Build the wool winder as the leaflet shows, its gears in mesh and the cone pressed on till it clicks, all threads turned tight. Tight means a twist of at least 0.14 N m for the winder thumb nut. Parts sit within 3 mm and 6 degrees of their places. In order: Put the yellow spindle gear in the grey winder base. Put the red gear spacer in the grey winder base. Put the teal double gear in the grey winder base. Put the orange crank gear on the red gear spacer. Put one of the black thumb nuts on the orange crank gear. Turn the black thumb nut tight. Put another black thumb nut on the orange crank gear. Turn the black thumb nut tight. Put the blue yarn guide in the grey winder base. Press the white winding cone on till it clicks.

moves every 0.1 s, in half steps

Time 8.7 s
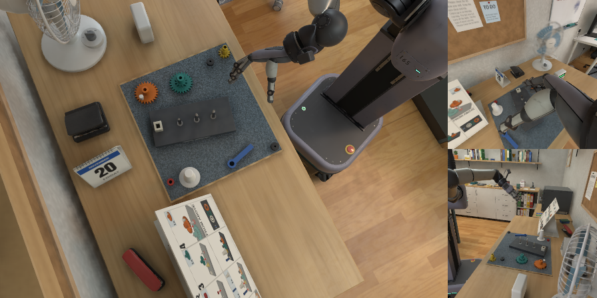C577 R526678327471567431417518552081t513490603i518589604m503590605r489590602e562651419

R501498498
hold
Ri501500500r500491501
R503500500m501500500r500464495
Ri502500500m502500500r502446473
Rr502456456
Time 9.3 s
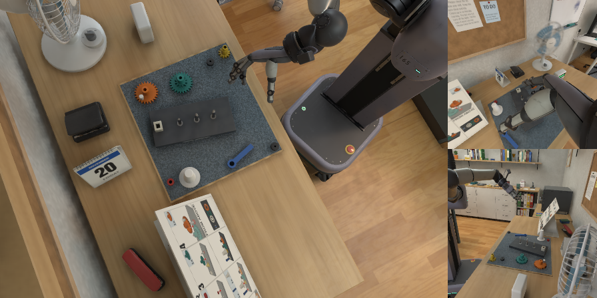C577 R526678327471567431417518552081t513490603i519589604m504590605r489555597e562651419

Rr502479460
hold
hold
Rr500500497
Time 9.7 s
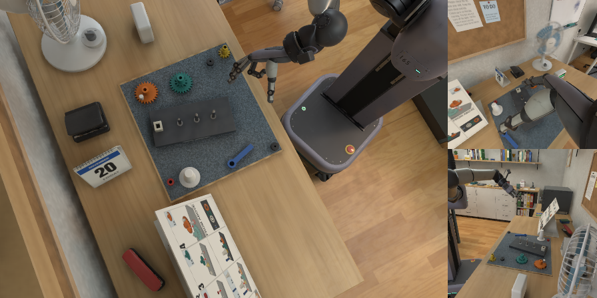C577 R526678327471567431417518552081t513489603i520589604m505590605r491534557e562651419

R501492498
R501480498e500482500
R501460498e500464500
R504444498e500448500
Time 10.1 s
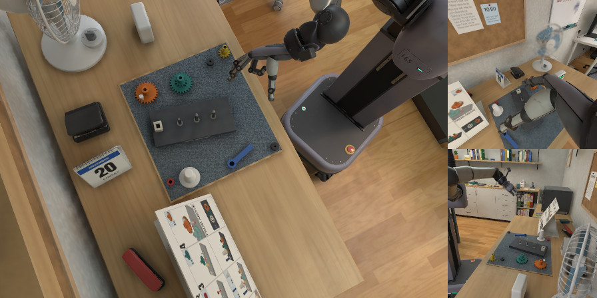C577 R526676327471567431417518552081t513489603i520589604m505590605r491534556e562649419

R504434498e502442501
R503436500e502442501
R501440498e502444501
R501448498e499448502
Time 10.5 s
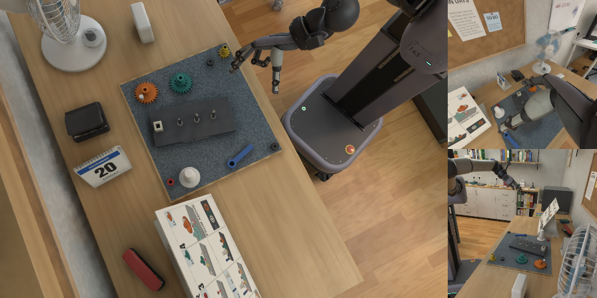C577 R526664327472567431417518552081t513489603i520589604m505590605r491534556e562639419

R501464498e497456500
R503480500
hold
hold
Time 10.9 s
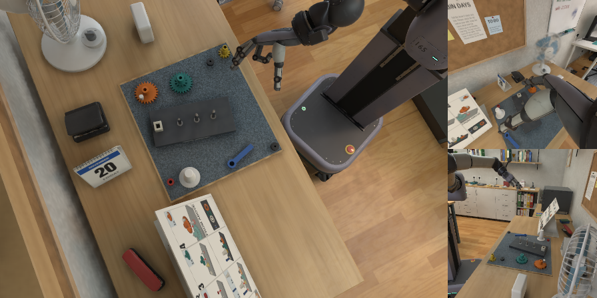C577 R527661327471567431417518552081t513489603i520589604m505590605r491534556e562634419

hold
B501500499
B507500493
B519500482
B533499469
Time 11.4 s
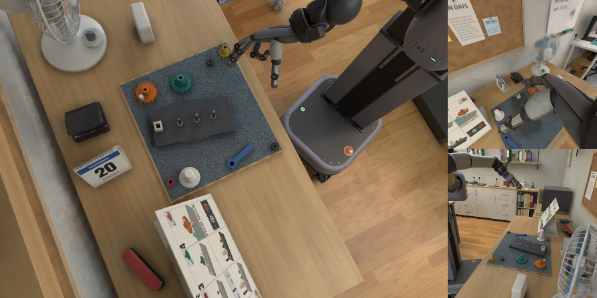C577 R524660328469566432418518554081t513489603i520589604m505590605r491534556e560634419

B545498458
B554497449
B559497444
B561497442
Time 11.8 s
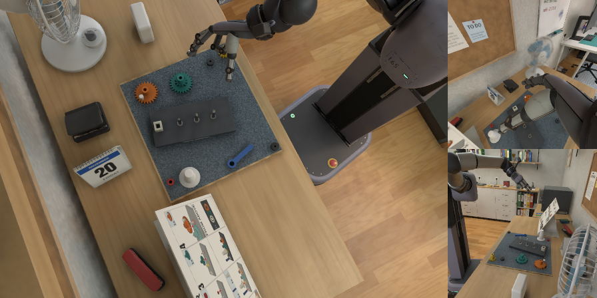C577 R500661333460567437427518566081t513489603i520589604m505590605r491534556e550634418

B560497443
B555497448
B547498456
B536499466
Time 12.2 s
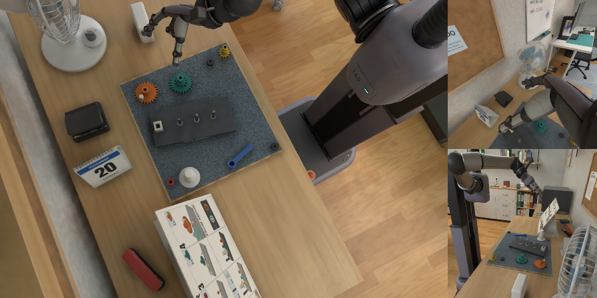C577 R476661343451567444438519576081t513489603i520589604m505590605r491534556e540634419

B523499478
hold
hold
hold
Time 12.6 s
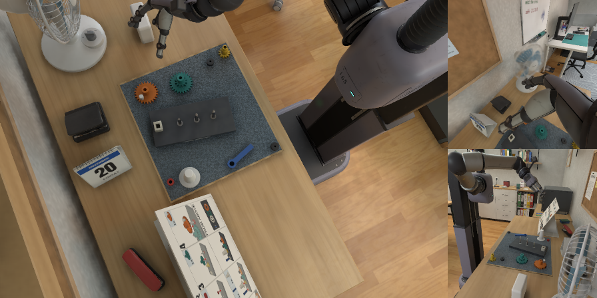C577 R471661346449567446441518579081t513489603i520589604m505590605r491534556e538634420

hold
hold
hold
hold
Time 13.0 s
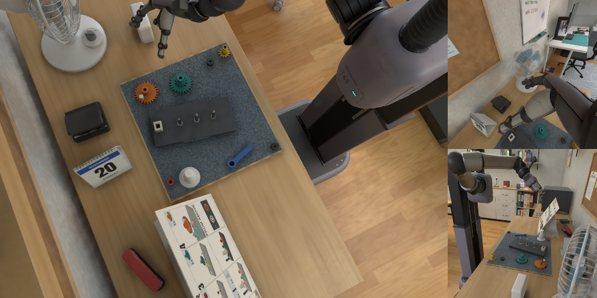C577 R471661346449567446441518579081t513489603i520589604m505590605r491534556e537634420

hold
hold
R500500497502500501500
R494502495505498506500
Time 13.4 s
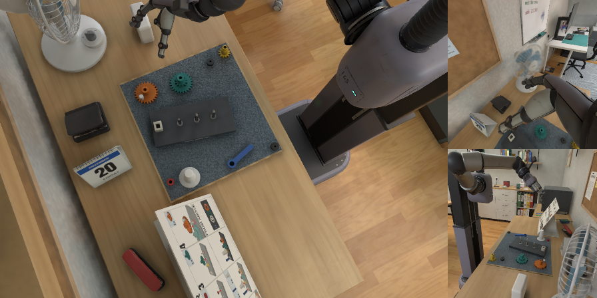C577 R472661346449567446441518579081t513489603i520589604m505590605r491534556e537633420

R486506489510494513500
R479510484516490522500e497484485
R472514478522486530500e497476478
R468518473530480536500e497470472
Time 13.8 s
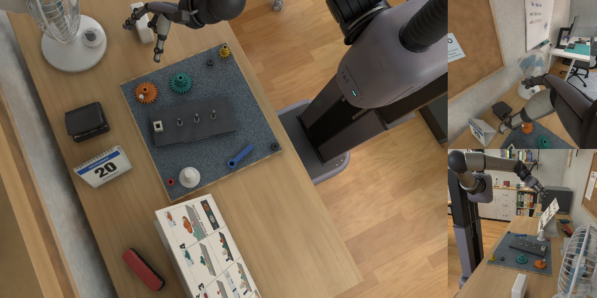C577 R469662345445566448437509577081t513489603i520589604m505590605r491534556e537631417

R469524465536472541500e494470465
R474534459545462543500e495466461
R483544454552452543500e496464456
R495556451556442541500e497462452
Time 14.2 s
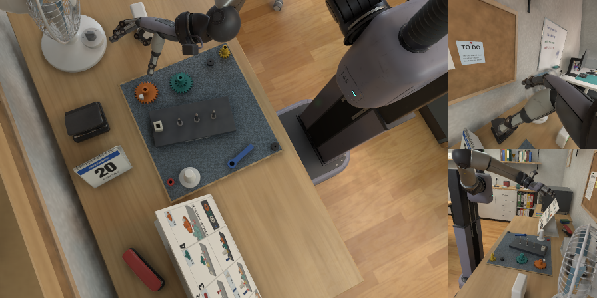C577 R463666339439563452427477564081t513489603i520589604m505590605r491534556e536626411

R510570455563434536500e499460449
R524586463569430528500e501460447
R538602477574426519500e505460445
R551616497578426510500e507462445
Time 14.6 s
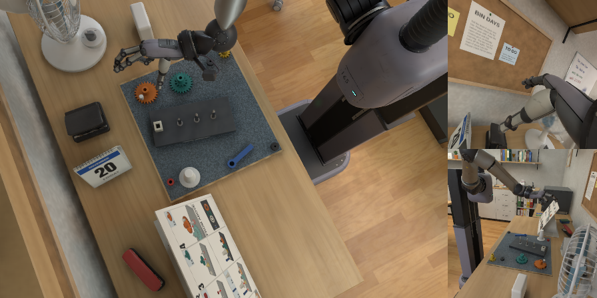C577 R465681332444570455419443513081t513489603i520589604m505590605r491534556e536619402

R561624522581428500500e510464445
R569626548583434494500e513466444
R570618572583440488500e515468445
R570606592581448484500e517470449
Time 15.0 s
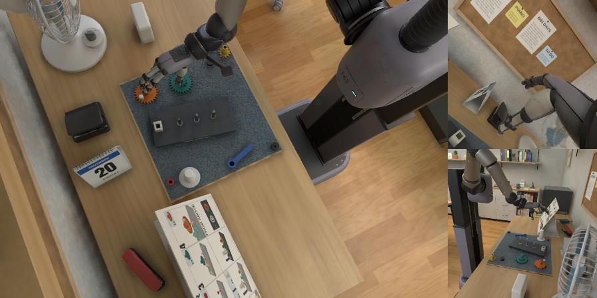C577 R476702339460588473424452456081t513489603i520589604m505590605r491534556e537614393

R564588603575456482500e516474454
R559570607568464482500e515478458
R551552601559470483500e514482463
R542536589549478485500e513484470
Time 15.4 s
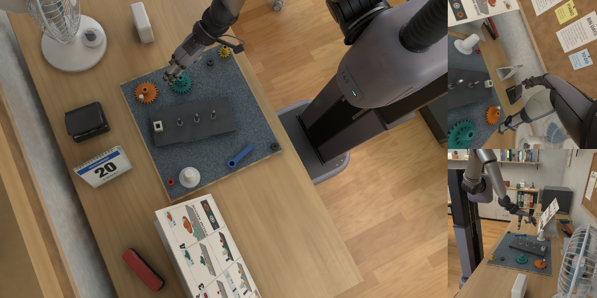C577 R485715355471596499434479428081t513489603i520589604m505590605r491534556e540610386

R533524569537484488500e510490477
R523514546525490491500e507494485
R512506524514496495500e503496492
hold
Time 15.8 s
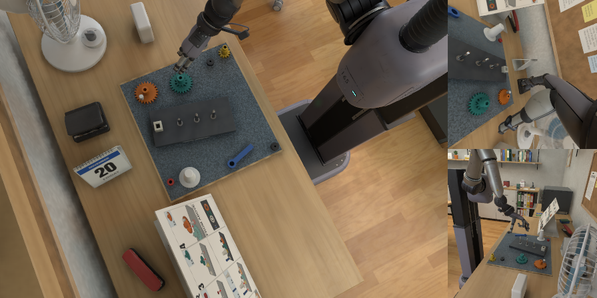C577 R491719367477596516440499420081t513489603i520589604m505590605r491534556e541608383

hold
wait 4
R502498497
hold
hold
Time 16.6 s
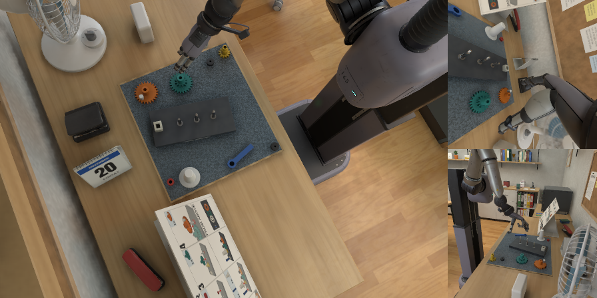C577 R491719367477596517440500420081t513489603i520589604m505590605r491534556e541608383

R502498497
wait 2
R504492501t500507501i500490501m500493500
R509486507500498500500t500512501i500485501m500488500
R524486521500496500500t500512501i500487500m500488500
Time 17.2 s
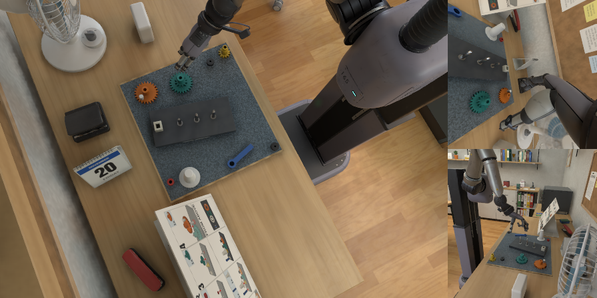C577 R491718367477596517440500420074t513496604i520580606m505584605r491534556e542607383

R540492539500492500500t500512500i500489500m500488500
R560510560500490500500t500512500i500488500m500488500e516498541
R573528575500486500500t500513500i500489500m500488500e495508516
R581550581500484500500t500507500i500495500m500490500e468524505
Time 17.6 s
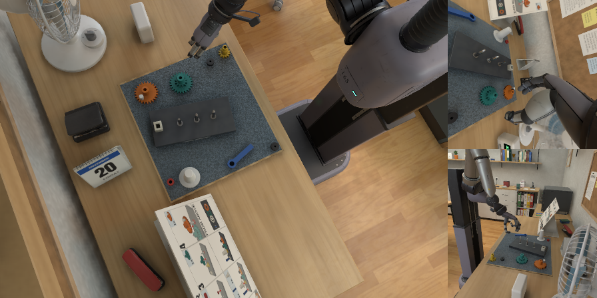C577 R498718374476596516443500418048t513508605i520567605m505570605r491534556e545607389

R581566581500484500500t500504500i500497500m500495500e450542525
R577580577501486498500t500503500m500497500
R569592571501488498500i500498500m500498500
R557596557501490498500t501514498i499492499m500492498r500500498
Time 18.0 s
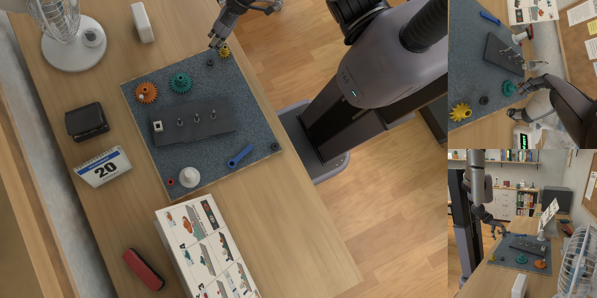C577 R512731389474596514452500412035t513515605i520562605m505563605r491534556e536616395

R545594543t500504499i500498499m500498499r501500500
R529584528502496501500t500499500i500501500m500501500
R518570516r500500501
R509552507
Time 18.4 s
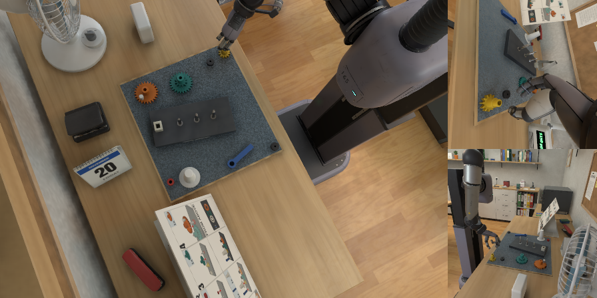C577 R518746395474596513455500411031t513518604i520561605m505561605r492534555e529630405

R506534502
R503518500
hold
hold
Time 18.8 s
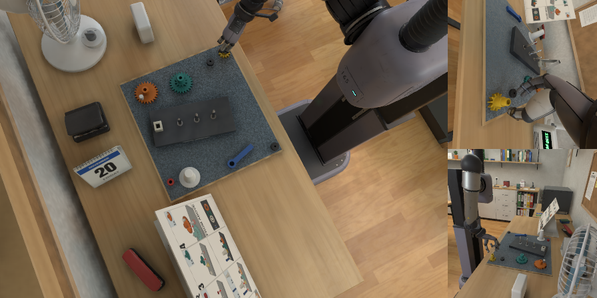C577 R518751395474596513455500411032t513517604i520562605m505562605r492534555e528635408

hold
R498506499
R498516499
R497532500e499532524
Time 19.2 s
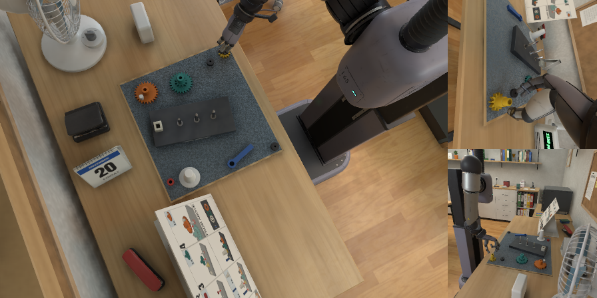C577 R518752395474596513455500411032t513517604i520562605m505562605r492534555e528636409

R499544502t500505500i500496500m500496500e500544533
R499548502i500495500
R500546500t500505500m500495500
R500534500t500505500i500495500m500495500
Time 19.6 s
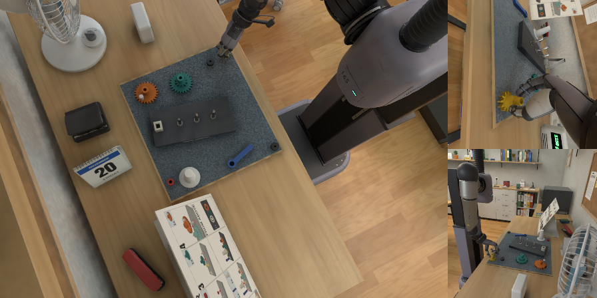C577 R518760396474596513455500411023t513522604i520557605m505557605r492534555e528643414

R501524498i500495500m500495500
Rt500504500i500495500m500495500
Rt500499500i500499500m500495500
Rt500504499i500498499m500499499
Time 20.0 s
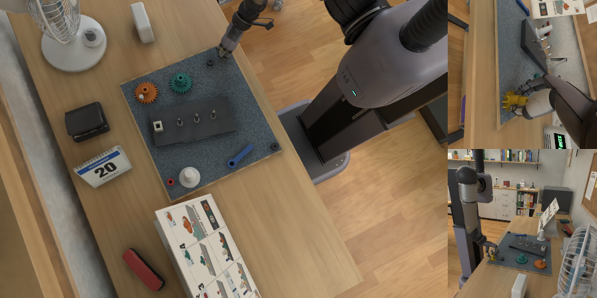C577 R518762396474596513455500411018t513523605i520553605m505553606r492534555e528647415

Rt501511497i499496498m500497498r500500498
Rt501516495i499494498m500496497
Rm500495498r500500497
Ri499493498m500494498
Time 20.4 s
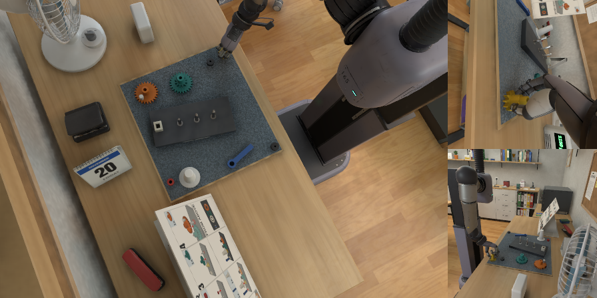C577 R518762396474596513455500411015t513525604i520553605m505553605r492534553e528647415

Rr500500498
Ri499492498m500493498r500500498
Rt502514496r500500498
R500494497m499493497r500500498
R501486498t502515495r500500498
R498468496r500501498
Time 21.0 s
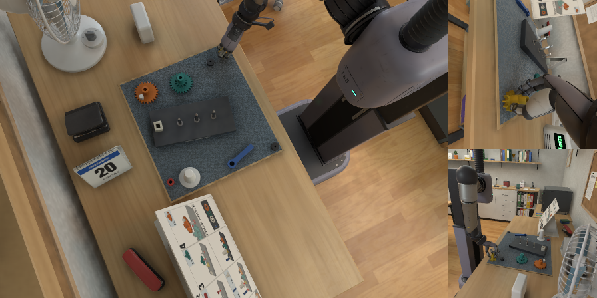C577 R518762396474596513455500411015t513525604i520553605m505553605r492534550e528646415

R496448489500498500500
R485432471500494500500
R472424445500492500500i499492497r500501499
R457428421500488500500
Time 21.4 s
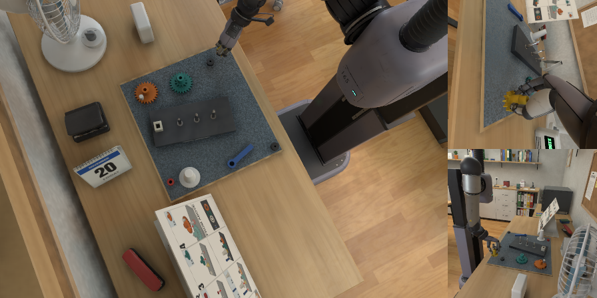C577 R515752392473596512457500410015t513526604i520553605m504553605r492535548e527636408

R446438400500484500500e507436439
R439450386500482500500e503450441
R435460378500480500500
R433468374500480500500
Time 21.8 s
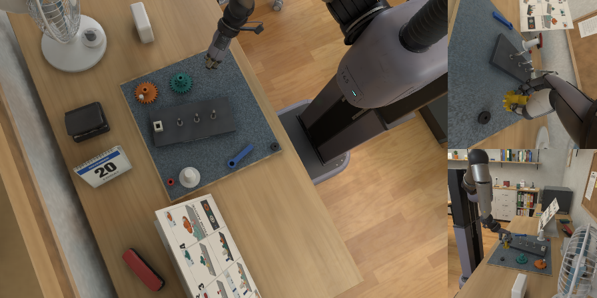C577 R507744377473596510464500407015t513526604i520553605m504553605r492535548e528627398

R433476372500480500500
R431484370500480500500
R431488370500480500500
R435494376499480502500
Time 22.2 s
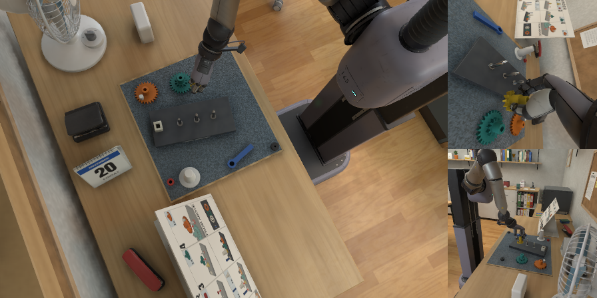C577 R495741356472596508475501403015t513526604i520553605m504553605r492535548e525627387

R442500386499482502500
R449504402499484502500
R459508420499488502500
R470512441499490502500
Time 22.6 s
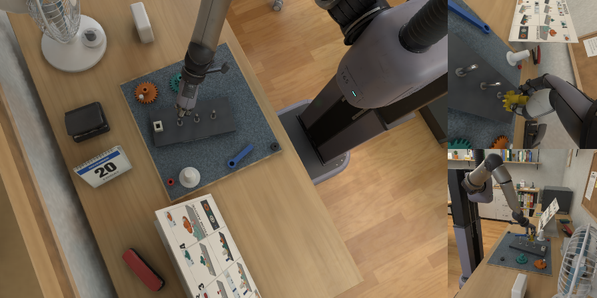C577 R485741337471596504486500401015t513526604i520553605m504553605r492535548e521632382

R480514461
R489512479500496500500
hold
Rt500515495r500501499
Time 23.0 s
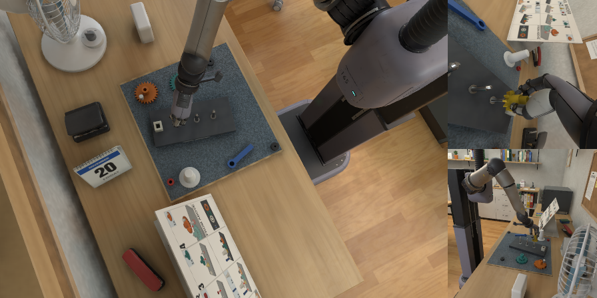C577 R482743331471596503489500401015t513526604i520553605m504553605r492535548e519636380

hold
hold
hold
hold
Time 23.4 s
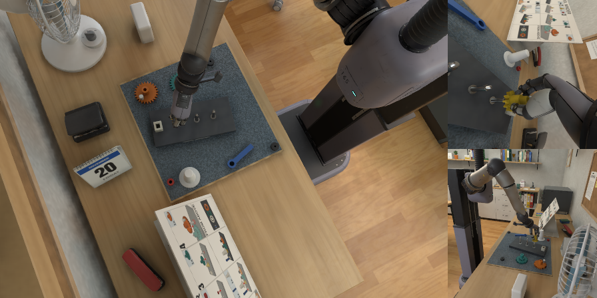C577 R482743331471596503489500401015t512526604i520553605m504553605r492536547e519636380

R503498500
hold
R503498500
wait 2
R503500500
R503506500497500498500
R504510501
R503512502495500496500
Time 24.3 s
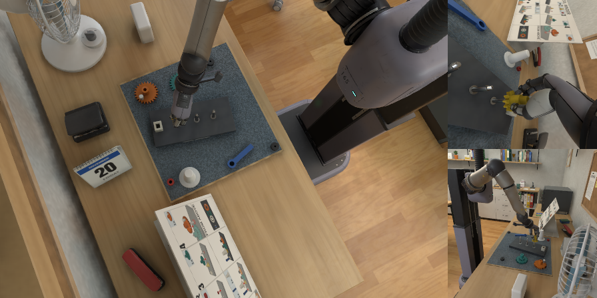C577 R482744332471596503489499401015t512526604i520553605m504553605r492536547e518637382

R503512502495500496500e495522526
R502512501e494522521
R502514501e495516509
R503514500e496512499
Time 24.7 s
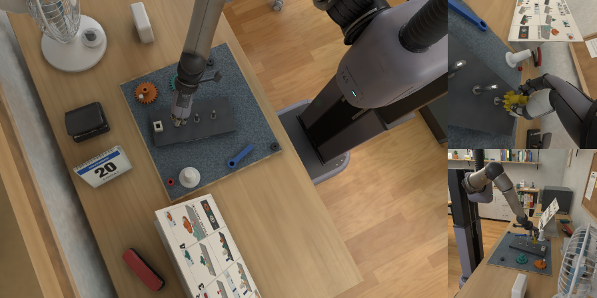C577 R482747332473596501489497401015t512526604i520553605m504553605r492536547e517641385

R501512498
R501512498
R501512498
R503514500
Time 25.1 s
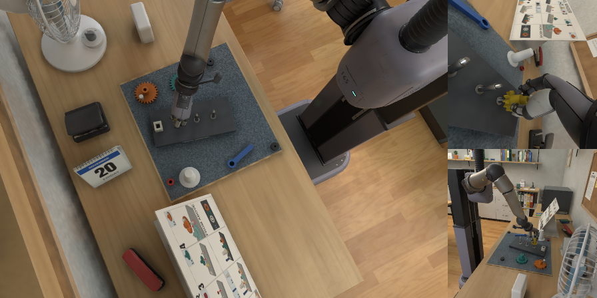C577 R482749332473596500489497401015t512526604i520553605m504553605r492536547e517642384

R501512498
R503514500
R501514498
R501514498
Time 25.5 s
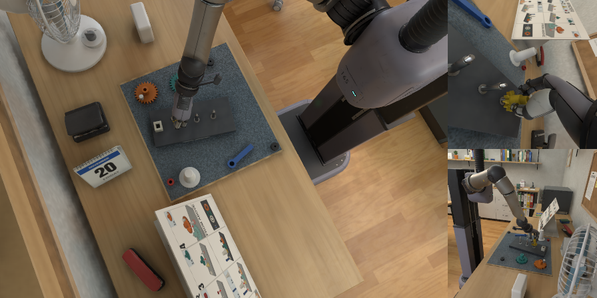C577 R482752332473596500489497401015t512526604i520553605m504553605r492536547e516644383

R501512498
R503512500
R503512500
R501512498
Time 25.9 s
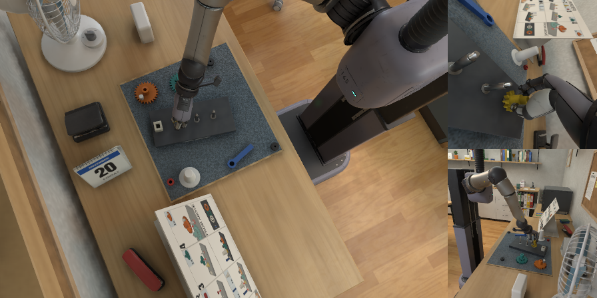C577 R482754332474596500489497401015t512526604i520553605m504553605r492536547e515646382

R501514498t502514496i498491498m501492497
R501514498
R503512500
hold
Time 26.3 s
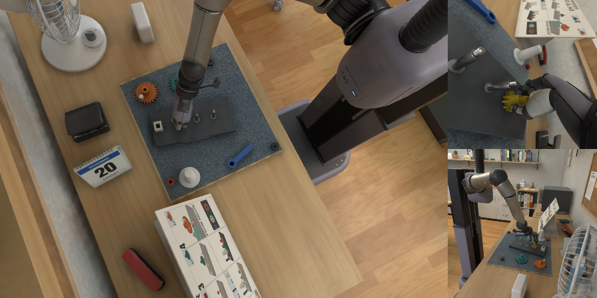C577 R482756332473596500489497401015t513525604i520552605m506553605r492536547e515648381

hold
hold
Rt501511497i499495498m499496498
Rt500502500i500499500m500499500
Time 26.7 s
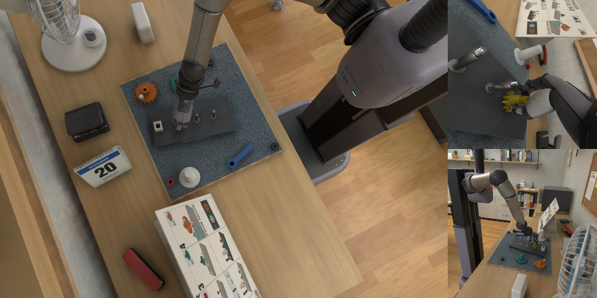C577 R482756332473596500489497401016t512525604i519553605m505553605r492536547e515648381

R502498501t500499500i500501500m500501500
Rt500497500i500502500m501502500
Rt500496500i500503500m500503500
Rt500495500i500506500m500505500r500500501
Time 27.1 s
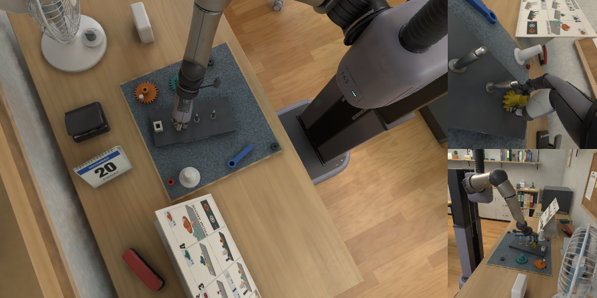C577 R482756332473596500489497401021t512522604i520555606m506556605r492536547e515648381

R501498498t501495500i500508500m500506500r500499504
Ri500505500r500497505
Rm500502500r500498506
hold
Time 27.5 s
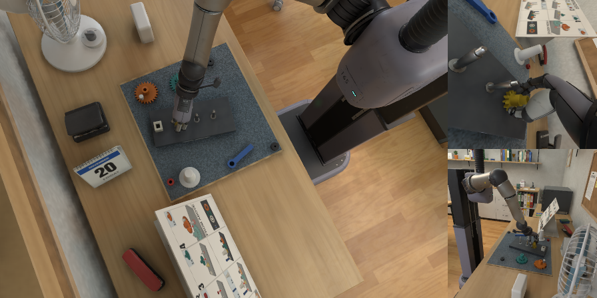C577 R482756332473596500489497401032t513517604i520562606m506561605r492534553e515648381

R502498497m499500500r500500503
Rr500500502
hold
hold
R501498498
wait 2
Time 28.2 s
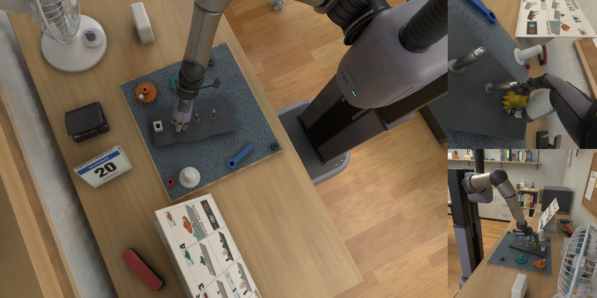C577 R482756332473596500489497401032t513517604i520562606m505561605r492534555e515648381

R501490498
R501480498
R502462494500502500500
R501448486501504498500
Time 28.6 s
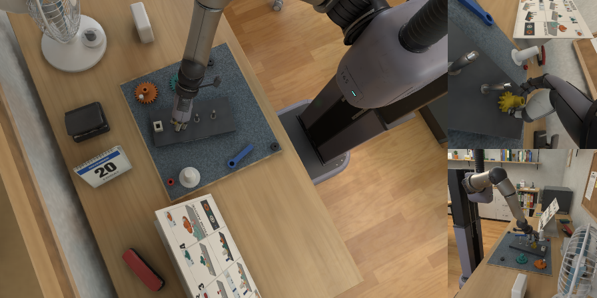C577 R482753332474596500488497401032t513517604i520562606m505561605r492534555e515646381

R497442465498508499500
R494444439494514498500
R489454413486520505500
R487466393479526507500
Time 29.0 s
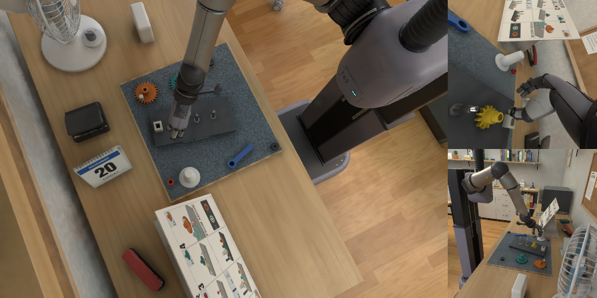C577 R481744321474596498480493402032t513517604i520562606m505561605r492534555e517639376

R486482385477528507500
R486494385477526500500
R486504398485524491500
R487510409492520481500
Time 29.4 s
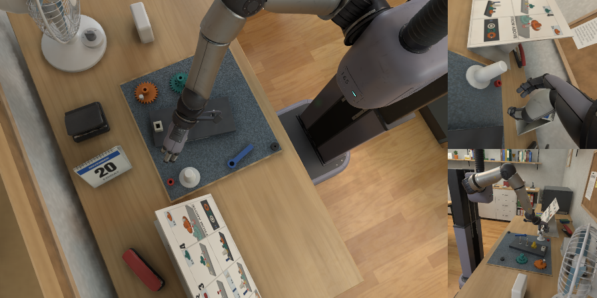C577 R478743305473596492467483407032t513517604i520562606m505561605r492534555e519640360

R487514419500518474500
R488518427506516469500
R489522436510514467500
R490526444511512470500
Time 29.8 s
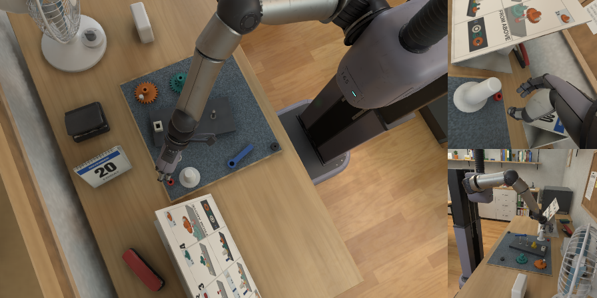C577 R476747291491600497455493411032t513517604i520562606m505561605r492534555e518648355

R493530454508512476500
R494534462505510484500
R498532473
R499526484
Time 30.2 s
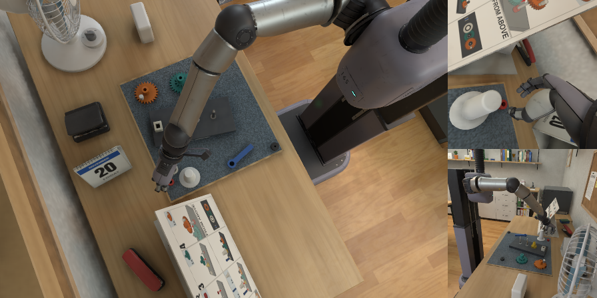C577 R475752286500600500451500413032t513517604i520562606m505561605r492534555e517658352

R499514494500502500500
R501506498
hold
hold
hold
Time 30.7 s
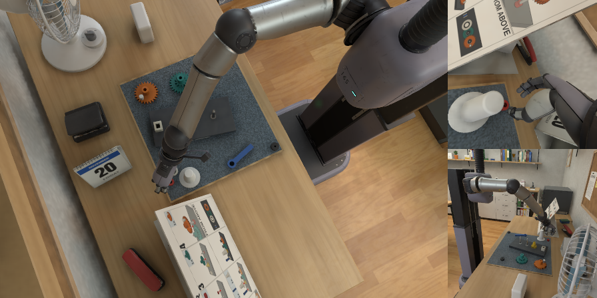C577 R475754285500600500450500413032t513517604i520562606m505561605r492534555e517661351

hold
R502498501
R503498502
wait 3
R503506500
R503514500
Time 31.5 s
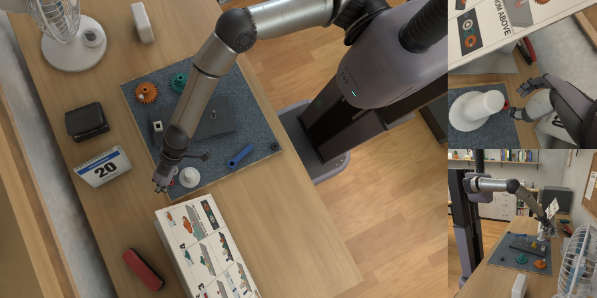C577 R475754285500600500450500413032t513517604i520562606m505561605r492534555e517660351

R503530500
R502542501t500504500i500495500m500496500
R502548501t500505500i500494500m500495500
R502544501i500494500
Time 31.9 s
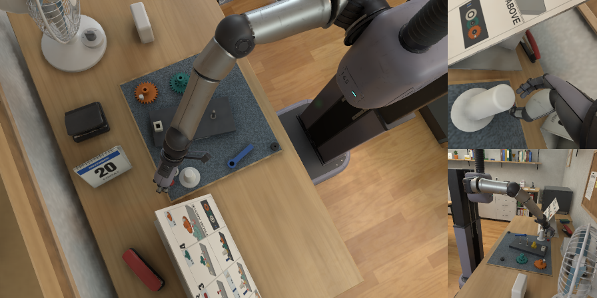C577 R475760286500600500450500413026t513520604i520558606m505558605r492534555e517666351

R503532500t500504500i500494500m500495500
R503522500t500504500i500494500m500495500
Ri500494500m500495500
Rt500499500i500498499m500495500
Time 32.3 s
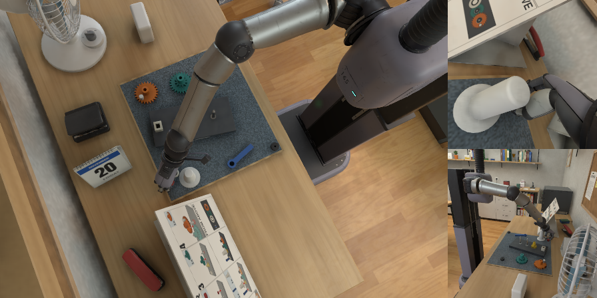C577 R475765286500600500450500413017t513523605i520553606m505553605r492534555e518671350

Rt500502500i500497499m500499500
Rt500508498i499495498m500498499r500500499
Rt501514496i499494498m500497498r500500497
Rt501515496i499494498m500496498
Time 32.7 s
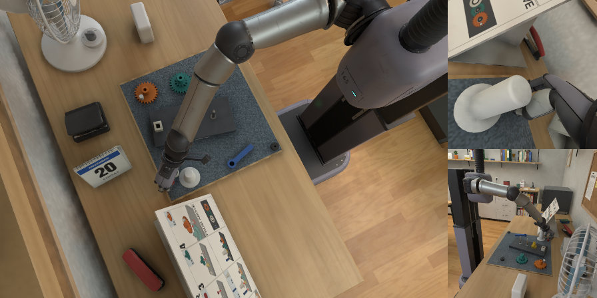C577 R475765286500600500450500413016t513523605i520551605m505552605r492534555e518671350

Ri499493498m500495498
Ri499492498r500500498
Rr500500498
Rr500500498
R501496498
R503486500r500501498
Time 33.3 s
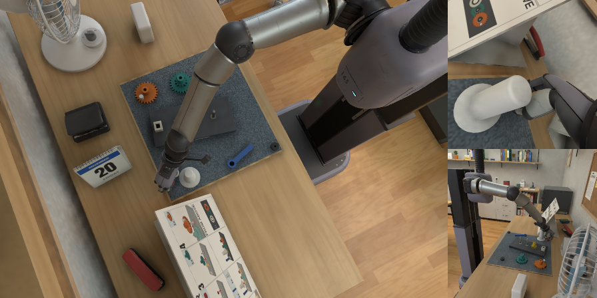C577 R475765286500600500450500413015t513524604i521551606m505552605r492534550e518671350

R503468502
R505444506
R514426518498500503500t502513496r500501498
R526416535493500509500
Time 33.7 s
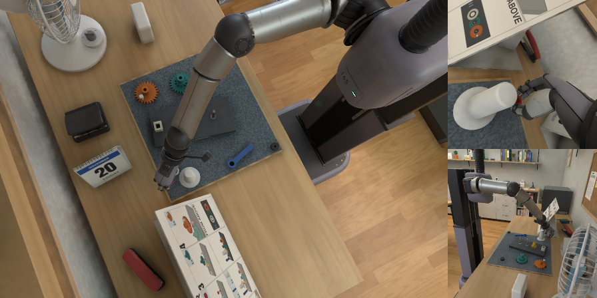C577 R476758286499600500450499413015t513524604i521551606m505552605r492535548e517662351

R538420552488502516500
R545432566482502524500
R551446575478504528500
R553456582475504532500
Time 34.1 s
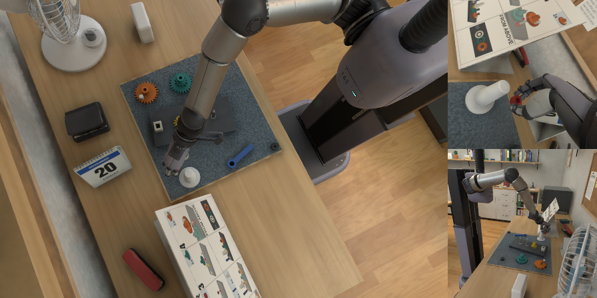C577 R482746295488599490450485415015t513524604i521551606m505552605r492536547e520643352

R558462591479504530500
R565466602488504521500
R567472606497504510500
R567478600504504498500
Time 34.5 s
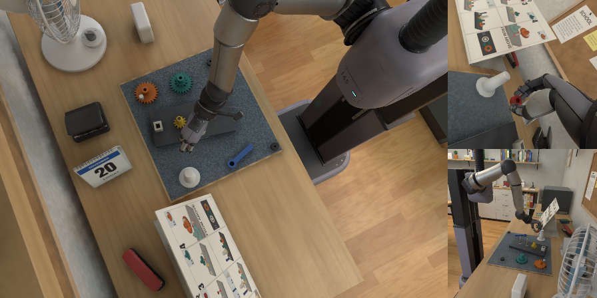C577 R491740311474595482451471418015t513524604i521551606m505552605r492536547e523634356

R560486590511502489500
R553490579517502478500
R546496571521502470500
R541500565521502466500
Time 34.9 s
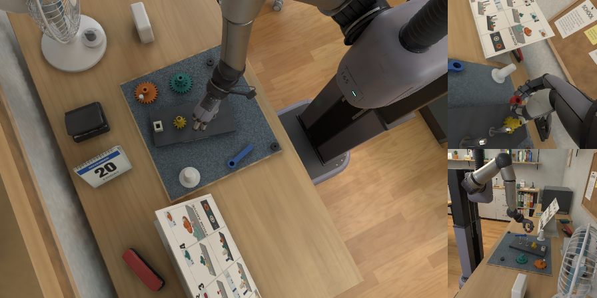C577 R499739324481597488448480417015t513524604i521551606m505552605r492536547e525627363

R537504559519502469500
R535508555514502475500
R530512546511502483500
R521514532
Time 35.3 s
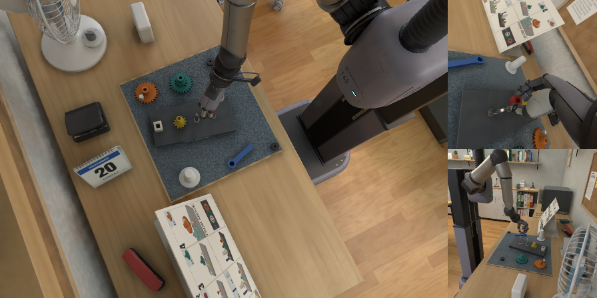C577 R506740335497600498445497416015t513524604i521551606m505552605r492536547e525624370

R512510517t503513496r500501500
hold
R504502501
hold
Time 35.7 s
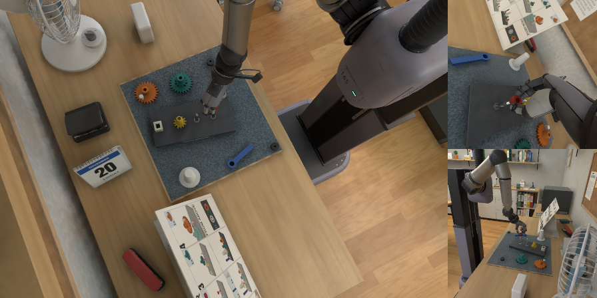C577 R508741338500600500445500417015t514524604i521551606m505552605r492537547e525625371

hold
hold
hold
R501500498
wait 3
R501502498
R500506497
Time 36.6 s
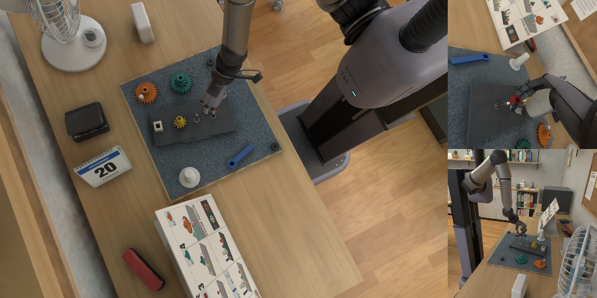C577 R508742338500600500445500417015t514524604i521551606m505552605r492537547e525625371

R500510497t500512497i498491497
R500512497
R500514497
R501514498
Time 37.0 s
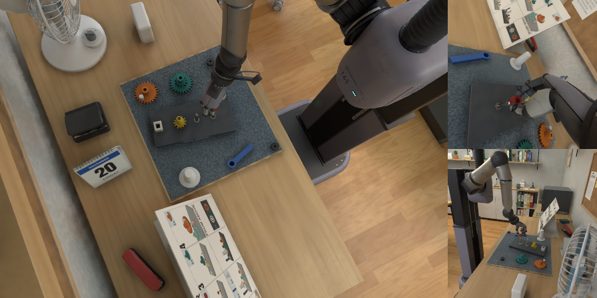C577 R508744338500600500445500417015t513524604i520551606m505552605r492537547e524627370

R501514498
R501512498
R501512498
R501512498
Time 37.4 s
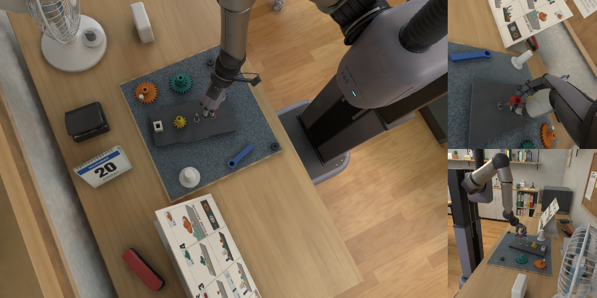C577 R508746338500600500445500417015t513524604i520551606m505552605r492537547e522629369

R501512498
R501514498
R504514498t502513496i498492497
R503514500
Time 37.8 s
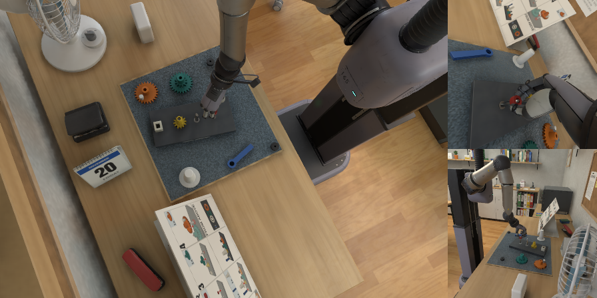C577 R508749338500600500445500417015t513524604i520551606m505552605r492537547e521632368

R501512498
R501512498
R501512498
R501512498
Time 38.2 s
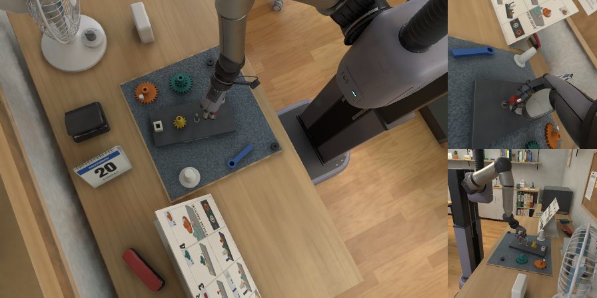C577 R508751338500600500445500417015t514524604i520551606m505552605r492537547e520634367

R501514498
R501514498
R501514498
R501512498
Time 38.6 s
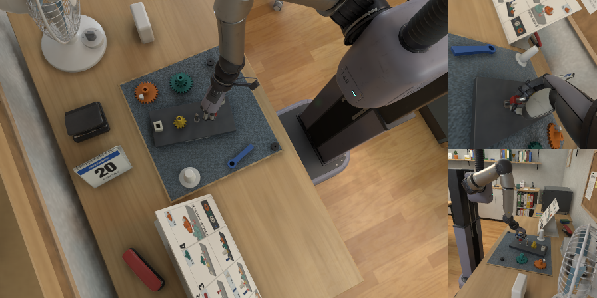C577 R508753338500600500445500417015t514524604i520551606m505552605r492537547e519636367

R501512498
R501512498
R501514498
R501514498
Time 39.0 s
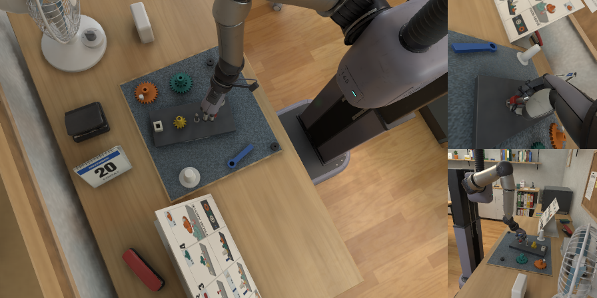C577 R508756338500600500445500417015t514524604i520551606m505552605r492537547e518638366

R501514498
R501512498
R501512498
R501512498
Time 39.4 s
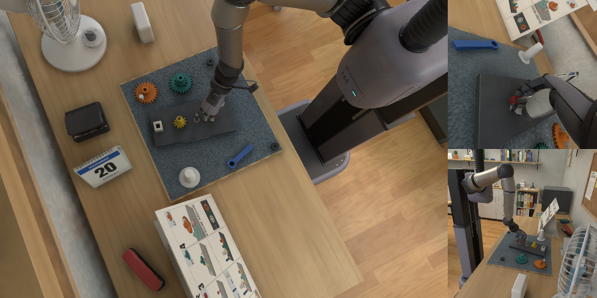C577 R508758338500600500445500417015t514524604i520551606m505551605r492537547e518641365

R501510498
hold
hold
hold
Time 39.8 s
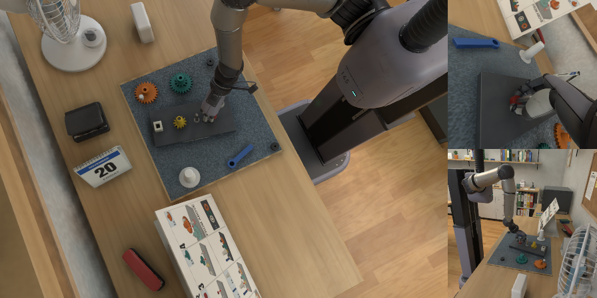C577 R508759338500600500445500417015t514524604i520551605m505551605r492537547e517642365

Rt500509498i499495499m500497499
R501498498t500503500i500498500m500499500
Rt500499500i500501500m500501500
Rt500498500i500502500m500502500
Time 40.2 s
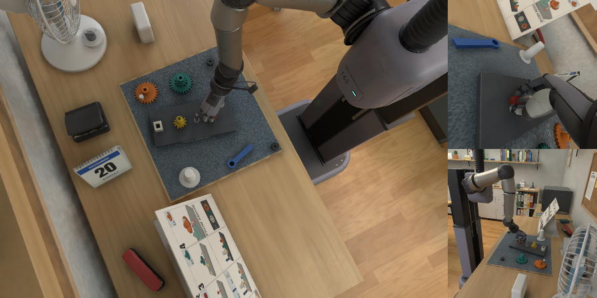C577 R508759338500600500445500417018t513522605i520552606m505552605r492537547e517642365

Rt500497500i500504500m500504500
Rt500496500i500506500m500506500
Rt500494500i500508500m500507500r500499504
Rt500498500
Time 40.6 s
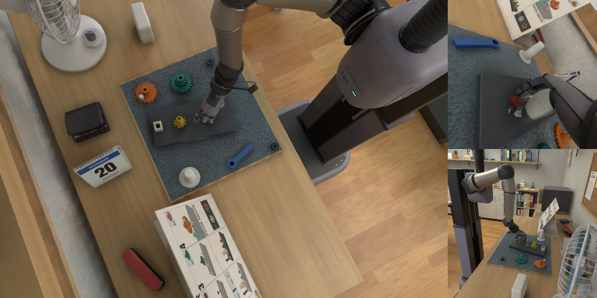C577 R508759337500600500445500417029t513517605i520559606m505559605r492536549e517642365

Rm500503500r500499504
Rr500499504
R503494500m500501500r500499504
R503486500t499500500r500499503
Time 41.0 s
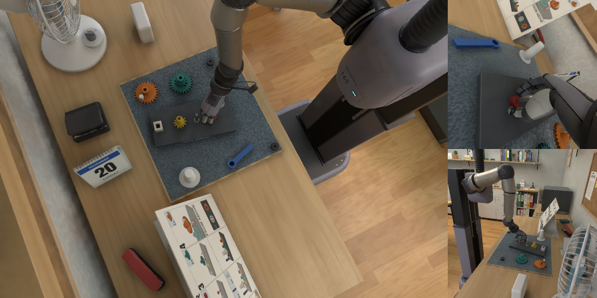C577 R508759338500600500445500417031t513518605i520561606m505561605r492535554e517642365

R503472500r500499502
R501456498
R498448503500498503500t500499500i500501500m500501500
R491446511501496506500
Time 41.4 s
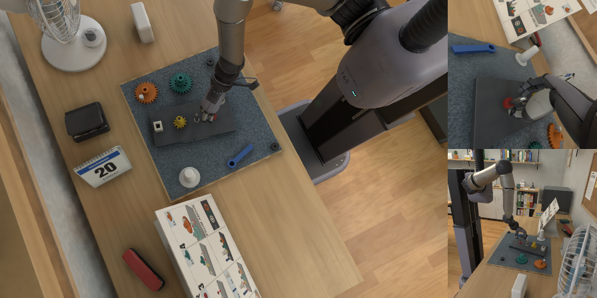C577 R507752338499600500445500416032t512517605i520562606m505562605r492534555e519636367

R485452519500494513500
R481462528500492520500
R477472533499490527500
R473478538500490533500
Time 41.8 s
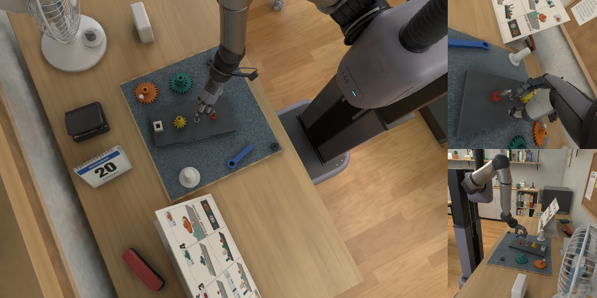C577 R504747342490599500449495414033t513517605i520562606m505562605r492534555e522631370

R468484541501488534500
R463488547505488529500
R454492556512486520500
R443494567518482509500
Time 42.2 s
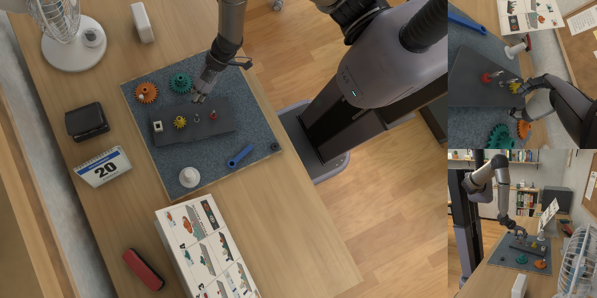C577 R498744350474596500457489411033t513517605i520562606m505562605r492534555e521631372

R435496574519480502500
R434502575518480496500
R442506569515482497500
R452512559512484501500
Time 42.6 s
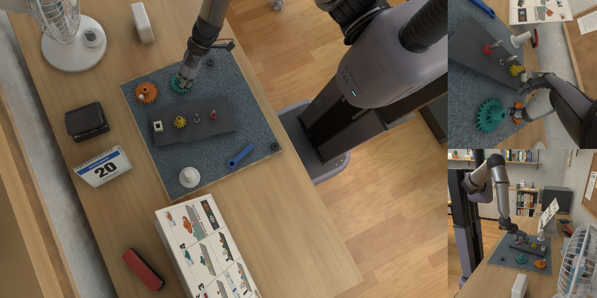C577 R486745363473596507468498405033t513517605i520562606m505562605r492534555e521631378

R465514541508488506500
R479514527
R489510514502496504500
hold
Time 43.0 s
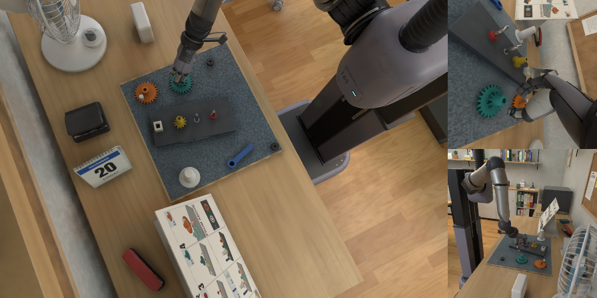C577 R482747368470595508473500404033t513517605i520562606m505562605r492534555e520634380

hold
hold
hold
R502506497
R502516497
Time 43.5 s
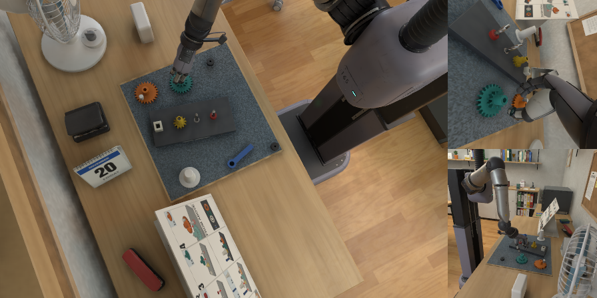C577 R482748368470595508473500404033t513517605i520562606m505562605r492534555e520635381

R501530498
R501542498t500505500i500494500m500496500
R503548500t500506500i500493500m500495500
R501544498t500506500i500493499m500495500
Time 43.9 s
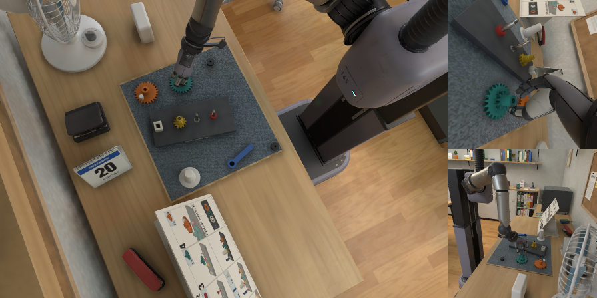C577 R482755368470595508473500404024t513521605i520557606m505558605r492534555e517640381

R501534498t500505500i500492499m500495500
R501522498t500505500i500493500m500495500
Rt500502500i500497500m500495500
Rt500500499i500501500m500495500
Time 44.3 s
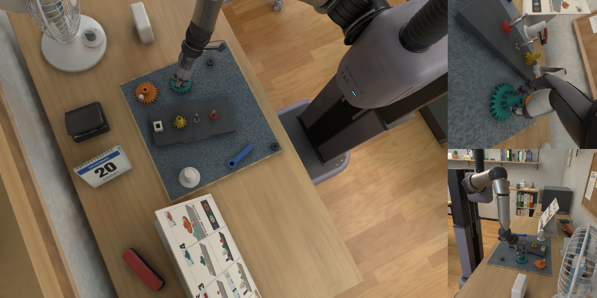C577 R482758368470595508473500404018t512523605i520552606m505554605r492534555e516644380

Rt500503499i499497499m500499500
R502502501t501511497i499493498m500497498r500500499
Rt502516496i499490498m500495498r500500497
Rt502516496m500495498
Ri498491497m500494497
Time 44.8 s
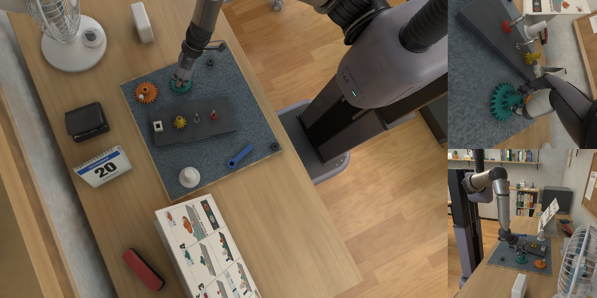C577 R482759368470595508473500404015t512524604i521552606m505553605r492534553e516645380

Rt502517495i498490497m499493497r500500498
R501500498t502519494i497489496m499492497r500500498
Rm499492497r500500498
R501496498r500500498
R500488500r500500498
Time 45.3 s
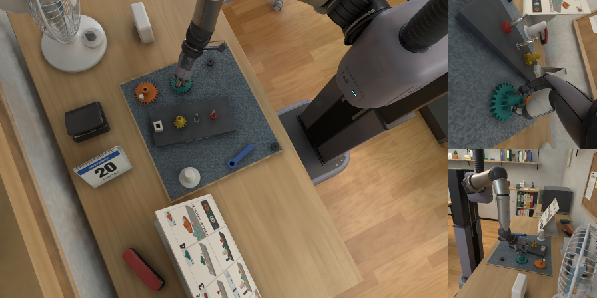C577 R482759368470595508473500404015t512525605i520551606m504552605r492534550e516645380

R501472498
R502452497
R507432488500496500500r500501499
R512414474500490500500
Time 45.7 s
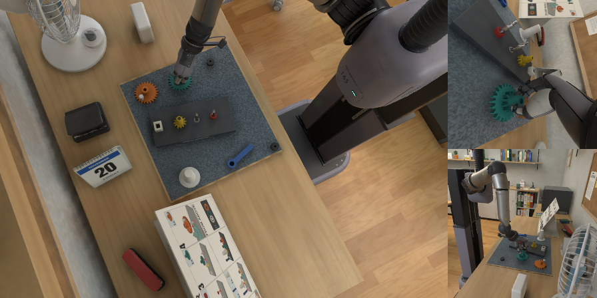C577 R482751367470595508474500403015t512525605i519551606m504552605r492534548e518639380

R521408453500482500500
R530410432500476500500
R538422413500470500500i499488496r500501499
R542438401500464500500e536446457
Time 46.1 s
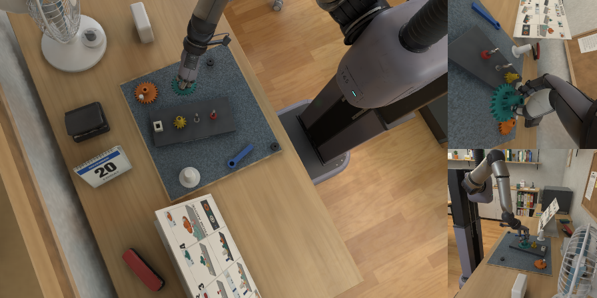C577 R487737355469595504488500401015t512525605i520551606m504552605r492535548e524626375

R543458399501464498500e528464458
R542474404500464500500
R537490417500470500500
R530502432500474500500
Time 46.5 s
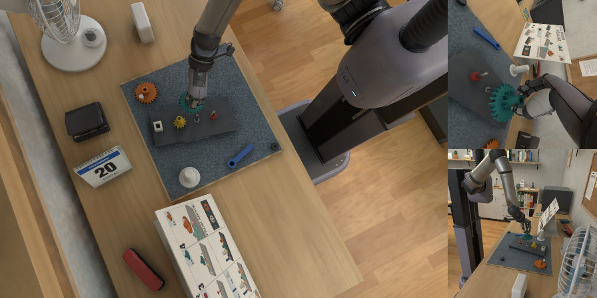C577 R493733340469595498507500400014t511525605i521551606m504552605r492536547e528621368

R524510450500482500500t503514496i498492497m501495498r500501499
R515512468500488500500
R508510483t504514496
R505506491
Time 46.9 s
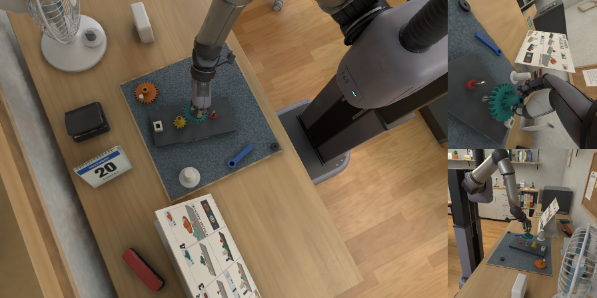C577 R495735335469595496513500401015t512524605i521551606m506553605r492537546e527623365

hold
hold
hold
R503500500t502515495i497490497m499494497
R500504500498500499500t502516495
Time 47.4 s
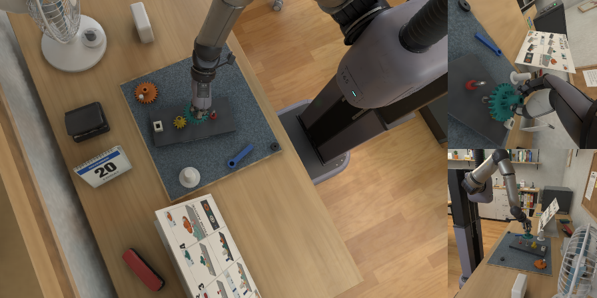C577 R495735335469595496514500401015t513524605i521551606m506552605r492537546e527623365

R500508500498500496500
R500510500496500495500i498489496
R500512500498500493500t502517495
R500514500
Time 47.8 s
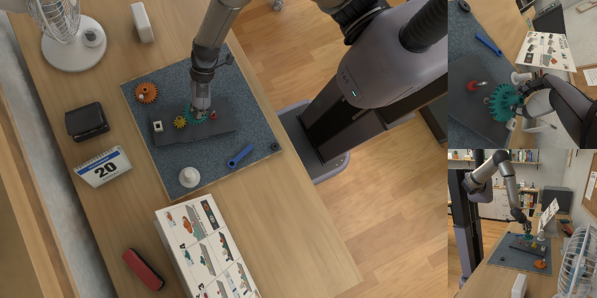C577 R495737335472596495514498401015t513524605i520552606m505552605r492537546e526625365

R500514500m500494497
R501512498t502518494
R501512498500502500500m500493497
R501512498t502519494i498489496
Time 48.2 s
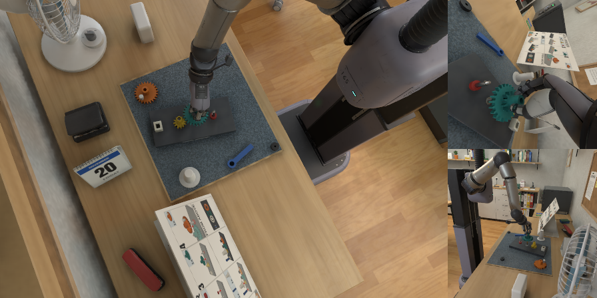C577 R495739335473596494513498401015t512524605i520551606m505552604r492537546e524627365

R503512500
R503512500i498488496
R503512500t503520493
R503514500500502500500
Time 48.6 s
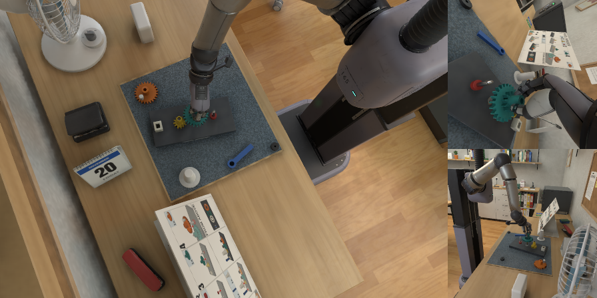C577 R495741335473596494513498401015t512525605i520551606m505552605r492537546e523629365

R501498498500500500500
hold
hold
hold
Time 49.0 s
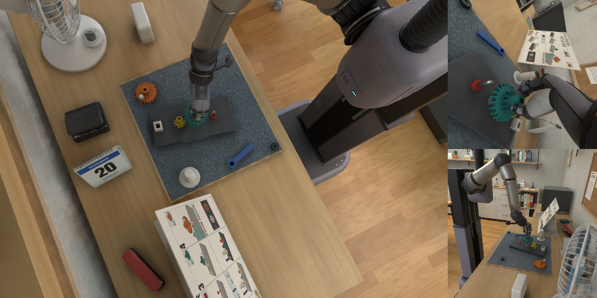C577 R495741335473596494513498401015t512525604i520551606m505552605r492537546e523629365

hold
hold
R503500500
R503504500
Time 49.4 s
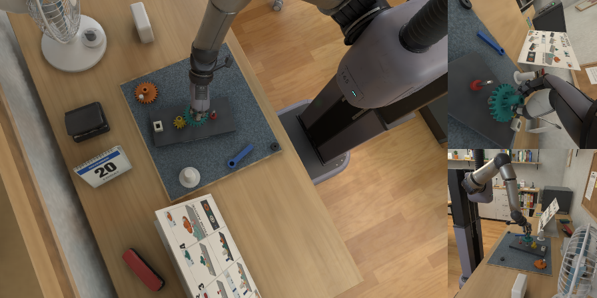C577 R495741335473596494513498401015t512525604i520551606m505552605r492537546e523628365

R503508500500502500500
R503512500
R503516500
R501498498500500500500
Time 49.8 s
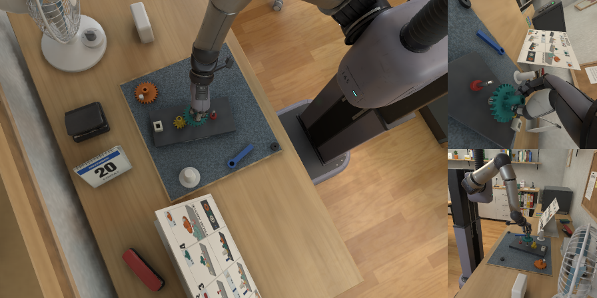C577 R495741335472596494512497401014t511525604i520551606m505553605r492537546e523629365

hold
hold
hold
hold
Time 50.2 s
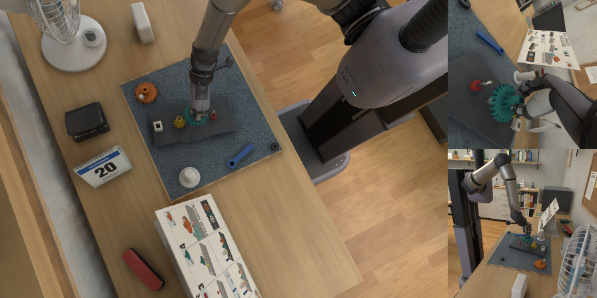C577 R495741335473596494512497401015t511525604i520551606m505553605r492537546e523629365

hold
R503494500
R503486500
R501478498t504519494i498488495
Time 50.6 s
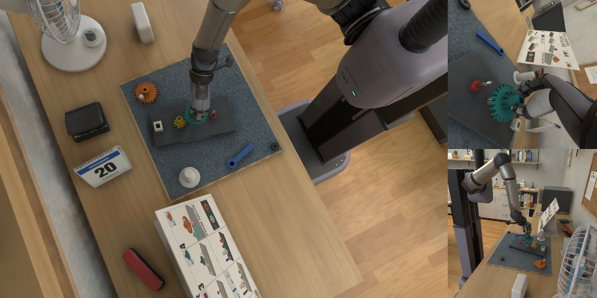C577 R495740335473596494512497401015t512525604i520551606m505553605r492537546e524628365

R501476498
R501480498
hold
hold
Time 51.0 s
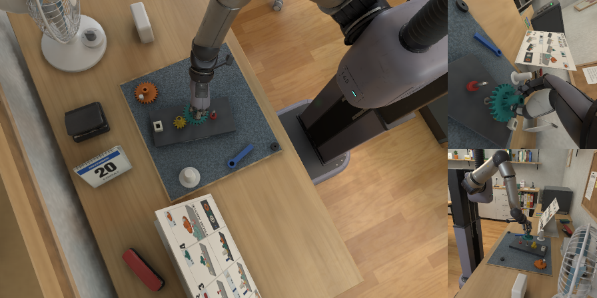C577 R495737335473596494512497401015t512525605i520551606m505552605r492537546e525625365

hold
hold
R503500500502500497500
R501500498505500494500
R501504498505500494500
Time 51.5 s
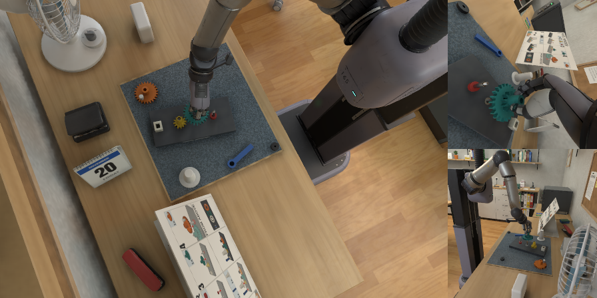C577 R495737335474596495512498401015t512525605i520551606m505552605r492537546e525625365

R502506497
R502510497
R501512498
R501512498
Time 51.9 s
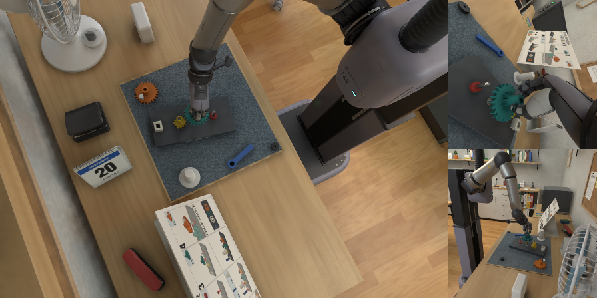C577 R495739335476597496512499401015t512525605i520551606m505552605r492537546e525627364

R503512500
R503512500
R503512500
R501512498500498500500
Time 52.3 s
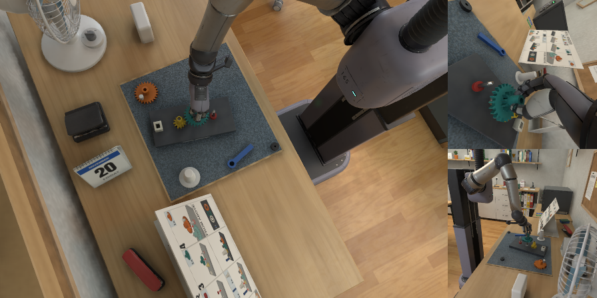C577 R495742335476597496512499401015t512525605i520551606m505552605r492537546e524629364

R501512498
R501514498
R503514500
R501512498
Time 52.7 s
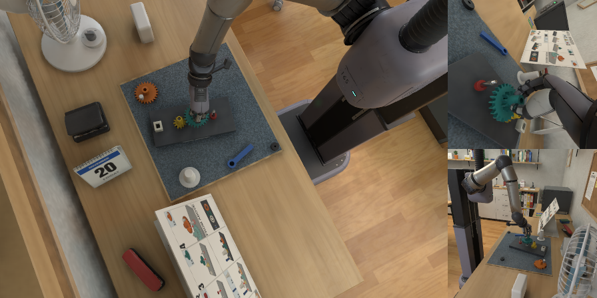C577 R495744335476597496513499401015t512525605i520551606m505552605r492537546e522631364

R501512498
R501512498
R503512500
R501512498500500500500
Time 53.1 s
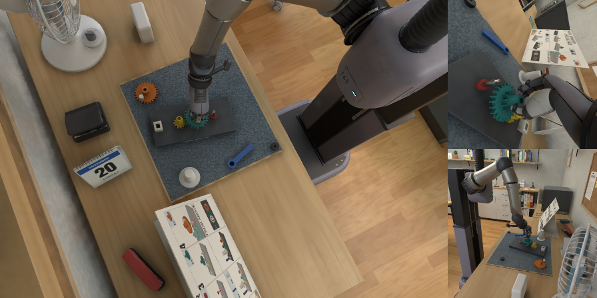C577 R495746335476597496513499401015t512525605i520551606m505552605r492537546e521633363

R501512498
R501512498
R503512500
R503512500
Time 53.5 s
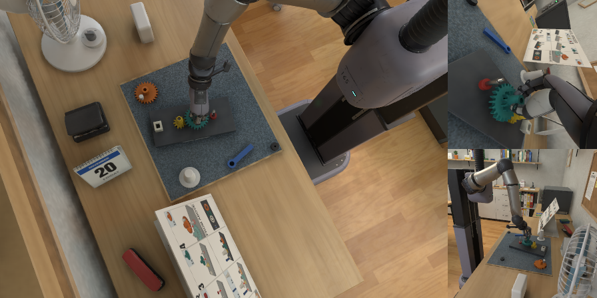C577 R495749335476597496513499401015t512525605i520551606m505552605r492537546e520635363

R503512500
R501514498
R501514498
R501512498
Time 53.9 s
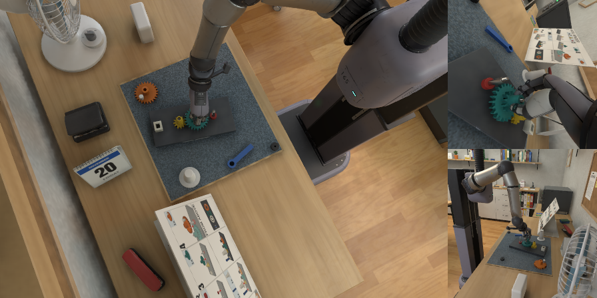C577 R495751335476597496513499401015t512525605i520551606m505552605r492537546e519637363

R503512500
R503510500
hold
hold
hold
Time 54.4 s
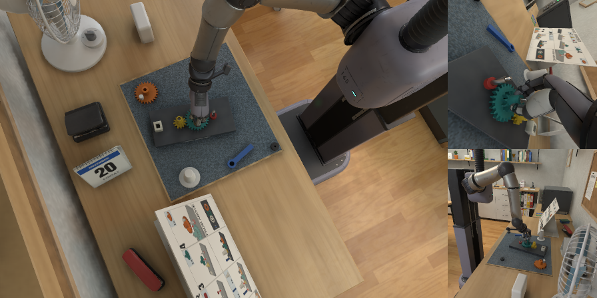C577 R495753335476597496513499401015t512525605i520551606m505552605r492537546e519639363

Rt502510497i499494498m500496499
R501498498t501500500i500499500m500499500
Rt500498500i500501500m500501500
Rt500497500i500503500m500503500
Rt500497500i500504500m500504500
Rt500494500i500509500m500508500r500499502
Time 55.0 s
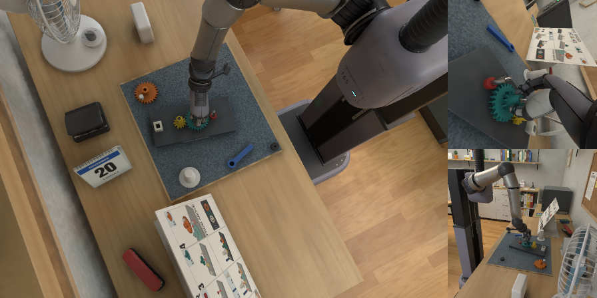C577 R495753335476597496513499401022t512521605i521555606m505556605r492537546e519638363

Rt500496500i499507500m500506500r500498505
Rr500498506
Rr500498506
R501494498r500499504
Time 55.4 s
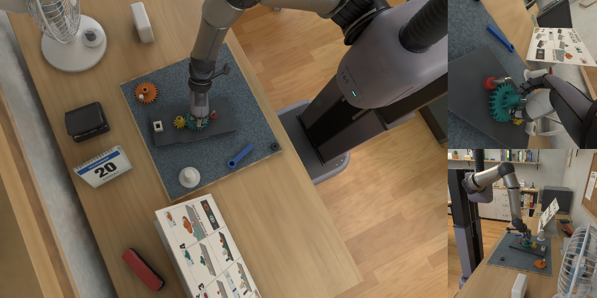C577 R495753335476597496513499401031t512517605i520561606m505561605r492534553e519639363

R501486498r500500503
R503472500
R503458500r500500501
R496454505t500499500i500501500m500501500
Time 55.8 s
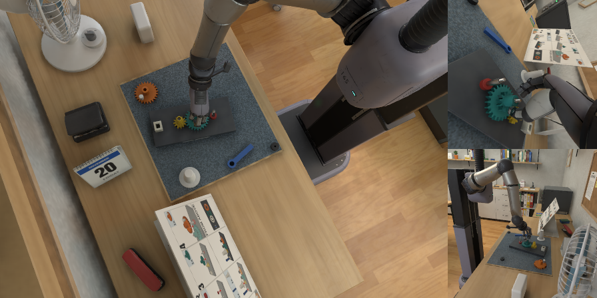C577 R495748335476597496513499401032t512517605i520561606m505561605r492534555e520635363

R483454509500498500500
R463464522500496503500
R437474535499492504500
R416484549499490507500
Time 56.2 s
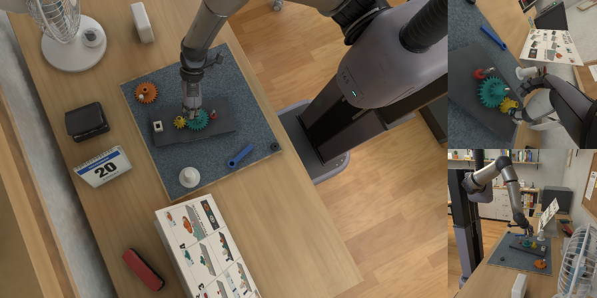C577 R488742339475597495516499401033t512517605i520562606m505562605r492534555e522632364

R399494558499488507500
R391504565501486508500
R387512567501486508500
R394518564500486510500
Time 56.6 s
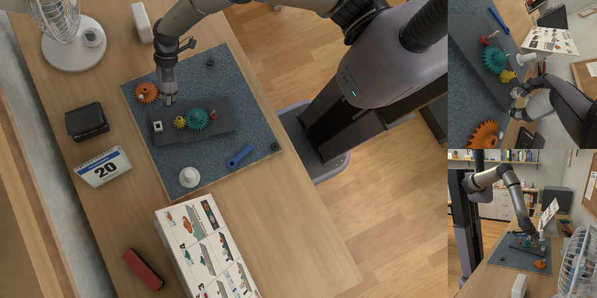C577 R470743349471595493523499403033t512517605i520562606m505562605r492534555e518640366

R405522557498488509500
R420526547499490507500
R438528538501492506500
R455526526501494506500
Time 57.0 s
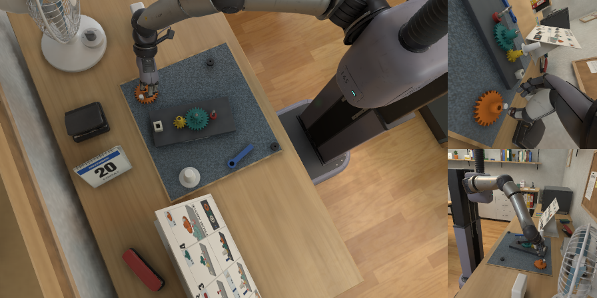C577 R456748357469594490529500404033t512517605i520562606m505562605r492534555e514654371

R475522516
R488516509
hold
R500502500
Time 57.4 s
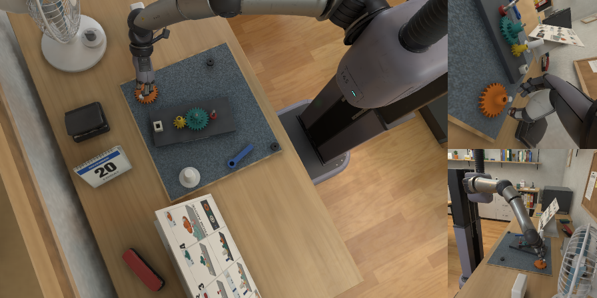C577 R454751359468594490530500405033t512517605i520562606m505562605r492534555e513661373

hold
hold
R501506498
R503514500
R503528500
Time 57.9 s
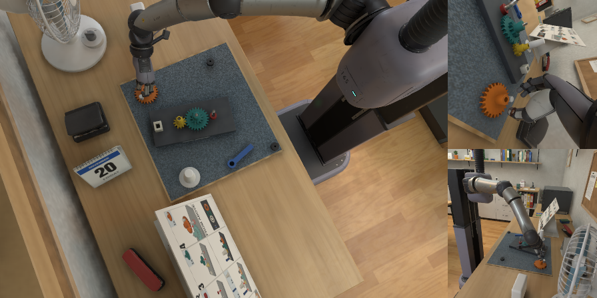C577 R454752359467594490530500405033t512517605i520562606m505562605r492534555e513662373

R503540500t501505500i500494500m500496500
R501544498t501506500i500493500m500495500
R501542498i500493500
R501532498t500505500i500493499m500495500
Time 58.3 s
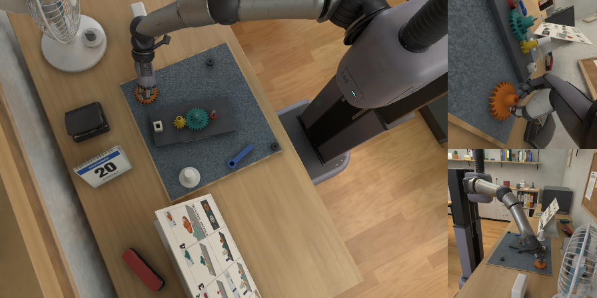C577 R453759358467594490530500405022t513522605i520555606m505556604r492534555e513669373

R503522500t500504500i500493499m500495500
Rt500504500i500494500
Rt500501500i500499500m500499500
Rt500508498i499498499m500498499r500500499
Rt501515495i499495497m500495497r500500497
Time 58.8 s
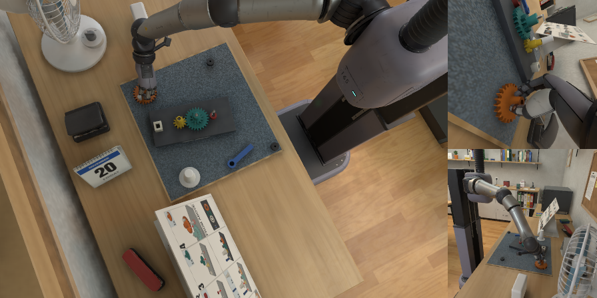C577 R454762359467594490530500405017t513524605i520551605m505554605r492534555e513672373

Rt502519493i499492497m500492496
hold
Rm499490497r500500498
Rr500500498
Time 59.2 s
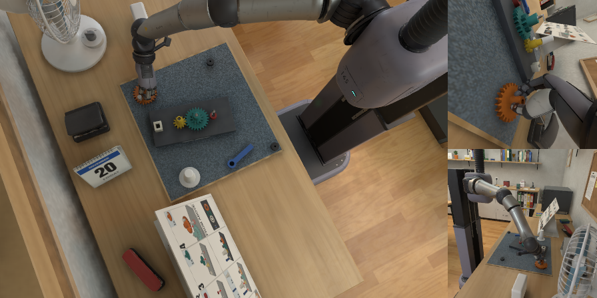C577 R454762359467594490530500405014t513526604i520550605m506555605r492534552e513672373

Rr500500498
hold
R501494498t501516495m500490496r500500498
R503484500
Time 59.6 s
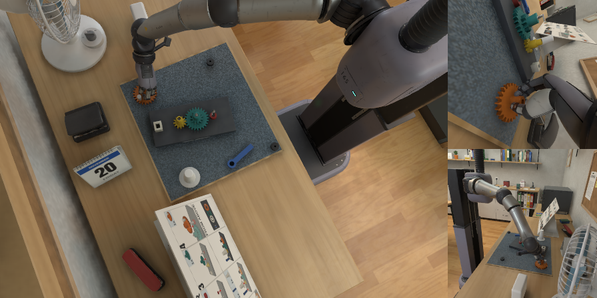C577 R454762359467594490530500405013t513527604i520550605m505554605r492534550e513672373

R505466496e498460503
R511444496r500501498
R526424490
R548410481500502500500
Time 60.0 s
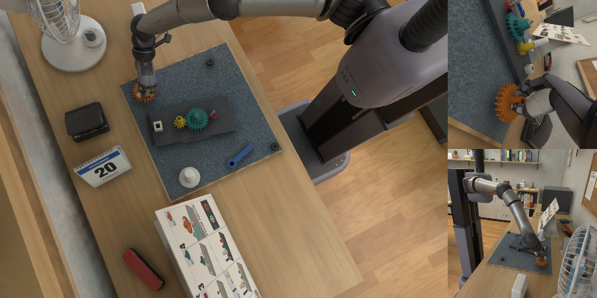C577 R455754358467594490530500405013t513526604i520550605m505554605r492535548e513662373

R573410471500504500500
R599418463r500501499
R619434458500504500500
R631448452501504498500
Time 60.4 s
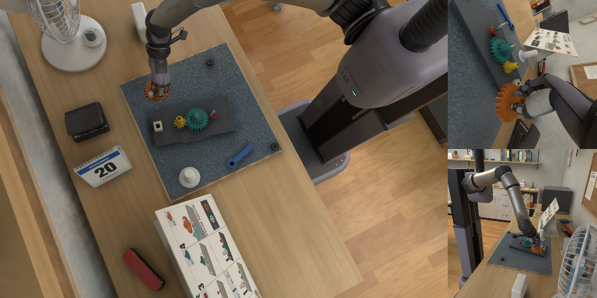C577 R466742354466594490528500404013t513526604i520550605m505554605r492535547e517640370

R635462450501506498500
R636472449500506497500
R632482451e537440514
R624492455501504498500e529458515
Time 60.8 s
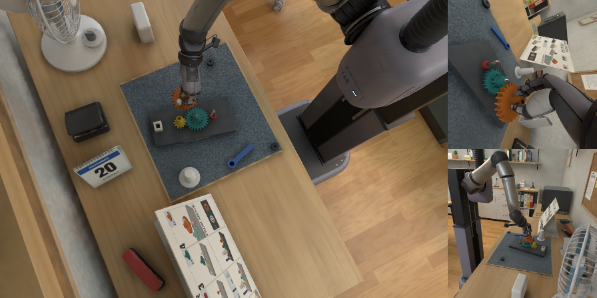C577 R490736345466594492524500403013t513527604i520550605m505554605r492536547e524626370

R606500461501504498500
R589508468
R565512475
R542514485
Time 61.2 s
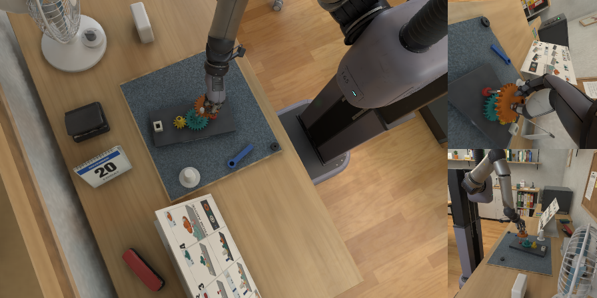C577 R504736340466594493522500403013t513527604i520550605m505554605r492536547e527622371

R523512490
hold
hold
hold
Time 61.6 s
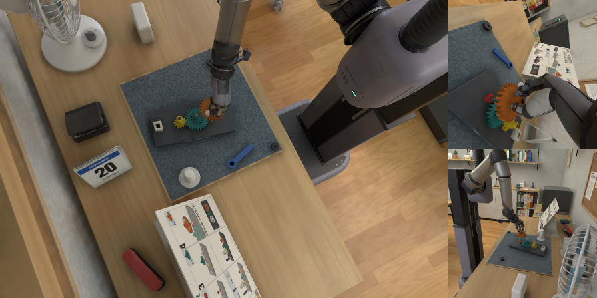C577 R508739338467594493523500403013t513527604i520550605m505554605r492536547e526624370

hold
R503500500
R506502499498502499500
R507506501
R507510501
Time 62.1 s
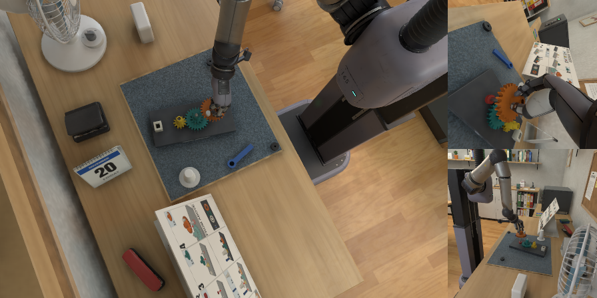C577 R509739338467594492522500402013t513527604i520550605m505554605r492536547e526624370

R506512499497500500500
R506512499t500516494m500489495
R504512498498496499500
R503512500500496500500
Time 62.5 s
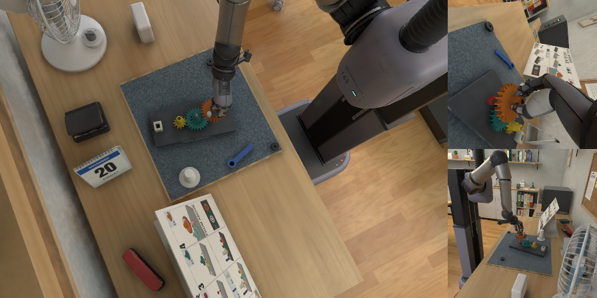C577 R509742338468594491523498403013t513526604i520549605m505554605r492536547e524626370

R501514498500494500500
R501514498500494500500
R501514498500494500500
R501512498500494500500
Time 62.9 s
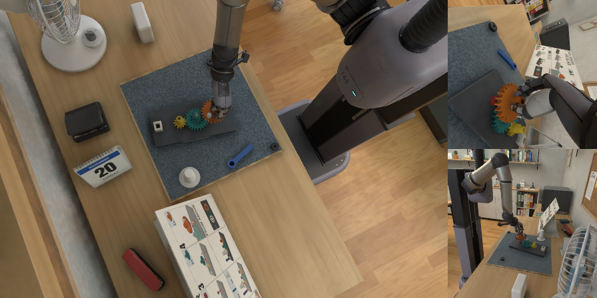C577 R509744338468594490526498403013t513526604i520549605m505554605r492536547e523629370

R503514500
R503514500500494500500
R501514498
R501512498500496500500
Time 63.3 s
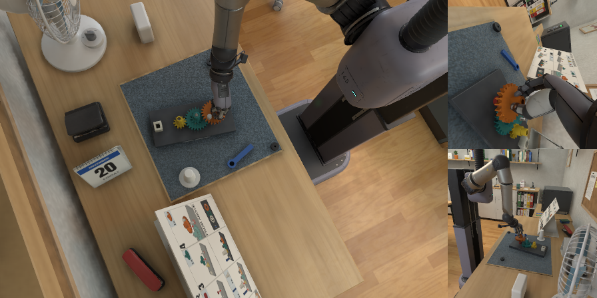C577 R509746338468594489528498404013t513526604i520549605m505554605r492536547e521631370

R501512498
R501512498
R501514498
R501514498
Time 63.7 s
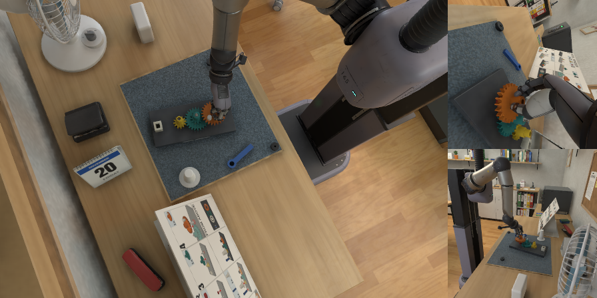C577 R509749338469594489529498404013t513526604i520549605m505554605r492536547e520633369

R501514498
R501514498
R501514498
R501514498
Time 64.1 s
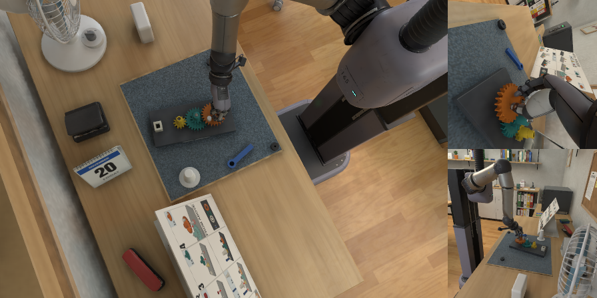C577 R509751338469594489529498404013t513526604i520549605m505554605r492536547e519636369

R501514498
R501510498
hold
R503502500
hold
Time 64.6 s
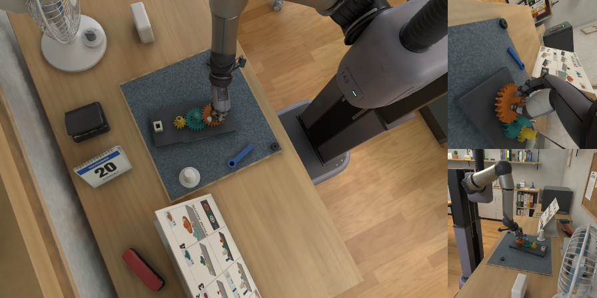C577 R509753338468594489529498404013t512526604i520549605m505554605r492536547e518638369

hold
Rt501512496i498495498m500492496
R501500498t500504499i499498500m500497499
Rt500499500i500501500m500501500
Rt500498500i501502500m500502500
Rt500497500i501504500m500503500
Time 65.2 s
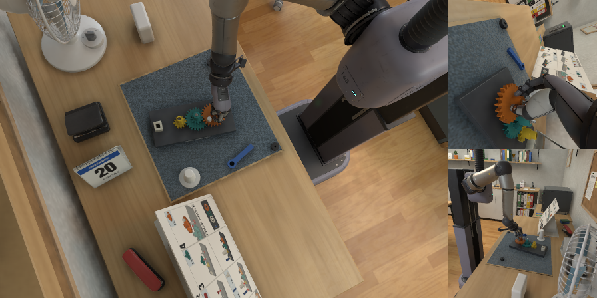C577 R509753338469594489529498404017t512524604i520550605m505555605r492536547e518638369

Rt500496500i500505500m500504500
Rt500494500i500509500m500506500r500499504
Rm500504500r500498506
Rr500498507
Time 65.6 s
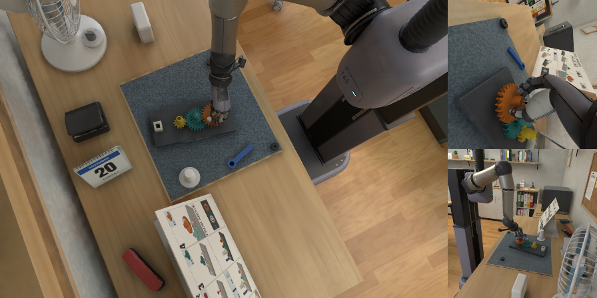C577 R509753338469594489529498404030t512518604i520559605m505561605r492534551e518638369

R503494500
R503484500i499501500r500500503
R502470501
R501456506500506500500
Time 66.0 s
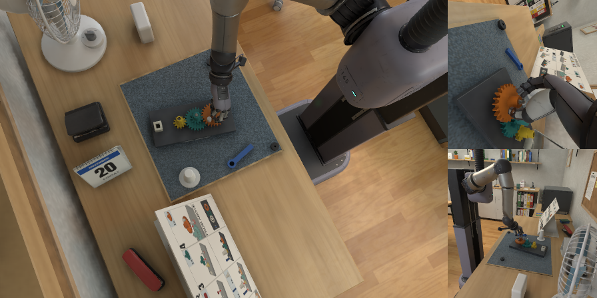C577 R509751338469594489529498404031t512517604i520560605m505561605r492534555e519636369

R500452513501514498500t501497500i500504500m500503500r500500501
R500454520502522497500
R499462527502532494500
R499470537501540493500
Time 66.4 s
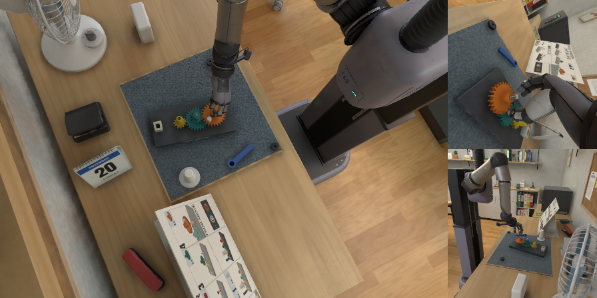C577 R509743342469595494516499401037t513515604i520564605m505564605r492534556e523628372

R498476542498544496500
R497482546497548498500
R497486546496548499500
R499490547494548501500
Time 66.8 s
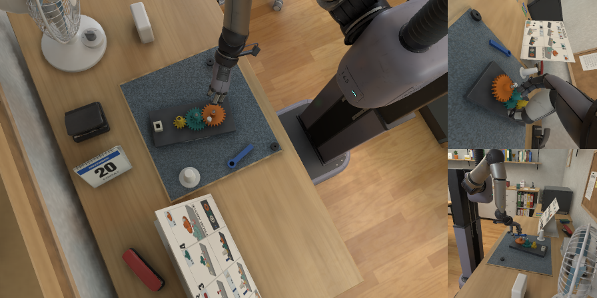C577 R508740350470596500489496401037t513515604i520564605m505564605r492534556e525625376

R498492549495548504500
R498496549492548504500
R498498549492548504500
R498500549490550503500
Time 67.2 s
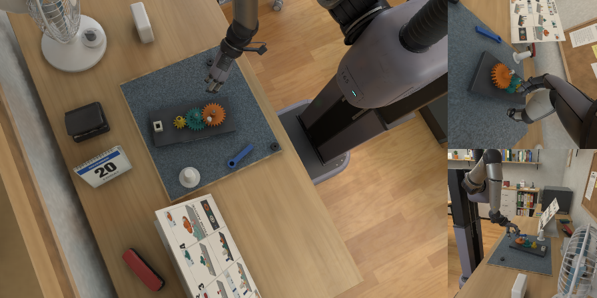C577 R508740358469595503466492406037t513515604i520564605m505564605r492534556e525625381

R498502549490550503500
R498504549489548501500
R498506549488548499500
R498508549488548496500
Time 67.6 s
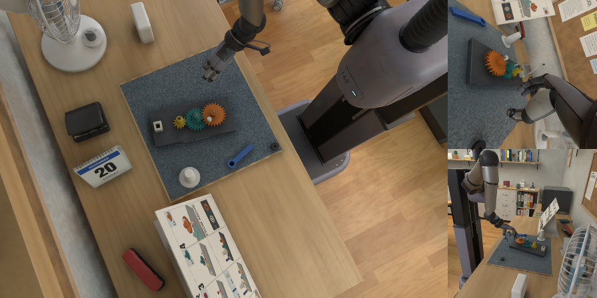C577 R507741367471595506438486422037t513515604i520564605m505564605r492534556e524628387

R496510548489546491500
R494512546490546487500
R494512546489544484500
R494514543490544480500e510502536
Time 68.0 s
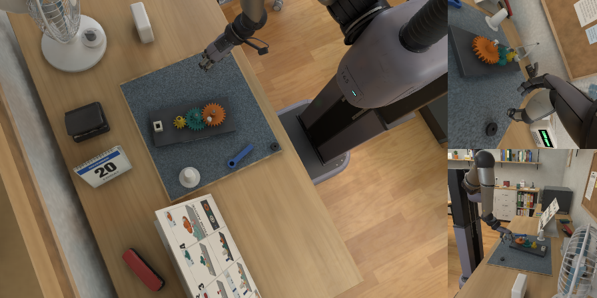C577 R506743375480598506420487442037t513515604i520564605m505564605r492534556e524630393

R495516542490542477500
R495520542490542477500
R495524539489540479500
R496526538492538481500
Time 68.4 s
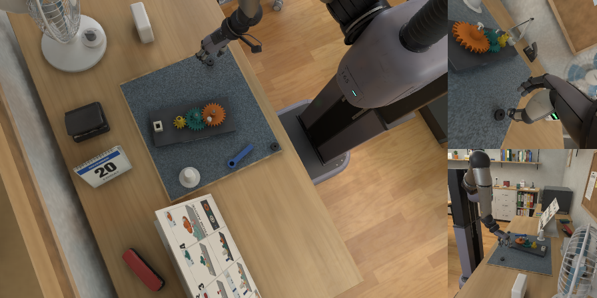C577 R506747382493600503407495463037t513515604i520564605m505564605r492534556e526630398

R497530533493532487500
R498534529495528491500
R498534522495520494500
R499528512497512498500
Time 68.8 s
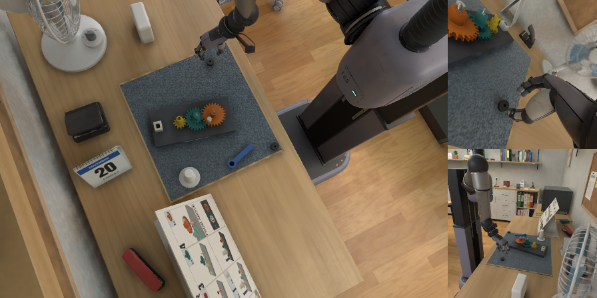C577 R506752386500600500403500478037t513515604i520564605m505564605r492534556e525635402

R501520506498506499500
hold
hold
hold
hold
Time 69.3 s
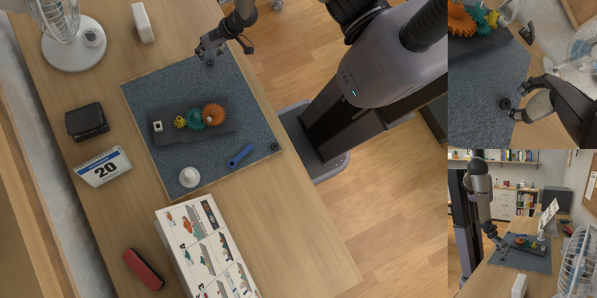C577 R506754387500600500402500479037t513515604i520564605m505564605r492534556e524637403

R500506497
R500514497
R500530497
R501542498t500504500i500497500m500496500
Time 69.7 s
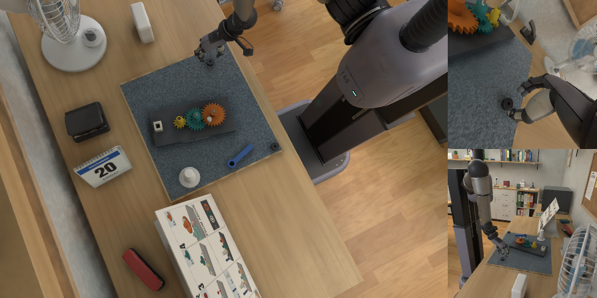C577 R505757387500600500402500479037t513515604i520564605m505564605r492534556e523640403

R501546498t500505500i500496500
R501542498m500496500
R501532498t500504500i500496500m500496500
R501522498t500503500m500496500
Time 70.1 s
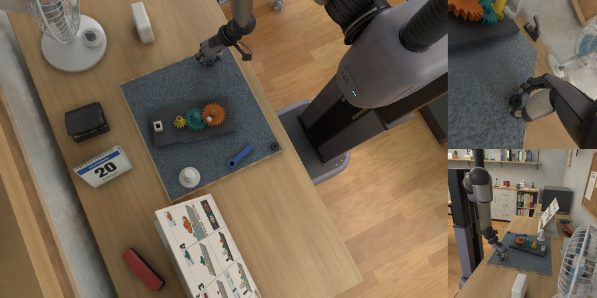C577 R505764387500600500402500479027t513520604i520560605m505559605r492534556e521647404

R501512498t500503500i500497500m500496500
Rt500503500i500497500m500496500
Rt500499500m500501500
Ri500497500
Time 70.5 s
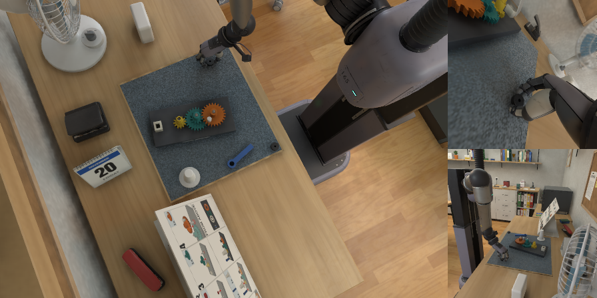C577 R505765387500600500402500479024t513521604i520557605m505557605r492534556e521649404

Ri500497501
Ri500497500
Rt500502500i500501500m500499500
Rt500507499i500499499m500497499r500500499
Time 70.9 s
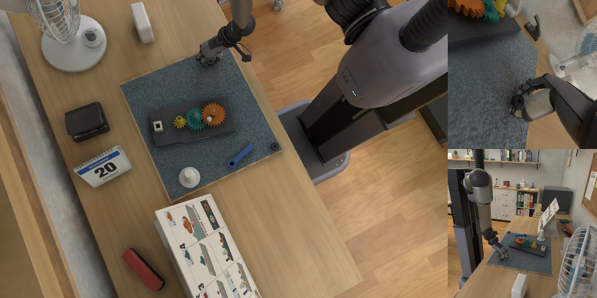C577 R505765387500600500402500479024t513520604i520555605m505558605r492534556e521649404

Rr500500497
Ri500497499m500497499
R501494498t500506499i499497499m500496499
R501484498t501508498i499496499r500500498
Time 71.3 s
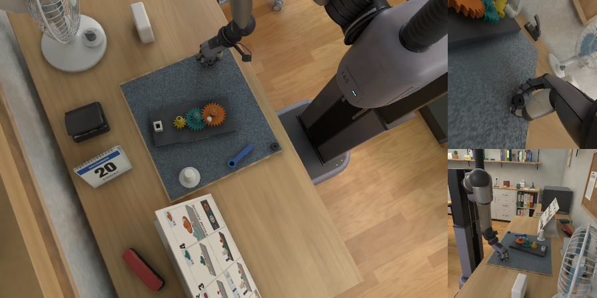C577 R505765387500600500402500479022t513522604i520555605m505557605r492534553e521649404

R500466497t501509498m500496499r500500498
R501446493i500496499m500495499r500500498
R498428480501500506500t500509498r500500498
R495418464501500511500i499495499r500500498
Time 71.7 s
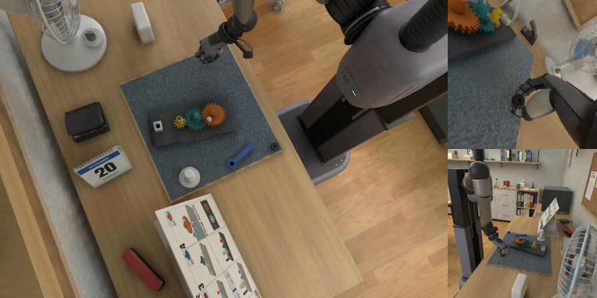C577 R505756385498600500402498479021t513522604i520555605m505557605r492534550e522641403

R493422447501498521500t500510498m500494498r500500498
R494434437501498531500i499495499r500501498
R493448431499498537500t501511497
R491458430495498539500t501512497m500494498e487522490
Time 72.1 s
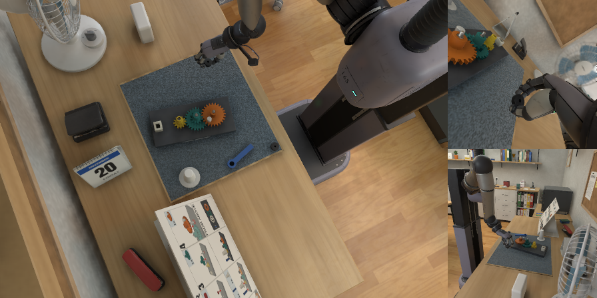C577 R503746375482598500404482478021t513522604i520555605m505556605r492535548e523635397

R490466421493498535500t501513497i499494499m500493498r500501499
R486468408490496525500t501513496
R483472398490496510500i499494498
R481478394492494497500m500493497r500501499
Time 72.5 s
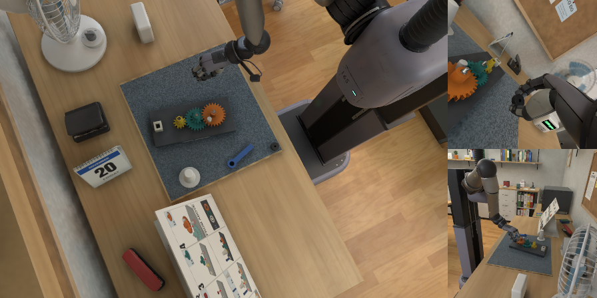C577 R500741360470595495407469478020t513523604i520554605m505556605r492536547e520638394

R479484403497496485500
R479490413501496473500
R482494422506498467500
R484498429508498463500
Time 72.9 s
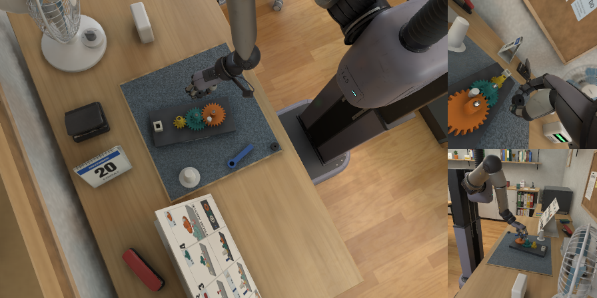C577 R497740346484599495404483476020t513522604i520554605m505556605r492536546e521633385

R486500433510498467500
R488504437508498473500
R489508449505498481500
R494512462
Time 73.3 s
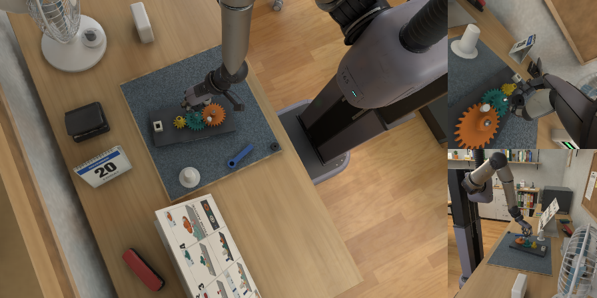C577 R495741337499600500403499475020t513522604i520554605m505556605r492536546e522629373

R497512478
R500508490501500498500
R501502496
hold
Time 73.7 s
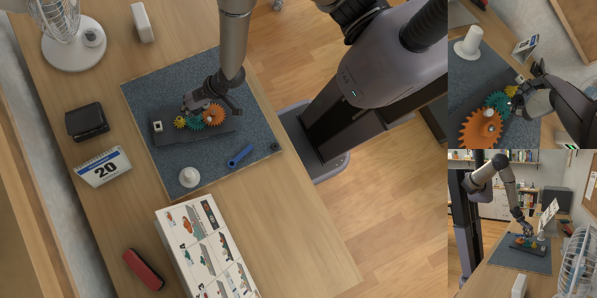C577 R495742335500600500403500474020t513522604i520554605m505556605r492536546e522630370

hold
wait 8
R502504497
R502508497
R502512497
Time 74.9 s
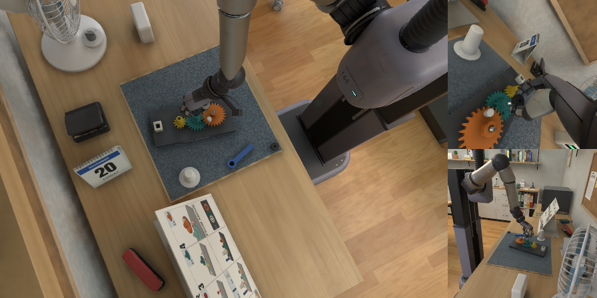C577 R495743335500600500403500475020t513522604i520554605m505556605r492536546e522630370

R502512497
R502512497
R502510497
R501510498
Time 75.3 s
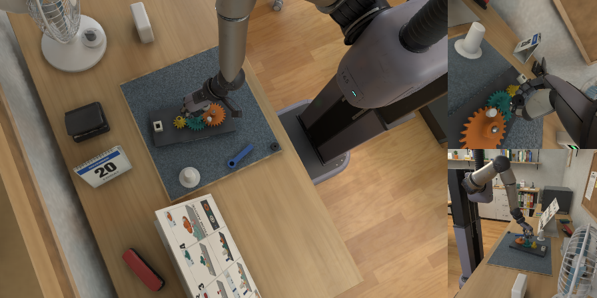C577 R495745334500600500403500475020t513522604i520554605m505556605r492536546e521632369

R501510498
R501510498
R501508498
hold
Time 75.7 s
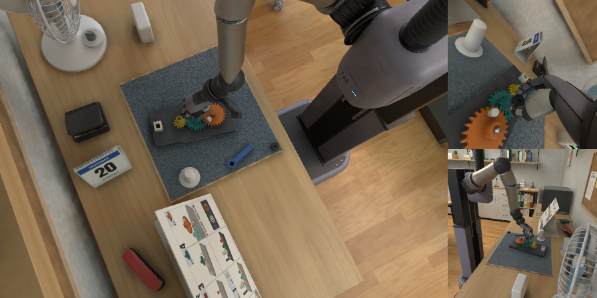C577 R495747334500600500403500474020t513522604i520554605m505556605r492536546e520634369

hold
hold
R501502498500546500500e502506471
R500502500500592500500
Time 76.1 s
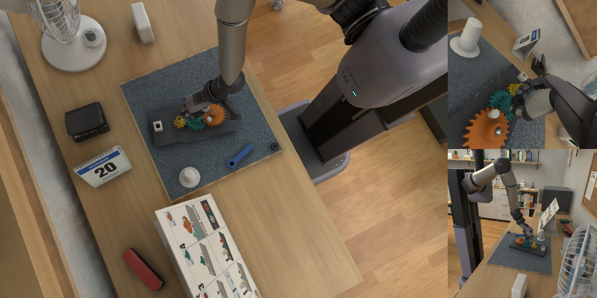C577 R495747334500600500402500480020t513522604i520554605m506556605r492536546e520634368

R500502500500628500500i500496499m499493498
R500500500502640501500e502526436
R500502500502646501500
R502502501500646500500
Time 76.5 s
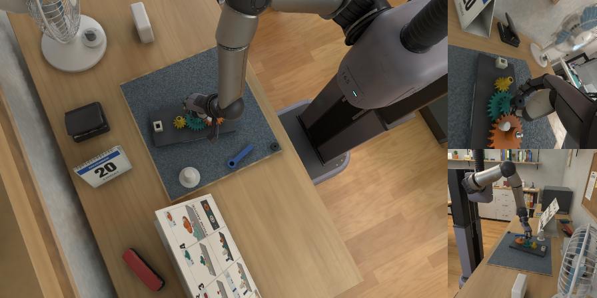C577 R494747335499600500420499560020t512521604i520553604m505555605r492536546e520637358

R503502500501648498500
R504502501500648497500
R504502501500648497500t503515497m500494498
R504500501498638499500t502511498i499498500m500495499
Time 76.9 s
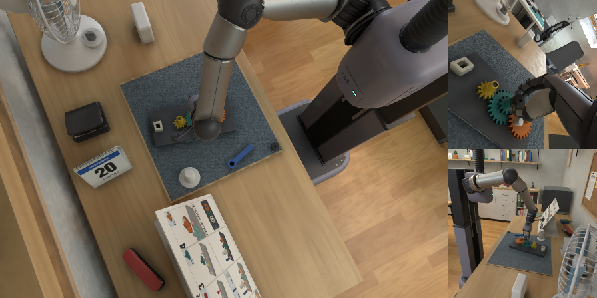C577 R494747335499600500491500600020t512522604i520554605m505556605r492536546e518646356

R506500499501596498500t501503500i500499500m500498500
R504498498501544498500t499499500i500500499m500500499
R504498498501474498500t499497500i500501500m500501500
R504498498500416500500t500496500i500503500m500503500
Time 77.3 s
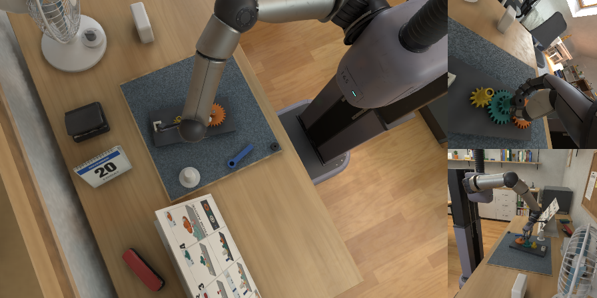C577 R494747335500600500509500600024t512520604i520555605m504557605r492536546e517651357

R505496496500378500500m500502500
R504496498500364500500
R504496498500360500500t501500500i500502500m500501500r500499503
R504498498500358500500i500503500m500501500r500498505
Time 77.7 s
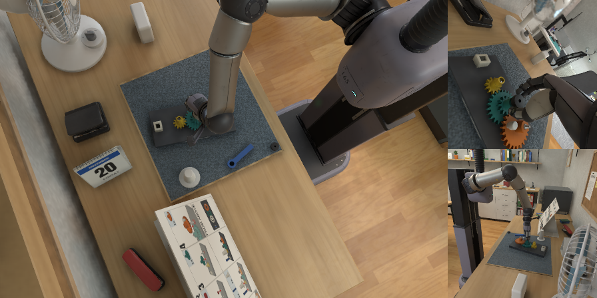C577 R494747335500600500438500578028t512518604i520558605m505559605r492536548e519642357

R504498498500358500500m501501500r500498506
R505498496500358500500t500505500i499497500m501496500r500499507
R507498498501358498500
R507498498501366498500t500501500m500495500
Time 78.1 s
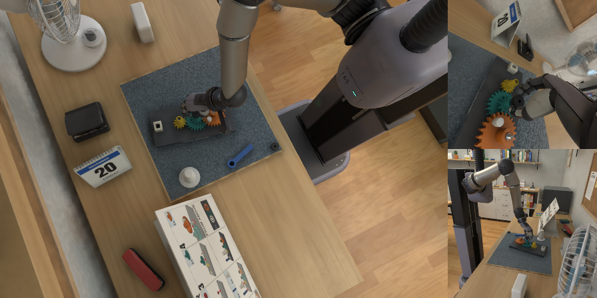C577 R494746334500600500400500509024t513520605i520556605m505557605r492534555e521635361

R507498501500402500500t500499500i500496500m500495500
R504498501500450500500m499500500
R503500500499522502500t500502499i500501500m500499499
R501500496500582500500t500508498i500498499m500497498r500500499
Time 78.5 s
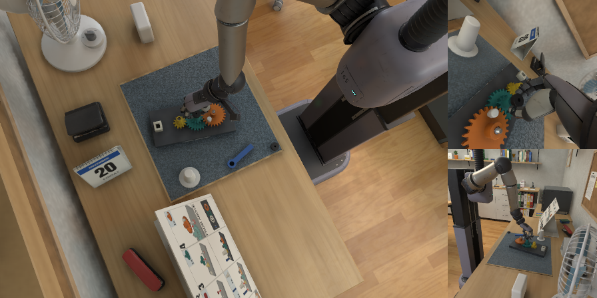C577 R495747335500600500401500487024t513520604i520556605m505556605r492534556e520633367

R501500496499622502500t501513498i499495499m500494498r500500497e508514428
R501498498500640500500t501515497i499494499m500492498
R501498498500646500500t503514497i499495499
R503498500500648500500t503515496i499495498r500500498
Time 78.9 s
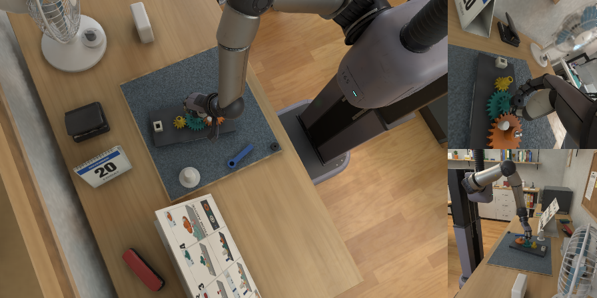C577 R494747335500600499420500560021t512521604i520554605m505555605r492534553e521636357

R503500500500648500500r500500498
R504500498501648498500r500500498
R504498498501648498500
R504498498501640498500t502511497i500496499m500494498r500500498
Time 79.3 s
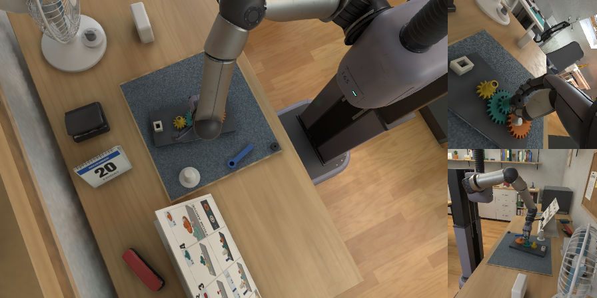C577 R494747335499600500490500599020t512522604i520555605m505555606r492534551e519645355

R504498498500598500500t501503499i500498499m500498499r500501500
R502498497500544500500t500499500i500501500m500501500r500500501
R502498497500472500500t500497500i499502500m500502500
R502498497500416500500t500496500i499503500m500503500
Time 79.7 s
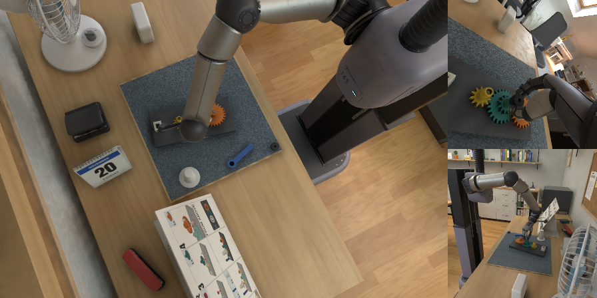C577 R495747335500600500509500600025t512520604i519557605m506557606r492534551e517649356

R501498498500380500500
R501498498500364500500i500502500
R504498498500360500500m500502500r500500501
R504498498501358498500r500500502
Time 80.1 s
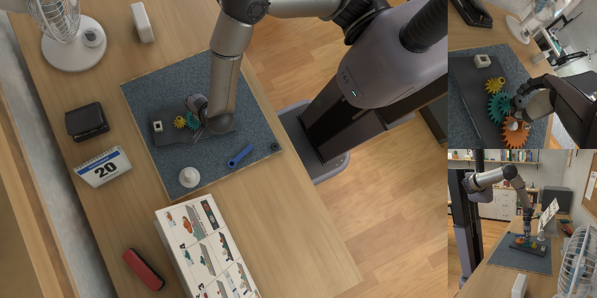C577 R494747335499600500446500584029t512517604i519559605m506559606r492534552e520641355

R506498499501358498500t501500500i501501500r500500503
R506498499500358500500t501504500i501498500m500494499r500500503
R507498498500360500500t501505500i501497500
R507500498500366500500
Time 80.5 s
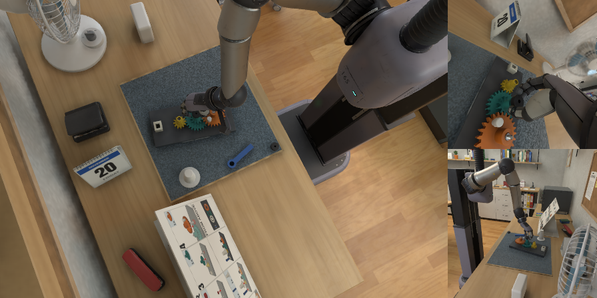C577 R494747334500600500400500509024t513520604i520557605m506556605r492534555e521634360

R507500501500402500500t500499500i500497500m500496500
R506500499500450500500i500497500m499500500
R504498498500520500500t499498500i500497501e503502487
R502498497500582500500t499503499i499500500m500498499
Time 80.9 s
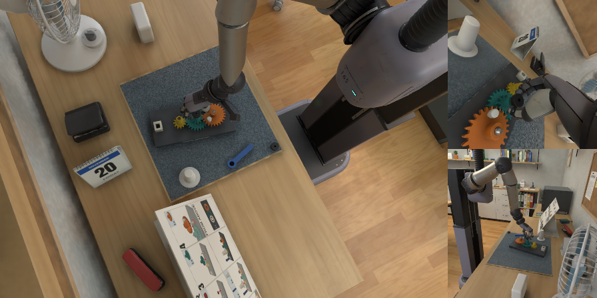C577 R495747335500600500401500487025t513518604i521555606m505556605r492534555e521633366

R500498497500622500500t500509498i499498499m500495498r500500499e512514426
R501500498502638501500t501514497i499496498m500492498r500500497
R503498500500644500500t502514497i499495499m500493498
R503498500500646500500
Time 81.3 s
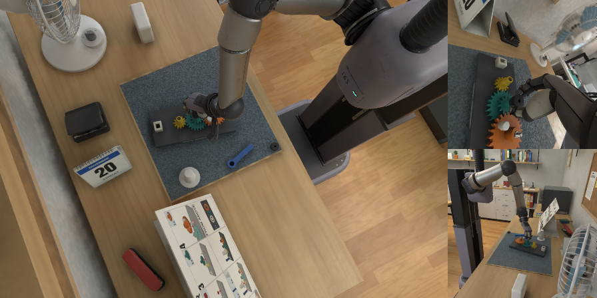C577 R494747335499600500420500560021t512521604i520554605m505555605r492534553e522636355

R504498498500646500500t502514497m500493497r500500498
R504500498500646500500r500500498
R504500498500648500500r500500498
R504500498500640497500t502510498i500497499m500494498
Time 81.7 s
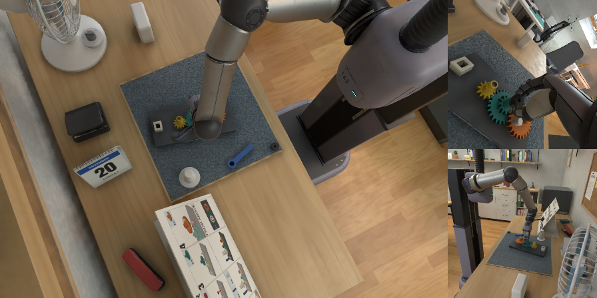C577 R494747335499600500491500600020t512522604i520555605m505555605r492534550e519644353

R504500498500598497500t501503499i500499499m500498499r500500501
R501500498501542498500t500499500i499500500m500501500
R501500498500472500500t499497500i499501500m500502500
R501498498499416502500t499496500i500503500m500503500
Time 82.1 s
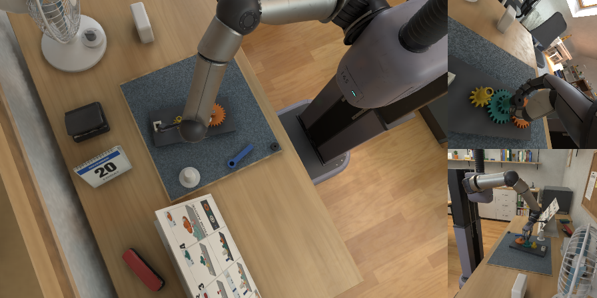C577 R495747335500600500515500599024t512520604i519556605m506557605r492534551e518649355

R501498498499380502500
R502498497500364500500t500499500i500502500
R504498498502358501500i500502500m500502500r500500501
R504498498502358501500i500502500r500500503
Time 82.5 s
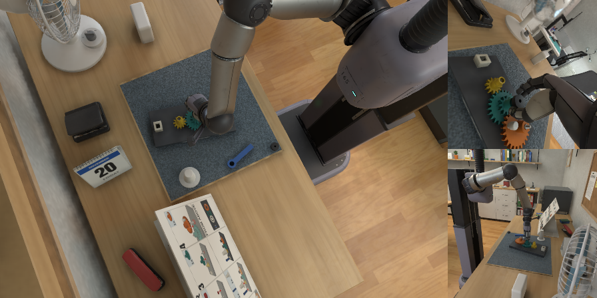C577 R494747335499600500446500584029t512518604i519559605m506559605r492534552e520641354

R504496498501358498500t501500500
R505498496501358498500t501504500i500496500m500495500r500500503
R506498499501358498500i500496500
R507498501500366500500t500501500i500496500m500495500e488486577
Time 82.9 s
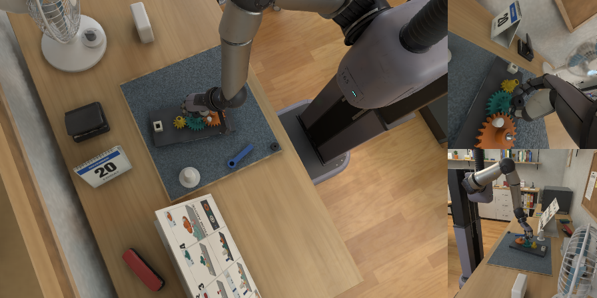C577 R494747334500600501400500509024t513520604i520557605m506556605r492534555e522634358

R507498501500402500500t499499500i500496500m500495500
R504500501500448500500t499498500i500496500m500499499
R502500497500514500500t500505499i500499499m499497498
R502498497500568500500t501511498i499496499m499495498r500500497e510502452
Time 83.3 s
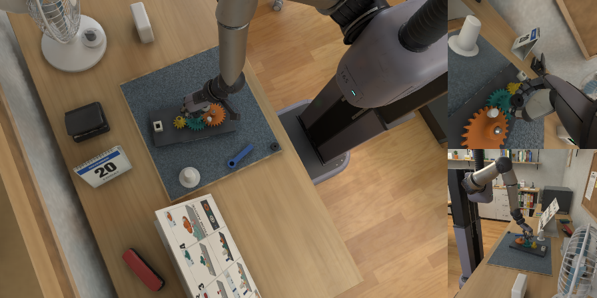C577 R495747335500600500401500485023t513520604i520555605m505556605r492534555e521633365

R502498497499602502500t501515497i499494498m499493498
R501498498499618502500
R501498498499622502500t502513497i499493498m500492497r500500498
R501498498500618500500m500492497r500500498
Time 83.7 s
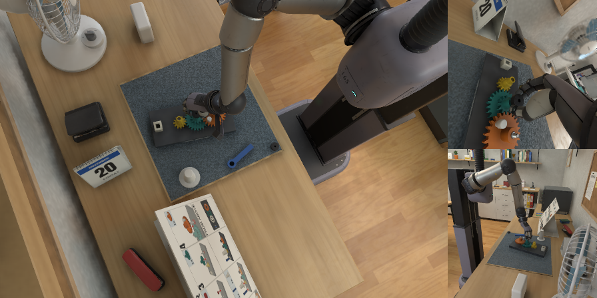C577 R494747335500600500411500546021t512521604i520554605m505555605r492534552e523634355

R504498498500586500500r500500498
Rr500500498
hold
R504498498500508500500r500500498
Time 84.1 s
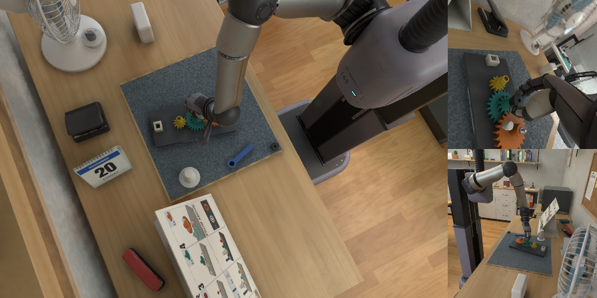C577 R495747335500600500428500569020t512522604i519554605m505555605r492534550e522637352

hold
hold
Rr500501498
R502498497500520500500
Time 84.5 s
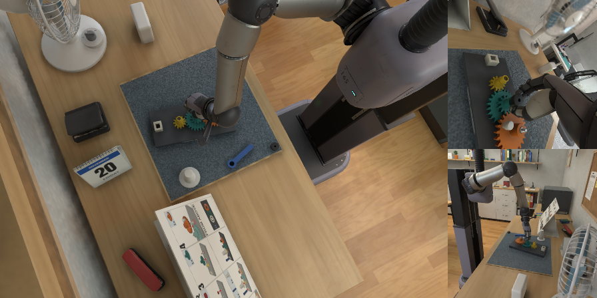C577 R495747335500600500429500570020t512522604i520555605m505555605r492535548e522637352

R502498497500558500500
R502498497500592500500
R502498497500612500500
R504498498500620500500
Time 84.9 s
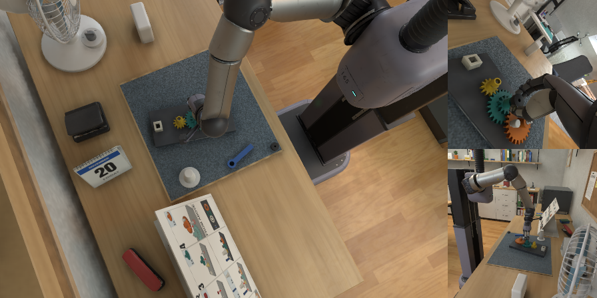C577 R495747335500600500471500596020t512522604i519555605m505555605r492535547e520642353

R504498498500622500500
R504498498501600498500t501507499i500497500m500496499
Rt499500500i500499500m500500501
R502498497500500500500t500498500i500501500m500501500
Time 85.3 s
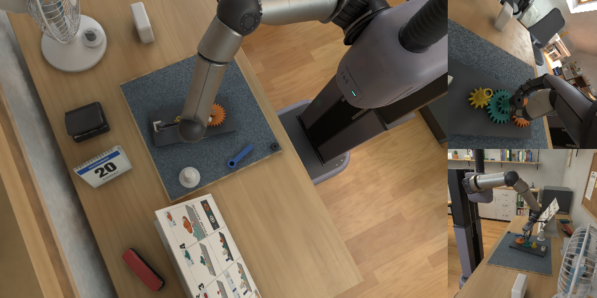C577 R495747335500600500520500598022t512521604i520555605m505556606r492535547e518649354

R502500497500438500500t500497500i500503500m500502500
R502500497500394500500t500497500i500503500m500503499
R501498498500370500500t500498500
R501498498500362500500
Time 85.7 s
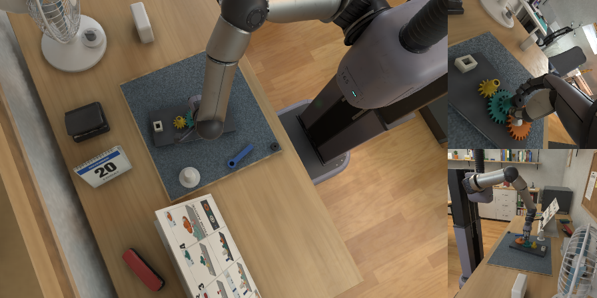C577 R494747335500600500464500593028t512518604i520558605m505559605r492535547e520644353

R504498498500358500500i500501500m500502500r500499502e525440494
R506498499500358500500t501500500i500501500r500499504
R507498498500358500500i500502500r500498505
R506498499501358498500t501505500i500495500m501495500r500499507e502468542
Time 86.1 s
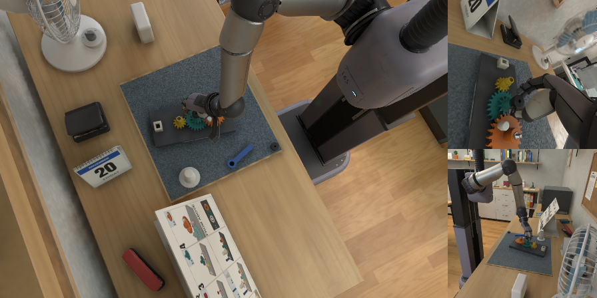C577 R494747335499600500408499538029t512518604i520560605m505560605r492533551e523635353

R506498499501358498500
R507498501500382500500t500505500m500495500
R506498499500422500500t499501500i500499500m500499500
R504500498499486502500t500505499i499497499m500497499r500501499
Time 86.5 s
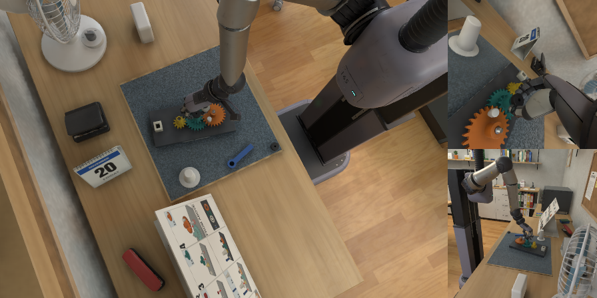C577 R495747335500600500402500481023t513521605i520556606m505557606r492533556e522632363

R501498496500554500500t500510497i499493498m500494498r500500498
R500498497500604500500t500511497r500500497e517506427
R500498497499632502500t501512497i499493498m500494498
R501498498500644503500t502513496m500494497r500500498
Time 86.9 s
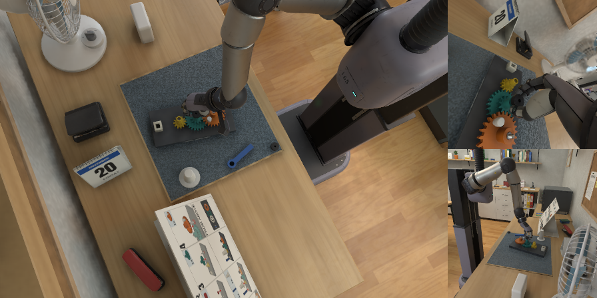C577 R494747335500600500405500532021t511521604i520554605m506555605r492534553e523633355

R503498500500646500500t503514496r500500498
R503498500500648500500r500500498
R504498498500648500500
R504498498501648498500t504514496r500500498
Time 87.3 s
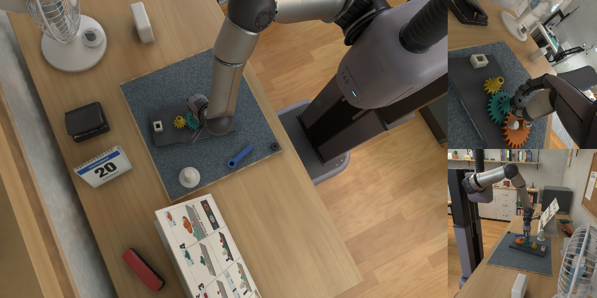C577 R494747335499600500460500592021t511522604i520554605m506556605r492534551e522640350

R504498498500648497500
R504498498500620497500t502507499i499497499m500497499r500500499
Rt499499500i500499500m500499500r500500501
R503498500500508500500t499498500i500501500m500501500
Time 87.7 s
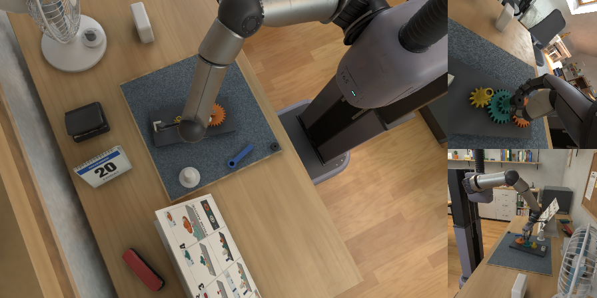C577 R495747335500600500518500598022t512522604i520555605m506557605r492534550e519648353

R504498498500442500500t499497500i500502500m500502500
R502498497500394500500t500497500i500503500m500503500
R502498497500370500500i500502500
R501498498500360500500i500502500r500500501
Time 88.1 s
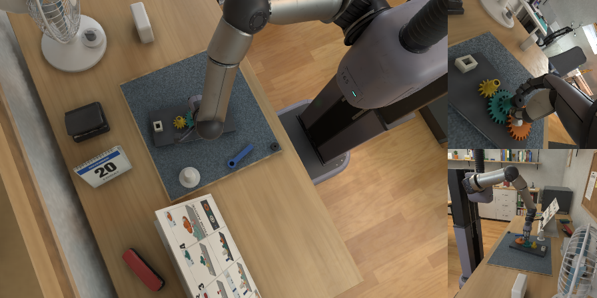C577 R494747335500600500464500593028t511518604i520558605m506560605r492534551e520643352

R504498498500358500500t501500500i500502500r500500503
R504496498500358500500r500500504
R506498499500358500500
R507498498501360498500t501504500i500495500m499495500r500500502
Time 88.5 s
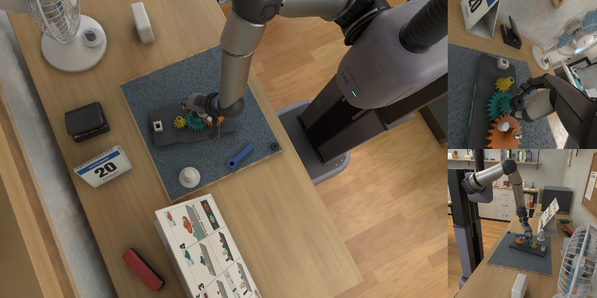C577 R494747335499600500407499538029t512518604i520560605m506560605r492534554e524635352

R508498499501360498500
R508498499500382500500t501499500i500495500m500495500r500500501
R506500499500422500500t501500500i500499500m500499500
R504500498500484500500t500505499i499498499m500497499
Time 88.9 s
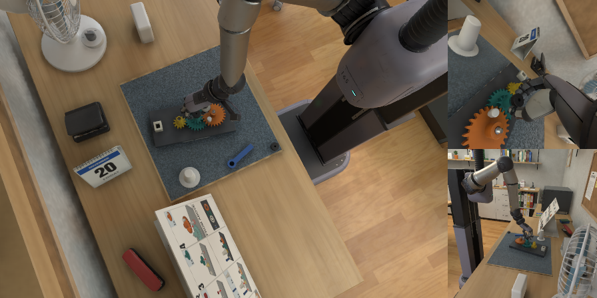C577 R495747335500600500402500479024t513519604i520556606m505556606r492534555e522632361

R502498497500554500500t501511498i499495498m500495498r500500498e511502460
R501498496499604502500t501514497i499493498m500494497
R500498497499634502500r500500497
R501498498499644502500i499493499m500493498e510524442
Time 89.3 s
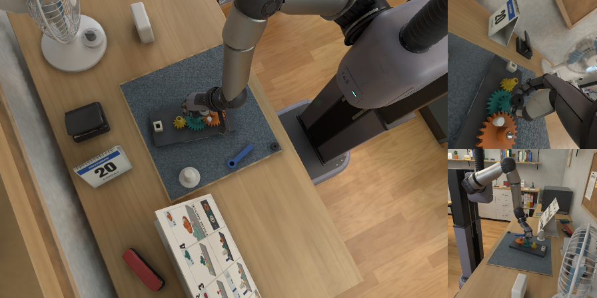C577 R495747335500600500403500522021t512522604i520555605m505555605r492534553e524633353

R501498498500648500500t503513497r500500498
R503498500500648500500r500500498
R504498498501648498500t504514496i499495498r500500498
R504498498501648498500
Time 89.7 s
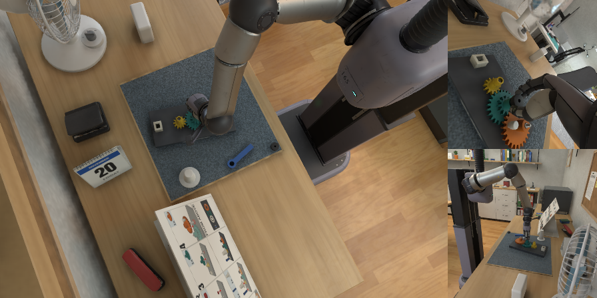C577 R494747335499600500460500591020t511521604i520554605m505555605r492534551e523639350

R504498498500648497500r500500498
R504498498498622499500t502507499i500497500m500497499r500500499
Rt500499500i500499500m500499500r500500501
R502498497500510500500t499498500i500501500m500501500
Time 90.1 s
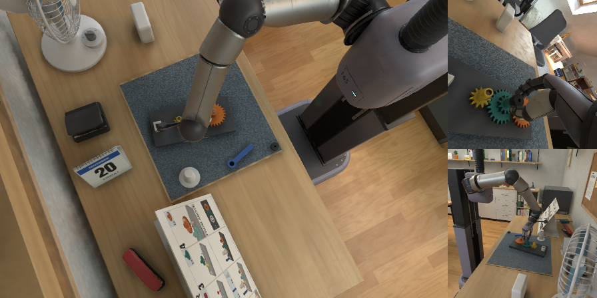C577 R495747335499600500519500598022t511521604i520555606m506556606r492534550e519648352

R502498497500444500500t500497500i500502500m500502500
R502498497500396500500t500496500i500504500m500504500e520456480
R502498497500370500500
R504498498503362500500t500499500
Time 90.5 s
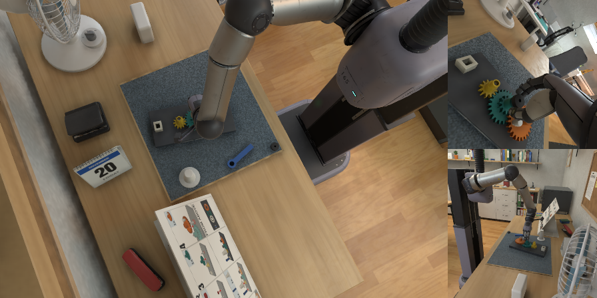C577 R494747335499600499464500593030t511517604i520559605m506560606r492534551e521642350

R504498498503360500500t501500500i500502500m500501500r500500501
R504498498502358501500t501501500r500500503
R504498498501358498500r500500504
R507498498501358498500t501505501i500494500m500494500e498470542
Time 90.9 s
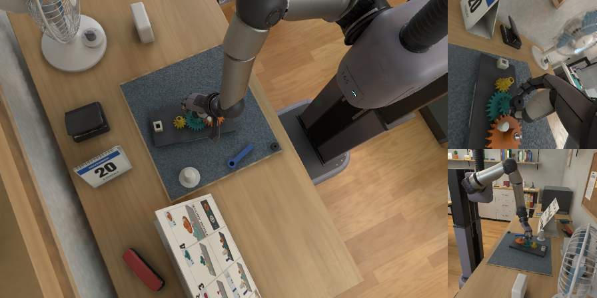C577 R494747335499600500408499538030t512518604i520560605m506560606r492533554e525634349

R508500499501358498500i500494500
R508500499498382499500t501505500i500494500m500494500
R506500499498422499500t500503499i499499499m500499499
R504500498500486500500t500507498i499497499m500496498r500500499
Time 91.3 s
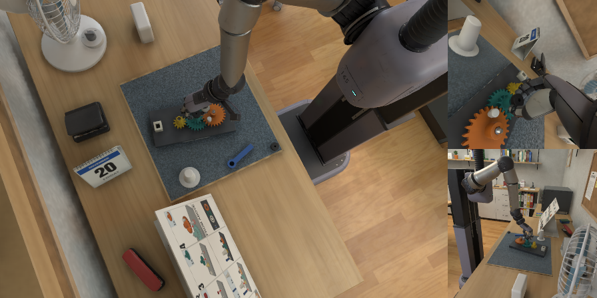C577 R495747335500600500402500478023t513521605i520556605m506556606r492534555e523632360

R502498497500554500500t500512497i499494498m499494497r500500497e514500455
R500498497499606502500t500513497i499492498m499492497
R498498499499632502500t500511497
R500498500500642503500t501513496r500500498e514522440
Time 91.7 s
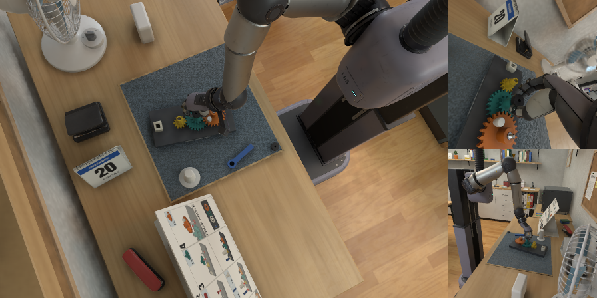C577 R494747335500600500406500533021t512521604i520554605m505555605r492534552e526632351

R503498500500646500500t502514496r500500498
R506498499500648500500t502515496r500500498
R506498499500648497500t503515496r500500498
R506498499500646497500
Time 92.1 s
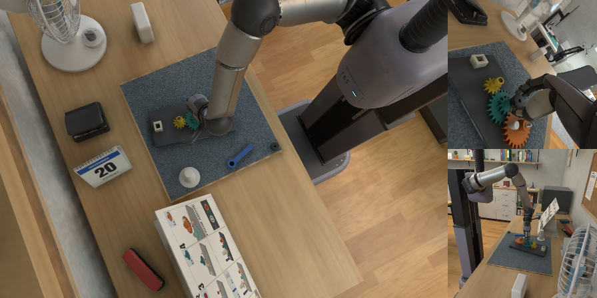C577 R494747335499600500451500587020t511522604i520554605m505555605r492534550e524639348

R506498499500646497500r500501498
R506498499501620498500
R504498498501576498500
R504498498500536500500
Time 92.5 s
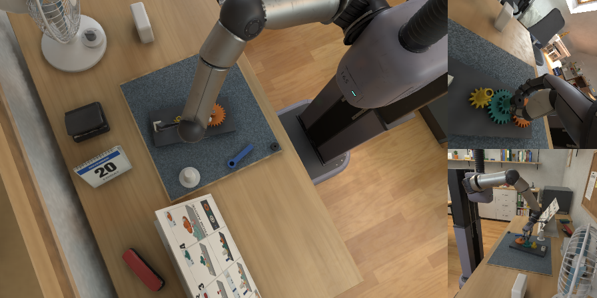C577 R494747335500600501522499598020t512522604i520554605m505555605r492535548e519648351

Rt501509498i499495499m501495498r500501499
Rt501510498m501494498
Rt501512497i499493498m500493498
Rt501510497i499494498m500494498
R502498497500496500500t500503499i500498499m500498499
R502498497500486500500t500499500i500501500m500501500
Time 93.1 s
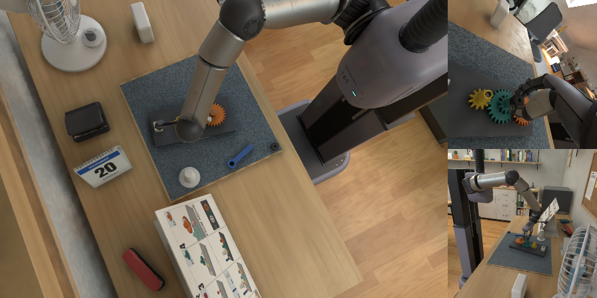C577 R495747335500600500525500597021t513522604i521555605m505556605r492536547e519648351

R502498497500450500500t500498500i500503500m500502500
R501498498500408500500t500496500i500503500m500503500e520460480
R501498498500378500500i500503500m500503500
R503498500500364500500t500498500
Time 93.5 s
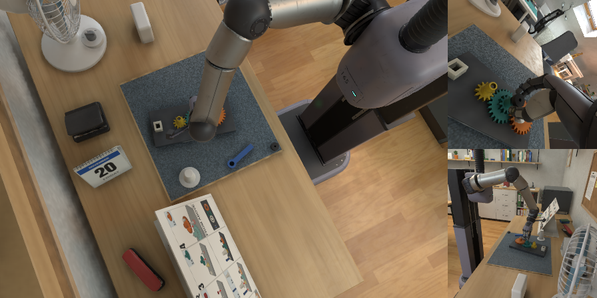C577 R494747335500600500483500599028t513518604i521558605m506559605r492536547e522643349

R504496498500360500500i500502500r500499501
R504496498500358500500i499502500r500499504
R504498498502358501500i499501500
R506498499501358498500t500504500i499495500m500495500r500499507
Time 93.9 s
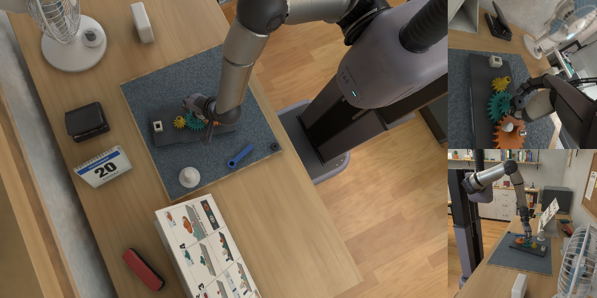C577 R494747335499600500417499556030t513518604i520561605m505560605r492534550e526634347

R508500499501358498500t500505500i500495500
R508500499501366498500t500499500i500495500m500494500e470490591
R507500501500402500500t500498500i500495500m500495500
R504500498498450499500t500505499i500498499m500497498
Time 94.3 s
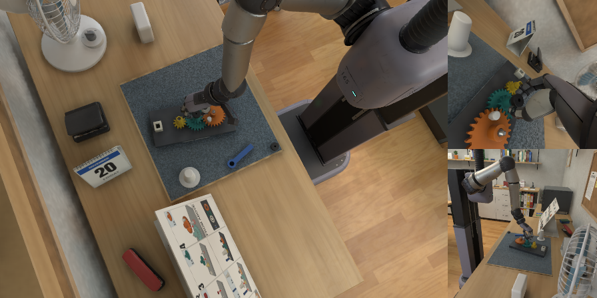C577 R495747335500600501400500491024t513519604i520556605m505556606r492534555e524631357

R504498495500518500500t501511498i499496499m500496498r500500498
R504498495500576500500t501515497i499494498m500494497
R502498494499614502500i499493498r500500497e530506417
R501498496498630503500t502513497i499492498m499492497e512518446
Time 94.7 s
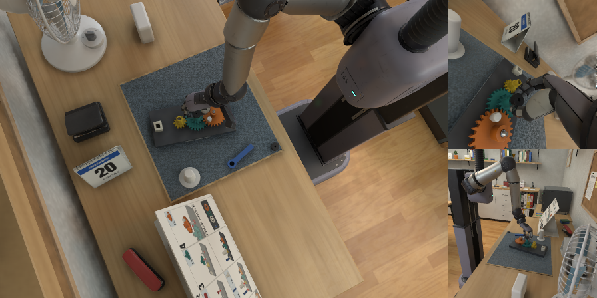C577 R495747335500600501401500510021t511522604i520555605m506555605r492534553e526631351

R500498497499638502500t503513497i499493498r500500498
R501498498500642500500r500500498e483540492
R502498497501646498500t505514497r500500498
R504498498501648498500
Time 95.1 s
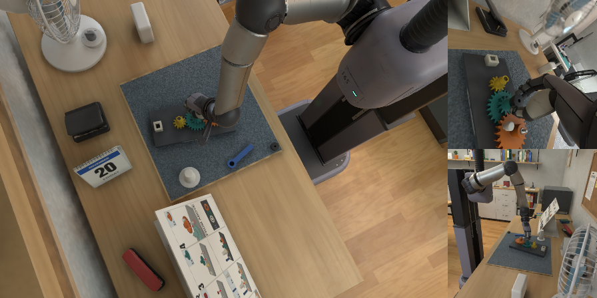C577 R494747335499600500437500577020t510521604i520554605m505554605r492534551e525637348

R504498498500648497500t505515496i499495499m500494498r500500498
R504498498498648499500t505513497i499496499
R504498495500614500500t502506499i500498499m500497499r500500499
R502498497501566498500t499499500i500499500m500500499r500500501
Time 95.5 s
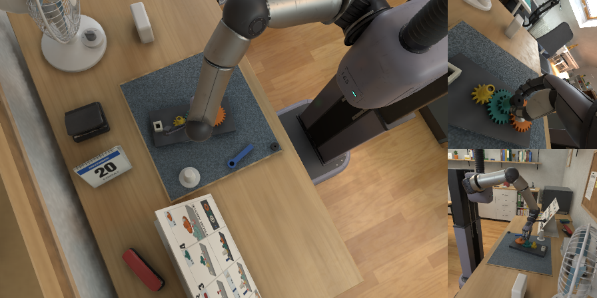C577 R495747335499600500510500599021t511521604i520555605m505554605r492534549e520646351

R502498497501494498500t499498500i500501500m500501500
R502498497500432500500t500496500i500502500m500502500
R502498497500388500500t500496500i500503500m500503500e523452480
R502498497500368500500
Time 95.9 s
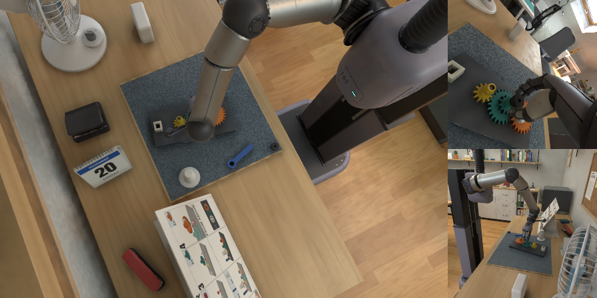C577 R494747335500600500498500600026t510519604i520556605m505557605r492534550e521644350

R502498497501362498500
R504498498501360498500t501500500i500502500m500502500r500500501
R504498498500358500500t502501500r500500503
R506498499500358500500t503503500i500498500m501499500r500500505
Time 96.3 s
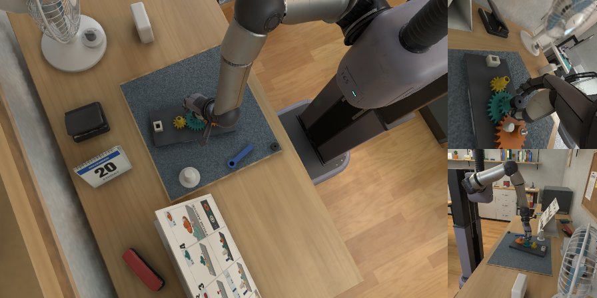C577 R494747335499600500421499561030t511517604i520559605m505560605r492534551e526635348

R508498499501358498500t502506500i500495500m501495500
R508500499501360498500e475486582
R508500499501388498500t500499500i500495500m500495500
R504500498500432500500t500502500i500499500m500499500
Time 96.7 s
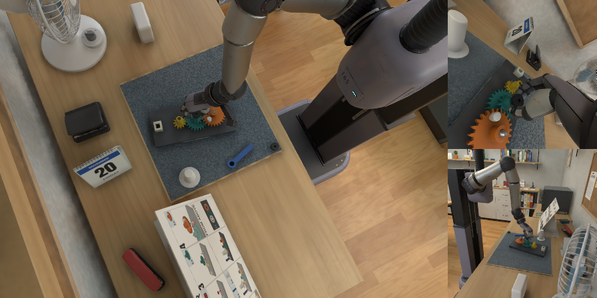C577 R495747335500600501401500489023t513520605i520556606m505556606r492534555e524631356

R502498497499500502500t500507499i499496499m500497499r500500499
R502498497499566502500t501513497i499494498m500495498r500500497
R501498496499612502500t501514496i499492497m500494497e533504412
R500498497499632502500t502514496i499491497m499492497
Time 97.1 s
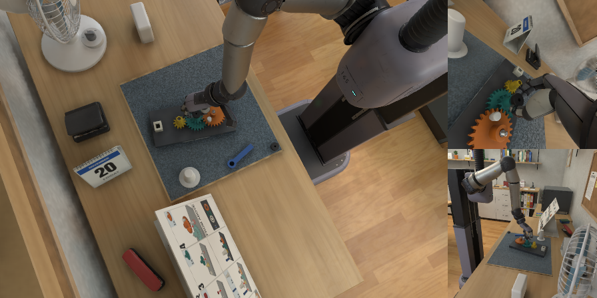C577 R495747335500600501400500507021t512522604i520555605m506555605r492534553e526632352

R500498497499642502500r500500498e515522445
R501498496499646502500t503515496i498493498r500500498
R502498497500648500500m500494498r500500498
R504498498500648500500
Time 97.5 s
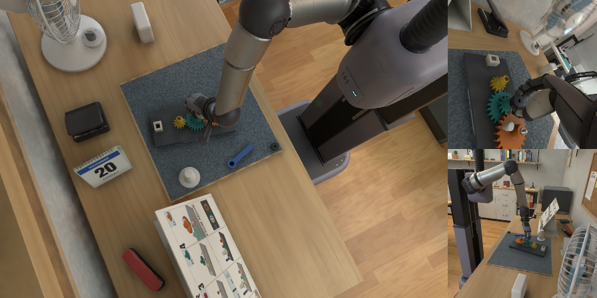C577 R494747335499600500428499569020t511521604i520553605m505554605r492534551e526636345

R504498498500648497500t505516496i499494499r500500498
R504498498500648497500t505515496
R504498498500618497500t502507499i500497499m500497499r500500499
R502498497t499499500i500499499m500499500r500500501
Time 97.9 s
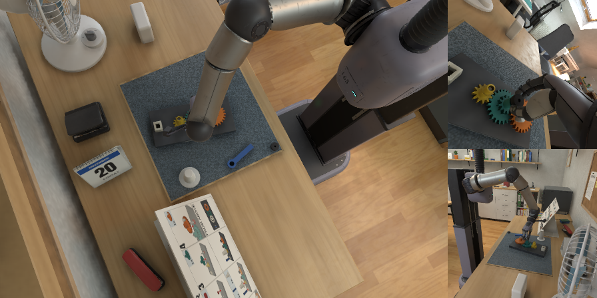C577 R495747335499600500509500600021t512521604i520554605m505555605r492534549e521646349

R502498497500502500500t499498500i500501499m500501500
R502498497500438500500t500497500i499502500m500502500
R504498495500392500500t500496500i500503500m500503500e526452477
R502498497500370500500t500497500
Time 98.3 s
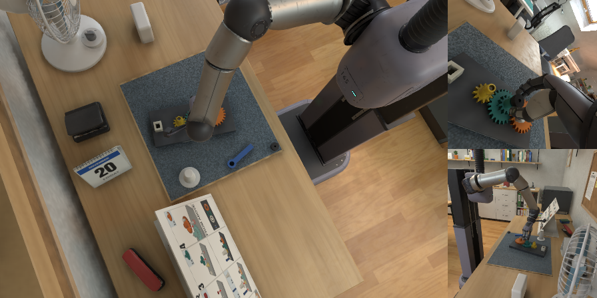C577 R494747335500600500490500600026t510518604i519557605m505557605r492534550e522644348

R502498497500362500500t500499500i500502500
R504498498502360501500m500502500r500500501
R504498498503360500500t501501500i500502500r500500503
R506498499501364498500t502501500r500500504
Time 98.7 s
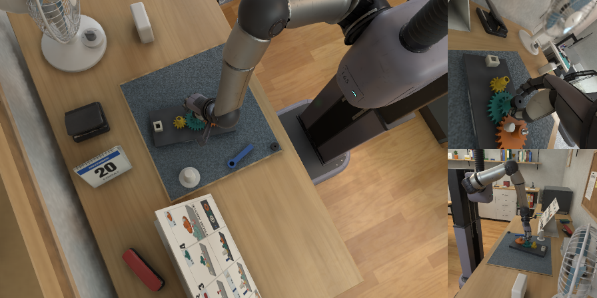C577 R494747335499600500429499570029t510517604i520558605m505559606r492534550e527635344

R508498499502368497500t502506500i500496500m500494500r500500505
R508500499500368497500i500496500m500494500e474486576
R508500499500382497500t501501500i500496500
R504498498497418500500i500496500m500499499
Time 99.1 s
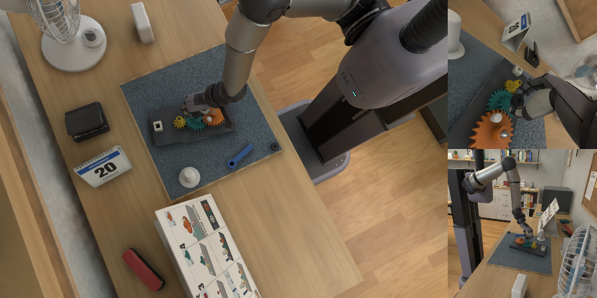C577 R495747335500600501400500502023t513521605i520556605m505556606r492534556e525631353

R502498497499472502500t500504499i500499500m500497499r500500499
R504498495499538502500t500511498i499496499m500495498r500500498
R504498495500590500500t501516496i499494498m500492497r500500497e534500417
R501498496499618502500i499493498e536508411
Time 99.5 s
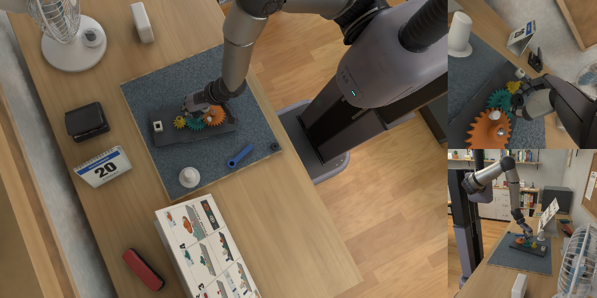C577 R495747335500600500400500491021t512522604i520556605m505555605r492534555e526631351

R500498497500628503500m500491497r500500498e516518447
R500498497500634503500t503514496r500500498
R501498498500640500500t504514496m500492497r500500498
R504498498500644497500t505515496r500500498
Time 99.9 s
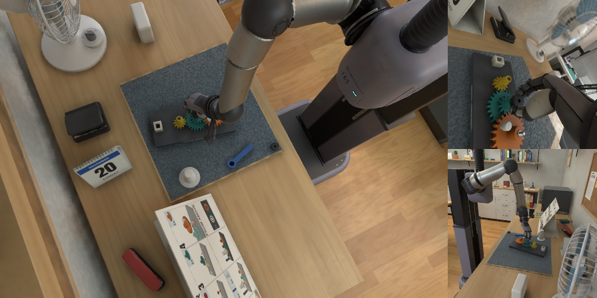C577 R494747335498600500425499566020t510521604i520554605m505554605r492534552e527635345

R504498498500648497500
R504498498500648497500r500500498
R502498497498644499500
R502498497498606499500
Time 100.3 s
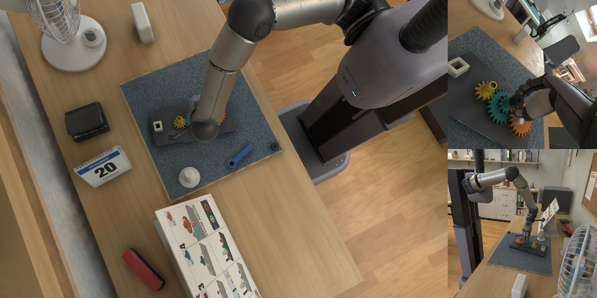C577 R495747335499600500498500600020t512522604i520555605m505554605r492534549e522644348

R502498497500562500500r500501498
hold
hold
hold
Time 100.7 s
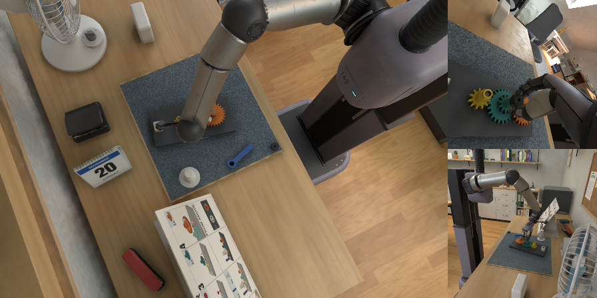C577 R495747335499600500524500597020t513522604i520555605m505554605r492535548e520648350

Rr499501499
R501498498498500499500t502508498i500496499m500495498r500501500
R501498498500496500500t500501500i500499500m500499500r500500501
R501498498500474500500t500499500i500501500m500501500r501499501
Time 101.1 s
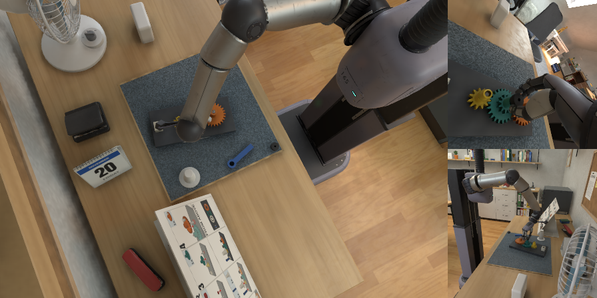C577 R495747335500600500524500597021t513522604i520556605m505555605r492536547e520648350

R500498497500432500500t500497500i500503500m500503500r500499500
R501498498500394500500t500496500i500504500m500504500
R501498498500370500500t500497500e531444476
R504498498500362500500t500499500i500501500
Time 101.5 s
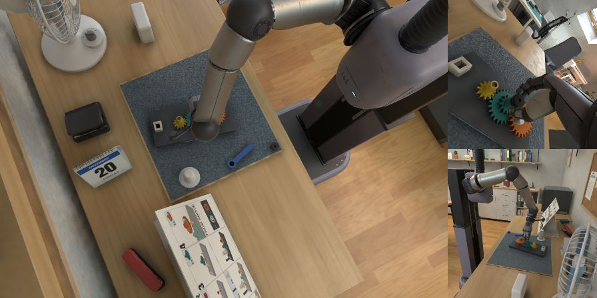C577 R494747335499600500475500597029t513518604i520560605m505559606r492535548e523642348

R504498498502360501500m500502500r500500503
R504498498503360500500i500501500r500499505
R506498499503362500500i500501500r500500506
R507498501501364498500t500505500i500495500m500494499r500500506e498472532
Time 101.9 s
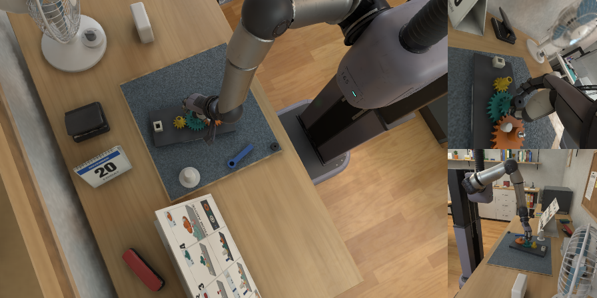C577 R494747335499600500413499550030t513518604i520560605m505561606r492534552e528633344

R508500499500364497500i500495500
R508500499500376497500t500499500i500495500
R504500498498412499500t500501500i500499500m501500500
R502500497499464502500t500506499i499497499m500498499r500500499
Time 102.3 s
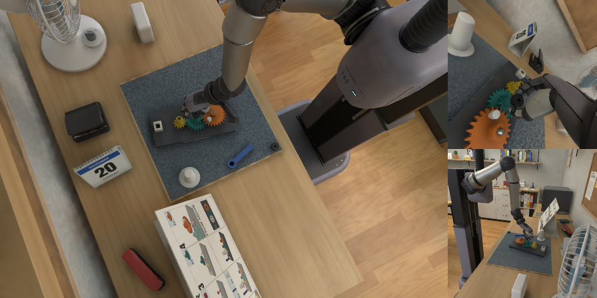C577 R495747335500600500401500483024t513519604i520556606m505556605r492534556e524631355

R504498495499532502500t501512497i499495498m500495498r500500497
R502498497500586500500t501514496i499493498m500494498e532502423
R500498497500616500500m500494498e539506411
R500498497499628502500i499493498m500493498r500500498e517516445
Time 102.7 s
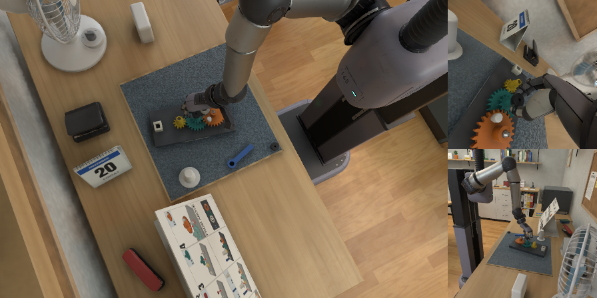C577 R495747335500600500400500505021t512523604i520556605m505556605r492534553e527632348

R500496497500634503500r500500498e496526479
R501498498500640500500t503514497r500500498
R503498500501644498500t504514497i499495499r500500498
R504498498500648497500
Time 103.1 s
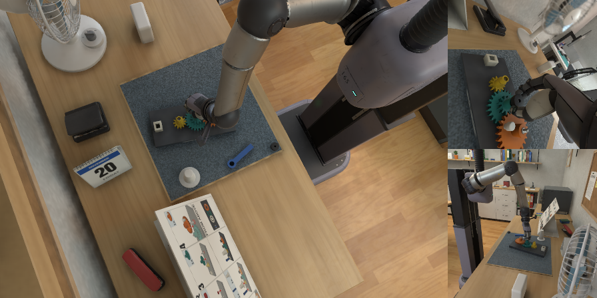C577 R494747335499600500438499579021t510521604i520554605m505555605r492534551e526637346

R504498498500648497500t505515496r500500498
R504498498498646499500t504512497i499496499m499495498
R504498498498608499500t502505499i500498499m500498499
R504498498501558498500t499499500i500500499m501500500r500500501
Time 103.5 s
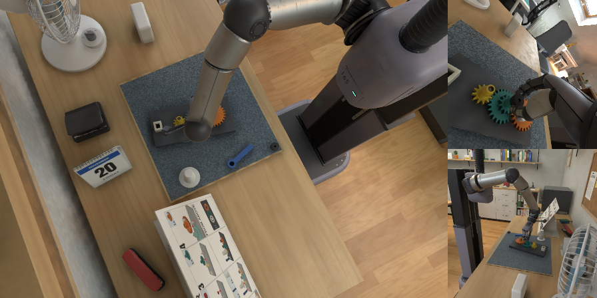C577 R495747335499600500512500599021t512522604i520555605m505556605r492534549e520646349

R502498497501486498500t499497500i500501500m501501500e505494494
R502498497500426500500t499496500i500502500m500502500
R502498497500384500500t500496500i500503500m500503500
R502498497500366500500t500498500e534440476
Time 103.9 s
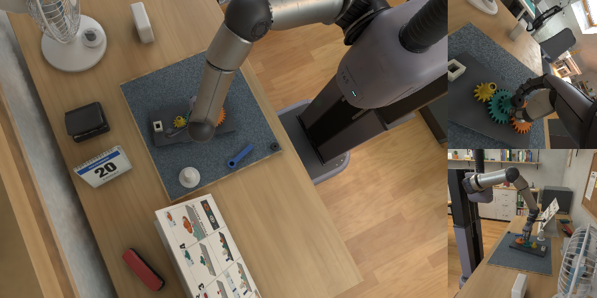C577 R494747335500600500487500599027t510518604i520557605m506558605r492534550e522643348

R504498498500360500500
R503496500500358500500m500501500
R504496501503360500500t501500500i500501500r500500503
R506498499501362498500t502502500i500500501m499498500r500500505e511466511
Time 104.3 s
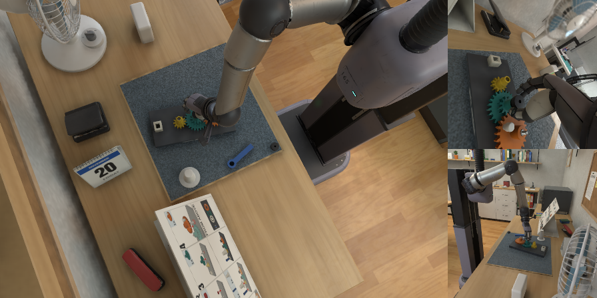C577 R494747335499600500419499559030t511517604i520559605m506560605r492534551e528634344

R508500499501364498500t502505500i500497500m499495500
R507500498500366497500i500496500r500500503
R507500498498390499500t501500500i500495500m500495500
R504498498499430502500t500498500i500496500m500499500
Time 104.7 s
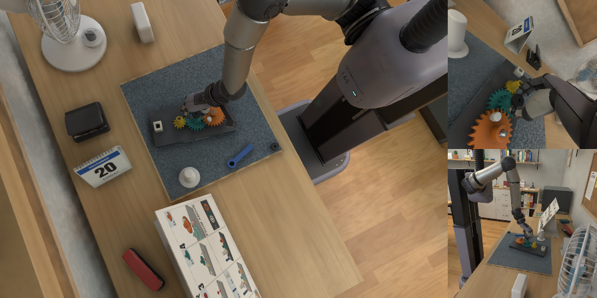C577 R495747335500600501400500497023t513520604i520556605m505556606r492534555e525631354

R502498497499492502500t500502500i499500500m500498499
R502498497500556500500t500509498i499497499m500496498r500500499e521504448
R502498497500602500500t501514497i499495498m500494497r500500497
R501498496499624502500t501514496i499494498m500493497e530514422
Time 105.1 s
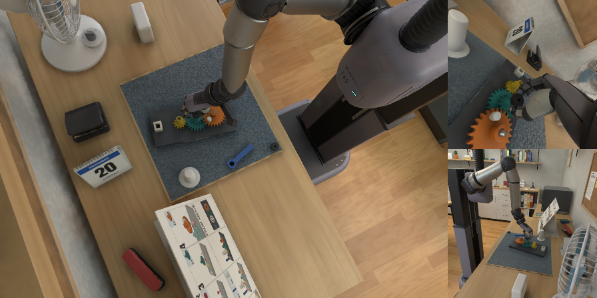C577 R495747335501600500400501503021t512522604i520556605m505555605r492534554e526631350

R501498496500630503500i499494498m500492497e509522459
R501498498499636502500t503514497r500500498
R503498500500642500500r500500498
R504498498500646497500m500493498r500500498
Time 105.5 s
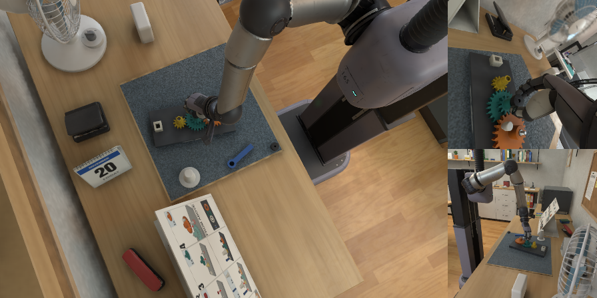C577 R494747335499600500429499571021t511521604i519554605m505554605r492534552e526636345

R504498498500648497500
R504498498500648497500r500500498
R504498498500634497500t503509498i500497499m500495498
R502498497501590498500t500502500i500499500m500499500r500500501
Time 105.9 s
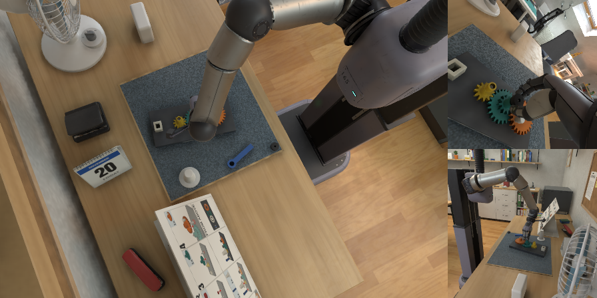C577 R495747335499600500494500600021t511522604i520555605m505555605r492534550e521645349

R502498497501532498500t500498500i500501500m500501500
R502498497500462500500t500497500i500502500m500502500
R502500497500408500500t500496500i500503500m500503500e522458482
R502498497500376500500
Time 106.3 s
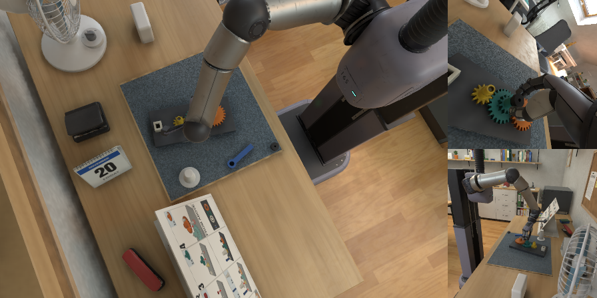C577 R494748335500600500498500600026t511519604i520557605m505558606r492534551e521645349

R502498497500362500500
R504498498500358500500t501499500m500502499r500500501
R504498498500358500500t501500500i500501500r500500502
R506498499501362498500r500500503
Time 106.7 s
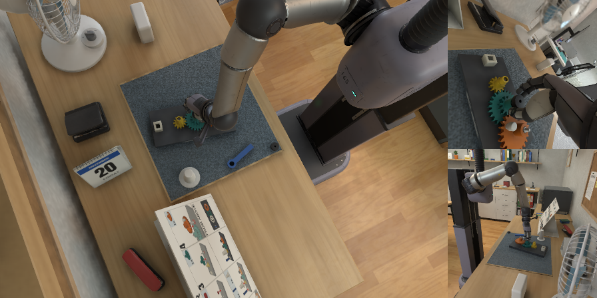C577 R494747335499600500427499568030t512517605i520559605m505560605r492534552e526636345

R507498501501364498500t501506500i500496500m500495500r500500504
R508498499501364498500i500496500m500496500
R508500499501372498500t501506500i500496500m500496500
R506500499500406500500t500499499i500496500m500496500
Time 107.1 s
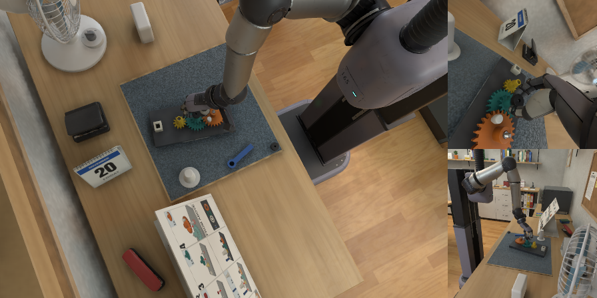C577 R495747335500600501400500508024t513520605i520556605m505557605r492534556e526631351

R504500498499450502500t500502499i500499500m500499500
R502498497497514500500t500508498i499497499m500497499r500500498e502502494
R502498497500566500500t500514497i499494498m500496498
R501498496500602500500t500514497i499493498m500494498r500500497e536504414
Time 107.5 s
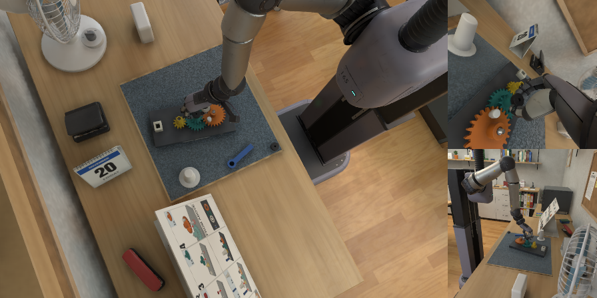C577 R495747335500600500400500492021t512522604i520556605m505556605r492534554e525631353

R500498497500616503500i499493498
R500498497499620502500t503513497m499493498r500500498e521516443
R501498498499616502500r500500498
R503498500500584500500r500500498
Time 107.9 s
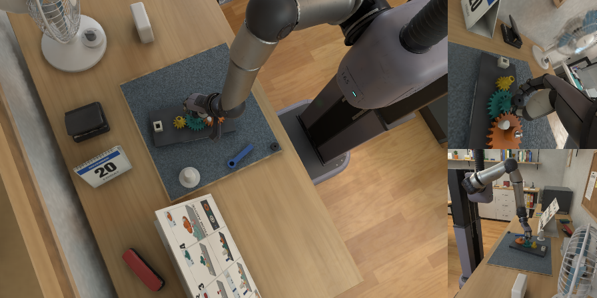C577 R495747335499600500412499547020t511522604i520555605m505555605r492534552e529633342

hold
R504498498501518498500t503514496r500500498
hold
R501498498500502500500
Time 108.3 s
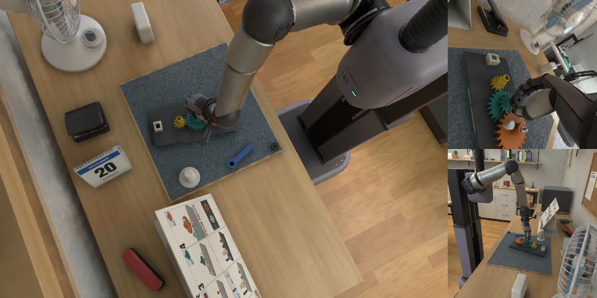C577 R495747335500600500428500570020t512523604i520555605m505556605r492534550e528635342

Ri499493498r500501498
R501498498500526500500t503516496i499491498m500492497
R501498498499570502500t503517495
R501498498500610500500r499501499
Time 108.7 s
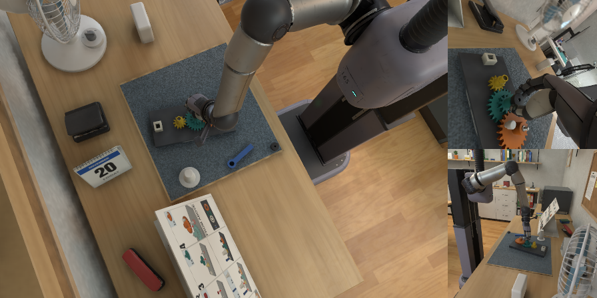C577 R495747335500600500439500579020t512523604i520555605m505556605r492535548e527636343

R503500500500632500500i498491497m500492496
R503500500501616498500
R503498500500576497500
hold
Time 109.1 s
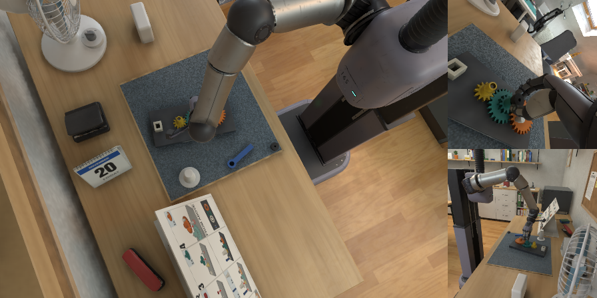C577 R495747335500600500498500600020t512523604i520555605m505556605r491536547e522644347

R504498498500512500500
hold
hold
R503498500500498500500t502513496i499493498m500494498
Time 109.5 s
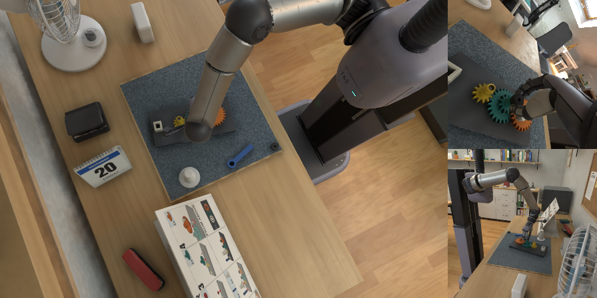C577 R495747335500600500504500600020t513523604i520555605m505556604r491536547e522645347

R501498498500488500500t501504499i500497499m500498499
R501498498500454500500t500499500i500501500m500501500e514478485
R501498498499418502500t500498500i500502500m500502500
R502498497500390500500t500497500i500503500m500503500
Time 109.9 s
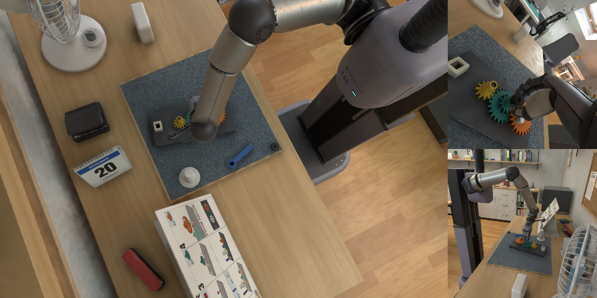C577 R495747335500600500483500599023t513521604i520557605m505557605r491536547e523642346

R502498497500378500500m500503500
R504498498502374501500
R503498500502374501500t500498500
R506498499501376498500i500501500r500499504
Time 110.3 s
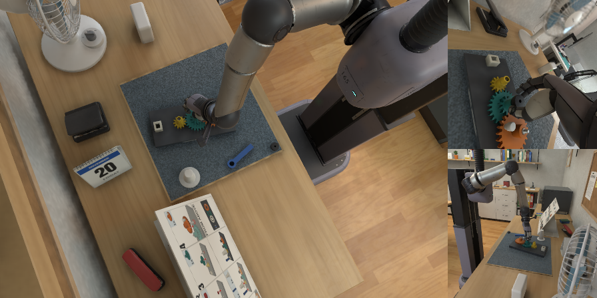C577 R494747334499600500423499564028t513519604i520559605m505560605r491536547e529634342

R507498501501376498500t500504500i500497500m501498500r501498508
R507500501501376498500t500505500i500496500m501496500e472484569
R507500501500378497500i500495500
R504500498498408499500t499499500i500495500m500496500
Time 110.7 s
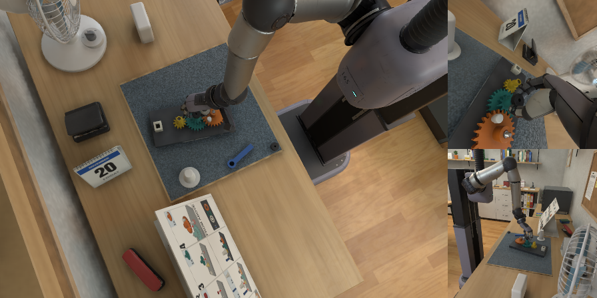C577 R495747335500600501400500499023t513521605i520556605m506557605r492534555e527631349

Rt499502500i499499500m499500500
R502498497499510502500t500509498i499496499m499497499r500500499
R502498497499562502500t501517495i499493498m500495498r500500497
R500498497502598501500t502519494i499491497m500492497
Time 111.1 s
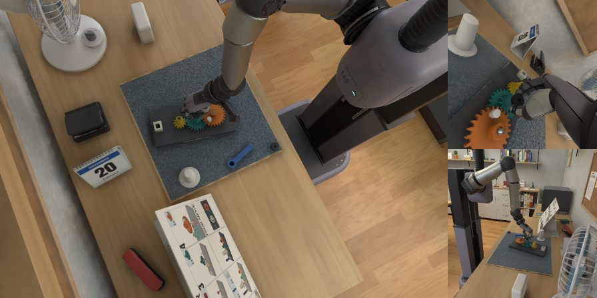C577 R495747335500600500400500490021t512523604i520556605m505557605r492534554e526631351

R500498497500614503500e541510415
R498498496499620502500i498490497m500491497r500500498e517514455
R500498497499618502500t503518494r500500498
R501498498498588499500r500500498
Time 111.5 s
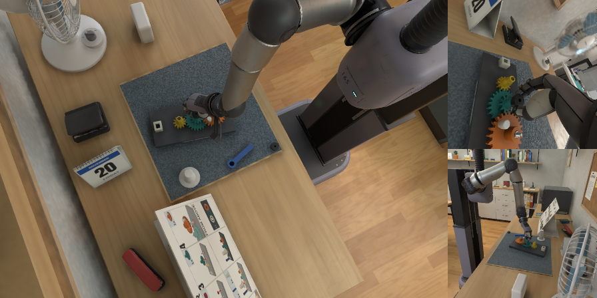C577 R495747335499600500411499545020t511523604i520555605m505556605r492534552e530633341

R504498498501552498500
Rt505519494m499493497r500500498
hold
hold
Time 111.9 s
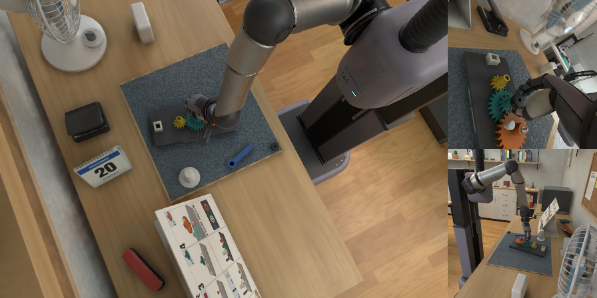C577 R495748335500600500429500570020t512523604i520555605m505556605r492534549e529635342

Rm500492497r500501498
R501498498500520500500
R500498500499564502500
R500498500499606502500
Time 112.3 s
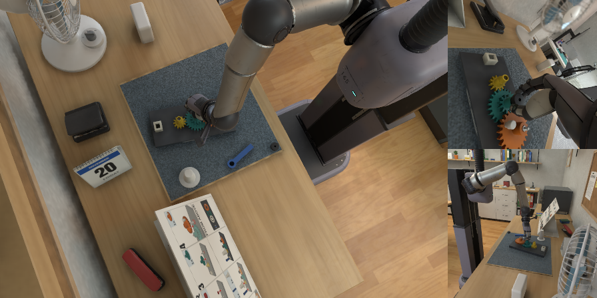C577 R495748335500600500437499578020t513523604i520555605m505556605r492535547e528636342

R502498501500632500500r499501500
R503498500500622497500
R503498500500582497500
hold
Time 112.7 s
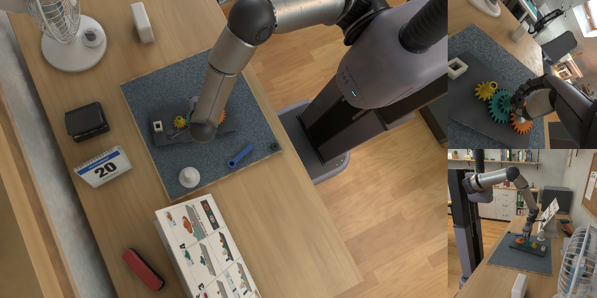C577 R495748335500600500498500600020t512523604i520555605m505556605r491536547e522644346

hold
hold
hold
R503498500500518500500
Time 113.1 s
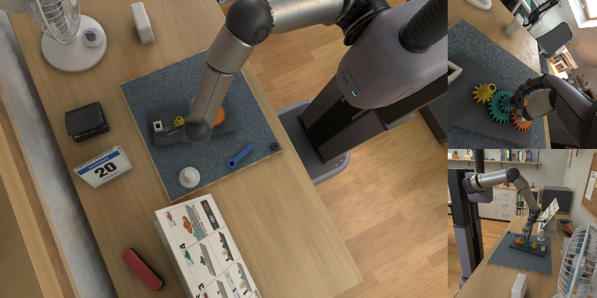C577 R495748335500600500504500600020t511523604i520555605m505556605r491536547e522645347

R503498500500534500500
R503498500500548500500
R503498500500550500500t506518494
R503498500500538500500
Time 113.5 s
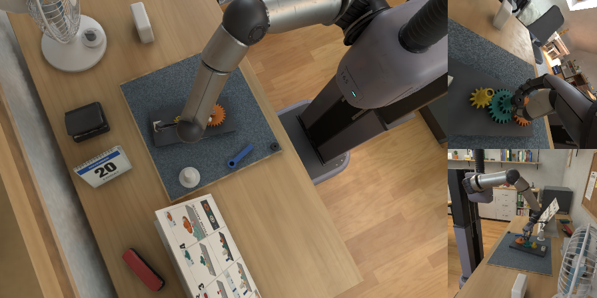C577 R494748335500600500525500597020t510524604i520555605m506557605r491536547e520648348

hold
Rt509518495m499491497
hold
hold
R506496499t505509498i499495499m500495499
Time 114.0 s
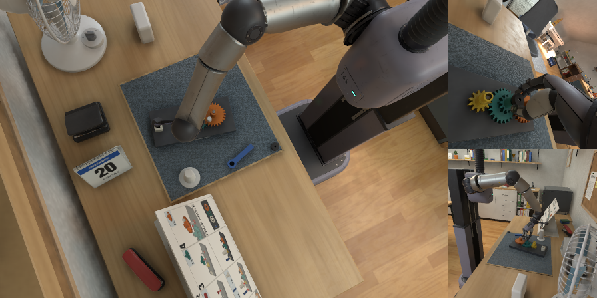C577 R494748335500600500533500594020t510524604i520555605m505557605r491536547e520649349

Rt499500500i499500500m501500500
Rt500499500i500501500m500502500
R503496500t500498500i500503500m500503500
Rt500497500i500504500m500504500
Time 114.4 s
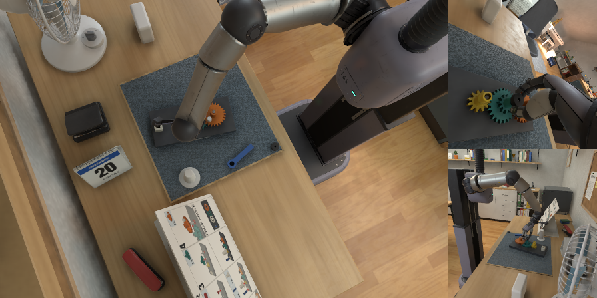C577 R495747335500600500534500594024t509521604i521557605m506559605r491536547e520648349

Rt501494500i500506500m500505500r500499502
Rt502494500m500503500r500499504
Rt503496500r501498505
Ri499501500r501499505
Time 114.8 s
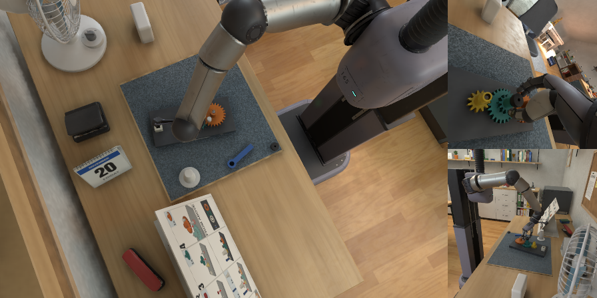C577 R495747335500600500534500594034t511516604i521562605m506563605r491535550e520648349

Rr500499504
R503490500r500500503
R503480500
R504474498500496500500
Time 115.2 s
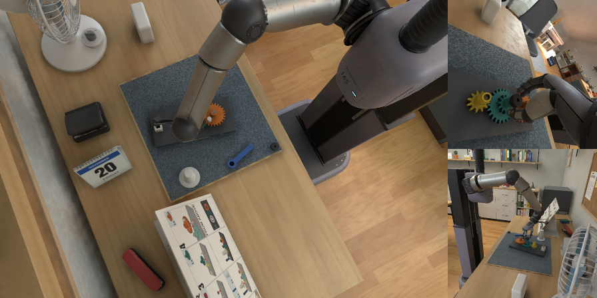C577 R495746335500600500534500594035t512515604i520563605m506563605r492534555e520648350

R505472496500492500500e510472497
R508476496500484500500
R514480495502476501500t500499500i500501500m500501500
R518486494502468501500
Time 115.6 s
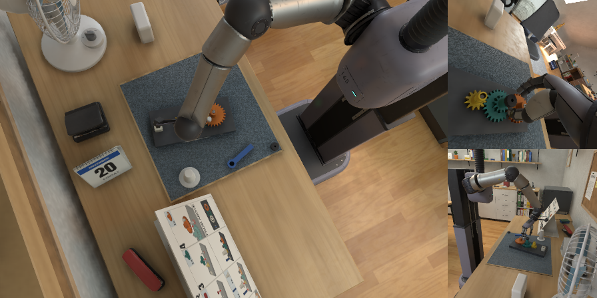C577 R496742334500600500527500596035t512515604i520563605m506563605r492534555e521643349

R521488493500460500500
R523490493500456500500
R525492491500452500500
R526494492500452500500
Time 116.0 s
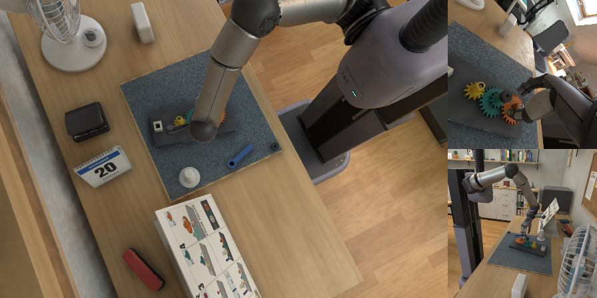C577 R499741333500600500503500600037t512515604i520564605m506564605r492534555e524638347

R525494491500450500500
R525494491500450500500
R525496491500450500500e526472482
R526496492500452500500e528472481
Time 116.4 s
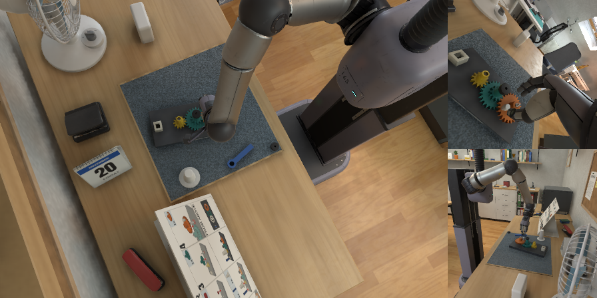C577 R503740332500600500475500597037t512515604i520564605m506564605r492534555e528634345

R526496492500452500500
R525496491500452500500
R525498491500452500500
R525498491500452500500
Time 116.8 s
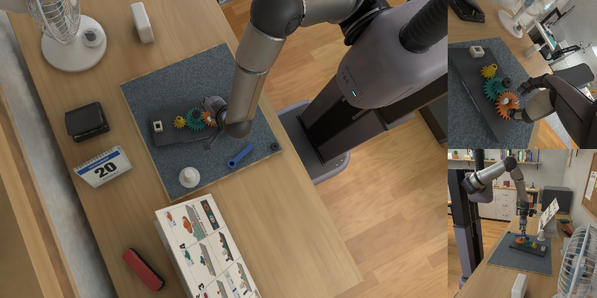C577 R507740331500600500449500586037t512515604i520564605m506564605r492534555e532630342

R525500494500452500500
R525500494500450500500
R525500494500450500500
R525498491500450500500
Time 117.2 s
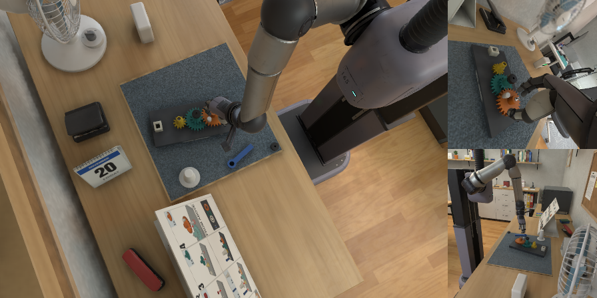C577 R510740330500600500429500571037t512515604i520564605m506564605r492534555e536627339

R525500491500452500500e507490501
R525500491500452500500e504492505
R525500491500452500500e502492504
R523500493500452500500
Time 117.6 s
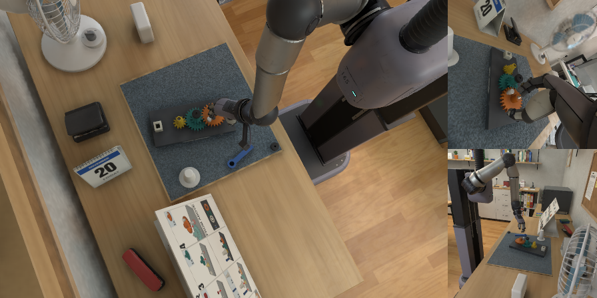C577 R514740328500600500413500549037t512515604i520564605m506564605r492534555e538625339

R526500492500450500500
R526500492500450500500
R525500491500452500500
R525502491500452500500
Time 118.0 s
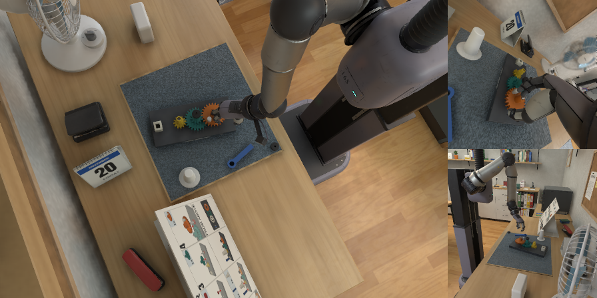C577 R518740327500600500402499519037t512515604i520564605m506564605r492534555e539624338

R523502493500452500500
R523502493498450499500
R525502491498452499500
R525502491500452500500
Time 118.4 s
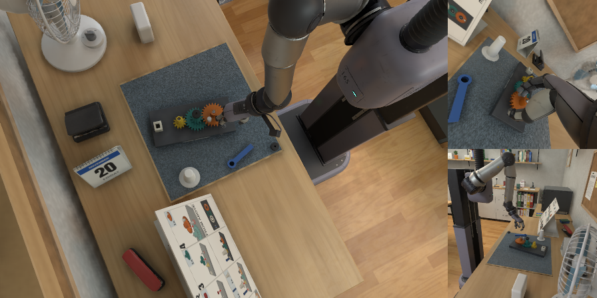C577 R522741326500600500400500491037t512515604i520564605m506564605r492534555e538624340

R525502491500452500500
R526502492500450500500
R523502493500450500500
R525502494500450500500
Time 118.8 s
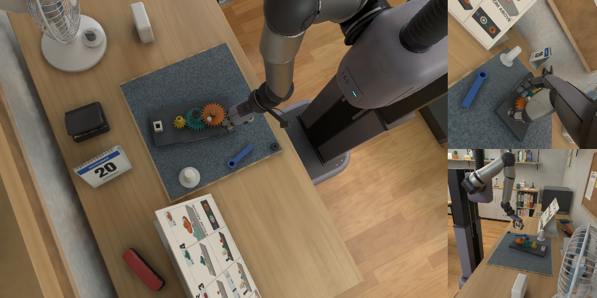C577 R526741324500600500407500463037t512515604i520564605m506564605r492534555e536625341

R523502493500452500500
R525504491500452500500
R525504491500452500500
R525504491500450500500
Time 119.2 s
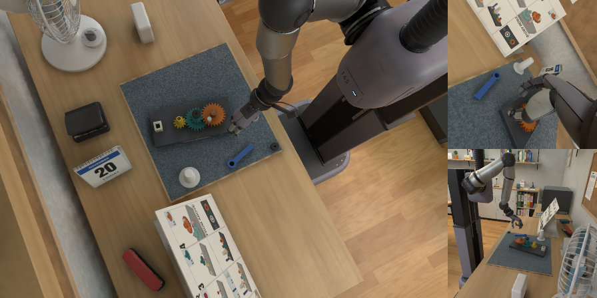C577 R529742323500600500421500439037t512515604i520564605m506564605r492534555e534626343

R525502491500450500500
R523502493500452500500
R523504493500452500500
R523504493500452500500
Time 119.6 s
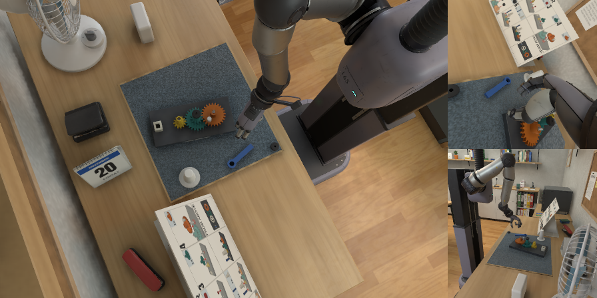C577 R533742322499600500441500419037t512515604i520564605m506564605r492534555e532626345

R525504491500450500500
R525504491501450498500
R525504491501450498500
R523504493500452500500
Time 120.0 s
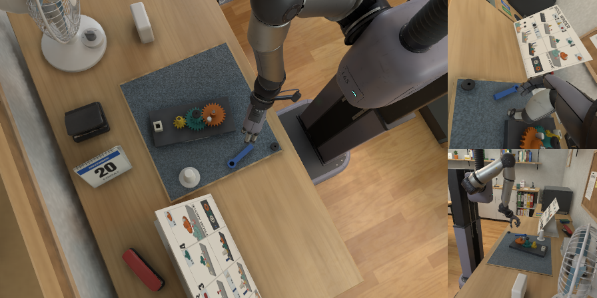C577 R537743321500600500466500406037t512515604i520564605m506564605r492534555e531627347

R523504493500452500500
R523504493500452500500
R525506491500452500500
R525506491500450500500
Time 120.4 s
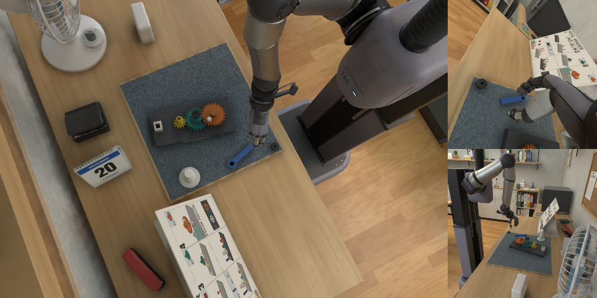C577 R541744320500600500493500400037t512515604i520564605m506564605r492534555e529628349

R525506491500450500500
R523506493500450500500
R523506493500452500500
R523506493500452500500
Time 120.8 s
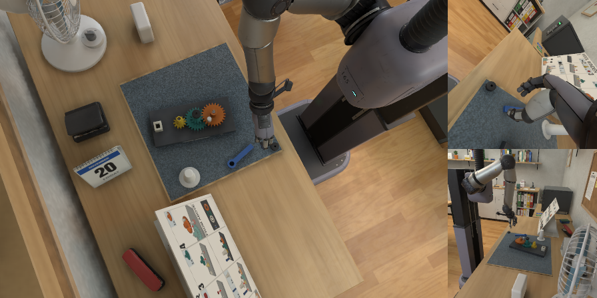C577 R545745318499600500522500402037t512515604i520564605m506564605r492534555e527629351

R525506491500452500500e478520528
R525508491501452498500e475524532
R525508491501452498500e478526526
R522510492500452500500e489520501
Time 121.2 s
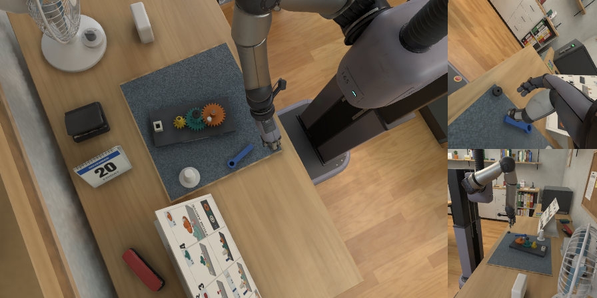C577 R549747317500600500548500412037t512515604i520564605m506564605r492534555e524633356

R522510492500450500500e505510471
R523510493500450500500e523502442
R526510492500450500500
R526512492500450500500
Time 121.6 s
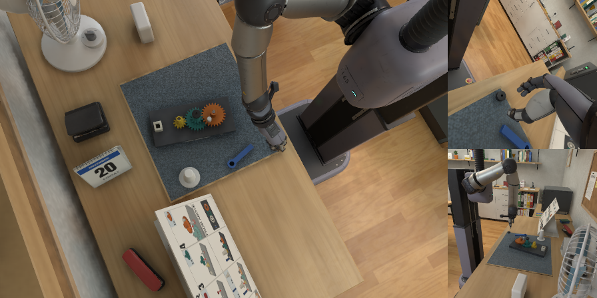C577 R552748316500600500570500429037t512515604i520564605m506564605r492534555e526634349

R525514491500452500500
R522516494500456500500
R519516495500460500500
R516516495500466500500e522512462
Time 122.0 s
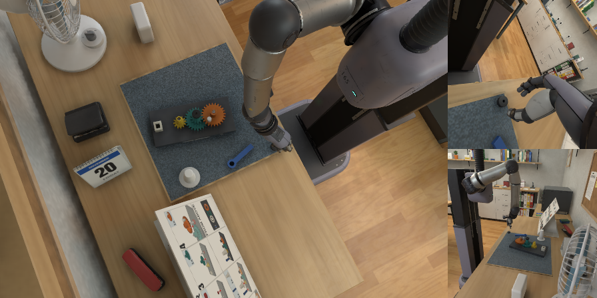C577 R556751315500600500586500449037t512515604i520564605m506564605r492534555e532635337

R515516497500474500500e512516474
R511516496500482500500e500518487
R507514498500488500500e494516495
Re494508501
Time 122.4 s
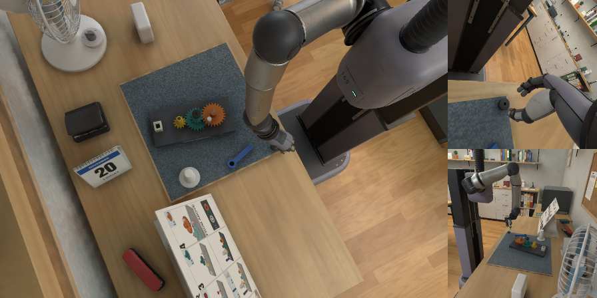C577 R557754314500600500592500461037t512515604i520564605m506564605r492534555e533637334

hold
hold
hold
hold
R500506500
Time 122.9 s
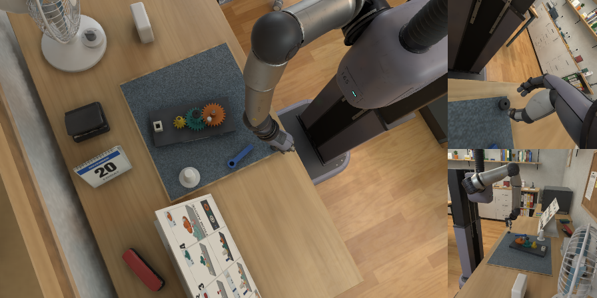C577 R558754314500600500592500462037t512515604i520564605m506564605r492534555e533638334

R500516500
R500530500
R500542500t500505500i500495500m500496500
R502546501m500495500
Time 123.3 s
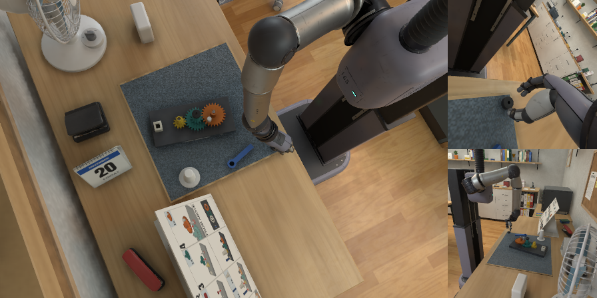C577 R557758314500600500592500462035t512515604i520563605m506563605r492534555e531642334

R502544501t500505500i500495500m500495500
R502532501t500504500i500494500m500495500
R500522500t500504500i500495500m500495500
R500512500t500504500i500494500m500495500
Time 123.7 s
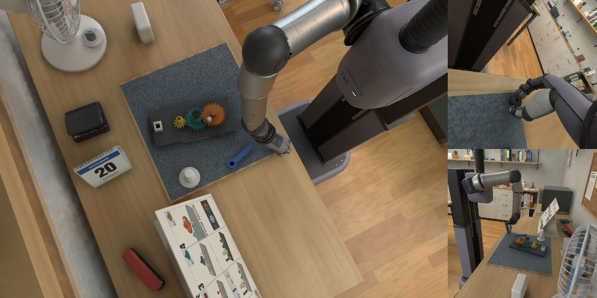C577 R557764314500600500592500462024t512520605i520556606m506557605r492534555e530648333

Rt500499500i500499500m500497500
Rt501505499i500497499m500498499
R500502500t501511497i499495498m499496498r500500498
Rt502516496i499493498m499495498
Rr500500497
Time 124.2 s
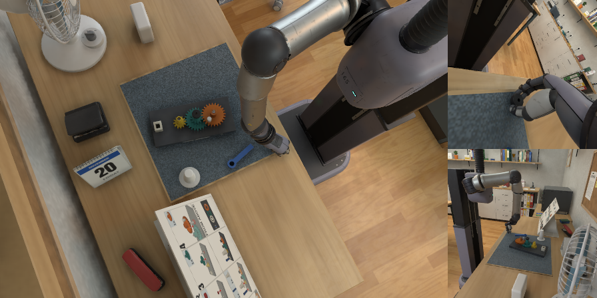C577 R557765314500600500592500462021t512521604i520555605m505555605r492534554e529649333

Ri499492498m500494498
Rt501514496r500500498
Rr500500498
hold
R501494498r500500498
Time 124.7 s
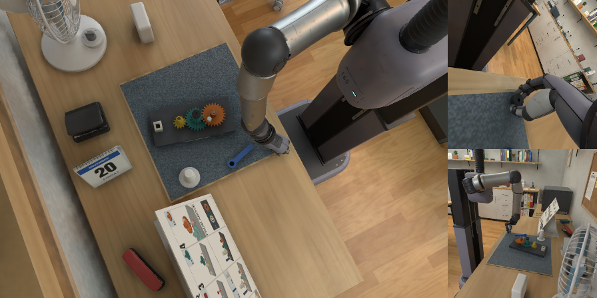C577 R557765314500600500592500462020t512522604i520555605m505555605r492534551e529649333

R503486500
R500468500500502500500r500500498e503468510
R496446502500506500500e504448518
R487434507499514502500e499436534
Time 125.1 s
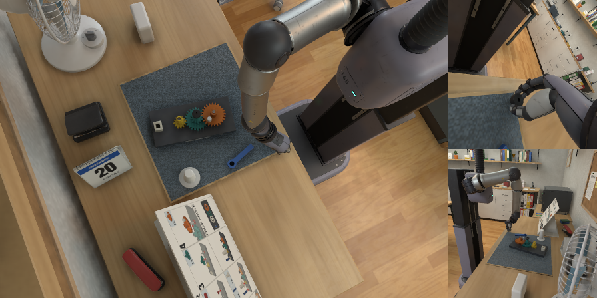C577 R557759314500600500592500460020t512522604i520555605m505555605r492534549e530645334

R479432511496522502500r500501499e488436554
R472438516491532505500e472446585
R465446519485538506500e456462615
R463456522481540508500
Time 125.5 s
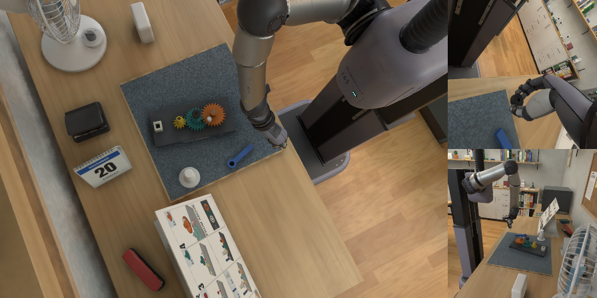C577 R552750317496600494583500444020t512522604i520555605m505555605r492535548e526635346

R463464522477542510500r500501499
R466472521477540510500
R471478521478536508500
R472482519481532508500
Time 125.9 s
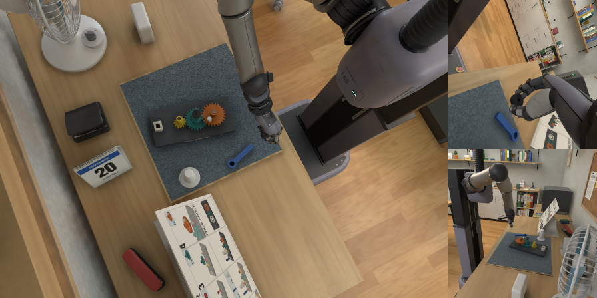C577 R546745320489598483569495428020t512522604i520555605m505555605r492536547e517642379

R470482519482534506500e525624709
R463484522481538508500e551614679
R454484523484544508500
R452486523486548505500
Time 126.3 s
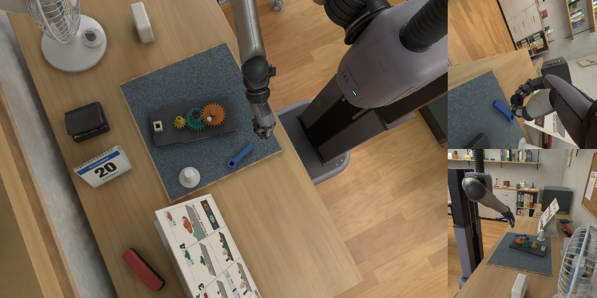C577 R540742323481595476552489415020t512522604i520555605m505555605r492536547e522661410

R449486526490550500500
R450486525491550495500
R450488522492550494500
R450490522493550492500
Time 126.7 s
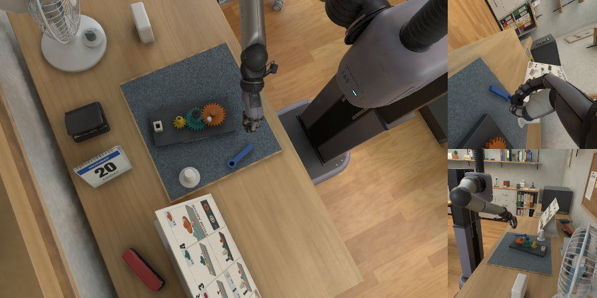C577 R531740327477595478526484405020t512522604i520555605m505555605r492536547e532668424

R451492520497548490500
R451492520500548487500
R455494518504546482500
R455494518506544479500
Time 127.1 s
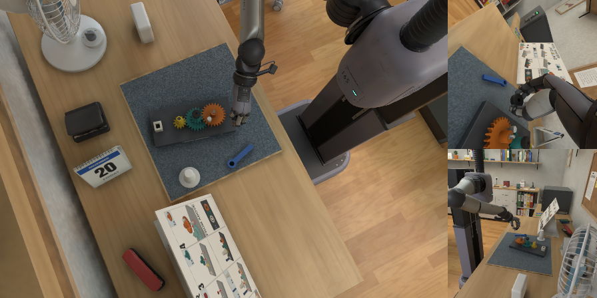C577 R524739330478596483501483402020t512522604i520555605m505555605r492536547e536670428

R456496517510542477500
R456498514510542477500
R456500514511542476500
R458500515510542477500
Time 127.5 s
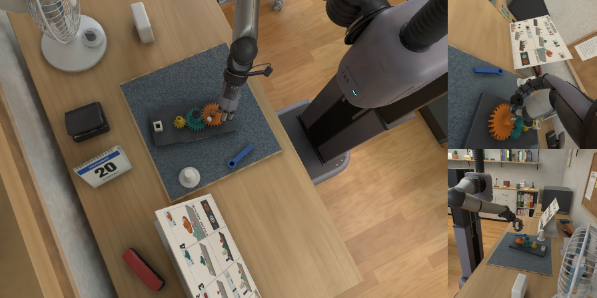C577 R516739334490599493473491404020t512522604i520555605m505555605r492536547e536669427

R459502516510540480500
R463504515508538483500
R467506513507534488500
R471508511505528494500
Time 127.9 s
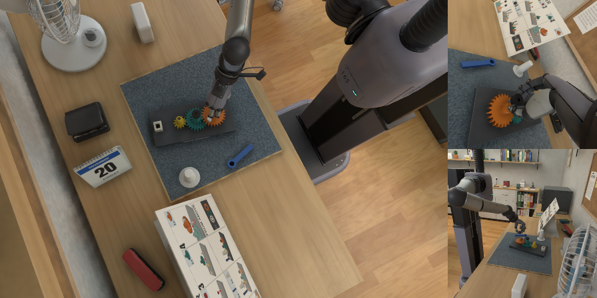C577 R511740336498600499454498411020t512522604i520555605m505555605r492536547e534668426

R479510507502522497500
R486510505501514498500
R493508502
hold
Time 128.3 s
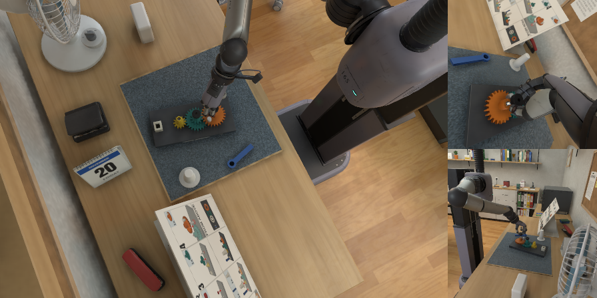C577 R508742338500600500446500416020t512522604i520555605m505555605r492536547e534669425

hold
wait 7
R501502498
R501508498
R501512498
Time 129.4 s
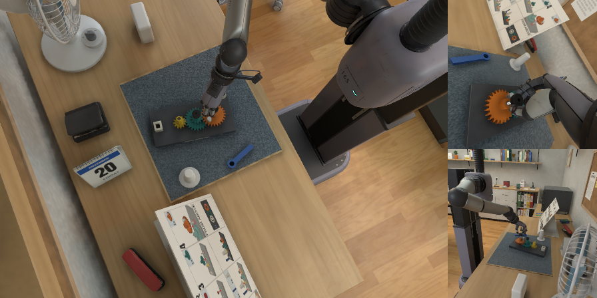C577 R508742338500600500446500416020t512522604i520555605m505555605r492536547e533669425

R501512498
R501512498
R501510498
R501510498
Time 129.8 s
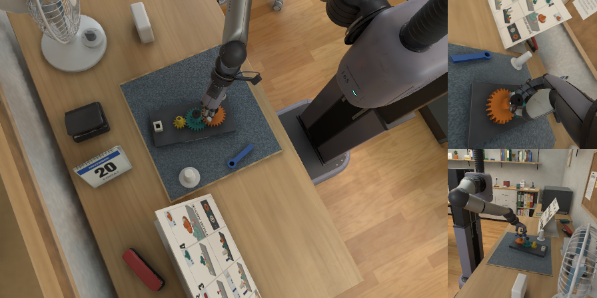C577 R508745338500600500446500416020t512522604i520555605m505555605r492536547e533670425

R501510498
R501510498
R501508498
R501506498
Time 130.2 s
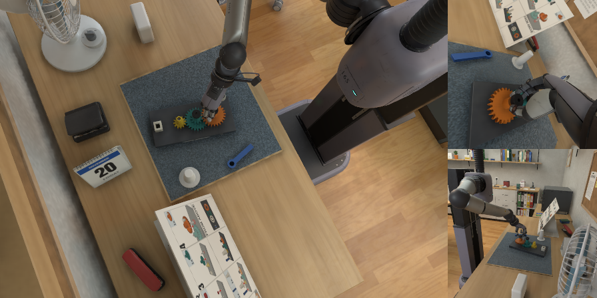C577 R508746338500600500445500416020t512522604i520555605m505555605r492536547e532670424

hold
hold
hold
R503502500501544498500
R503502500501588498500
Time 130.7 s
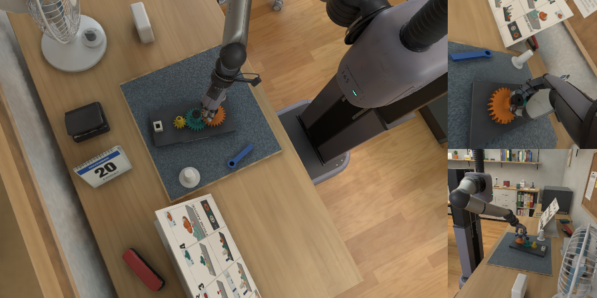C577 R508746338500600500442500419020t512522604i520555605m505555605r492536547e532671424

R501502498500626500500i498491497
R501502498499640502500
R501500498498646503500e447554408
R501500498500648503500
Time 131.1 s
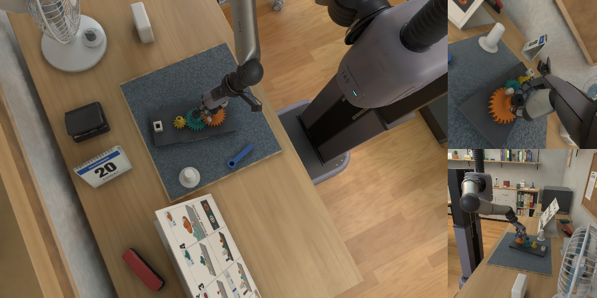C577 R508747338501600500402501478020t511522604i519554605m505555605r492536547e526677414

R503502500502648501500e450544385
R503502500502648501500e452516379
R503500500502648501500e459496384
R503500500503642502500t503511498i499494499m500495499e467484399
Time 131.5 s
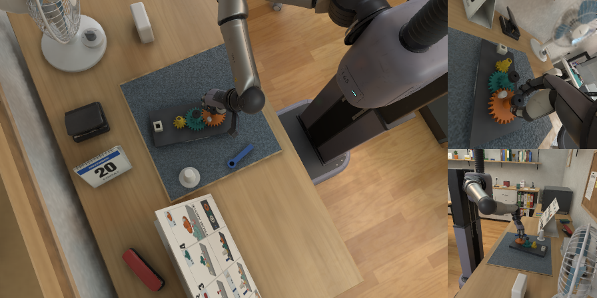C577 R508747338501600499419501558020t511522604i519554605m505555605r492536547e518681396

R504498498504602501500t501504499i500498499m500498499
R504498498503550500500t500499500i500501500m500501500
R502498497502480501500t500498500i500502500m500502500
R501498498500420500500t500497500i500503500m500503500
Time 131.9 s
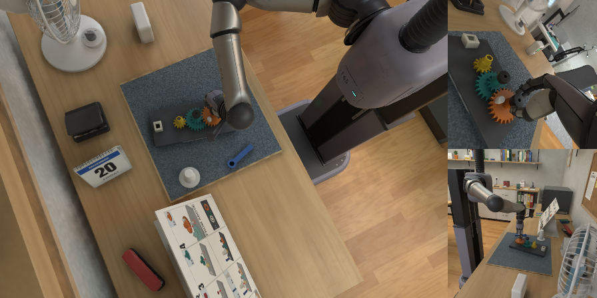C577 R508747338500600500446500584023t511521604i520556605m505557605r492536547e515679388

R501498498500382500500t500497500
R504498498500366500500e514456577
R506498499500360500500t501499500i500502500m500501500r500499502
R506498499502358501500i500502500m500501500r500499504e537464605
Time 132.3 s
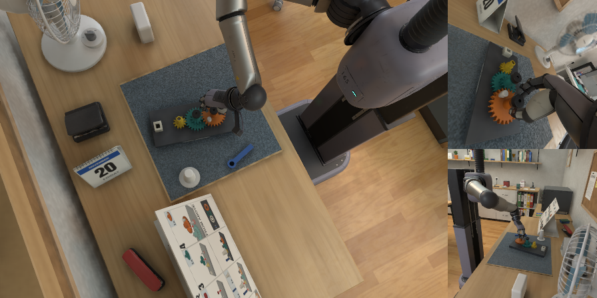C577 R508747338500600500404501529028t511518604i520559605m505559605r492536547e517672399

R506496499502358501500m500501500r500498505
R504496498500358500500t501503500i500497500m500497500r500499507
R504498498500358500500t501504500i500495500m500496500
R503498500498362499500m500496500
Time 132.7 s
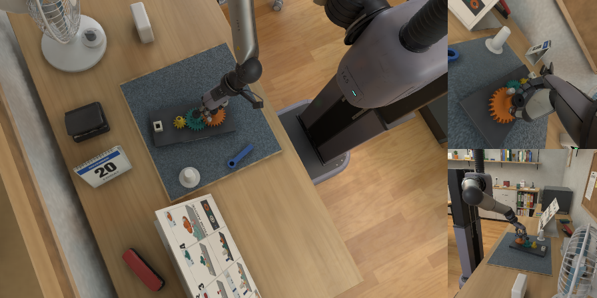C577 R508747338501600502413502451025t512520604i520557605m505558605r492534554e525666415

R501496498496396502500t501504500i500495500m500501500
Ri500500499m500501500
R501498498499514502500t500502500i500498500m500498500
R501498498500576500500t500507499i499496499m500495499r500500498
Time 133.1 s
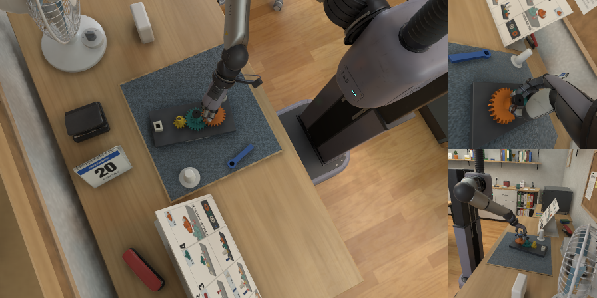C577 R508747338500600501440500420023t513522604i520556605m505558605r492534556e528663420

R500498497500620500500
R497498498499640502500t501507498m500494498r500500497
R498498499498646503500t501508498i499495499
R498498499499646504500t501510497i499495498m500494498r500500498
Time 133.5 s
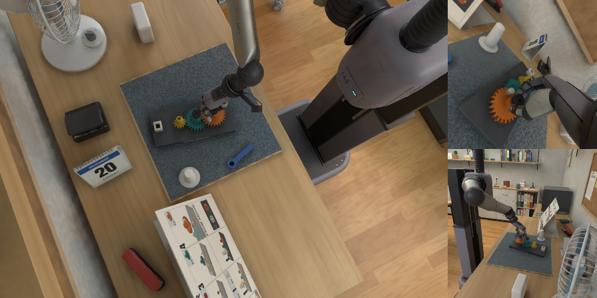C577 R508747337501600501405502469021t512523604i520555605m505557605r492534553e522668410

R500498500500646503500t501512497i499494499m500494498r500500498e460546392
R500498500502646501500i499495498r500500498
R502496501502646501500r500500498
R503498500502640501500t501510497i500496499m499495498
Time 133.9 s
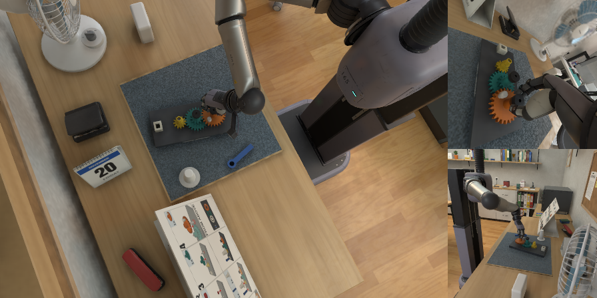C577 R508747337501600499413501550021t513522604i520554605m506557605r492534551e516675393

R504498501503600502500t500504499i500499500m500498499r500501500
R504498501502548501500t500499500i500501500m500501500r500500501
R503498500502478501500t500498500i499502500m500502500
R503498500500420500500t500497500i499503500m500503500
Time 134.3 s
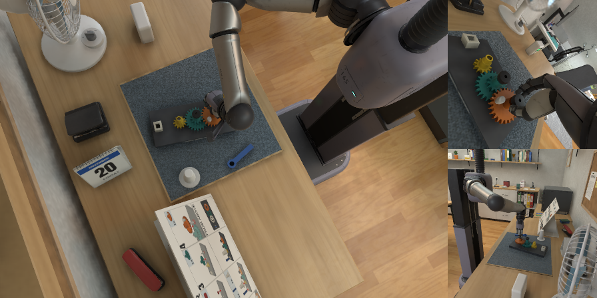C577 R508747338500600500446500584024t513521604i520556605m505558605r492534551e515678387

R503498500500382500500t500497500m500503500e507464556
R504498498500364500500i500502500m500502500
R504498498500358500500i500503500r500500501
R504496498500358500500r500500503
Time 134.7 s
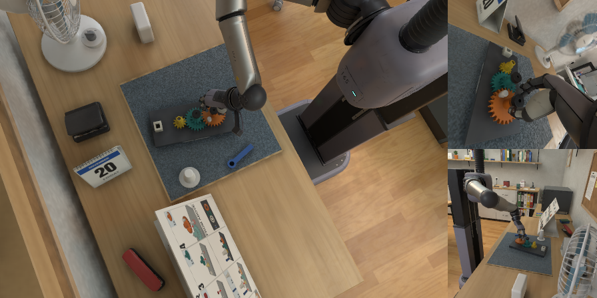C577 R508747338500600500404500529029t512518604i519559605m505561605r492534551e517671398

R506496499500358500500r500500503e549466609
R506496499500358500500t500503500i500497500m500497500r500500504
R506498499499356502500t500505500i501495500m500495500
R504498498499362502500m500495500
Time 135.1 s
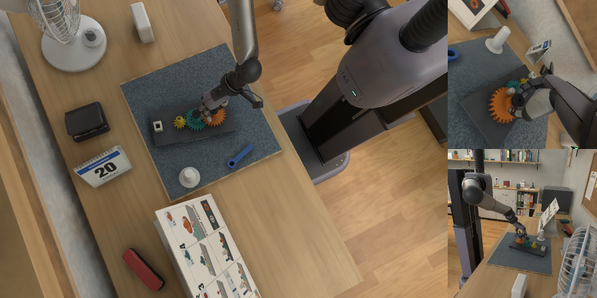C577 R508747338501600501408502460028t513519604i519559605m505559605r492534555e525665415

R501496498496396502500t500504500i500495500m500495500
Rt500501500i500499500m500498500
R501498498497514500500t500506498i499497499m500496498r500500499
R501498498500578500500t501512496i499495498m500495497r500500497
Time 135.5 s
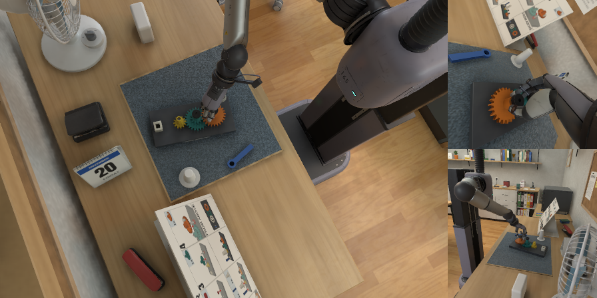C577 R508747338500600500442500419023t513521605i520556606m505557606r492534556e528662420

R500498497500620500500t501514496i499494498m500494497
R497496498499640502500i499494498m500492497
R497496498499646504500r500500498
R498496499499646504500r500500498
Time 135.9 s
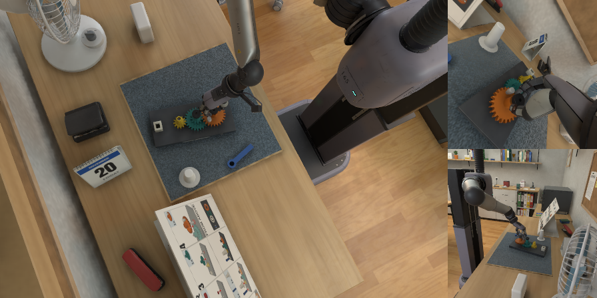C577 R508747338501600500402501480021t513523604i520555605m506557605r492534553e521668409

R500496500500646503500r500500498
R500496500502646501500e471544401
R501496498502646501500i499495499r500500498
R503496500502640501500t501511497i499496499m499495498
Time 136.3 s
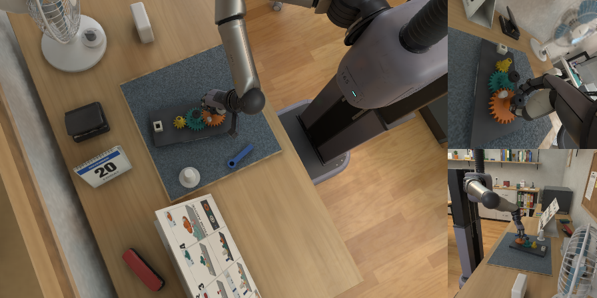C577 R508747338501600499419501559021t513522604i520555605m506556605r492534551e516675393

R503496500502602501500t500504499i500499499m500498499r500500499
R503496500502548501500t500499500i500501500m500501500r500500501
R503496500502478501500t500498500i500502500m501502500
R503496500502420501500t500497500i500503500m500503500
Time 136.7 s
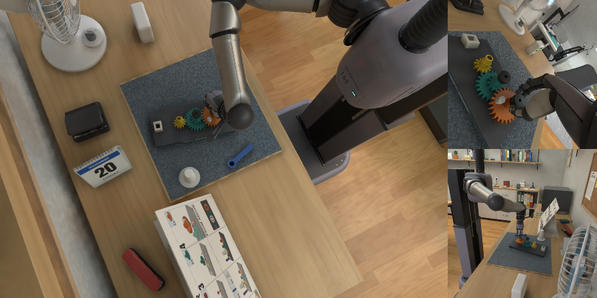C577 R508747338500600500446500584024t513521604i520556605m506558605r492534550e515677387

R503498500500382500500m500502500e507462553
R504498498500364500500
R504498498500358500500
R506498499500358500500e538464608
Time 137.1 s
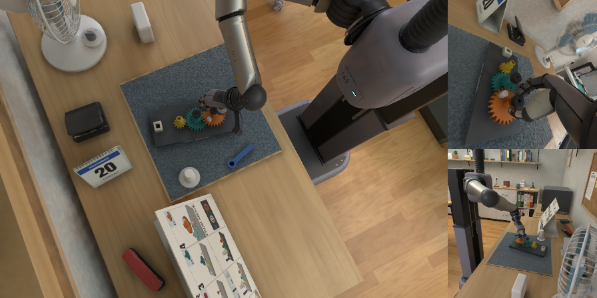C577 R507747338500600500404500529028t513519604i520559605m506560605r492534551e516670398

R506498499500358500500
R506498499500358500500t500503500i500499501m500497500r500500505
R504498498500356500500t500505500i500497501m500495500
R504498498499362502500
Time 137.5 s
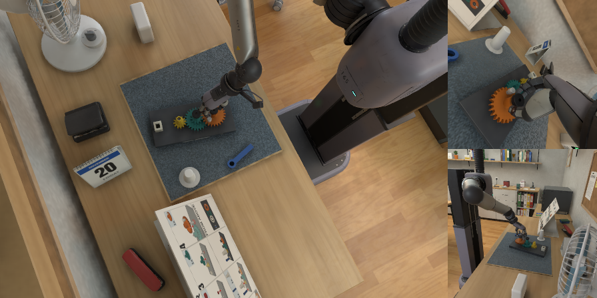C577 R508747338501600501413501451025t513521604i520558605m506558605r492534554e524665414

R501496498496396502500t500504500i500495500m499500500
Ri500498499m500498499
R501496498499508502500t500508498i499496498m500495498r500500498
R500498497500562500500t500509498m500494498
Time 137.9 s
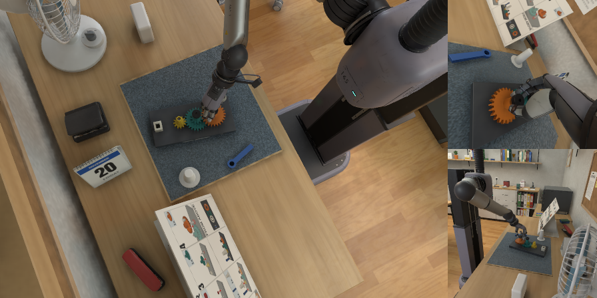C577 R508747338500600500440500420022t513522605i520556605m505557605r492534555e528662419

R500498497500600500500r500500497
R500496497499616502500t501509497i499495499m500494498
R498496499499620502500t501510497m500493498r500500498
R500496497500616503500t501512497i499494499m500492498r500500498
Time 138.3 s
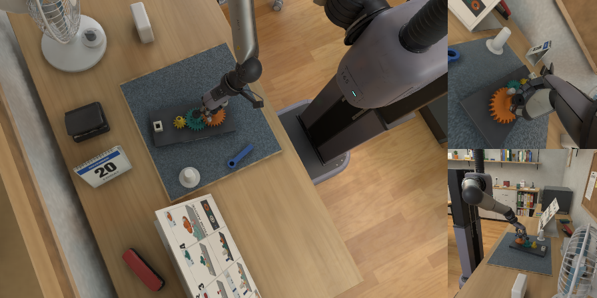C577 R508747338501600500406501467021t512523604i520555605m506557605r492534552e523667412

R501496498500586503500t501513497i499494499r500500498
R503496500500550503500r500500498
Rt502512497i500496499m499493498r500500498
Rt502509498m499494498r500500498
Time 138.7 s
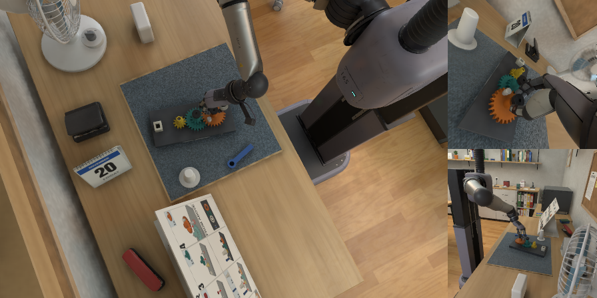C577 R508747337500600500400500504021t512523604i520555605m506557606r492534550e519669403

Rr500501498
Ri499496499
R501498498500518500500
R500498500500554500500
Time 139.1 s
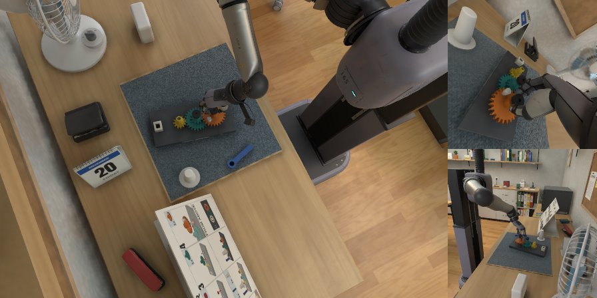C577 R508747338500600500400500507021t513523604i520555605m505557606r492535548e518669403

R500498500500588500500r500501499
R502498501500610500500e483534431
R502498501502618501500
R503498500502620501500t500511497
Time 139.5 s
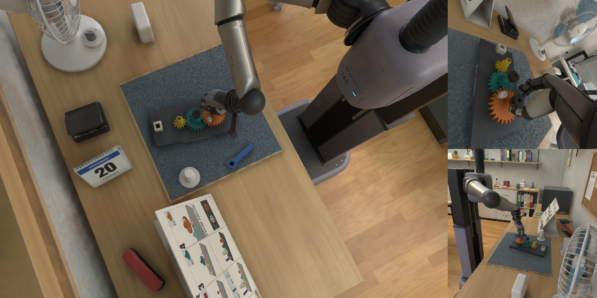C577 R508747338500600499414500551021t513522605i520555605m505556606r492536547e515674392

R503498500502602501500t500506499i500498500m500497499e496532456
Rt500501500i500499500m500499500
R503498500500506500500t500499500i500501500m500501500
R503498500500444500500t500497500i500503500m500503500
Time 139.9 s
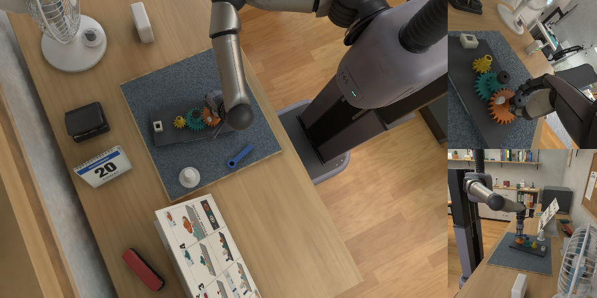C577 R508747338500600500450500587022t513521605i520555606m505556606r492536547e515677387

R503498500500396500500t500496500i500504500m500504500e504468546
R503498500500370500500i500504500
R504498498500360500500r500500501e521462587
R504498498500358500500t500500499r500499504
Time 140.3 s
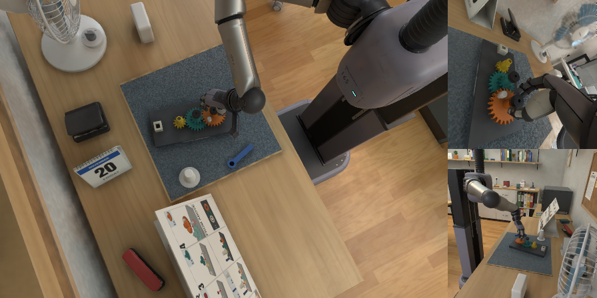C577 R507747338500600500408500539030t513517605i520560606m505560606r492536547e516672396

R507498498500358500500r500498505
R506498499500358500500t500501500r500498506
R506498499500358500500t500504501i500494500m500494500r500499505
R506498499500356500500
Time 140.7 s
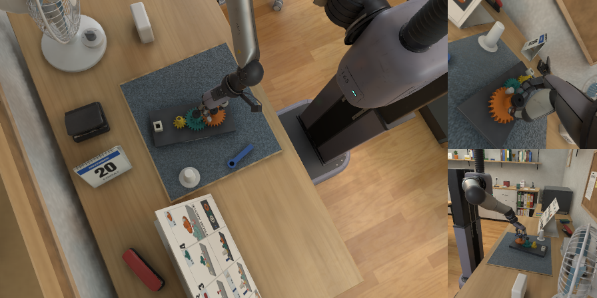C577 R508747338501600501408501460029t513519605i520559606m505560606r492534554e523665413

R503496500499376502500t500505500i500494500m500494499
R501496498496418502500t500506499i499499499m500499499e522480527
R502496497497478500500i499496499m500496499
R502498497498548499500t500509497i499493498m500494497r500500498
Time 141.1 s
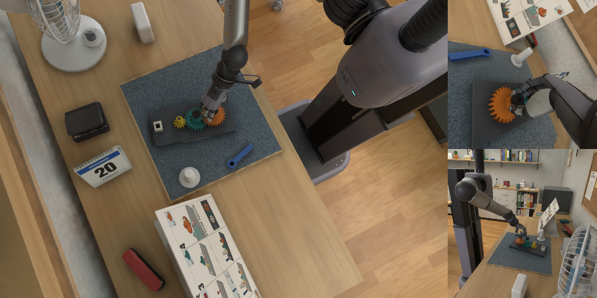C577 R508747338500600501441500419022t513522605i520557606m505557606r492534555e528662419

R502496497500600500500t501514496i499491498m500491497
R500496497499632502500r500500497
R500496497498644503500
R500496497498648503500r500500498
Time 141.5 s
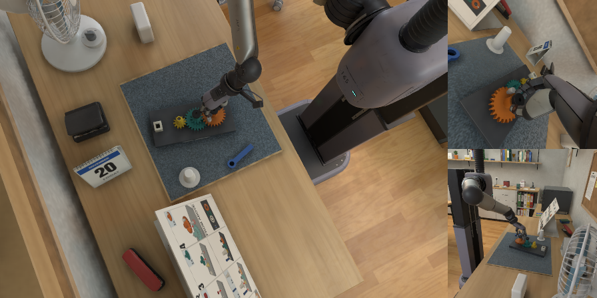C577 R508747338501600501405501468020t512523604i520555605m505556606r492534552e523667411

R501496498499648504500r500500498
R501496498500648503500t503514496r500500498e464544393
R501496498502648501500
R501496498502648501500r500500498
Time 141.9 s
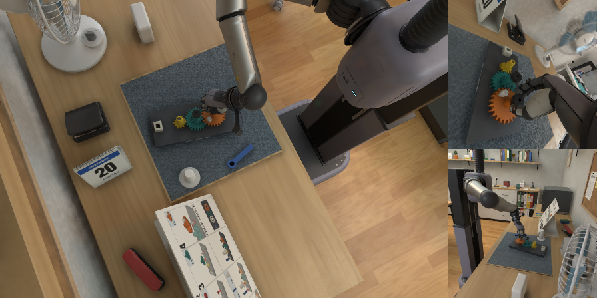C577 R508747338501600499413501549020t512522604i520555605m505555605r492534550e516673395

R503496500502626501500t501508498i499496499m500496498r500500499e494542439
R503496500503580502500t500501500i500499500m500499500r500500501
R503496500502516501500t500499500i500502500m500502500
R503496500502448501500t500498500i500503500m500503500
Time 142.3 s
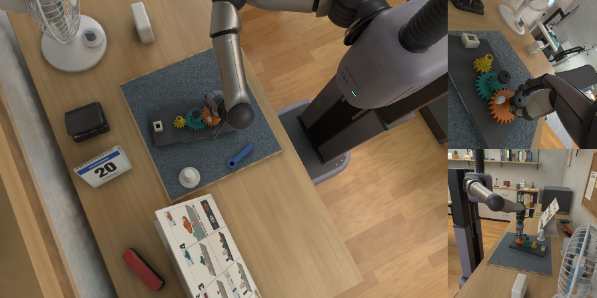C577 R508747338500600500448500586023t511521605i521556606m505557606r492534550e515678387

R503496500500400500500t500497500i500504500m500504500e506472545
R504498498500372500500t500497500i500504500
R504498498500362500500t500497500
R504498498502358501500t501499500r500500502
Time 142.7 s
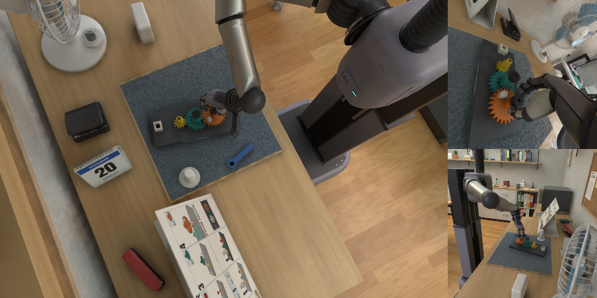C577 R508747338500600500412500548029t512518605i520560606m505560606r492534551e516672397

R504498498502358501500r500500503e542462609
R506498499502358501500r500500504
R506498499500358500500t500506500i499494500m500494500r500500503
R506498499500356500500t500506500
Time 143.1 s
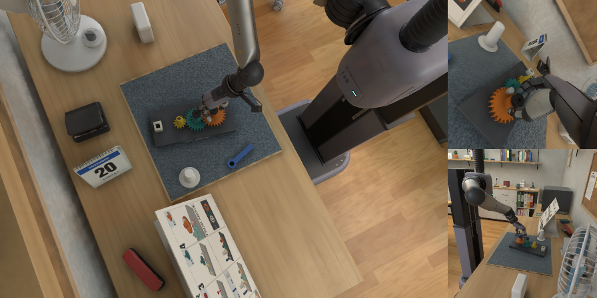C577 R508747338500600501408501460029t512518605i520560606m505559606r492534555e524666413

R503496500497376500500t500506500i500494500m500494500
R501496498497418500500t500505500i500499500m500499499
R501496498497478500500t500504499i500496499m500496498
R501498498500548500500t501509497i499493498m500493497r500500498
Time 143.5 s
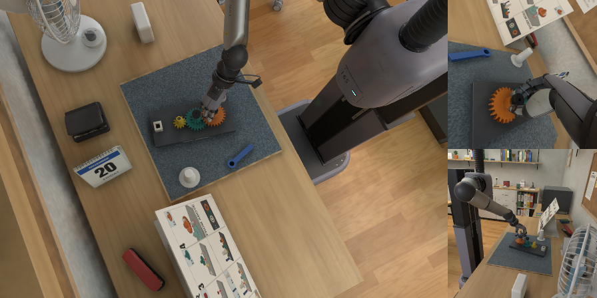C577 R508747338500600501441500419022t512522605i520557606m505557606r492534555e528662420

R500498497500600500500t501514495i499491497m500491496
R500498497499632502500t502514496r500500497
R500496497498644503500m500491497
R500496497498648503500r500500498
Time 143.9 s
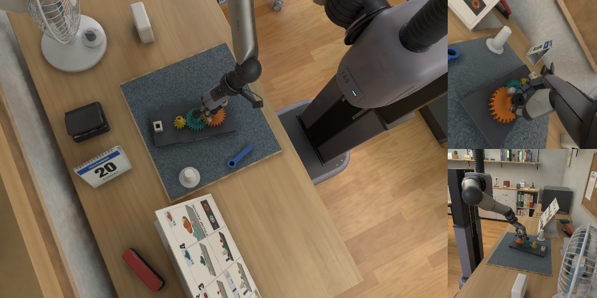C577 R508747338501600501409502459020t512523604i521555605m505556605r492534553e523667412

R501496498499648504500r500500498
R501496498500648503500t503514496r500500498e464544391
R501496498503648502500
R501496498502648501500r500500498
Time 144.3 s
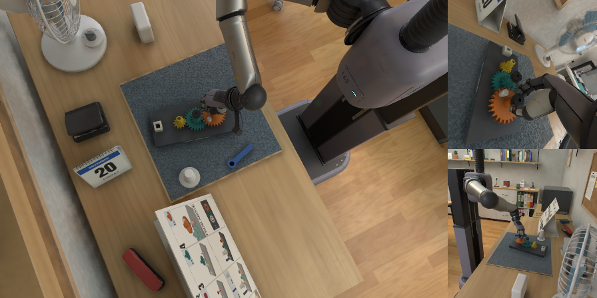C577 R508747338501600499413501549020t512522604i520555605m506556605r492534550e516674395

R501496498502626501500t501508498i499497499m500496499r500500499
Rt500501500i500499500m500499500r500500501
R503496500502516501500t500499500i500502500m500501500
R503496500502448501500t501498500i500503500m500503500
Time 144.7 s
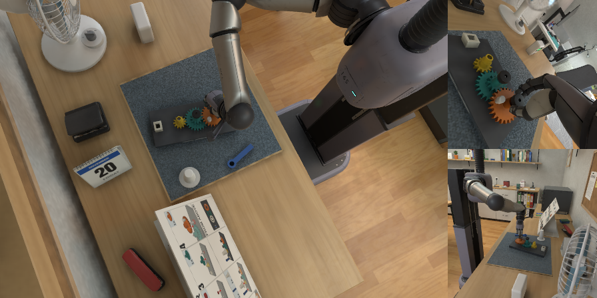C577 R508747338500600500448500586023t511521605i521556605m506557606r492534550e515677387

R503496500502400501500t501497500i500504500m500504500e504470544
R503498500502372501500t500497500
R504498498500362500500
R504498498500358500500t500499500i500501500m500501499r500500501e531460600
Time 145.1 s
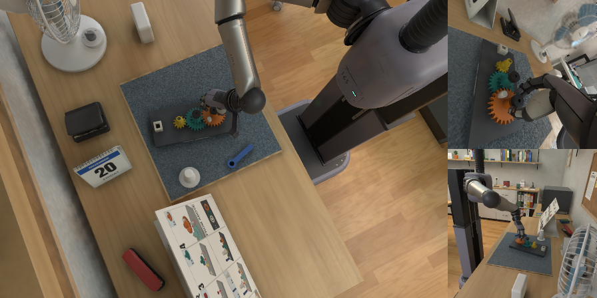C577 R508747338500600500408500539029t512518605i521559605m506560606r492534551e516671396

R504498498500358500500r500500503
R506498499502358501500r500500504
R506498499500358500500t501506500i499495500m500495500r500500504
R506498499500356500500
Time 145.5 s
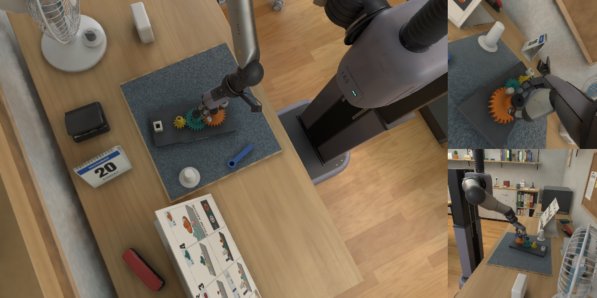C577 R508747338501600501408501460028t512519605i520559605m506560605r492534554e523665413

R503496500497376500500
R501496498496418502500t500505500i500500499m499500500
R501496498497478500500t500504499i500497499m500497499
R501498498500548500500t500509497i499494499m500494498r500500498
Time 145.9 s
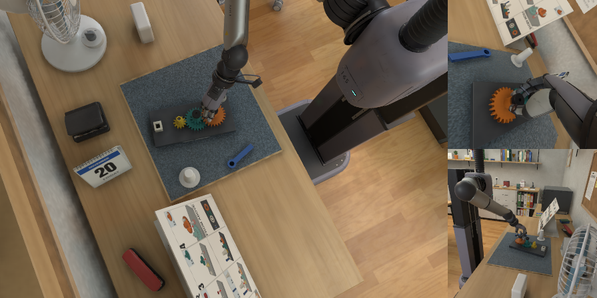C577 R508747338500600500441500419023t513523605i520557605m505558606r492534556e528661419

R500498497500600500500t501514495i499492498m500492497
R500498497499632502500t501513496r500500497
R500496497499644502500
R498496499499646504500r500500498
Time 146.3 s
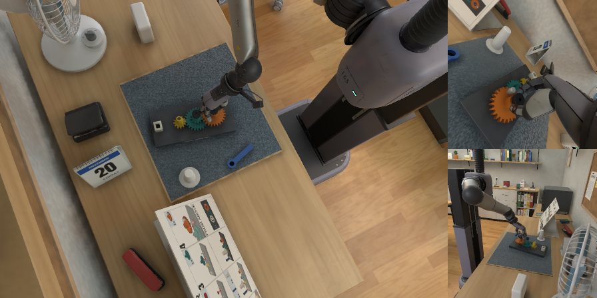C577 R508747338501600500405501469020t512524604i520556605m505557605r492534553e522667411

R498496499500646503500r500500498
R500496500500646503500i499494499r500500498e466544395
R500496500502646501500
R500496500502646501500t502514496r500500498
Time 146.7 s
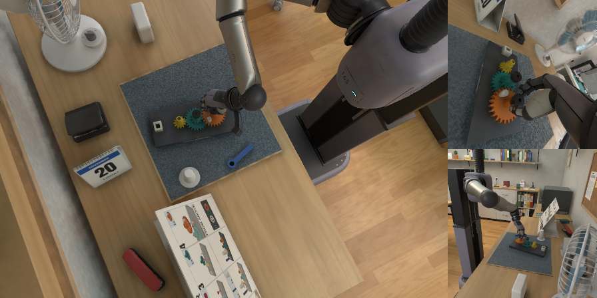C577 R508747338501600499413501550020t512523604i520555605m505556605r492534551e516673394

R503496500502624501500e494540439
R503496500502582501500
Rr500501498
hold
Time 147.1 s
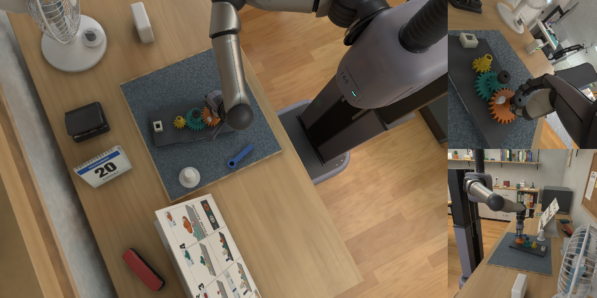C577 R508747338500600500451500587020t512523604i520555605m505556605r492534549e515678387

hold
hold
R503496500500496500500t501511497i499495498m500495498r500501499
R503498500500488500500t501504499i500498499m500498499r500501500
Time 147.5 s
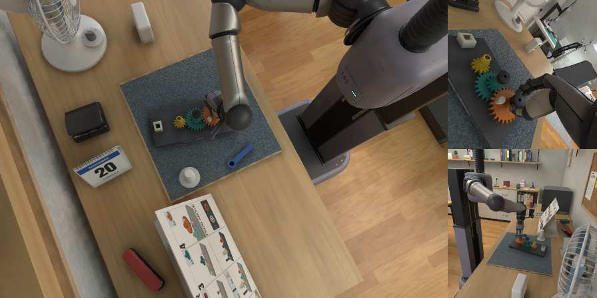C577 R508747338500600500453500588021t512523604i520555605m505556605r492535547e515678387

R503498500500450500500t500499500i500501500m500501500r500500501
R501498498500408500500t500498500i500502500m500502500r500499501e503474538
R501496498500378500500t499497500i500503500m500503500
R503498500502364501500t499497500i500503500m500503500
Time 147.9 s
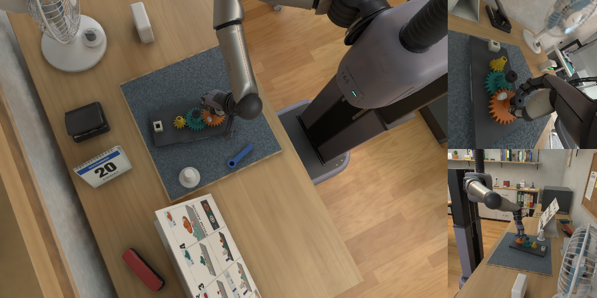C577 R507747338500600500416500555026t513519604i520558605m505559605r492535548e515675392

R506498499502360501500m500502500e525460595
R506498499502358501500
R506498499500356500500i500501500r500500501
R504498498500356500500t500505500i500496500m500496500r500499507
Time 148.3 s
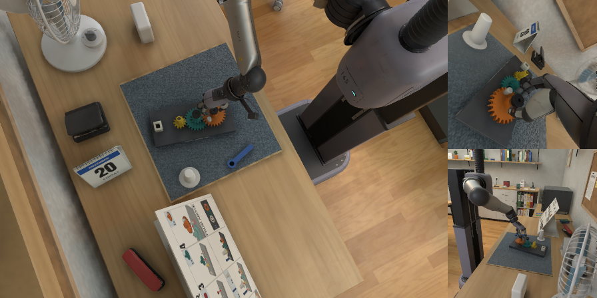C577 R508747338500600501401500487029t512518604i520559605m505560605r492535548e520668407

R504498498500356500500m500495500
R504496498497364500500t500505500i500496500
R501496498497400500500t501500500
R501496498497450500500t500504499m500498499
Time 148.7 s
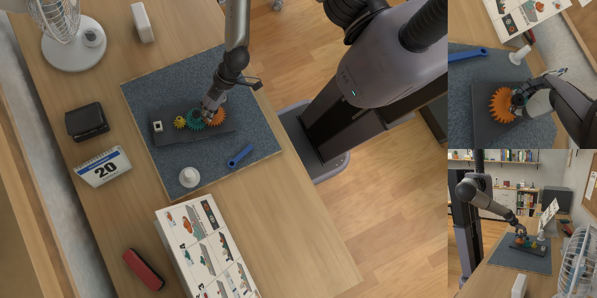C577 R508747338500600501440501420023t513521605i520557605m505557606r492534555e527662419

R501498498499522502500t501510497i499495499m500495498r500500498
R501498498500582500500t500513497i499495499m500495498
R501498498499622502500i499494498m500494498r500500497
R500496497499640502500t502513497i499493498m500493498
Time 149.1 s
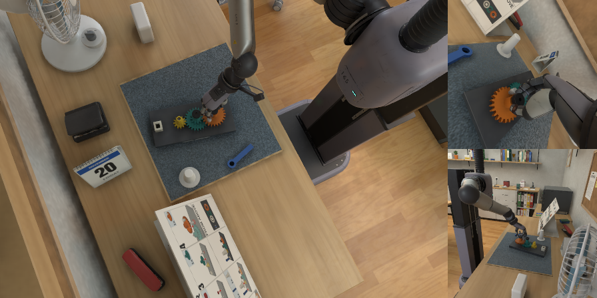C577 R508747338501600501412502452021t512523604i520556605m506557605r492534552e526665416

R500496497498646503500m499492497r500500498
R500496497499648504500r500500498
R498496499500648503500r500500498e461546391
R500496500503648502500
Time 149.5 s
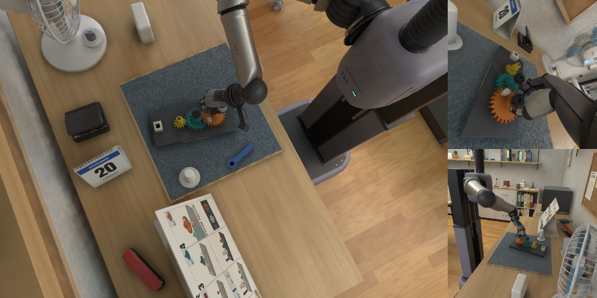C577 R508747338501600499405501532020t512523604i520555605m505556605r492534550e517671400

R500496500502646501500t502514496m500494498r500500498
R503496500502638501500t501511497i499496499m500495499e491544430
R503496500502598501500t500504500i500499500m500499500r500501500
R503496500502544501500t500499500i500501500m500501500r500500501
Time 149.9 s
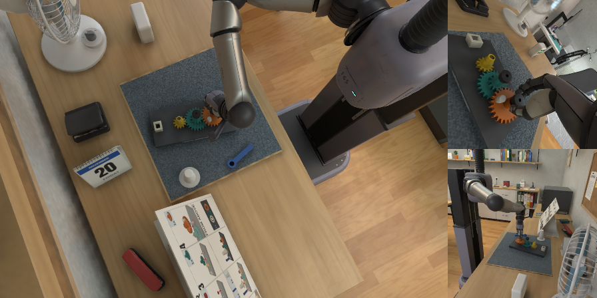C577 R508747338500600499448501585022t511522605i520556605m505557605r492534549e515678388

R503498500502472501500t500498500i500502500m500502500
R503498500502414501500t501497500i500503500m500503500e503476535
R503498500502378501500t501497500i500503500
R504498498500364500500
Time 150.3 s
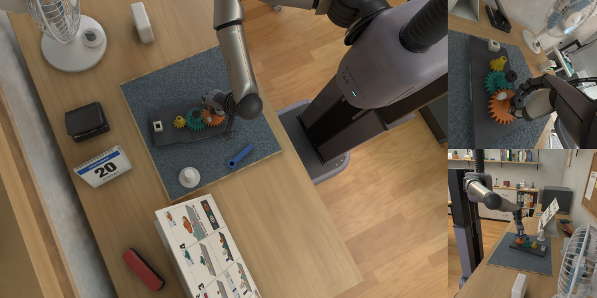C577 R508747338500600500422500562027t512519605i520558605m505559605r492534550e515675392

R504498498500360500500r500500501e526460594
R504498498500358500500i500501500r500500503
R506498499500358500500m500501500r500500504
R506496499500358500500t500506500i499496500m500495500r500500505
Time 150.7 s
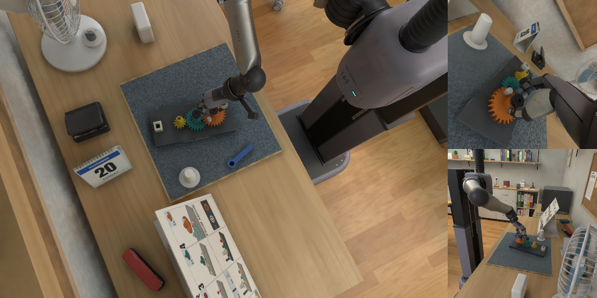C577 R508747338501600500403501477029t512518605i520560605m505560606r492534553e520668408

R506498499500358500500
R504498498499364502500t500506500i500495500m500494500
R501496498497400500500t500501500i500499500m500499500
R501496498497450500500t500506498i500497499m500496498r500500499
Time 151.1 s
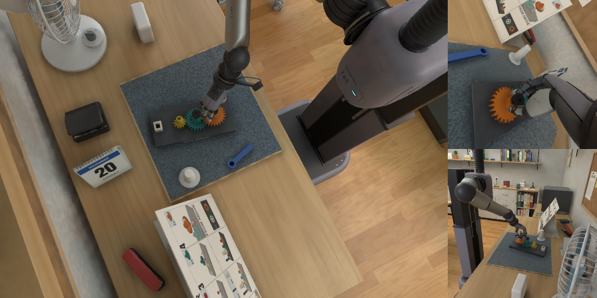C577 R508747338500600501440501420023t513522605i520557606m505557606r492534556e528663419

R501498498499520502500t501512496i499495498m500494497r500500497
R502498497500582500500t501515495i499493498m500493497
R500496497499622502500t501514496m500493497
R498496496499640502500m500492497r500500498
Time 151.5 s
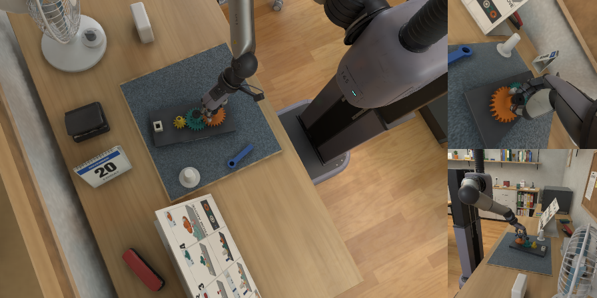C577 R508747338501600501412502452020t512524604i520556605m505557605r492534553e526666417

R498496496498646503500i499493498r500500498
R500496497499648504500r500500498
R498496499502648504500r500500498e459544390
R498496499502648504500
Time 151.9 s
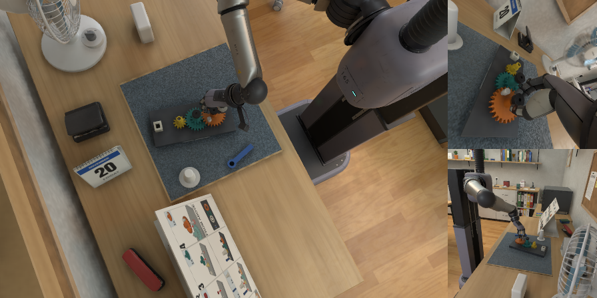C577 R508747338501600500405501532020t512523604i520555605m505556605r492534550e517671400

R500496500502648501500t503514496r500500498
R501496498502640501500t502511497i499496499m500495498
R501496498502598501500t501504500i500499500m500498500r500501500
R501496498503544502500t500499500i500501500m500501500r500500501
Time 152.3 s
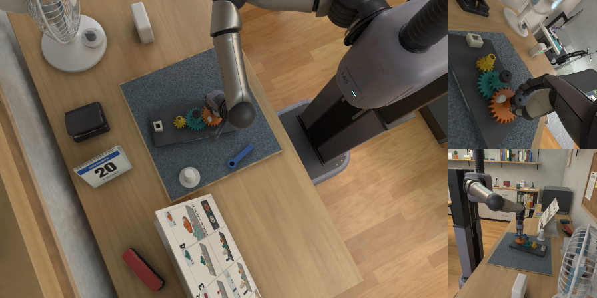C577 R508747338500600499448501585022t512522605i520556605m505556605r492534549e515677388

R503496500502472501500t500498500i500502500m500502500
R503498500502416501500t500497500i500504500m500503500e503476532
R503498500500380500500m500503500
R503498500500364500500i500501500
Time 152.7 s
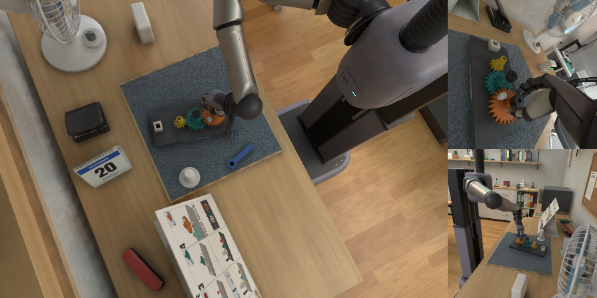C577 R508747338500600500416500554028t512519605i520559605m505560605r492534550e515674391

R504498498500360500500e526462594
R504496498500358500500t500499500
R506496499500358500500
R506496499500358500500t501506500i500497501m500495500r500500506
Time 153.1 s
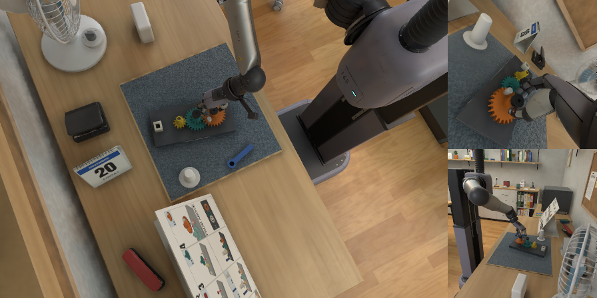C577 R508747338501600501403501477029t512518605i520559605m505560605r492534550e520668407

R506498499499356502500i500496501
R504498498499364502500t501506500i500495500m500495500
R501498498497400500500t500503499i500498499m500499499
R501496498497450500500t500507498i499495498m500496498r500500499
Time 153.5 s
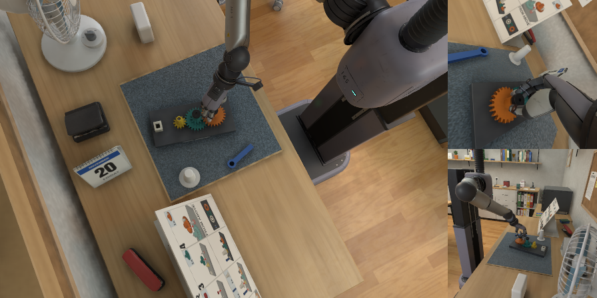C577 R508747338500600501440501420022t513522605i520556606m505557606r492534556e527662419

R501498498499522502500t501513496i499493498m500494497r500500497
R501498498500582500500t501515495m500493497
R500498497499622502500i499493498
R498496496499640502500t502513496m500492497r500500498
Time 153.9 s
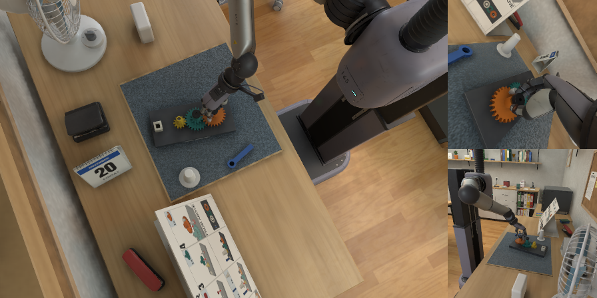C577 R508747338501600501412502452020t512524604i521556605m505557605r492534553e526665416

R497496498498646503500i498492498r500500498
R498496499499648504500m500493498r500500498
R500496500500648503500i499493498r500500498
R500496500503648502500e471544401
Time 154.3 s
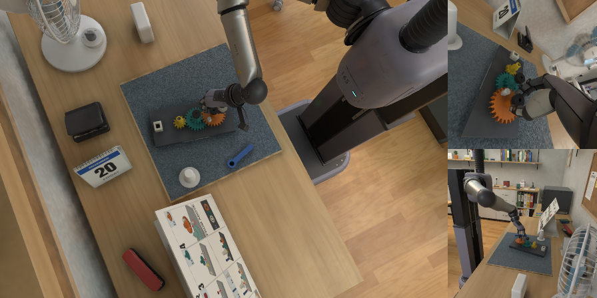C577 R508747338501600499405501533020t512523604i520555605m505556605r492534550e517671400

R501496498502646501500r500500498
R503496500502638501500
R503496500502600501500
Rt502515496i499495499r499501499
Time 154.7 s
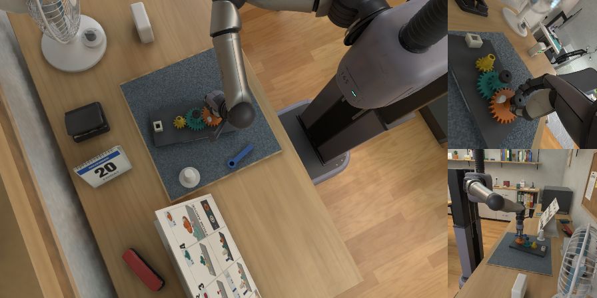C577 R508747338500600499449500586020t512523604i521554605m505556605r492534549e515677388

hold
hold
Ri498494498r500501499
hold
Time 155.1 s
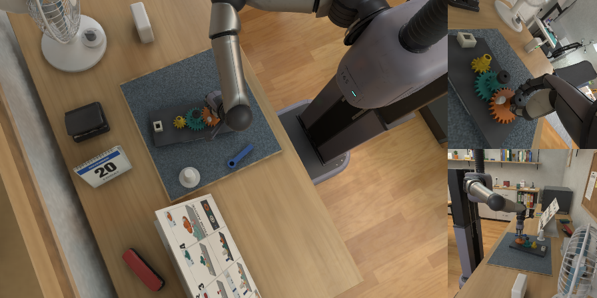C577 R508747338500600500453500588020t512523604i520555605m505556605r491535548e515678386

Rt501507498i499497499m500497499
R503496500500496500500t500501500i501500500m500499500r500499501e502504501
R503496500500472500500t500498500i501501500m500501500r500499501e501496511
R501498498500428500500t500497500i500503500m500503500
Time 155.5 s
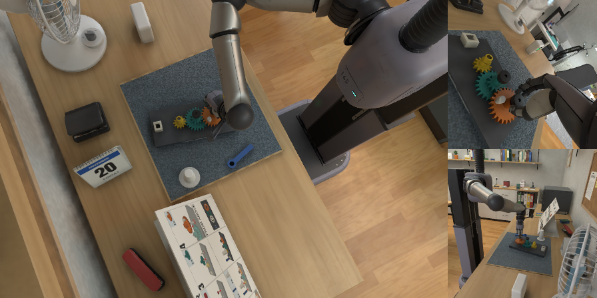C577 R508747338500600500446500584023t512521604i521556605m505557605r491535548e515678387

R502498497500390500500t500497500i500504500m500504500e505468549
R504498498502368501500
R506498499502362501500e520460589
R506498499500360500500i500501500r500499503
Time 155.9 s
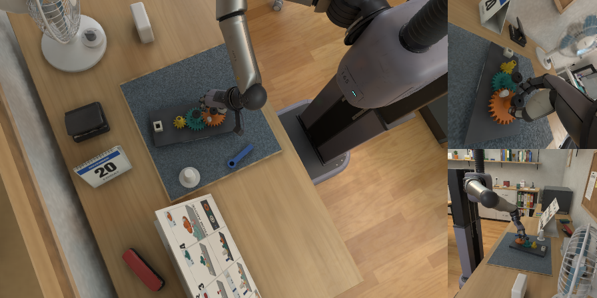C577 R508747338500600500404500527029t512519604i521560605m505561605r491535548e516672396

R504498498500358500500i499501500r500499505
R504498498500358500500
R506498499500358500500t500506500i499495500m500495500r500500505
R506498499500356500500t501505500
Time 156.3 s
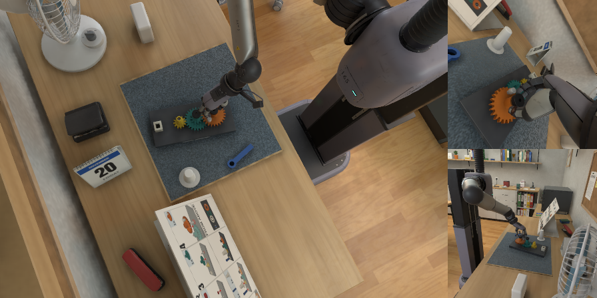C577 R508747338501600501414501449025t512521605i520558605m505559606r491533554e523666413

R503496500499380502500t500505500i500495500m500494500
R501496498496422502500t501500500i500499500m500499500
R501496498497486500500t500505499i500497499m500496498r500500499
R501498498500554500500t500511497i499495498m500494497r500500497
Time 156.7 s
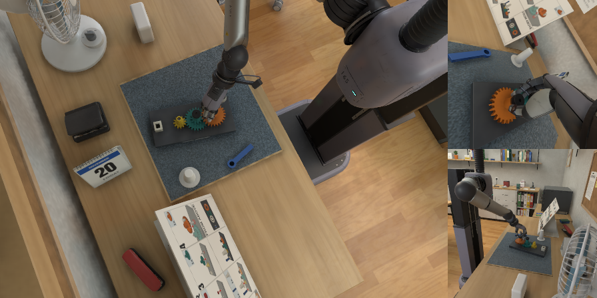C577 R508747338500600500441500419023t513522605i520556606m505557606r491534556e528662419

R500498497500606500500t500515496i499493498m500493497
R500498497499634502500
R498496499498644503500m500492497r500500498
R498496499498646503500r500500498
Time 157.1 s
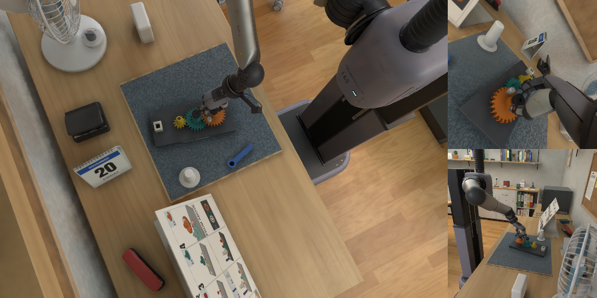C577 R508747338501600500402501482020t512523604i520555605m505557605r491534552e522667411

R498496499500646503500r500500498e456544390
R500496500500646503500r500500498
R500496500502646501500
R502496501502646501500i499495499m500493498r500501498e487546422
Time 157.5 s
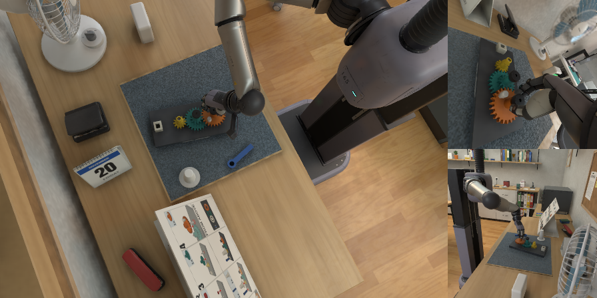C577 R508747337501600499414501552020t512523604i520555605m505557605r491534550e516674394

R503496500502618501500t501507498i500498499m500497499r500500499
Rt501500500i500501500m500499500r500500501
R504498501502506501500t500498500i500501500m500501500
R503498500502440501500t500497500i500502500m500502500e502484524
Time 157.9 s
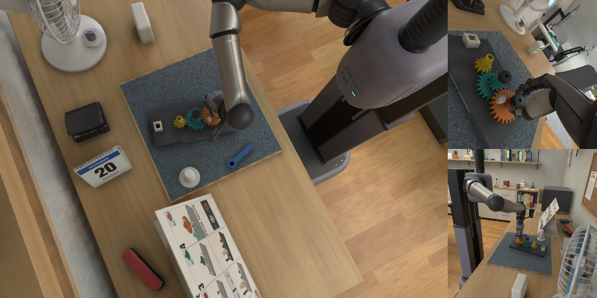C577 R508747338500600500446500584024t513521605i520556605m505558606r491534550e515678387

R503498500500394500500t500497500i500503500m500504500
R503498500500370500500m500503500
R504498498500360500500m500501500e521460587
R506498499502358501500t500499500i500501500r500500502
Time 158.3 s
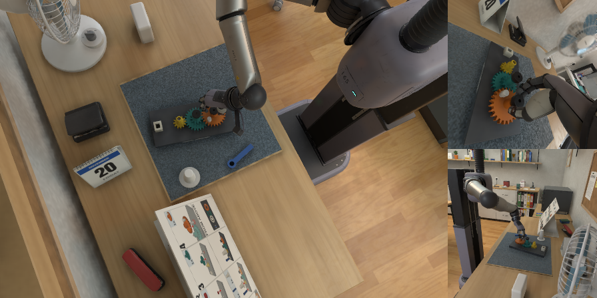C577 R508747338500600500404500527029t512519605i520559605m505561606r491534551e516673397

R506498499502358501500t500499500
R506496499500358500500i500501500r500500503
R504496498500356500500t500506500i500496500m500494500r500500504
R504498498498356499500t500506500
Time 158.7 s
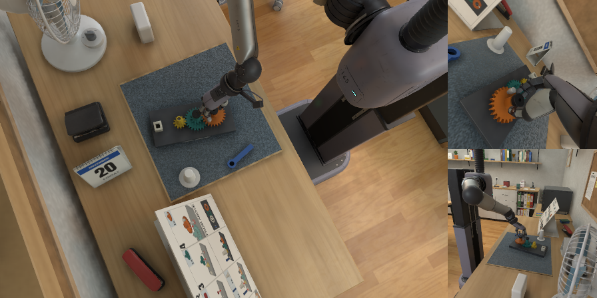C577 R508747338501600502414501449025t512521605i520558605m505558606r491534555e524666413

R503498500497380500500i500496500m500494500
R501496498496422502500t500501500i499500500m500498499
R501496498497486500500t500506498i499498499m500496498r500500499
R501498498500554500500t500511497i499495499m500494497r500500497
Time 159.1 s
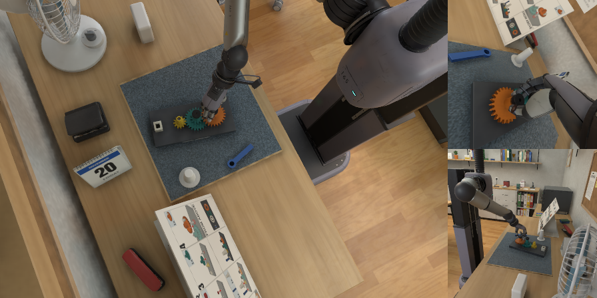C577 R508747338500600500441500419023t513522605i520557605m505557606r491534556e528662419

R500498497500606500500t501515496i499493499m500492497
R500496497499634502500i499494499
R500496497498644503500m499491497r500500498
R498496499499646504500t501513496i499494498r500500498
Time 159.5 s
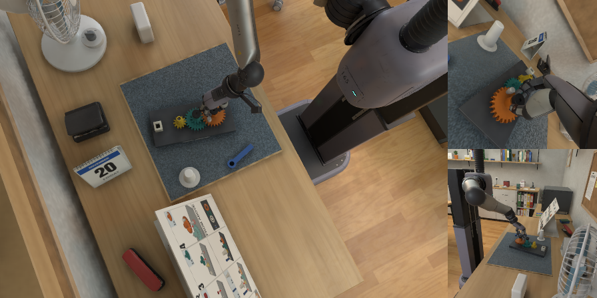C577 R508747338501600500402501482020t513523604i520556605m505557606r491534552e522668411

R498496499500646503500r500500498e456546390
R500496500502646501500m500492497r500500498
R502496501502646501500
R502496501502644501500t501515496i500496499r500501498
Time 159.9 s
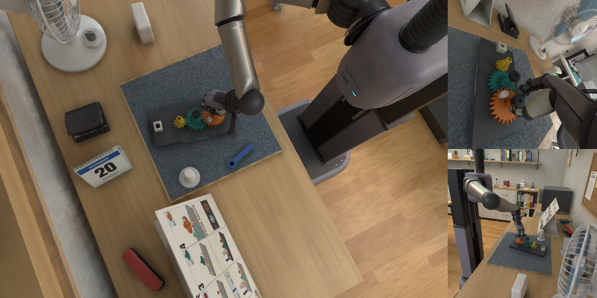C577 R508748338501600499420501561020t513522604i520555605m505556605r491534550e516675394

R503496500503618502500t500508499i500498500m500496499r500500499
Rt500501500i499500500m499500500r500500501
R504498498502506501500t500498500i499501500m500501500
R503498500500440500500t500497500i500503500m500502500
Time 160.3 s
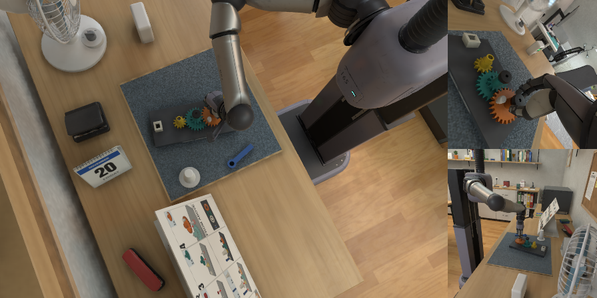C577 R508747338500600500445500584024t512521605i519556605m505558606r491534550e515678387

R503498500500394500500t500496500i500503500m500503500e505468549
R504498501500370500500i500503500
R506498499500360500500r500500502
R504498498500358500500r500500503
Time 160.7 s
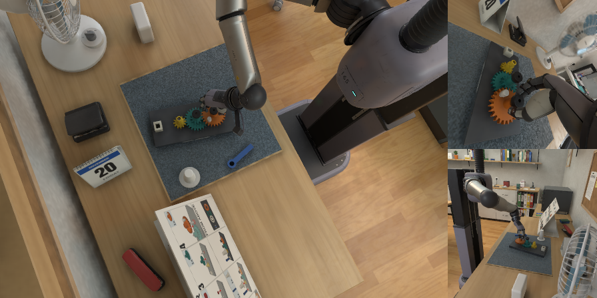C577 R508748338500600500404500527030t512518605i519559605m505560606r491534552e516672396

R505498496500358500500i500501500m501500499r500500504e542462609
R506498499500358500500t501500500
R506496499499358502500t501507500i500495500m501494500r500500502
R504496501499356502500i500495500m500495500
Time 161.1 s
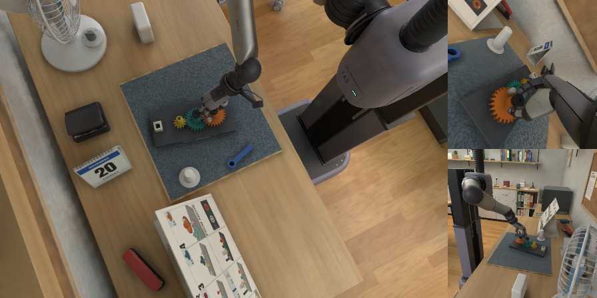C577 R508748338501600501414501449025t513520605i520558605m506558606r491534555e523666413

R503496500499380502500i500495500m500495500
R501496498497422500500t500502499i500499500m500498499
R501498496497482500500t500506498i500496499m500496498r500500499
R501498496499542502500t500512496i499494498m500493497r500500497
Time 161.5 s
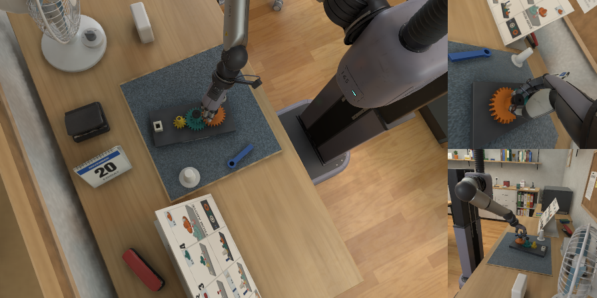C577 R508748338500600501440501420022t513522605i520556605m505557605r491534555e528662419

R501498498500586500500t500515495i499493498m500493497
R500496497499610502500t501515496
R500496497499620502500m499492497r500500498
R498496499499622502500r500500498
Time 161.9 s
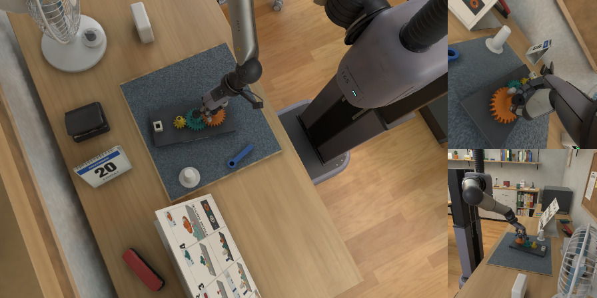C577 R508748338501600500405501468021t512523604i520555605m505557605r491534552e524667413

R501496498500602503500t502514496r500500498
R501496498500564503500
Rr500501498
hold
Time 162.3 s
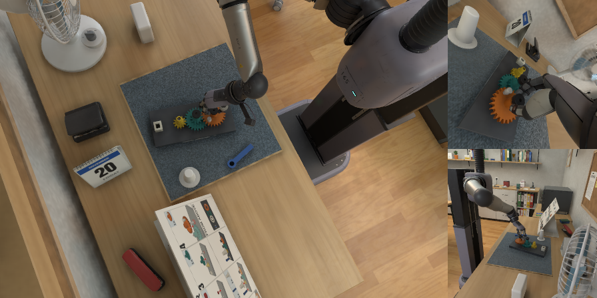C577 R508748337500600500400500504021t512523604i520555605m505557605r491534550e519670403

hold
Rr500501498
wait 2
R500496500
R500494500
hold
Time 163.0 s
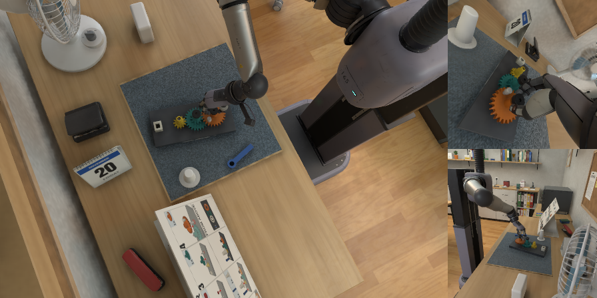C577 R508747338500600500400500504021t513523604i520555605m505557605r491536547e518670403

hold
R500496500500540500500
R499496502500578500500
R500496500500608500500e480532431
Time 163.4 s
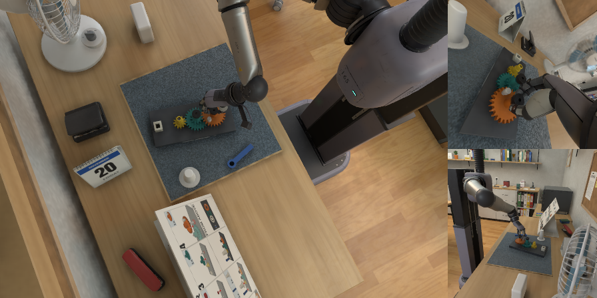C577 R508747338500600500401500515020t513523604i520555605m505556605r491536547e517671399

R500496500502616501500
R500494500502620501500
R502494501502614501500t501511497i499496499m500495499e495536448
R503494500502580501500t500504500i500499500m500498500
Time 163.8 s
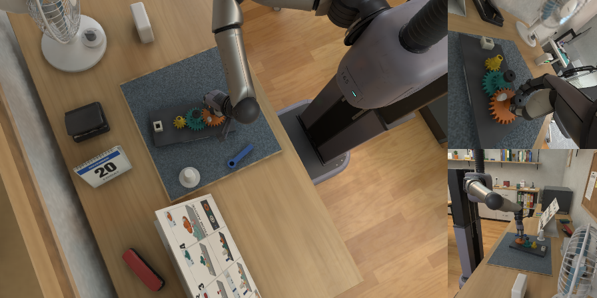C577 R508747338500600500430501572021t513522604i520555605m505556605r491536547e515677389

R503496500502534501500t500499500i500501500m500501500
R503496500500468500500t500498500i500502500m500502499
R503498500500414500500t501497499i500504500m500503499e503476538
R503498500500380500500m500503500
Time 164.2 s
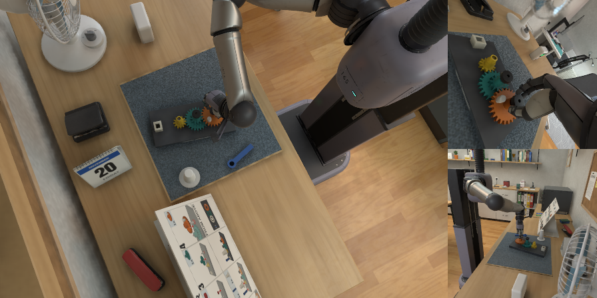C577 R507747338500600500434500575026t513520605i519557605m505558605r491536547e515676389

R504500501500364500500t500498500m500502500
R506498499500360500500e526458594
R506498499500358500500
R507498498502358501500
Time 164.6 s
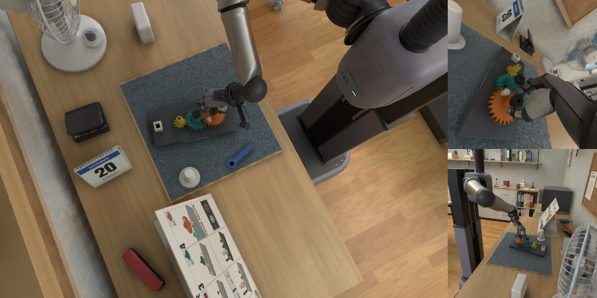C577 R507747338501600500400501508030t513517605i520559605m505560605r491536547e518670403

R506498499500356500500t499505500i500496500m500497500r500498508
R504498498500356500500t499506500i500495500m500496500
R504498498498364499500i500495500m500496500
R501496498497400500500i501500500m500496500
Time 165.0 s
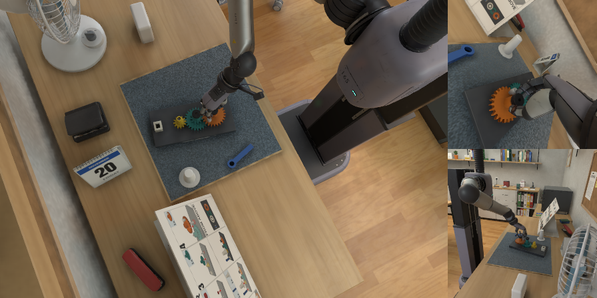C577 R508747338501600502420502440023t513521605i520557606m505557605r491534554e526663417

R501496498496448502500t500503499i500497499m500499500
R501498498499514502500t501508498i499495499m500497499r500500499
R501498498500568500500t501511497i499494498m500497498r500500497
R500498497500602500500m500496498
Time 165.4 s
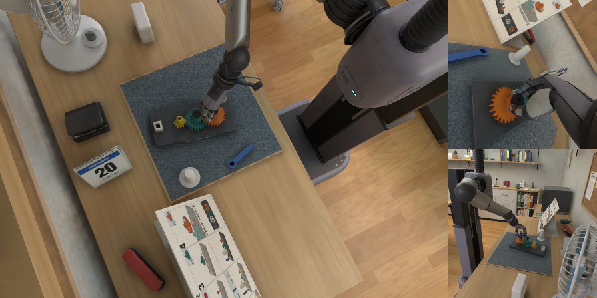C577 R508747338500600501432501427021t512523604i520556605m505557605r491534554e527663419

R498496499499616502500t501510497i499493498m500494498
R498496499498620503500t502511497r500500498
R500496497499616504500t502513496i499492498m500493498r500500498
R501496498500584503500t502514496r500500498
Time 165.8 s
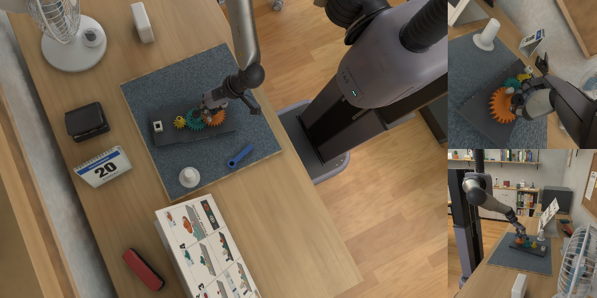C577 R508747338501600500403501476021t512523604i520555605m505556605r491534552e521668408

Rm500494498r500500498
Rr500501498
Rr500501498
hold
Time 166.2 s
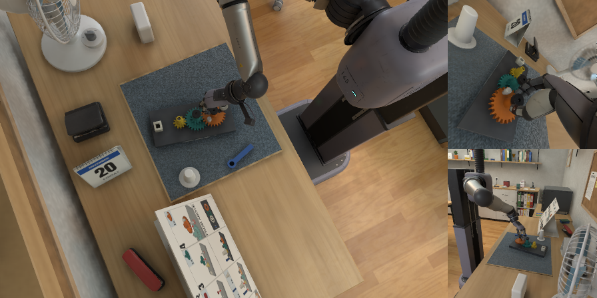C577 R508747338500600500400500504020t512523604i521555605m505556605r491535548e519670403

hold
R500496500500540500500r500501499e491514475
R500496500500578500500
R500496497500608500500
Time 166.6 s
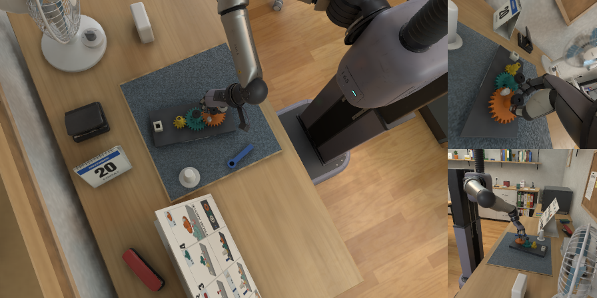C577 R508747338500600500402500522020t513523604i521555605m505556605r491536548e517671400

R501496498502616501500e484538429
R501496498502620501500
R501496498502614501500t502511497i499495499m500496498
R501496498502580501500t501504499i500498499m500499499
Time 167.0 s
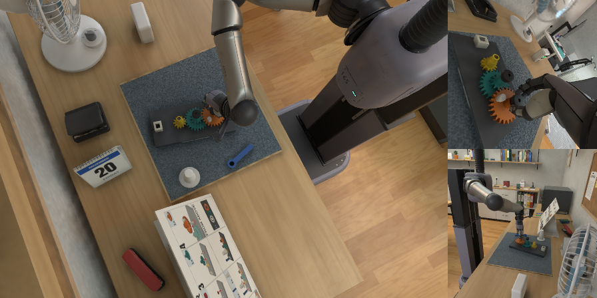C577 R508747338500600500442500582021t512522604i520555605m505556605r491536547e515677389

R503496500500532500500t500499500i500501500m500501500
R503498500500468500500t500498500i500502500m500502500e502496517
R503498500500414500500t501497500i500503500m500503500
R503498500500378500500t501497500i500503500
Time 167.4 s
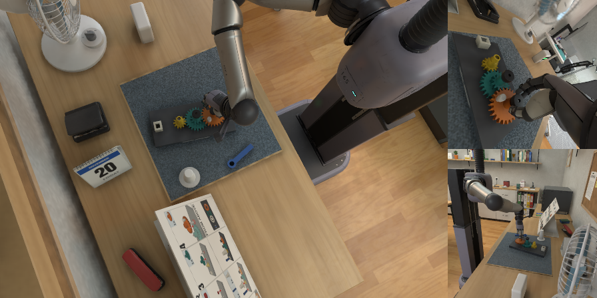C577 R507747338500600500428500570026t512519604i521557605m505559605r491536547e515677389

R503498500500364500500e516458581
R504498498500358500500t500499500
R504498498500358500500i500501500r500499503
R506498499500358500500r500499504
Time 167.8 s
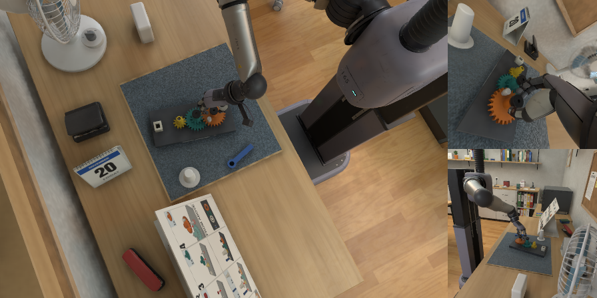C577 R507747338501600500400501507029t512518604i521559605m505560605r491536548e519670403

R506498499500358500500t500505500i499496500m500496500r500498508
R506498499499358502500
R504498498497364500500t500505500i499496500m500496500
R501496498497400500500t500502500i499500500e529476541
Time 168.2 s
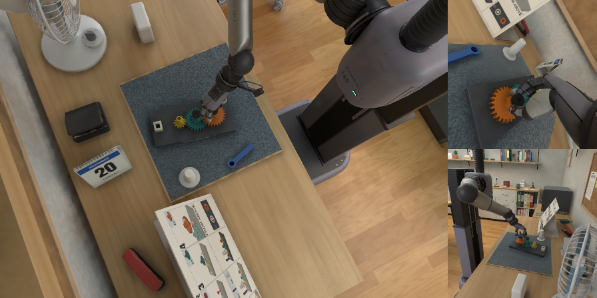C577 R508747338501600501432501427023t513522605i520557605m505557605r491534556e526664417

R501496498497448500500t500504499i500497499m500498499r500500499
R501498498499514502500t501509497i500494498m500496498r500500498
R501498498499566502500t501514496i499492498m500494497r500500497
R500496497499602502500m500494498
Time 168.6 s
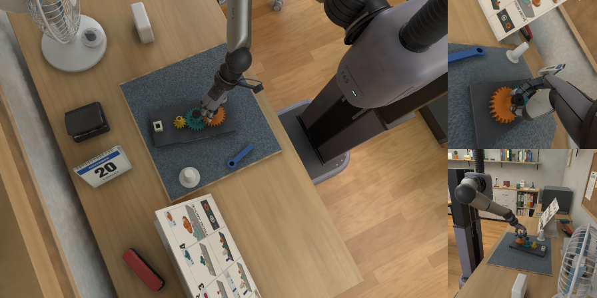C577 R508747338500600501427501432021t512523604i520556605m505557605r491534553e528665419

R500496497499616502500m500493498r500500498
R500496497499622502500t502512497r500500498
R500496497499616502500r500500498
R501496498500584503500r500500498
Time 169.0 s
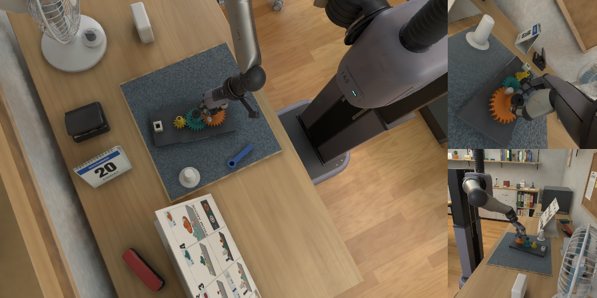C577 R508747338501600500401501485020t512523604i520555605m505556605r491534551e521669409

hold
Rr500501498
hold
hold
Rr500501498
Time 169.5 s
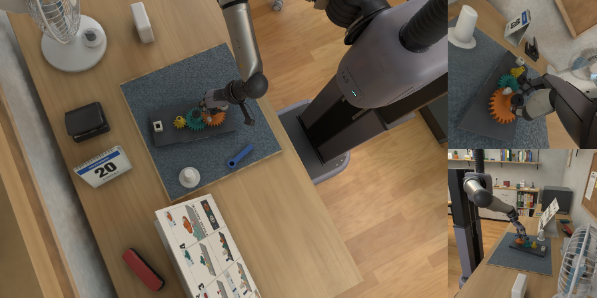C577 R508747338500600500400500505021t512523604i520555605m505556605r491535549e519671404

R500496500500526500500t502516495i499492498m500492497
R500498500500570500500t502517495
R500498500500610500500t502518495i499491498m500491497r500501499
R498496499500632500500e483544418
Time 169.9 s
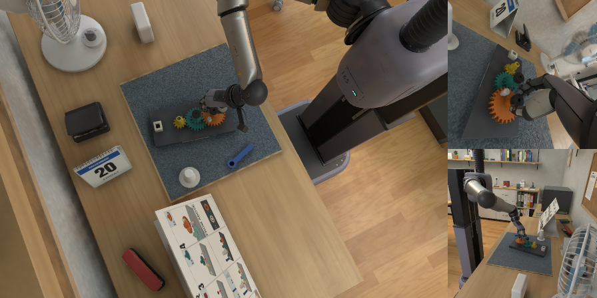C577 R508747338500600500406500534020t512522604i520555605m505555605r491536547e517673397

R501496498502616501500
R503496500502576501500
hold
Rt504519494
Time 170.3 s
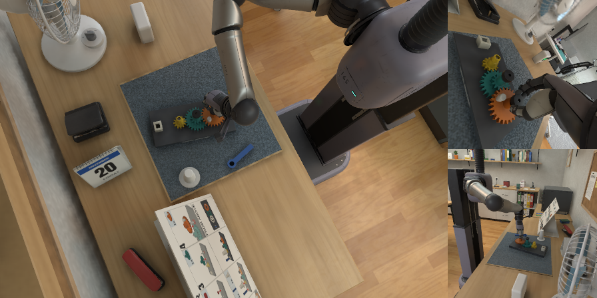C577 R508747338500600500435500576020t511522604i520554605m505555605r491536547e515678389

hold
hold
R501498498500496500500t503514496i499494498m499494497
R503498500500488500500t501505499i500498499m500498499
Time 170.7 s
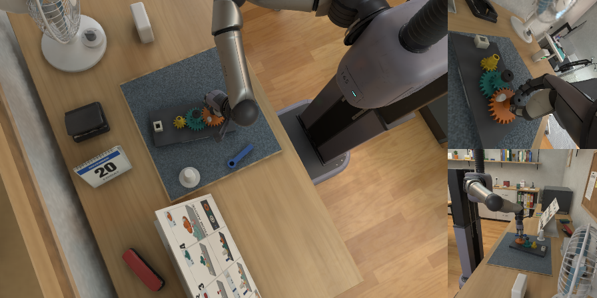C577 R508747338500600500436500577020t512522604i520555605m505555605r491536547e515678389

R503498500500454500500t500499500i500501500m500501500
R501498498500418500500t499498500i500502500m501502500
R501498498500390500500t499497500i500503500m500503500e512466565
R503498500500378500500t499497500i500504500m500504500
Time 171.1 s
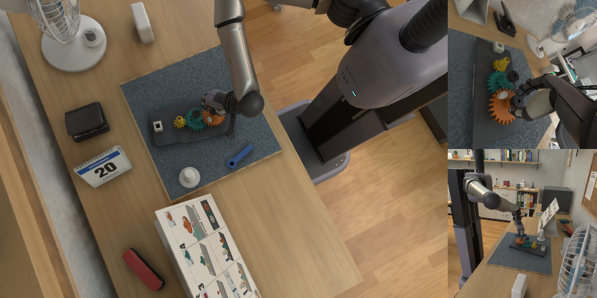C577 R508747338500600500417500555024t513520605i520556605m506557605r491536547e516674394

R504498501500374500500t499497500
R506496499500372500500
R506498499500372500500t500499500i500501500r500499501
R504498498500372500500t501506500i500495500m500496500r500498509e554476593
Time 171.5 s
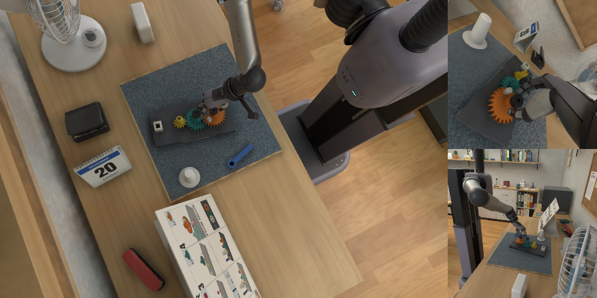C577 R508747338501600501402501479031t512517605i520560605m505561605r491536547e521668409

R504498498500372500500i500494500m500495500
R503498500497378500500t501506500m500495500
R503498500497410500500i500499500m500495500r500500502
R501496498497454500500t500506499i499495499m500497499
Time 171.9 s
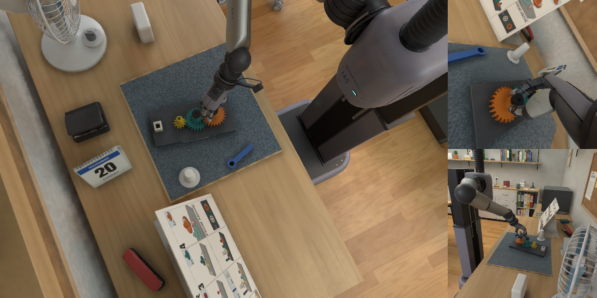C577 R508747338500600501433501426023t513522605i520557606m505557606r491534555e528664420

R501498498499516502500t501513496i499492497m500494497r500500497
R501498498500568500500
R501498498499602502500t500512496i499493498
R500496497499616502500t501513496i498492498m500493497r500500498
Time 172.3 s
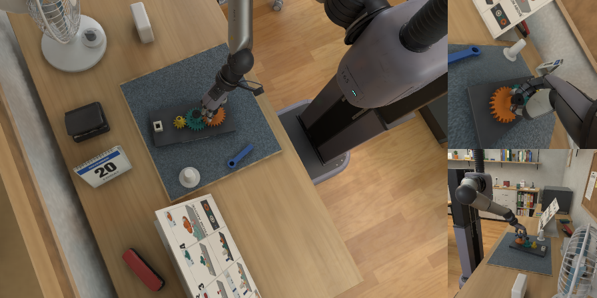C577 R508747338501600501421501438020t512523604i521556605m506557605r491534553e527666418

R500496497498622503500t502515496i498491498m499492497r500500498
R500496497499616502500t503513496i498492498r500500498
R500496500500584503500r500500498
Rt507516496r500500498
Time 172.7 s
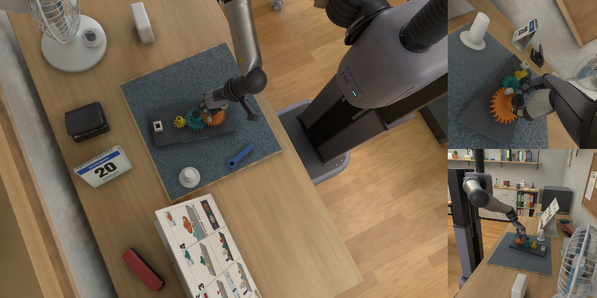C577 R508747337501600500400501497020t509523604i520554605m505557605r491534550e520670406

Rt508517495i498493498m500491497r500501498
Rr500501498
Rt508517495r500501498
Rt508517495
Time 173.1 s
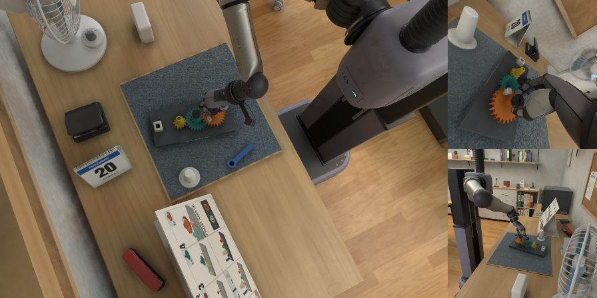C577 R508747337500600500400500504020t509523604i520554605m505557605r491535548e519671404

Rt504509498i499496499m500495498
R500496503t499500500i500499500m499500500r500500501
R500494503t500498500i500502500m500502500
Rt500498500i500503500m500503500
Rt500497500i500504500m500504500
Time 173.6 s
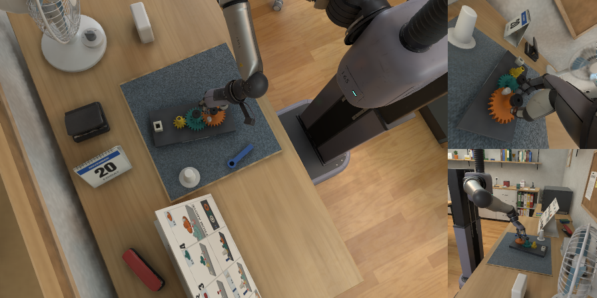C577 R508747338500600500400500505024t509521604i521556606m505558605r491535548e519671404

R501498498500500500500t501495500i500507500m500506500r500499502
Rt503495500i499506500m500504500r500499504
Rm500502500r500499505
Rr500499505
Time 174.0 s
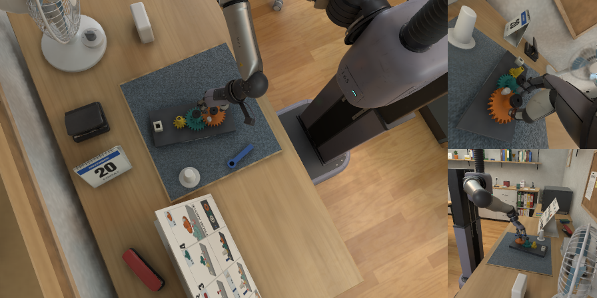C577 R508747338500600500400500505035t511516604i520563606m505564605r491534552e519671404

Rt502499500
R502500497t501500500
R502502497
hold
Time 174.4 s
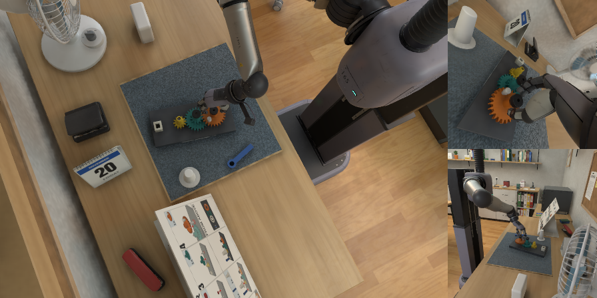C577 R508747338500600500400500505036t512515604i520563606m505563605r491533555e519671404

hold
hold
R501490498
R501478498
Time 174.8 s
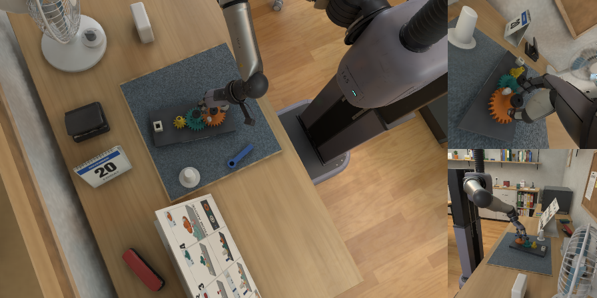C577 R508746338500600500400500505036t512515604i520563606m505563605r491533555e519671404

R501458498
R501442498
R501432498
R503434500
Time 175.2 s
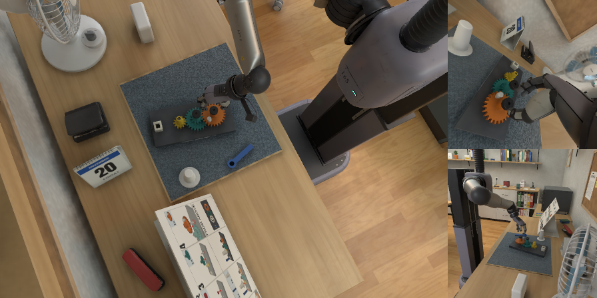C577 R508737338500600500400500505036t512515604i520563606m505563605r491533555e520667406

R503448500
R501464498
R501480498
hold
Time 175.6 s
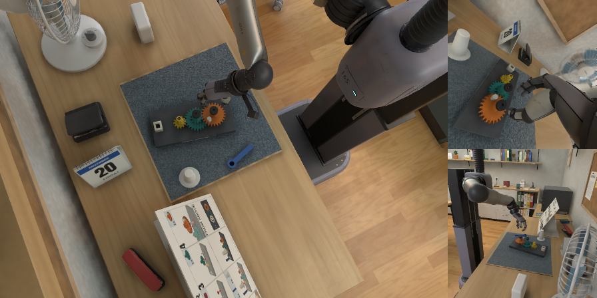C577 R508732338500600500400500505036t512515604i520563606m505563605r491533555e520664408

hold
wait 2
Rt500497501i499504501m500496498
Rt500489501i497512501m499484489
Rt501481501i496520500m499477476
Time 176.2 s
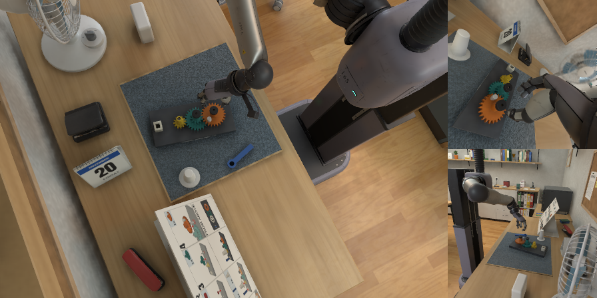C577 R508732338500600500400500505038t512512605i519568607m505558602r491533555e520664408

Rt500478499i495521498m500478463
Rt500484498i495514497m501488472
Ri497506498m500497485
Rm501499494
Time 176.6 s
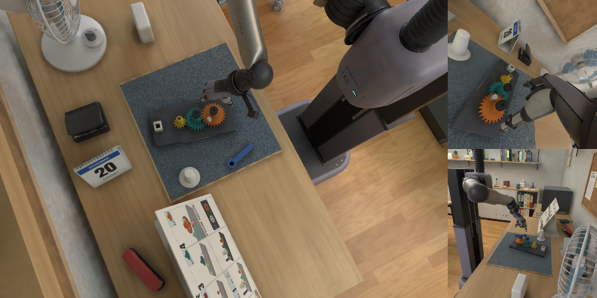C577 R508732338500600500400500505059t512491604i513588604m505536567r491533555e520664408

Rm500500496
hold
R503500500501500498500
R504504501506496495500m500500499
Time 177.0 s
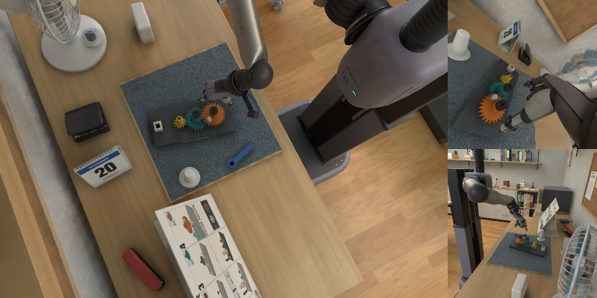C577 R508732338500600500400500505060t512490603i513589604m505536563r491533555e520664408

R506512505513492490500
R509520507521486486500
R514526511529480479500e492506484
R520530513535472471500e489504481
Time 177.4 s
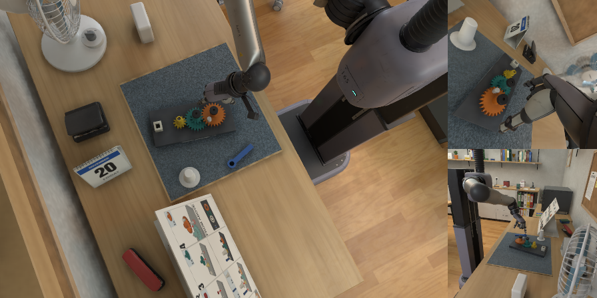C577 R510735339507599511400507498060t512490603i513589604m505536562r491533555e520664406

R525534517540466465500
R531536519543460458500
R535534520544456450500
R536528518543452442500
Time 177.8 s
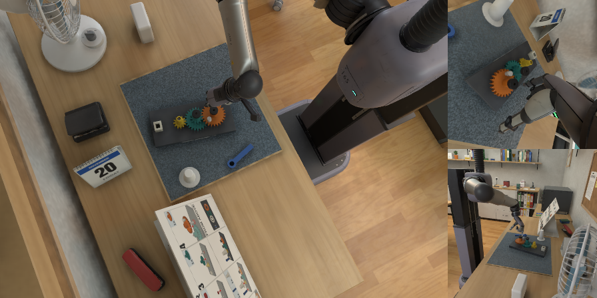C577 R515740343524590537407532482060t512490603i513589604m505536562r491533555e518664401

R541524516540448435500
R541516512537444430500
R545510504529442424500
R541504496520440419500
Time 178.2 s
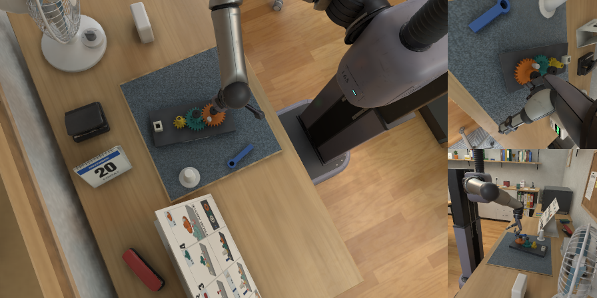C577 R522743347538567564434568468060t512490603i512589604m505536562r491533555e515663394

R539496490511442417500
R536490480500444416500
R532484469488446417500
R528480458477450419500
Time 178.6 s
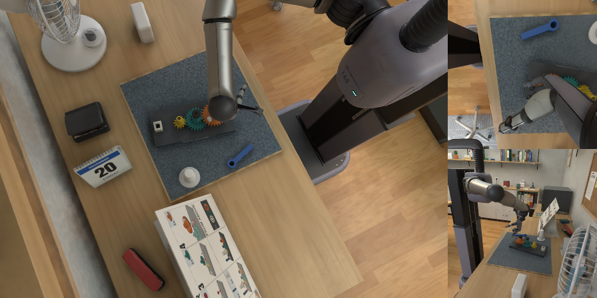C577 R528741345541545579485589457060t512490603i513589604m505536562r491533555e514666387

R521478448468454424500
R517478439458458430500
R511478430450462438500
R506480424443466446500
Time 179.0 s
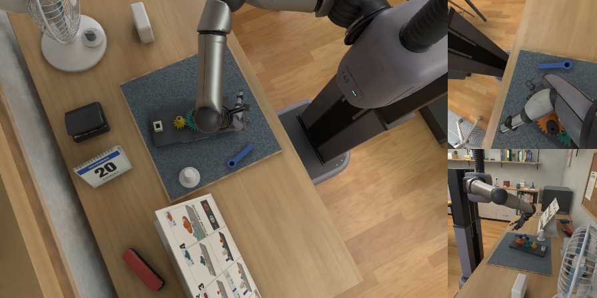C577 R530738336540546580533574441060t512490603i513589604m505536562r491533555e513671381

R503480421440472453500e494448429
R499482420438476462500
R490480419438480472500
R489482420439484478500
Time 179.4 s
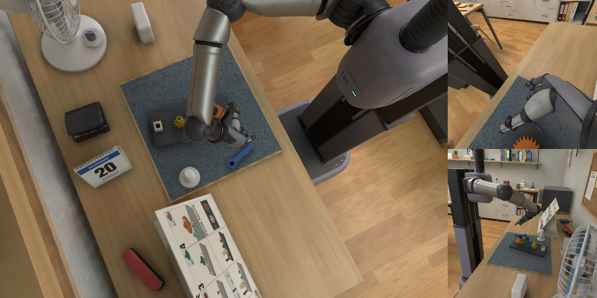C577 R530736324541559570556544430060t512490603i513589604m505536562r491533555e513666372

R489482426442486483500
R492484433447488487500
R491486440453490492500
R494488449461492495500
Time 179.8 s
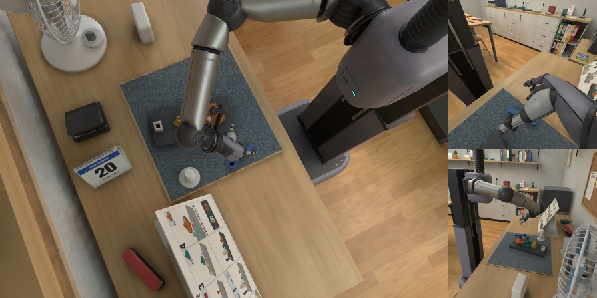C577 R528733310543576549565512425060t512490603i513589604m505536562r491533555e513670369

R495490461471494498500
R497492472480496500500
hold
hold
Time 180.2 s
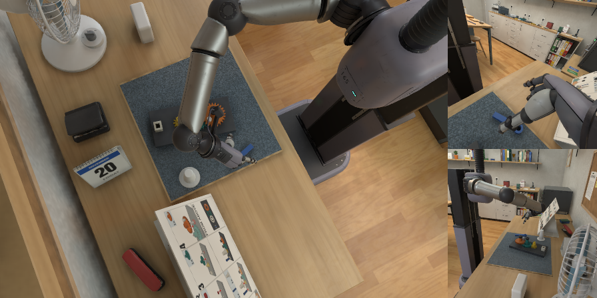C577 R527732304542582539568501426060t512490603i513589604m505536562r491533555e514671367

hold
R501498498
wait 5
R503502500t500508501i499496501
R503506500t500516501i499489501
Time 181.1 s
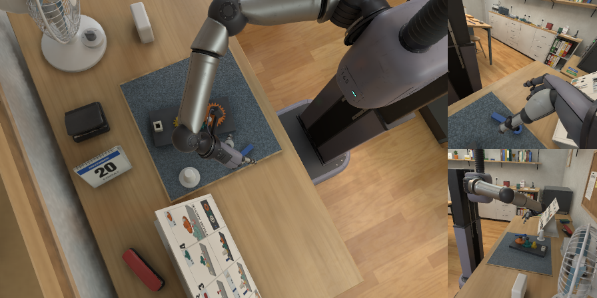C577 R527732304542582539568500426058t512491604i513588604m505536562r491533555e514671367

R503516500
R503524500t500511500i500487500
R503532500t500512500i500488500
R503540500498500499500t500507500i500487500
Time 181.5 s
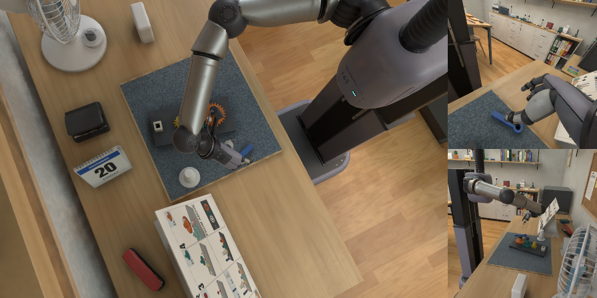C577 R527736304542582539568500426034t512508605i512572605m505536562r491533555e514673367

R503546500t500506500i500489500
R503550500i500495500
R501552498i500497500
R503552500t500503500
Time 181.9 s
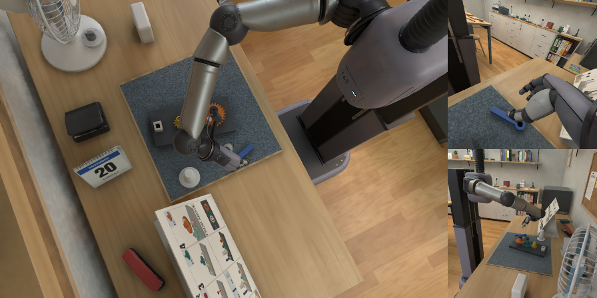C577 R527744304543582538568499426024t512514605i512563605m505536562r491533555e515677364

R503552500t500501500i500498500
R503552500t501508499i501491499m500500499r500500499
R503552500t500503500i500497500m500501500r500500501
R501552498t501511498i501490498m500500499r500501499
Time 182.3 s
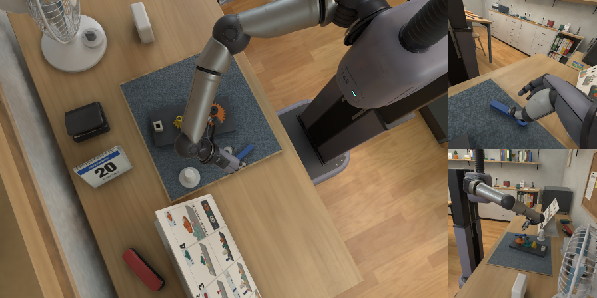C577 R527751304543582538568499426017t513518604i513558605m505536562r491533555e517682362

R501550498t500498500i500504500m500500501r500500501
R503546500
R503540500
R503536500t500503501i500498501
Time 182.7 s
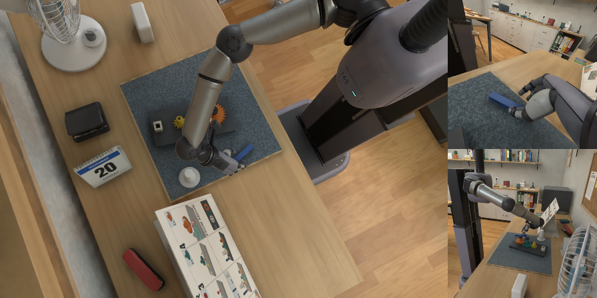C577 R527761304543582538568499426018t513518604i513561605m505536562r491533556e519687358

R500528500i500497500
R503522500t500505500i500496500
R501516498t500506500i500495500
R503510500
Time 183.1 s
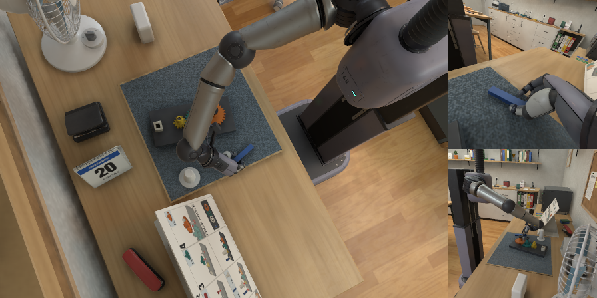C577 R527764304543582538568499426012t513522605i513558605m505536562r491533556e521690356

Rt500504500i500496500
R503502500t500505500i500495500
Rt500505500i500495500
Rt500502500i500498500
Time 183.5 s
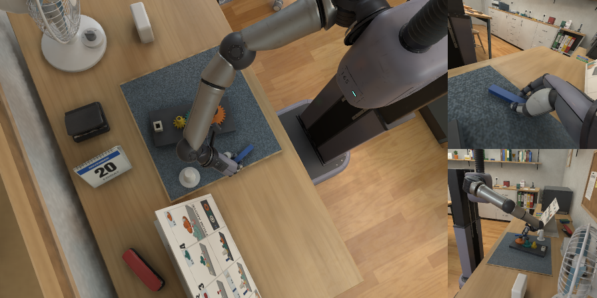C577 R527765304543582538568499426005t513527605i513553606m505536562r491533556e521690356

Rt500508497i501492497m500500499r500500499
Rt500516494i502485494m500500497r500500497
Rt501522491i503480491
Rt500515494i502487495m500500497
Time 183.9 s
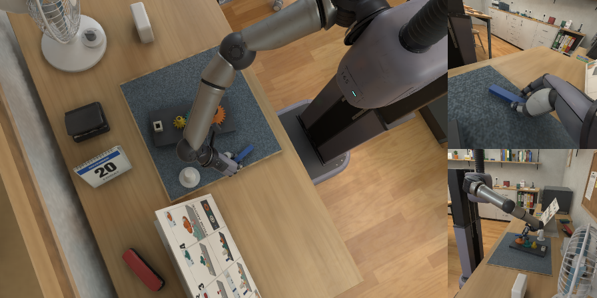C577 R527766304543582538568499426003t513528604i513551605m505537560r491533553e521691356

Rt500509497i501493498m500500497r500500498
Rr500500498
R500494500m500500497r500500498
R500486500r500500498
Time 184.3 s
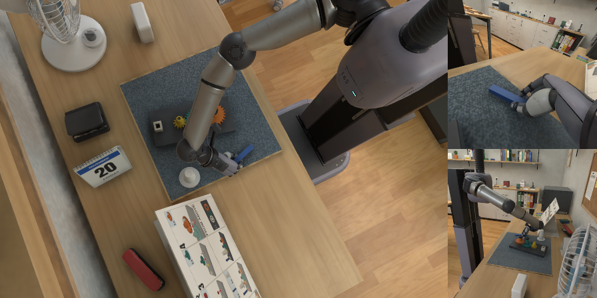C577 R527765304543582538568499426004t513528604i513552605m505537557r491533551e521691356

R500466500e488484519
R501442498i501491497m500500498r500501498
R500416500
R503390500
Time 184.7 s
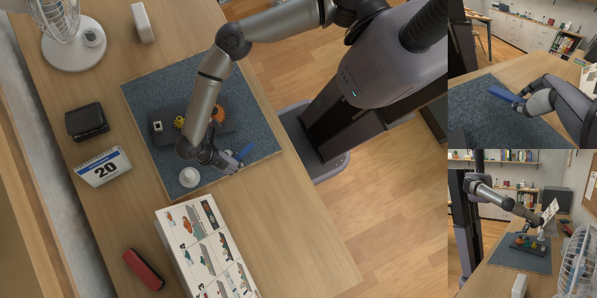C577 R527756304542582538568500426004t513528604i513552605m505537555r491534549e518686360

R503378500t500510497m500501498r500501498
R503378500t501512496i502488496
R502390501t501514495i503486495e485442532
R502408501t502516494i503484494r500501499e490456525
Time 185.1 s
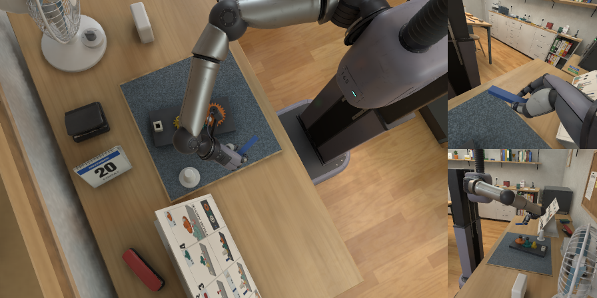C577 R527739304542582538568500426004t513528604i513552605m505538553r491535547e514674366

R502430501t502518493i503482493
R503450500t502520492i503480491
R501468498t501513496i501486495
Rt501508498i501492497
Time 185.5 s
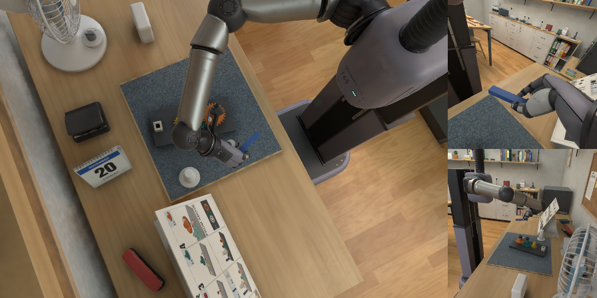C577 R527729304542582538568499426004t513529604i513551605m505538553r491536547e513669368

hold
hold
hold
hold
R500500497499500502500
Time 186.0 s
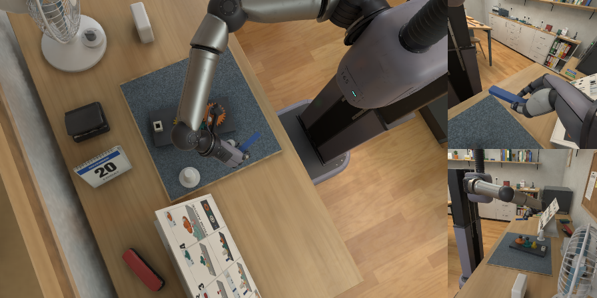C577 R527728304543582538568499426005t513528604i513552605m505538553r491536547e513669368

R491502495495504506500e499490502
R478504493488508516500e497478508
R461506492479510524500e496460518
R445504490470514535500
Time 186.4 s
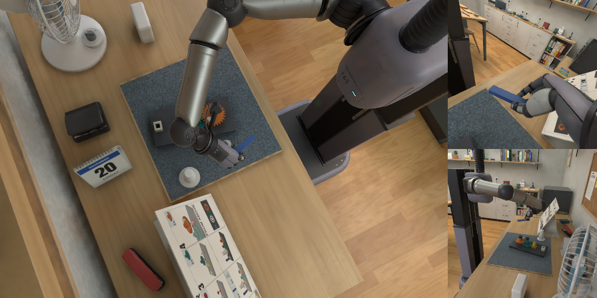C577 R522729303536588530565499424004t513528604i513552605m505538553r491536547e513666370

R428502492464514546500e500436533
R415496495457514555500e504424541
R406490503452514564500t501510497i501491498e509414550
R402484512450514570500t501509497i501492498e514424564
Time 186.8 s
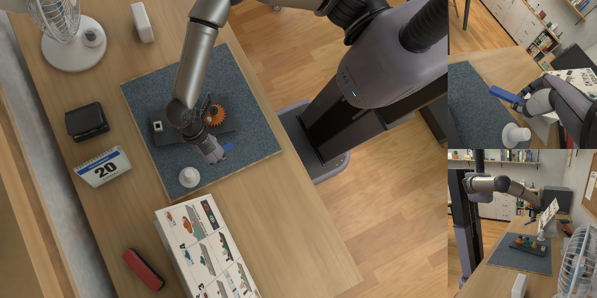C577 R507729301508600505558499419004t513528604i513552605m505538553r491536547e513655376

R399480523449514575500t501510497i501490497e517434572
R396476533450516577500t501509497i502491497e521448580
R393472546451520579500e525460585
R392470560457526578500i502490497e527478592
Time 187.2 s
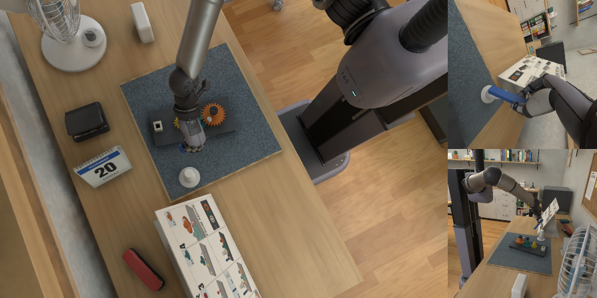C577 R488726306465591478551499414004t513528604i514552605m505538553r491536547e516645388

R401470572465530571500i501491497e527500595
R410472580474532563500t501511497i501489497
R426476582481534554500t502513496i502487496
R440480577487532543500t502515495i502485495e530540585
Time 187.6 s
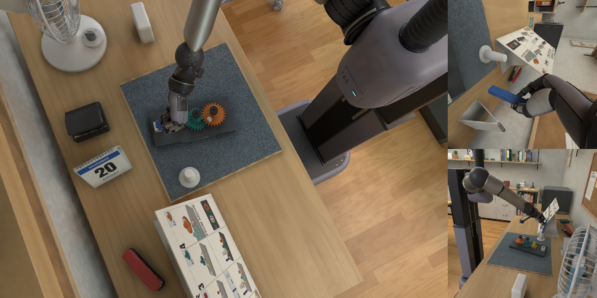C577 R473721319432569475534499406004t513528604i514552605m505538553r491536547e521647404

R456484567491528534500t502517493i503483493e529540571
R468488554494522524500t502519492i503482492
R481492538498516516500t502517493i503483493
R491494521t502519492i502481492
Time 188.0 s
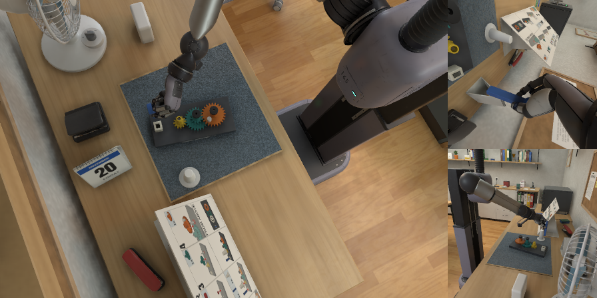C577 R467718328421559482522500403003t513529604i515551605m505538553r491536547e525653414

R498496509499504504500t502517494i501483493
Rt502513496i501487495
Rt502508498i501492498
hold
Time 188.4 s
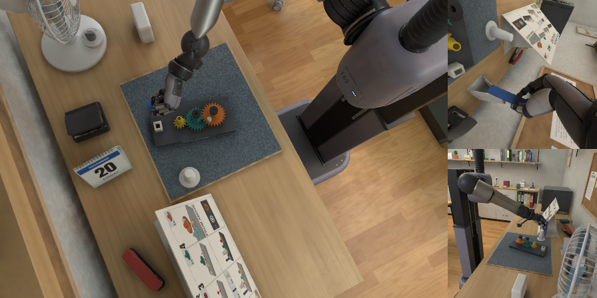C577 R467718329420558482521500402004t513528604i514551605m505538553r491536547e526653415

hold
R501506498
R501514498
R501532498
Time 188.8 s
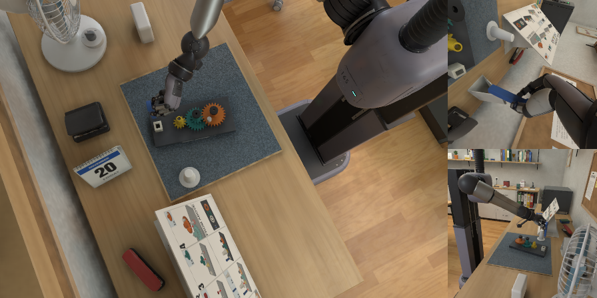C577 R466720329420557482521500402004t514528604i514552605m505538553r491536547e526654415

R501548498
R501564498
R501570498
R501568498
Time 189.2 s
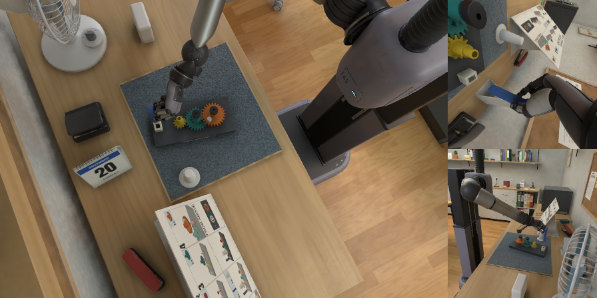C577 R466730329420558482521500402004t514528604i514552605m505538553r491536547e524662414

R501556498
R503540500
R504526498
R503514500
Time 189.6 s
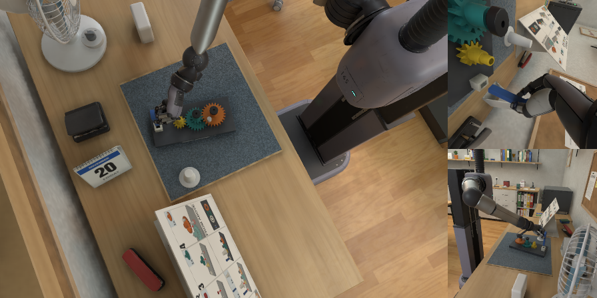C577 R466737329420558482521500402004t514528604i514552605m505538553r491536547e524668414

hold
hold
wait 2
R502502497500498500500
R502506497499496502500
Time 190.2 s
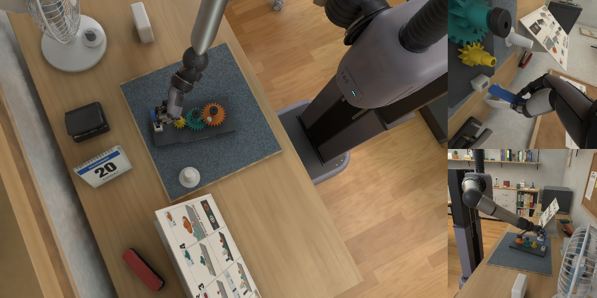C577 R466738329420558482522500402004t514528604i514552605m505538553r491536547e524669413

R502510497499494502500
R500512500497494500500
R500514503497494500500
R500514503
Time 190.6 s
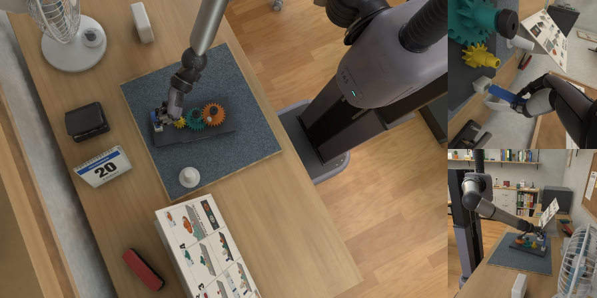C577 R466739328421557479524499403004t514528604i514552605m505538553r491536547e525673414

R502512501
R500512500
R501512498
R501512498
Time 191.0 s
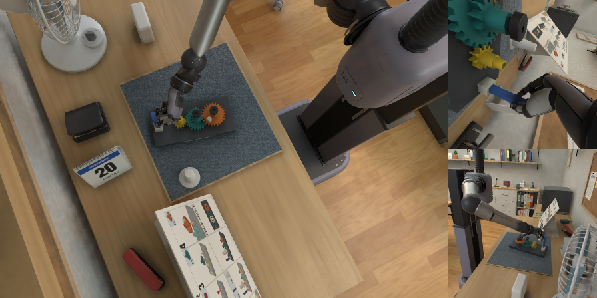C577 R466742329421557478526498403004t514528604i514552605m505538553r491536547e526676415

R503510500
R503510500
R501512498
R501512498
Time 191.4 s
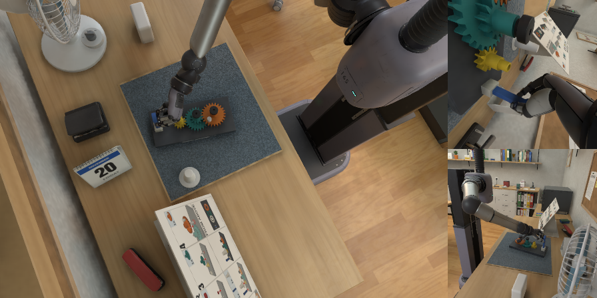C577 R466744329421557478526498403004t514528604i514552605m505538553r491536547e526678415

R501512498
R504512498
R502510497
R501508498
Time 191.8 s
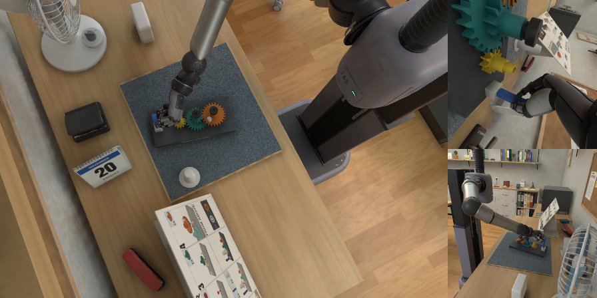C577 R466746329421557478526498403004t514528604i514552605m505538553r491536547e526681414

hold
hold
hold
Rt500509497i501490496
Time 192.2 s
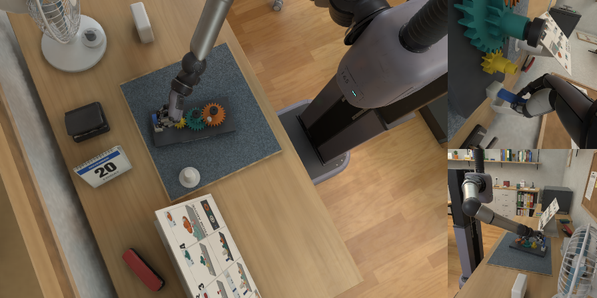C577 R466747329421557478526498403004t514528604i514552605m505538553r491536547e527681414

Rt501511496i502487495
Rt501506498i501493498
R501498498t500501500i500500501
Rt501499500i500502500
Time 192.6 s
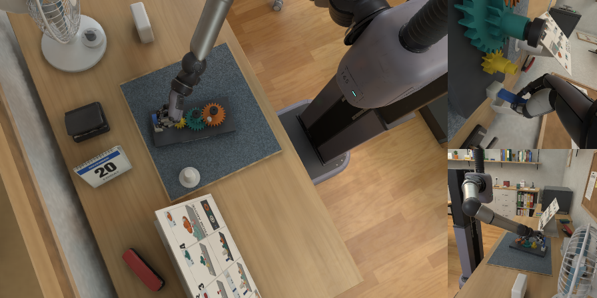C577 R466747329421557478526498403005t513528604i514553605m505538553r491536547e527681414

Rt500497500i500503500
Rt500496500i500504500
Rt500492500i500507500m500499502r500499502
Rt500490500i500508500m500499505r500499504
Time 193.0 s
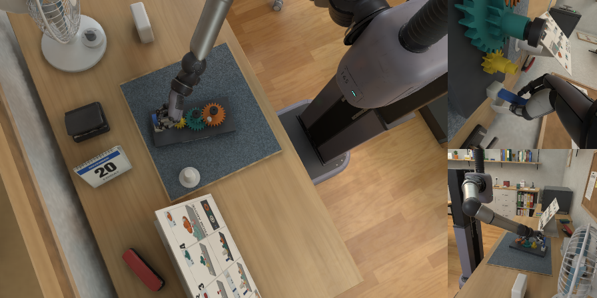C577 R466747329421557478526498403014t513522604i513559606m505537554r491535547e527681414

Rm500499506r500499505
Ri499504500m500499506r500499505
Rm500500505r500499504
R503496500r500499504
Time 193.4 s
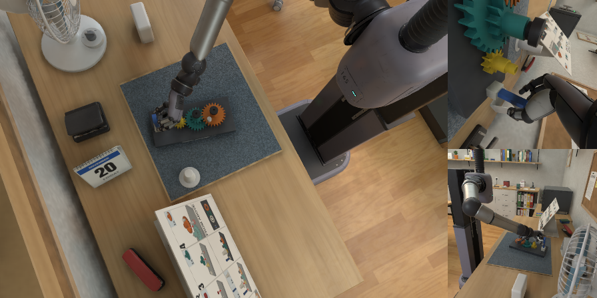C577 R466747329421557478526498403022t513516604i513564606m505536561r491534553e527681414

R507492501
R512488501
R520478503
R529466505
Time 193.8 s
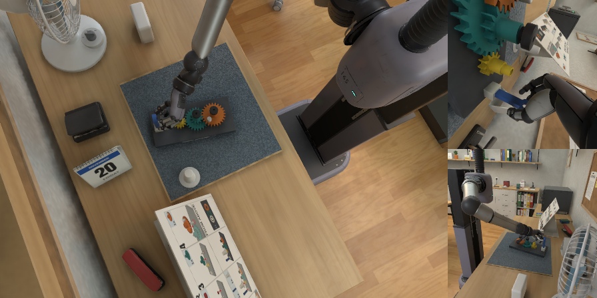C577 R468745329421557478526498403022t513515604i513564606m505536562r491534555e527679415

R529460508
R526458505
R515466504
R506476499
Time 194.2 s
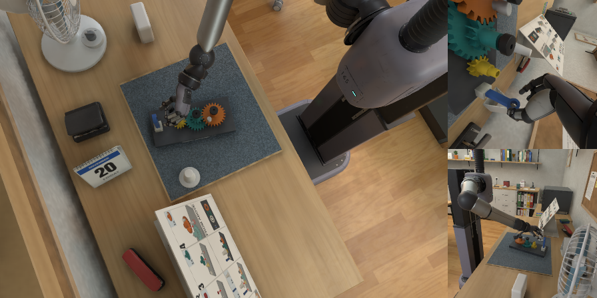C577 R472739330421557478526498403022t513515604i513564606m505536562r491534555e527672418

R500486497
hold
hold
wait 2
Rt499497501i500503501m500500503
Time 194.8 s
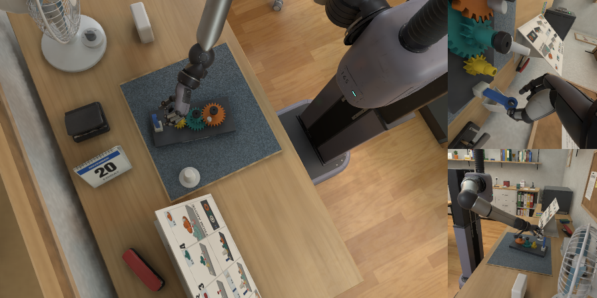C577 R472738330421557478526498403022t513515604i513564606m505536562r491534555e527671418

Rt499490501i502511501m499503517
Rt500482500i504518500m499517534
Rt500478499i505518499m498544539
Rt500483498i504513498m500546526
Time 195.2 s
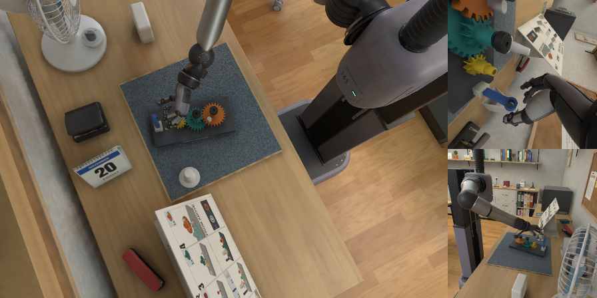C577 R472737330421557478526498403045t512503605i515578606m504543588r491534555e527671418

Rt500490498i504508498m501537509
Rm502518500
hold
hold
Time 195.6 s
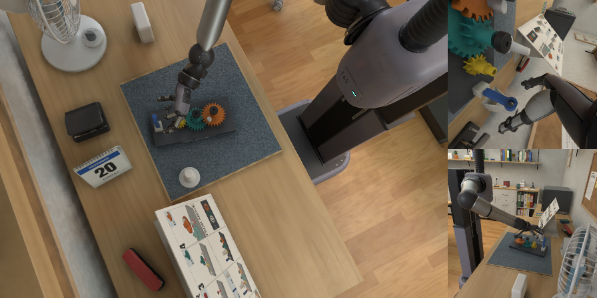C577 R472737330421557478526498403081t512490603i520586605m505588605r491534555e527671418

hold
Rm500501500
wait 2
R504492495501500498500t500512501i500494500m500493500
R506484489501500496500t500517501i500489500m500488500e495482496
R510478477504502488500i500489500m500488500e484462482
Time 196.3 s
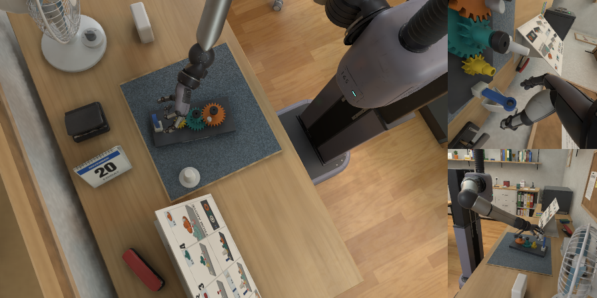C577 R472737330421557478526498403077t513495604i520583606m506586605r491534555e527670417

R514476465506504479500t500512500i500490499m500488500
R519478449509506469500i500495500m500488500
R524482440509508462500i500495500m500495500
R526488434510510457500i500495500m500495500
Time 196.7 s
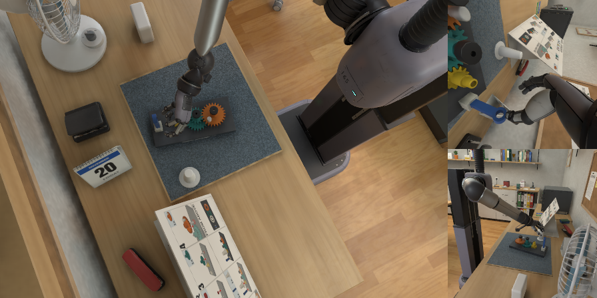C577 R475734322430570482523498403048t513510604i520572605m506570605r491534555e521659409

R526492434512510456500t500505500i500497500m500499500
R526494431513510454500t500501500i500498500m500498500
R527498430511512453500t500507500i500497500m500497500r500500499
R527500427510512452500t500498500i500499500m500499500r501500500
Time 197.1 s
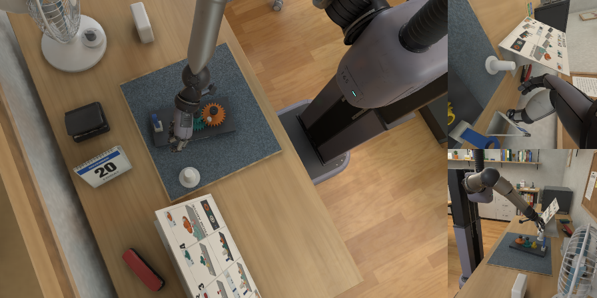C577 R480734312450586490517499401042t513513604i520568605m505568605r491534555e517645389

R529504427508512453500r500500501
R527508427508510453500r500500501
R528512428506510454500
R524514433506510457500
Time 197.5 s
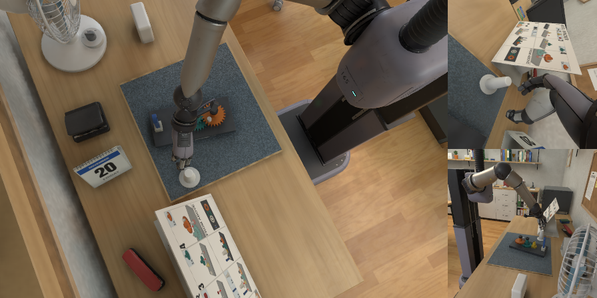C577 R485736300475597497511500401044t513511604i520567605m505568605r492534556e518639368

R524518440505508461500
R521518450503506467500e513520421
R519520459502506474500e507526445
R512520471501504483500e505524461
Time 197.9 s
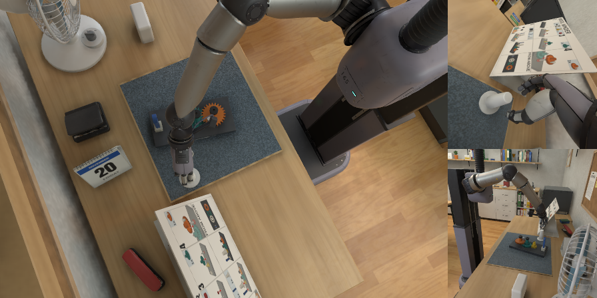C577 R489739291495600500506500400044t512511604i520567605m505568605r492534556e520642355

R509518482500502490500e501522476
Re499514489
hold
R503502500
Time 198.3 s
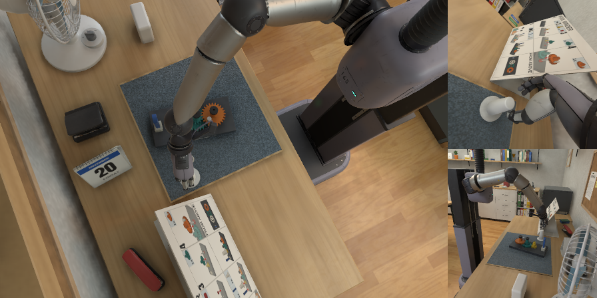C577 R490741289500600500506500400044t512511604i520567605m505568605r492534556e520645352

hold
hold
hold
R503504500
R502514501
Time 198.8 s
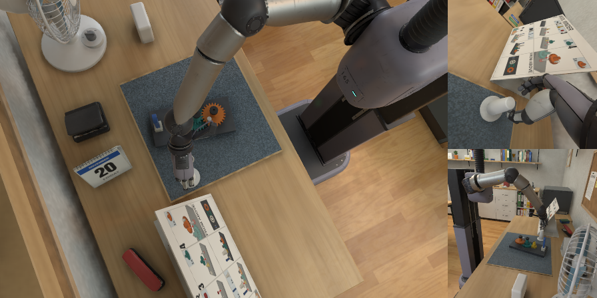C577 R490742289500600500506500400044t512511604i520567605m505568605r492534556e520645352

R502528501
R502542501t500504500i500496500m500496500
R502546501t500505500i500495500m500495500
R501544498t500505500m500495500
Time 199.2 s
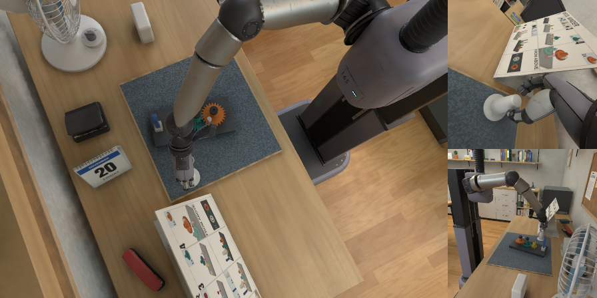C577 R490747289500600500505500400041t513512604i520565605m505566605r492534556e518650352

R501532498t500505500i500495500m500495500
R503522500t500504500i500496500m500495500
R503512500t500504500i500496500m500495500
Rt500504500i500496500m500495500
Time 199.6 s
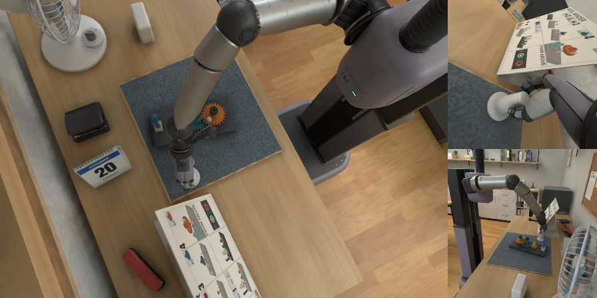C577 R490752289500600500505500400028t513518604i520559605m505559605r492534556e518654351

Rt500504500i500496500m500495500
Rt500499500i500495500m500499500
Rt500506499i500498500m500497499r500500499
Rt501517496i499494498m499493497r500500498
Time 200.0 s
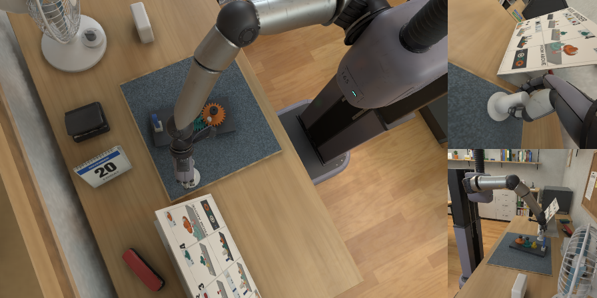C577 R490753289500600500505500400026t513518605i520556606m505556605r492534556e518655351

Rt503528491i499490496m499488495r500500497
Rt503528490i498488496m499487495
Rt503528490i498486496m500486495r500500498
Rt503527490m500486494r500500498
R501494498r500500498
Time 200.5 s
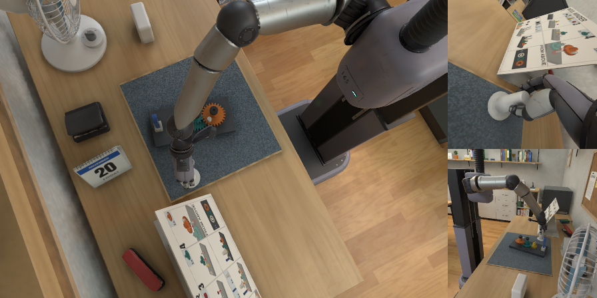C577 R490753289500600500505500400022t513521604i520557605m505556605r492534552e518655351

R503486500r500500498
R502468501
R502446504r500500498
R499428514498500503500
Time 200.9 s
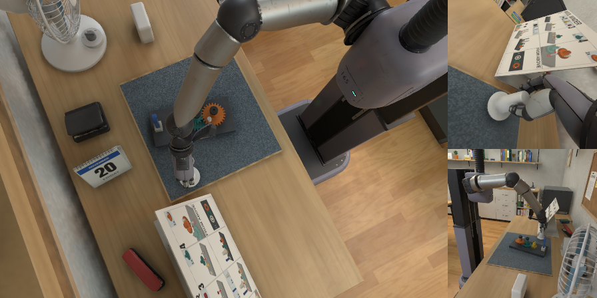C577 R490747290499600500506500400022t513522604i520557605m505556605r492534550e518651352

R498418526495500506500
R496422540489500511500r500501498
R496434548482500519500
R496448550480500525500
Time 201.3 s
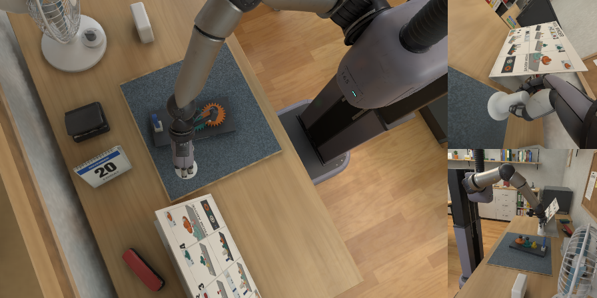C577 R488735296492599493505494400022t513522604i520557605m505556605r492535548e518641363

R498458552478500528500
R497464553481500528500r500501499
R494468556485500526500
R491472564491500521500
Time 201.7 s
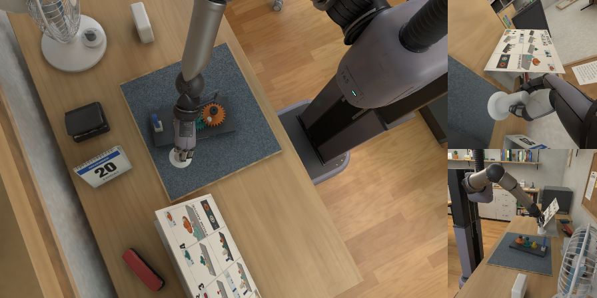C577 R487730305476596483507484402022t513522604i520557605m505556605r492536547e517642384

R489478575497500513500
R488484577505500504500
R489488570511500493500
R487494559516500482500e517446475
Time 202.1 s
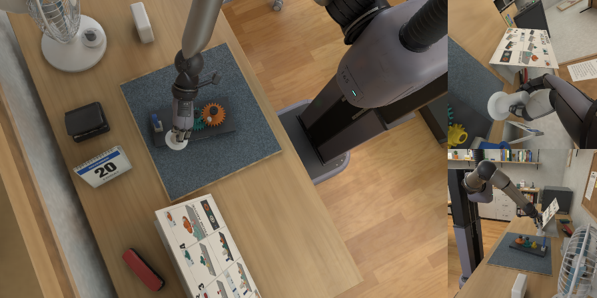C577 R485727317475596485508487401022t513522604i520557605m505556605r492536547e520640394

R488498551518500474500e513444447
R485500549521500470500e508456438
R486502547519500469500e504472442
R487510546517500472500e499490456
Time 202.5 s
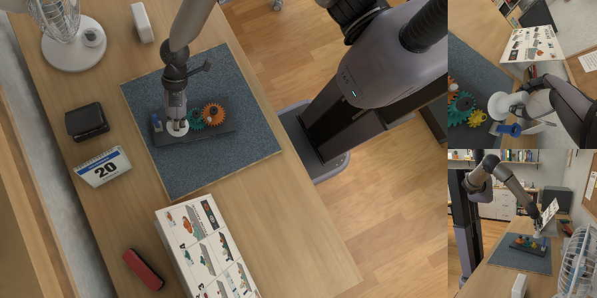C577 R483728325489599494506495400022t513522604i520557605m505556605r492536547e521632386

R490518543513500477500
R493522535
R497522523506500492500
R500516513
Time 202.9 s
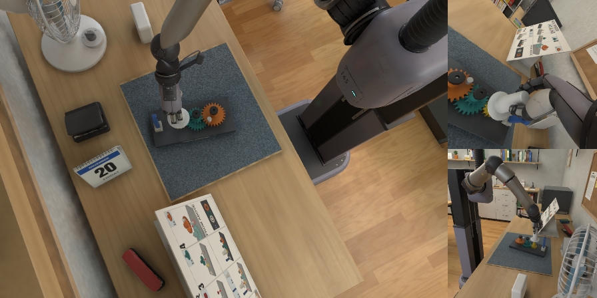C577 R481731331500600500506500400022t513522604i520557605m505556605r492536547e520634382

R502510504
hold
Rt502527489r500501500
hold
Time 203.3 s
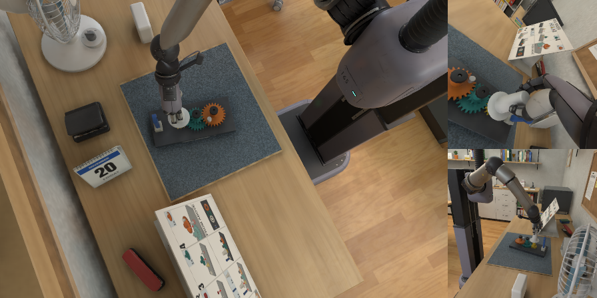C577 R481732332500600501506501400022t513522604i520557605m505556605r492536547e520634382

hold
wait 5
R503500500
R502504501497500500500
R502510501
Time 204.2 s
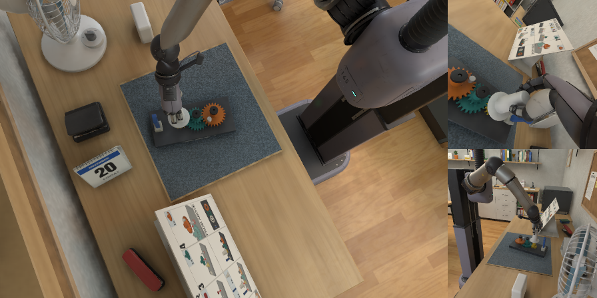C577 R481733332500600500506500400022t513522604i520557605m505556605r492537547e519635382

R500512500
R500514500497500500500
R503512500
R503512500
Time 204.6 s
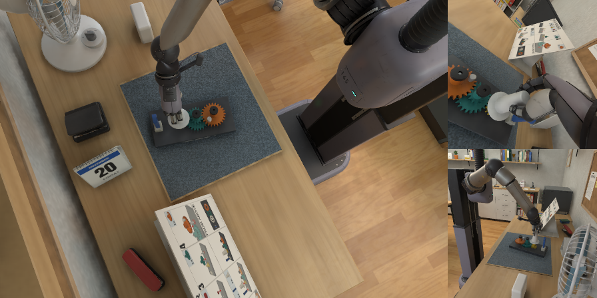C577 R481735332500600499506499400022t513522604i520557605m505556605r492537547e519637383

R503512500
R501512498
R501510498
R501510498
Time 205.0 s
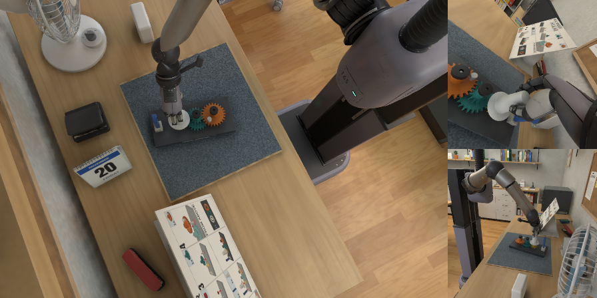C577 R481737332500600498506498400022t513522604i520557605m505556605r492537547e518639383

R503510500
R503510500t501526490i498485495
hold
hold
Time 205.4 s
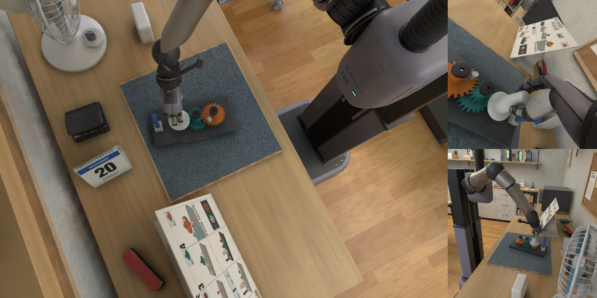C577 R481739332500600498506498400022t512522604i519556605m505556605r492537547e517640383

hold
R501506498
R501510498
R503514500
R502518501
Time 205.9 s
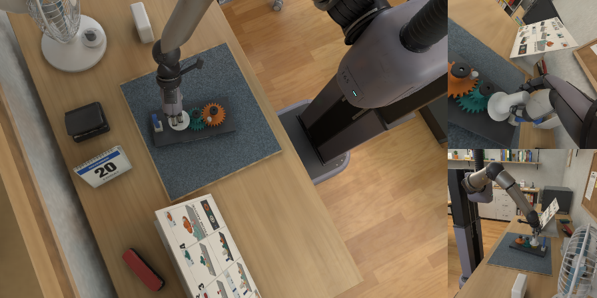C577 R481739332499600498506498400022t512521604i519556605m505556605r492537547e517640383

R502520501
R502522501
hold
Rt504528490i499487496
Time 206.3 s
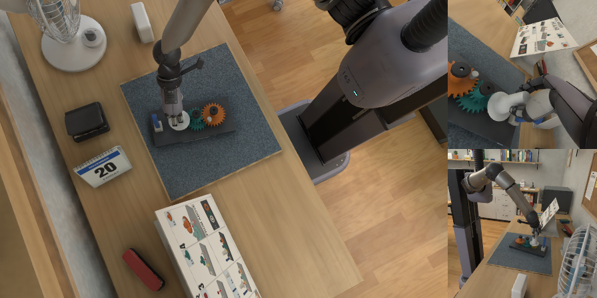C577 R481739332499600498506498400022t511521604i519556605m505555605r492537547e517641383

R502514501
R502508501
R502502501
R503498500
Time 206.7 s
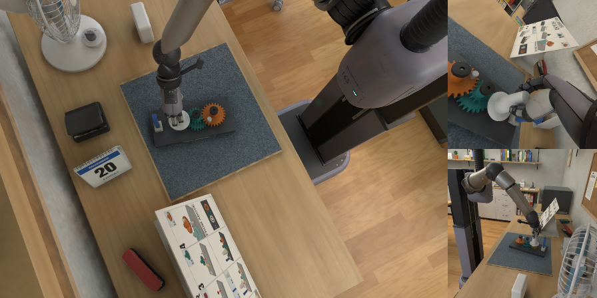C577 R481739332499600498506498400022t512521604i520556605m505555605r492537547e517641383

R503498500
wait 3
R501498498t501514496i499493498m500493497
Rt501500500i500499500m500499500
Rt500499500i500502500m500502500
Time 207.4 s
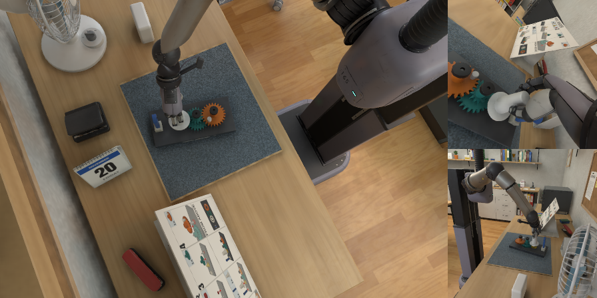C577 R481739332500600498506498400025t512519604i520557605m505556605r492537547e517640383

Rt500498500i500503500m500503500
Rt500497500i500504500m500504500
Rt500493500i500507500m500507500r500499502
Rt500495500i500505500r500499504
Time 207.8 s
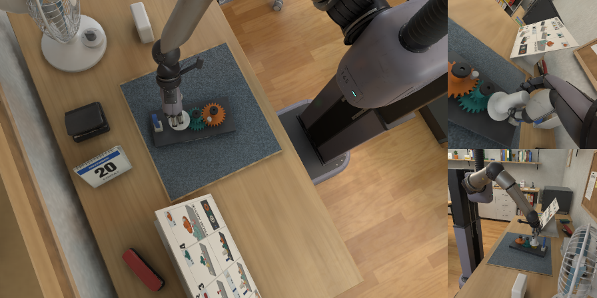C577 R481739332500600498506498400032t512516604i520561605m505561605r492536547e517640383

Rr500499504
Rr500499505
Rt501500500r500499504
R503492500r500499504
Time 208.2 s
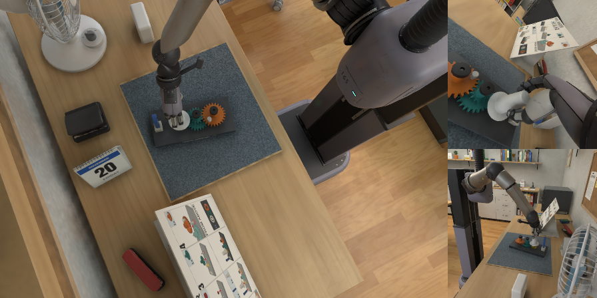C577 R481739332500600498506498400039t512513604i520564605m505565605r492535553e517640383

R503484500
R503464500
R503442500
R507424501500500503500
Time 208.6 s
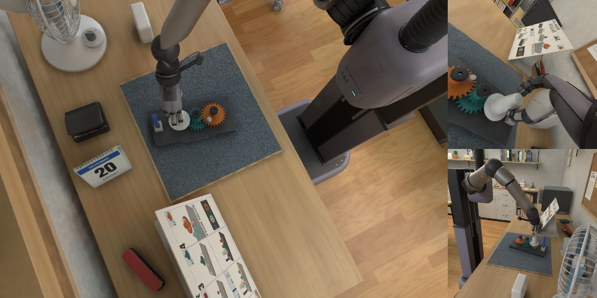C577 R481734332500600498506498400039t513513604i520564605m505565605r492534555e519637384

R513416503497500508500e536434515
R524420508493500515500e542436538
R535434514492500524500
R544452519489500530500
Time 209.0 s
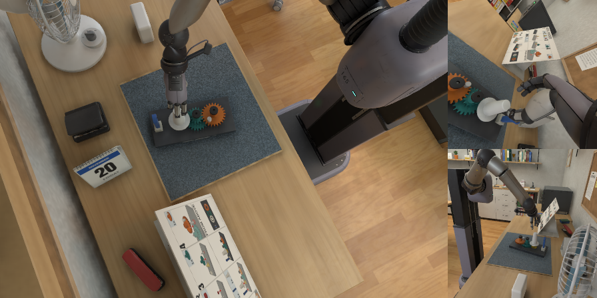C577 R485721334490599495506495400039t513513604i520564605m505565605r492534555e525626389

R548470520487500533500
R548480517488500531500
R541486512489500527500
R532486507493500522500
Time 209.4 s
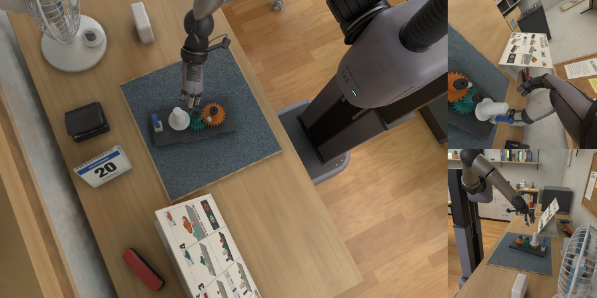C577 R491717336473596488507490401039t513513604i520564605m505565605r492534555e532626405

R522484504495500514500
R513486503497500508500
hold
hold
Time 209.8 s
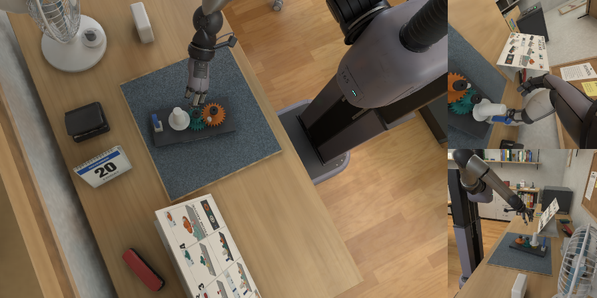C577 R493715337469594486508488401039t513513604i520564605m505565605r492534555e535627411

hold
hold
hold
hold
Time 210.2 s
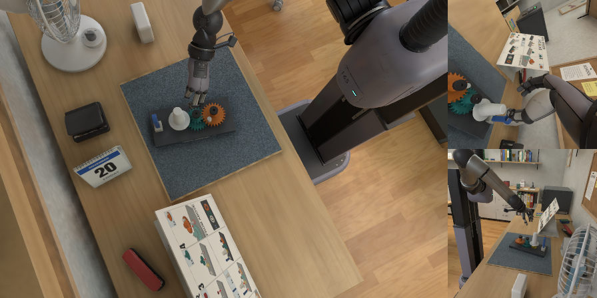C577 R493715337469594486508488401039t513513604i520564605m505565605r492534555e535627411

hold
hold
hold
hold
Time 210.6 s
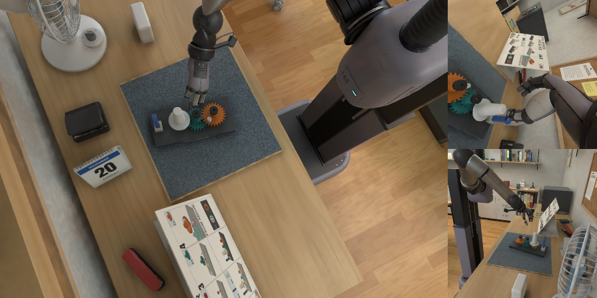C577 R493715337469594486508488401039t513513604i520564605m505565605r492534555e535627411

done
